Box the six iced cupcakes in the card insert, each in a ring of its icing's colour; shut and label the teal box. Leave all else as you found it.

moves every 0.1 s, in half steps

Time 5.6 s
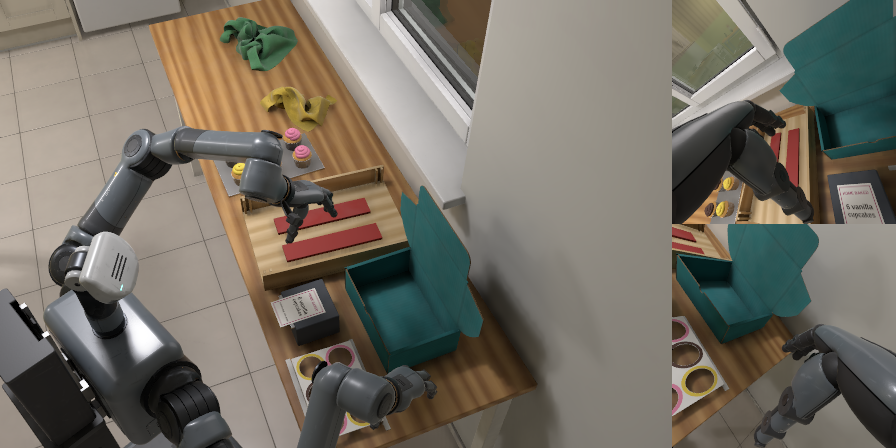C549 R521804404499600500572501569096t517487622i529606624m506607625r482607621e463821342 L478781499500600500429500430096t517513622i529394623m506393625r482393621e388757529

hold
R500496500 L500496500
R500486500e500486500 L500486500e500486500
R500472500e498472500 L498472500e500470502
R498458500e500460500 L498460500e500458502
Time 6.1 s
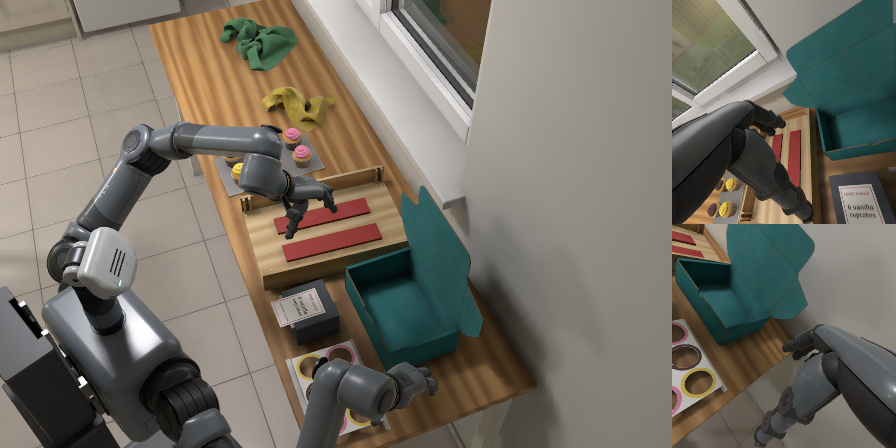C549 R521799404499600500572501569096t517487622i529606624m506607625r482607621e463817342 L478776499500600500429500430096t517513622i529394623m506393625r482393621e388754529

R498450500e502452500 L498450500e500454498
R500448500e504452500 L500448500e500454496
R500452500e504454500 L500452500e500456498
R500458500e500458500 L500458500e500460500
R500460500e500460500 L500460500e500460500
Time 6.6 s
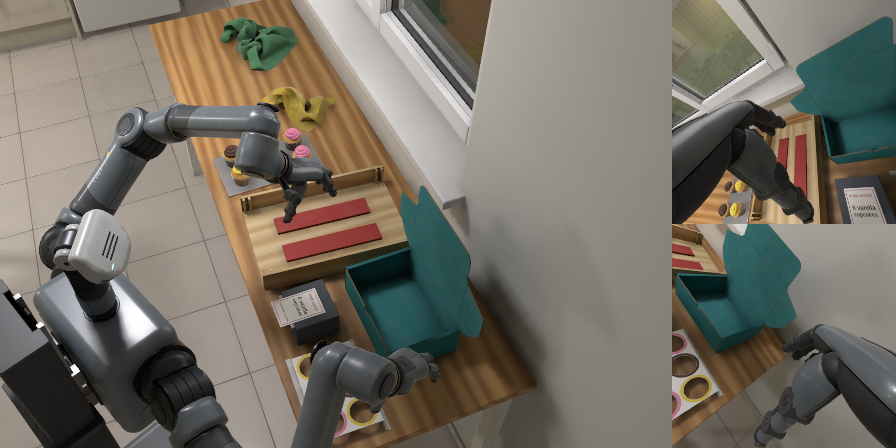C549 R521786404499600500572501569096t517487622i529606624m506607625r482607621e464805342 L478763499500600500429500430096t517513622i529394623m506393625r482393621e388741528

R500460500e500462500 L500460500e500460500
R500460500e500460500 L500458500e500460500
R500460500e500460500 L500460500e500460500
R498462500e498462500 L500464500e500460502
R498462502e498460500 L500462500e500460502
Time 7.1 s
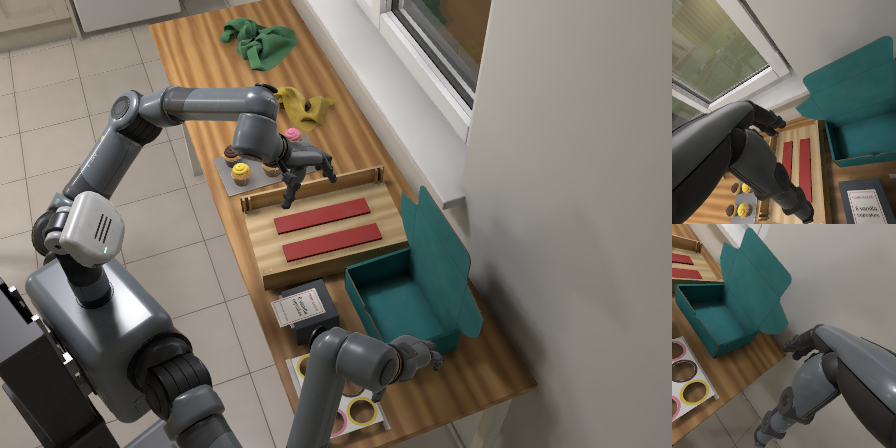C549 R521775404499600500572501569096t517487622i529606624m506607625r482607621e464794342 L478752499500600500429500430096t517513622i529394623m506393625r482393621e388730528

R500466502e496462498 L500464502e500460502
R500476500e494472498 L498476500e500470504
Le500486504
hold
hold
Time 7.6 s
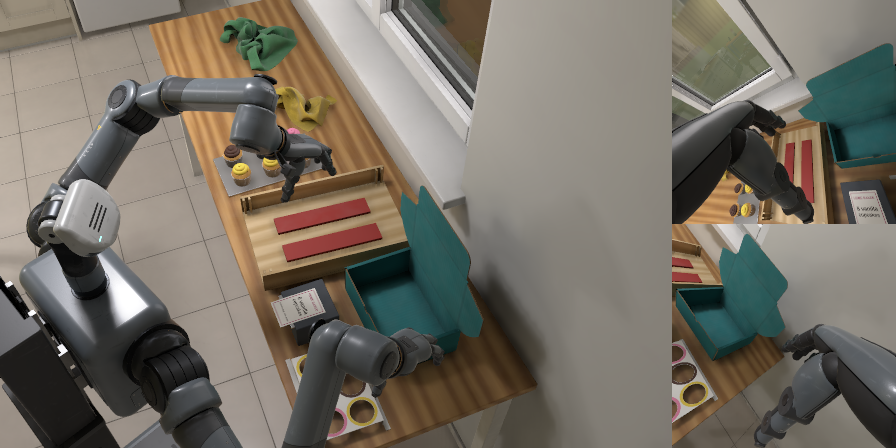C549 R521771404499600500572501569096t517487622i529606624m506607625r482607621e463788342 L478748499500600500429500430096t517513622i529394623m506393625r482393621e388724529

hold
L500498500
hold
L500500498498500500500
L505504492494502498500
L509508485488502493500
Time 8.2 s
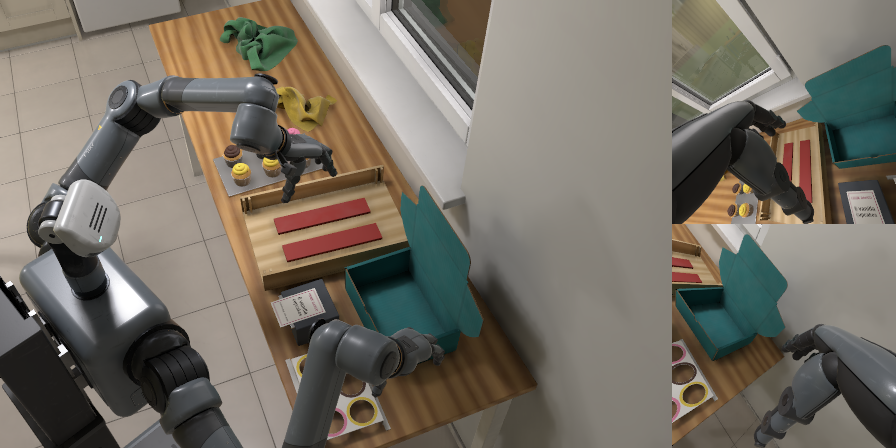C549 R521771404499600500572501569096t517487622i529606624m506607625r482607621e463788342 L478748498501600498428499430096t517513622i529394623m506393625r482393621e388724529

L514510475481504491500
L516510465475504488500e499514510
L521512457467504488500e499516510
L521510449459504485500e501524516
L522506439451504483500e503532520
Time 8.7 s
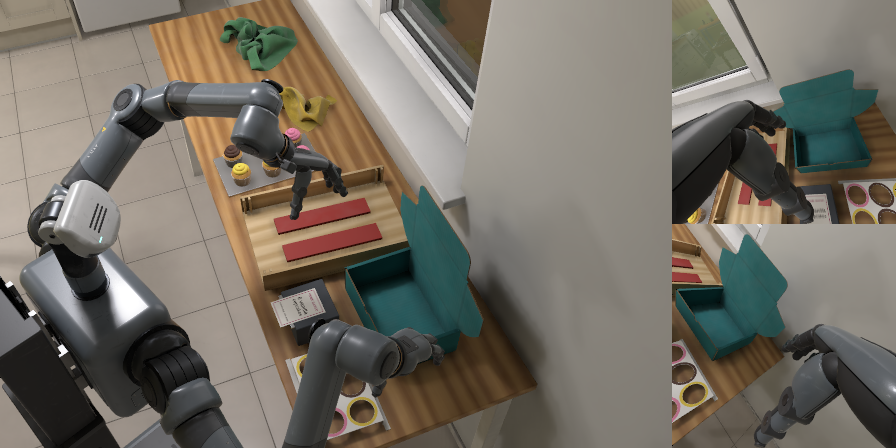C549 R521771404499600500572501569096t517487622i529606624m506607625r482607621e463788342 L484751487511595471425489435096t517513622i529394623m506393625r482393621e389729532

L520498433441502482500e501538522
L519486429433500484500e501542522
L515472429425496485500e498546524
L512456435417494487500e496552526
L509440447408492490500e494556526
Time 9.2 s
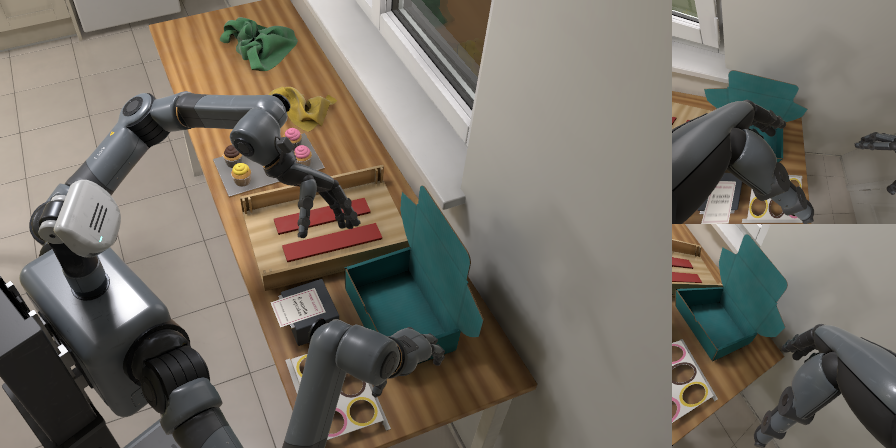C549 R521771404499600500572501569096t517487622i529606624m506607625r482607621e463788342 L489745466524556420423462450096t517513622i529394623m506393625r482393621e389741538

L506424464400488494500e492560526
L505412488394486497500e488564525
L503404516386486501500e486568523
L503400548381484506500e485570521
L499406578375486510500e483574517
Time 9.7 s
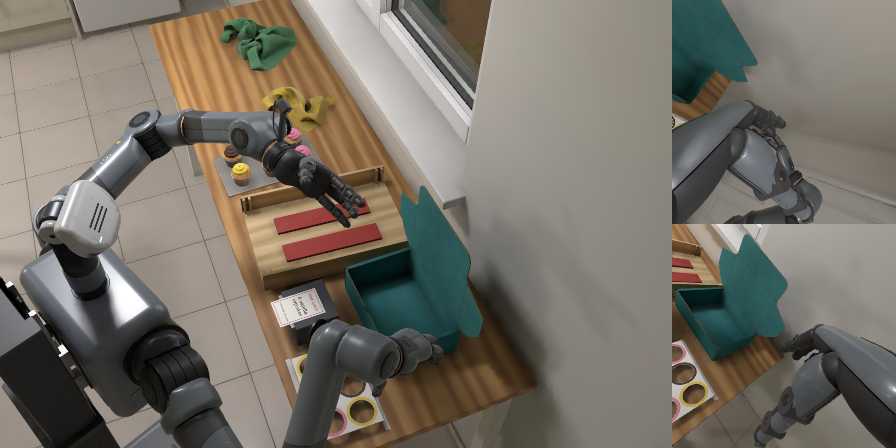C549 R521771404499600500572501569096t517487622i529606624m506607625r482607621e463788342 L491717465537463415426432497096t517513622i529394623m506393625r482393621e387757544

L493420602369490514500
L484440621362494519500
L474464631358500521500
L463494640352506520500
L457526645350510520500
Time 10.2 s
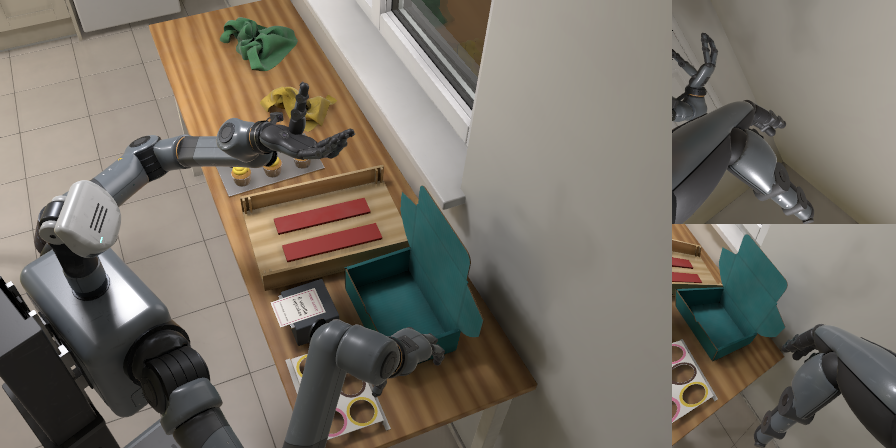C549 R521771404499600500572501569096t517487622i529606624m506607625r482607621e463788342 L486702501554416509437468570096t517513622i529394623m506393625r482393621e380780547

L458560650352510518500
L460592654354504519500e459592481
L466622656360496519500e449568489
L466646656366486519500e442550494
L462658648375476516500e442532500
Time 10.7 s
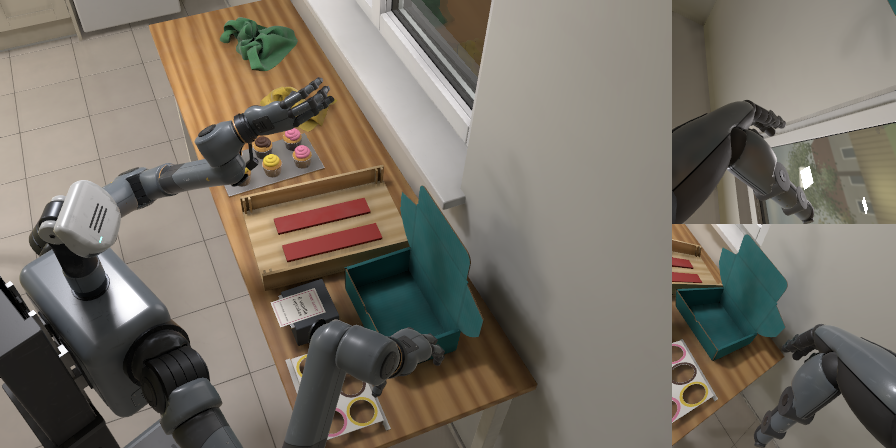C549 R521771404499600500572501569096t517487622i529606624m506607625r482607621e463788342 L476732545562497578435554554096t517513622i529394623m506393625r482393621e367801544

L453656633385468511500e442518504
L442650617397460507500e443506506
L431640602407454506500e448502505
L422630585418450503500e452500503
L419618569428448501500e454498503
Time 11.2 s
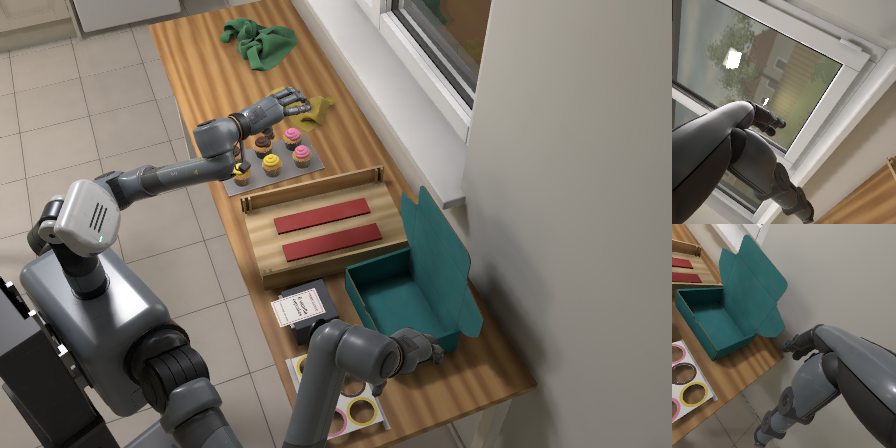C549 R521771404499600500572501569096t517487622i529606624m506607625r482607621e463788342 L459775575533571562429562467096t517513622i529394623m506393625r482393621e351804545

L416602557436446502500e460494503
L417588545446446500500e464492504
L422576533456450501500e466494502
L428566525464454502500e470494500
L435552520472458502500e476492500
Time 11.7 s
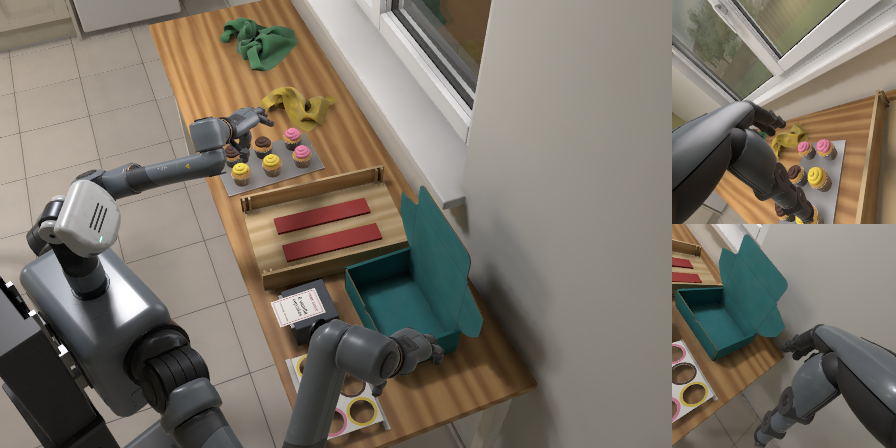C549 R521771404499600500572501569096t517487622i529606624m506607625r482607621e463788342 L437799585511595530459532415096t517513622i529394623m506393625r482393621e340803545

L443542516478464503500e480494501
L453532511482470503500e484496501
L466522506488478501500e488498499
L478514503492484501500e492496499
L486508501
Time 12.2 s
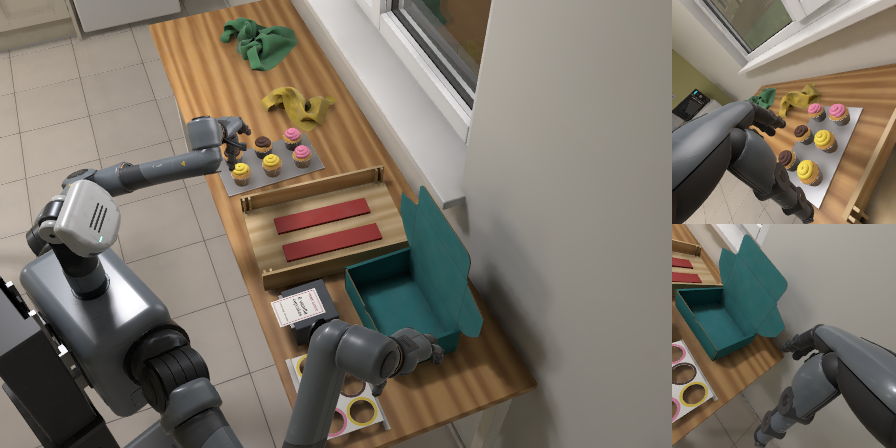C549 R521771404499600500572501569096t517487622i529606624m506607625r482607621e463788342 L425808588504598517482518403096t517513622i529394623m506393625r482393621e336802545

hold
hold
hold
B501500496
B502500485
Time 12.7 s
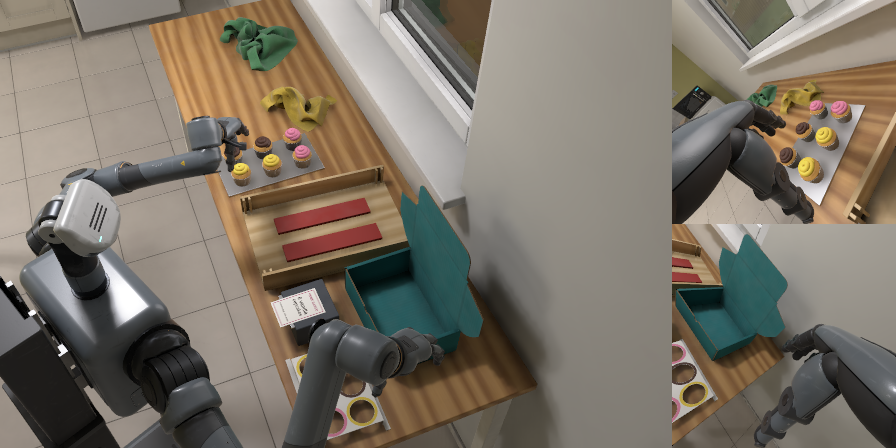C549 R521771404499600500572501569096t517487622i529606624m506607625r482607621e463788342 L424808588503598517483517403096t517513622i529394623m506393625r482393621e336802545

B504500469
R500500496 L504500498 B506500453
B508500442
R502502496 L504500498 B508499435
B509499430
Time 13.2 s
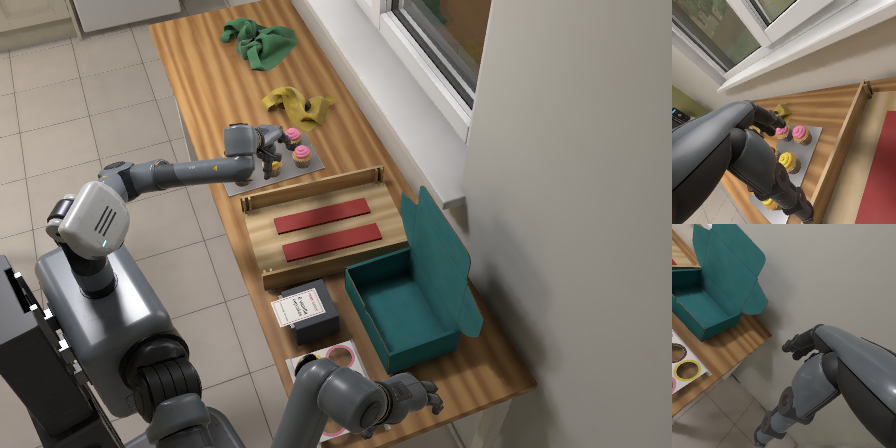C549 R517771379499600500583501555096t517487622i529606623m506607625r482607621e449788329 L455808578506598516466517408096t517513622i529394623m506393625r482393621e360802552

B510499428
B509499430
B508499435
B508499444
B507500455
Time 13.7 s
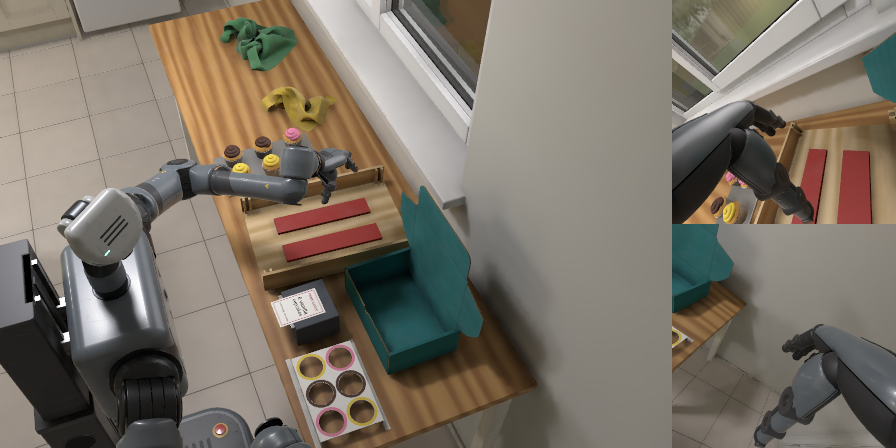C549 R504771347499600500595501532096t517487622i529606623m506607625r482607621e425788315 L495808554510598514443517419096t517513622i529394623m506393625r482393621e397802553

B504500468
R500498504 B502500483
L496498502
R500498504 L496498504
hold
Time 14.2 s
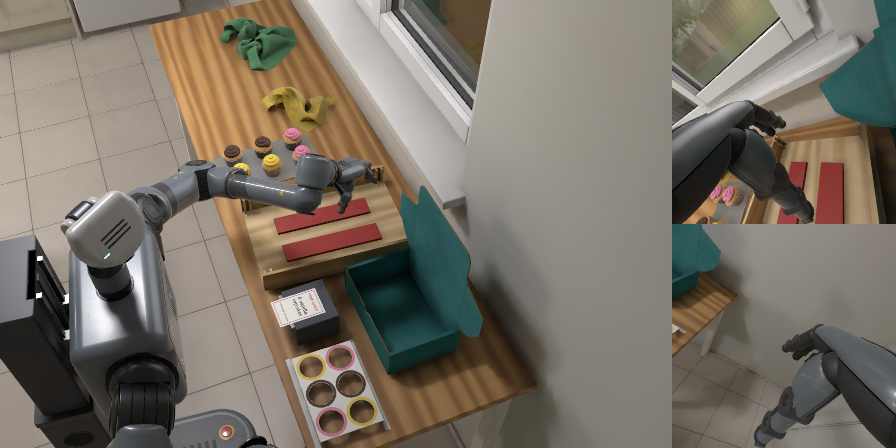C549 R499771340499600500597501526096t517487622i529606623m506607625r482607621e419788313 L503808547511598514438517423096t517513622i529394623m506393625r482393621e405802553

hold
L500500500500498500500
hold
hold
R500500500
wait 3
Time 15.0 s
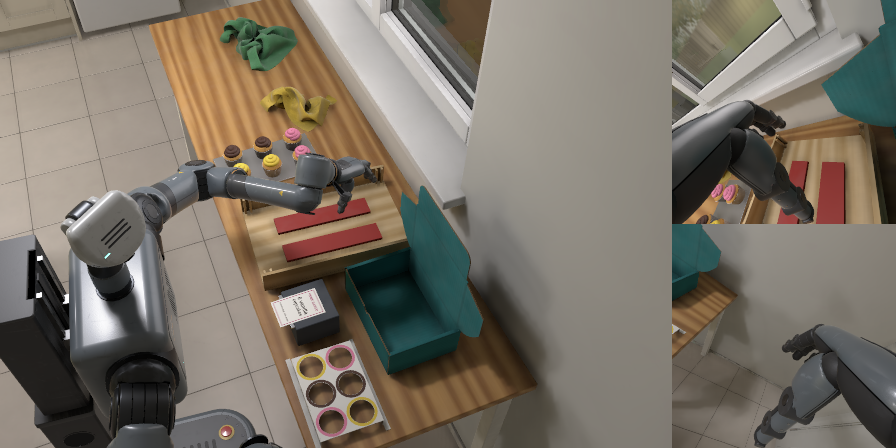C549 R500771340499600500596501526096t517487622i529606623m506607625r482607621e419788313 L503808548511598514439517423096t517513622i529394623m506393625r482393621e405802553

Lr501506501
Lr503532498
Lr505561475
Lr504554454
Lr502530451
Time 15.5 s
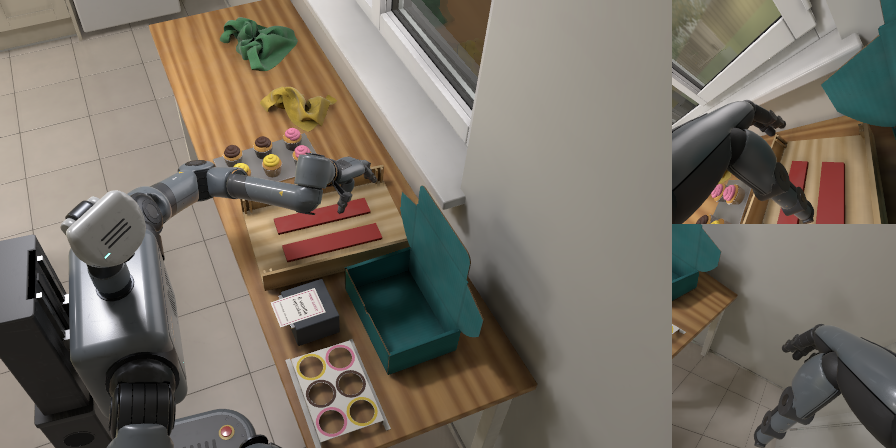C549 R500771340499600500596501526096t517487622i529606623m506607625r482607621e419788313 L503808548511598514439517423096t517513622i529394623m506393625r487457586e405802552

hold
hold
Lr500500496
hold
Rr501494501
Rr503467498
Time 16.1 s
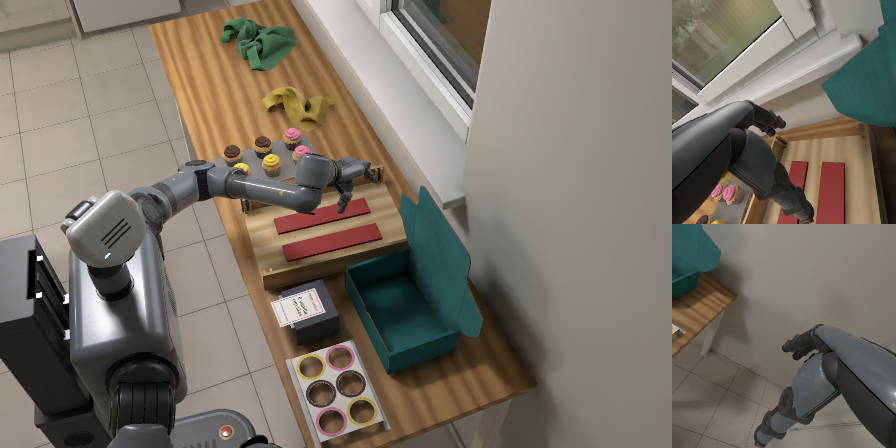C549 R500771340499600500596501526096t517487622i529606623m506607625r482605621e419788313 L503808548511598514439517423096t517513622i529394623m506393625r487460567e405802552

Rr505439475
Rr504446454
Rr502471452
Rr500493474
hold
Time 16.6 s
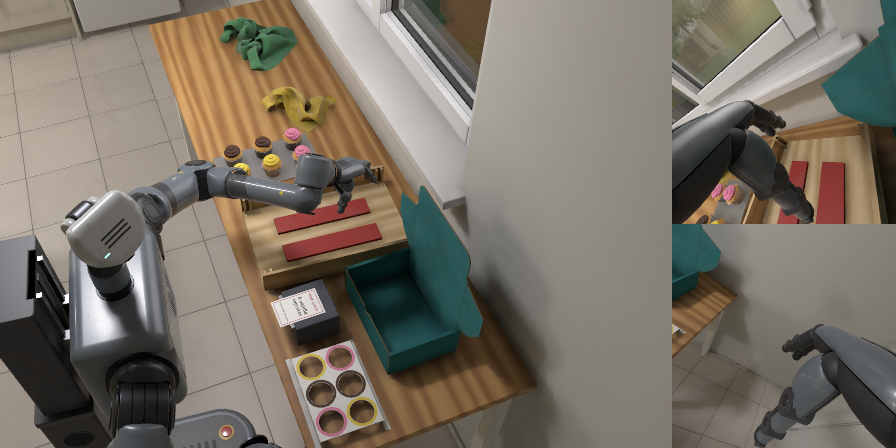C549 R500771340499600500596501526096t517487622i529606623m506607625r487540571e419788313 L503808548511598514439517423096t517513622i529394623m506393625r487460566e405802552

Rr500500495
R501506510500496500500 L495500508t500495501i500504501m500505500
R502518528500488500500 L488502525t500490502i499510501m500511500
R505532548500478500500 L479506547498498502500t500486502i499511501m500512500
R508546567500468500500 L470508564496496502500t500491501i499506500m500499500
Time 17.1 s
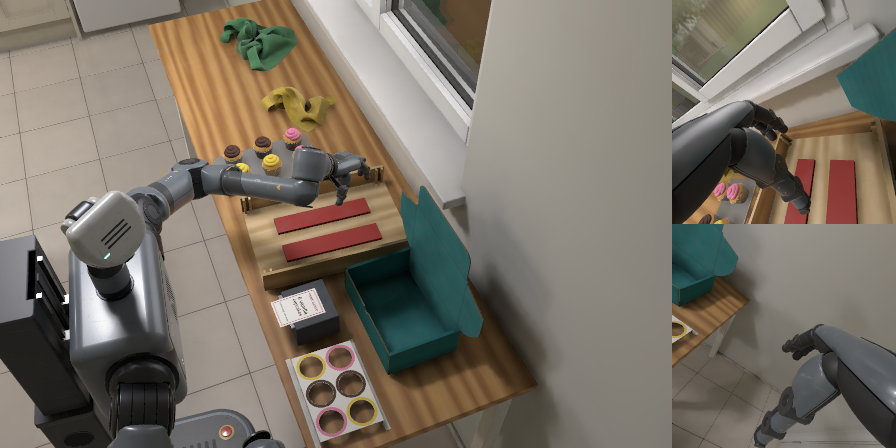C549 R500776348499600500593501538096t517487622i529606623m506607625r487540567e419789313 L500809555510599513440516422081t517502624i528405625m506404625r487460566e401802554

R509554577500464500500 L465510576496496502500t500493502i500502501m500502500r500500499
R509556581500464500500 L463510582496496502500t500507500i500501500m500502500r500500501
R509556581500462500500 L461510584498496502500t500503499i500504500m500505500r500500501e447488513
R509556581502462498500 L461510584498496502500t500498498i500502499m500505500e451486511
R509554581502464498500 L463508580496496502500t500495501i500502500m500504500r500500499
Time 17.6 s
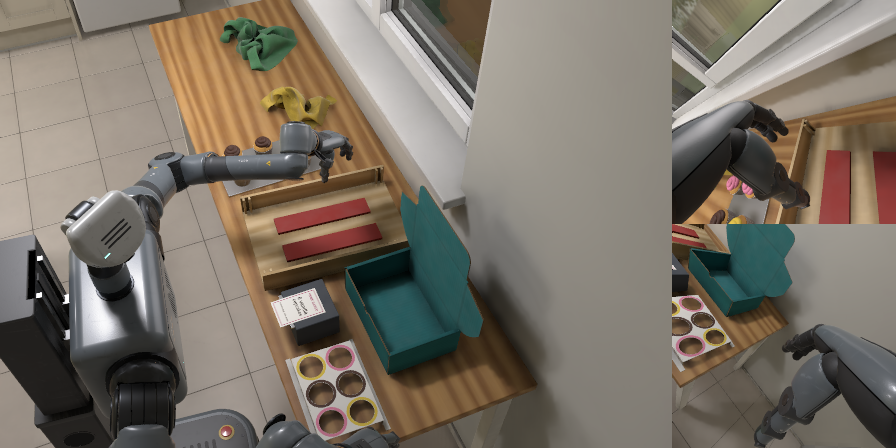C549 R503791370499600500573501568096t517487622i529606623m506607625r487540567e422792314 L489812577507599510442512419075t517500624i528408625m506407625r487460567e387800557

R509556581500464500500 L463510582496496502500t500481501i499510500m500513499r500500497
R507554579500462500500 L463510582498496502500t500500499i500501500m500501500r500500499
R503554580502462498500 L461510582498496502500t500505498r500500501
R499552580502462498500 L461510582498496502500t500507498
R495550576500462500500 L461510582498496502500i500498500
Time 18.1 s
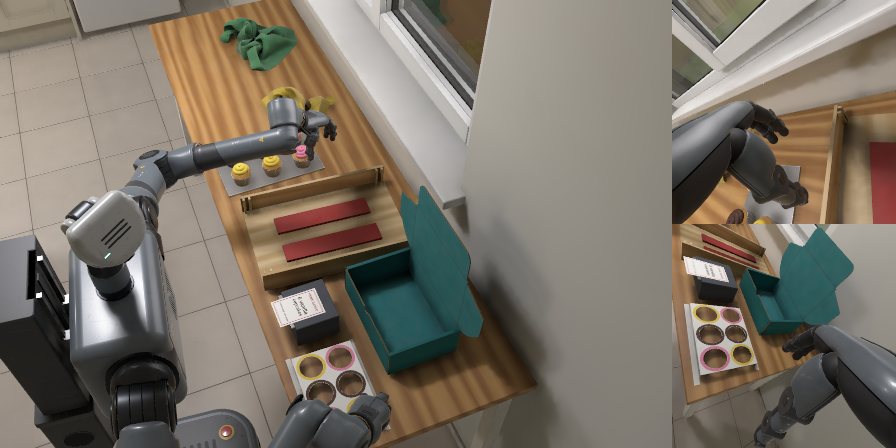C549 R503806392499600499544501590096t517487622i529606623m506607625r487540567e430789316 L478814600505600507445508417072t517498624i528410625m506409625r487460567e379798558

R491550576500464500500 L463510582498496502500e486486505
R485548573502464498500 L463510582496496504500e490484505
R479544573502462498500 L463510582496494502500e496488504
R473542572502462500500 L463508582498494502500
R467540570502464500500 L463510580498496502500
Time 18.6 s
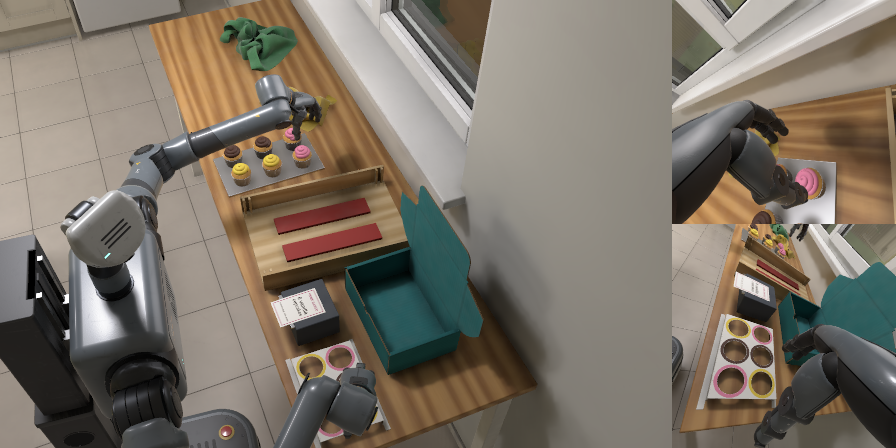C549 R498819413500600500509500600096t517487622i529606623m506607625r487540567e442790320 L468817623502600503448504414072t517497623i528409625m506409625r487460567e377795559

R462538568502464500500 L463510580498496502500
R456536567500462500500 L461512582498496502500
R454536567500462500500 L463512580498496502500
R456544563502466500500 L467524570498496502500
R462556556502470500500 L477544551
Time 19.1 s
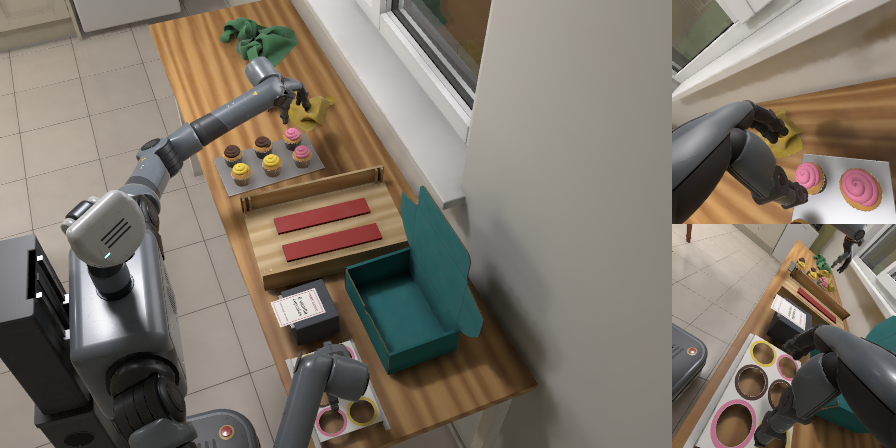C549 R486831431500600500475500597096t517487622i529606623m506607625r487540567e453798330 L458822644501600500451500413072t517497623i528409625m506409625r487460567e382791560

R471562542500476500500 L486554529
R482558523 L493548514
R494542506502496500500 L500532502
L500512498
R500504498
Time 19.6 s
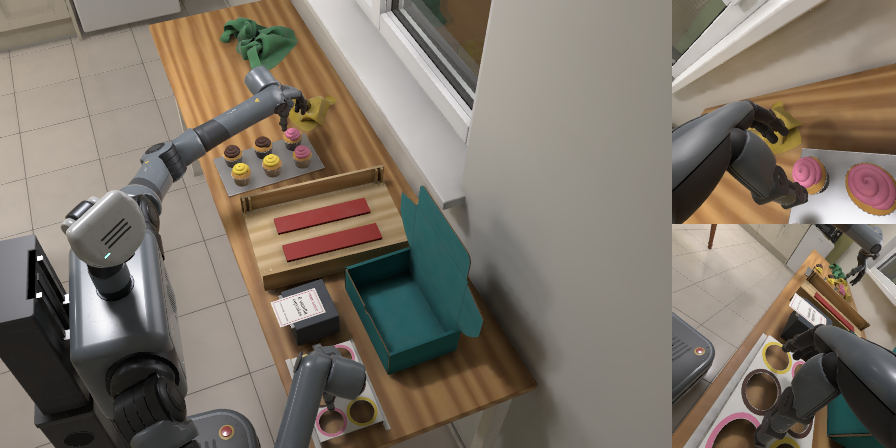C549 R482841435500600500466500594096t517487622i529606623m506607625r487540567e454804334 L457831646501600500451500413072t517497623i528409625m506409625r487460567e384794559

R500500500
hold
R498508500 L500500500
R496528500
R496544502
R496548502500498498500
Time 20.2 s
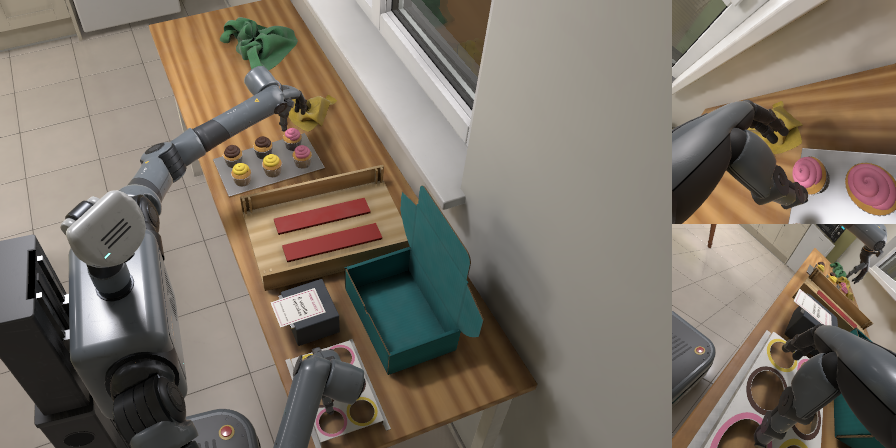C549 R482847436500600500466500594096t517487622i529606623m506607625r487540567e453806335 L457831646501600500451501413072t517497623i528409625m506409625r487460567e384794559

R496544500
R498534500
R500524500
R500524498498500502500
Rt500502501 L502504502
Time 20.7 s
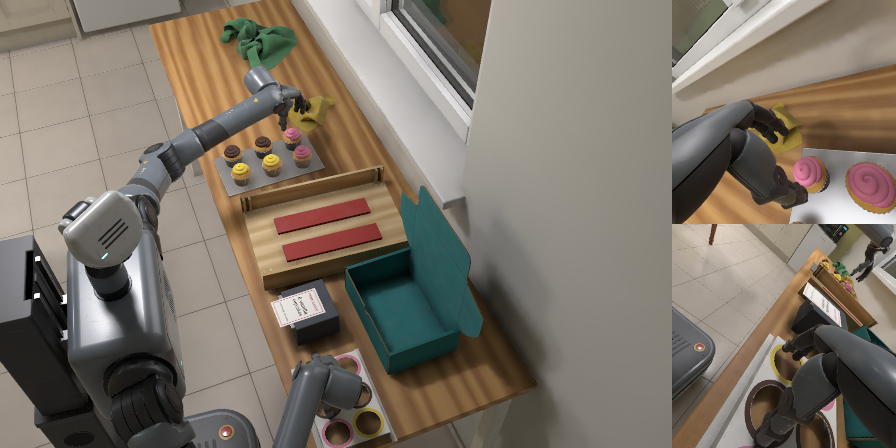C549 R481852436501600501465499594096t517485621i529606624m506606625r487540567e451808335 L456831646501600500451501413072t517497623i528409625m506409625r487460567e384794559

R500524500m500502500
Rt500503501
R500514498
R500496498t500504502i500501500m500503500
R502480496
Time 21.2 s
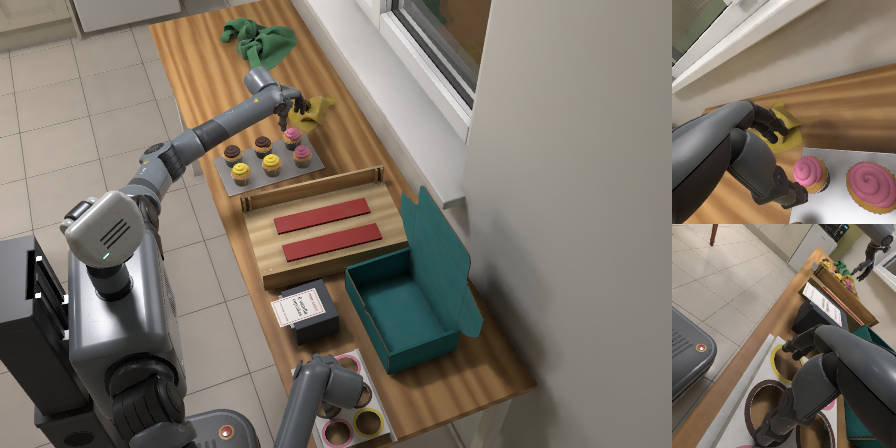C549 R481852436500600500465500594096t517486621i529606624m506606625r487540567e452807335 L456831646501600500451501413072t517497623i528409625m506409625r487460567e384794559

R507472486
R512476475t501500500m500499500 L500496498
R514496467t500498500
R514514473
R509524487500502500500
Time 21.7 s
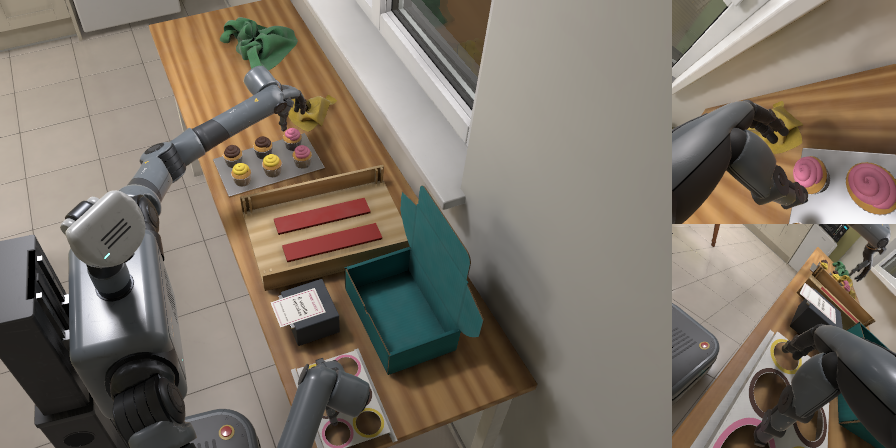C549 R484849430500600500465500594096t517488622i529605624m506607625r487540567e450804332 L457831646501600500451501413072t517497623i528409625m506409625r487460567e384794559

R502528496
R500528500
R498522500
hold
hold
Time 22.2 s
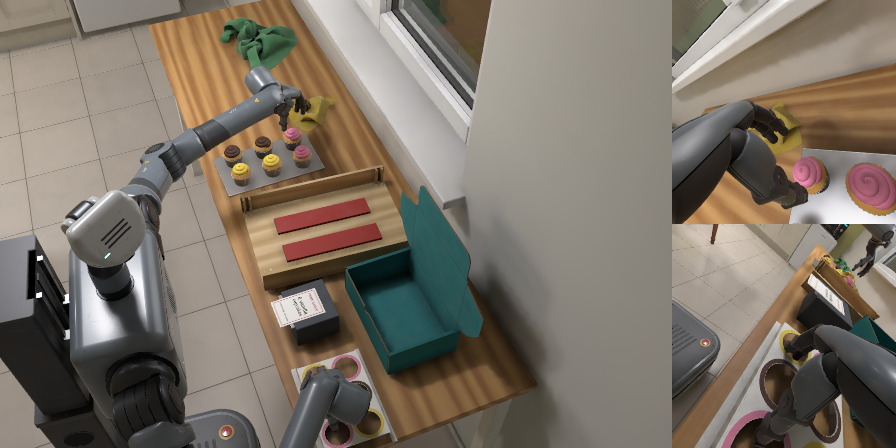C549 R484855429500600500466500594096t517487622i529605624m506607625r487540567e449806332 L457831646501600500451501413072t517497623i528409625m506409625r487460567e384794559

R500500500
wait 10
Rt500506502i500499501m500499500
Rt500511502i499495501m500495500
Ri500496501
Rt500503501i500495501m500495500
Rt500498500i500499500m500495500
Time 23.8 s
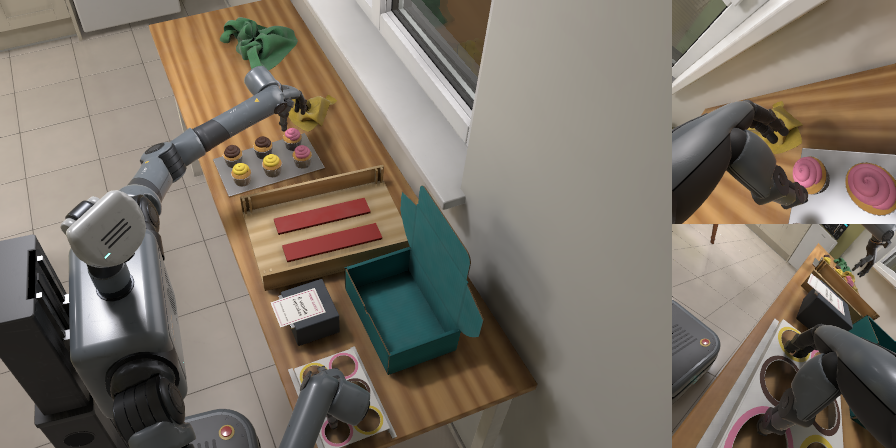C549 R484855429500600500466500594090t517495624i529601625m506603625r487540567e449806332 L457831646501600500451501413072t517497623i528409625m506409625r487460567e384794559

Rm500495500
Rt500502500m500501500
Rt500507501i500498500m500500501r500500498
Rt500510502i500496501m500498500r500500497
R500484500t500507501m500496500r500500497
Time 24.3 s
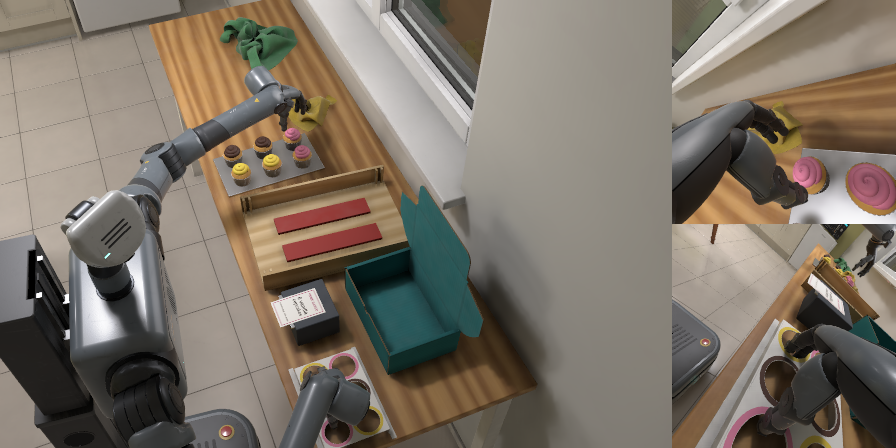C549 R484855429500600500466500594088t517496624i528600625m506601625r487540565e449806332 L457831646501600500451501413072t517497623i528409625m506409625r487460567e384794559

R500462500t500506501i500495501m500495500r500500497
R500442500r500500497
R500428502t500506501r500500497
R500424500i500497501m500497500r500500497
R500424500
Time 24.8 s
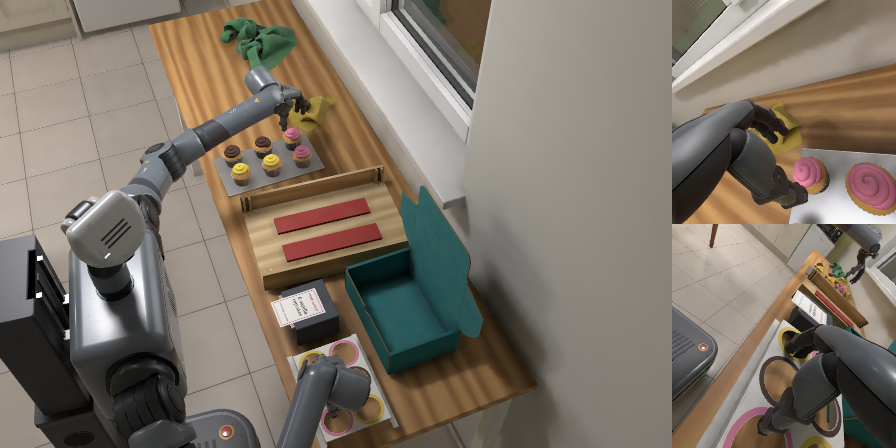C549 R485841429500600500466500594086t517496624i528599625m506599625r487540561e452800330 L457831646501600500451501413072t517497623i528409625m506409625r487460567e384794559

R500434502t500507501r500501497
R500452500
R500472500
R500490500i500496501r500501499
hold
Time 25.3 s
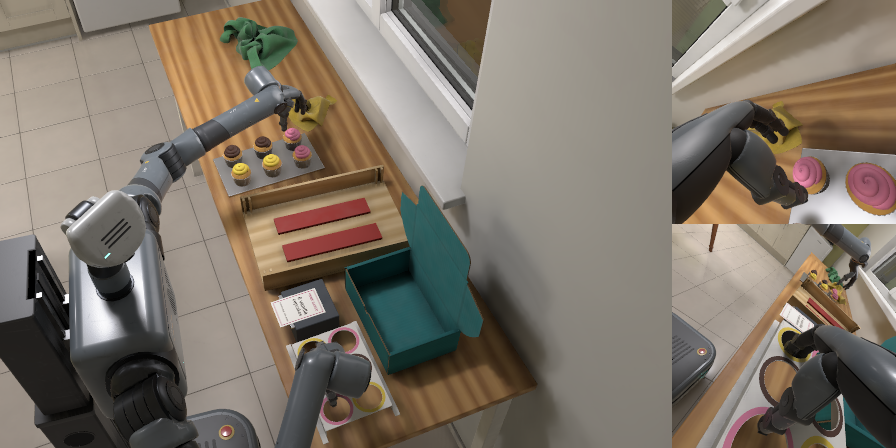C549 R485828429500600500466500594086t517497624i528599625m506599625r487542557e455797331 L457831646501600500451501413072t517497623i528409625m506409625r487460567e384794559

R500500500
hold
R507498514502500500500
R520496535
R534494558504500502500
R543494577504500504500
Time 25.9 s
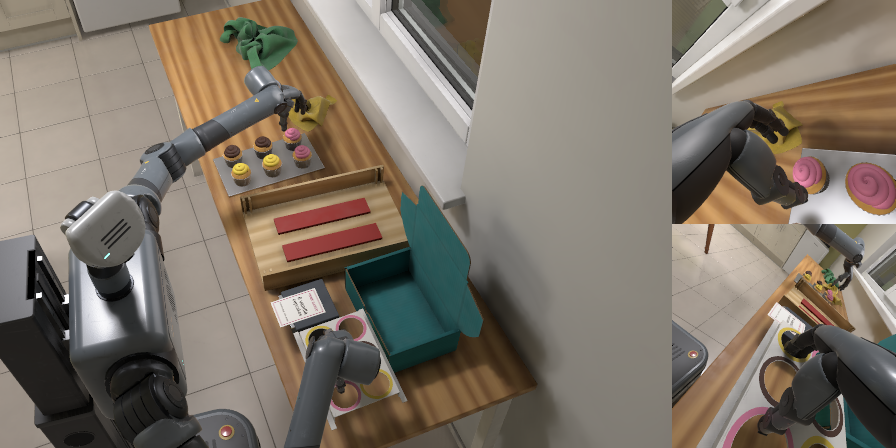C549 R490827439499600502466498594086t517497624i528599625m506599625r487542557e461799337 L457831646501600500451501413072t517497623i528409625m506409625r487460567e384794559

R548492587504500504500
R548492589506500504500
R548492587506500502500 L500500500
R550492589506500502500
R550492589506502502500
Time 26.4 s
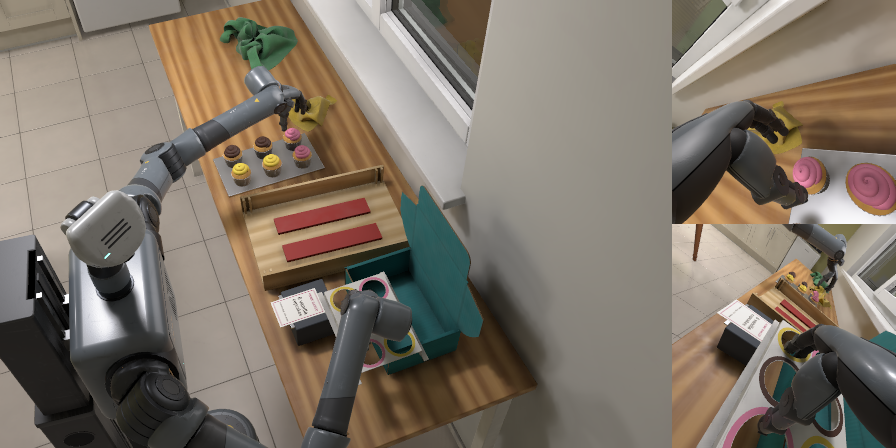C549 R503825464494600505466493594086t517497624i528599625m506599625r487542557e475801361 L457831646500600500451501413072t517497623i528409625m506409625r487460567e384794559

R550492589506502502500
R551494585506502502500
R551500579506500502500
R546508559
R536516534
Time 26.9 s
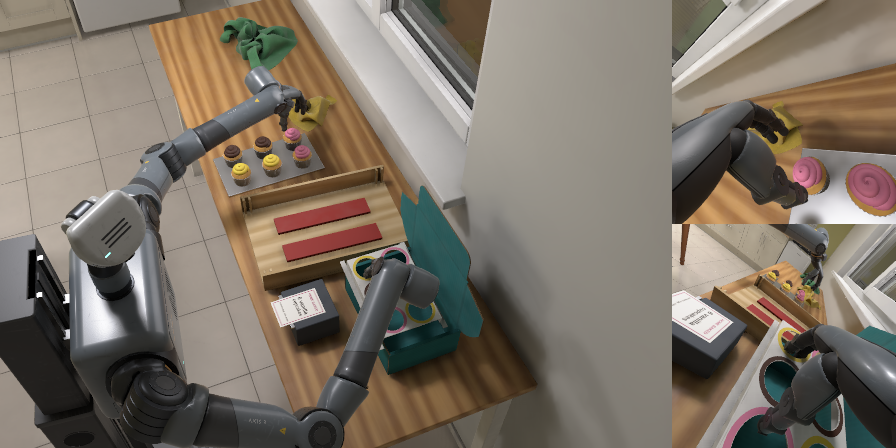C549 R516825484492599508466490593086t517497624i528599625m506599625r487542557e482796385 L457832647500600500451501413072t517497623i528409625m506409625r487460567e384794559

R523514516502502498500
hold
R502500498
hold
hold
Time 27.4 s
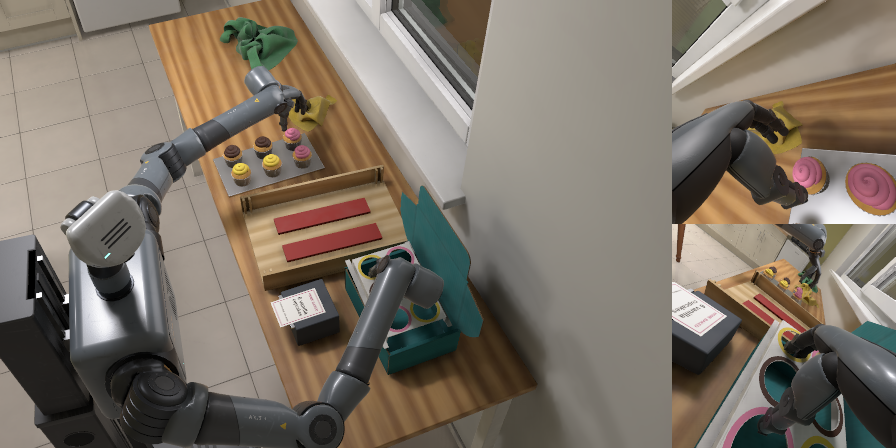C549 R518827485492599509467489594086t517497624i528599625m506599625r487542557e482796388 L457831646501600500451501413072t517497623i528409625m506409625r487460567e384794559

R508504505 L498514496
R517510511 L497534490
R515520511 L499554490
R508528505 L498564496
R504528494 L500556500
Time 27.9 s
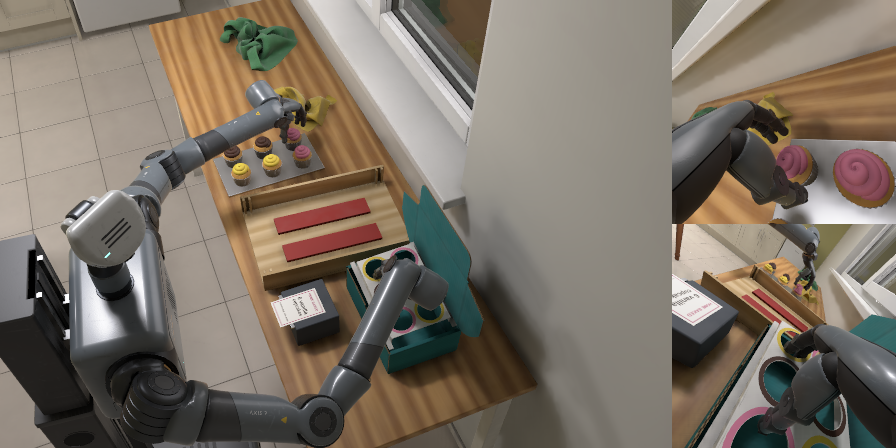C549 R521832487492599509467489594086t517497624i528599625m506599625r487542557e482796391 L456844645500600500451500413072t517497623i528409625m506409625r487460567e383799558

R505524484498500500500 L500544498
R503528486496500500500 L500524498
R498538496492500497500
R496550506488500495500
R495558510488500495500
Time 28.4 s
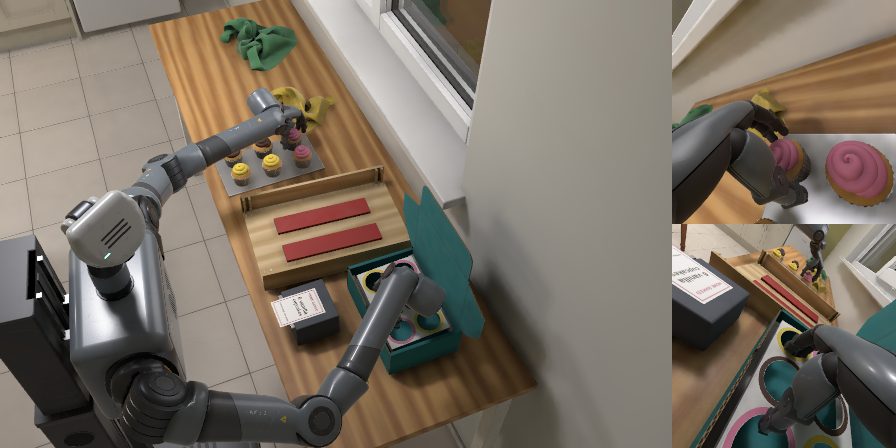C549 R521842485495600502466497594086t516497624i528599625m506599625r487542557e481798392 L456848645501600500451501413072t517497623i528409625m506409625r487460567e384801557

R496558506490500497500t502506501r500501499
R498556502
R500546500
R498532500
R500518500 L500500500
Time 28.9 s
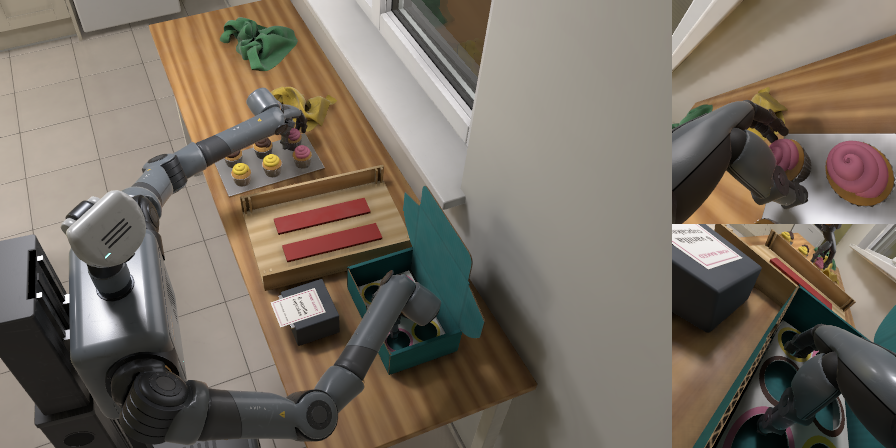C549 R521855486495600499466500594086t517497624i528599625m506599625r486543556e479801396 L456848645501600500451501413072t517497623i528409625m506409625r487460567e384801557

hold
hold
Rt500504501i500498500m500499500 Lt500495500i500503500m500504500
Rt500501500i500499500 Lt500494500i500504500m500505500
Rt500499500i500501500m500501500 Li500504500m500505500
Rt500499500m500502500 Lt500495500i500504500m500505500
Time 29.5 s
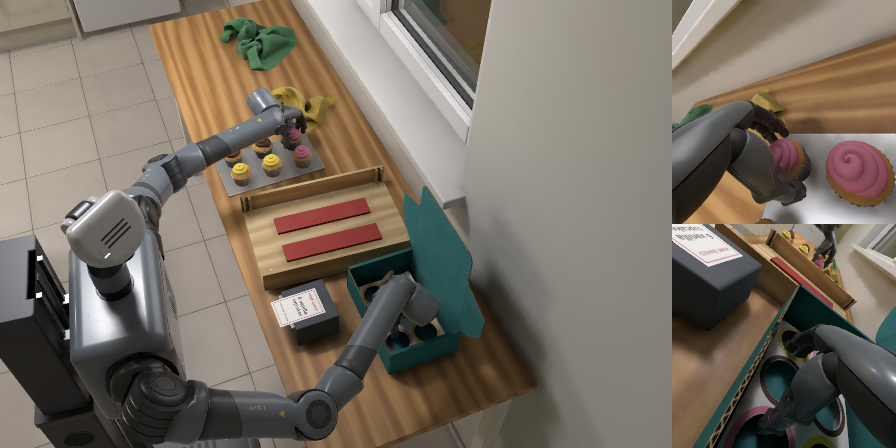C549 R521855486495600499466500594088t517495624i528600625m506599625r486543556e479801396 L456848645501600500451501413062t517492623i527413625m506414625r487460567e384801557

Rt500498500m500503500 Lt500495500i500504500m500505500
Rt500498500i500502500m500503500 Lt500495500i500505500m500505500
Rt500493498i500505499m500506500r500499503 Lt500496500i500505500m500505500
Ri501505498r500499505 Lt500501500i500505500m500500499
Rr500499505 Li500505500m500499500
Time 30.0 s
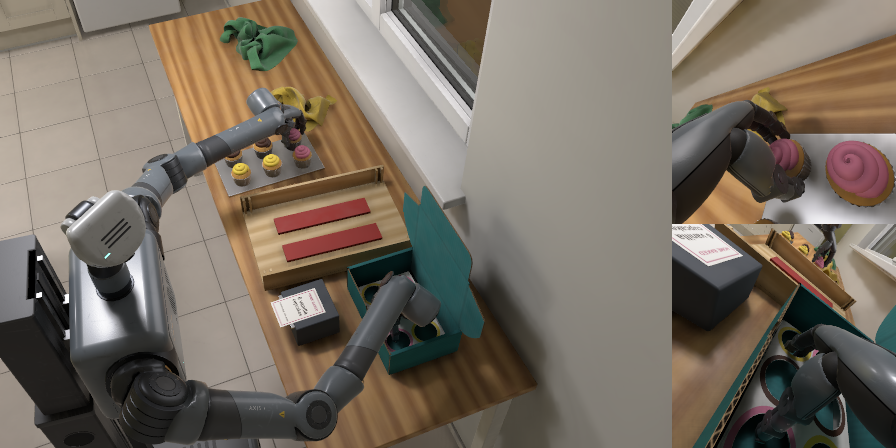C549 R521855486495600499466500594096t517489622i529605624m506606625r487542559e478801396 L456848645501600500451500413053t517489624i527419625m506418625r487460567e384801557

Ri500503499r500499505 Li500501500
Rr500499505 Lt500495500m500503500r500500499
Rr500499504 Lr500500497
Ri500501500r500499503 Li500501500
Ri500499500 Li500502500r500500497
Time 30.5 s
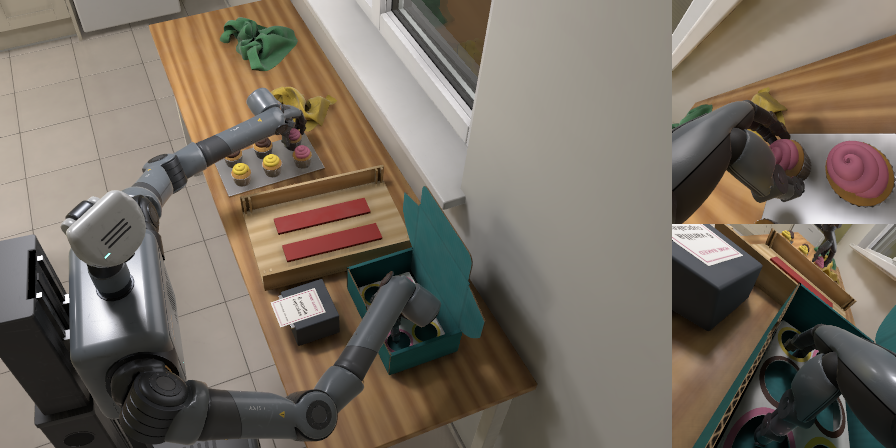C549 R521855486495600499466500594096t517487622i529608623m506607625r487541566e478801396 L457848645501600500451500413052t517488624i527420625m506418625r487460564e384801557

Lr500499498
Ri500499500 Li500502500r500499498
hold
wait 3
R500492500 L500492500
R500468500 L500468500e493482510
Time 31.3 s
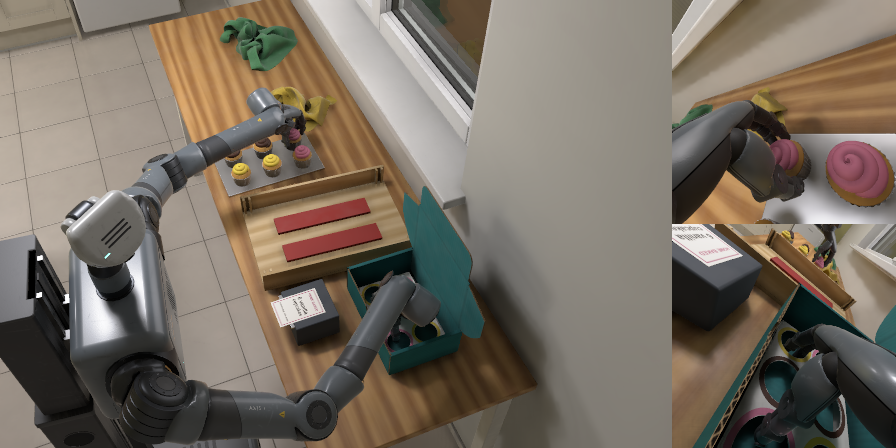C549 R521854486495600499466500594096t517487622i529606623m506607625r487540566e479801396 L457848645500600500451500413051t517488624i526421625m506419625r487459562e384801557

R500440500 L500440498
R498414498 L500416494
R500398494502502500500e519466481 L507406482500506500500
R507398486504508504500e518466475 L519416457500516500500
R513410479505518508500e514474469 L530440434502524500500
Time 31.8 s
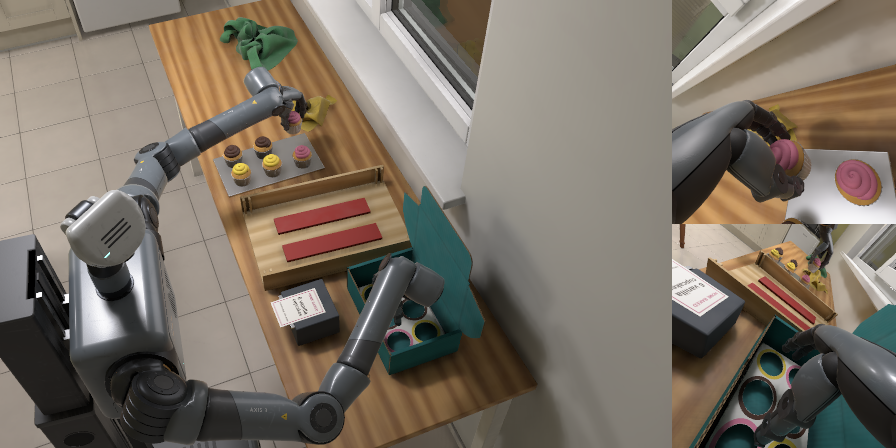C549 R522832485495600500469498595096t517487622i529606623m506607625r487540567e482794391 L459827640501600501447501415051t517488624i526421625m506419625r487459562e379793559

R516438467507526510500e507494458 L541466417502530500500
R519464461507532512500 L546488407502534500500
R521480459507534514500 L546498405502536500500
R523482459509532515500 L546500403502536500500
R521482459509532513500 L546500405502534500500
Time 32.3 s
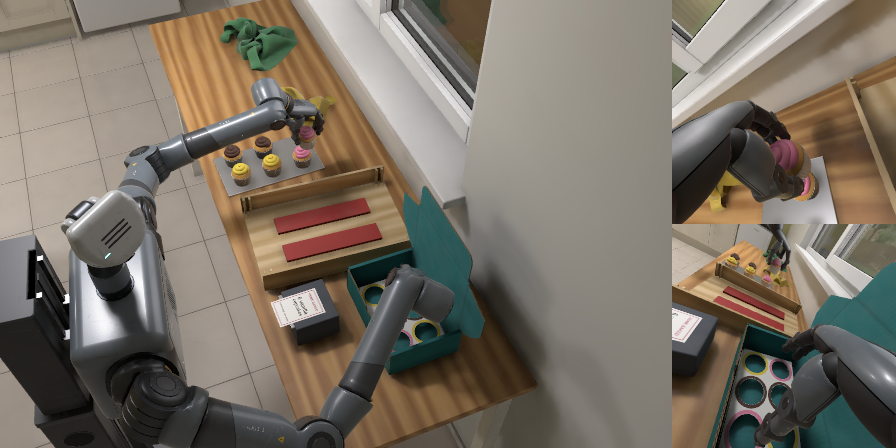C549 R527821475484598511498489599096t517487622i529606623m506607625r487540566e482795379 L471823615501600503423503436051t517487624i526421625m506419625r487459562e373796558

R521480459509534513500 L546500405502536500500
R521480459509532513500 L546498405502536498500
R521480459509532513500 L548498403502534498500
R519480459509534515500 L548500403502534500500
R519482459509534515500 L546500405502536500500t500496500i500502500m500503500
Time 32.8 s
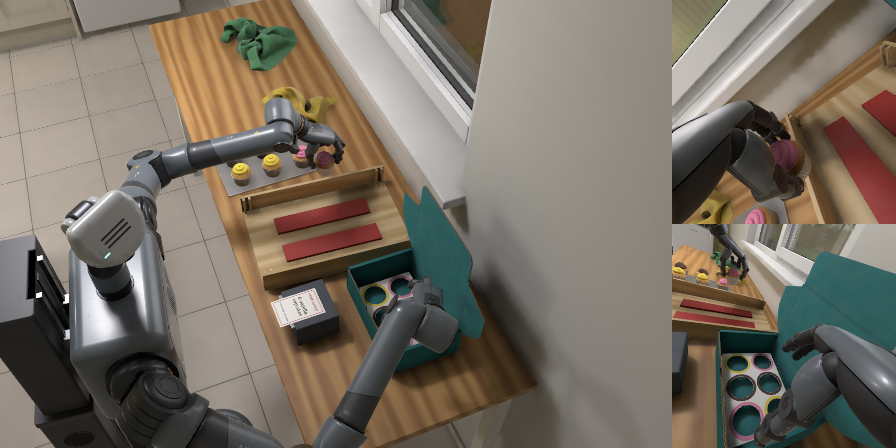C549 R532815465478594525532482593096t517487622i529606623m506607625r487540566e478799366 L484823589502600506406504465051t517487624i526421625m506419625r487459562e375798557

R519482459509532513500 L546498405502536498500
R519482459509532513500 L546498405502534498500
R519482459509532513500 L546498405502534500500
R519480459509532513500 L546500405502536500500
R519480459507534514500 L546498405502536498500
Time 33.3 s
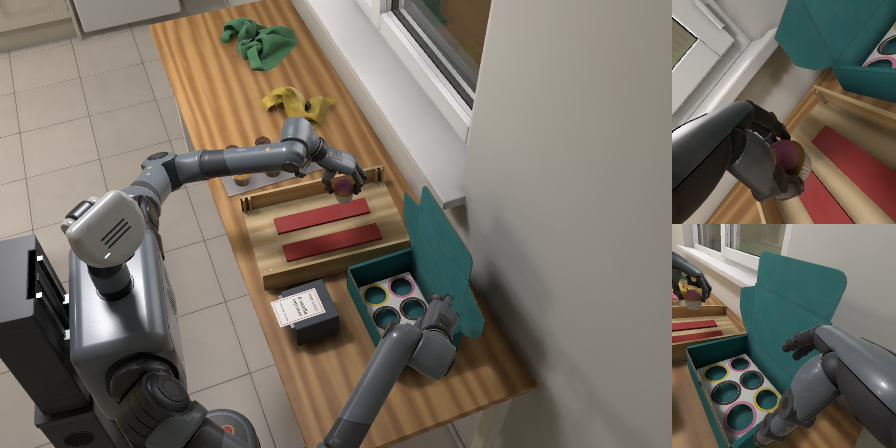C549 R537810455477589539559480579096t517487622i529606623m506607625r487540567e473801355 L495823565504600507400504495050t517487624i526422625m506420625r487459562e384800557

R519480459507534514500 L546498405502534498500
R517482459509532513500 L548500405502534500500
R517482461509532513500e480498467 L550500407502532500500
R517482461509532513500 L554500409502532498500
R519480459509532513500 L556500411500530498500
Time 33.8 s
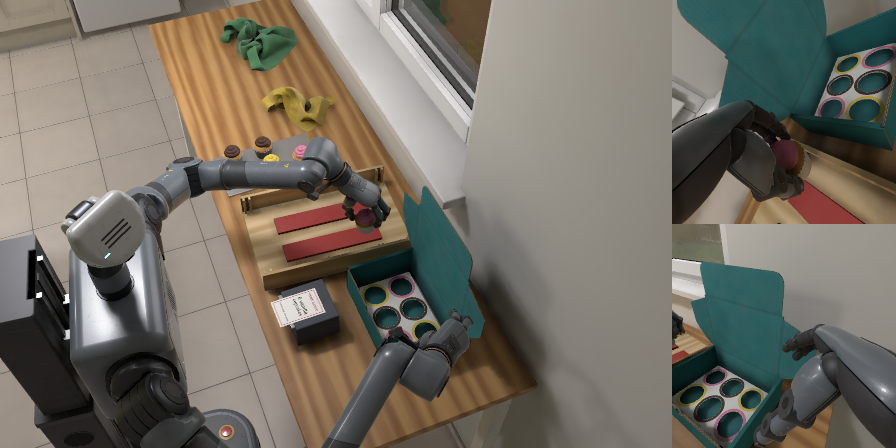C549 R542804443481582555584484552096t517487622i529606623m506607625r487540567e468801347 L510823537507599508405504530049t517487624i526422625m506420625r487459562e400802554

R517480459509534515500 L558500412500530500500
R516482463509534513500 L558502416502528500500
R517482461509532513500 L557502418502526498500
R517480461509532513500 L553502425502524498500
R516482463507532512500 L542500443502518498500
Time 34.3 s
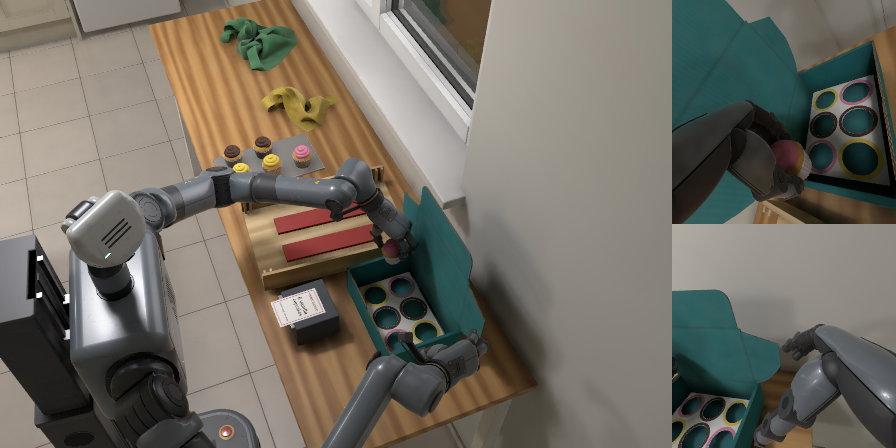C549 R547799434490575566597492524096t517487622i529606623m506607625r487540566e463801341 L525824515509599507415504552049t517487624i526422625m506420625r487459562e420801546

R514484467507528512500 L526500464500510498500
R510486475505522510500 L513500483
R505490484504516506500 Lt501496500i500503500
R503494492
hold
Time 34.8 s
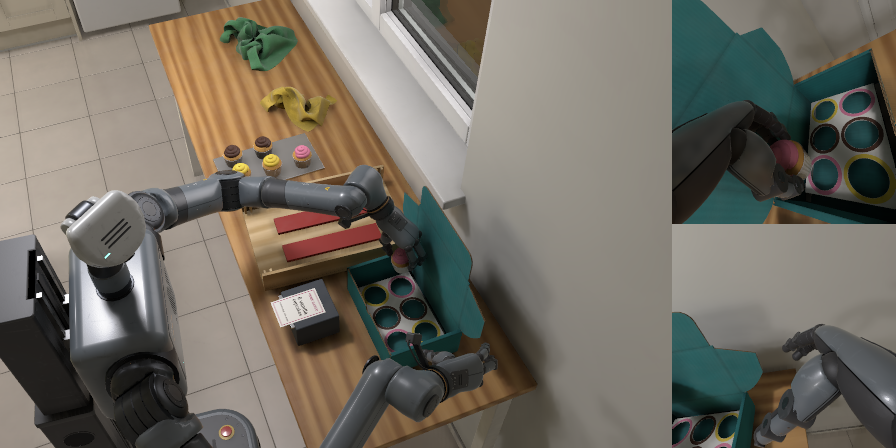C549 R550795427498571571600500502096t517487622i529606623m506607625r487540566e462801340 L530824509510599507419504558049t517487624i526422625m506420625r487459562e425801543

hold
hold
L498500500500502500500
hold
R498500502 L500498500500500500500
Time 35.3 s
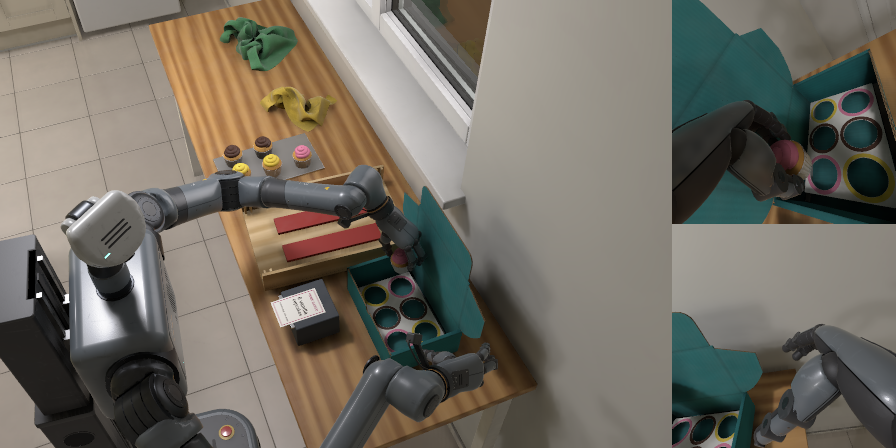C549 R551795427498571571600500502096t517487622i529606623m506607625r487540566e462801340 L530824509510599507419504559048t518486624i526422625m506421625r487459562e424801543

hold
hold
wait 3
Lt499496499i500501499
hold
hold
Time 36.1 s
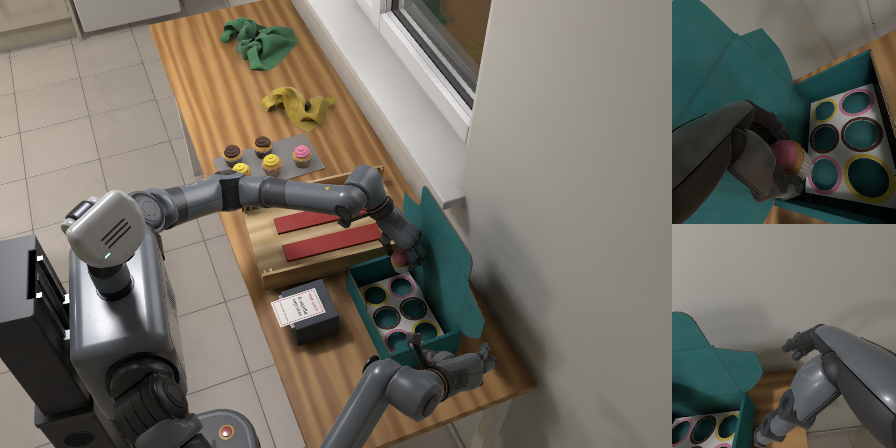C549 R550795427498571571600500502096t517487622i529606623m506607625r487540567e462801340 L530824509510599507419504558048t517486623i526422624m506421625r487459562e425801543

hold
hold
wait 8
L500520494
L503540490
L503558492
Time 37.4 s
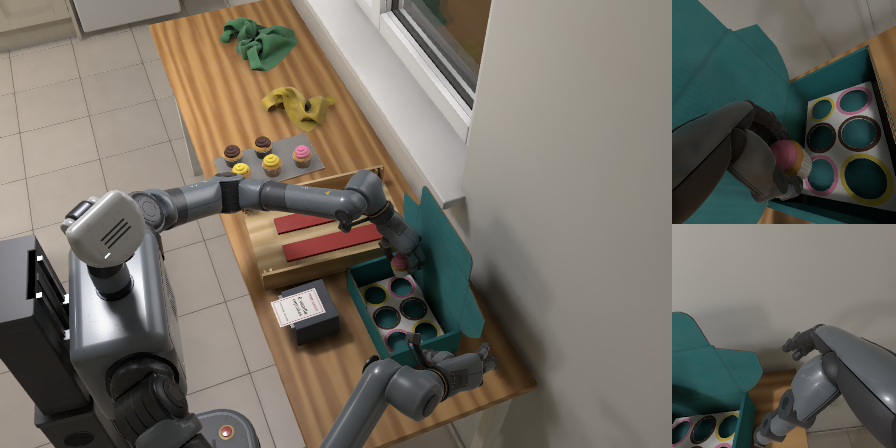C549 R550795427498571571600500502096t517487622i529606623m506607625r487540567e462801340 L530828507510599507419504558048t517486623i526422624m506421625r487459562e424803542

L502566498
L500566500
L500556500t501497500i500502500m500502499
L500544500
L502534502
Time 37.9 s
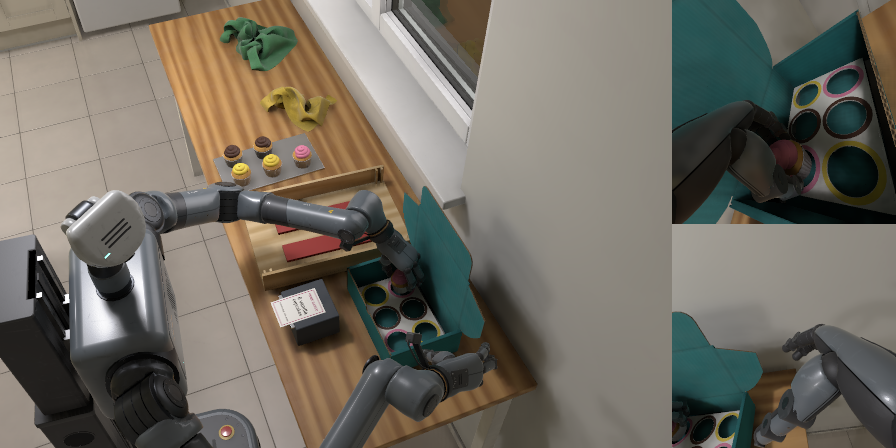C549 R550795427498571571600500502096t517487622i529606623m506607625r487540567e462801340 L531845507510599507419504558048t517486623i526422624m506421624r487459562e422808539

L502530502
L502524502
L502512500
hold
hold
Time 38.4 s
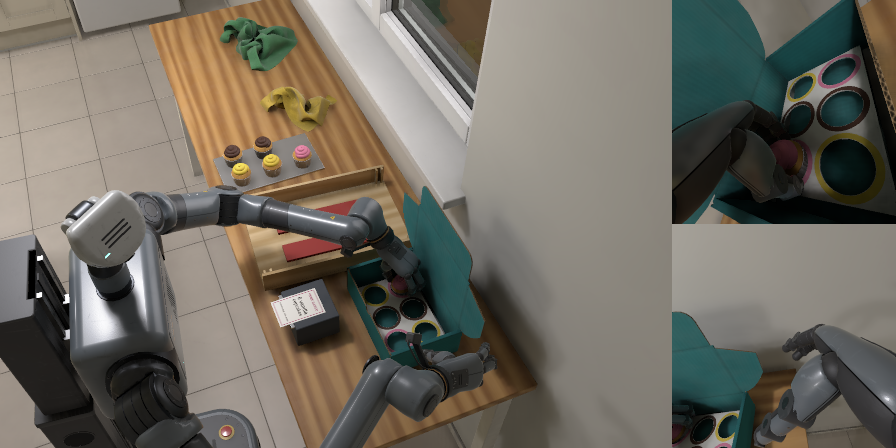C549 R550795427498571571600500502096t517487622i529606623m506607625r487540566e462801340 L531850508510599507419504559048t517486623i526423624m506421624r487459562e422810538

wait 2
Li500501500
Lt500499500m500501500
Lt500501500i500499500m500499500
Lt500501500
Lt500502500i500498500m500498500
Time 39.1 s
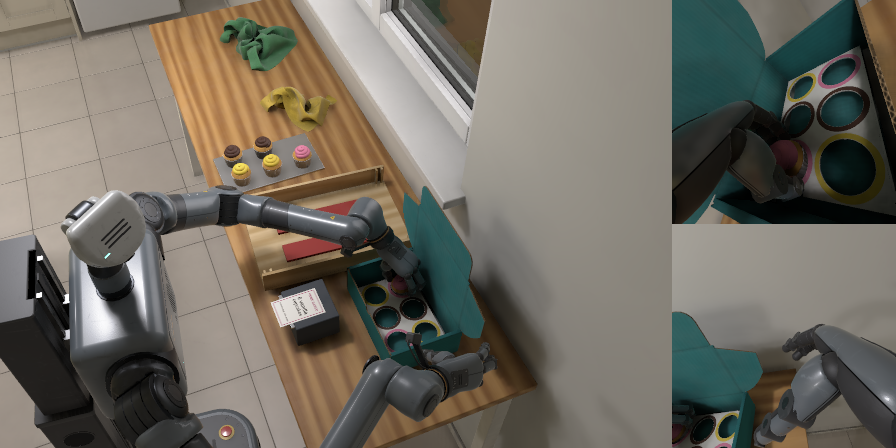C549 R550795427498571571600500502096t517487622i529606623m506607625r487540566e462801340 L531850508510599507419504559050t517488623i526422624m506420624r487459562e422810538

Lt500503500i500497500m500497500
Lt500504500i500495500m500495500
Li500495500m500497500r500500501
Lm500498500r500501503
Lr500501504
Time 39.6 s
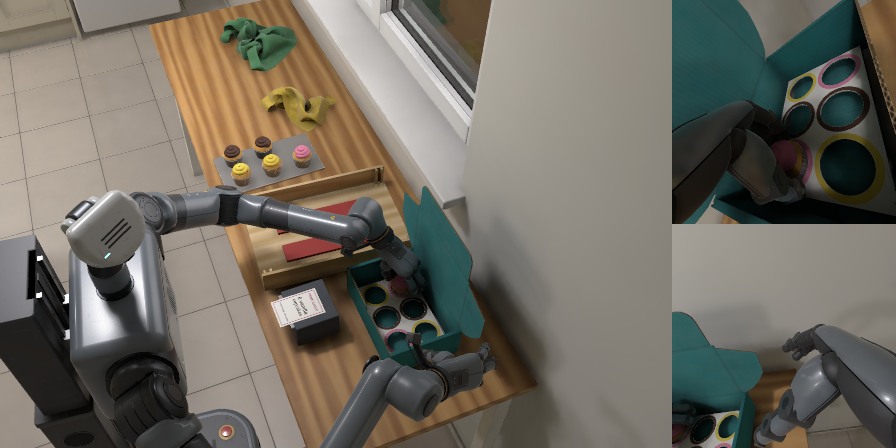C549 R550795427498571571600500502096t517487622i529606623m506607625r487540566e462801340 L531850508510599507419504559059t517492623i527416624m506416624r487459564e422810538

hold
L500480500r500500502
L500454500
L498426500
L496410502
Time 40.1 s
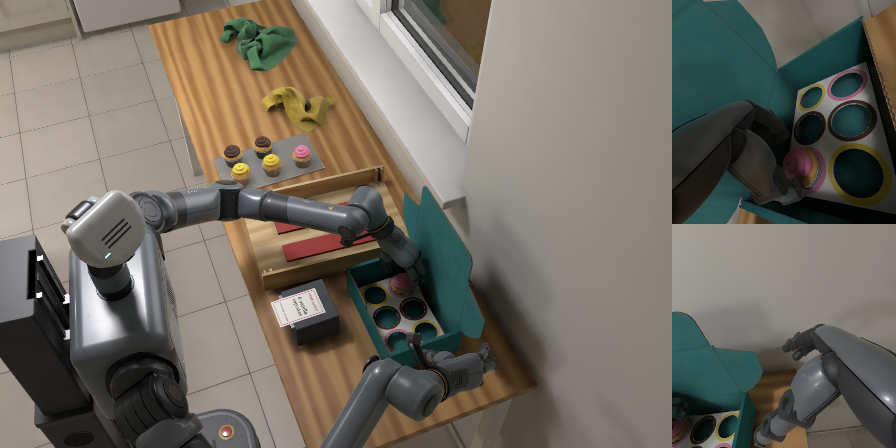C549 R550795427498571571600500502096t517487622i529606623m506607625r487540566e462801340 L531838508510599507419504558060t517492623i527416624m506415624r487460566e423807540

L485410519500494500500
L467424542498486502500
L452448563498480502500
L441474576498476500500
L435488582498472500500e421494541
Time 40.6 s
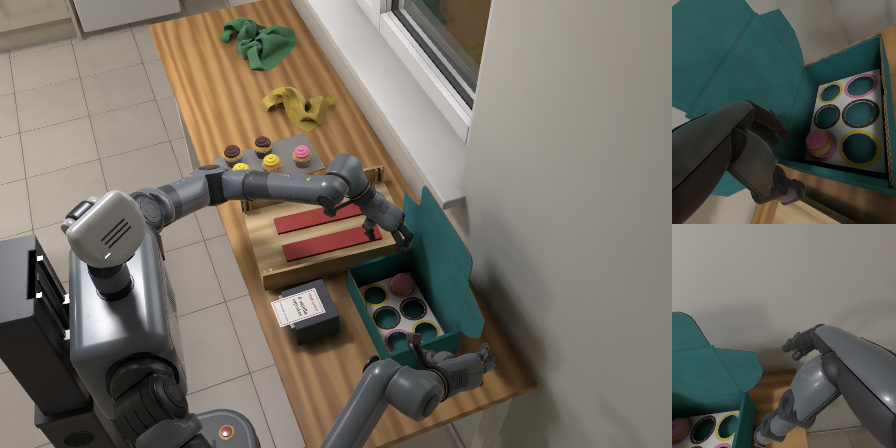C549 R550795427498571571600500502096t517487622i529606623m506607625r487540567e462801340 L520823523509599507410505544060t517492623i527416624m506415624r487460566e414802549

L435492582498470502500
L433494580498470502500
L431496578498468502500
L427498575498468500500
L427500573498466500500
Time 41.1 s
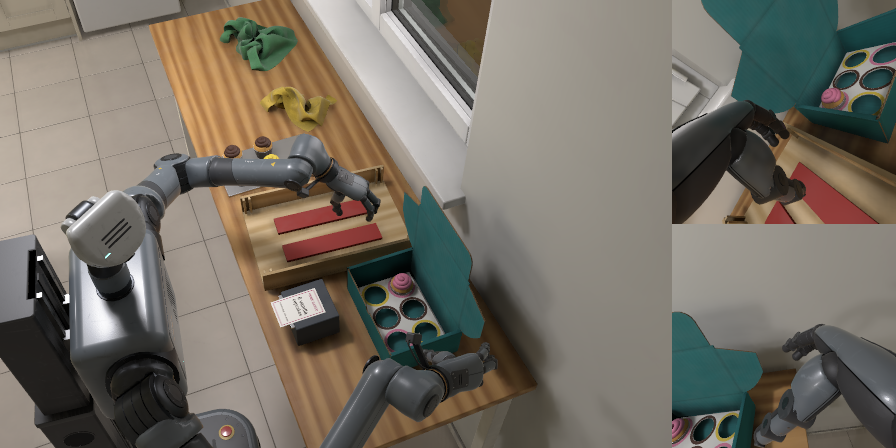C549 R550795427498571571600500503096t517487622i529606623m506607625r487540567e462801340 L500821544507599508401506515060t517492623i527416624m506415624r487460566e390800556

L427502573496466502500
L425504573496464502500
L425504571498464502500
L425504569498464502500
L425504571498464502500
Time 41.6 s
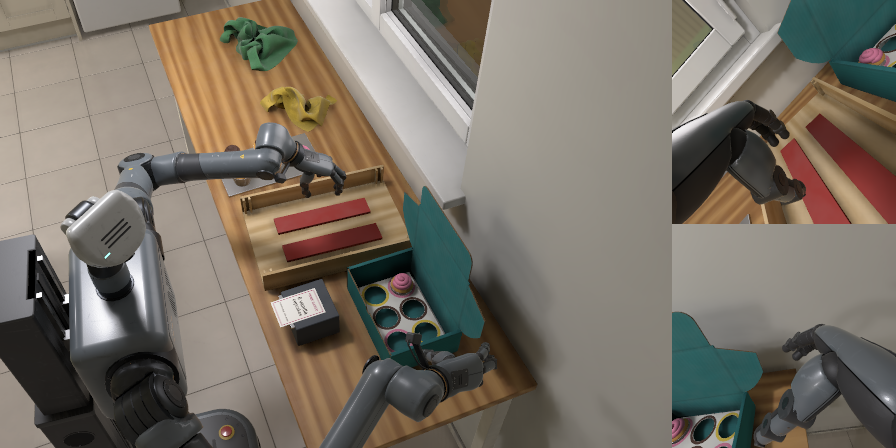C549 R550795427498571571600500502096t517487622i529606623m506607625r487540567e462801340 L480822564504600506402506481060t517492623i527416624m506415624r487460566e369799556

L425506571498464502500
L423506573498464502500
L423506573498464502500
L425504571498464500500
L425504571498464502500
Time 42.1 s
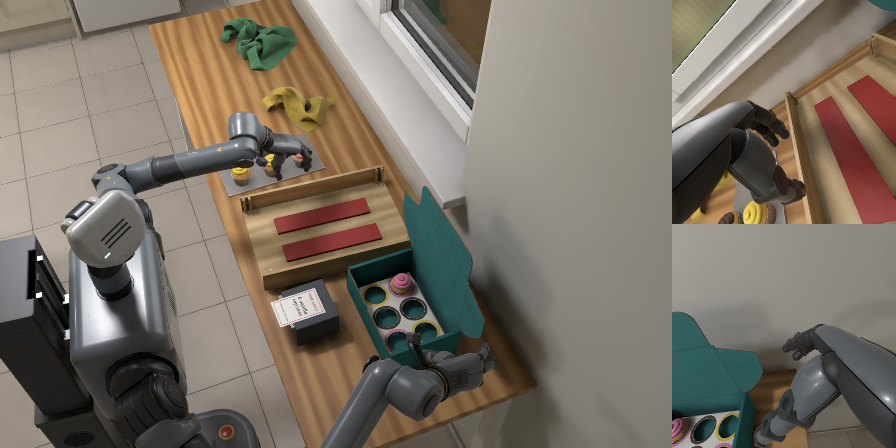C549 R550795427498571571600500502096t517487622i529606623m506607625r487540566e462801340 L459823584503600505414505449060t517492623i527416624m506415624r487460566e354802549

L425506571498464502500
L423506573498464502500
L423506571496464502500
L425504569496464500500
L425504569498466500500
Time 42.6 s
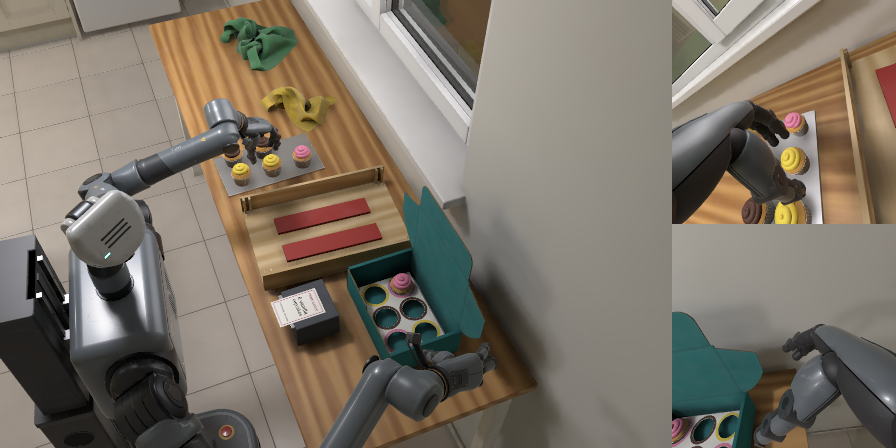C549 R550795427498571571600500502096t517487622i529606623m506607625r487540566e462801340 L438824603501600502437503423060t517492623i527416624m506415624r487460566e346805544

L425504571498466502500
L425504571498464502500
L425506569498464502500
L427510567498466502500
L434516562498468500500
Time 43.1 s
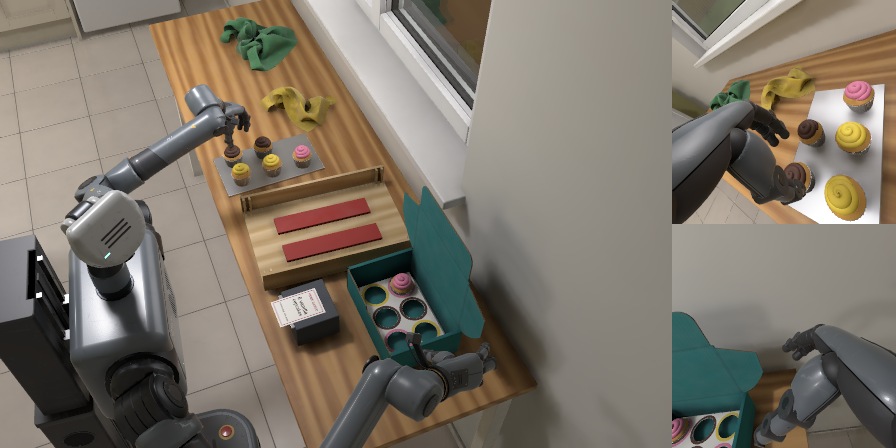C549 R550795427498571571600500502096t517487622i529606623m506607625r487540567e462801340 L417826623500600500465500406060t517492623i527416624m506415624r487460566e344805542

L453526545500476500500
L476534525500488500500e496502496
L491526507
hold
hold
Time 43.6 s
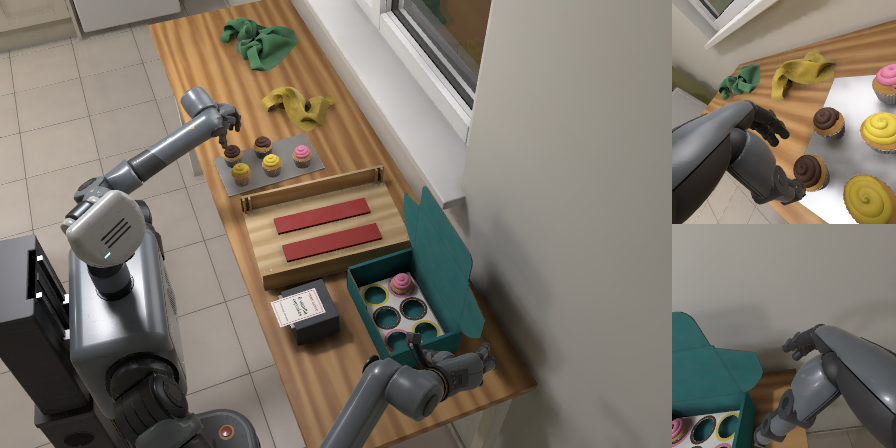C549 R550795427498571571600500502096t517487622i529606623m506607625r487540567e462801340 L412831627500600500473500404060t517492623i527416624m506415624r487460566e344806541

hold
L500500500
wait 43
L500504500
L502522498t500505500i501494500m500494500
L502542496t500506500
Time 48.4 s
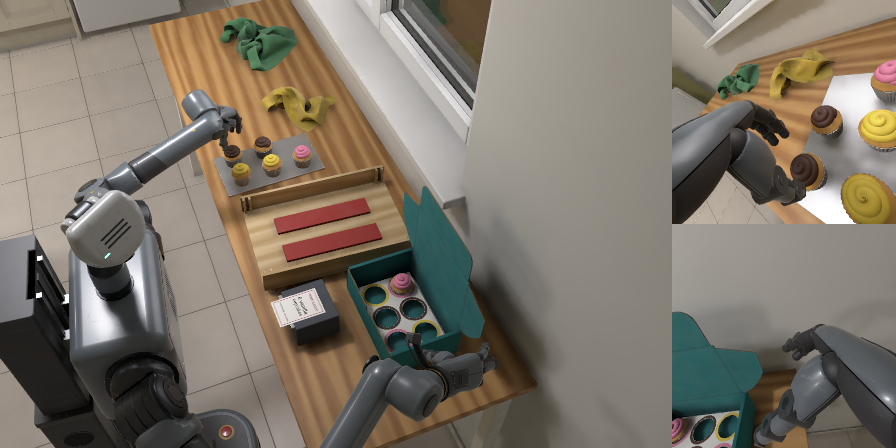C549 R550795427498571571600500502096t517487622i529606623m506607625r487540566e462801340 L413835627500600500473500404065t517494623i527412625m506412624r487460566e344807541

L502556496m500495500
L502560494i500498500
L502554496
L500538498502498500500
L500520498
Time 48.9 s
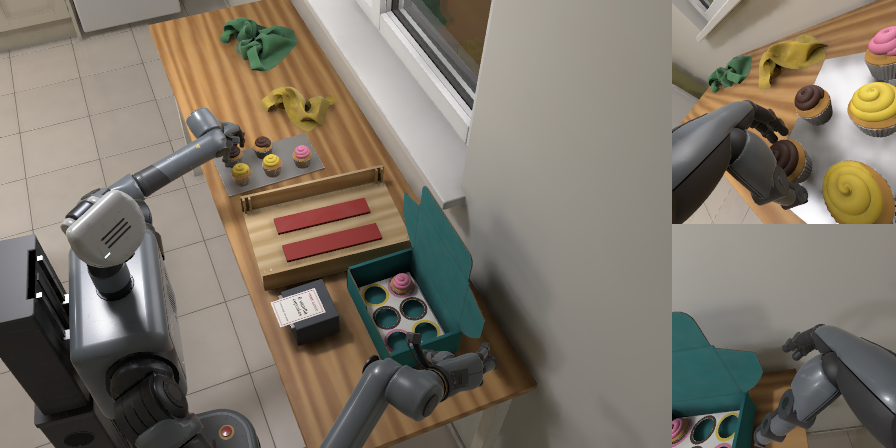C549 R550795427498571571600500502096t517487622i529606623m506607625r487540567e462801340 L413847626500600500474500404072t517498623i528409625m506409624r487460566e344812537

L500506500500500500500
hold
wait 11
Lt500498500i500501500m500501500
Lt500494500i499506500m500505500
Lt500494500
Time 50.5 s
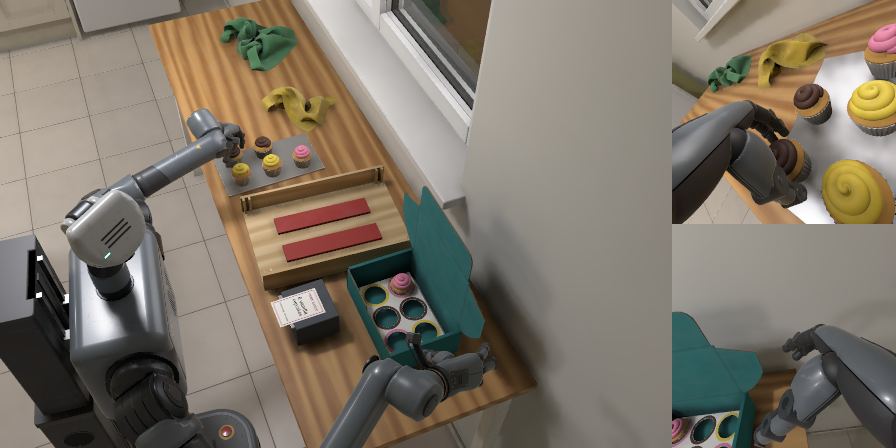C549 R550795427498571571600500502096t517487622i529606623m506607625r487540566e462801340 L413848626500600500474500404065t517494623i527413625m506412624r487460566e345812537

Lt500494500i499506500m500505500
Lt500495500i499505500m500505500
Lt500495500i499505500m500505500
Lt500496500i500505500m500505500
Lt500501500i500505500m500505500
Lt500497500i500501500m500501500
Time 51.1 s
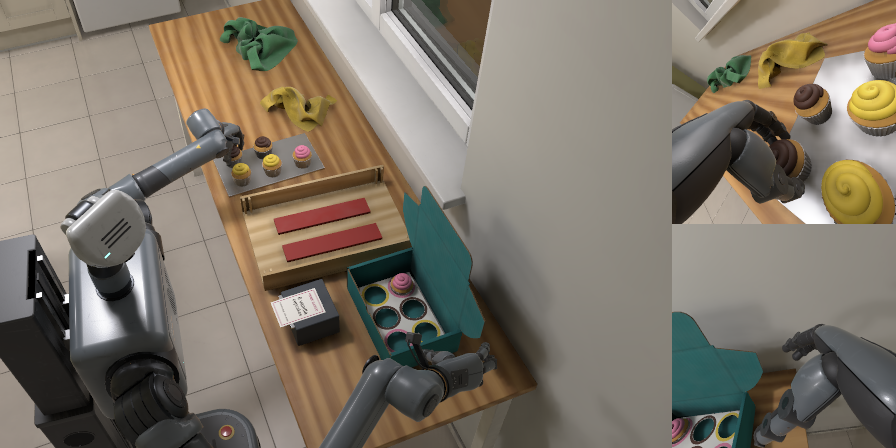C549 R550795427498571571600500502096t517487622i529606623m506607625r487540567e462801340 L413848626500600500474500404053t517490623i526421625m506420625r487460566e345812537

Lt500495500r500500498
Lt500494500i500501500r500500497
L500482500m500501500
L500456500m500502500r500500498
L502428498e493474516
L507406492500504500500
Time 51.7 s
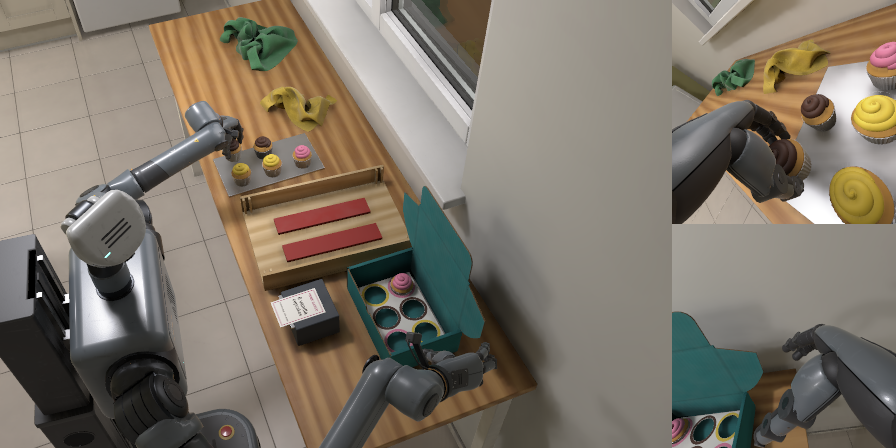C549 R550795427498571571600500502096t517487622i529606623m506607625r487540567e462801340 L413839626500600500474500404052t517488624i527420625m506419625r487460563e344809539

L524408477500512500500
L547426457502520500500
L566452440502528500500
L575480429502534500500i500502500m500502500r500499499
L579496425502538500500
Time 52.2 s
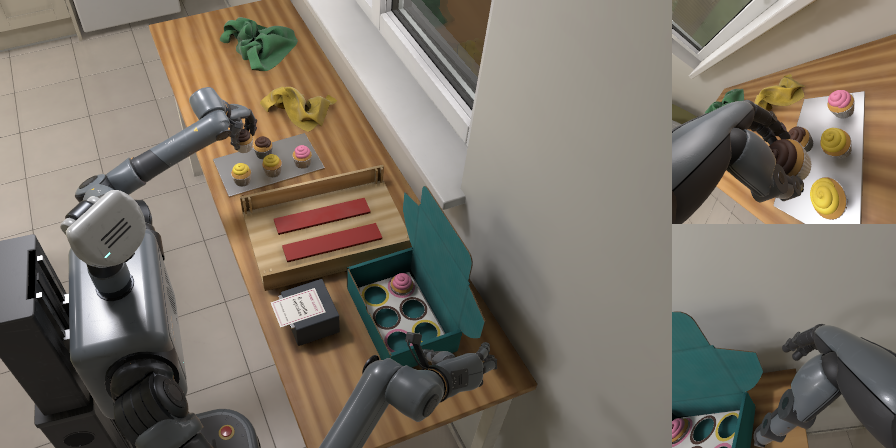C549 R550795427498571571600500502096t517487622i529606623m506607625r487540567e462801340 L427823613500600502454502411051t517487624i527420625m506419625r487459562e345805542

L581498425502538498500e507498509
L581498425502536498500e513494513
L579500425502536498500e517496513
L581498425502536498500
L579500427502536498500
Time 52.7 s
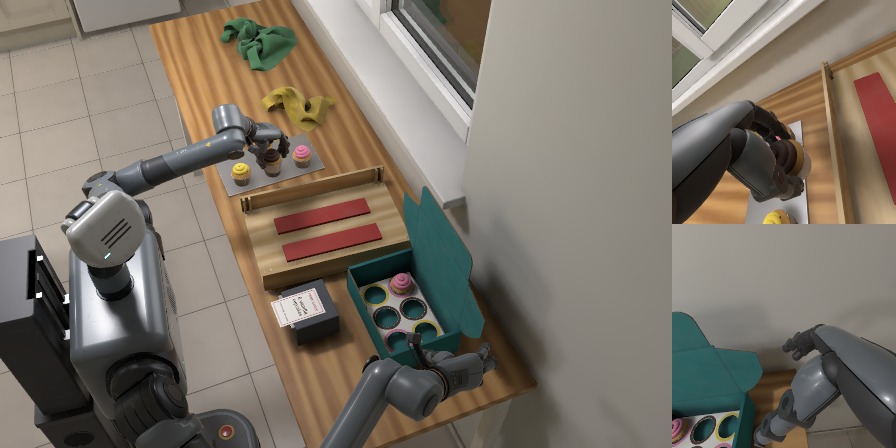C549 R550795427498571571600500502096t517487622i529606623m506607625r487540567e462801340 L449823593502600504426504433050t517487624i526421625m506419625r487459562e349804546

L581498425502538498500t501496500i500502500
L579500425502536498500
L579498425502536498500
L579498427502536498500
L581498427502536498500
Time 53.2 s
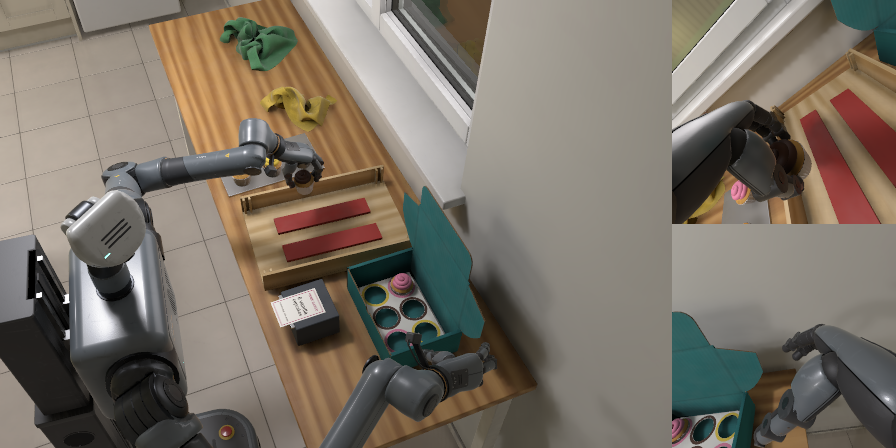C549 R550795427498571571600500502096t517487622i529606623m506607625r487540566e462801340 L471823572504600505407506462050t517487624i526421625m506420625r487459562e360802552

L579498427502536498500
L581498425502536498500
L581498425502536498500t500496500i500503500m500503500
L579498425500536498500
L579498423500536498500
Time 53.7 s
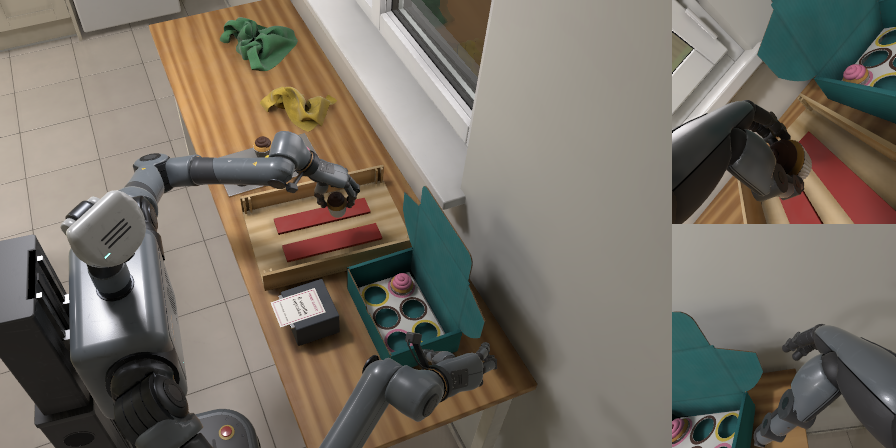C549 R550795427498571571600500502096t517487622i529606623m506607625r487540566e462801340 L493823551506600506400506496049t517486624i526422625m506420625r487459562e380800557

L577500423502534498500
L575500419502534496500
L572498416500532498500
L570498414500530498500
L566500412502528498500
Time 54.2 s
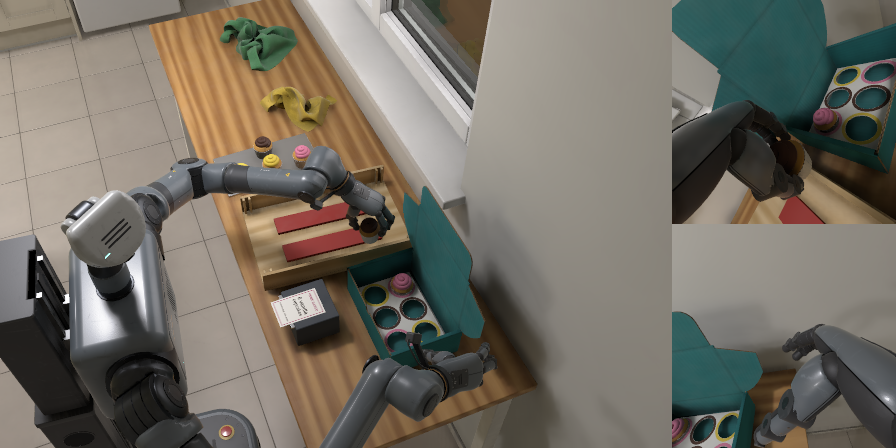C549 R550795427498571571600500502096t517487622i529606623m506607625r487540567e462801340 L513823529508600505404507527048t517486624i526422625m506421625r487459562e403802553

L562502408502526498500
L558500408502524498500
L556500407502524498500
L556500409500524498500
L554500411500522498500
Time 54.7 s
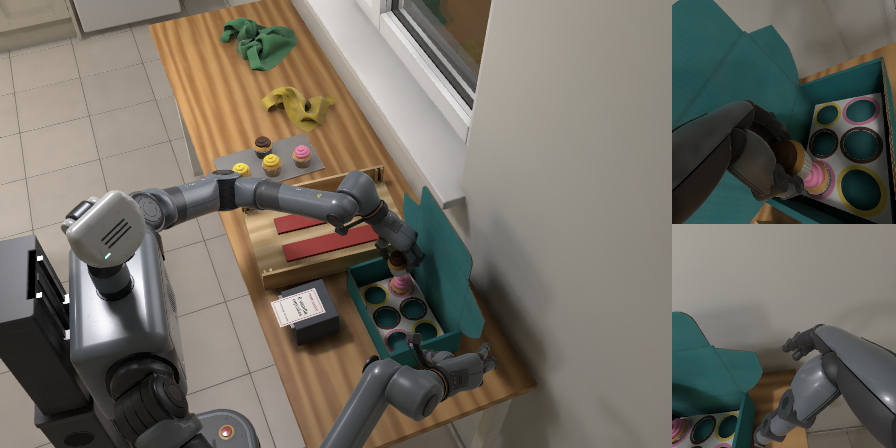C549 R550795427498571571600500502096t517487622i529606623m506607625r487540566e462801340 L530824503510599505413506550048t517486624i526422625m506421625r487459562e424802543

L545500425500518498500
L534500444500514498500
L518498469500508498500
L507498488
hold
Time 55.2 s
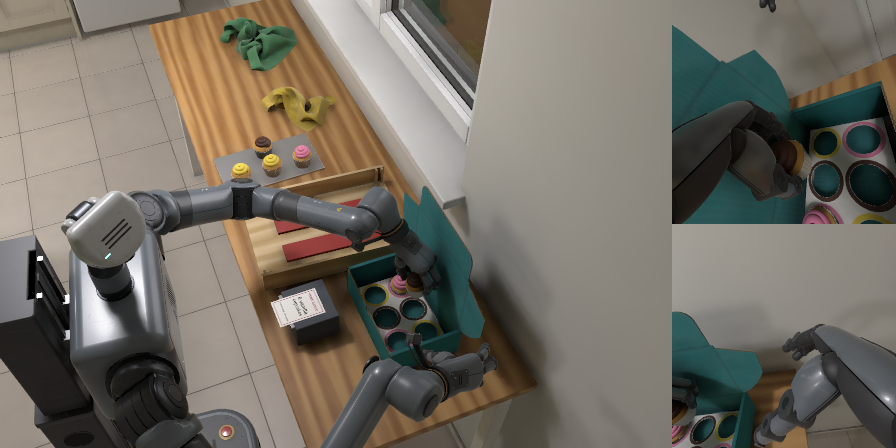C549 R550795427498571571600500502096t517487622i529606623m506607625r487540567e462801340 L538824490511599504420506559048t517486624i526422625m506421625r487459562e434800535

hold
hold
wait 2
L498498502
hold
hold
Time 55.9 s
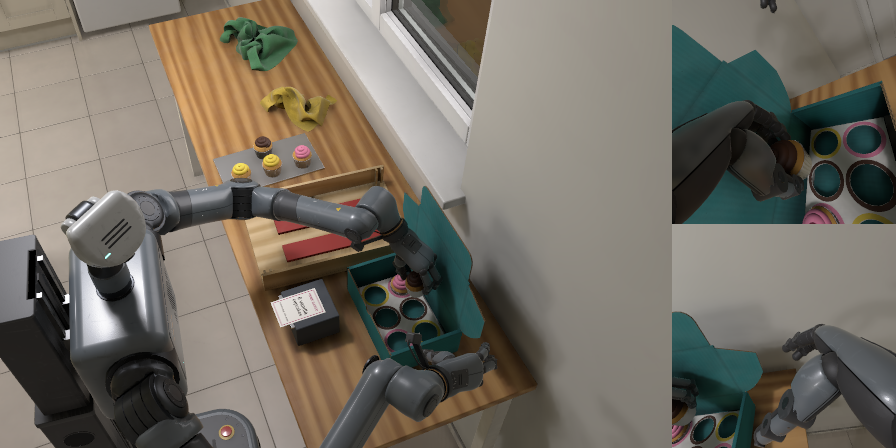C549 R550795427498571571600500502096t517487622i529606623m506607625r487540566e462801340 L538824491511599504419507559048t517486624i526422625m506421625r487459562e434800535

hold
hold
Lt499496499m500501499
hold
hold
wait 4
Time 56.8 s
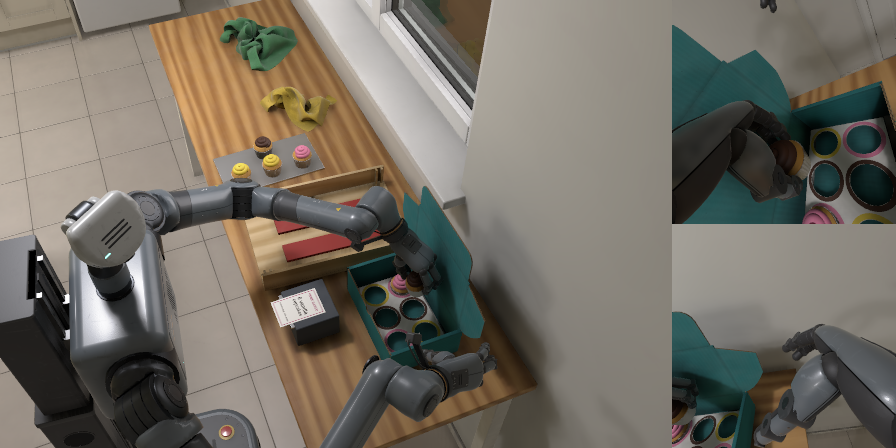C549 R550795427498571571600500502096t517487622i529606623m506607625r487540567e462801340 L538824491511599504419507559048t516486623i526422625m506421624r487459562e434800535

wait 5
Lt501497501
hold
hold
L496520500t501495500m500503500
L494542502
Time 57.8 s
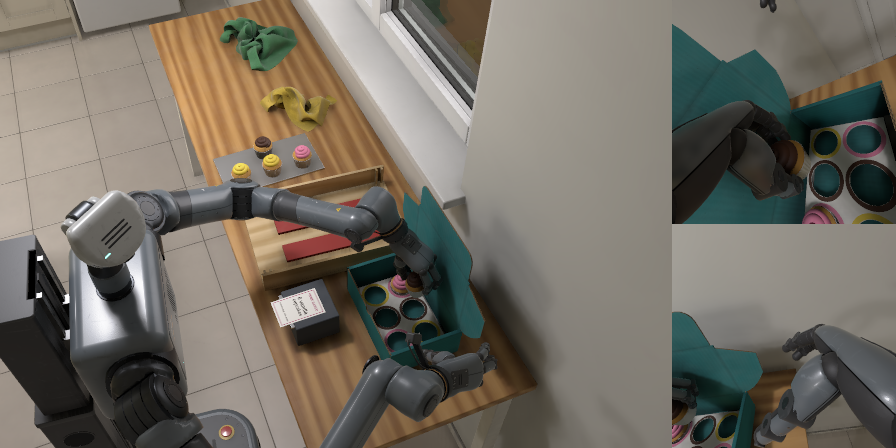C549 R550795427498571571600500502096t517487622i529606623m506607625r487540566e462801340 L537825491512599504419507559048t517486624i526422625m506421624r487459562e433801535

L496560502
L500564502
L500566500
L500558500
L500544500
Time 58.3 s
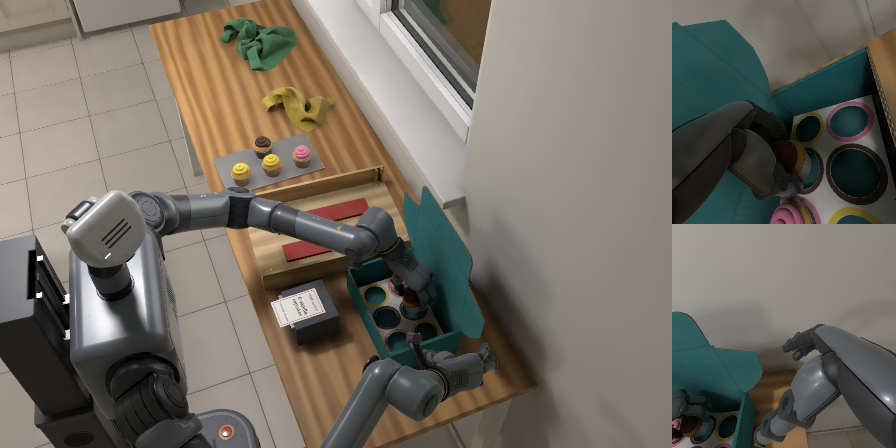C549 R550795427498571571600500502096t517487622i529606623m506607625r487540566e462801340 L537841491511599504419507559047t517486624i526422625m506421625r487459562e430807533

L502534500
L502528502
L502526502
L502514500
hold
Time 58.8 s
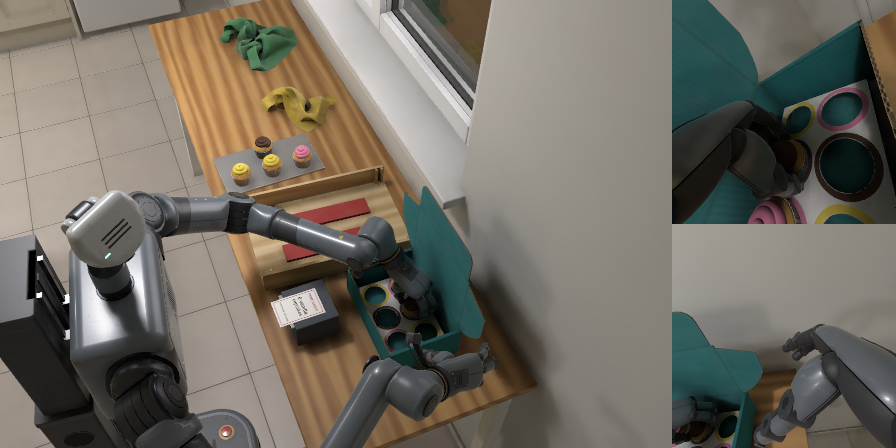C549 R550795427498571571600500502096t517487622i529606623m506607625r487540566e462801340 L537850491511599504420507559047t517486624i526422625m506421625r487459562e430809532

L500502500
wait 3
Lt500496499m500501499
Lt500498500i500501500m500501500
Lt500501500i500499500m500500501
Lm500499500
Lt500502500i500498500m500498500
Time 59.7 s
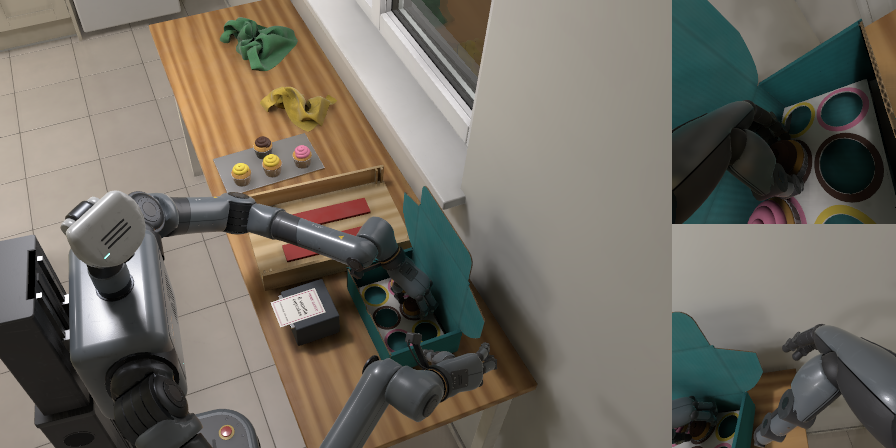C549 R550795427498571571600500502096t517487622i529606623m506607625r487540567e462801340 L538850491511599504420507559049t517486624i526421625m506420625r487459562e430809532

Lt500503500i500497500m500497499
Lt500505500i500496500m500496500
Lt500507500i500495500m500496500r500501502
Lt500507500r500501503
Lt500506500m500499500r500501504
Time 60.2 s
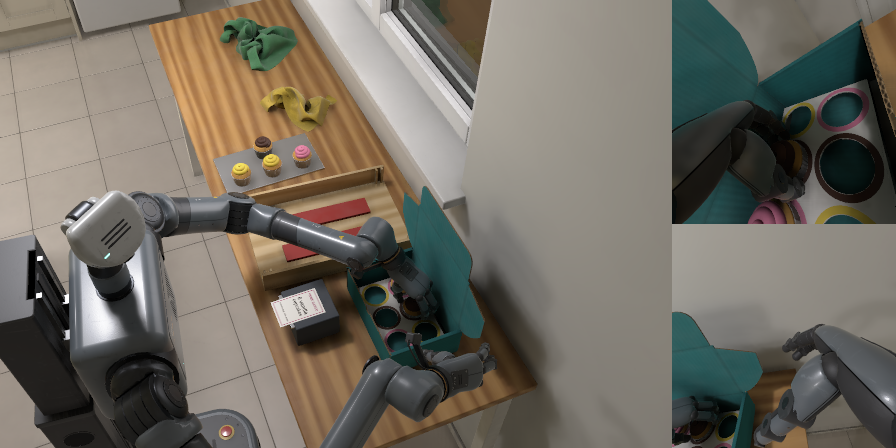C549 R550795427498571571600500502096t517487622i529606623m506607625r487540567e462801340 L538850491511599504420507559059t517491624i527416625m506415625r487460564e430809532

Lt500505499
L500482500
L500454500t501502499r500500501
L500422502t500498500
L496404504t500497501
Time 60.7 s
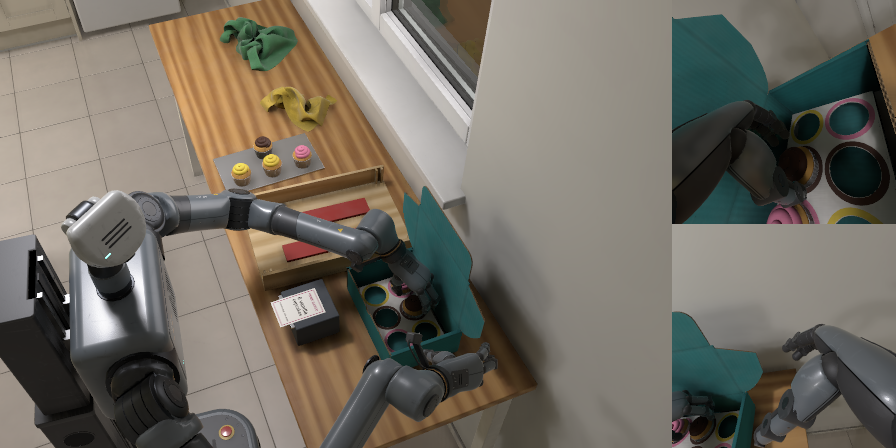C549 R550795427498571571600500502096t517487622i529606623m506607625r487540567e462801340 L538840491512599504419507559063t517495623i527415625m506415625r487460567e431806533

L484408523500494500500
L469426552500484502500t500498500
L453454573498478502500
L444478587496476502500
L442490592498476502500e427496549
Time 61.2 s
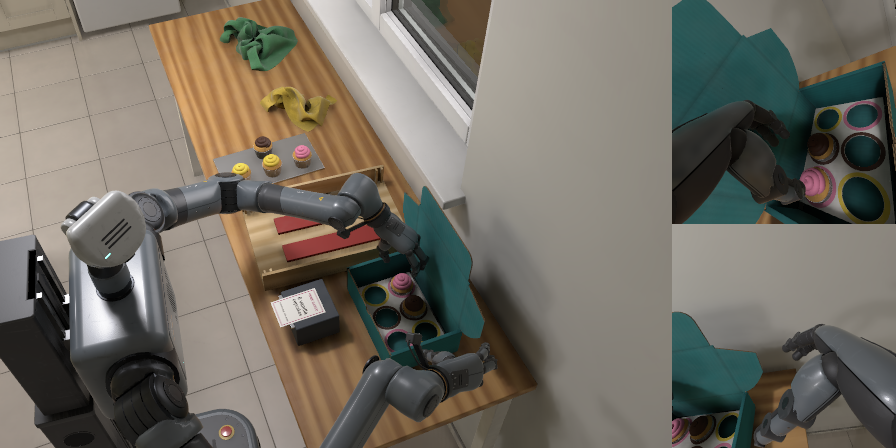C549 R550795427498571571600500502096t517487622i529606623m506607625r487540566e462801340 L528823506510599505411507546060t517491623i527415625m506415625r487460567e422803544

L442494594498474502500
L440494590498472502500
L438494590498472502500
L434496588498470502500
L430498584498468502500
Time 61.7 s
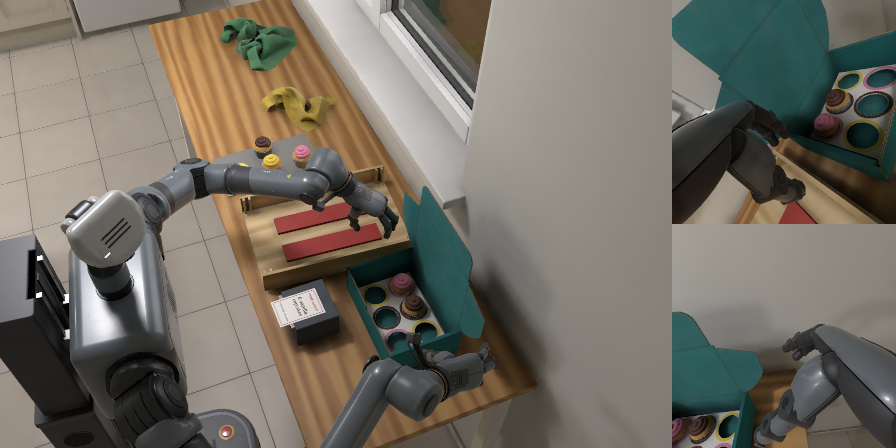C549 R550795427498571571600500503096t517487622i529606623m506607625r487540566e462801340 L511822531509600505402507521060t517491623i527415625m506415625r487460567e400801554

L425498581498466502500
L421500575498466502500
L419502571498464502500
L419504569498462502500
L417504569498462502500
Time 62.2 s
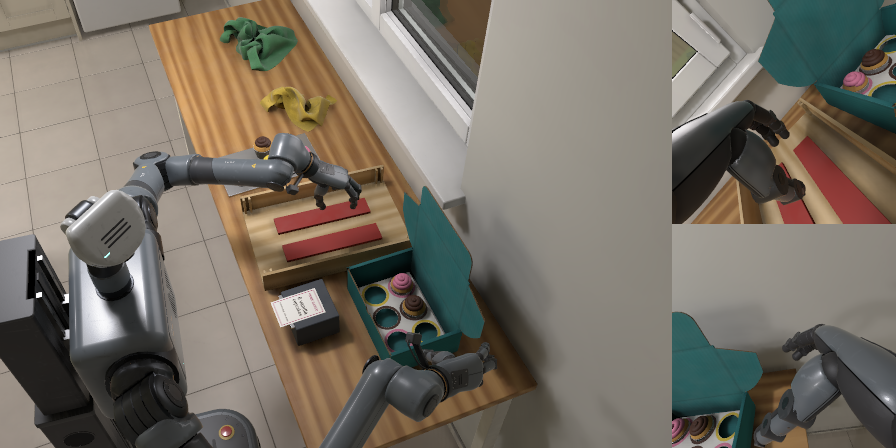C549 R550795427498571571600500503096t517487622i529606623m506607625r487540566e462801340 L489821552506600505401507487060t517491623i527415625m506415625r487460567e375799557

L417504569498462502500
L418504567498464504500
L416504567496462504500
L418504567498462502500
L418506567498462502500
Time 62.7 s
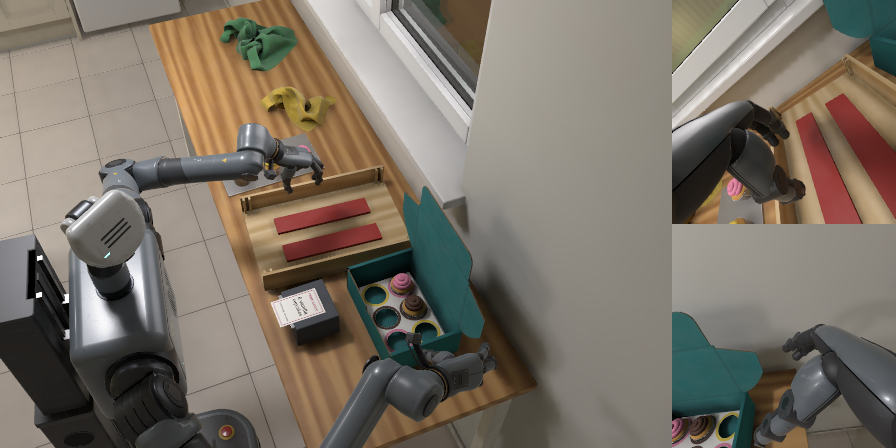C549 R550795427498571571600500502096t517487622i529606623m506607625r487540567e462801340 L466822570504600504412505453060t517491623i527415625m506415625r487460567e356801551

L415506569496462502500
L415506571496462502500
L415506569498462504500
L415506569498462504500
L418506567498462502500
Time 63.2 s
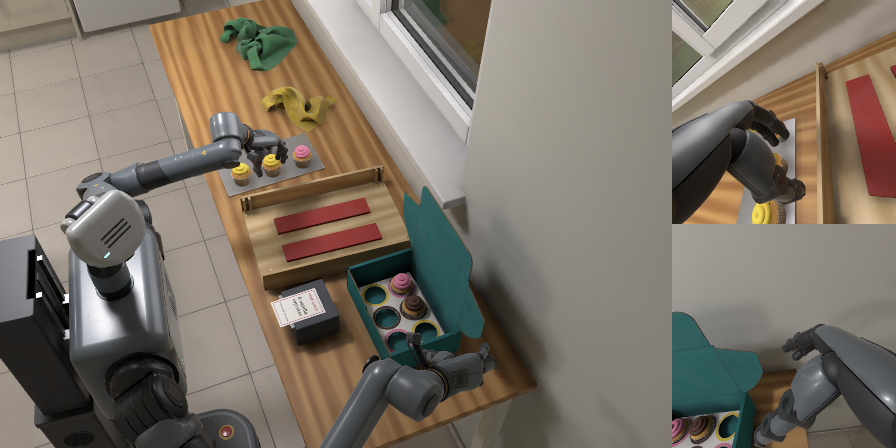C549 R550795427498571571600500502096t517487622i529606623m506607625r487540567e462801340 L443823589502600502434503425060t517491623i527415625m506415625r487460567e344804543

L418506567496462502500
L418510567496462502500
L422516561498464502500
L441526546500474502500
L468536526500486502500
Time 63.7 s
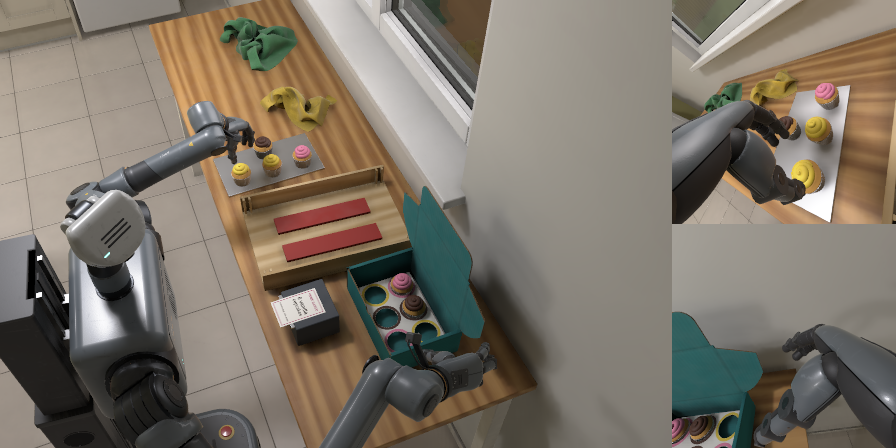C549 R550795427498571571600500502096t517487622i529606623m506607625r487540567e462801340 L423825605501600500460500408060t517491623i527415625m506415625r487460567e339807537

L487528509500494502500
L496512502
L500502500
hold
hold
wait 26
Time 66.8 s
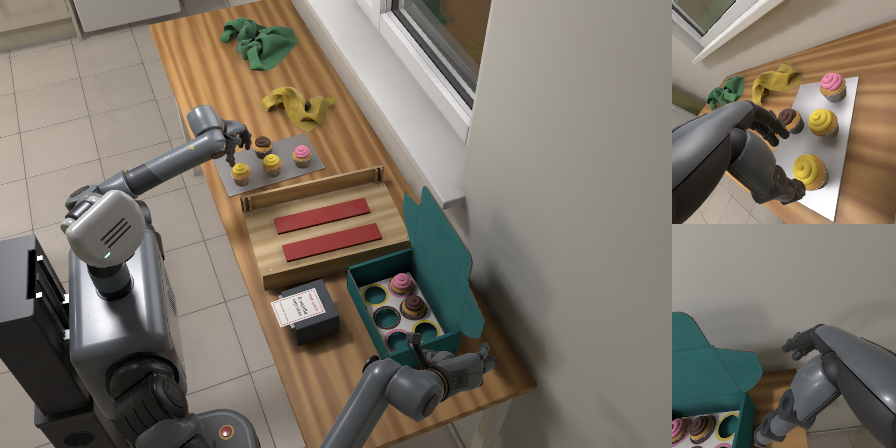C549 R550795427498571571600500502096t517487622i529606623m506607625r487540567e462801340 L421830607500600500464500407060t517491623i527415625m506415625r487460567e339808536

L500524500t500502500i500498500m500498500
L500548500t500506500i501494500m500494500e495508490
L500562500e495510488
L502564500
L502554500
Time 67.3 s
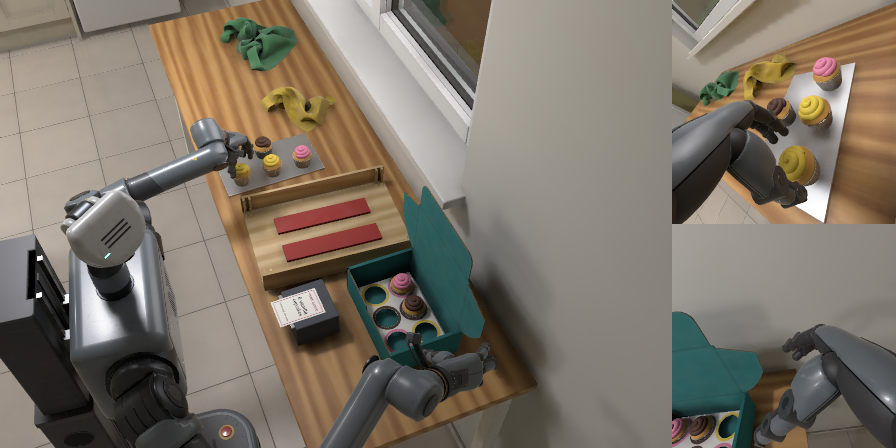C549 R550795427498571571600500502096t517487622i529606623m506607625r487540567e462801340 L421842607500600500464500407071t517497623i528409625m506409625r487460567e339810534

L500540500
L500522500
hold
L500500498
hold
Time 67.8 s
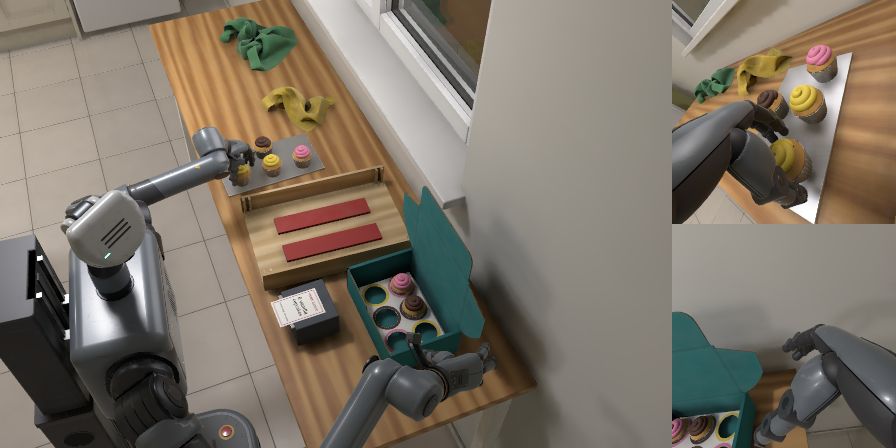C549 R550795427498571571600500502096t517487622i529606623m506607625r487540566e462801340 L421848607500600500464500407071t517497623i528409625m506409625r487460567e339812532

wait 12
Lt500498500m500501500
Lt500494500i500504500m500505500
hold
Lt500495500m500505500
Lt500495500i500504500m500505500
Lt500495500m500505500
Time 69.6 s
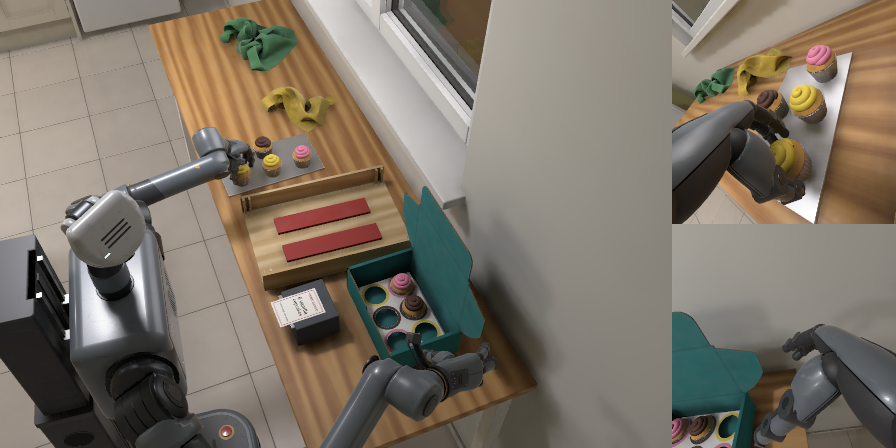C549 R550795427498571571600500502096t517487622i529606623m506607625r487540566e462801340 L421848607500600500464500407059t517490623i527414625m506416625r487460567e339812532

Lt500496500i500504500m500505500
Lt500501500i500504500m500502500
Li500504500m500500499
Li500504500
Li500505500
Lt500498500i500501499
Lt500495500m500502500r500500498
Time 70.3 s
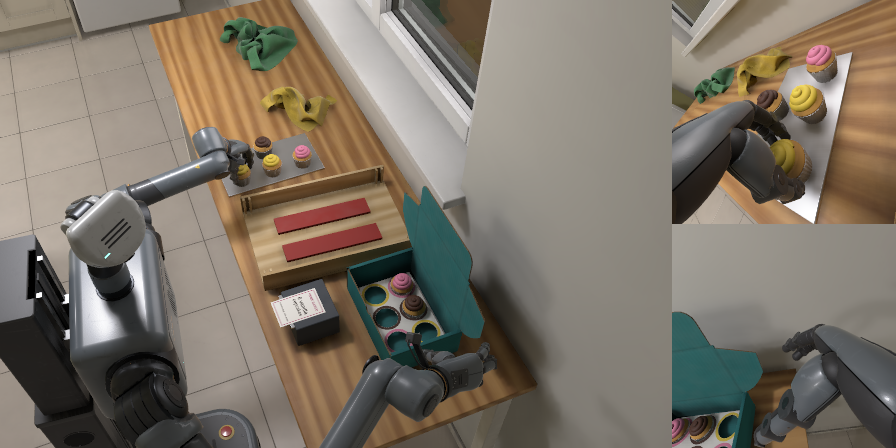C549 R550795427498571571600500502096t517487622i529606623m506607625r487540566e462801340 L421848607500600500464500407054t517490623i526421625m506418624r487460567e339812532

L500480500r500500497
L500454500i500502500
L502426498r500500498
L506406494500504500500m500502500r500499498
L525410480500512500500e506472528
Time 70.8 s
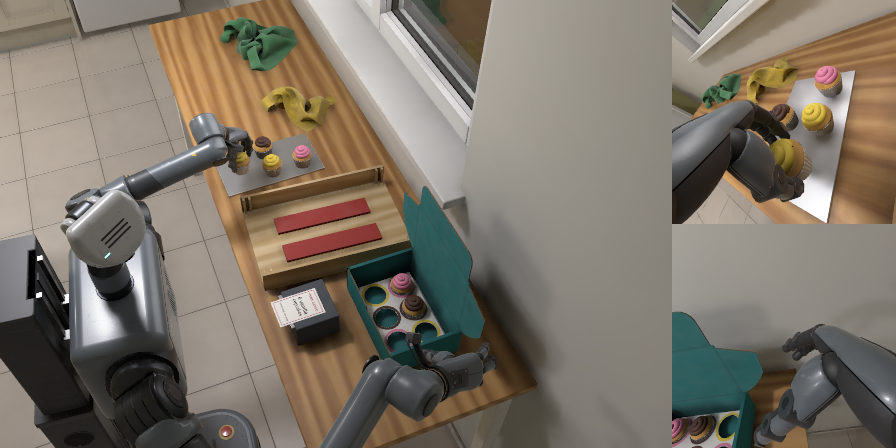C549 R550795427498571571600500502096t517487622i529606623m506607625r487540566e462801340 L422833607500600500463500407052t517488624i527420624m506419624r487460563e339809535

L551428459500522498500i500502500e510476529
L570456444502528498500
L580482435502534498500
L584496433502536498500
L584498433502536498500
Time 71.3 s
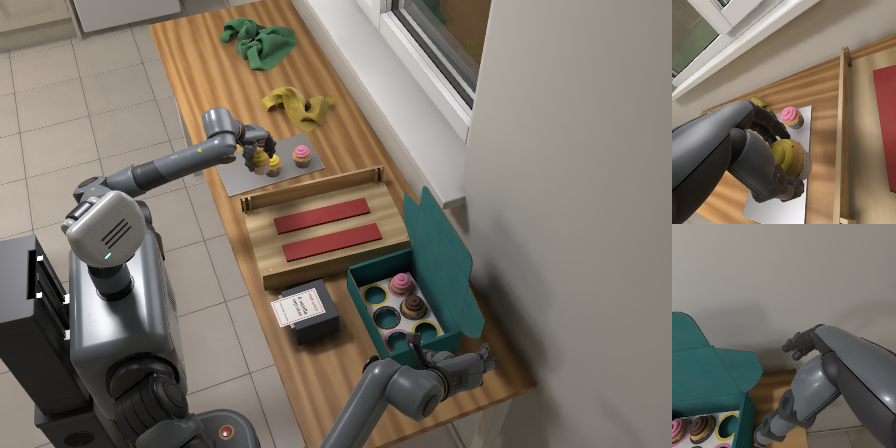C549 R550795427498571571600500502096t517487622i529606623m506607625r487540567e462801340 L441823591501600502439502421052t517488624i527421624m506419624r487459562e344805542

L585500431502536498500
L585498431502534496500e536486528
L587498431502536496500
L584500433502536498500
L584500433500536498500
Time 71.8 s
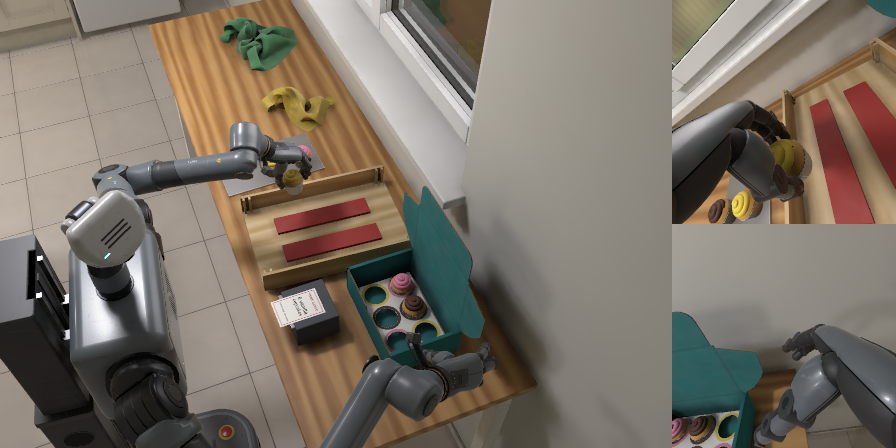C549 R550795427498571571600500502096t517487622i529606623m506607625r487540567e462801340 L462823574503600503418505443051t517488624i527421624m506419624r487459562e355802550

L585498431500536496500
L587498431502536496500
L587498431502536496500
L584498433500536496500t501496500i500502500m500502500r500500499
L585498431500536496500
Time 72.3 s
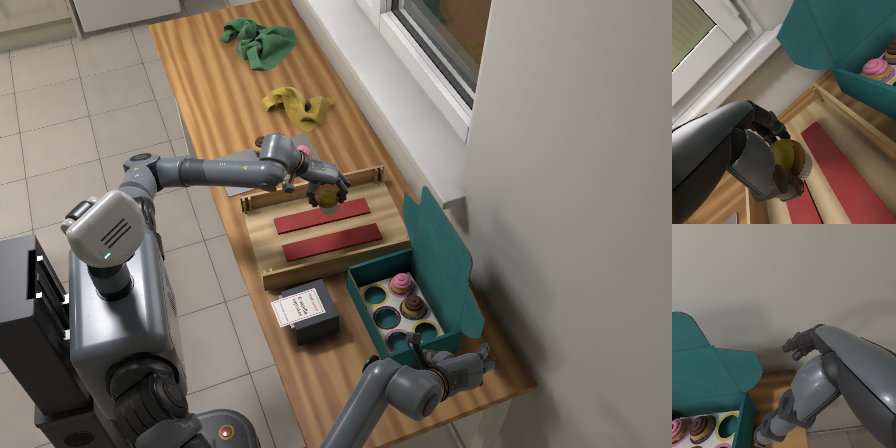C549 R550795427498571571600500502096t517487622i529606623m506607625r487540566e462801340 L485823555506600503404506474051t517488624i527421624m506419624r487459562e374800556

L583500429502534496500
L583500425502534496500
L577498423500532498500
L573498419500530498500
L570500414500530496500
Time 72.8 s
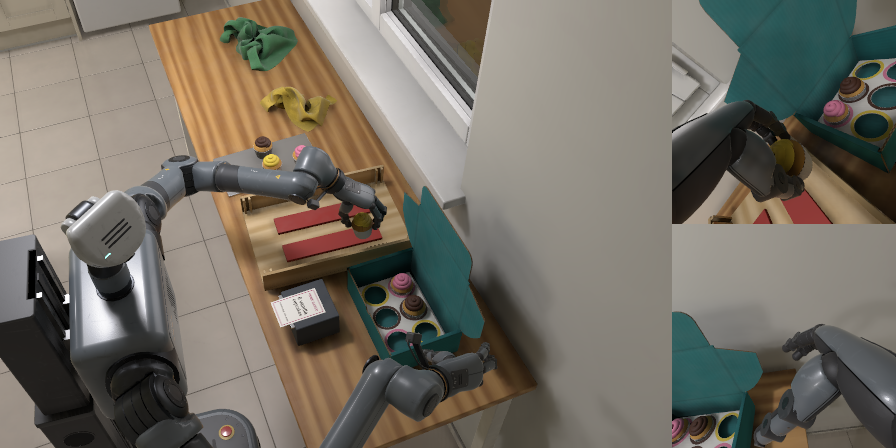C549 R550795427498571571600500502096t517487622i529606623m506607625r487540567e462801340 L509823533508600503401508508050t517487624i526421624m506420624r487459561e397801555

L566500410500528496500
L560500408502524498500
L556500405502524498500
L554500405500522498500
L552500405500522498500t499496500i500502500m500502500
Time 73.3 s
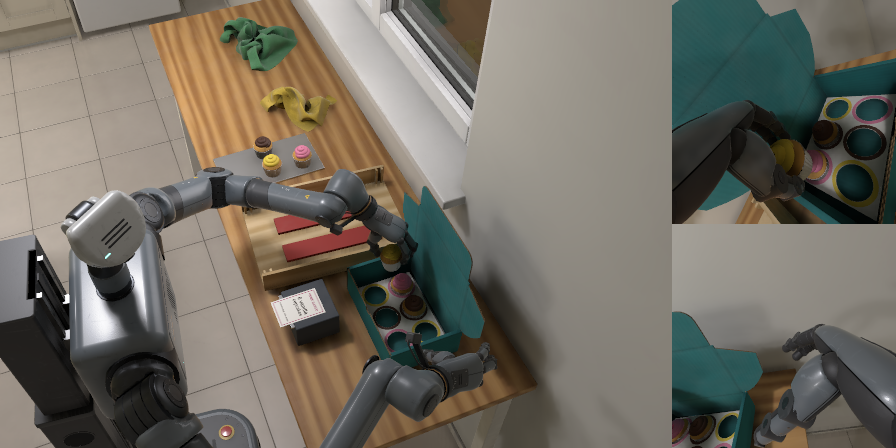C549 R550795427498571571600500502096t517487622i529606623m506607625r487540566e462801340 L525823508510600502406509532050t517487624i526421624m506420624r487459561e418803546

L550500407500522496500
L552500405500522496500
L550498407502522498500
L548498411502522498500
L541500426500518498500
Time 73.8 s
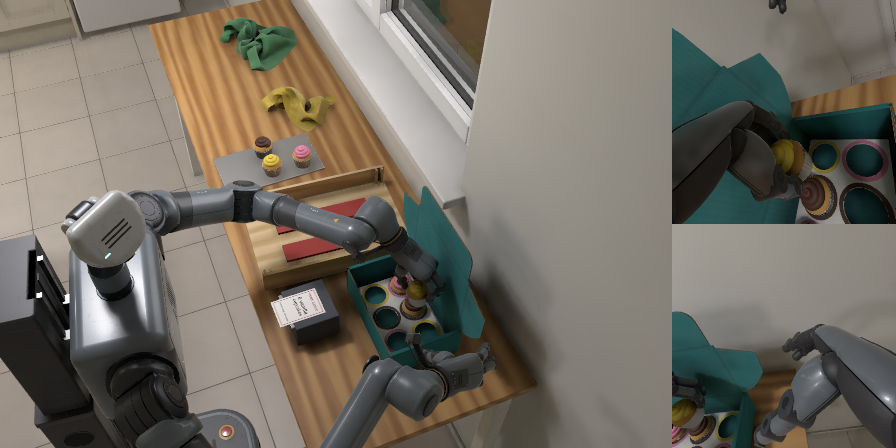C549 R550795427498571571600500502096t517487622i529606623m506607625r487540566e462801340 L538824484511599501414509550049t516487624i526421625m506420625r487459561e436800532

L530500446500512498500
L516498471500506498500
L505498490
hold
hold
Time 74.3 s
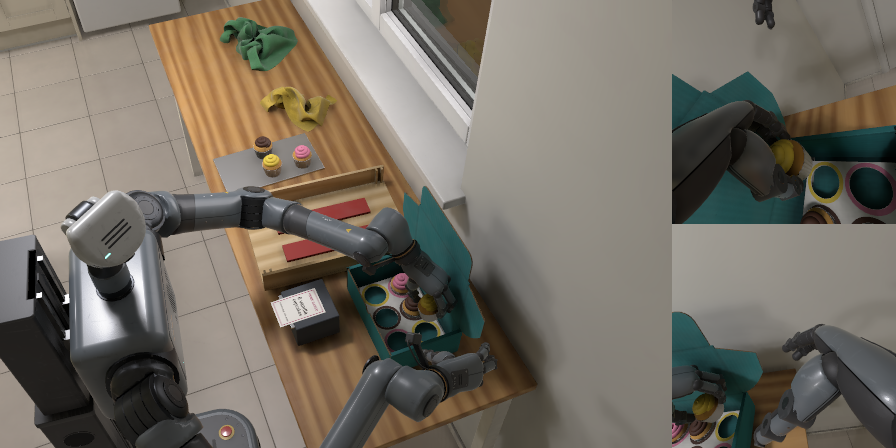C549 R550795427498571571600500502096t517487622i529606623m506607625r487540567e462801340 L544824474512599501418510556049t516487624i526422625m506420625r487459561e441799526

L500500500
hold
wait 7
Lt501497499i500502500
hold
hold
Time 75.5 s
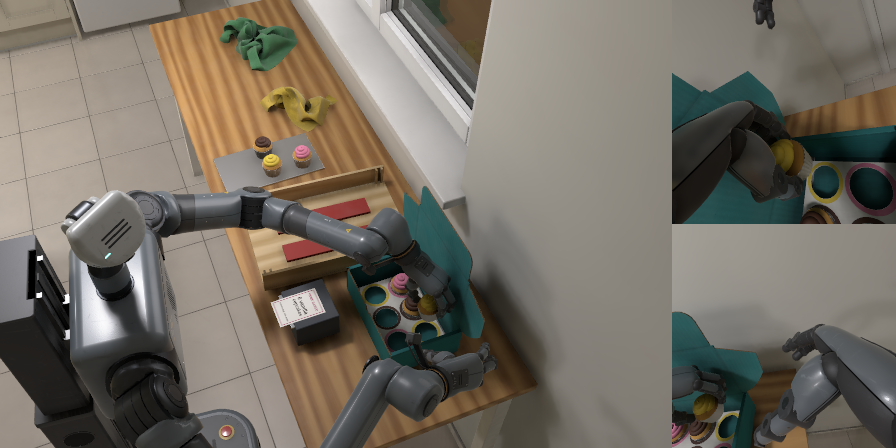C549 R550795427498571571600500502096t517487622i529606623m506607625r487540567e462801340 L544824474512599500418510556049t517487623i526422625m506421625r487459561e441799527

hold
L498520502
L496542502500498500500
L496560502
L500564500
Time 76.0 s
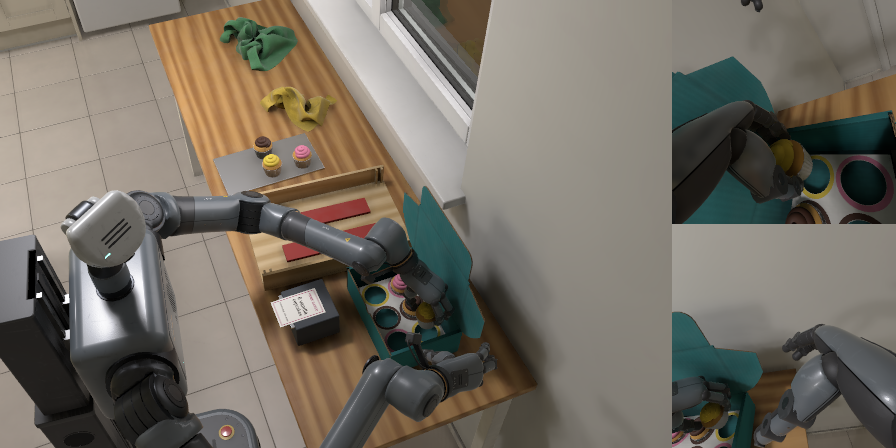C549 R550795427498571571600500502096t517487622i529606623m506607625r487540567e462801340 L543834475512599500417510556049t517487623i526422625m506421625r487459561e439802526

L500564500
L500558500
L502546500
L502534500
L502528500
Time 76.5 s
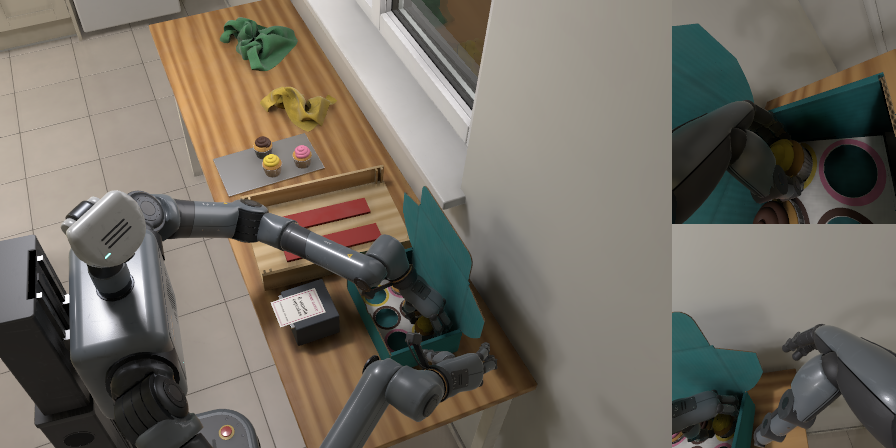C549 R550795427498571571600500502096t517487622i529606623m506607625r487540567e462801340 L544846475512599501418510556049t517487623i526422625m506421625r487459561e437807524

L502524500
L502514500
hold
Lt500496500i500502500m500502499
hold
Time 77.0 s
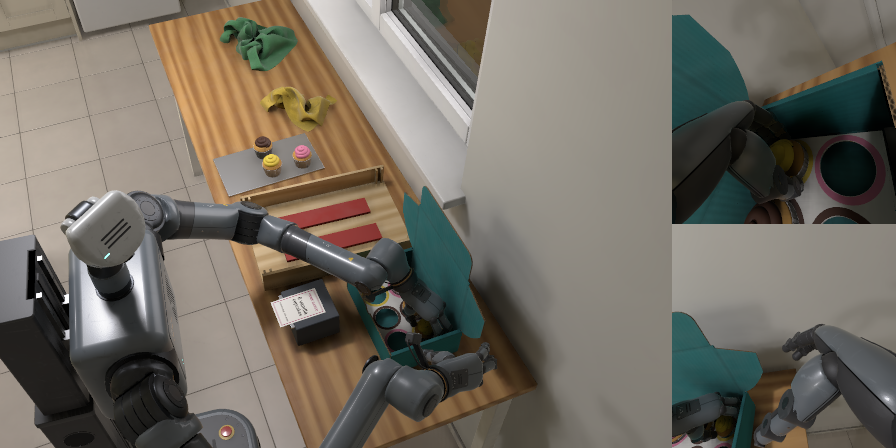C549 R550795427498571571600500502096t517487622i529606623m506607625r487540566e462801340 L544850475512599501418510556049t517487623i526422625m506421624r487459561e437808523

hold
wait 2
Lt500498500i500501500m500501500
Lt500501500i500499500m500499500
hold
Lt500502500i500498500m500498500
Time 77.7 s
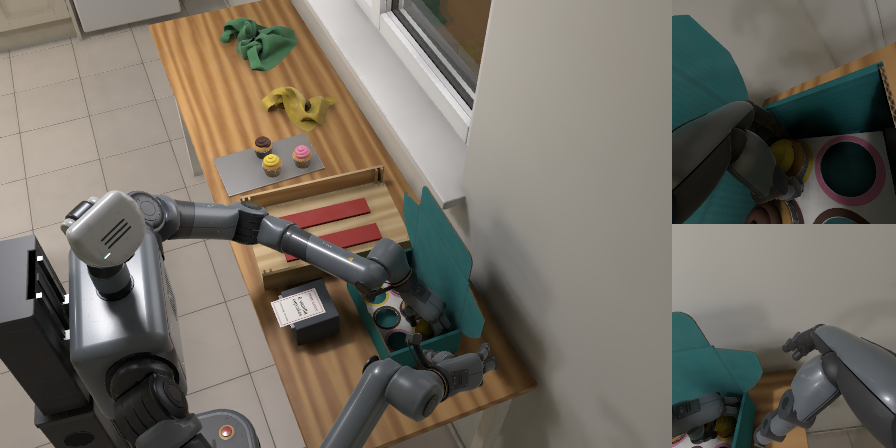C549 R550795427498571571600500502096t517487622i529606623m506607625r487540566e462801340 L544850475512599501418510556050t517488623i526421625m506420624r487459561e437808523

Lt500503500i500497500m500497500
Lt500506500i500496500m500496500
Lt500506500
Lt500506500
Lt500505500
hold
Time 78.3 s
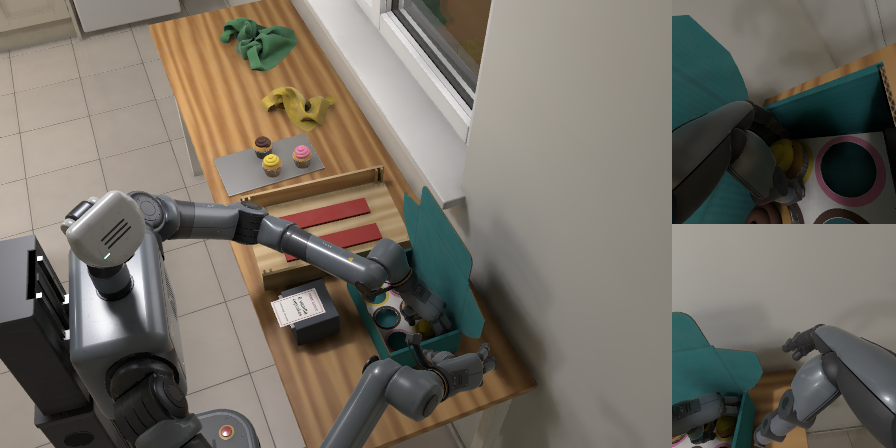C549 R550795427498571571600500502096t517487622i529606623m506607625r487540567e462801340 L544849474512599501418510556059t516492623i527417625m506416624r487459561e437808523

L500482502t500504500
L498454502
L498424500t500499500i500498500r500500502
L498406502t500497500r500501504
L486410523500494500500t500496500r500501504e500468532
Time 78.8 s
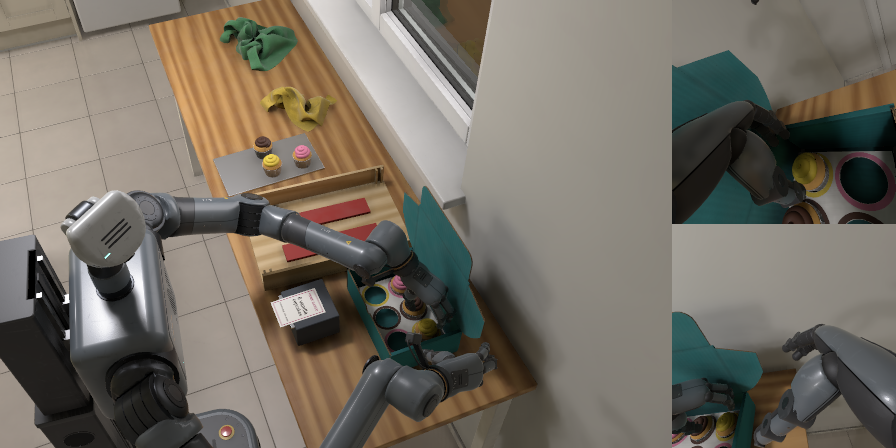C549 R550795427498571571600500502096t517487622i529606623m506607625r487540567e462801340 L544832475513599501417510555061t516494623i527415625m506416624r487460564e439804525

L471428550498488502500r500500503
L459452576498482502500
L450480587498480502500r500500501
L448494593498478502500
L448496593498478502500
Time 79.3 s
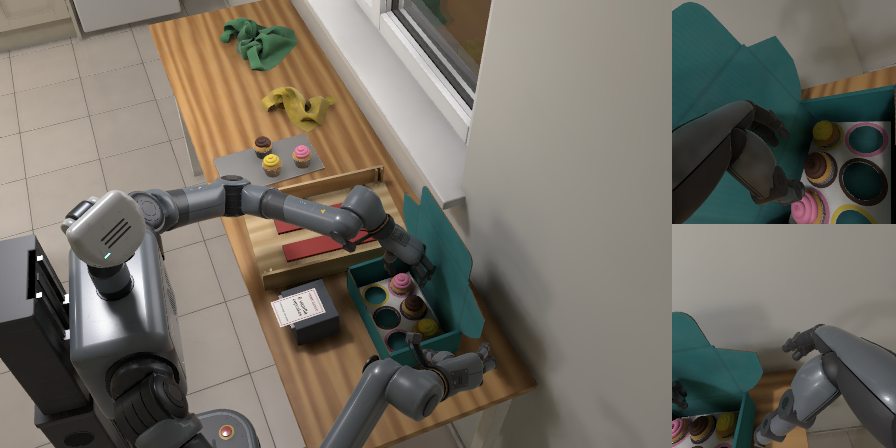C549 R550795427498571571600500503096t517487622i529606623m506607625r487540567e462801340 L533823495512599501409510541060t516492623i527415625m506416624r487460566e427803540

L448494593500478502500
L448494593500480502500
L448496593498478502500
L448496591498478504500
L446496591500478504500
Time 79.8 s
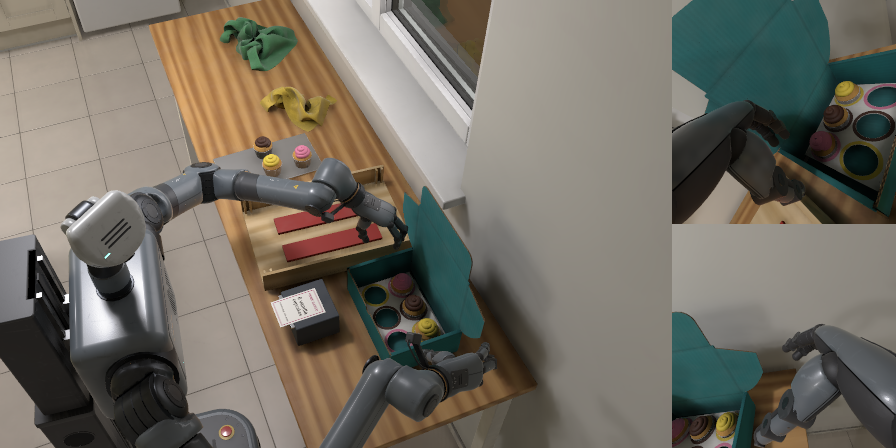C549 R550795427498571571600500502096t517487622i529606623m506607625r487540567e462801340 L518822520510599502403510521060t516492623i527415625m506416624r487460566e408802551

L444496591500474502500
L442498588498472502500
L438500588498472502500
L436502586500472504500
L436502584500470504500
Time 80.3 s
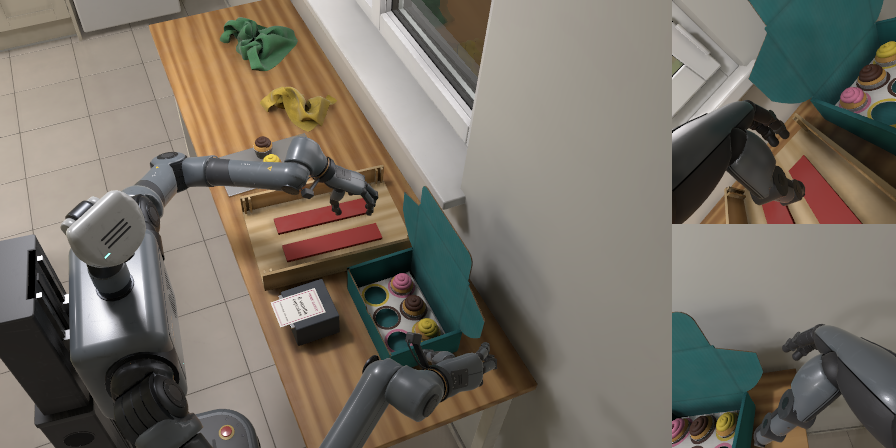C549 R550795427498571571600500502096t517487622i529606623m506607625r487540566e462801340 L500821547508600503401508492060t516492623i527415625m506416624r487460566e388799557

L435502582498468502500
L433502582498466502500
L433502580498466504500
L433504580498466504500
L432504584498466504500
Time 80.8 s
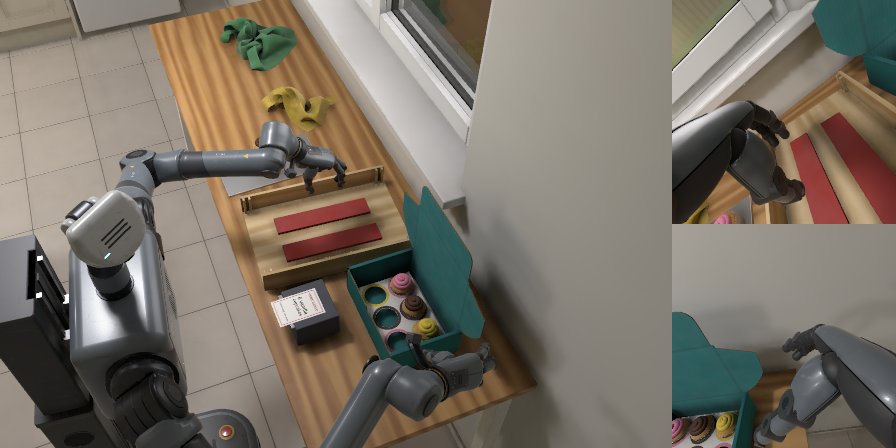C549 R550795427498571571600500502096t517487622i529606623m506607625r487540567e462801340 L481822570505600502408506461060t516492623i527415625m506416624r487460566e370797557

L432504584500466504500
L433504582500466502500
L431504580498466502500
L433504580498466504500
L433504582498466504500
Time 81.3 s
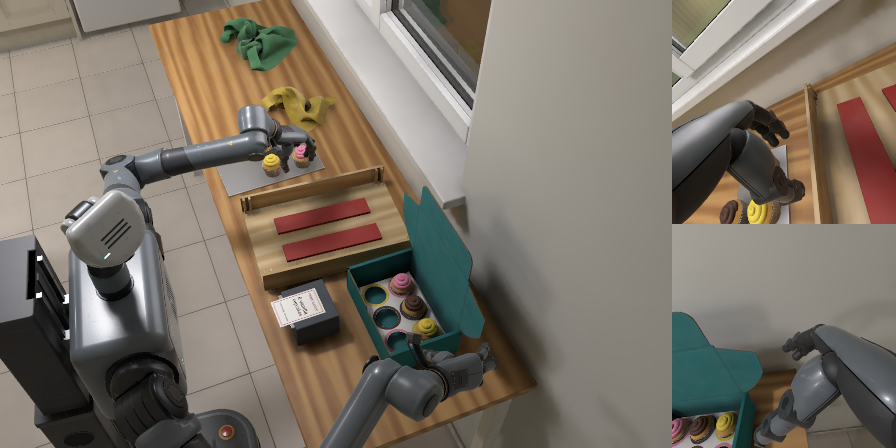C549 R550795427498571571600500502096t517487622i529606623m506607625r487540566e462801340 L462823593503600501426503433060t516492623i527415625m506416624r487460566e359798553

L433504582498466502500e476496492
L433506582498466504500
L435510580500468504500
L439516572500470502500
L457526551500478502500
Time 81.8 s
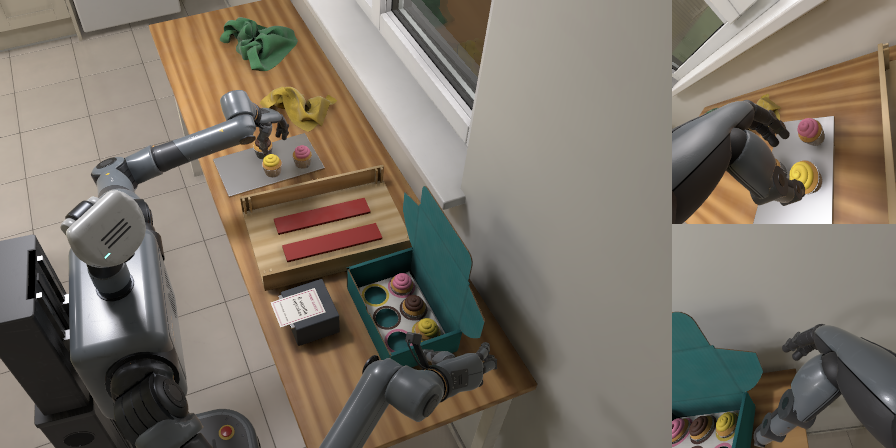C549 R550795427498571571600500502096t517487622i529606623m506607625r487540566e462801340 L445826614501600500449500414060t516492623i527415625m506416624r487460566e354799551

L478534527500488502500
L491526509
hold
hold
hold
L500500500
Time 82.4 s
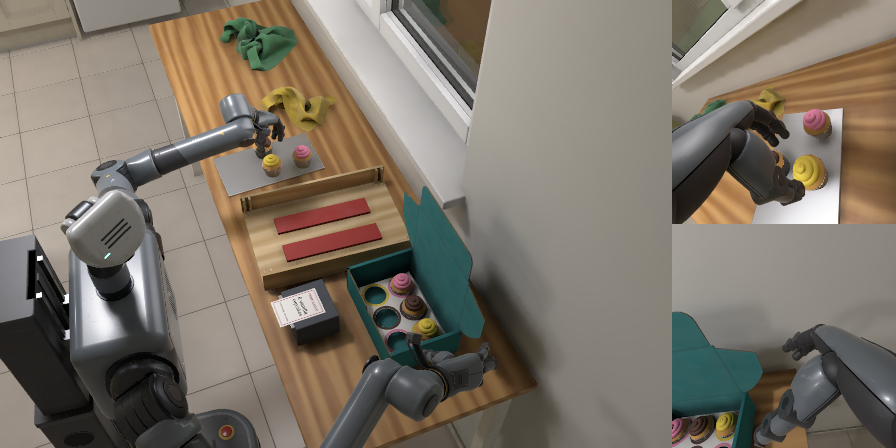C549 R550795427498571571600500502096t517487622i529606623m506607625r487540566e462801340 L443830616500600500452500412060t516492623i527415625m506416624r487460566e354800550

hold
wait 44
L500522500t500504501i500496500m500495501
L500548500t500506501i501494500m500493501
L500562500m500494500
L500566500
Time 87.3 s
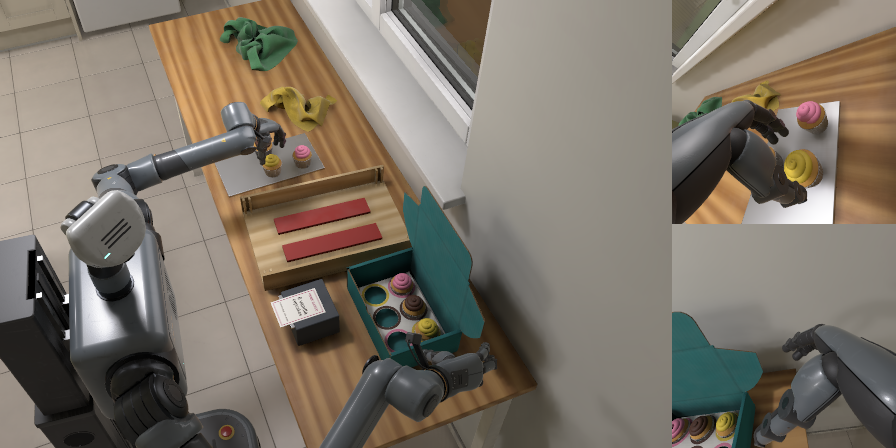C549 R550795427498571571600500502096t517487622i529606623m506607625r487540566e462801340 L443839616500600500452500412071t516497624i528410625m506410625r487460566e354803549

L500556500
L500540498e500510494
L500520500e498500498
L500506500
hold
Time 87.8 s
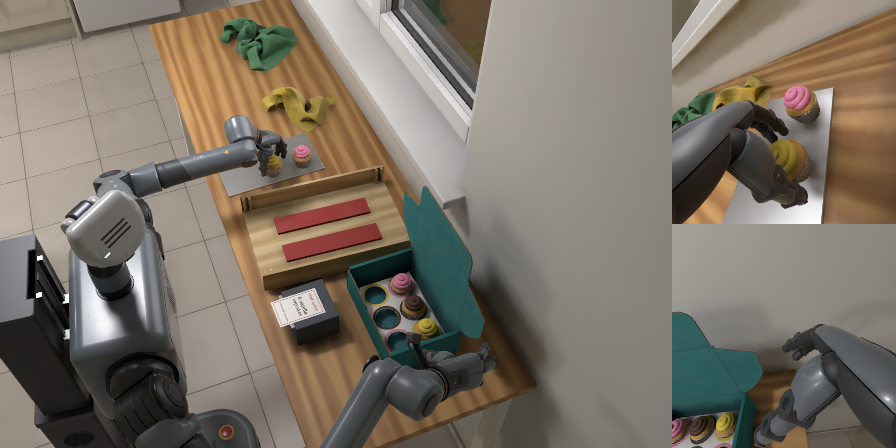C549 R550795427498571571600500502096t517487622i529606623m506607625r487540567e462801340 L443848616500600500452500413072t516498624i528409625m506409624r487460566e354805547

hold
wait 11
Lt501497500i500505500m500505500
hold
Li500505500m500505500
Lt500497500i500505500m500505500
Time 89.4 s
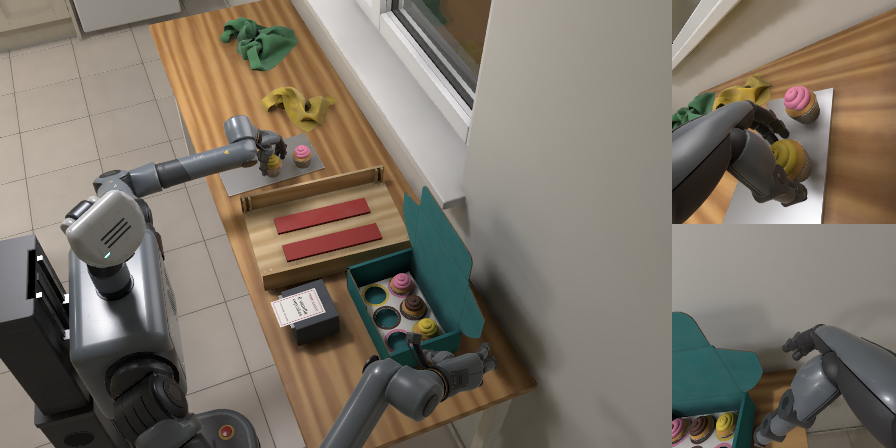C549 R550795427498571571600500502096t517487622i529606623m506607625r487540567e462801340 L443848616500600500452500413065t517495624i527414625m506413624r487460566e354805547

Li500505500m500505500
Lt500497500i500505500m500505500
Lt500497500i500505500m500505500
Lt500497500i500505500m500505500
Lt500497500i500505500m500505500
Lt500499500i500501500m500501500
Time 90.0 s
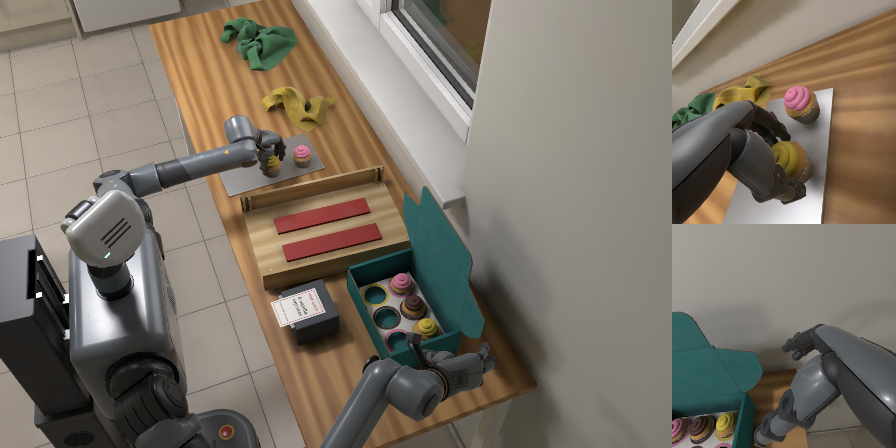C549 R550795427498571571600500502096t517487622i529606623m506607625r487540567e462801340 L443848616500600500452500413053t517492624i526422625m506422625r487460566e354805547

Lt500497500r500500498
Lt500495500i500501500m500501500r500500497
L500488500t500496500
L500464500i500502500r500500498
L500434498i500503500r500499498
L502410494500502500500m500502500
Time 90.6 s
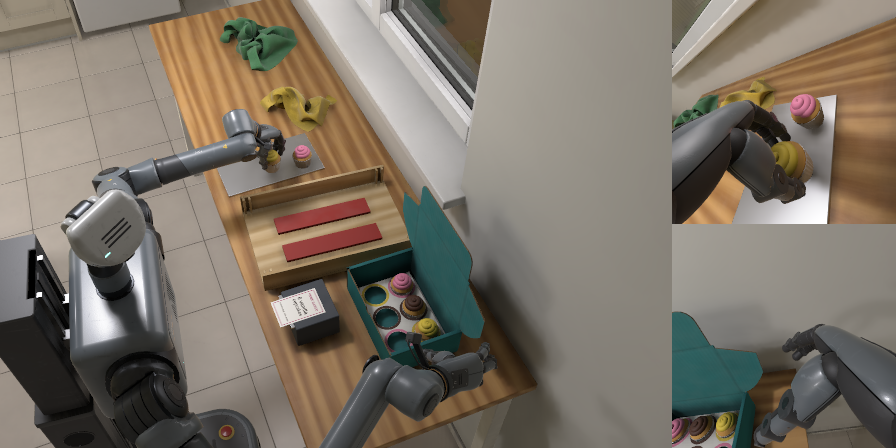C549 R550795427498571571600500502096t517487622i529606623m506607625r487540566e462801340 L443840616500600500452500412053t517491624i526422625m506421625r487459563e353803549

L515406479500508500500m500503499
L533422454500520500500
L549446431500528500500
L559474420500534500500e509486511
L564494414500536500500
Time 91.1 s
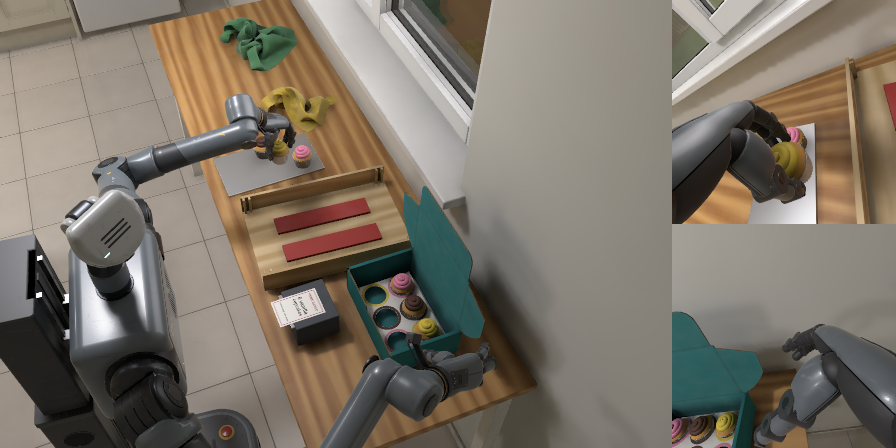C549 R550795427498571571600500502096t517487622i529606623m506607625r487540566e462801340 L453823602500600500435500424052t517491624i526423625m506423624r487459562e355798552

L562500414500536500500
L564500412498536500500t500495500m500501500
L564498412498536500500
L564498412500538500500
L564498412500536498500
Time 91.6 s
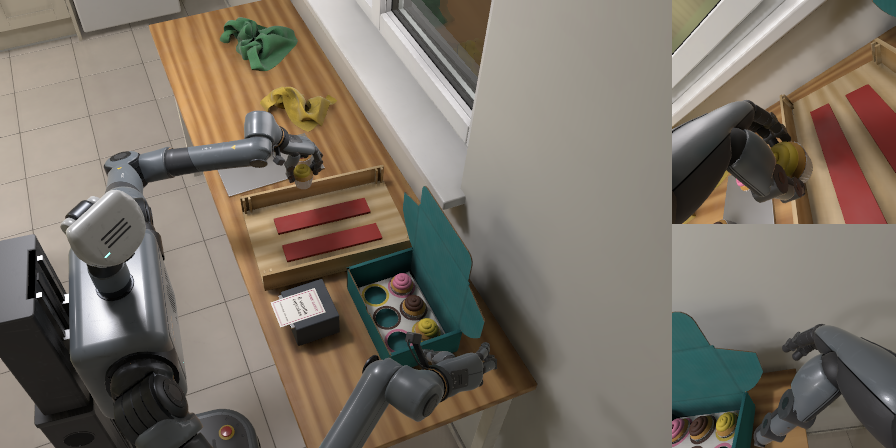C549 R550795427498571571600500502096t517487622i529606623m506607625r487540566e462801340 L471823578499600501413500451051t517490624i526423625m506422625r487459562e362797555

L564498412498536498500
L564498412498538500500
L564500412500536500500
L566500412500536498500
L564498412498536498500
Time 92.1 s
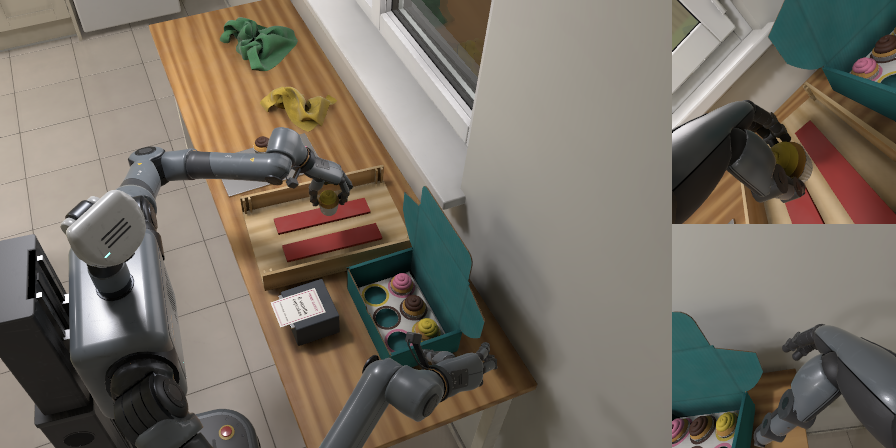C549 R550795427498571571600500502096t517487622i529606623m506607625r487540567e462801340 L486823555499600501402499480051t517490624i526423625m506422625r487459562e377796558

L562498410498536498500
L558500410498534498500i500503500m500503500
L556502405500534500500
L552502403500532500500
L549500401498530498500
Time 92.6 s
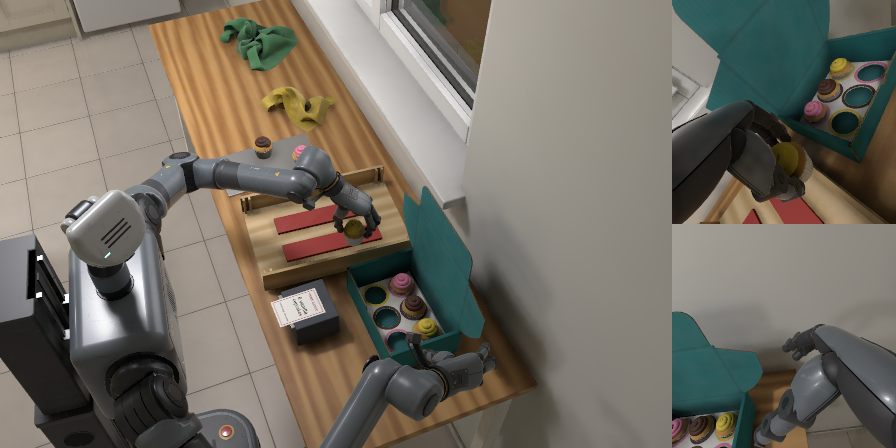C549 R550795427498571571600500502096t517487622i529606623m506607625r487540566e462801340 L504823527499600501401499517050t517490624i526424625m506423625r487459562e398799556

L544502403498528498500
L540502406500528500500
L534502416500524500500
L526502436500518498500
L515502461500510498500
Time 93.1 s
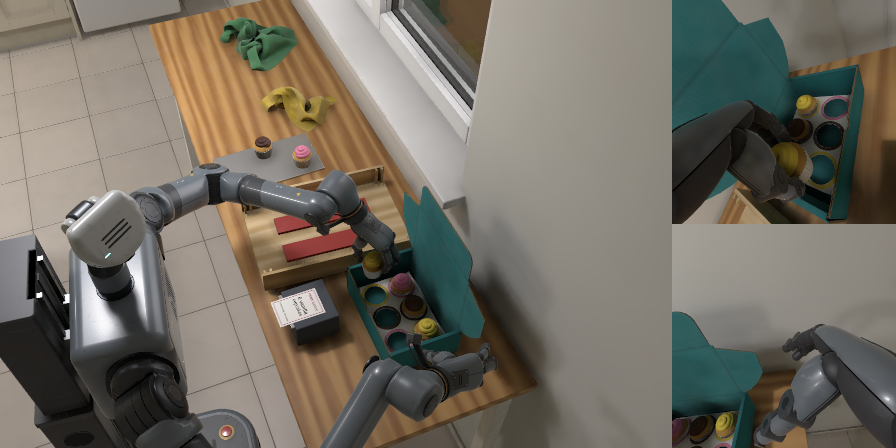C549 R550795427498571571600500502096t517487622i529606623m506607625r487540566e462801340 L514824504499600501408499539049t517490624i526424625m506423625r487459562e414802549

L505498482
hold
L500498500498500500500
hold
L500500500
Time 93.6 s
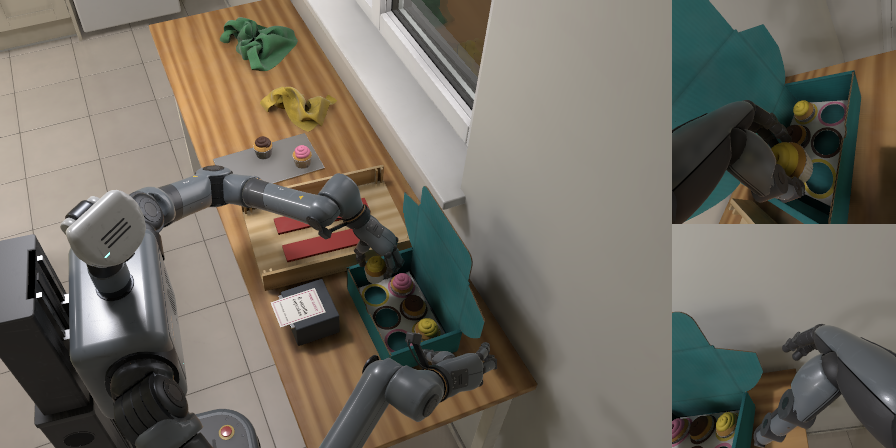C549 R550795427498571571600500502096t517487622i529606623m506607625r487540566e462801340 L515824502500600500409500541049t517490624i526425625m506424625r487459562e416802548

hold
hold
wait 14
L500520500
L502542498500498500500
L502558498
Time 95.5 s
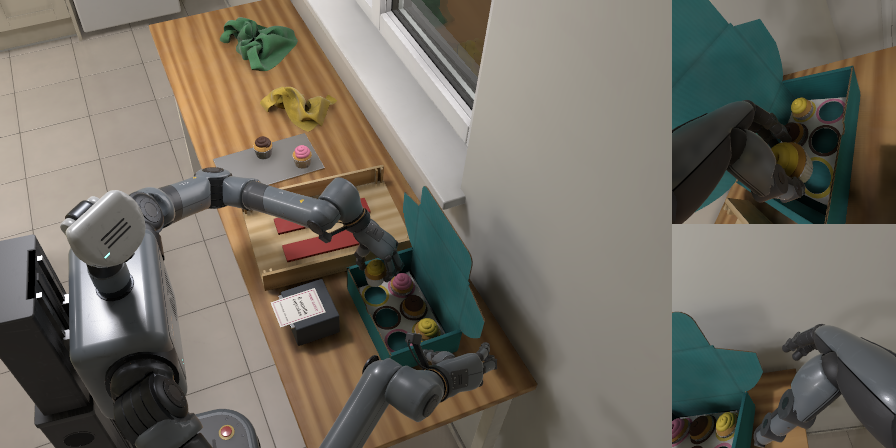C549 R550795427498571571600500502096t517487622i529606623m506607625r487540566e462801340 L515829501500600500408500540049t517490624i526425625m506424625r487459562e415804547

L502566500
L500566502
L500558500
L500546500
L500534500
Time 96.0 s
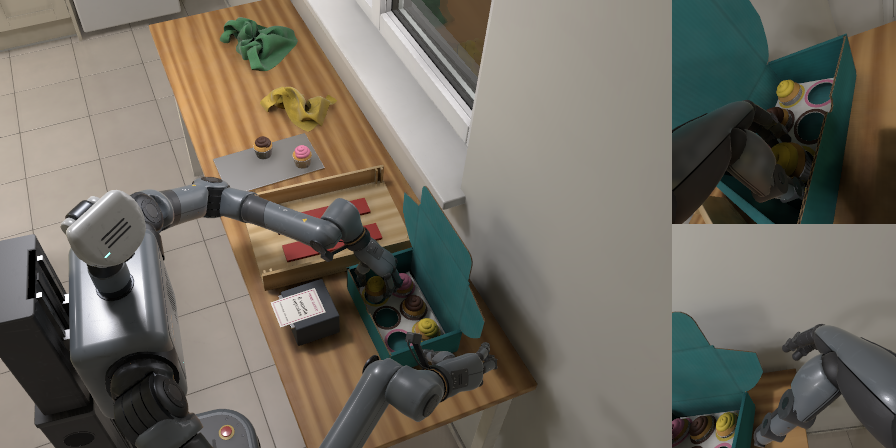C549 R550795427498571571600500502096t517487622i529606623m506607625r487540566e462801340 L516845501500600500408500540049t517490624i526425625m506424625r487459562e412809545

L498530500
L498524500
L500514500
Lt501495499i500502499m500503499
hold
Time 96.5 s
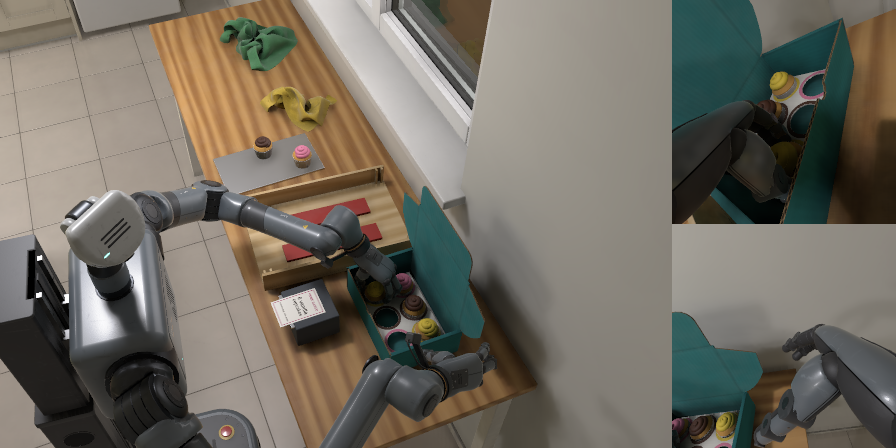C549 R550795427498571571600500502096t517487622i529606623m506607625r487540566e462801340 L515850501500600500408500540049t517490624i526425625m506424625r487459562e411811544

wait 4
Lt500497500m500501500
Lt500499500i500501500
Lt500501500i500499500m500499500
Lt500501500
Lt500502500i500498500m500498500
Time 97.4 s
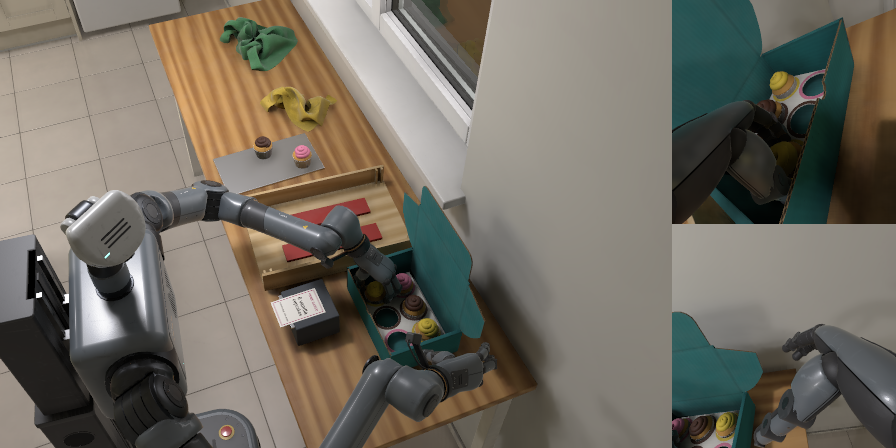C549 R550795427498571571600500502096t517487622i529606623m506607625r487540566e462801340 L515850501500600500408500540050t517491623i526424624m506424624r487459562e411811544

Lt500502500i500497500m500497500
Lt500504500i501494500m500494500
Li501492500m500490500r500501502
Lt500501500m500491500r500501503
Lt500498500m500493500r500501504
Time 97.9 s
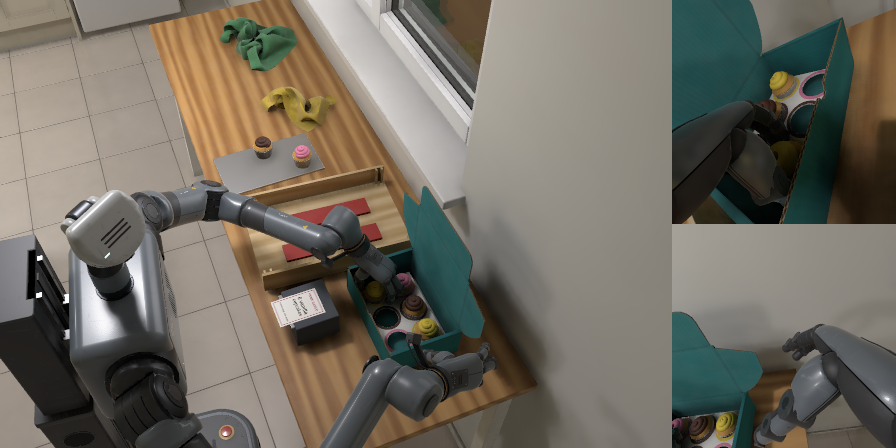C549 R550795427498571571600500502096t517487622i529606623m506607625r487540566e462801340 L515850501500600500408500540063t517494623i527416624m506414624r487460564e411811544

L500498500m500496500
L500478500
L500450500m500501500
L498422502m500503500
L496404504m500504500
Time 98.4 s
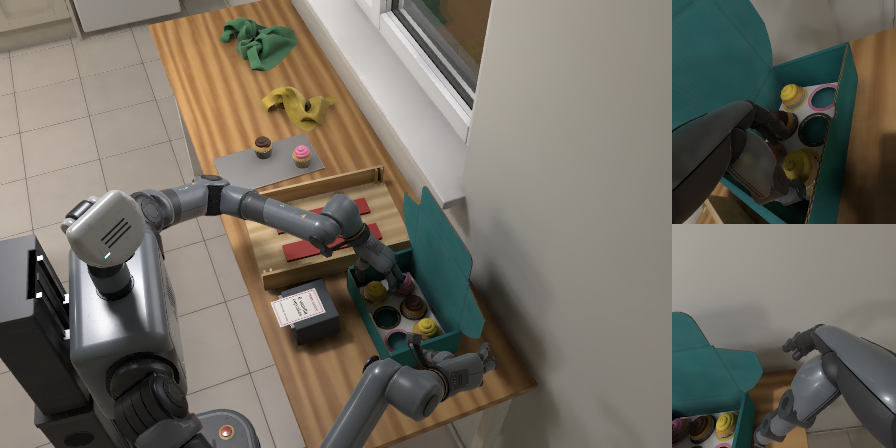C549 R550795427498571571600500502096t517487622i529606623m506607625r487540566e462801340 L515838502500600500408500540061t517492623i527415624m506413624r487460566e412808546

L488408527500492500500
L476424559500484500500
L465452582500480500500
L460474596500476500500
L455488601500472502500e432478532
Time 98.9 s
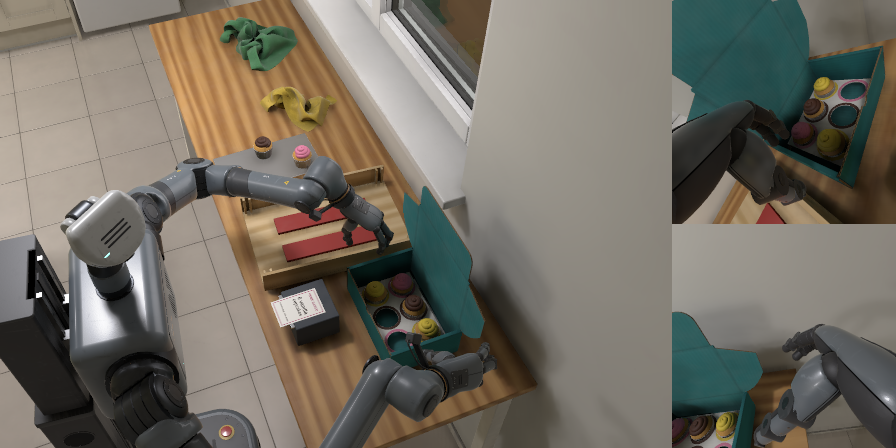C549 R550795427498571571600500502096t517487622i529606623m506607625r487540566e462801340 L507823521501600500403501523060t517492623i527415624m506415624r487460566e404801553

L453490599500472502500e430476528
L450494597500470500500e426478521
L446496597500470500500e425480517
L444498595500468502500e427482511
L442500592500468502500
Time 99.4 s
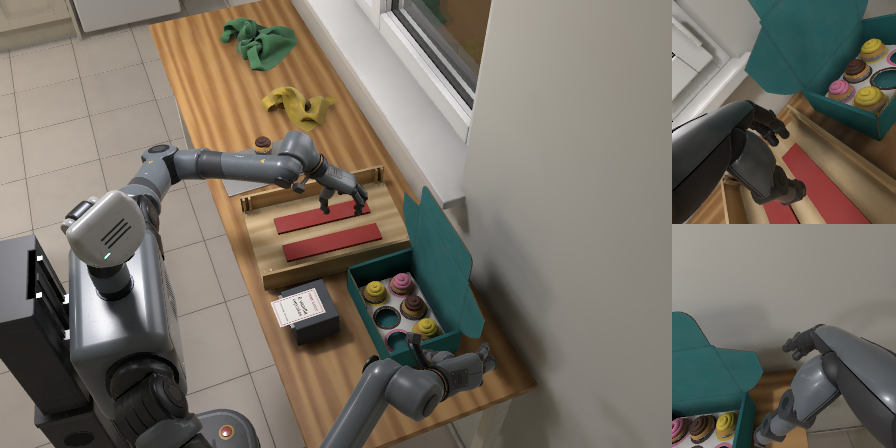C549 R550795427498571571600500503096t517487622i529606623m506607625r487540567e462801340 L493821548500600499400500494060t517492623i527415624m506415624r487460566e384795559

L440502592502468502500
L440504592502466500500
L440504592500466500500
L440504590500468502500
L438504592500466502500
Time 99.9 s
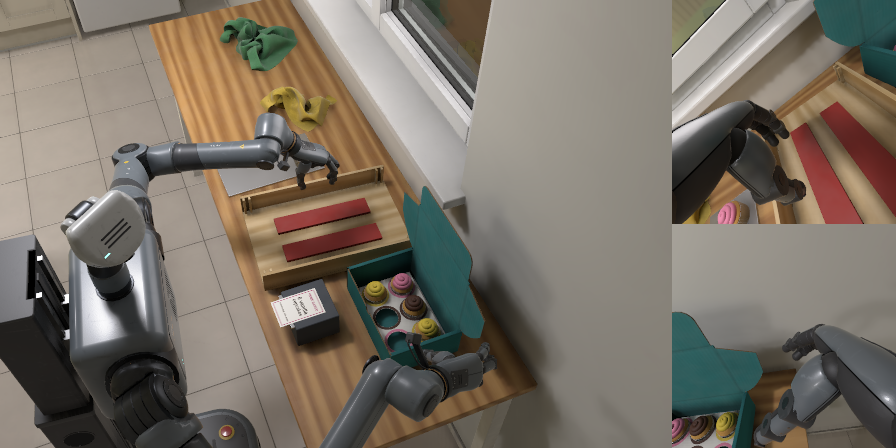C549 R550795427498571571600500502096t517487622i529606623m506607625r487540567e462801340 L476822573500600499407500463060t517492623i527415624m506415624r487460566e366793558

L438504592500466500500
L438504592502466500500
L440504592502466502500
L440504592500466502500
L440504590500466502500
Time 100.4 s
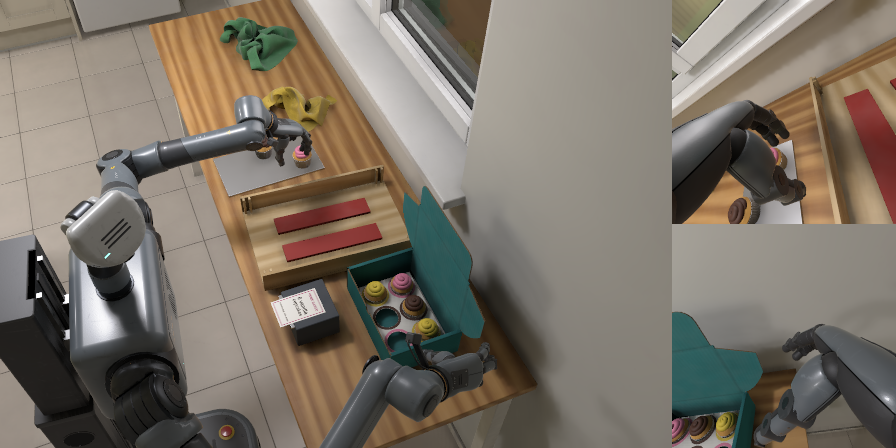C549 R550795427498571571600500502096t517487622i529606623m506607625r487540566e462801340 L459823599500600499424500435060t517492623i527415624m506415624r487460566e357795554

L440502590502468502500
L440502590500468500500
L440504590500466500500
L440504590502466502500e502492504
L440508588502468502500e502490504
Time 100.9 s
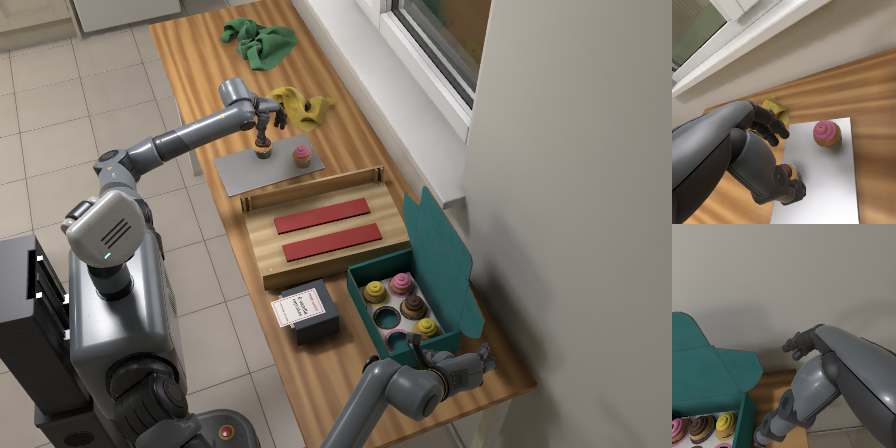C549 R550795427498571571600500502096t517487622i529606623m506607625r487540566e462801340 L442824624500600500448500415060t517492623i527415624m506415624r487460566e356795554

L445514583500470500500e508494505
L460524562500478500500e508500503
L480534531502488500500
L493528512
hold
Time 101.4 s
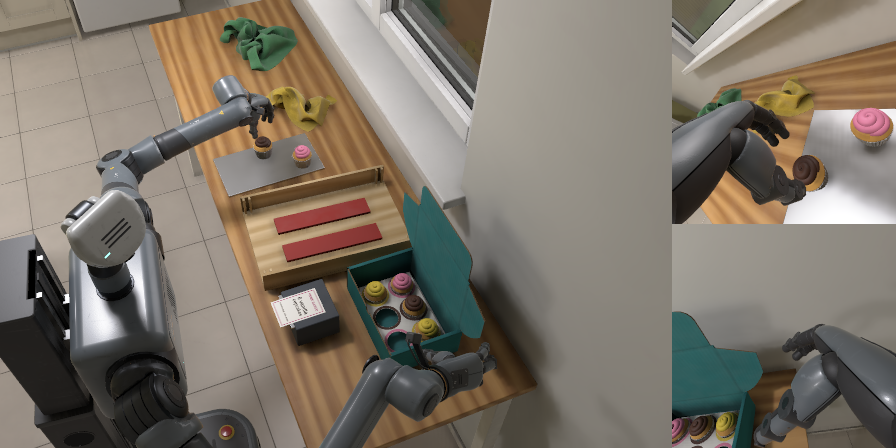C549 R550795427498571571600500502096t517487622i529606623m506607625r487540567e462801340 L435830636500600500461500408060t517492623i527415624m506415624r487460566e357795554

hold
hold
hold
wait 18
L500522500i500499500m500499500
L498548500t500506500i501494500m500494500
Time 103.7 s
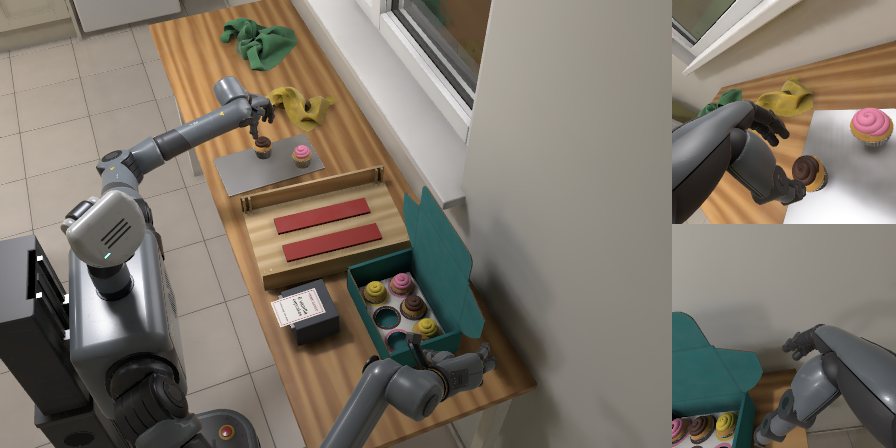C549 R550795427498571571600500502096t517487622i529606623m506607625r487540567e462801340 L435832636500600500460500408060t517492623i527415624m506415624r487460566e358796554

L498564500
L500566500
L500554498
L500538498
L500522498
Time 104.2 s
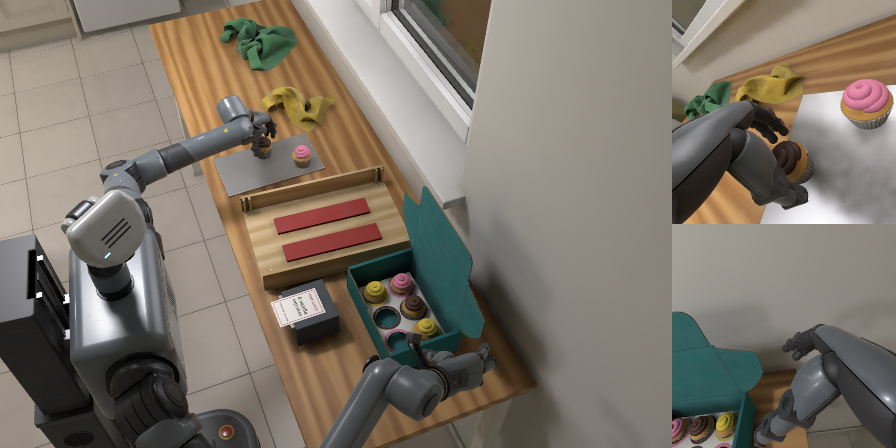C549 R550795427498571571600500502096t517487622i529606623m506607625r487540566e462801340 L435847636500600500460500408072t517498623i528409624m506409624r487460566e358802552

hold
hold
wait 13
Lt500495500i500504500m500503500
Lt500493500i499506500m500505500
Lt500493500i499506500m500505500
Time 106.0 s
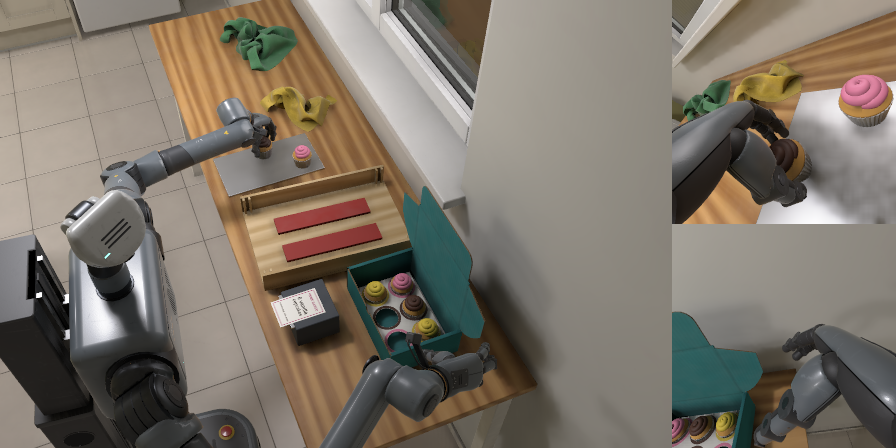C549 R550795427498571571600500502096t517487622i529606623m506607625r487540567e462801340 L435848636500600500460500408063t517493623i527414624m506413624r487460566e358802551

Lt500494500i499506500m500505500
Lt500495500i499505500m500505500
Lt499495500i499505500m500505500
Lt499500500i500505500m500505500
Lt500498500i500501500m500501500
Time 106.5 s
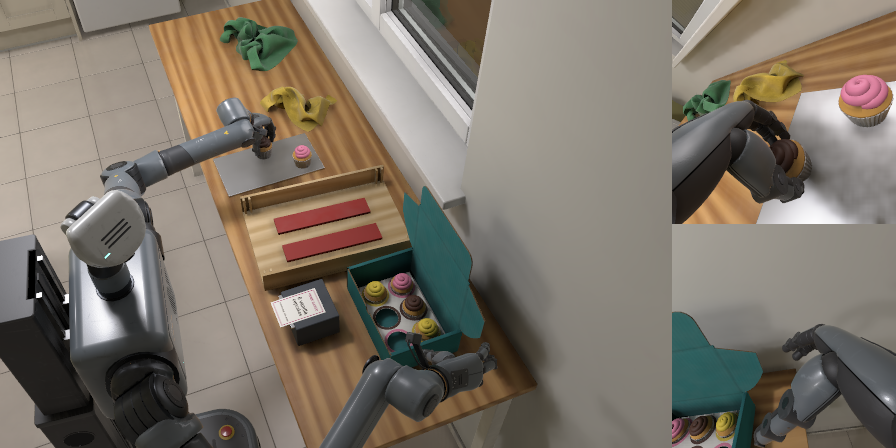C549 R550795427498571571600500502096t517487622i529606623m506607625r487540566e462801340 L435848636500600500460500408053t517489623i527420625m506419624r487460566e358802551

L500496500t501496500r500499498
L500474500t501494500i500501500r500500497
L500444500m500501500r500500497
L502416496t500496500m500502500r500500498e491464513
L509404487500504500500i500503500r500499498
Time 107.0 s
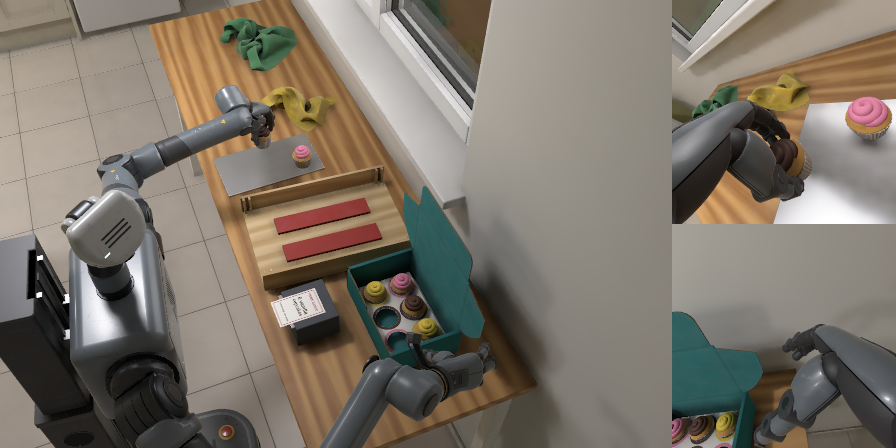C549 R550795427498571571600500502096t517487622i529606623m506607625r487540566e462801340 L435834635500600500460500408052t517487624i527419625m506418625r487460563e357798553

L525414462500514500500
L542436435500524500500
L555464419500528500500
L560488412500530500500
L560500408498532500500
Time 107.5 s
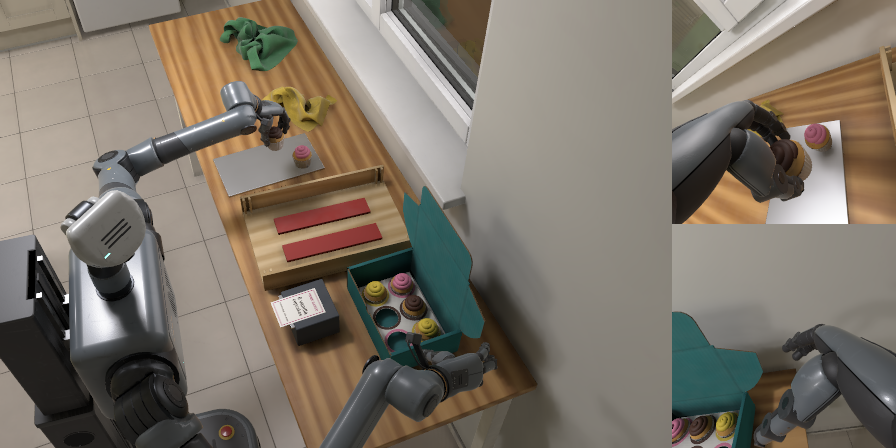C549 R550795427498571571600500502096t517487622i529606623m506607625r487540567e462801340 L448823615500600501440501420051t517487624i527420625m506418625r487459562e355795554

L562500408498534500500e504498502
L562500408500532500500e508496505
L560498410500532500500e514496507
L560498410498532500500
L562498408498532500500
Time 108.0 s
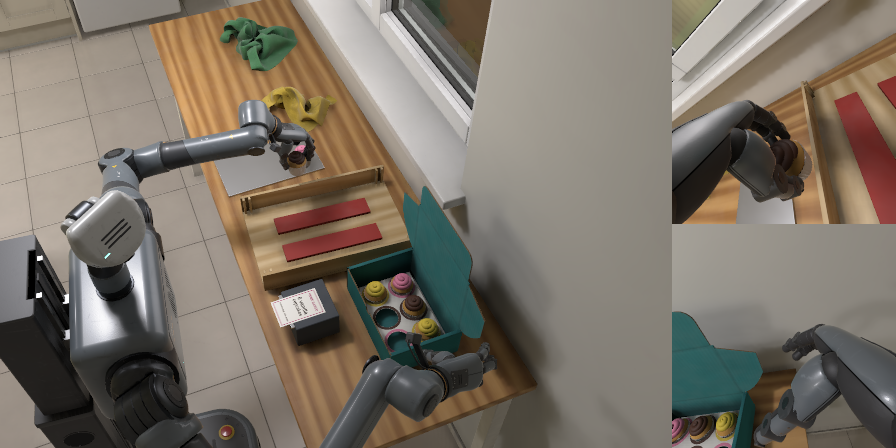C549 R550795427498571571600500502096t517487622i529606623m506607625r487540566e462801340 L465823590499600500418500442051t517487624i527420625m506419625r487459562e358794555

L562498408500532498500
L562498408500532498500
L560498408500532500500
L560498410498532500500
L562500410498532498500
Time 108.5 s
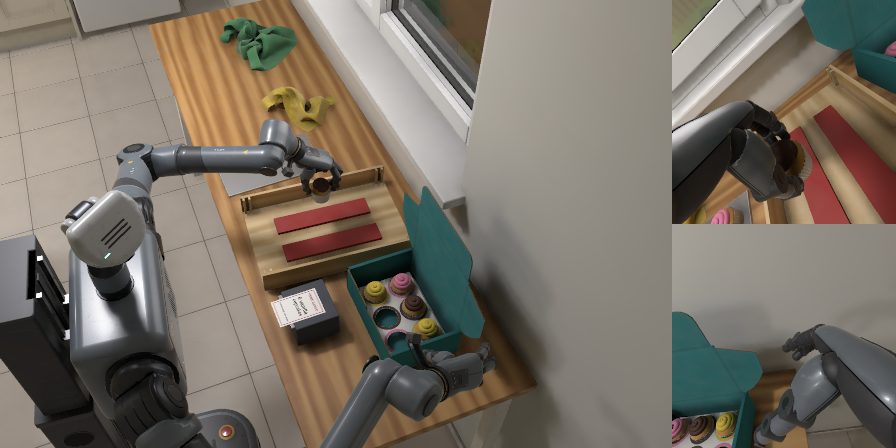C549 R550795427498571571600500502096t517487622i529606623m506607625r487540566e462801340 L482823564499600500405500470051t517487624i527420625m506419625r487459562e369793558

L562500410500532498500
L560498410500532500500
L558498408498532500500
L556500405498530498500
L556500405498528498500
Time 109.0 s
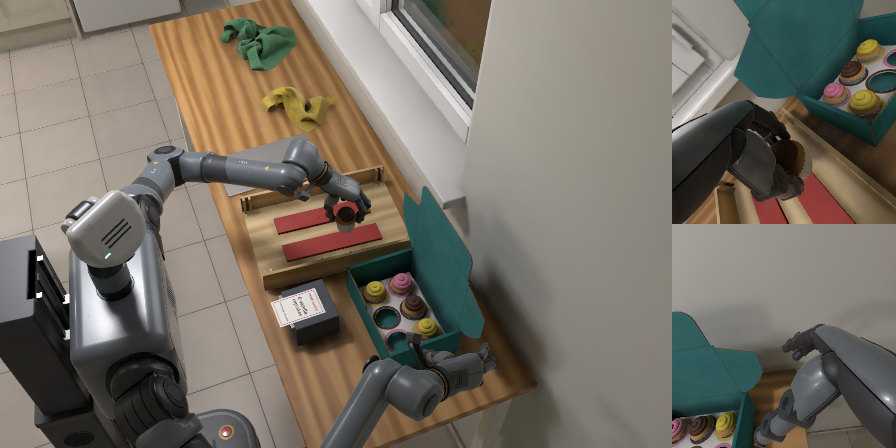C549 R550795427498571571600500502096t517487622i529606623m506607625r487540567e462801340 L498823538500600500400500500051t517487624i527420625m506419625r487459562e387796559

L552500403500526498500
L549500401500526500500
L547500401498524500500t501496500i500502500m500502500
L545500399498522498500
L541502398500522498500
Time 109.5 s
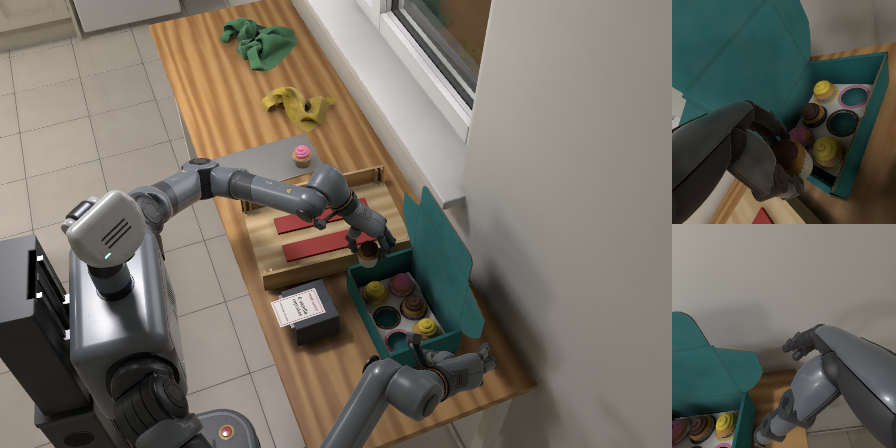C549 R550795427498571571600500502096t517487622i529606623m506607625r487540566e462801340 L510823514500600500402500521050t517486624i527420625m506419625r487459562e407800553

L539502400500522500500
L539502400500522500500
L538502406498520498500
L529500428498514498500
L519500449500510500500
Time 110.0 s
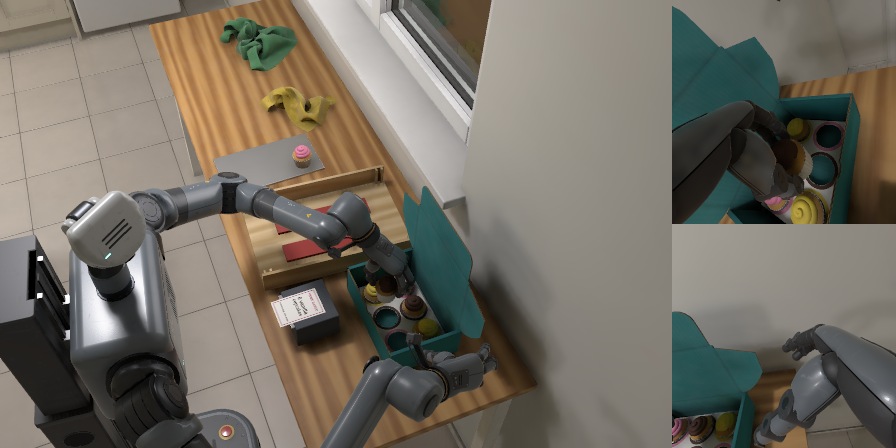C549 R550795427498571571600500502096t517487622i529606623m506607625r487540567e462801340 L521824487500600500408500539050t518486624i527420625m506419625r487459562e425802542

L508500474
hold
L500498500498500498500
hold
hold
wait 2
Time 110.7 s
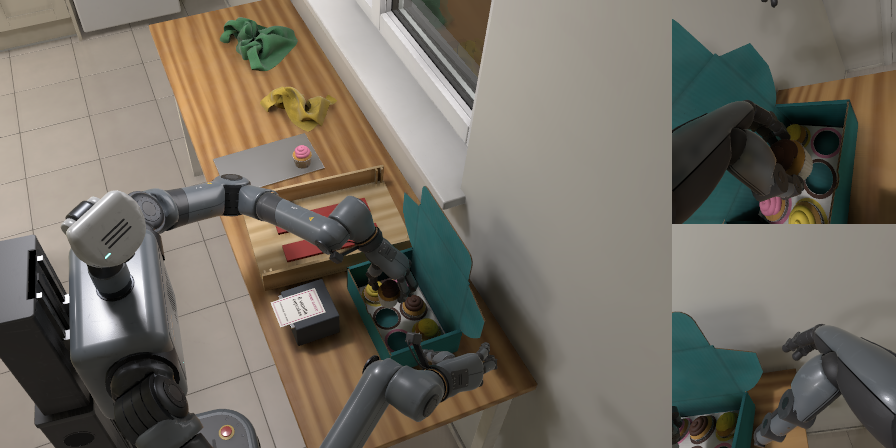C549 R550795427498571571600500502096t517487622i529606623m506607625r487540567e462801340 L522824485500600500409500541050t518486624i527421625m506419625r487459562e427802540

hold
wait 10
L500520500
L500542500t499496500i500503500m500502500
L500560502
L500566502
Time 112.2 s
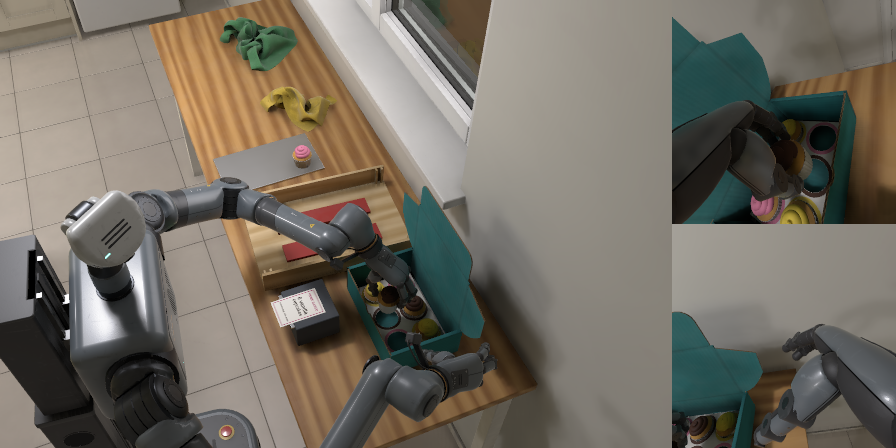C549 R550795427498571571600500502096t517487622i529606623m506607625r487540566e462801340 L522832485500600500409500541049t517486624i526421625m506420625r487459562e425805540

L500564500
L500558498
L500546500
L500534500
L500530500
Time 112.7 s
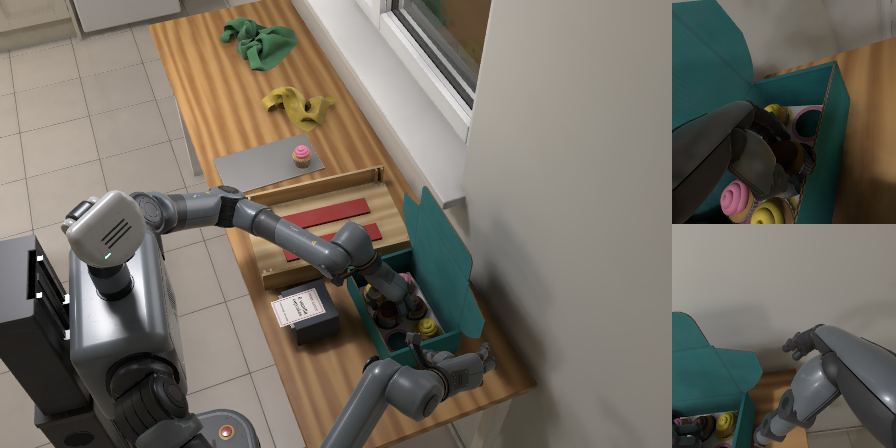C549 R550795427498571571600500502096t517487622i529606623m506607625r487540566e462801340 L522847485500600500409500541049t516486624i526421625m506420625r487459562e422810538

L500524500
L500512500
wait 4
Lt501498500i500501500
Lt500499500i500501500m500501500
L500502500t500501500i500499500m500499500
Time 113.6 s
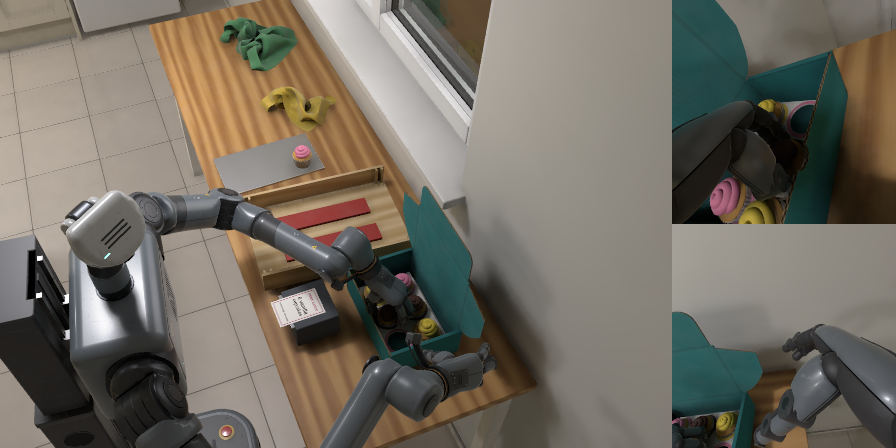C549 R550795427498571571600500502096t517487622i529606623m506607625r487540566e462801340 L522850485500600500409500541049t517486624i526421625m506420625r487459562e421812537

Lt500502500i500498500m500498500
Lt500503500i500497500m500497500
Lt500503500i500497500m500496500
Lt500505500i500496500m500496500
Lt500505500
Lt500503500
Lt500501500m500499500
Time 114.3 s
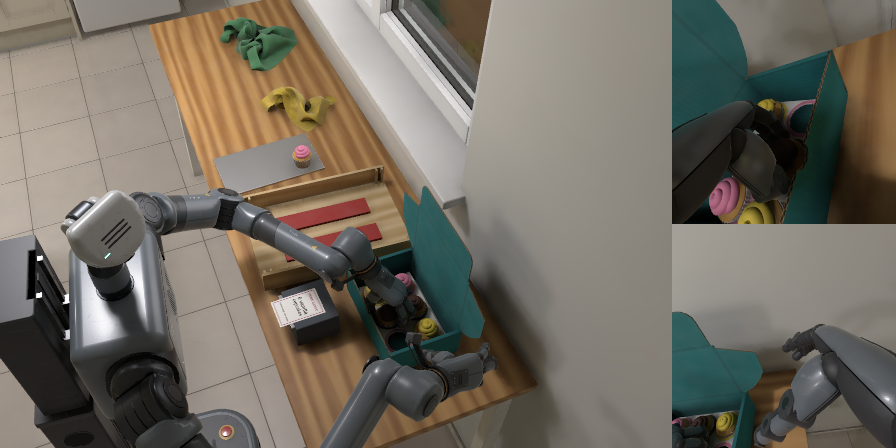C549 R550795427498571571600500502096t517487622i529606623m506607625r487540566e462801340 L522850485500600500409500541061t516492624i527416625m506415625r487459562e421812537

L500488500t500499500
L500464500
L498436502r500501502
L498412502m500501500r500501504e517464517
L493406516500496500500
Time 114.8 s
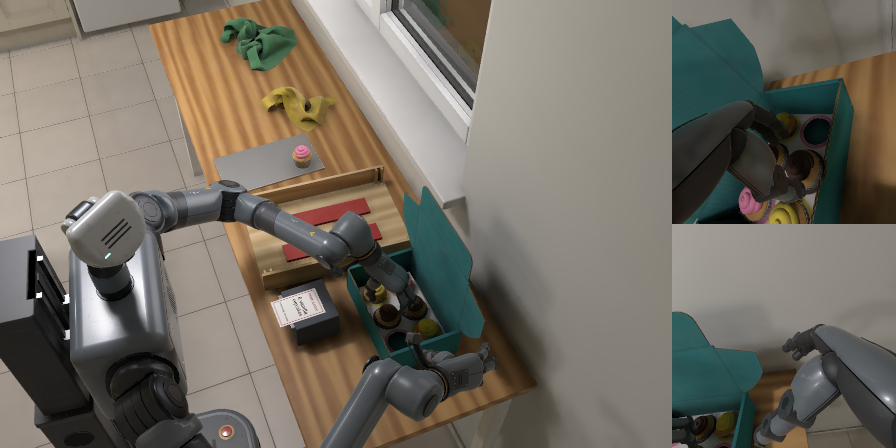C549 R550795427498571571600500502096t517487622i529606623m506607625r487540567e462801340 L522834485501600500409501541060t516492624i527416625m506415625r487460565e423807540

L483418543500490500500r500500503
L472442568500486502500
L464466588500482502500
L462486596500480500500
L461492600500478500500
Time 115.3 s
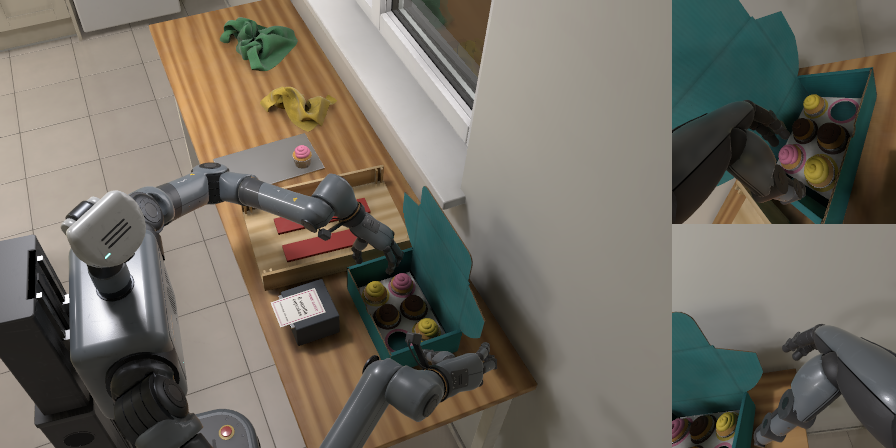C549 R550795427498571571600500502096t517487622i529606623m506607625r487540566e462801340 L513823507501600500403501525060t516492624i527416625m506415625r487460567e413801549

L461492600500478502500
L460492598500478502500
L460494598500476500500
L459496600500474500500
L459498600502474502500
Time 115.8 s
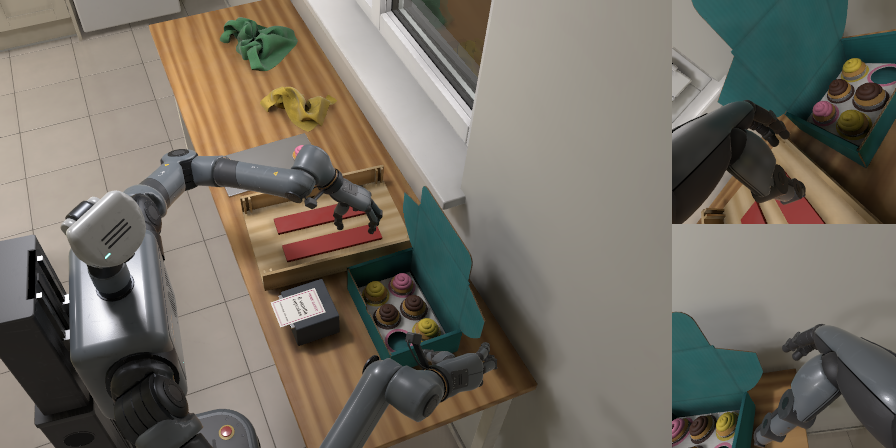C549 R550795427498571571600500502096t517487622i529606623m506607625r487540567e462801340 L502821535500600499400500502060t516492624i527416625m506415625r487460567e395797557

L459498600502472502500
L459500600500470500500
L460502598500470500500
L459502600502470500500
L457502599502468500500
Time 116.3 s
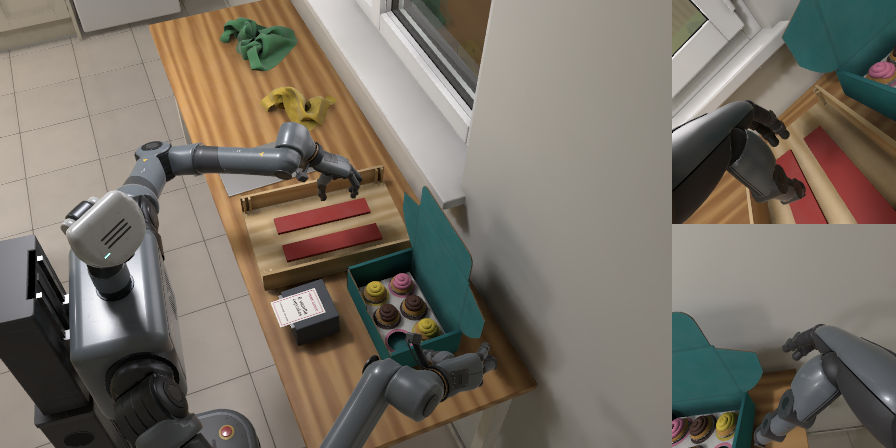C549 R550795427498571571600500502096t517487622i529606623m506607625r487540566e462801340 L491822562501600500403501474060t516492624i527416625m506415625r487460567e380793560

L458504597500468502500
L459504600500468502500
L459504600500468500500
L460504598500468500500e474490498
L458502597502468500500
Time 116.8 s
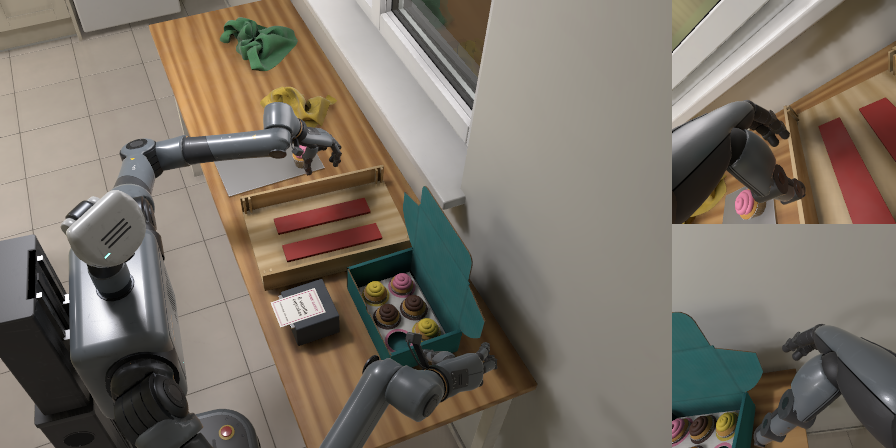C549 R550795427498571571600500502096t517487622i529606623m506607625r487540566e462801340 L479822589500600499416500446060t516492624i527416625m506415625r487460567e371791559

L458502597502468500500
L460504598500470502500
L460504598500470502500
L460506598502468500500
L462512592502470500500
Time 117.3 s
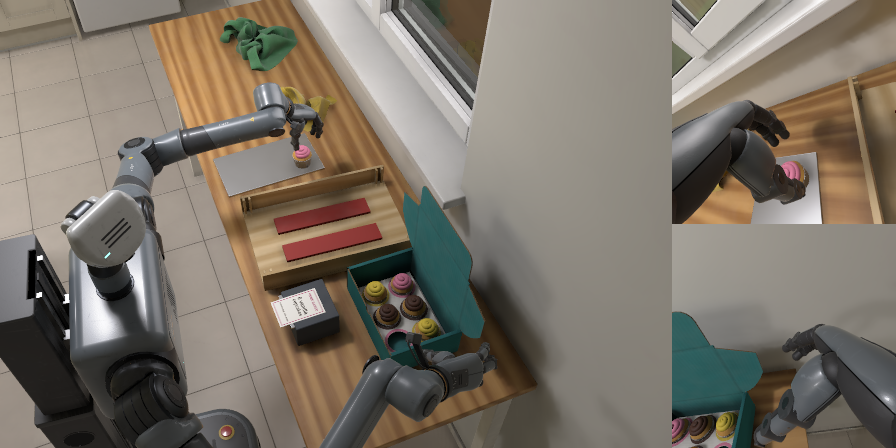C549 R550795427498571571600500502096t517487622i529606623m506607625r487540567e462801340 L468824617500600500436500424060t516492624i527416625m506415625r487460567e371790560

L469522572500476500500
L483532543502486500500
L493532520502494500500
L498516506
hold
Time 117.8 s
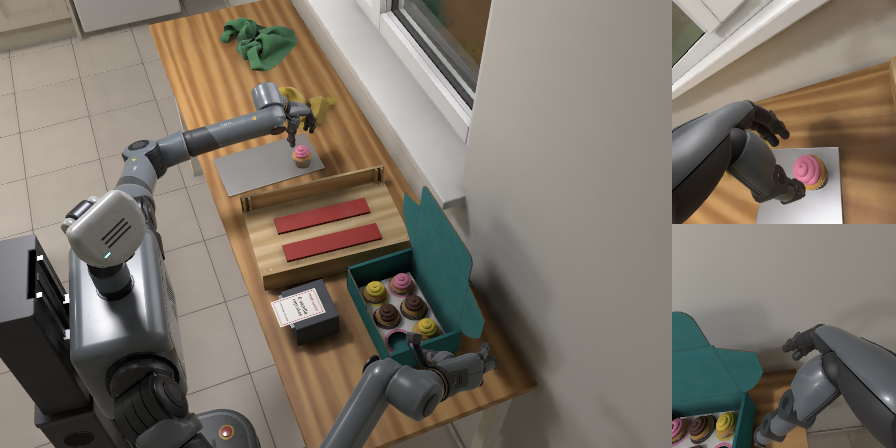C549 R550795427498571571600500502096t517487622i529606623m506607625r487540566e462801340 L464830625500600500443500418060t516492624i527416625m506415625r487460567e373792559

L500500498
hold
hold
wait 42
L500522500t500503500i500497500m500497500
L500548500t500506500i501494500m500494500e500512496
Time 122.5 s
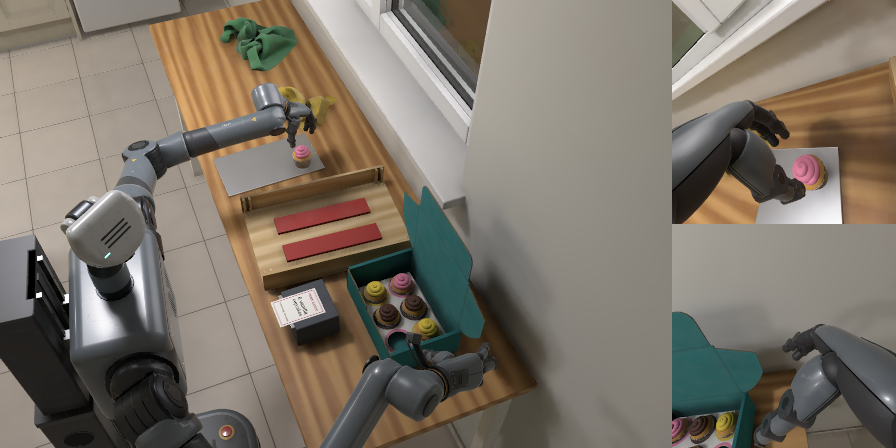C549 R550795427498571571600500502096t517487622i529606623m506607625r487540566e462801340 L464830625500600500443500418060t516492624i527415625m506415625r487460567e373792559

L500564502
L502564502
L502556500
L500540500i500499500
L500522498
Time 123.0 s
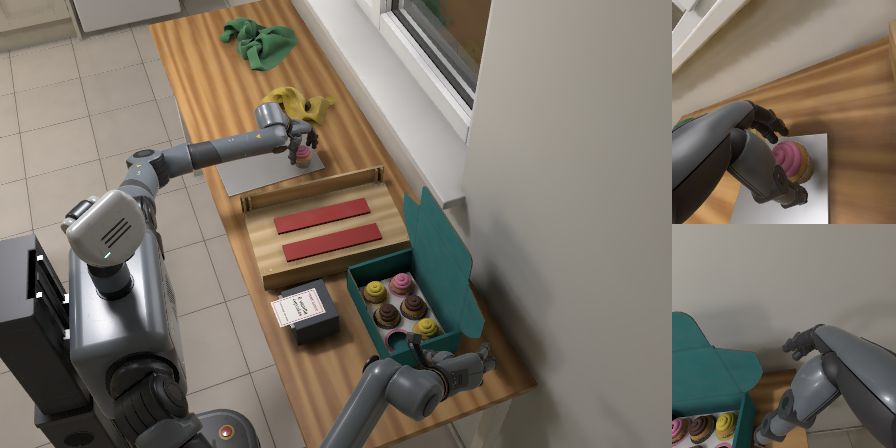C549 R550795427498571571600500502096t517487622i529606623m506607625r487540566e462801340 L465846626500600500443500418071t516498624i528410625m506409625r487460567e374798557

hold
hold
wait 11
Lt501497500i500504500m500505500
hold
Lt500497500i500504500m500505500
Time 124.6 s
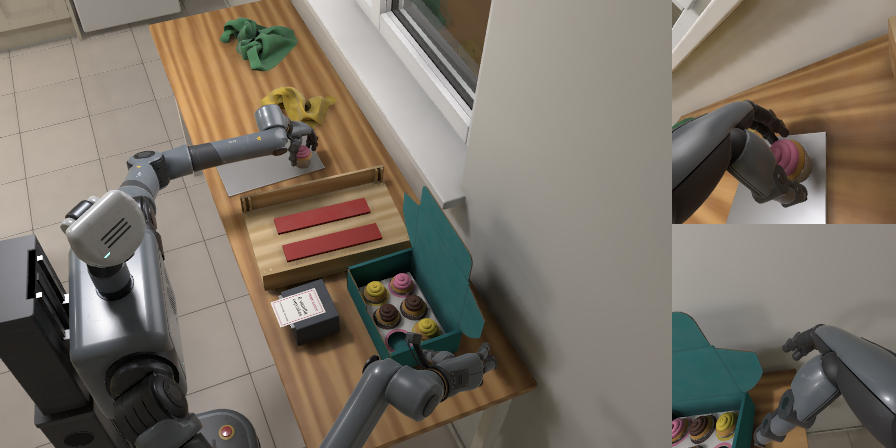C549 R550795427498571571600500502096t517487622i529606623m506607625r487540566e462801340 L465848625500600500443500418066t517495624i527413625m506414625r487460567e374798557

Lt500496500i500504500m500505500
Li500504500m500505500
Lt500497500i500504500m500505500
Lt500497500i500504500m500505500
Lt500497500i500504500m500505500
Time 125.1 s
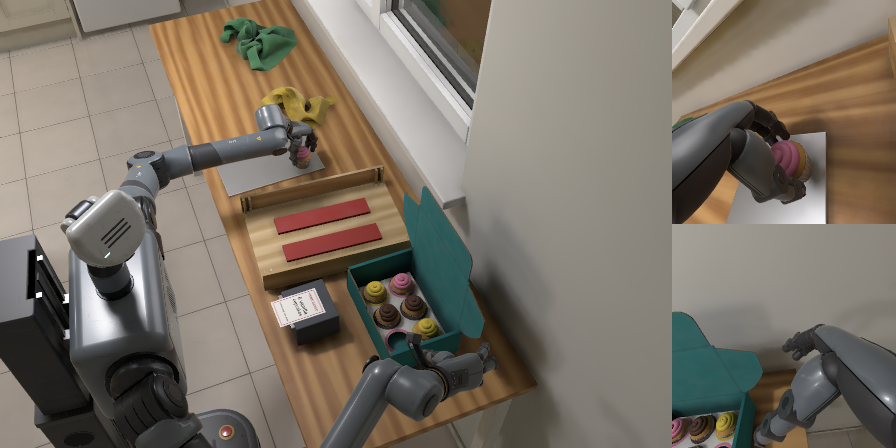C549 R550795427498571571600500502096t517487622i529606623m506607625r487540566e462801340 L465848625500600500443500418055t517491624i527418625m506420625r487460567e374798557

Lt500501500i500505500m500501500
Li500505500
Li500505500
Li500502500
Lt500496500m500503499r500500499
Lt500495500r500500497
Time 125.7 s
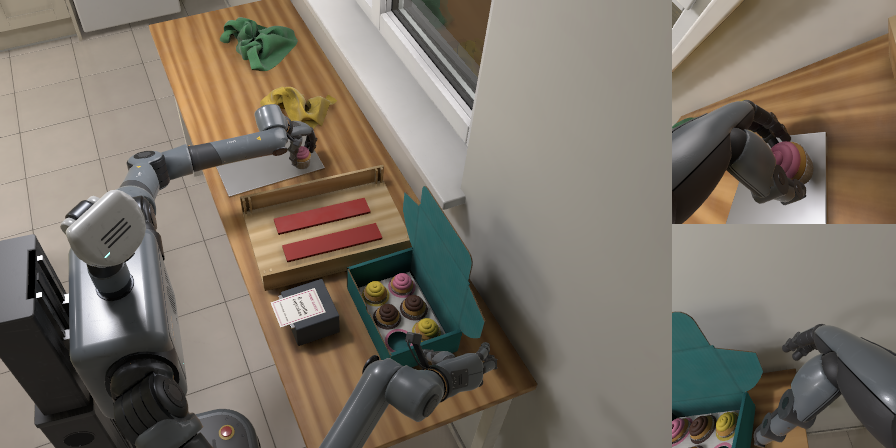C549 R550795427498571571600500502096t517487622i529606623m506607625r487540567e462801340 L465848625500600500443500418053t517492624i526423625m506422625r487460566e374798557

L498488500
L498464500i500502500r500500497
L500434498t500496500m500503500r500499498
L502412494
L510408477500506500500
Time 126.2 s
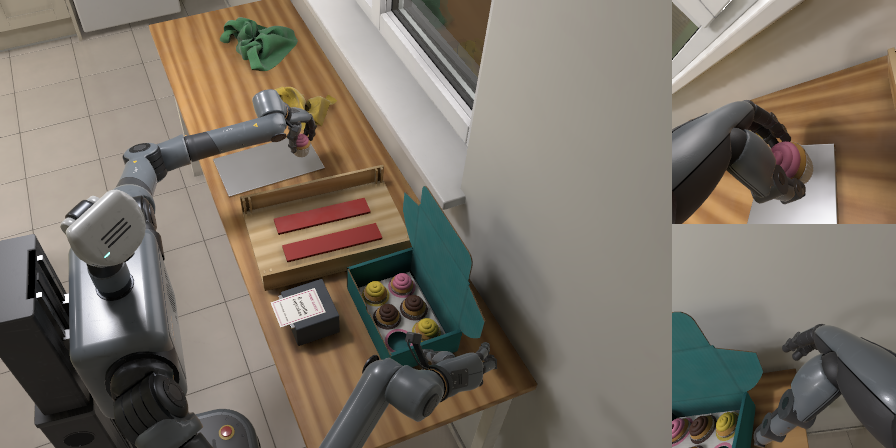C549 R550795427498571571600500502096t517487622i529606623m506607625r487540566e462801340 L465832624501600500442501418052t517492624i526424625m506423625r487459562e373794559

L521420449500516500500
L531446426500524502500e490478505
L538474410500528502500e490490501
L540492402500530500500t501495500i500503500r500500499e496500500
L541500400498530500500
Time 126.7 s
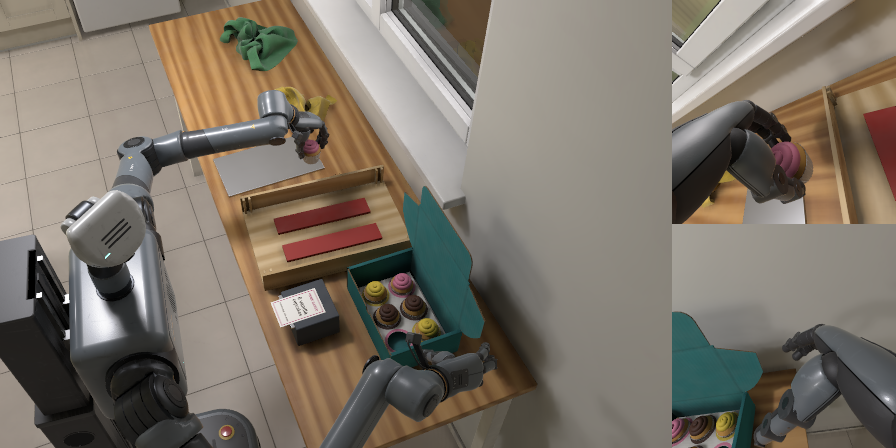C549 R550795427498571571600500502096t517487622i529606623m506607625r487540567e462801340 L475823601500600501424500435051t517491624i526424625m506423625r487459562e370789560

L541500400498530500500
L540498402498530500500
L543498401500530500500
L543500401500530500500
L540500402498530500500
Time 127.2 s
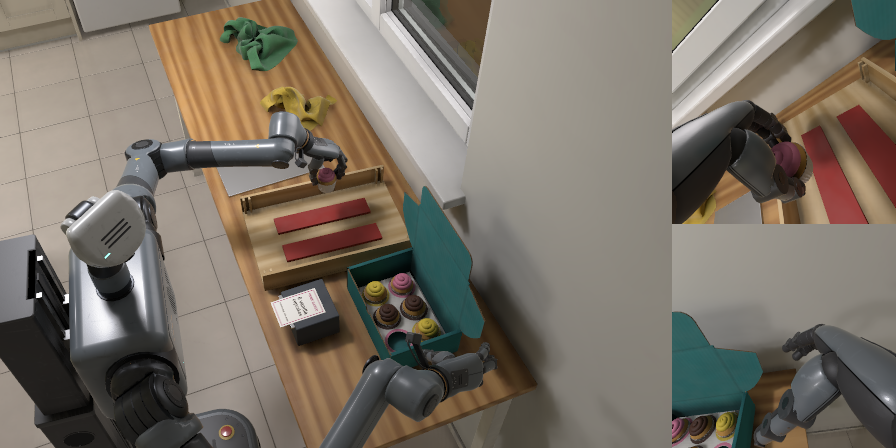C549 R550795427498571571600500502096t517487622i529606623m506607625r487540567e462801340 L486823574499600501409500459050t517491624i526424625m506423625r487459561e374791560

L540498402498530498500
L543498401500530498500
L543498401500530500500
L540500402498528500500
L541500400498528500500
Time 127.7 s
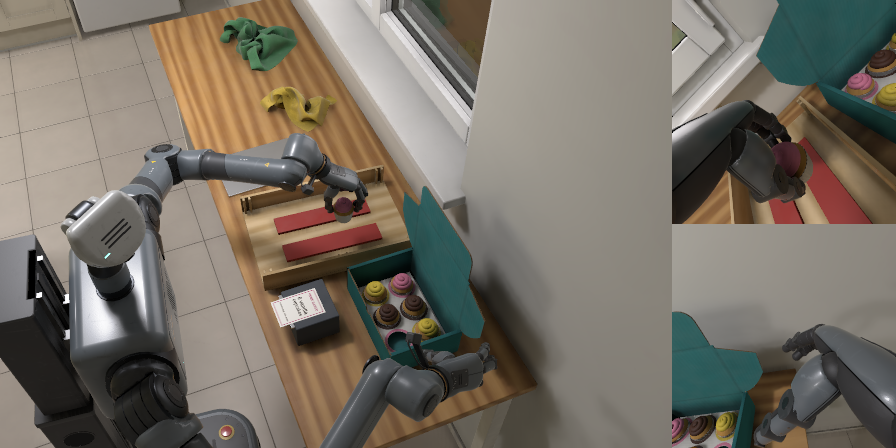C549 R550795427498571571600500502096t517487622i529606623m506607625r487540566e462801340 L497823546500600500401500486050t517490624i526425625m506423625r487459561e385795559

L541500400500526500500
L541498400500526498500
L540500402498524498500
L539500400498522500500t499496500i500502499
L539500398500522500500t499495499i500503499m500503499
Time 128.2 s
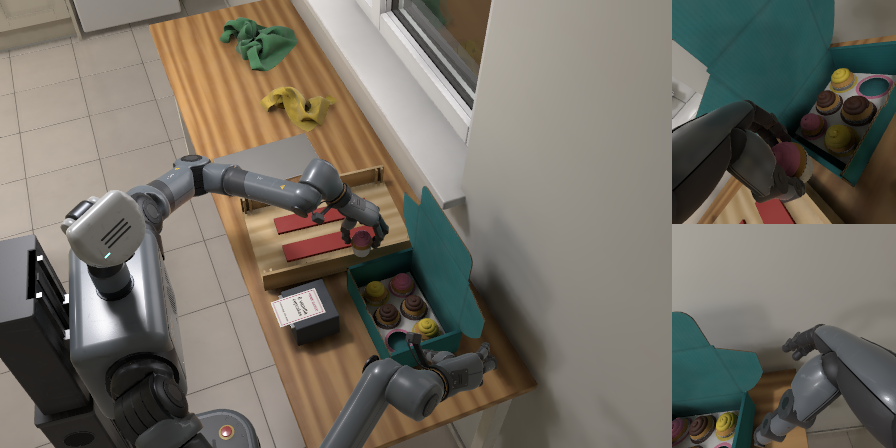C549 R550795427498571571600500502096t517487622i529606623m506607625r487540566e462801340 L508823519500600500400500509049t517490624i526425625m506423625r487459561e402800555

L538502402500520500500
L541502400500518500500
L539500400500518498500
L539500400498520498500
L539502400498520500500
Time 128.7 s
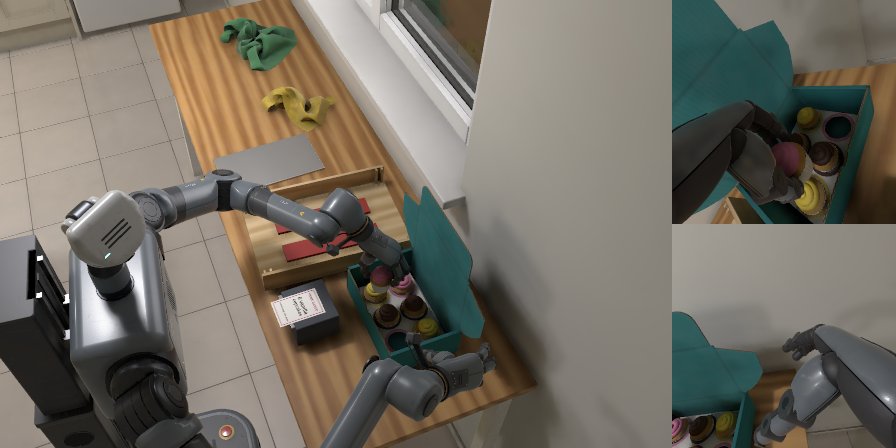C549 R550795427498571571600500502096t517487622i529606623m506607625r487540566e462801340 L518824494500600500403500525048t516490623i526425625m506424624r487459561e421802544

L538502402500518500500
L536500404500516498500
L531500418500514498500
L522500437500512500500
L515500461498508500500t501496501
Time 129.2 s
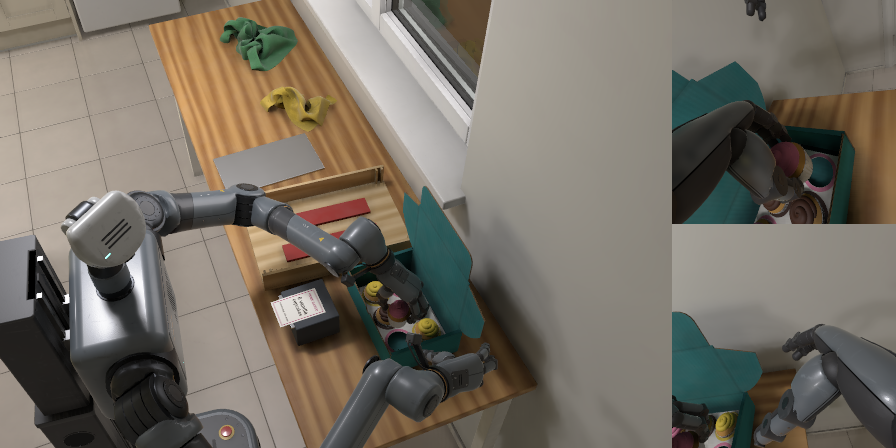C549 R550795427498571571600500502096t517487622i529606623m506607625r487540566e462801340 L528824469499600501409499540048t516489623i526425625m506424624r487459561e436801531

L507500484
L500500498
hold
hold
hold
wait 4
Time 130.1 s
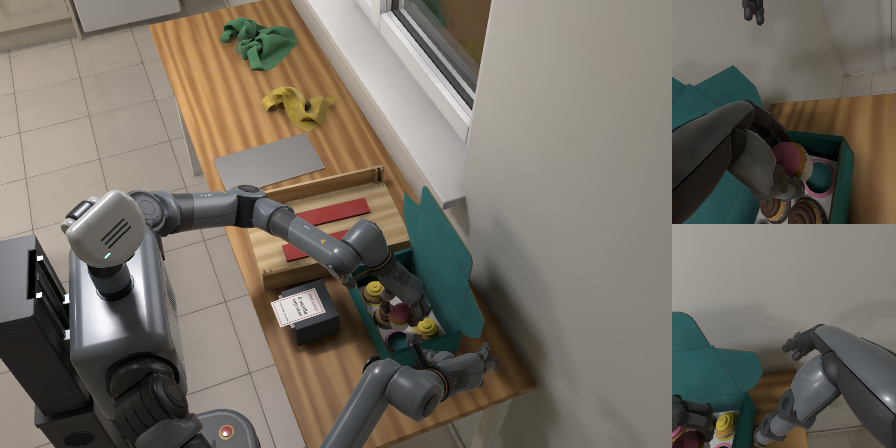C549 R550795427498571571600500502096t517487622i529606623m506607625r487540566e462801340 L528824468500600500409500541048t517489624i526425625m506424624r487459561e437801530

hold
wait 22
R511504513t500509502i499492502m500497500 L502520498
R524508528t500515502i499487502m500492500 L506542498e494510500
R530510534t500517501i498484501m500488500 L506560500
R532510534500502500500t500513500i499488500m500488500 L502564502
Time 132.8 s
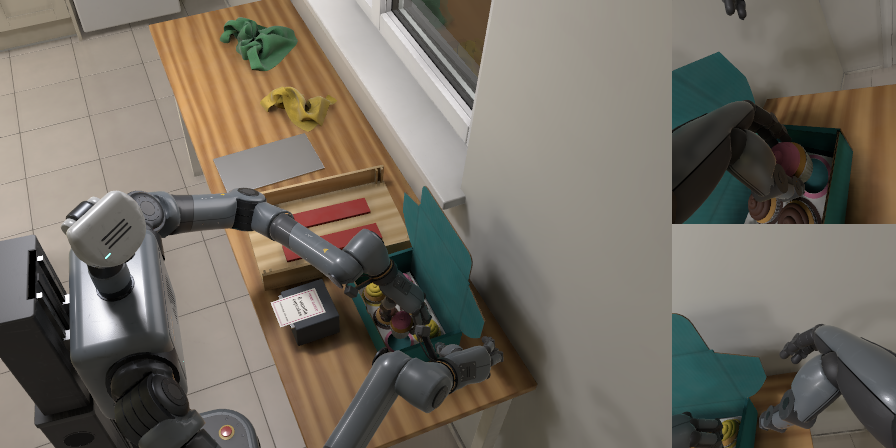C549 R556797433498571571600500503074t517503624i528590625m506597625r487540567e466801344 L529834468499600500409500541048t517489624i526425625m506424624r487459561e436804530

R530510534t500505500i499491500m500488500 L498564500
R528510534t500504500m500489500 L498558498
R530510532t500506500i500499500m500501500 L500546498
R530510532t500507500m500503500r500500498 L500534500
R528508530t500501500m500499500r500500501 L500528500
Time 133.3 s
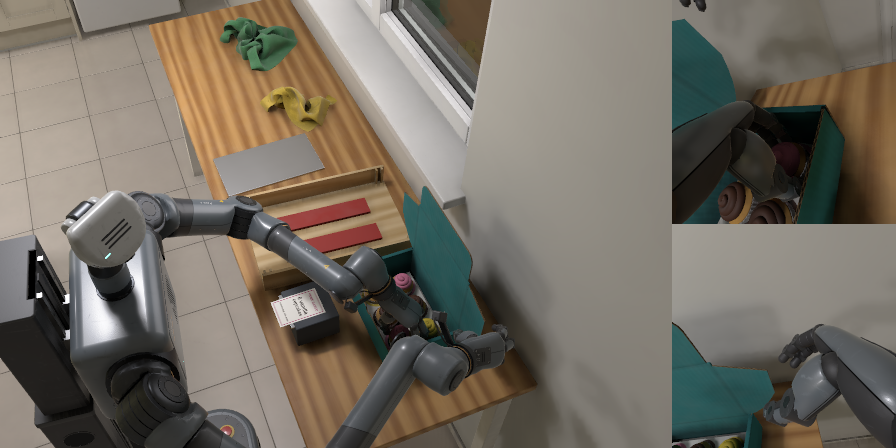C549 R564800442498571571600500502059t517512624i527585625m506590625r487540566e472801354 L529848468500600500409500541048t517489624i526426625m506424624r487459561e433809528

R522506526t500501500i500498500m500494500r500500499 L500524500
R513504515r500500498 L498514500
Rt500498500i500499500r500500501 L498504500
hold
Rr500500502
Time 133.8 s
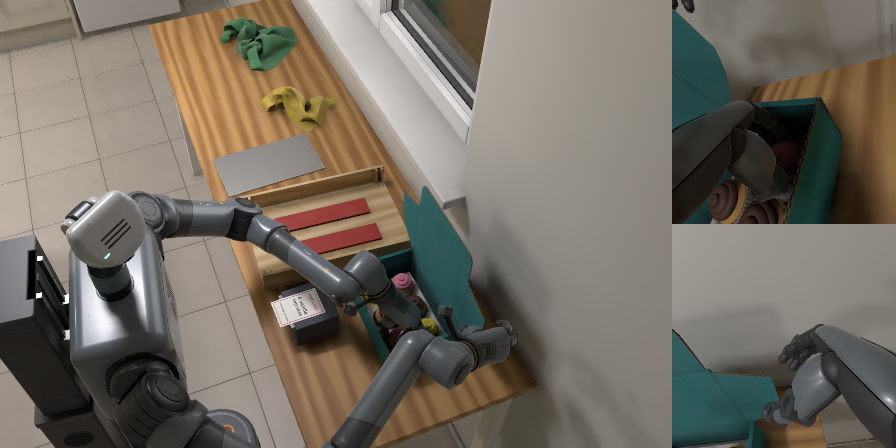C549 R566801445499571571600500502057t517510624i527584625m506584625r487540567e474801358 L529850468500600500409500541048t517489624i526426625m506424624r487459561e433810527

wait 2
Lt500498500i500501500m500501500
Lt499500500i500499500m500500501
Lt500501500m500499500
Lt500502500i500498500m500498500
Lt500503500i500498500m500497500
Lt500503500i500497500m500497500
Lt500504500i500497500m500497500
Lt500502500m500497500
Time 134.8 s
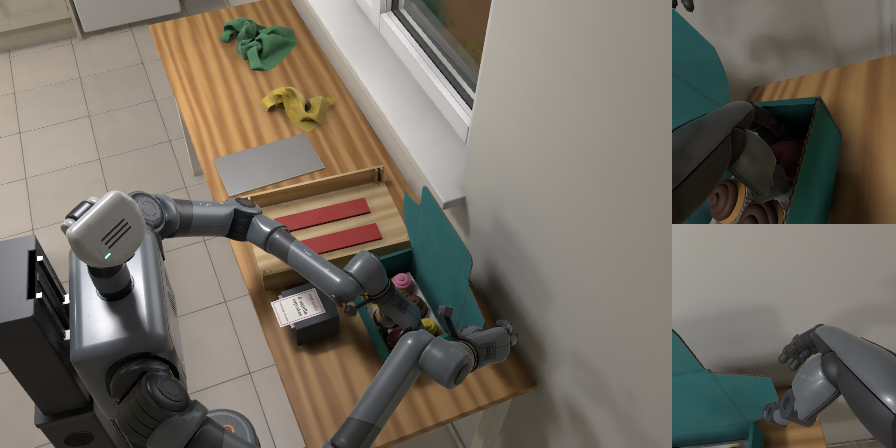C549 R566801445499571571600500502058t517510624i527584625m506584625r487540567e474801358 L529850468500600500409500541055t516493624i526422625m506421624r487459561e433810527

L500486500t500499500
L500462500t500497500m500499500
L500434500i500495500m500497500r500501502
L500414500r500501504
L497402510498496500500t500499500r500501504
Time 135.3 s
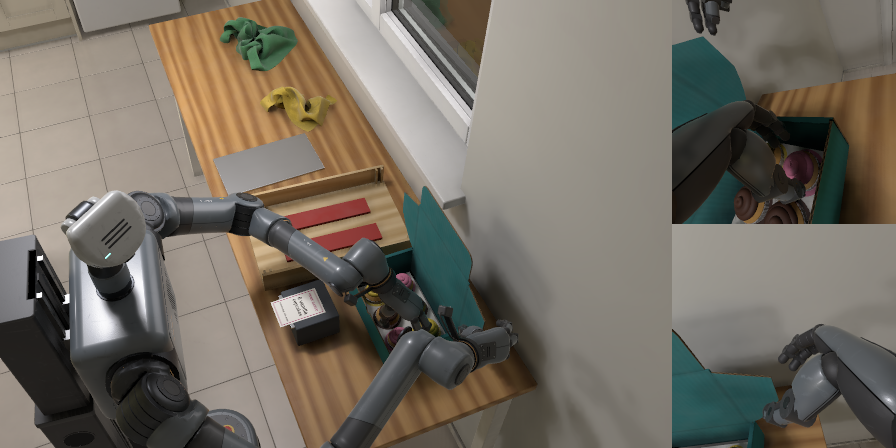C549 R566801445499571571600500502058t517510624i527584625m506584625r487540567e474801358 L529837468500600500409500541058t516492624i527417625m506417624r487460563e435806529

L490404525494490500500r500500503
L485418547486482497500e482480537
L478446565482476497500r500500501
L475466575478474499500
L475474577478472499500
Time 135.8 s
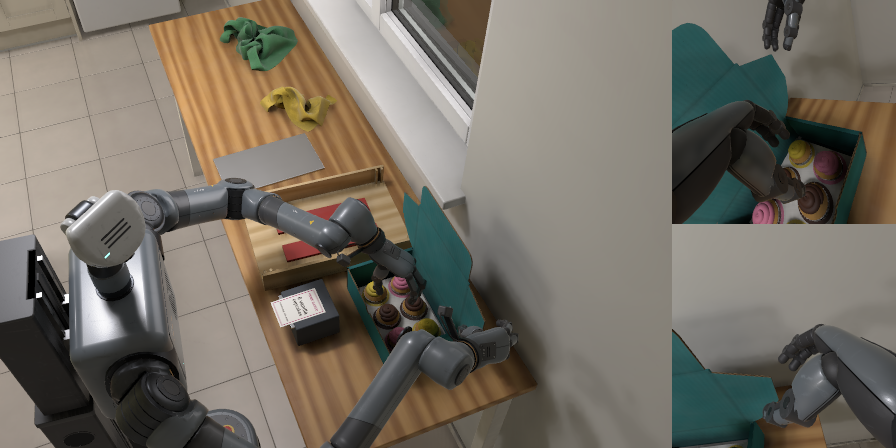C549 R566801444499571571600500502058t517510624i527584625m506584625r487540567e474800358 L525819479503599489404506526058t516491624i527416625m506416624r487460566e428803539

L477478577478472497500
L477478577478472497500
L475478577478472499500
L475480575480472499500
L475480577480472497500
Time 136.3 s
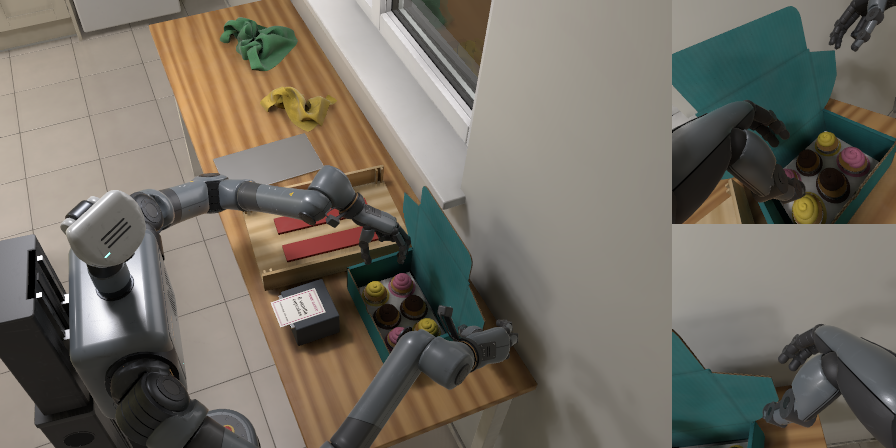C549 R566801445499571571600500502058t517510624i527584625m506584625r487540567e474800358 L518812502512594468401511494058t516491624i527416625m506416624r487460566e412807547

L475478575478472497500
L473478574478472499500
L475480575478472499500
L479480575478472497500
L487480573478472497500
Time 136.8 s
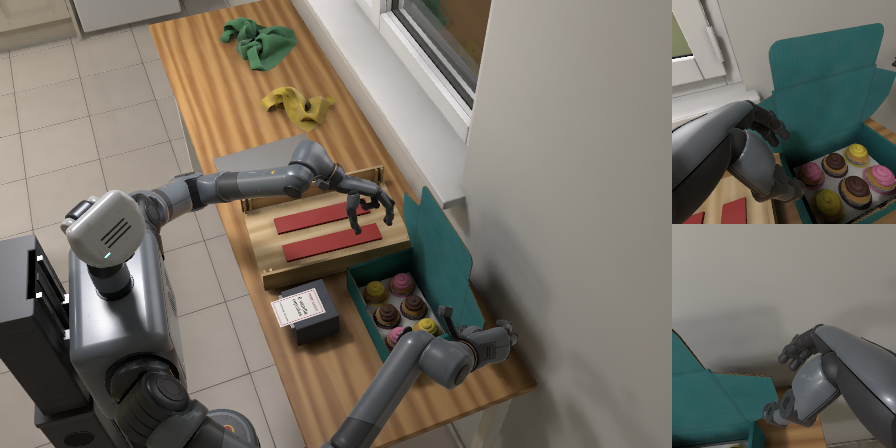C549 R566801445499571571600500502058t517510624i527584625m506584625r487540567e474800358 L512806522526585454407510466058t516491624i527416625m506416624r487460566e397810550

L503482572480472497500
L525486572480472497500
L546488567480474499500
L560490562480474499500
R500500500 L561492550484478497500
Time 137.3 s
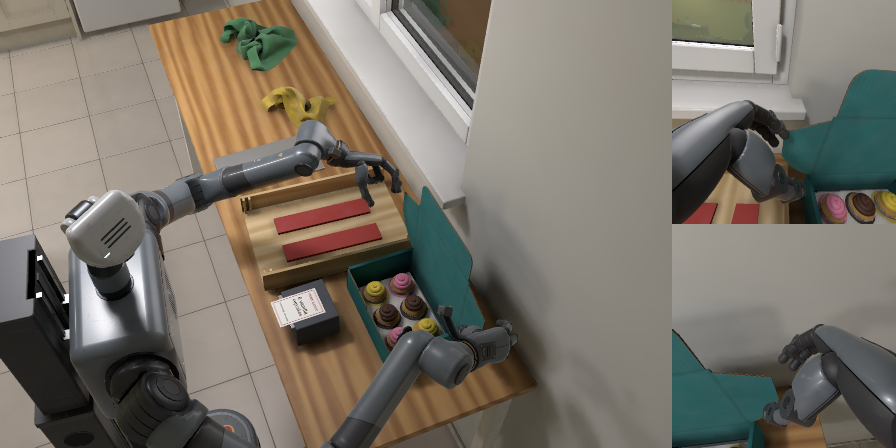C549 R566801445499571571600500502058t517510624i527584625m506584625r487540567e474800358 L521801541541574447419502441058t516491624i527416625m506416624r487460566e402810548

L548494535490484497500
L531496520494490498500
L514498507
L502500500500498500500
L498500500
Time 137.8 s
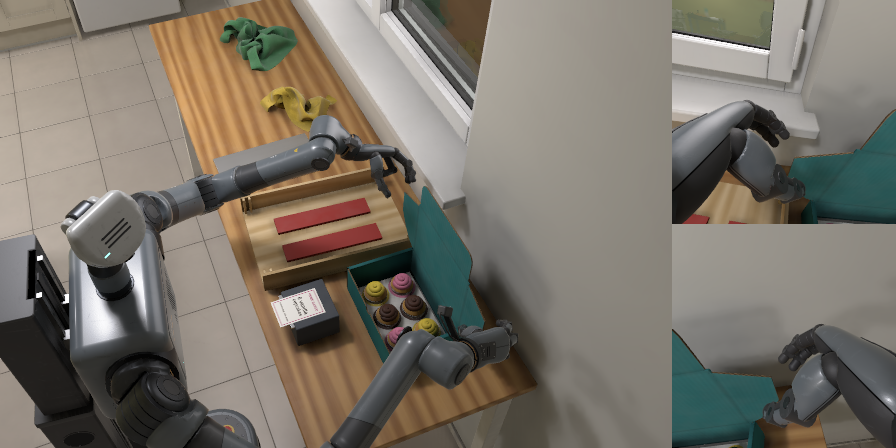C549 R566801445499571571600500502058t517510624i527584625m506584625r487540567e474800358 L529800546546571446424500435058t516491624i527416625m506416624r487460566e408809547

hold
R501508510t500506500i500495500m500494500 L506508494t500496499i499506500m500505500
R502524526t500511500i499489500m500489500 L519526483t500491499i499511500m500511500
R504536536t500512500i499489500m500488500 L526536476t500489500i499512500m500512500
R504534536t500511500i499488500m500488500 L524534475t500489500i499512500m500512500
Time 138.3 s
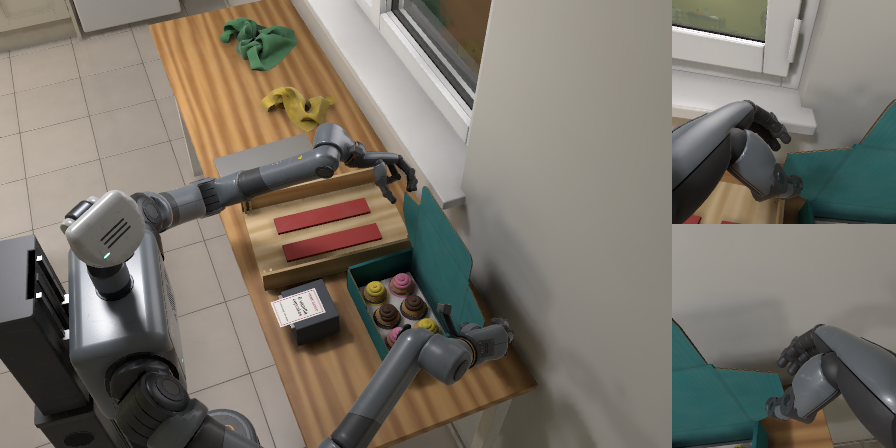C549 R567805449499571570600500502039t517519624i526575625m506574625r487540567e475802361 L532805543546571446424500435041t517483623i526426625m506426624r487460566e409811545

R502528530500502500500t500509500i499494500m500495500 L519528479t500490500i500505500m500505500
R498524524t500502500i499495500m500495500 L515522481t500496500i500505500m500505500
R499516516t500503500 L511514487t500497500
R500508506t500502499i500496499m500497499r500500499 Lt500501500i500501500m500501500
Rt500501500i500499500m500499500r500500499 Lt501496499i500502499m500501499r500500499
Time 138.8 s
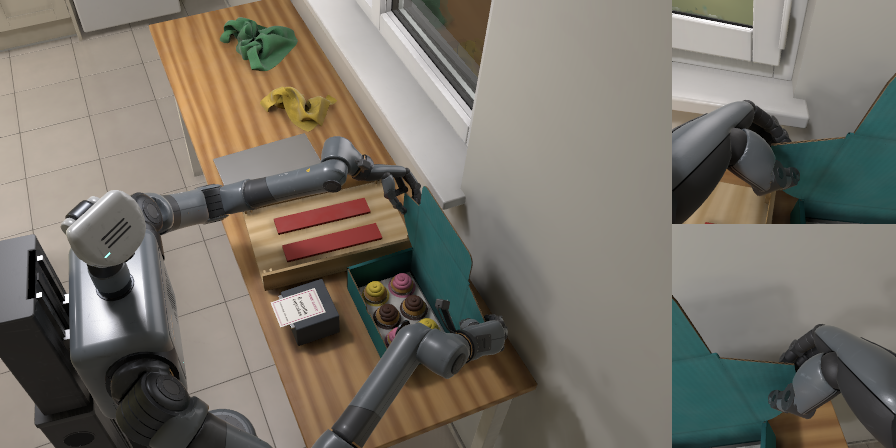C549 R567811455499571571600500501023t517527624i525566625m506566625r487540567e475804365 L536810539546571446424500435025t517475624i525434625m506434624r487460566e411813542

Rt500501500r500501500 Lt500498500i500501500m500501500r500500501
Ri500501500r500500501 L498500500t500497500i500501500r500499500
Rt500504500i499494500m500495500 Lt500500501r500500501
Rt500505500 Lt500496500i500504500m500505500
Ri499494500m500494500 Lt500495500
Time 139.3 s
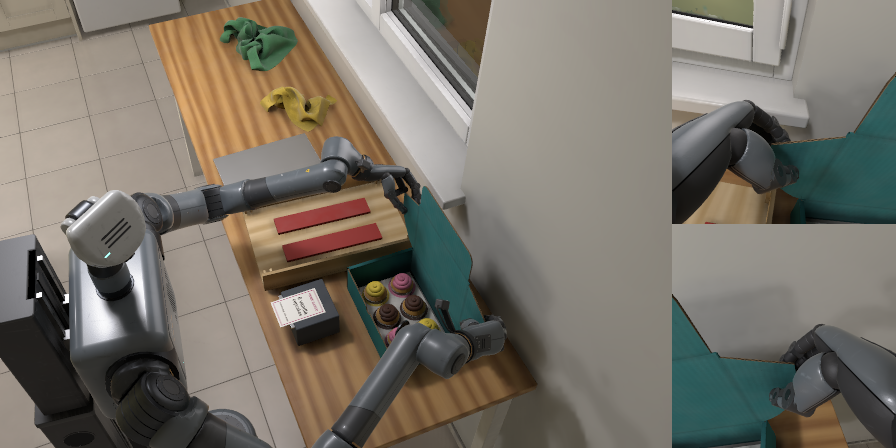C549 R567811455499571571600500501018t517529624i525563625m506563625r487540567e475804365 L536810539546571446424500435021t517473624i525435624m506435624r487460567e411813542

Rt500504500i499494500m500494500 Lt500495500i500505500m500505500
Rt500504500i499494500m500494500 Lt500495500i500505500m500505500
Rt500504500i499494500m500494500 Lt500495500i500505500m500505500
Rt500504500i500495499m500494499 Lt500499500i500505500m500505500
Rt500501500i500498499m500498499 Lt500501500i500505500m500505500
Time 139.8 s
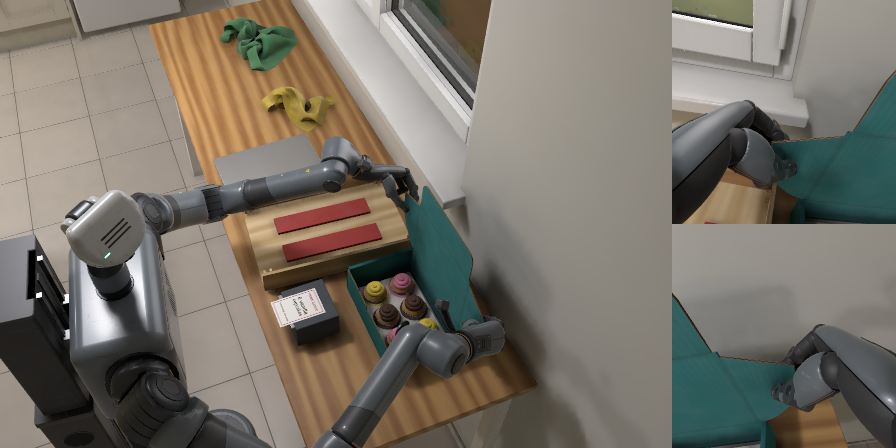C549 R567811455499571571600500501003t517535624i524553625m506555626r487540567e475804365 L536810539546571446424500435006t517466624i524443625m506444625r487460567e411813542

Rt500506498i500497499m500497498r500500499 Li500505500m500503500
Rt501512496i500495498m500494497r500500497 Lt500494498i500501499m500501499r500500499
Rt502516494i499493497m500492496 Lt501487496i500503498m500502498r500500497
Rt502514495r500500497 Lt502482494i500504497m500505496
R498498500500504500500t502514495i499493498m500491496r500500497 L498498500500496500500t502485495i500504498m500507496r500500497
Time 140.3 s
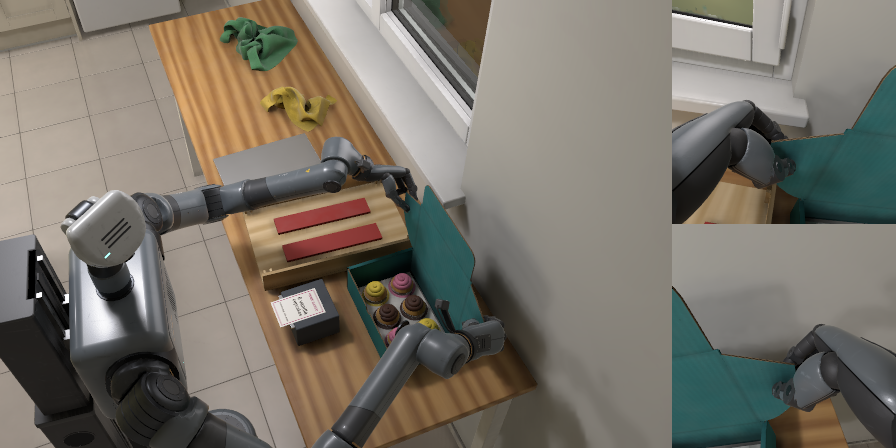C549 R567811455499571571600500501000t517537623i524551624m506554625r487540564e475804365 L536810539546571446424500435000t517463623i524448623m506445624r487460565e411813542

R494498498500512500500r500500497 L494498500500486500500t502487496m500508496r500500497
R488500497500520500500m500492496r500500497 L490498497500480500500r500500497
R486500497500524500500r500500497 L486500495500478500500r500500497
R486500497500524500500 L486500493500476500500i500504499r500500497
R486502497500524500500r500501497 L488500493500474500500
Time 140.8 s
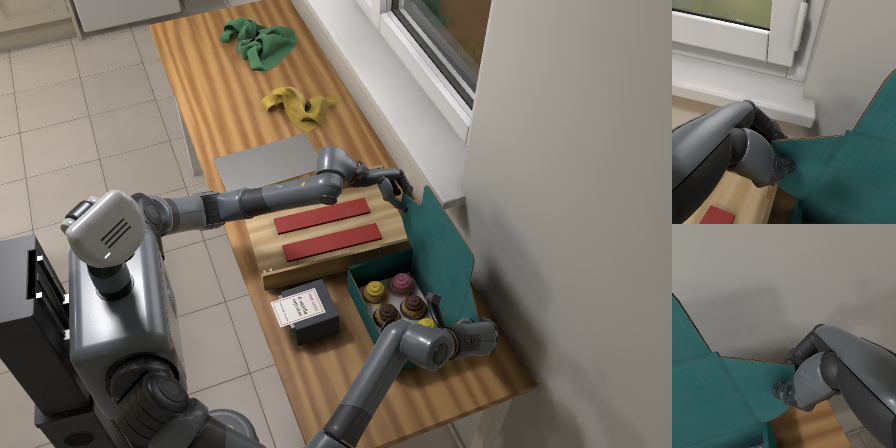C549 R565810454512571570599500484000t517537623i524550624m506554625r487540559e472809366 L534810538555571455437500423000t516462623i524448623m506444624r487460560e410817540

R484502499500526500500e492516505 L489500491500474500500m500509496r500499497
R482502499500526500500 L487502489500476500500e499514488
R482502501500524500500m500490495r500501499 L487502487500476500500e499512488
R482502501500524500500 L487502487500476500500t503488496m500510495r500499499
R480502503502524500500 L487502485500476498500
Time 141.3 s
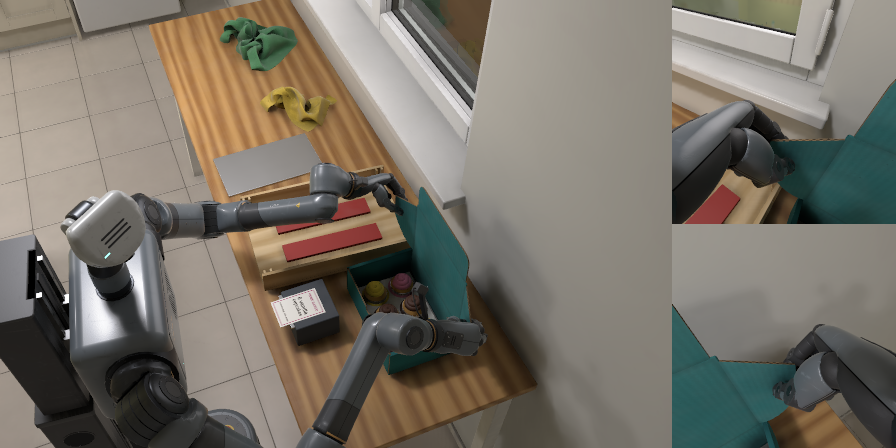C549 R561810454529570565592499461000t516537623i524550624m506555625r487542557e469813368 L530810536565570470457501410000t516462623i524448623m506443625r487459557e409821536

R476504506502524500500 L487504479500476498500
R471504510500524498500 L486504473500476500500
R467504514500524498500 L484504467500476498500
R460506523502520498500 L485504455500478496500
R449508539502514496500 L488506437500484496500
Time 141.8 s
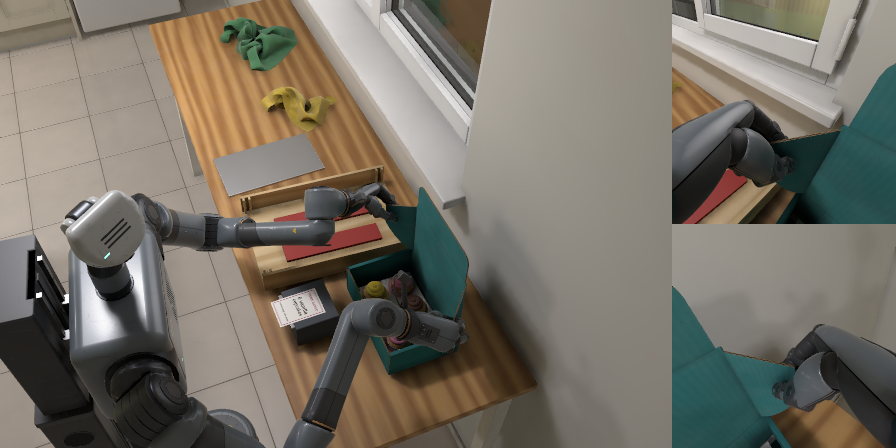C549 R553811456544568558581498441000t517537623i524551625m506553624r487542557e466818374 L526810530572568486479503402000t517461623i524447624m506446624r487458557e410826529

R451508549502508496500t503514495i499492496m500494497r500501500 L496508432500492496500i499506497r500499500e514510473
R463510550500504498500 L506508438i499508497m500505498e515504479
R479508541t501514495m500499499 L511506457500502500500i499508497m500502499e515502485
R488506527500496500500 L510506473500504500500
Rt497513495m500498499 Lt498489496
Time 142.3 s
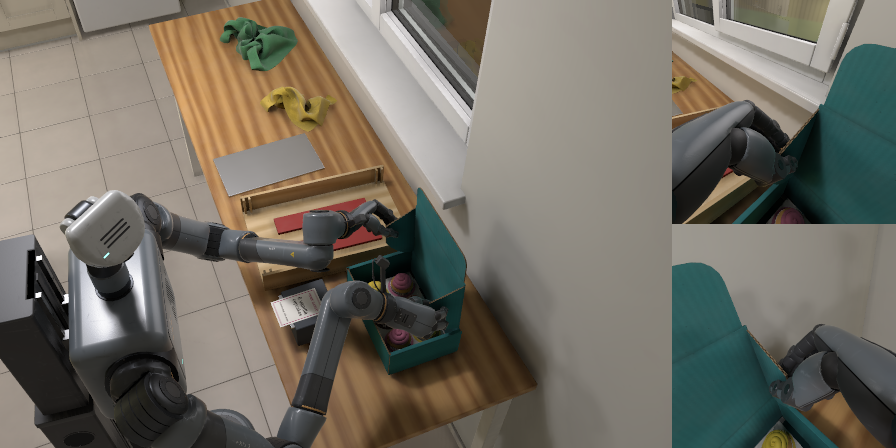C549 R545811464551566555576495436000t521537623i524557626m506551623r486543557e465821380 L525811519575566492485505401001t520462623i525441625m506447623r486457557e413827524

hold
hold
R487514509502492496500t496511496m500498500 L495516484498508498500t496491497
R478522505505492490500e482514471 L483526479500508494500
R472530500507492486500t495511496m500499500 L475534478503508492500t496492497m500503499
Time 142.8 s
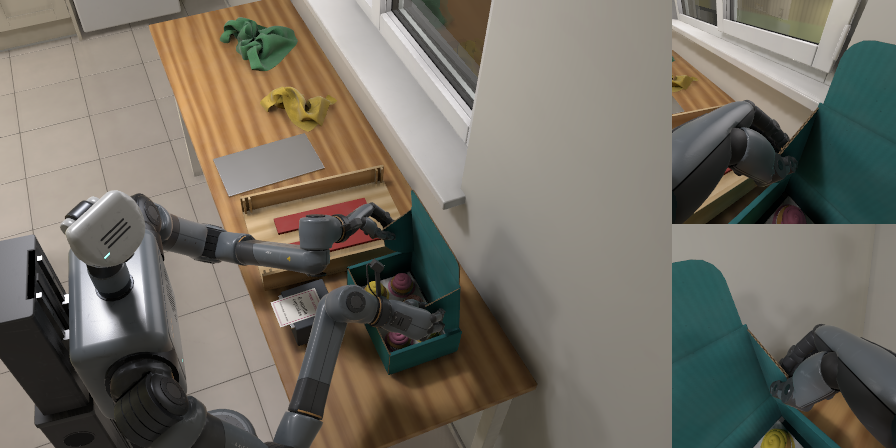C549 R543813463554563556576493435001t520537623i524557626m506551624r486543557e463822377 L522813518577564493486506401002t519462623i525441625m506447624r486457557e410829523

R472534500507492486500 L475540480503508492500i499512496
R472540500505492486500 L477546482500508494500
R474546498505492488500 L479550485500508496500m500502499
R476550498503490490500 L483552491502508496500e449506511
R480552499501488492500t499511497 L486552493502510498500
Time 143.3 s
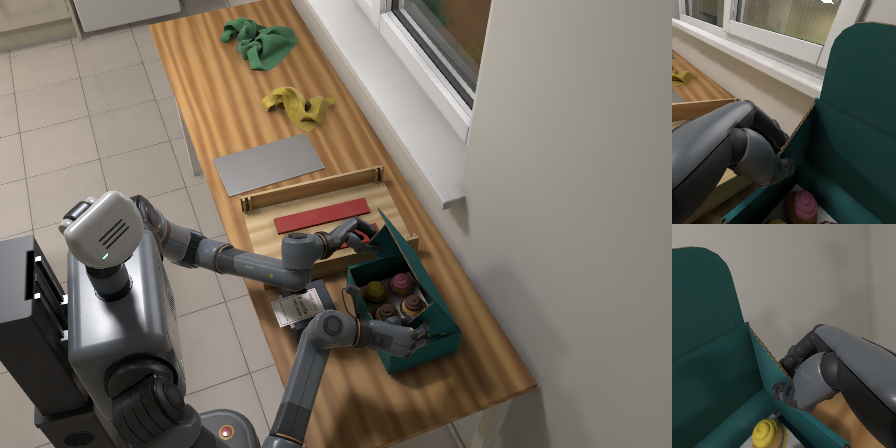C549 R536821459561551560575485436002t517537623i524557626m506552624r486543557e453828368 L515821515582557493485511402003t517463623i525441625m506447624r486457557e396833524

R484550499498486494500e480502463 L490548495500514500500
R490544499496484498500t500511497m500499500 L494540496500516502500
R496532504 L500528496
R498520506 L506516494500508504500t501491498
hold
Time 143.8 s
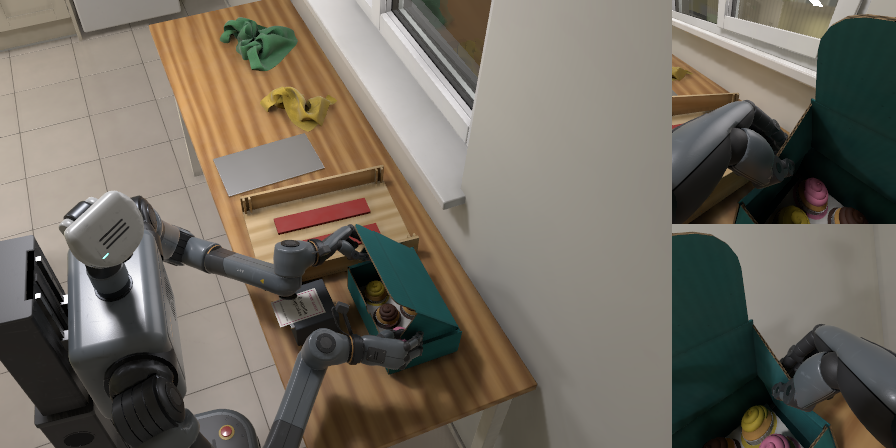C549 R533828457560548564578481440003t516536623i524559626m506553625r486543557e450829362 L512828515582556490479513403004t515464623i525440625m506446624r486457557e389833526

hold
Ri499488496m500499499
Rt500505499i499494498m500502500 Lt503490497m500502499
R501510508t500488502i501512502m500516503r501495512
Rt499469503i502526502m500535504r501502542
R504508506500494502500t498462501i504539498m500545500r498541563
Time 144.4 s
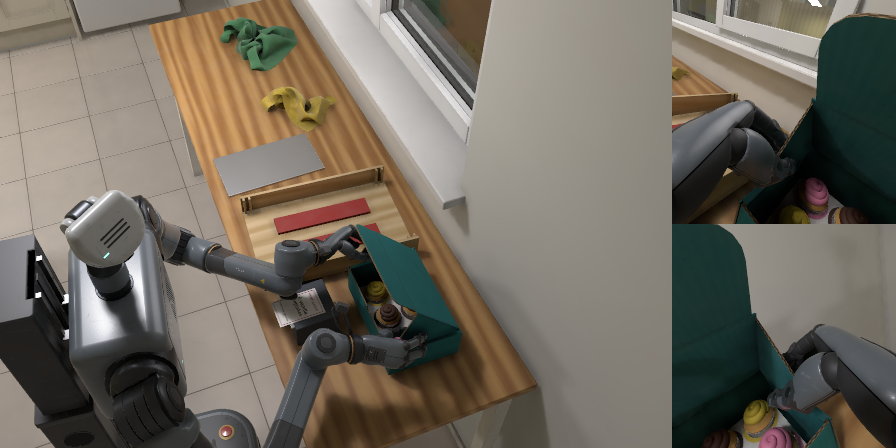C549 R533829459558549565580482442045t516517627i526579629m506578629r488538586e450829362 L512828515582556489479513403003t517463623i525440625m506446624r486457557e389833526

Rt501465497i503528497r495562550
Rt501477495i501515497r495555520
Ri501511497m500509498r498525501 Lt500492498
Rm500506498r499514498
hold
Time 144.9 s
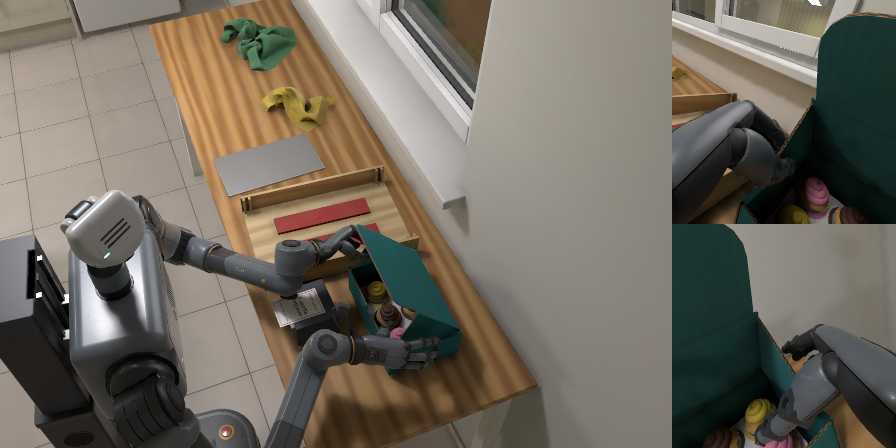C549 R533829459557549565580482443096t517488622i529604624m506606625r482603622e450828362 L512828515582556489478513403003t517463623i525440625m506446624r486457557e389833526

hold
R493490478496498502500t500509502i500497501m500497500r500499499 Lt501491497i499515494
R485480455492494503500t500515502i499492501m500491500r501492499 Lt501490497m500502499
R482466439486490505500t500516501i499489500m500487500r501489500e494470431 Lt501489497
R486454435482486505500t500506500i499490499m500488500r501488500e503454424 Li499514495
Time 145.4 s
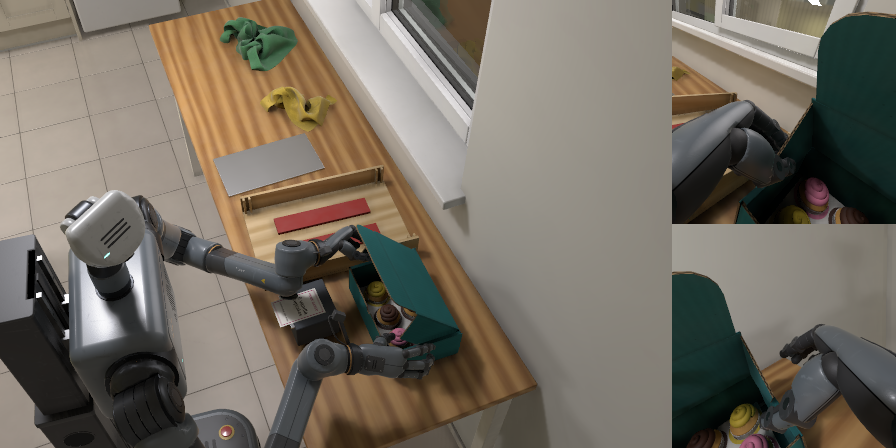C549 R530824448552556564584480449076t517503624i528593626m506596624r483597621e448825352 L512828514582556489478513403003t517463623i525441625m506446624r486457557e389833526

R501450450476482506500t500505500m500494500r501490500e518444437
R516446469473480508500i500499499m500495500r500496500e535440458
R523442479473478508500t500504500m500499500r500497500e544436469 Lt501490497i499515494
R525444484473478508500t500506500i500497500m500499500e544432475 L502508500
R525446484473480508500t500499500m500498500e541430481
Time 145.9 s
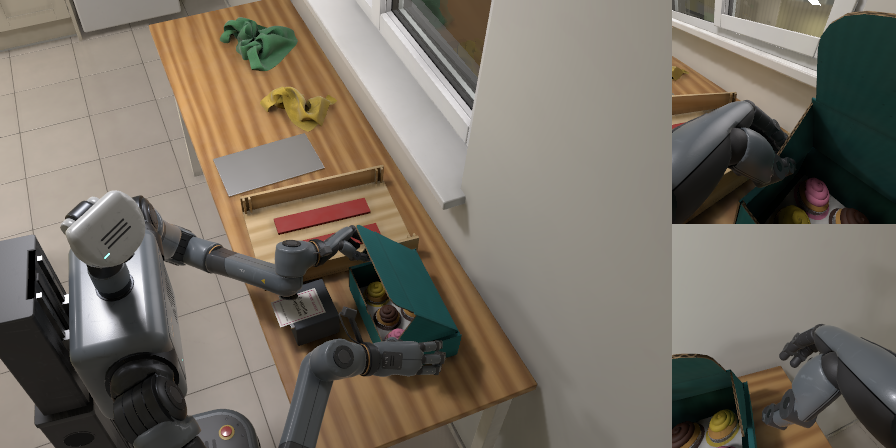C549 R534810440536574557593477472065t517508624i527589624m506591624r484589621e457808340 L512828514582556489478513403002t517463623i525441625m506447624r486457557e389833526

R523446487473480508500t500498500i500498500m500497500
R518448499473480508500
R515450513473480508500t500499500
R510454531473480508500
R505458544473480508500 L502506498
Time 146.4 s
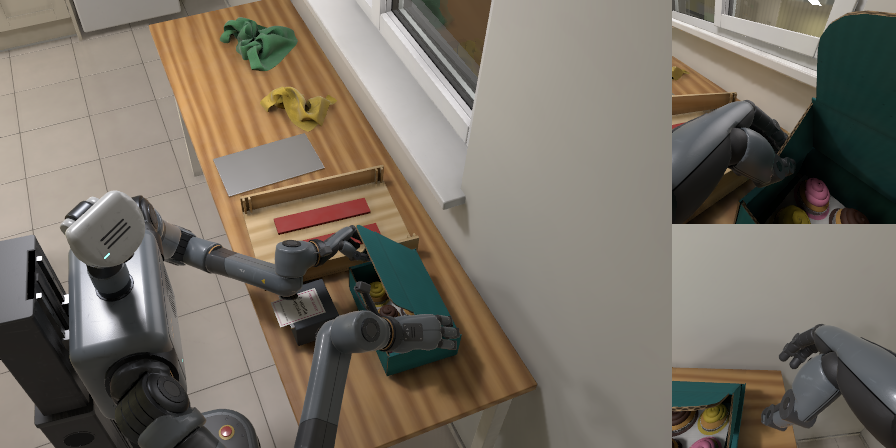C549 R537797443520589541598480496066t517505624i527588624m506588624r484588621e469792343 L512828514582556489478513403002t517463623i525441625m506447624r486457557e389833526

R500462558473480508500
R495462572473480508500
R491464580473480508500
R491468584473480508500
R486476591475480508500 Lm500501500
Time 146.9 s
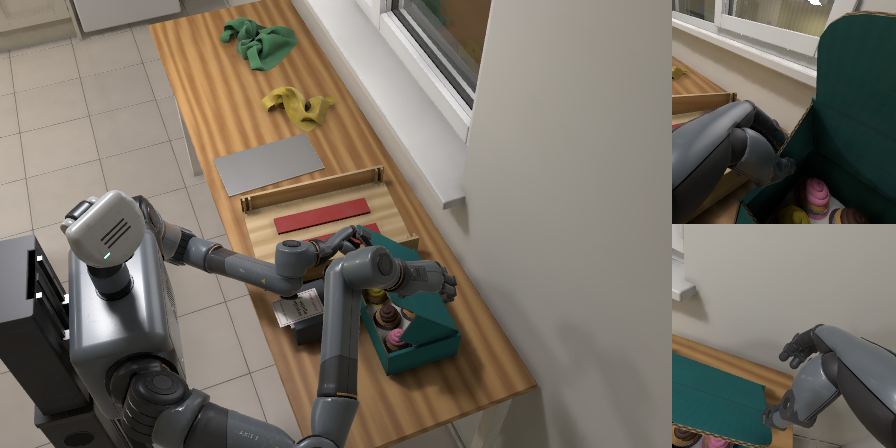C549 R535788463506598518598490520066t517505624i527588624m506588624r484588621e484780364 L512828514582556489478513403002t517463623i525441625m506447624r486457557e389833526

R480486597478482507500e528456600
R474498598482486505500e516464593
R470506598488490503500
R468514592490492503500
R468516586490492503500
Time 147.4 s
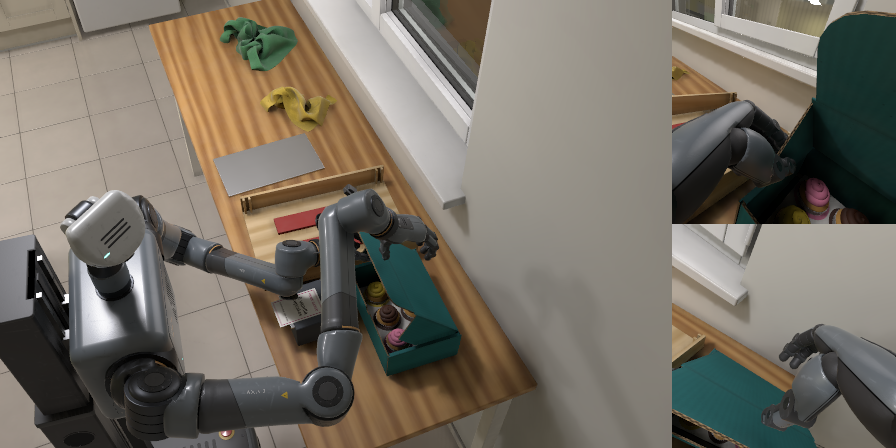C549 R527789489501600503595499532066t517505624i527588624m506588624r484588621e488772391 L512828514582556489478513403002t517463623i525441625m506447624r486457557e389833526

R476512569494494502500
R485508547496496500500
R493504522 Li499516494
R498500506
hold
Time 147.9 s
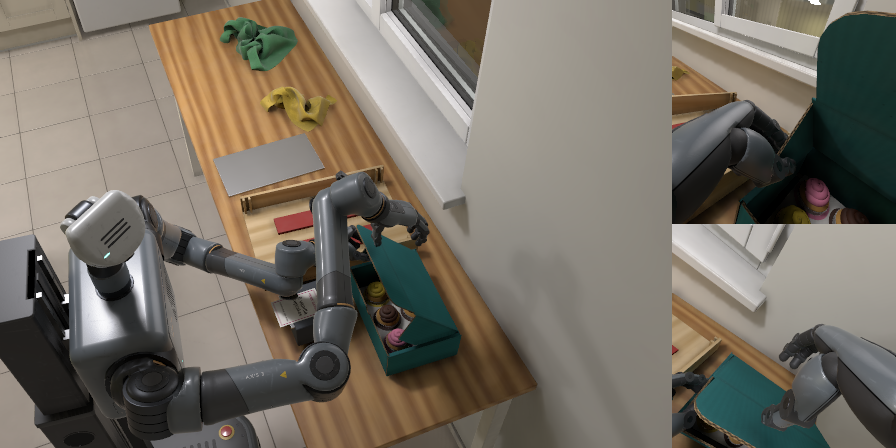C549 R524790497500600500594500534066t517505624i527588624m506588624r484588621e486770402 L512828514582556489478513403002t517463623i525441625m506447624r486457557e389833526

Li499515495m500500501
hold
hold
R502502498
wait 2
R502500500
hold
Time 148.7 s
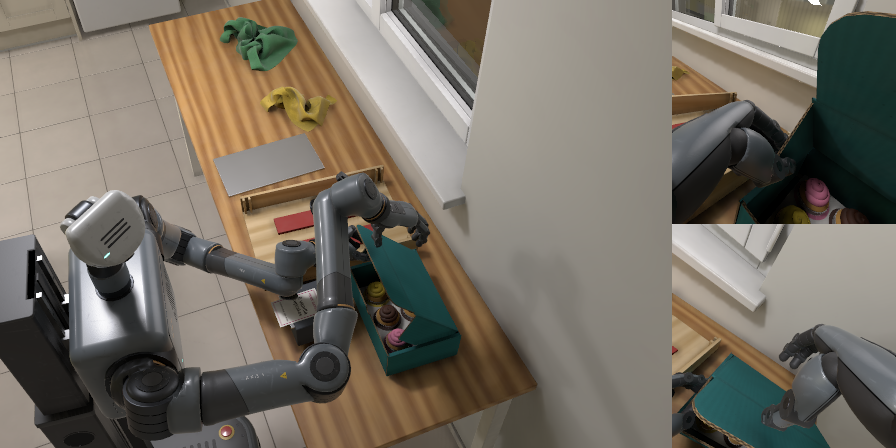C549 R524790497500600500594500534066t517505624i527588624m506588624r484588621e486770402 L512828514582556489478513403002t517463623i525441625m506447625r486457557e389833526

hold
R493510491500502500500
R485522485500506500500
R481538487
R481550491500502502500e501522482
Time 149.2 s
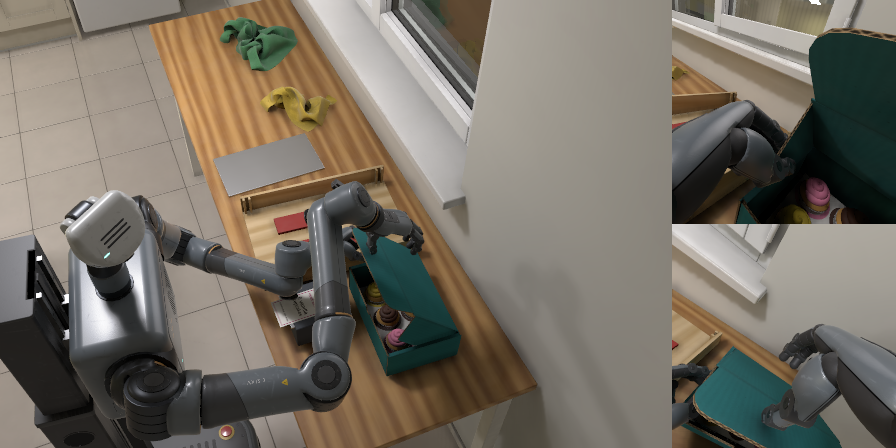C549 R521796495500600500595500531065t517506624i527588624m506588624r484588621e487774399 L512828514582557489478513403003t517463623i525441625m506447625r486457557e389833526

R488562495498500504500
R496566498498500506500 Lt501490497i499513495m500505496
R502558500500500496500
R508546503505500484500 Lt502489497i499514495
R518544505505500480500t501504500 Li499515494
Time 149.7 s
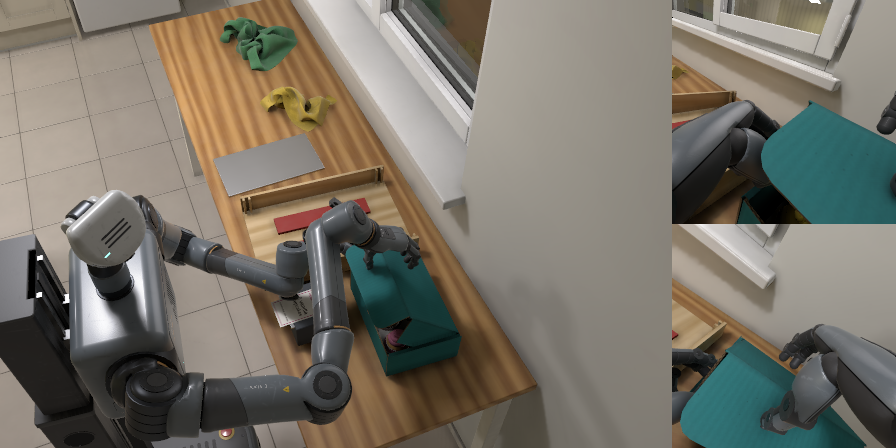C549 R521808495504600502595496531071t516501623i527588624m506588624r484588621e486780396 L513829514581557489478513403002t517464623i524442625m506448623r486457557e389833526

R528548506505500480500
R536544508505500480500t502508501
R540546509507502478500t503510501 Li499514494m500502499
R536546508507502480500t504513501 Lt500483494i499510496m500503498
R532548506505502482500t506519501 L498494500
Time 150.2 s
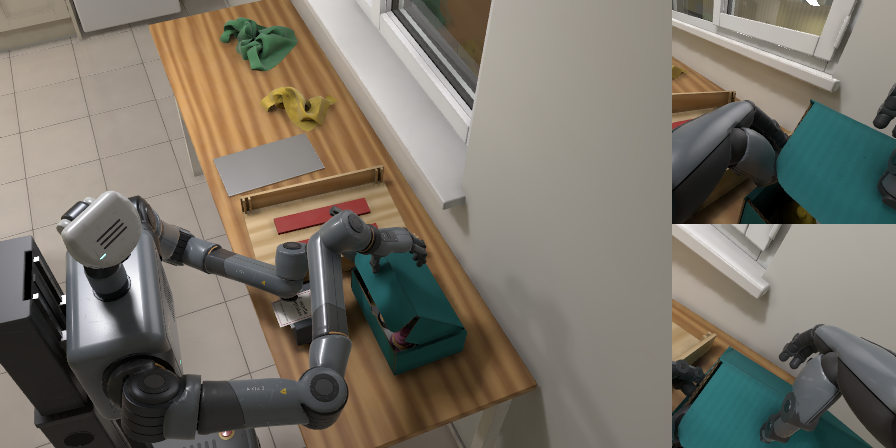C549 R526810497517598507593482532080t512491622i527588624m506588624r484588621e486782396 L513830514582556489477513404004t518465624i525441625m506448623r486457557e389833526

R530550504501502492500t507522502
R508506503500500502500t508522502i500504500m500504500r500504500 L508506503500500502500
R500494504t507518501
Rt506513501
Rt504510501 Lt499487495m500505498
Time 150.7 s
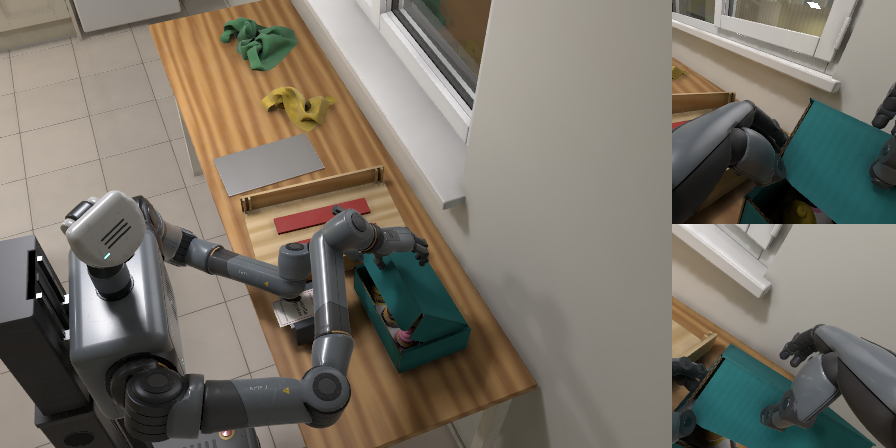C549 R526810498515599506593484533070t518505624i528592625m506592624r483592621e486782396 L514830515583556490479514403002t519462623i525440625m506447623r486457557e390833525

Rt504509501
R504504502t501507500i500497500m500498500r500498500
R502500500500500500500t500505500m500499500r501493500 L498502500500504500500
R500496498498498504500t499508500i500496500m500498500 L502498500502508498500
R500494498498498506500t499507500 L504496502502508498500
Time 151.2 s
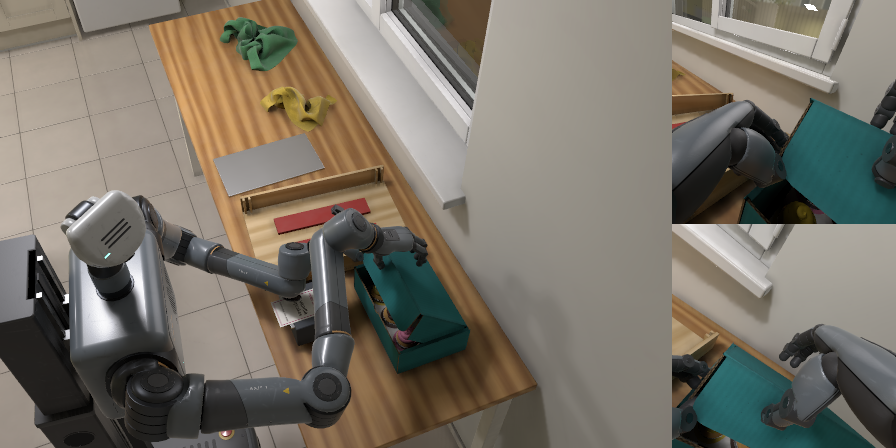C549 R526810497513599505593486534066t517507624i527588624m506590624r484586621e486782396 L515830515583555489477516404002t520462623i525440625m506447623r486457557e389833526

R502494498497498508500t499499500i500499500m500497500r500502500 L504492504502508498500
R504496496495496508500m500498500 L506490502504508496500
R504496498495496508500 L506490500504508496500
R502496500497498508500t500498500 L504490502504508496500
R500496500498498506500t500499500 L504490504504508496500
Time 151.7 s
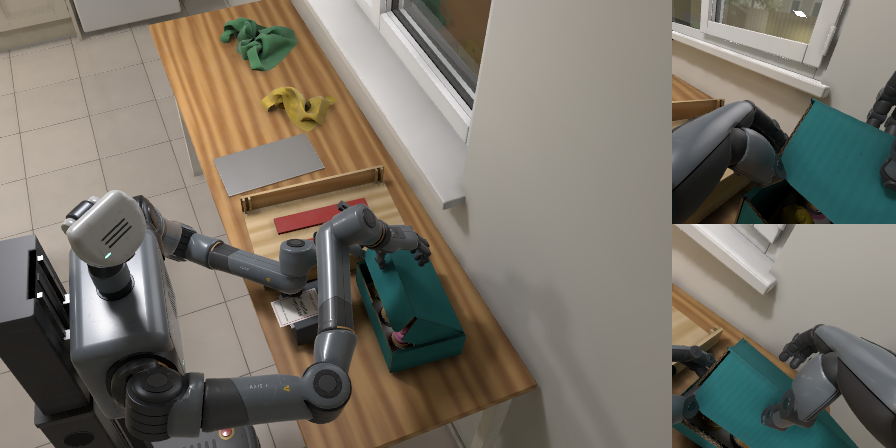C549 R527809497505600502593494537067t517505624i527587624m506588624r484588621e486780397 L517827516584553487472520406001t519462623i525441625m506448622r486457557e389832528

R500498498498498504500
Rt500501500 L500496500
R498500500 L498496500500502498500
hold
hold
L498498500
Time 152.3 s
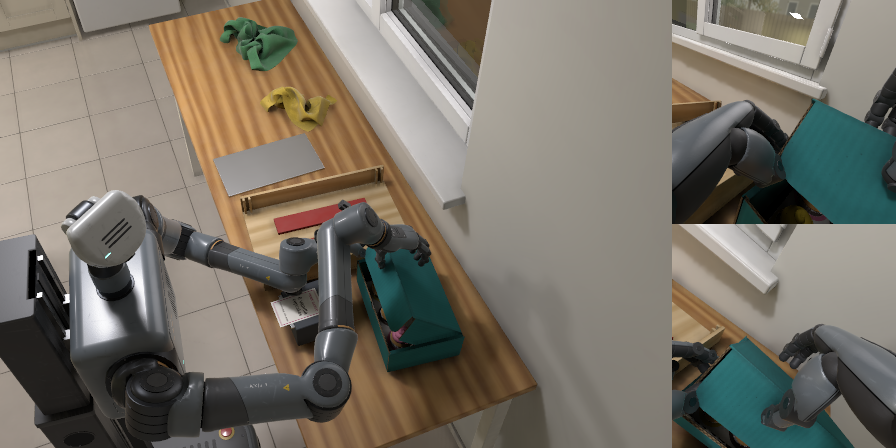C549 R526809497504600501593496537067t517505624i527587624m506588624r484588621e486780398 L517827516584552486471521407001t519462623i525441625m506448622r486457557e389831529

hold
hold
R500498498 L498498498
Rt500501500
L498496498t498488496m500504498
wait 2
R494504498502502498500 L498502500498502500500
R488508497502506494500t500502500 L498506502496502500500t498490497i499510497m500504499
R488510499502508494500t500501500 L498506504t498491497m500503499
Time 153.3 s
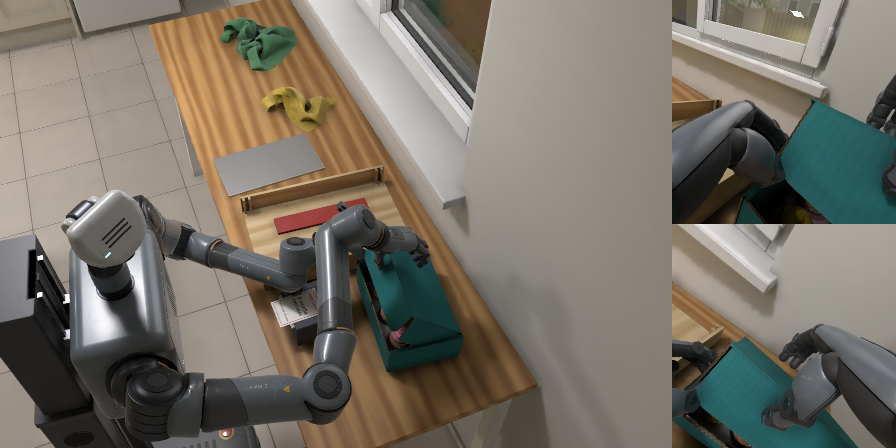C549 R526810497506600502593493535066t517506624i527587624m506588624r484588621e486781397 L517828516584553485471520406001t519463623i525441625m506448623r486457557e389831529

R488508499502508494500 L498506504496500498500i499509497
R488510499502510494500t500499500 L500508506496500500500t498491497
R488510499502510494500 L500506504496502500500m500502499e495494508
R488510497500508494500 L498502502
R490508497500506496500 L498500500t499493498i499507497
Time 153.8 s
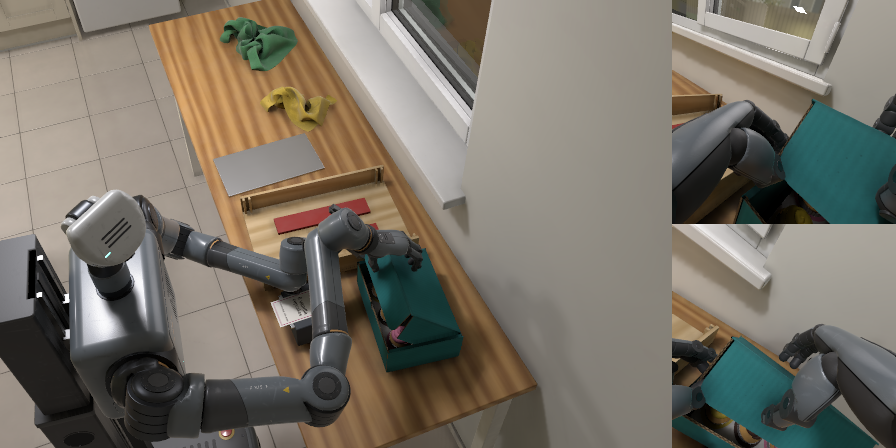C549 R523812496512599503595488527066t517505624i527587624m506588624r484588621e485783397 L517829517584552483471517406001t518463623i524442625m506448623r486457557e388831529

R494504500500504498500 Lt499492498i499508498
R496500500
hold
Li499508497
Lt499494498i500506498
L498502502t500498500i500502500m500501500
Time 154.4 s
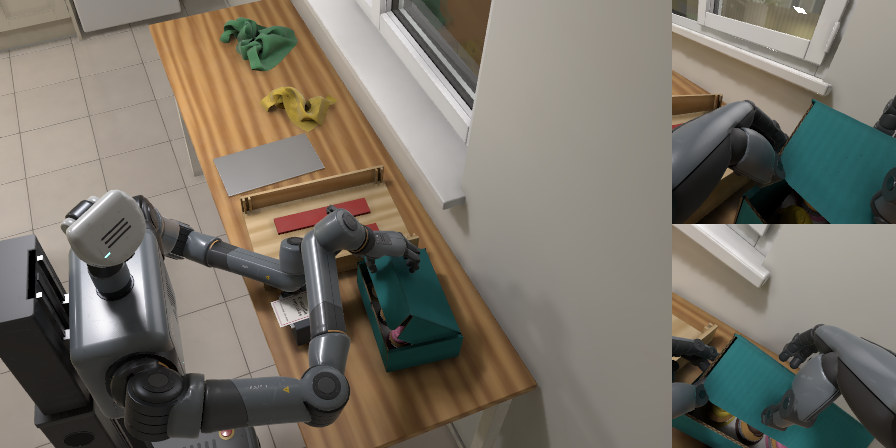C549 R522813496513599503596487525066t517505624i527587624m506588624r484588621e485784397 L517829517584551484471517406002t518463623i525441626m506448623r486457557e388831529

R500500500 L500504502500500502500t500501500i500499500m500499500
L500504502500500504500t500501500i500499500m500498500
L500506502t499501499i500498499m500497500
Lt499502500i500497500m500497500
Lt499503500i500496500m500496500
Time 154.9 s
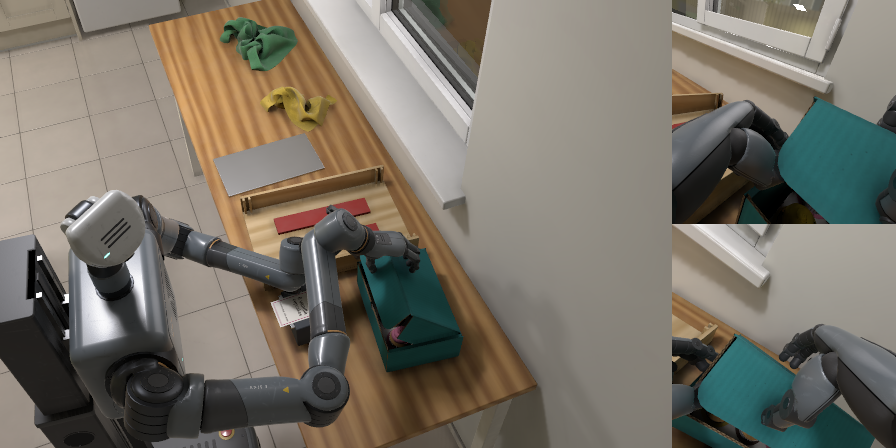C549 R522813496513599503596487525067t517505624i527587624m506588624r484588621e485784397 L517830517583553483471517406008t519467623i525439625m506446623r486457557e388831529

Lt499503500
Rt500501500
Rt500502500
Lt500499500m500498501r500500501
L502500500t499498500i500500499m500497501r500501505
Lt499499500i500501499m500497501
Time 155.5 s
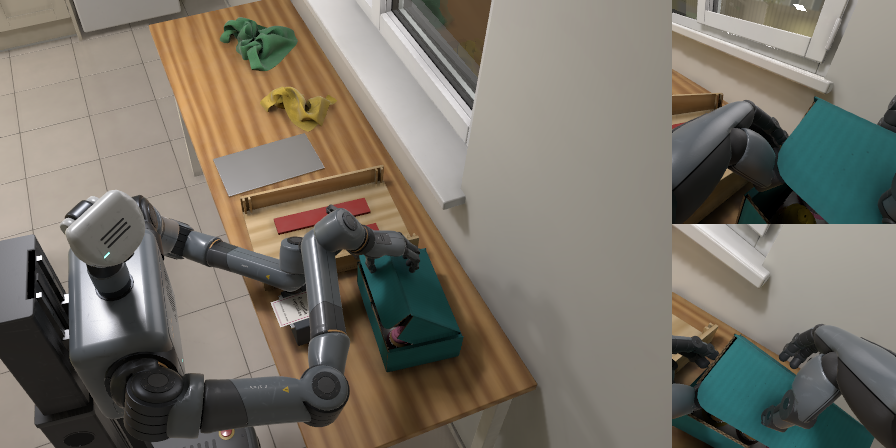C549 R522813496513599503596487525067t516504623i527587624m506588624r484588621e485784398 L517830517583553484471517406013t518469624i525436625m506441624r487458560e388831529

Rt501502500 Lm500498501r500501505
Rt501503500 Lr500501504
hold
Lr500501501
L502504500
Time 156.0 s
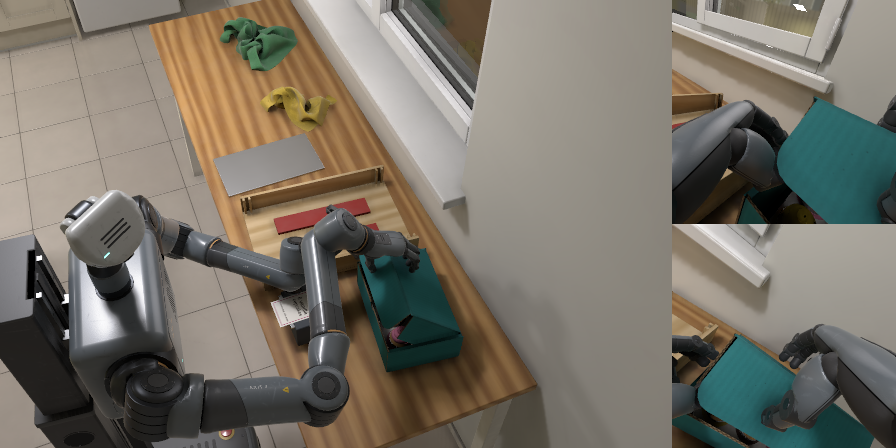C549 R522813496513599503596487525067t517505623i527587624m506588624r484588621e485784397 L517830517583553484471517406014t517468624i525437625m506439624r487459564e388831529

L504508498
L504508496t499499500
Rt501503501 Lm500499500r500500501
Lt499500500i500501500r500500502
Lt500501500
hold
Lt500495500i500505500m500505500r500500501
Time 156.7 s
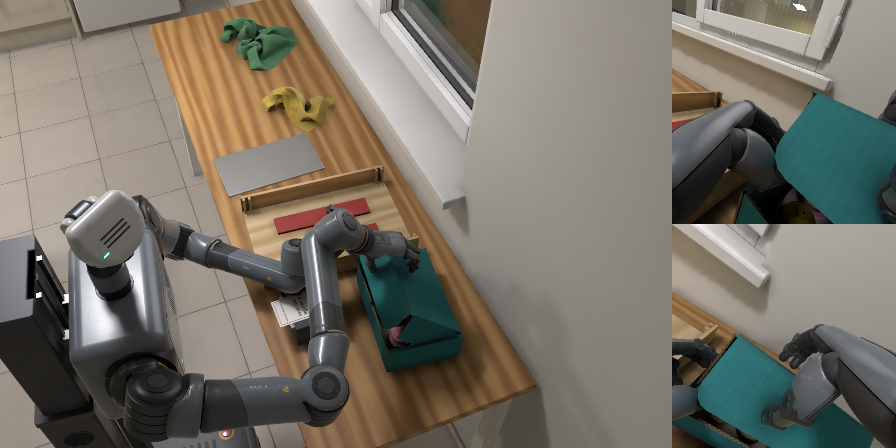C549 R522813496513599503596487525066t517505624i527587624m506588624r484588621e485784397 L517832517583553483471517406014t516469624i525438625m506438624r487460566e388831529

Lt500495500
Rt500503500 Lt500495500i500501500m500505500
Lt500501500m500505500
Lm500505500
Lt500499500i500503500m500501500
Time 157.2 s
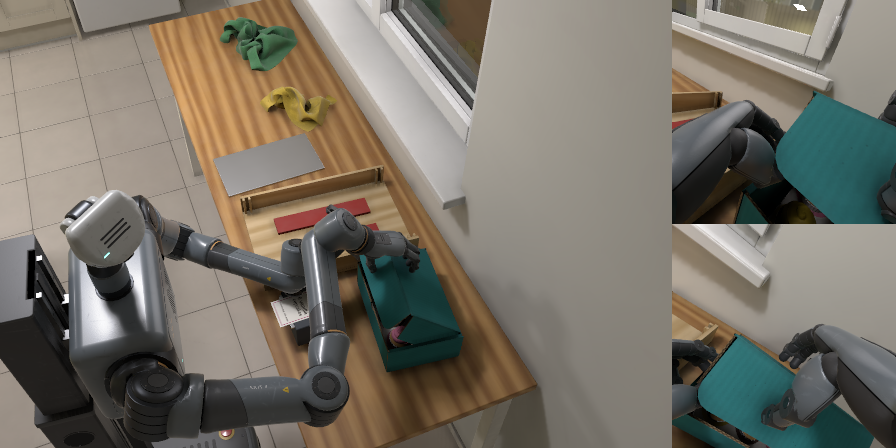C549 R522813496513599503596487525066t517505624i527587624m506588624r484588621e485784398 L517832517583553484471517406007t516466624i525439625m506447625r487460567e388831529

Lt501492498i500505498m500501498r500500499
Lt501488497i499507498m500502498r500500497
Lt501492498i500505498m500501499
Li500506498m500502499r500500497
R502504500502500498500 Lt500493498i499507498m500503499r500500497
R506508500502502494500t501503499 Lt500491497m500503498r500500497
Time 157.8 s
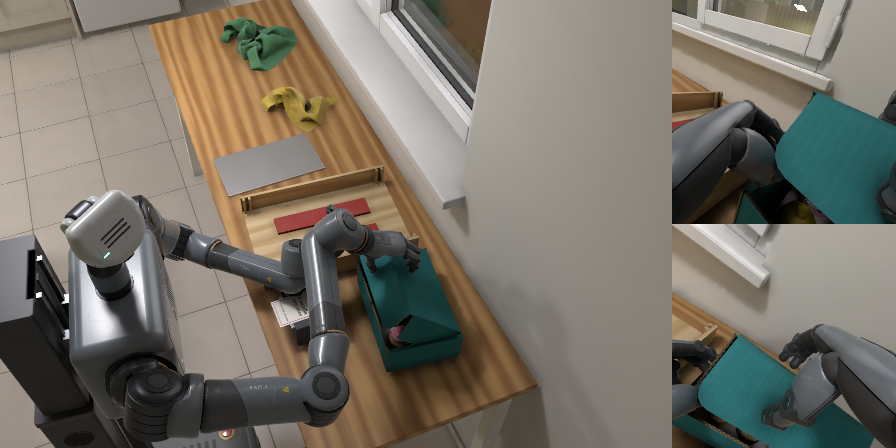C549 R522813496513599504596486525066t517506624i527587624m506588624r484588621e485784397 L517832517583553484471517406003t517463623i525440625m506446624r487460563e388831528

R508512501501502492500 Lt501490496i499508497m500504498r500500497
R506512500501502492500e500500496 Lt501488496i499509497m500505498r500500497
R506512502502502494500e500500494 Lt501488496i499510497
R510510503t500502501 Lm500505497r500499498
R512510503500500498500 Lr500499498
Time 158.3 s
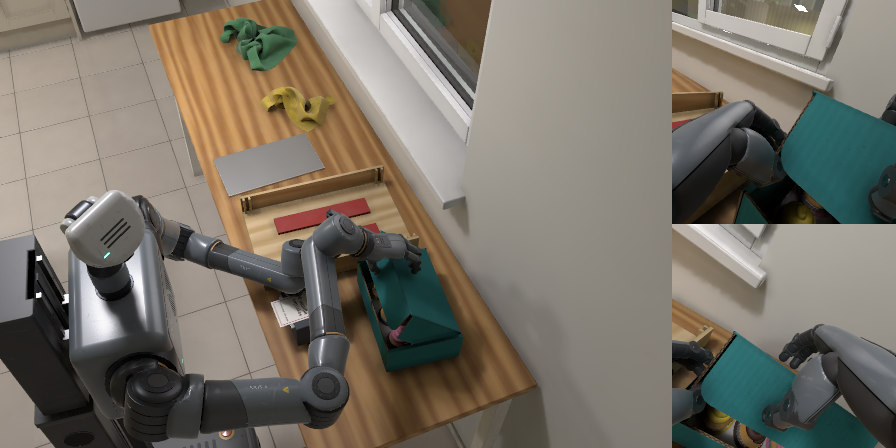C549 R524815497518598505595481524065t517506623i527587624m506588624r484588621e485784397 L517832517583553484472517406002t517462623i525440625m506447624r487459558e388832528

R510512503500500496500t500501501
R510512501
R510510501 Lr500499499
R512510501500500498500
R512512503500500496500
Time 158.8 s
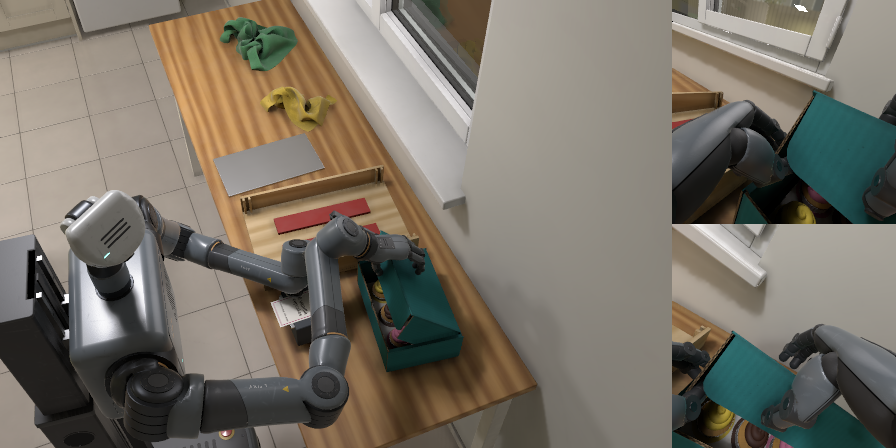C549 R526817497520598505595480524067t517504623i527587624m506588624r484588621e485785397 L517832517584553484472517406002t517462623i525440625m506447623r486458556e388832528

R510512503
R512508501502500494500t501504500
R512506501503500490500
R512506501503502490500t501505501
R512504503503502490500t500505501
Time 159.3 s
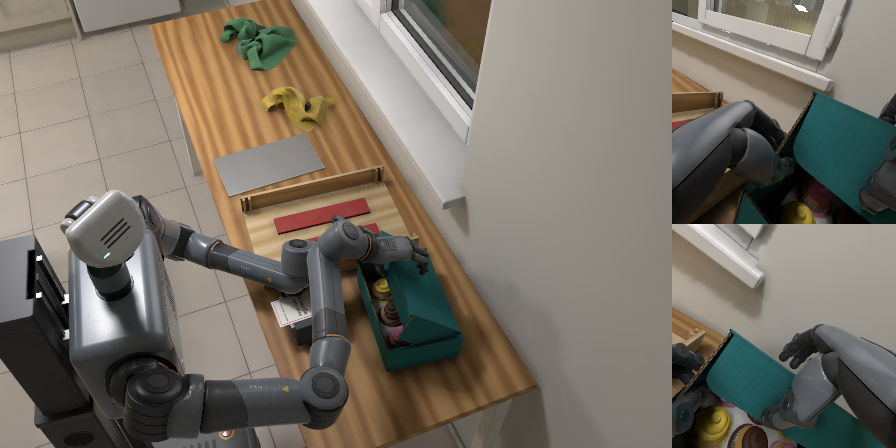C549 R529818498525597506594474523067t517504623i527587624m506588624r484588621e485786398 L517832517584553484472517406002t517462623i525440625m506447623r486458556e388832528

R512504503503500488500
R510504503
R506504500500500502500
R500502498497500510500t500505500
R496502498497500516500
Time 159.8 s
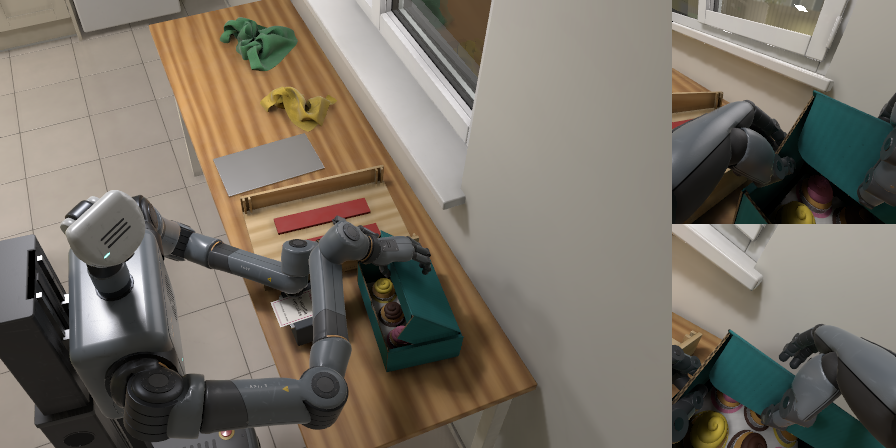C549 R530818498526596507594473523066t517505624i527587624m506588624r484588621e484786398 L518832517584553484472517406002t517462623i525440625m506447623r486458556e388832528

R496502498497500518500 Lt500488496
R496500498495500518500
R496500498495500518500
R496500500495500520500
R498500500497500518500e501488510
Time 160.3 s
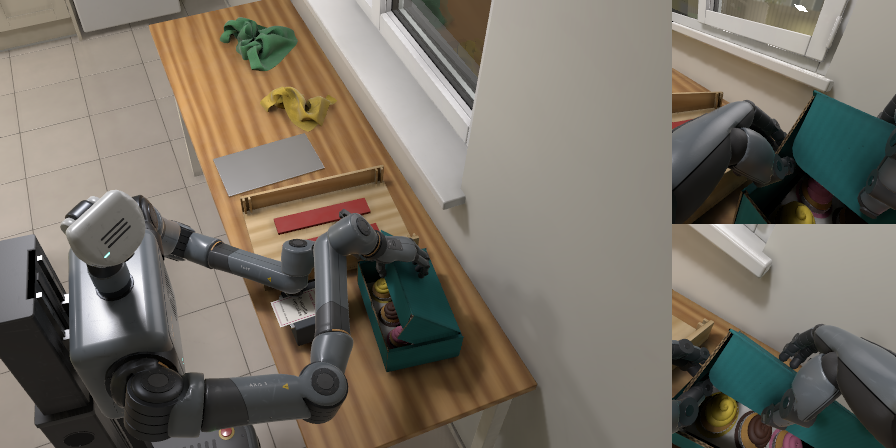C549 R528819498508600502597491524066t517506624i527588624m506588624r484588621e484785400 L518831517584553484472517406002t517462623i525440625m506447623r486458556e388832528

R498500500497500516500
R498502498497500514500
hold
R498504500
Ri500498501m500496501
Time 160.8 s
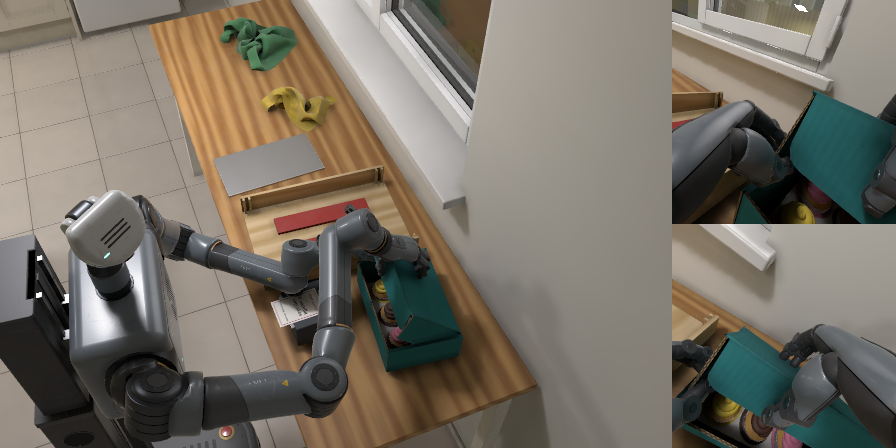C549 R527819497500600501597500524068t517506624i527590624m506591624r484589621e484783401 L517832517583553484472517406002t517462623i525440625m506447623r486458556e388832528

Rt500503500i500497501
Rt500504500i500496500m500498500r500496500 Lt499493498i500506498m500504499
R498506500500500500500t500507500i500494500r500495500 Lt500498500i500502500m500501500
R498506500500500498500 L494500500t500501500i500499500m500499500
R498504500500500498500i500495500r500499500 L472496498497502510500t500501500i500499500m500498500
R498504500500500496500 L454494499497504516500t500502499i500498499m500497499
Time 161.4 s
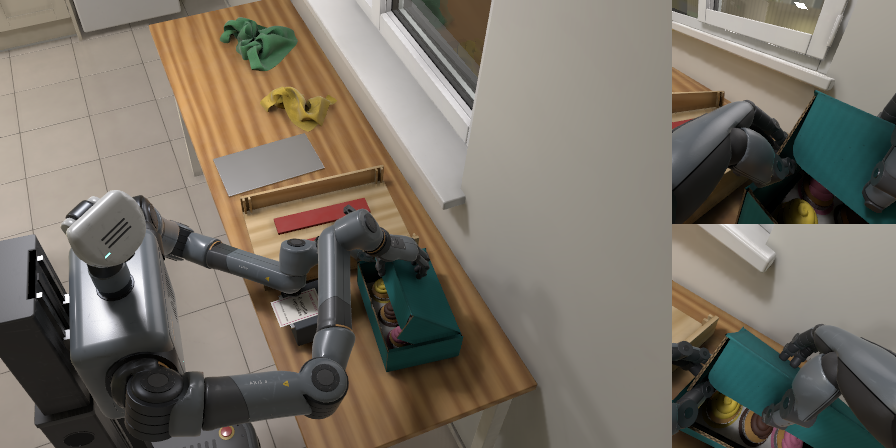C549 R527819497502600501597498524065t517507624i527588625m506590624r484586621e484783401 L515832517582555483471515406005t517464623i525439625m506446623r486458556e387831529

R496504500500500496500 L453488509505512514500t500502500i500498500m500497500e464478536
R496504500500500496500t501506500i500495500m500497500 L463484518513520509500t500503499i500497500m500497500e459464549
L476482523518526503500t500503500i500499500m500495501r500501504
R498506500502500496500 L486480527520528499500t500503500m500495501r500501505
R494512498503500492500 L490480527522528497500t500502501m500496501r500501505
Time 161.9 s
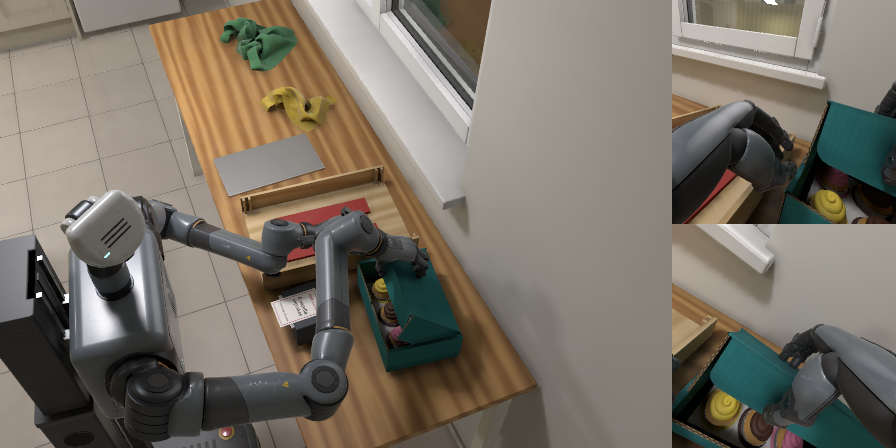C549 R527820497506600502597494524063t517509624i527587624m506589624r484586621e484784400 L506828521574563476453524415013t517468623i525436625m506440624r487459559e376822540

R490520497503500488500t501506500i500494500m500497500 L490480527522528495500r500501506
R488524497503500486500r500499500 L490482529522528495500r500501505
R488526497503500486500 L492482530522530497500e473440540
R488526497503500486500 L498484526522530497500m500499500r500500502e483440539
R486530497503500486500 L503486522522528497500e492448530
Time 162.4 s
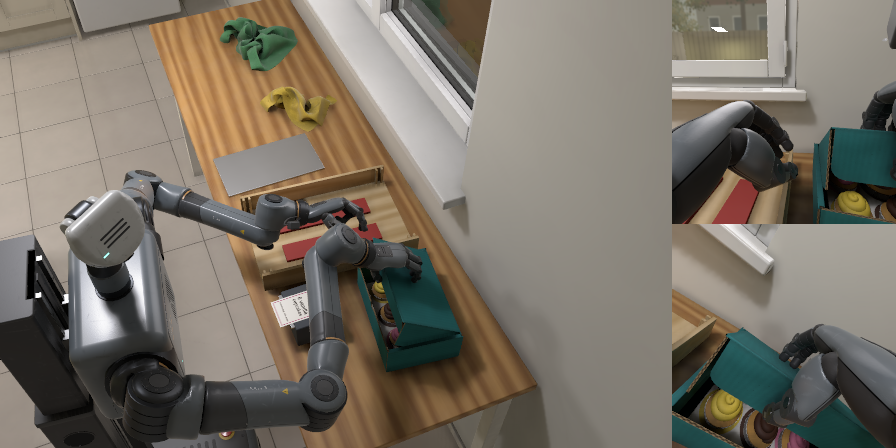C549 R524824497520598505595480523062t517509624i527587624m506588624r484586621e484788397 L504823528568567470433542439015t517469624i525436625m506438624r487460566e369807551

R482534495503500488500 L511490519520528495500e500458524
R480534495503500490500 L515492517520528495500e509462521
R478534495t500505500 L515492517522528497500e513464519
R476528494m500496500 L515490517522528497500e517464519
R484518495 L515492517522528497500
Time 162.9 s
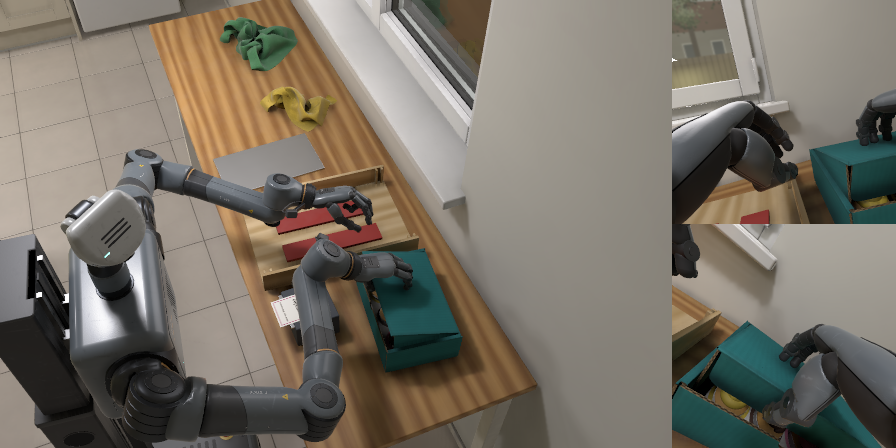C549 R520831496528596507593471523064t517509624i527587624m506591624r484586621e483793395 L507821533562572467421554469016t517469624i525436625m506437624r487460567e371796557

R492510499m500494500r500499500 L515492517522528495500
L515492517522528495500
L515492517522528497500
R498508500 L515492517522528497500
L515492515522528497500
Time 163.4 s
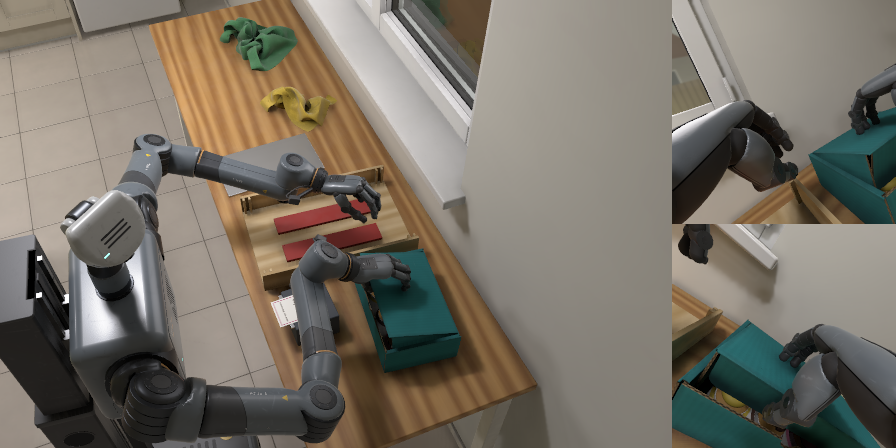C549 R519831496529596507593470523064t517509624i527587624m506591624r484586621e483793394 L511819538555577467420559504016t517469624i525436625m506437624r487460567e378788561

L515492515522530497500
L515492515522530497500
L515492515522528497500
L513494513520524497500
L511496511514518499500
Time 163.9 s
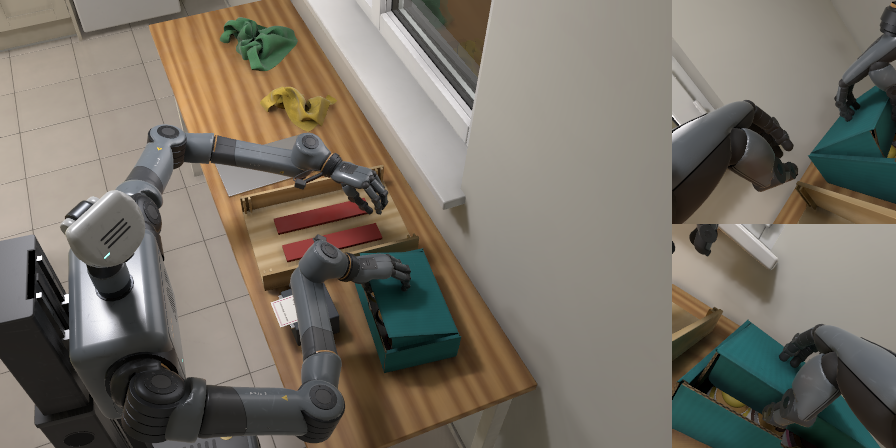C549 R519831496529596507593470523064t517508624i527587624m506591624r484585621e483793395 L514817542549582470427557537016t517469624i525436625m506437624r487460567e388782562

L508496507508512499500
L504498502504506498500
L502500500502502500500
hold
hold
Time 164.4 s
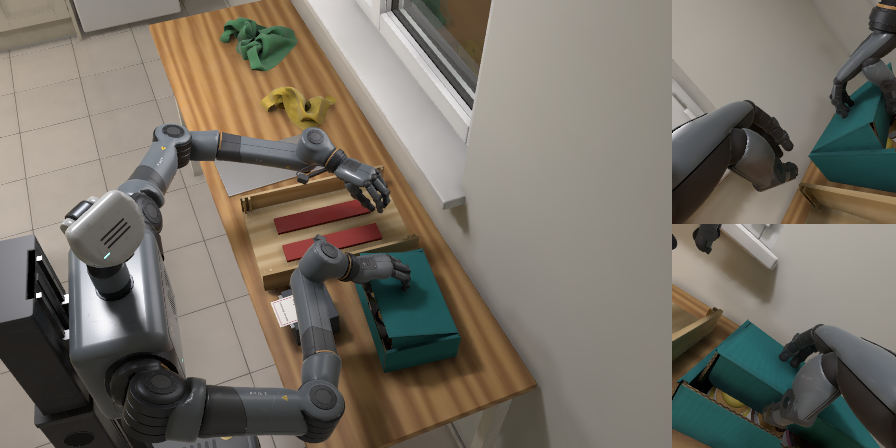C549 R519831496529596507593470523064t517508624i527587624m506591624r484585621e483793395 L515817543547583471429556544016t517469624i525436625m506437624r487460567e391782562

R496508500497500510500t500504500i500497500m500496500
R494508500497500516500t500501500i500499500m500499500
R494508500497500518500t500499500i500501500m500501500r500501500e502494502
R494508500497500520500i500501500r500501500
R496508500497500520500t500501500i500501500m500501500r500502500
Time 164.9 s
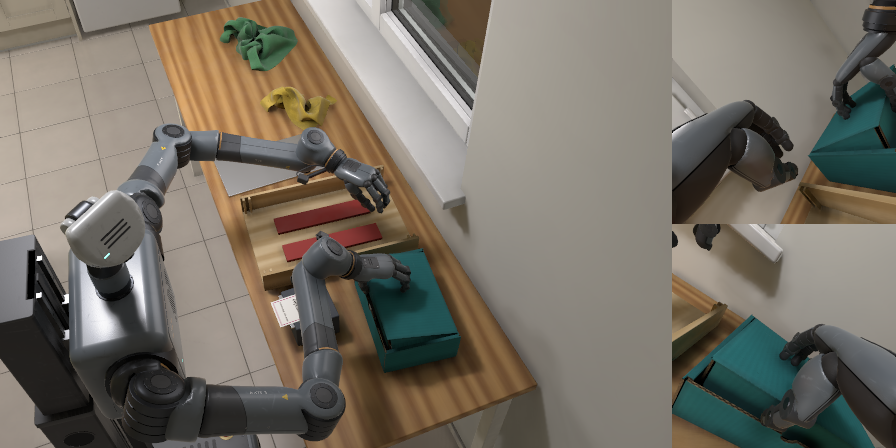C549 R518832495521598505595479523072t516504624i528590624m506594624r484587621e483792395 L515817543547583471429556544016t517469624i525436625m506437624r487460567e391782562

R496508500495500518500t500501500i500501500r500502500
R500508500495500518500i500501500m500500501r500502500
R502508500497500518500
R502506500497500518500m500498501
R500508500497500518500t501503501
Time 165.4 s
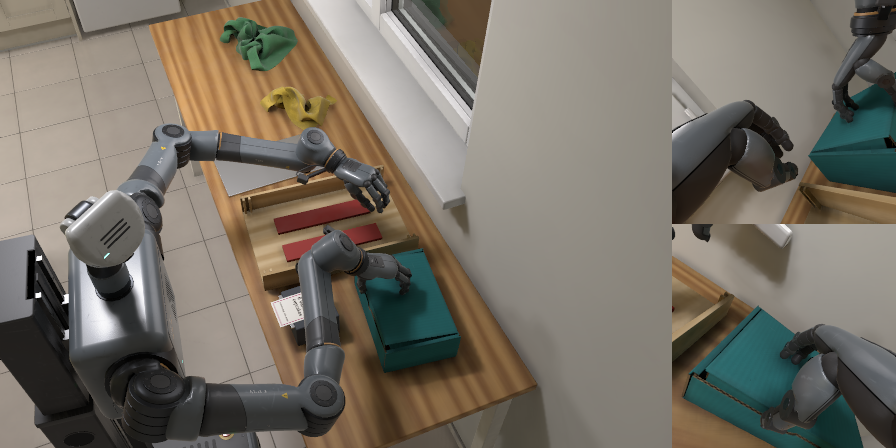C549 R517832495507600502597493523076t516502623i528592624m506597624r484590621e483791397 L515817543547583471429556544016t517469624i525436625m506437624r487460567e391782562

R500510500497500518500t501503501
R500514502497498516500t501503501m500497501
R498520502t500501500m500496501
R496524500500500504500t500499500
R496526500m500496501
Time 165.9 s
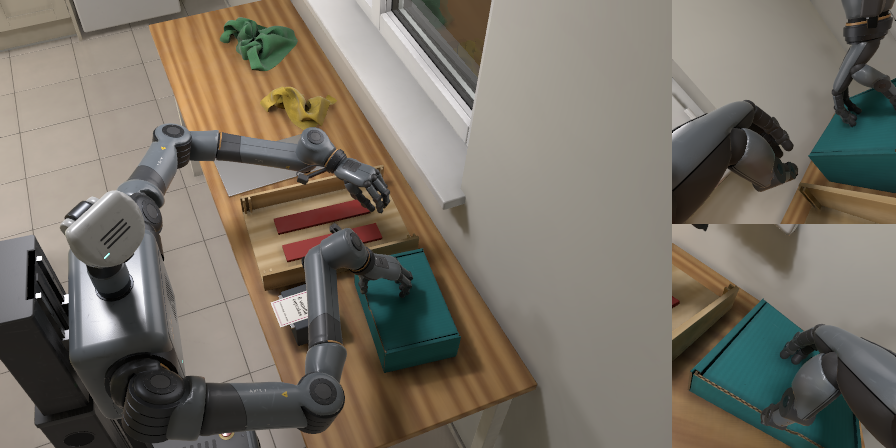C549 R517834495497600500597503524074t517505624i528592624m506598624r484590621e482792398 L515816543547583471429556544016t517469624i525436625m506437624r487460567e391782562

R498524500
hold
Rm500494502
hold
hold
R490502497t500502500i499491501m500491502r500495500 L490524499t500496500i500505500m500504500
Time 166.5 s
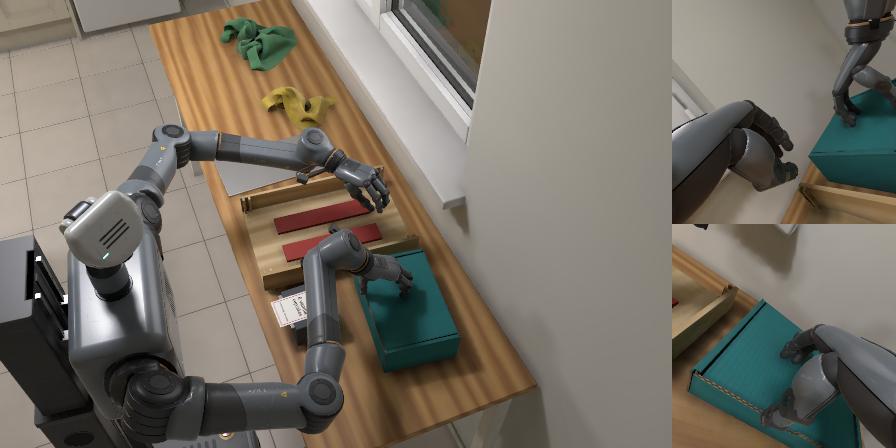C549 R517834495499600500597501523074t517504624i528592624m506597623r484590621e482792398 L515817543547583471429556544016t517469624i525436625m506437624r487460567e391782562

R482480495t500507499i499486500m500487501r501489500e504490494 L478544497
R478454495t500508499i499487500r501488500e508478495 L474546494m500504500
R476434494t500508499i499488500m500489500r501488500 L474538492t500496499i500503499m500501500
R478442493t500510500i499489500m500488500r501489500 L484522493t500499500i500501500m500501500
R486460495t500510500i500496500m500488500r500495500
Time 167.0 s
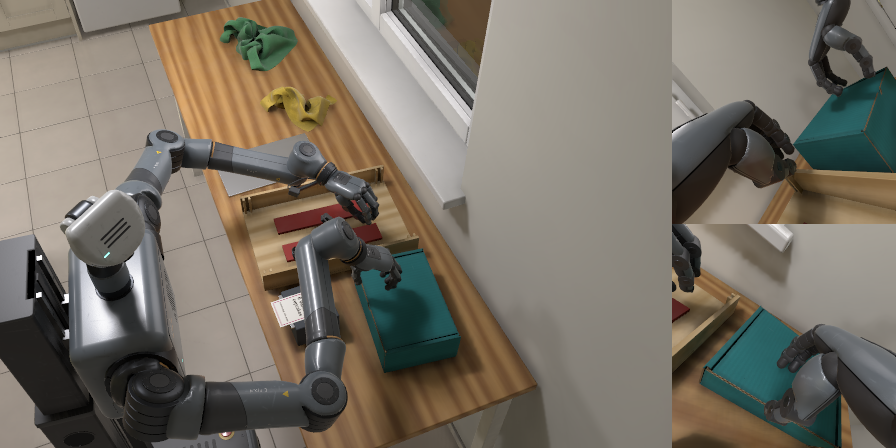C549 R511823494496600499597505524045t517515623i526573625m506579625r485573621e484788397 L509827541547583471429556544006t517464623i524442624m506441624r487460567e386786562

R494480498t500510500i500496500m500495500r500496500
Rt500503500m500495500
Rt500503500
Rt500501500m500499500
R500500500t500507498i500496499m500498499
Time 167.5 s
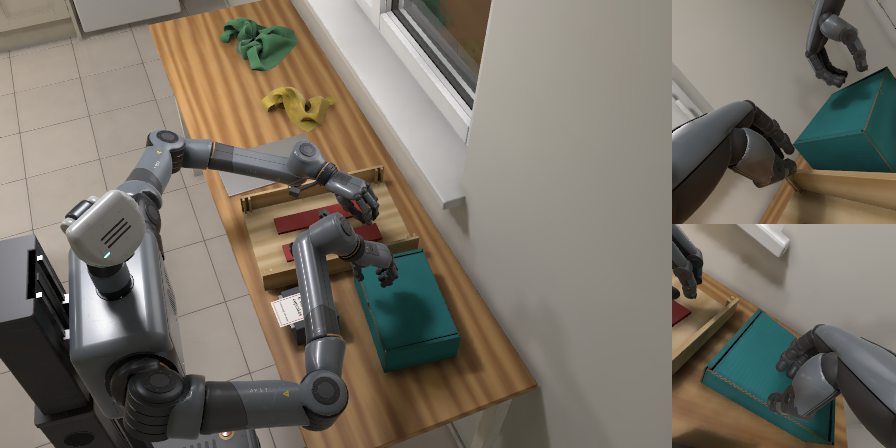C549 R511820493495600499597505524030t517523624i526569624m506570625r485570621e484787397 L509827541547583471429556544006t517465624i524442625m506442624r487460567e386786562

Rt500501500i500499500m500499500
R500500502t500505499i500497499m500498499
R500500504t500498501i500502501m500500501 L498500500
R500500502
hold
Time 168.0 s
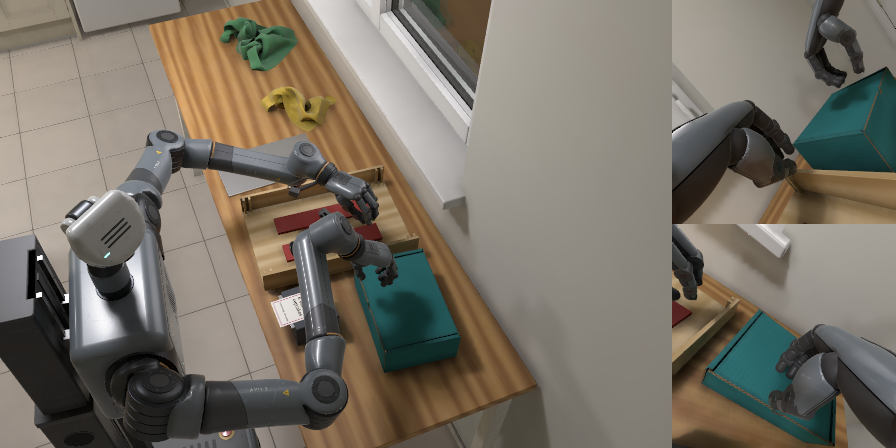C549 R511820494495600499597505524028t517525623i525569625m506569625r485569621e484787397 L509827541547583471429556544006t517465624i524442625m506442624r487460567e386786562

L500500500
hold
B495500500
B483500500
B469500500
B460500501
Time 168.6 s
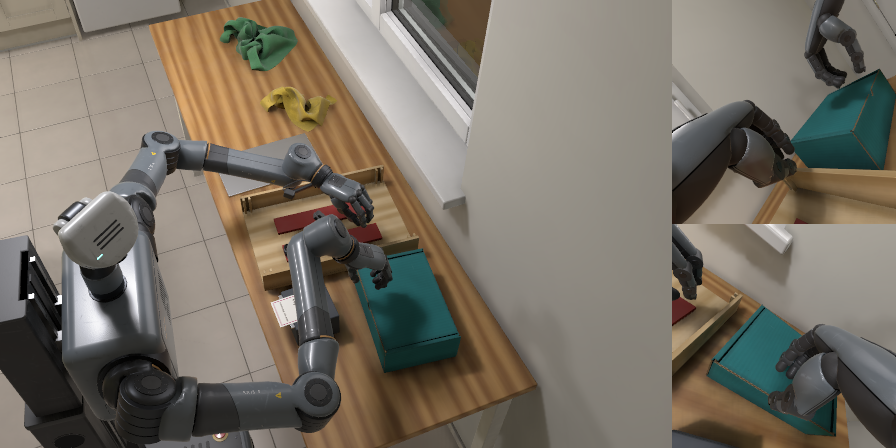C549 R505821492494600499597506523028t517525624i525569625m506570625r485569621e477787395 L504828539547583470429555544006t517465624i524442625m506442624r487460567e379786560

B461500502
B472500502
hold
hold
hold
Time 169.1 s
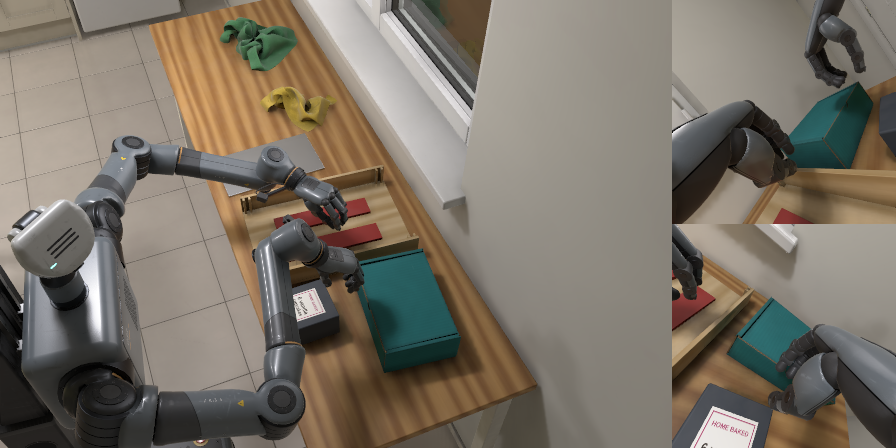C549 R492820489495600499597505524028t517525624i526569625m506569625r485569621e466787393 L490827537547583471429556543006t517465624i524442625m506442624r487460567e367786557

hold
hold
hold
hold
hold
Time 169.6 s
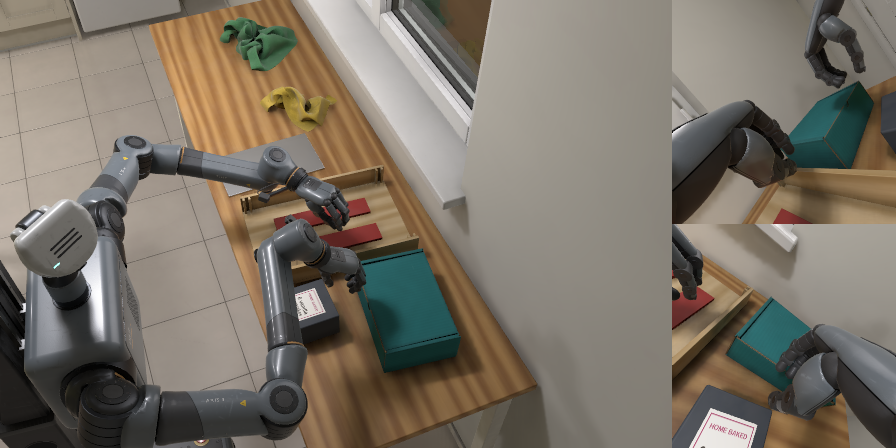C549 R492820489495600499597505524028t517525624i526569625m506569625r485569621e466787393 L491827537547583471429556543006t517465624i524442625m506442624r487460567e367786557

hold
hold
R482498493504498494500 L519492489
R465500488511496487500 L539486479
R453502483515494481500 L554484469
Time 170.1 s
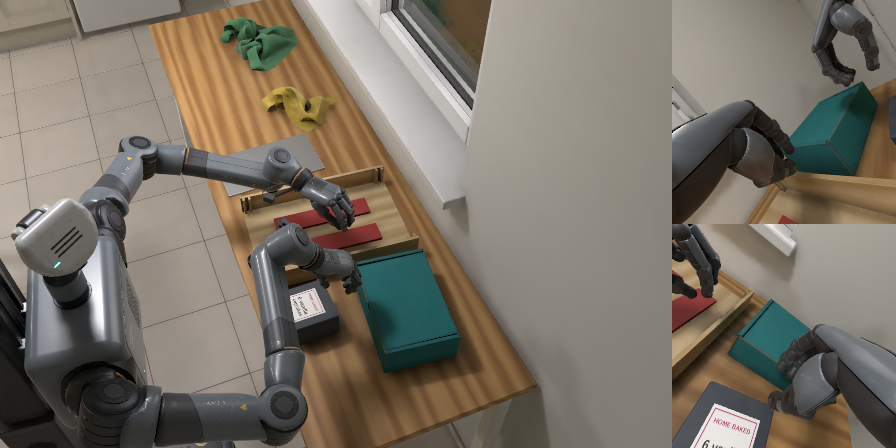C549 R489820488500600503597499525028t517525624i525569625m506569625r485569621e466789389 L495825535547583471429556543006t517465624i524442625m506442624r487460567e371786556

R445502480518492477500 L560484464
R441502480520490473500 L562490464
R441504480522490473500e493520453 L562496466
R443506482522490475500e493518457 L562498466
R445506482520490475500e490520465 L562500464
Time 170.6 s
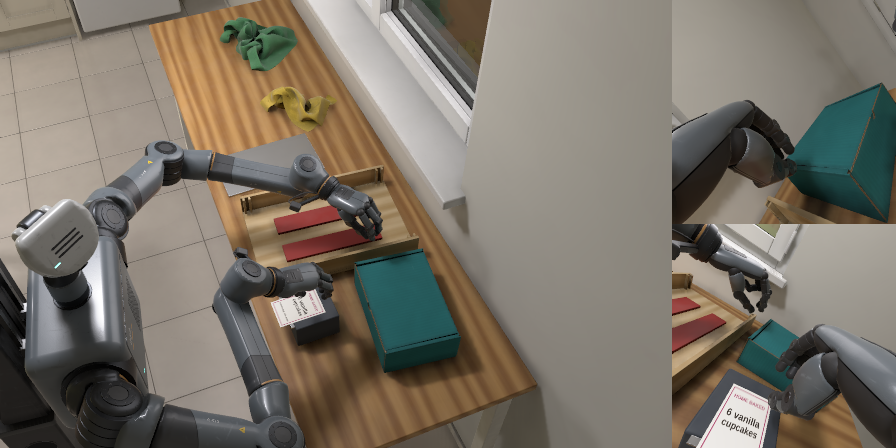C549 R474821483522595523591471531028t517525624i526569625m506569625r485569621e464795377 L512823525547583470429556543006t517465624i524442625m506442624r487460567e388788553

R445508480520490473500e488520469 L562502464
R445506480520492473500e488520471 L562500466500498498500
R443508482522492475500e487520477 L562500466
R445510482522490475500 L560502466
R451522483520490475500 L552502471
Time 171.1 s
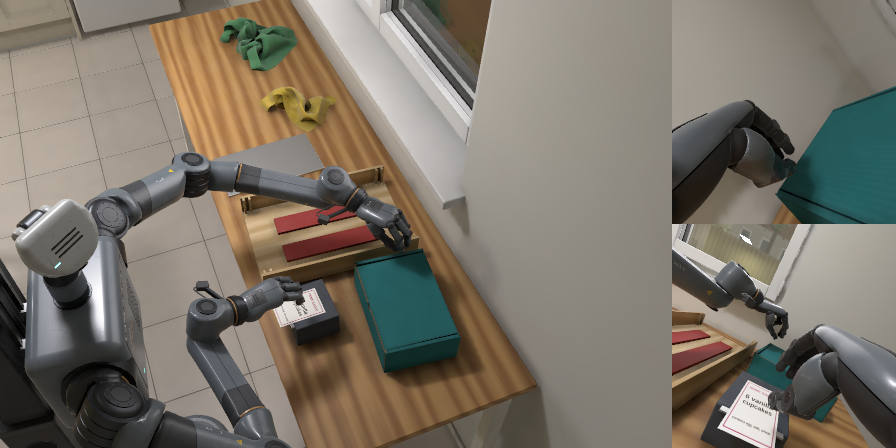C549 R459822479541580544577444530028t517525624i525569625m506569625r485569621e461801369 L530824515548583471429556543006t517465624i524442625m506442624r487460567e405790545

R457538485520490475500 L539500479
R465558488520492475500e485524491 L521500489
R473570490515492479500e484524497
R480564495511494485500e486522501
R488550497509496491500
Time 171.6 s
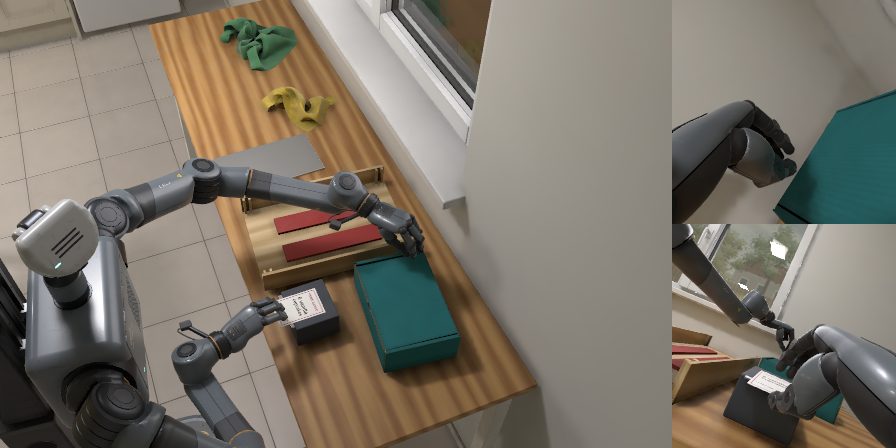C549 R450837476552562559562425524028t517525624i525569625m506569625r485569621e456808367 L535824512548583471429556543006t517465624i524442625m506442624r487460567e410790541

R496526500
hold
R502500500
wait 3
R500498500
hold
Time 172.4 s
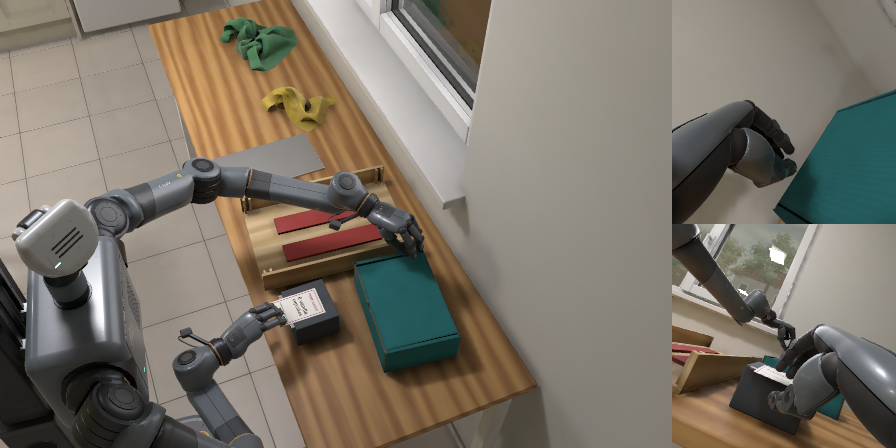C549 R450840476552560561560424523028t517525624i525569625m506569625r485569621e455809367 L535824512548583471429556543006t517465624i524442625m506442624r487460567e410790541

R500498500
hold
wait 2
R515502509
R531504518
R533504520
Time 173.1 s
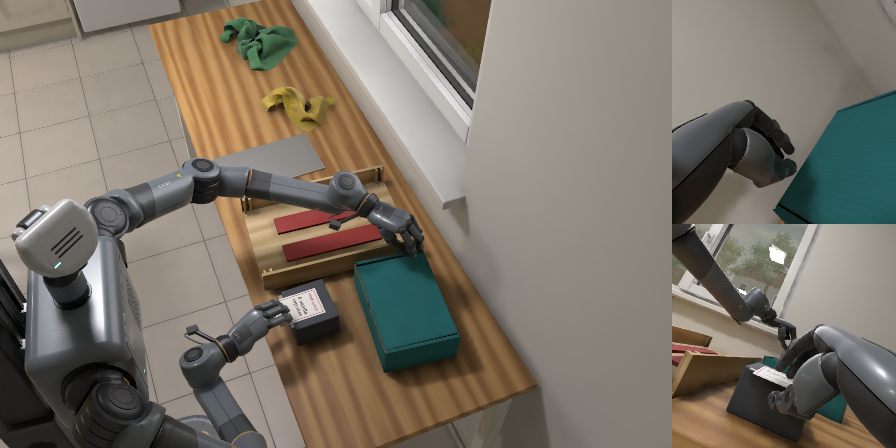C549 R454840479552560561560424523028t517525624i525569625m506569625r485569621e456808368 L535824512548583471429556543006t517465624i524442625m506442624r487460567e410790541

R525502516e507492510
R513500509
R504500502
hold
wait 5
R498502500
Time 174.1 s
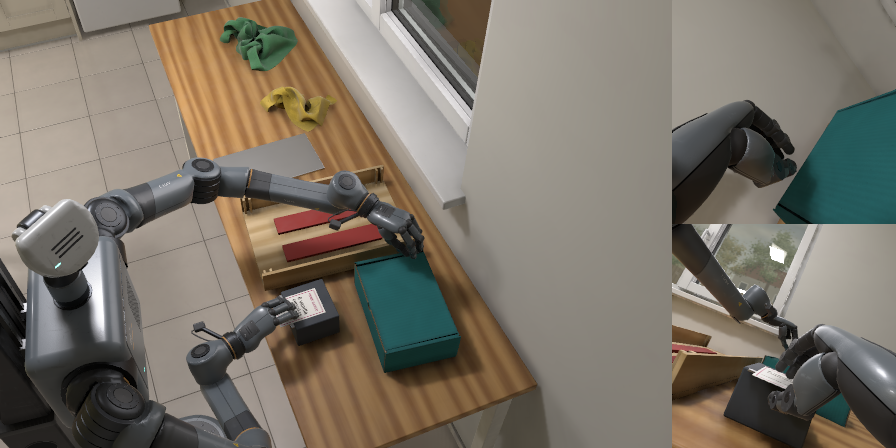C549 R457841480552560561560424523028t517525624i525569625m506569625r485569621e457807369 L535824512548583471429556543006t517465624i524442625m506442624r487460567e410790541

hold
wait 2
Rt500505500i499494500m500494500r500495500
hold
Rt500505500i499493500m500494500r500495500
Rt500504500i499493499m500494499r500494500
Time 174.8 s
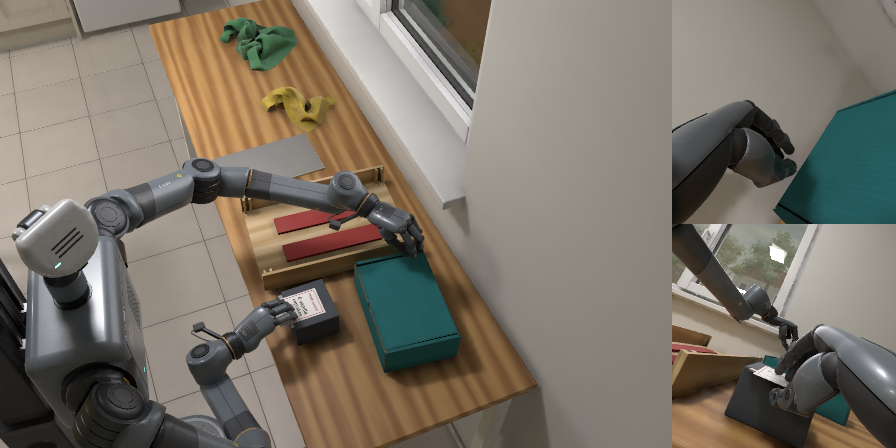C549 R457841480552560561560424523018t517529624i525563625m506564625r486565621e457808369 L535824512548583471429556543006t517465624i524442625m506442624r487460567e410790541

Rt500504500i499493499m500494499r500499500
Rt500504500i499494500m500499499
Rt500504500i500496500r500501499
Rt500505500i500495500
Rt500505500i500499500
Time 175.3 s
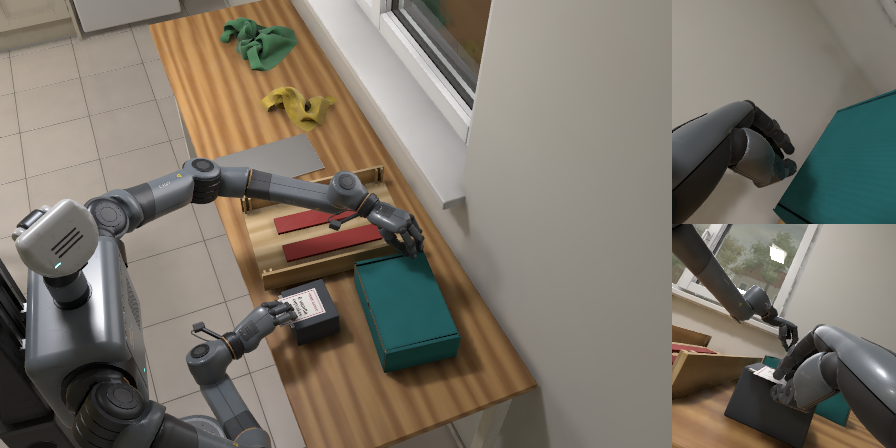C549 R456841480553560561560423523009t517534624i524555625m506563625r486565621e457808369 L535824512548583471429556543006t517465624i524442625m506442624r487460567e410790541

Rt500506500
R502500500t500503499i500496499
Rt500505497i499492497m500498499
R504488500t500506497i499491497r500499500
R502466500t500507497i499491497m500497499
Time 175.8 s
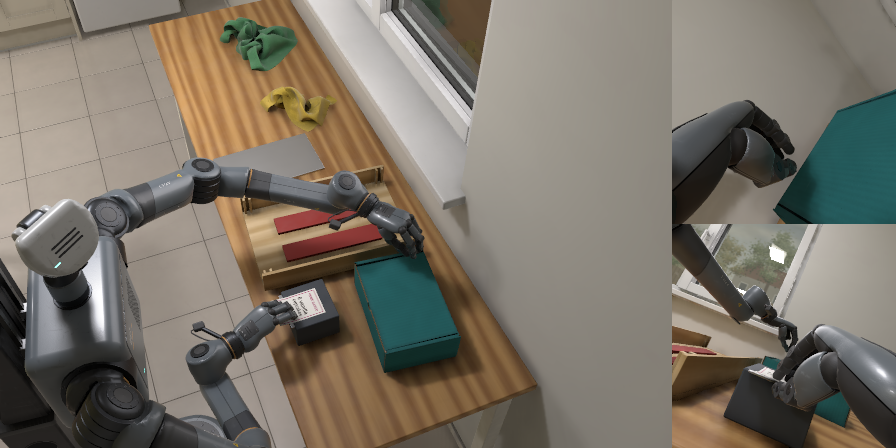C549 R457839480552560561560424523003t517538623i524554625m506561624r486565621e457807369 L535824513548583471429556543006t517465624i524442625m506442624r487460567e410790541

R500446500e512480495
R496434498i500495498r500499500e514474497 L498498500
R498426500t501501500i500498499m500500501e514474495
R500416500e514472497
R520416503502502498500m500501500e518466493
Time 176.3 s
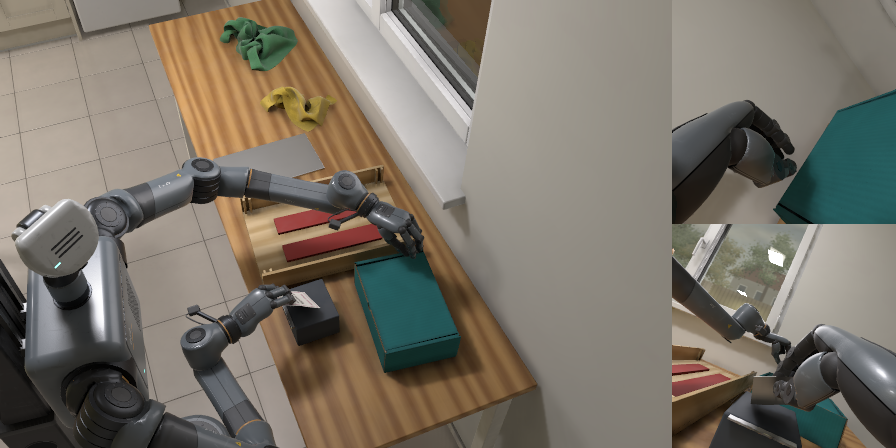C549 R457821480552560560560424524000t517539622i524551624m506560624r486563621e461801368 L535824513548583471429556543006t517465624i524442625m506442624r487460567e410790541

R552430505502504496500t500501500e517462491
R580452509500508496500i500498500e515464489
R598480510500510496500e511472491
R606496511502510496500e508476495
R608500511502510494500t501503499i500498499m500499500e506482500
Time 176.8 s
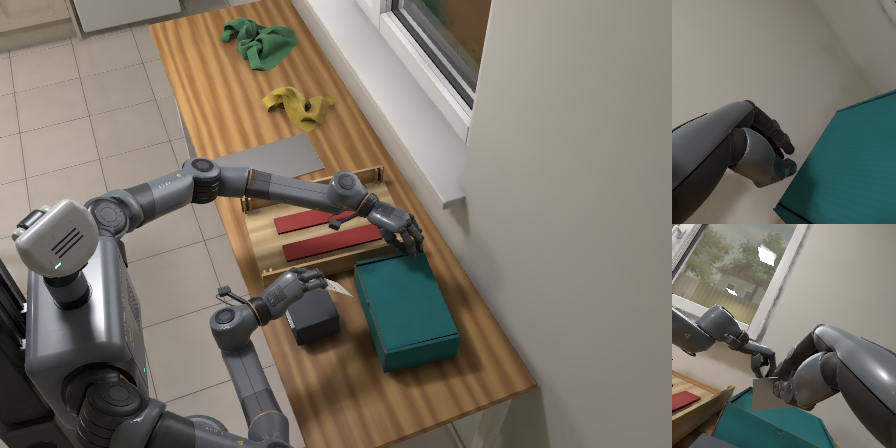C549 R479811483558558557559422519001t517539623i524551625m506561624r486563621e464792366 L535824513548583471429556543006t517465624i524442625m506442624r487460567e410790541

R606502511502510494500t501505499i500497499e506488506
R606502511502510496500r500499500e507488514
R606502511502510496500t501506498i500496498m500499500e507490518
R606502511502510496500t501507498i500495498e506492524
R604502511500510496500r500499500e506494528
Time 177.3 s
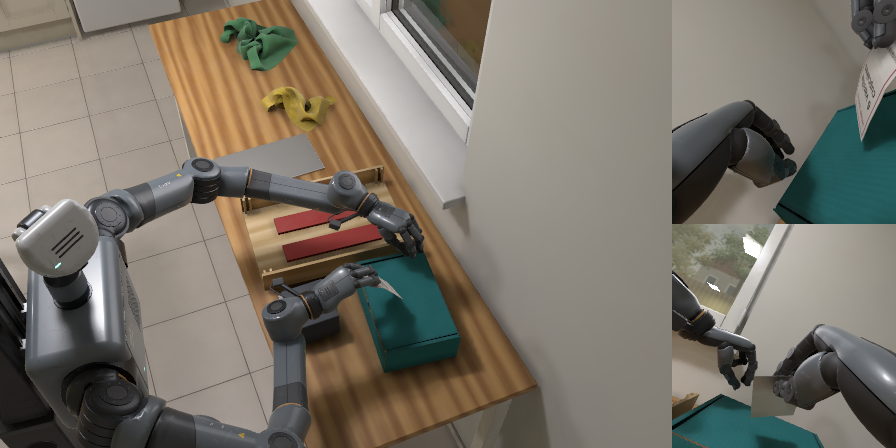C549 R509811486566554552557419512000t517540623i524551624m506560624r486562621e466789370 L535824513548583471429556543006t517465624i524442625m506442624r487460567e410790541

R600502510500510496500i500494498m500498499e504498532
R586502510502510496500m500497499e502500530
R566502506i499493497r500499500e502500526
R538502504500504498500
R514500501t501505499i500494498m500499500
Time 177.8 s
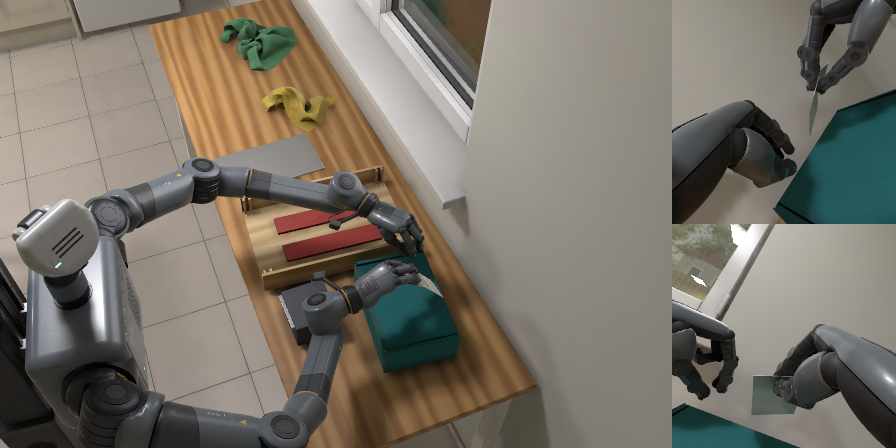C549 R530811488571552547556417507000t517540623i524551624m506559624r486561621e467788377 L535824513548583471429556543006t517465624i524442625m506442624r487460567e410790541

Rt501504499i500495499
hold
Ri500496498
R500510500t501502500i500497499m500500499
R500530500500500502500i500498499
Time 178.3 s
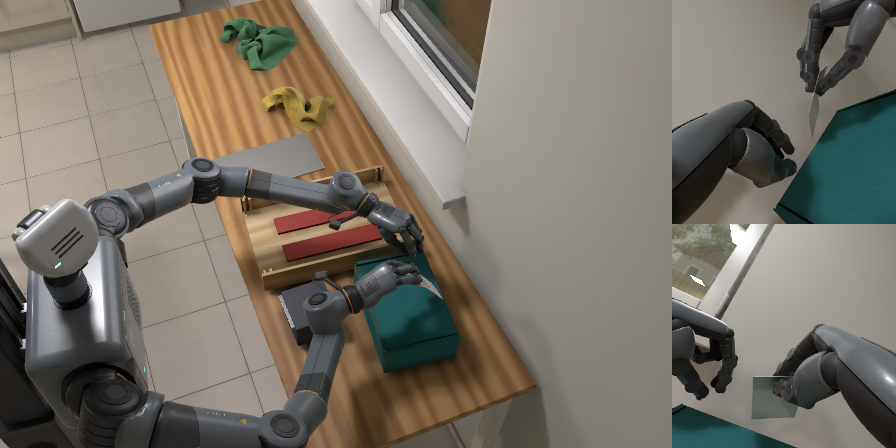C549 R530812488571552547555417507000t516540623i524551625m506559624r486561621e467789377 L535824513548583471429556543006t517465624i524442625m506442624r487460567e410790541

R494542500500500504500 L505502486
R484542497500500506500m500500501 L516508465
R478536493500500506500e496510496 L523512447
R476534492499500508500 L528512434
R478534495497500508500 L528516434
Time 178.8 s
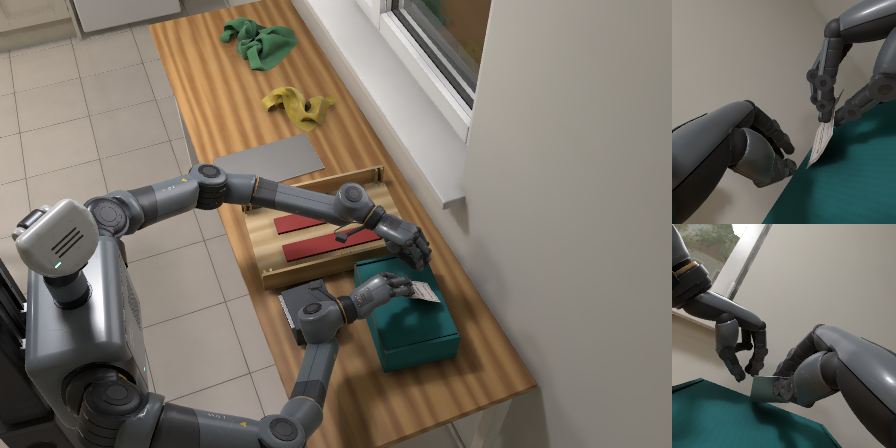C549 R526823487568556547560420507000t517539624i524551625m506560624r486561621e465793377 L540826502548583471429556543006t517465624i524442625m506442624r487460567e415791536

R480536495498500506500 L528520440
R482536497500500506500 L521524453
R486534497 L512526473
R492524497500500502500 L505526486
R496510500 L499524490
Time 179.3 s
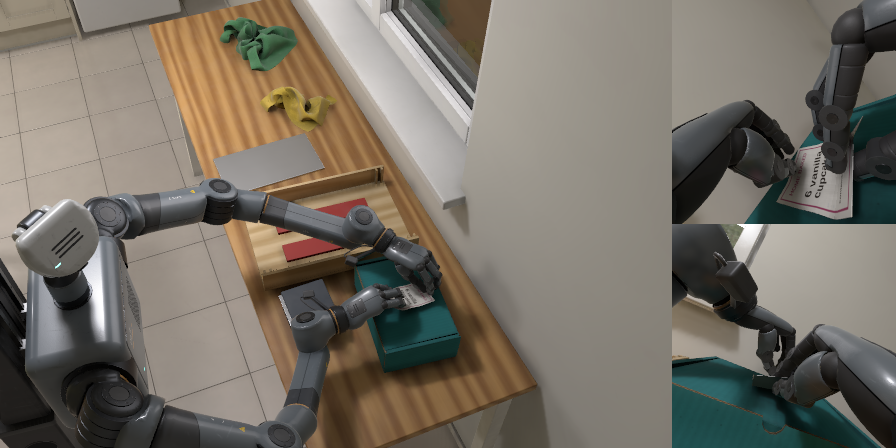C549 R522832486566559547563423508000t517539624i524551625m506559624r486561621e463797376 L545833491548583471429556543006t517464624i524442625m506442624r487460567e420795528

L491518491
R500500500 L483512491
L476508492t500505502
L474506492t500507502
L480504495t500509502
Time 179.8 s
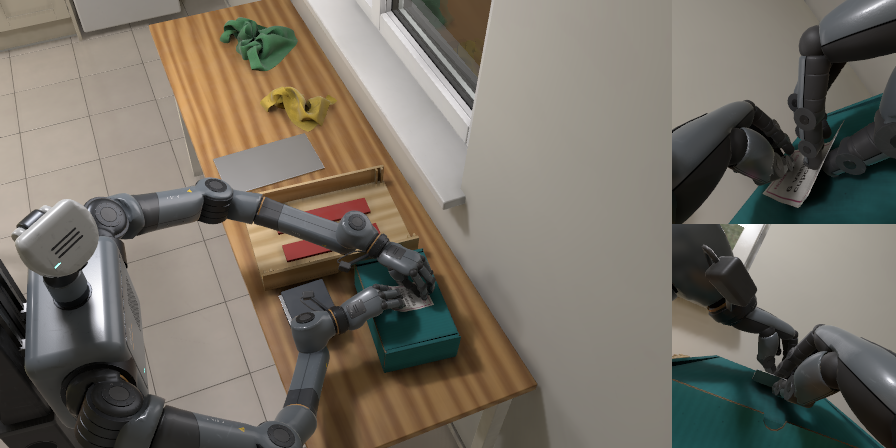C549 R522832486566559547563423508000t517539624i524552625m506559624r486561621e463798376 L540835489549582471430557543001t517459622i524442625m506442624r487460567e416797531

L490504497500500502500t500510502
hold
Lt500510502
hold
Lt500511503
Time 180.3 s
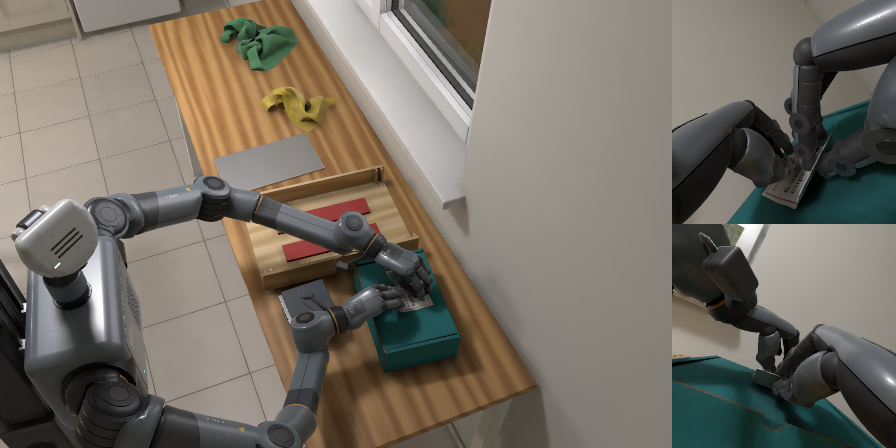C549 R521832486566559547563423508000t517539624i524552625m506559624r486561621e463798376 L539834489548583471429556543003t517462622i524442625m506442624r487460567e416797532

Rt500502499
Rt500501500i500499500 Lt500511503
Rt500499500i500501500m500501500r500501500 Lt500512503
Rt500499500i500502500m500502500r500502500
Rt500498500i500502500m500503500r500503500 Lt499513503
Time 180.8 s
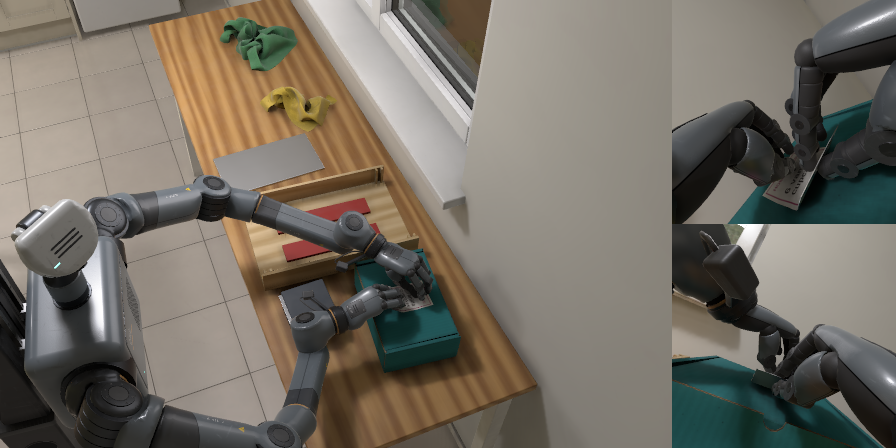C549 R522832486566559547563423508002t517538624i524552625m506560624r486562621e463798376 L539834489548583471429556543004t517462623i524442625m506442624r487460567e416796532

Rt500497500i500503500m500503500r500503500 Lt499513502
Rt500493500i501507500m500505500r500505500
Rt500493500i501508500m500503500r500503500 L498510502t499513502
Rm500501500r500501500 Lt499514502
Rt500497499m500497500r500498500
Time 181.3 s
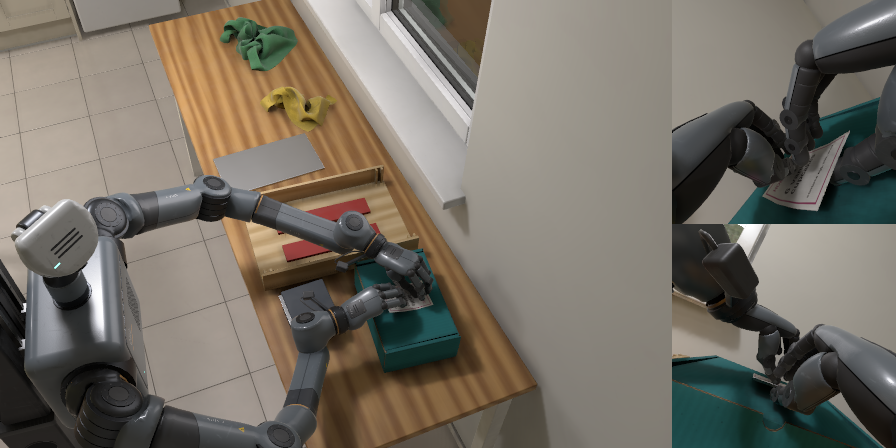C549 R522832486566559546563423508016t517531624i525561625m506565624r486567621e463798376 L539834489548583471429556543005t517463623i524442625m506442624r487460567e416796532

Rr500496500
R496500502 Lt499514503
R494500500e504494500
R492500499t501500500r500499500
R492500499
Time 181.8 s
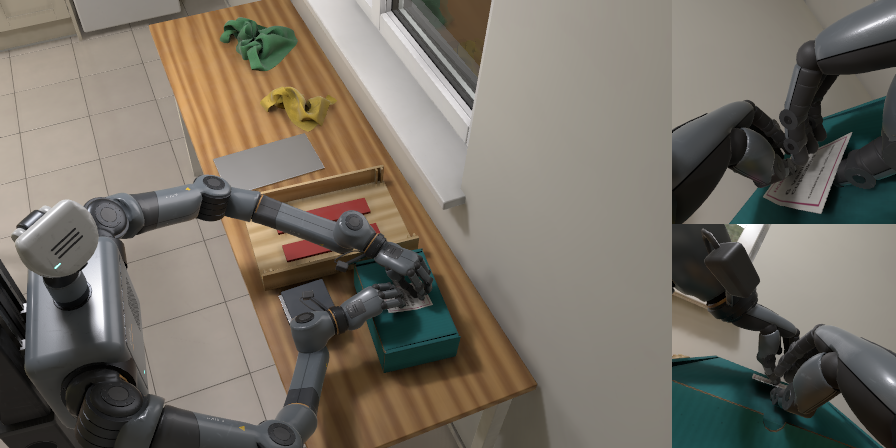C549 R521832486566559546563423508016t517530623i525562625m506562624r486563621e464797377 L539834489548583471429556543006t518464624i524442625m506442624r487460567e416796533

R492500499t501501501 Lt498514502
R492500499
R490500499
R492502499 L498512502
R496502500t500501500 Lt498513502
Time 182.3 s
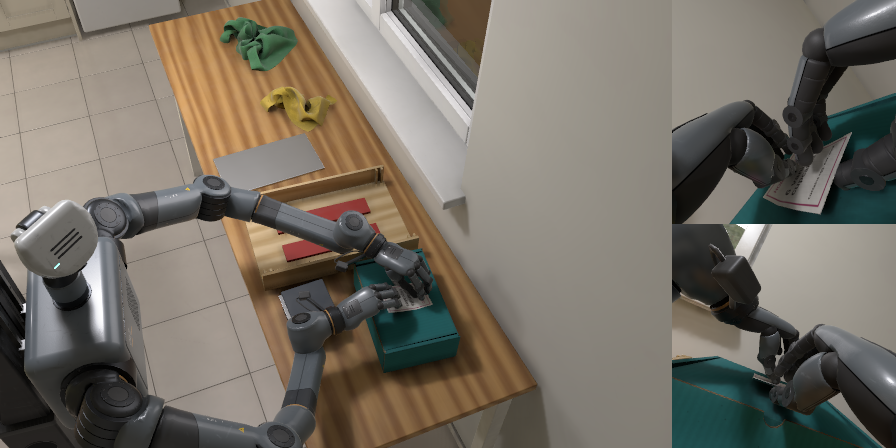C549 R519832485566559547563423508015t517531624i525562625m506562624r486563621e463797376 L539834489548583471429556543006t517465623i524442625m506442624r487460567e416796533

R496502500
R492502497
R488502497
hold
R500500500 Lt498514503
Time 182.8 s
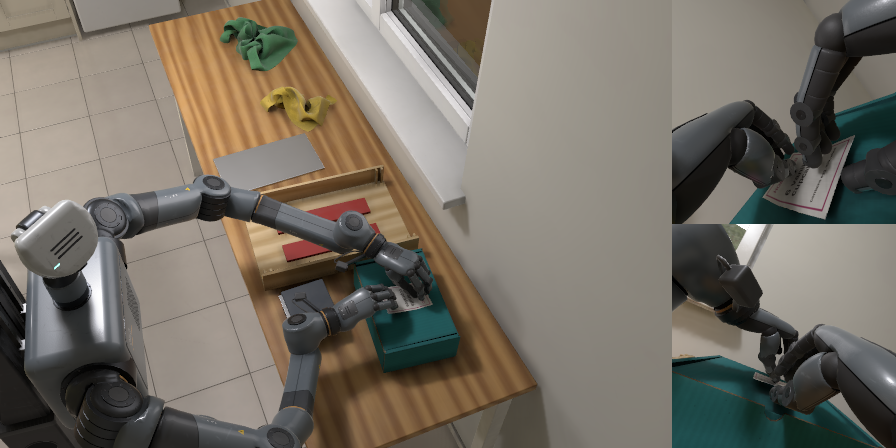C549 R517832485566559547563423508014t517532624i525562625m506562624r486563621e463798375 L539834489548583471429556543006t517465623i524442625m506442624r487460567e416796533

hold
hold
Lt498513502
hold
R502502502
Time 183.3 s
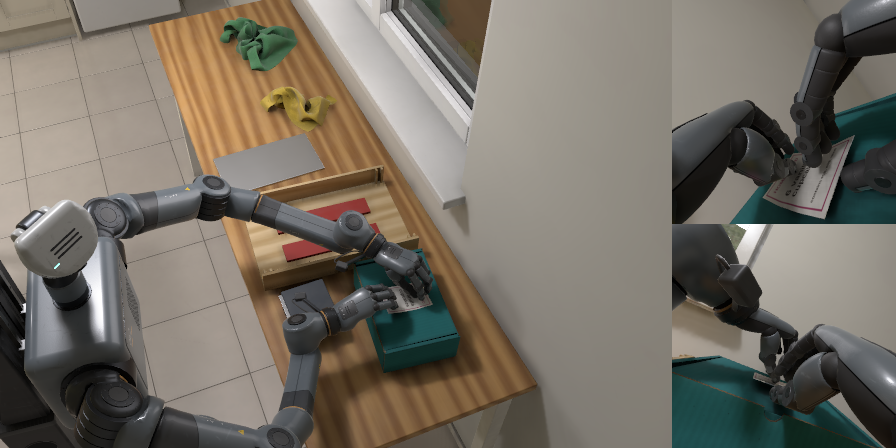C549 R517832485566559547563423508014t517532624i525562625m506562624r486563621e463798375 L539834489548583471429556543006t517464624i524442625m506442624r487460567e416796533

hold
R502502502
hold
Lt498514501
hold
R494494496t499495500i500505500m500505500r500505500
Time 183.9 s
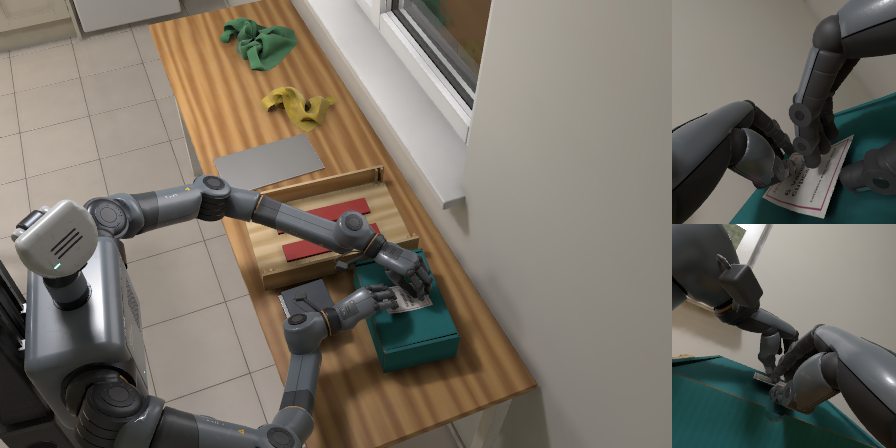C549 R517832485566559547563423508014t517532624i525562625m506562624r486563621e463798375 L539834489548583471429556543006t517465623i524442625m506442624r487460567e416796533

R479480485t499489500i501511500m500511500r499510500 Lt498513502
R476464464t500485500i501515500m500515500r499514500e503478456 L492510501
R490446443t500483500i502517500m500517500r499515500e504464436 L478506499
R499436428t500482500i502517500m500517500r498517500e499456420 L466504494t498512503
R501432422t500482500i502517500m500517500r498517500e493452417 L461506489
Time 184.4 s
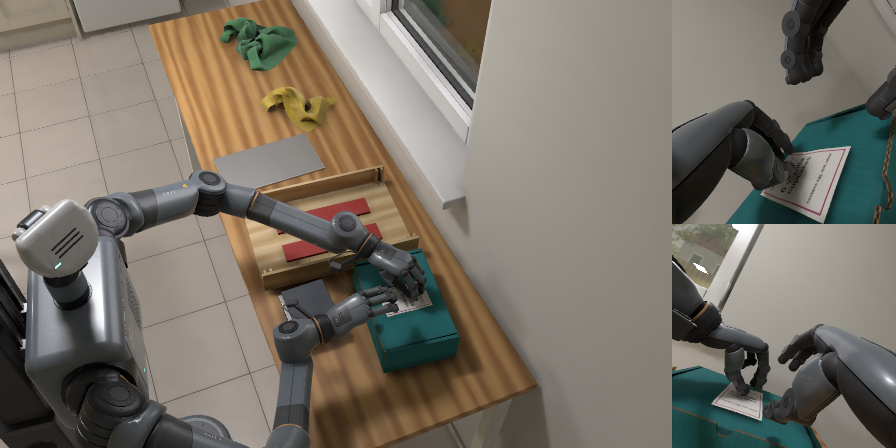C549 R514821473566559546564423508056t517511624i527583625m506583625r484582621e463791361 L535833488548583471429556543008t515466623i524442625m506442624r487460567e413796536

R501432424t500482500i501515500m500517500r499516500e487448419 L455508489t500510502
R501436428t500482498i501514499m500517500r498518500e481450425 L453510489t501509502
R502444438i501510499m500513500e478456434 L456510491t502507502
R501460454i501507498r499508500e481466453 L458510491
R502474472 L468510492t502506501
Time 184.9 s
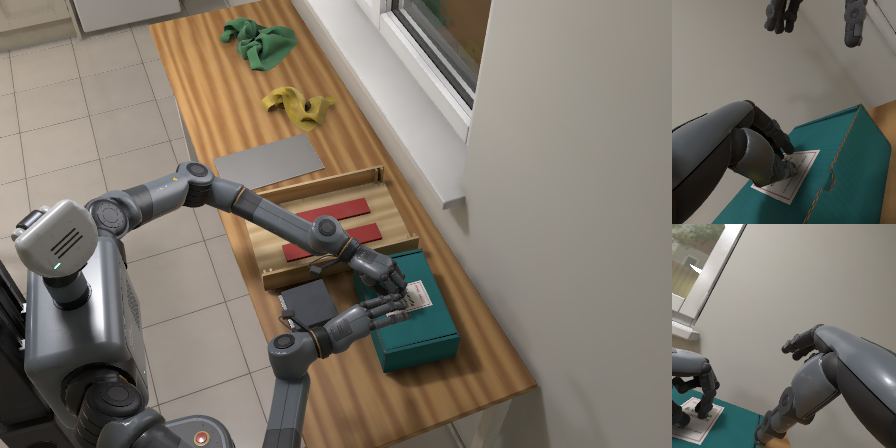C549 R514804454566559546564423508096t517488622i529604624m506607625r482607621e458778342 L523833485548583471429556543008t516467624i524442625m506442624r487460567e404795543

L484508495t502506501
R502500498
Ri500501500 Lt501505501
hold
hold
L496482504t501508501i500497500m500497501
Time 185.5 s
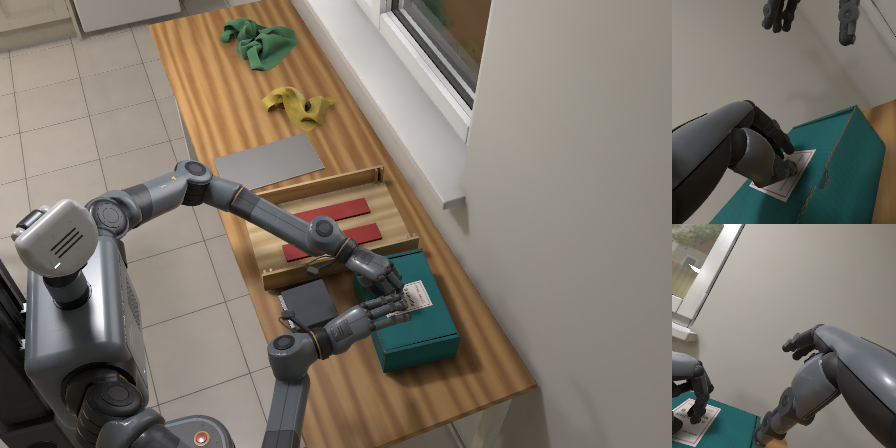C549 R514804453566559546564423508096t517487622i529606623m506607625r482607621e458777341 L522833485548583471429556543009t517467624i524442625m506442624r487460567e403795544

L493456514t501514500i501492500m500492500
L484434537t500513499i501487500m500487500
L470430556t499512499i502484500m500484500
L465428570t499512499i502482500m500483500
L463434576t499514500i502482500m500482500
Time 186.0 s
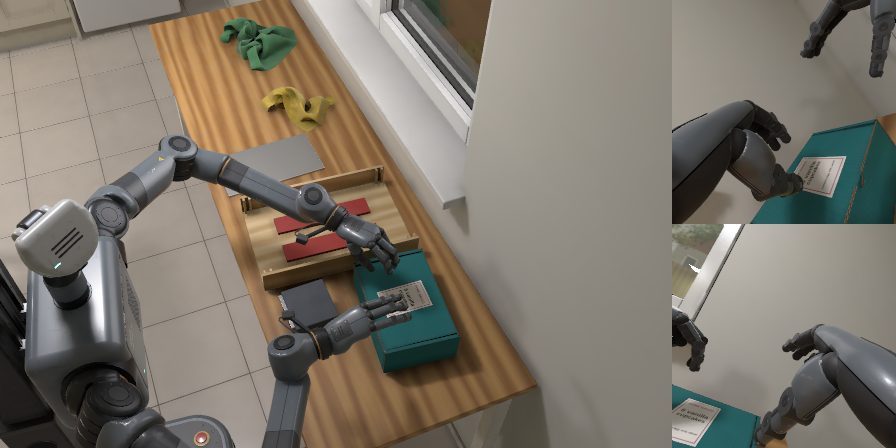C549 R514804453566559546564423508096t517487622i529606623m506607625r482607621e458777341 L515816498548583471429556543050t517487624i527420625m506420625r487460567e396781552

L465438574t500516500i502483500m500482500
L467442570t500517500i501485500m500483500
L472454554t500517498i502484499m500483500
L482468537t500513498i501487498m500487500
L491484519
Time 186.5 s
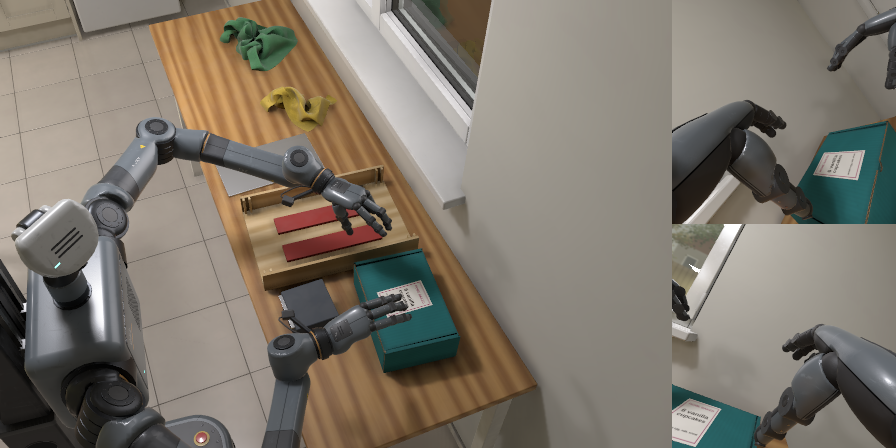C549 R514804453566559546564423508096t517487622i529606623m506607625r482607621e458777341 L508803514548583471429556543096t517511622i529395624m506394625r487460567e384772557

hold
hold
hold
hold
hold
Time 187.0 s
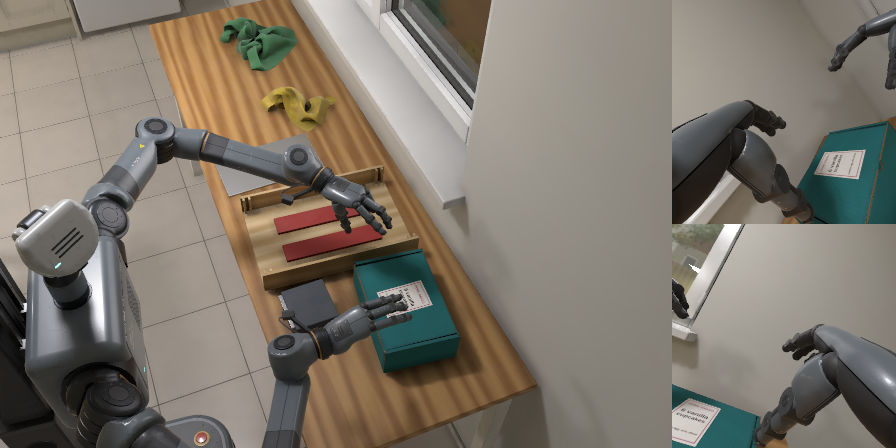C549 R514804453566559546564423508096t517487622i529606623m506607625r482607621e458777341 L508803514548583471429556543096t517513622i529395624m506393625r487460567e384772557

hold
hold
hold
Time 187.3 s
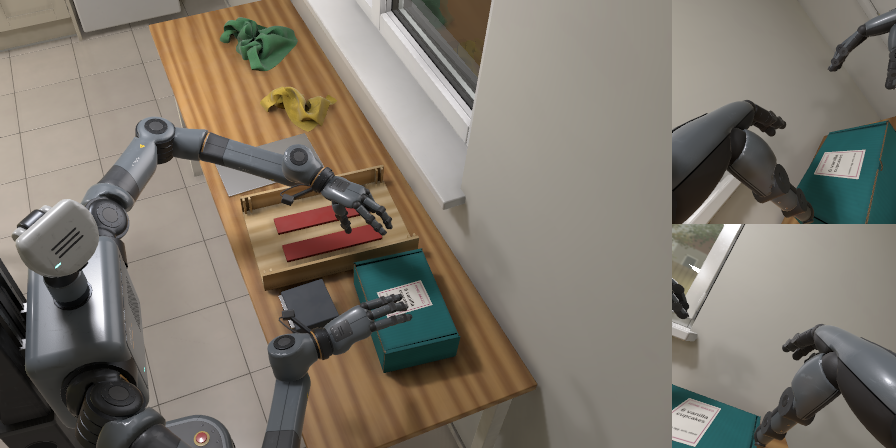C549 R514804453566559546564423508096t517487622i529606623m506607625r482607621e458777341 L508803514548583471429556543096t517513622i529395624m506393625r487460567e384772557

hold
hold
hold
hold
hold
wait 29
done
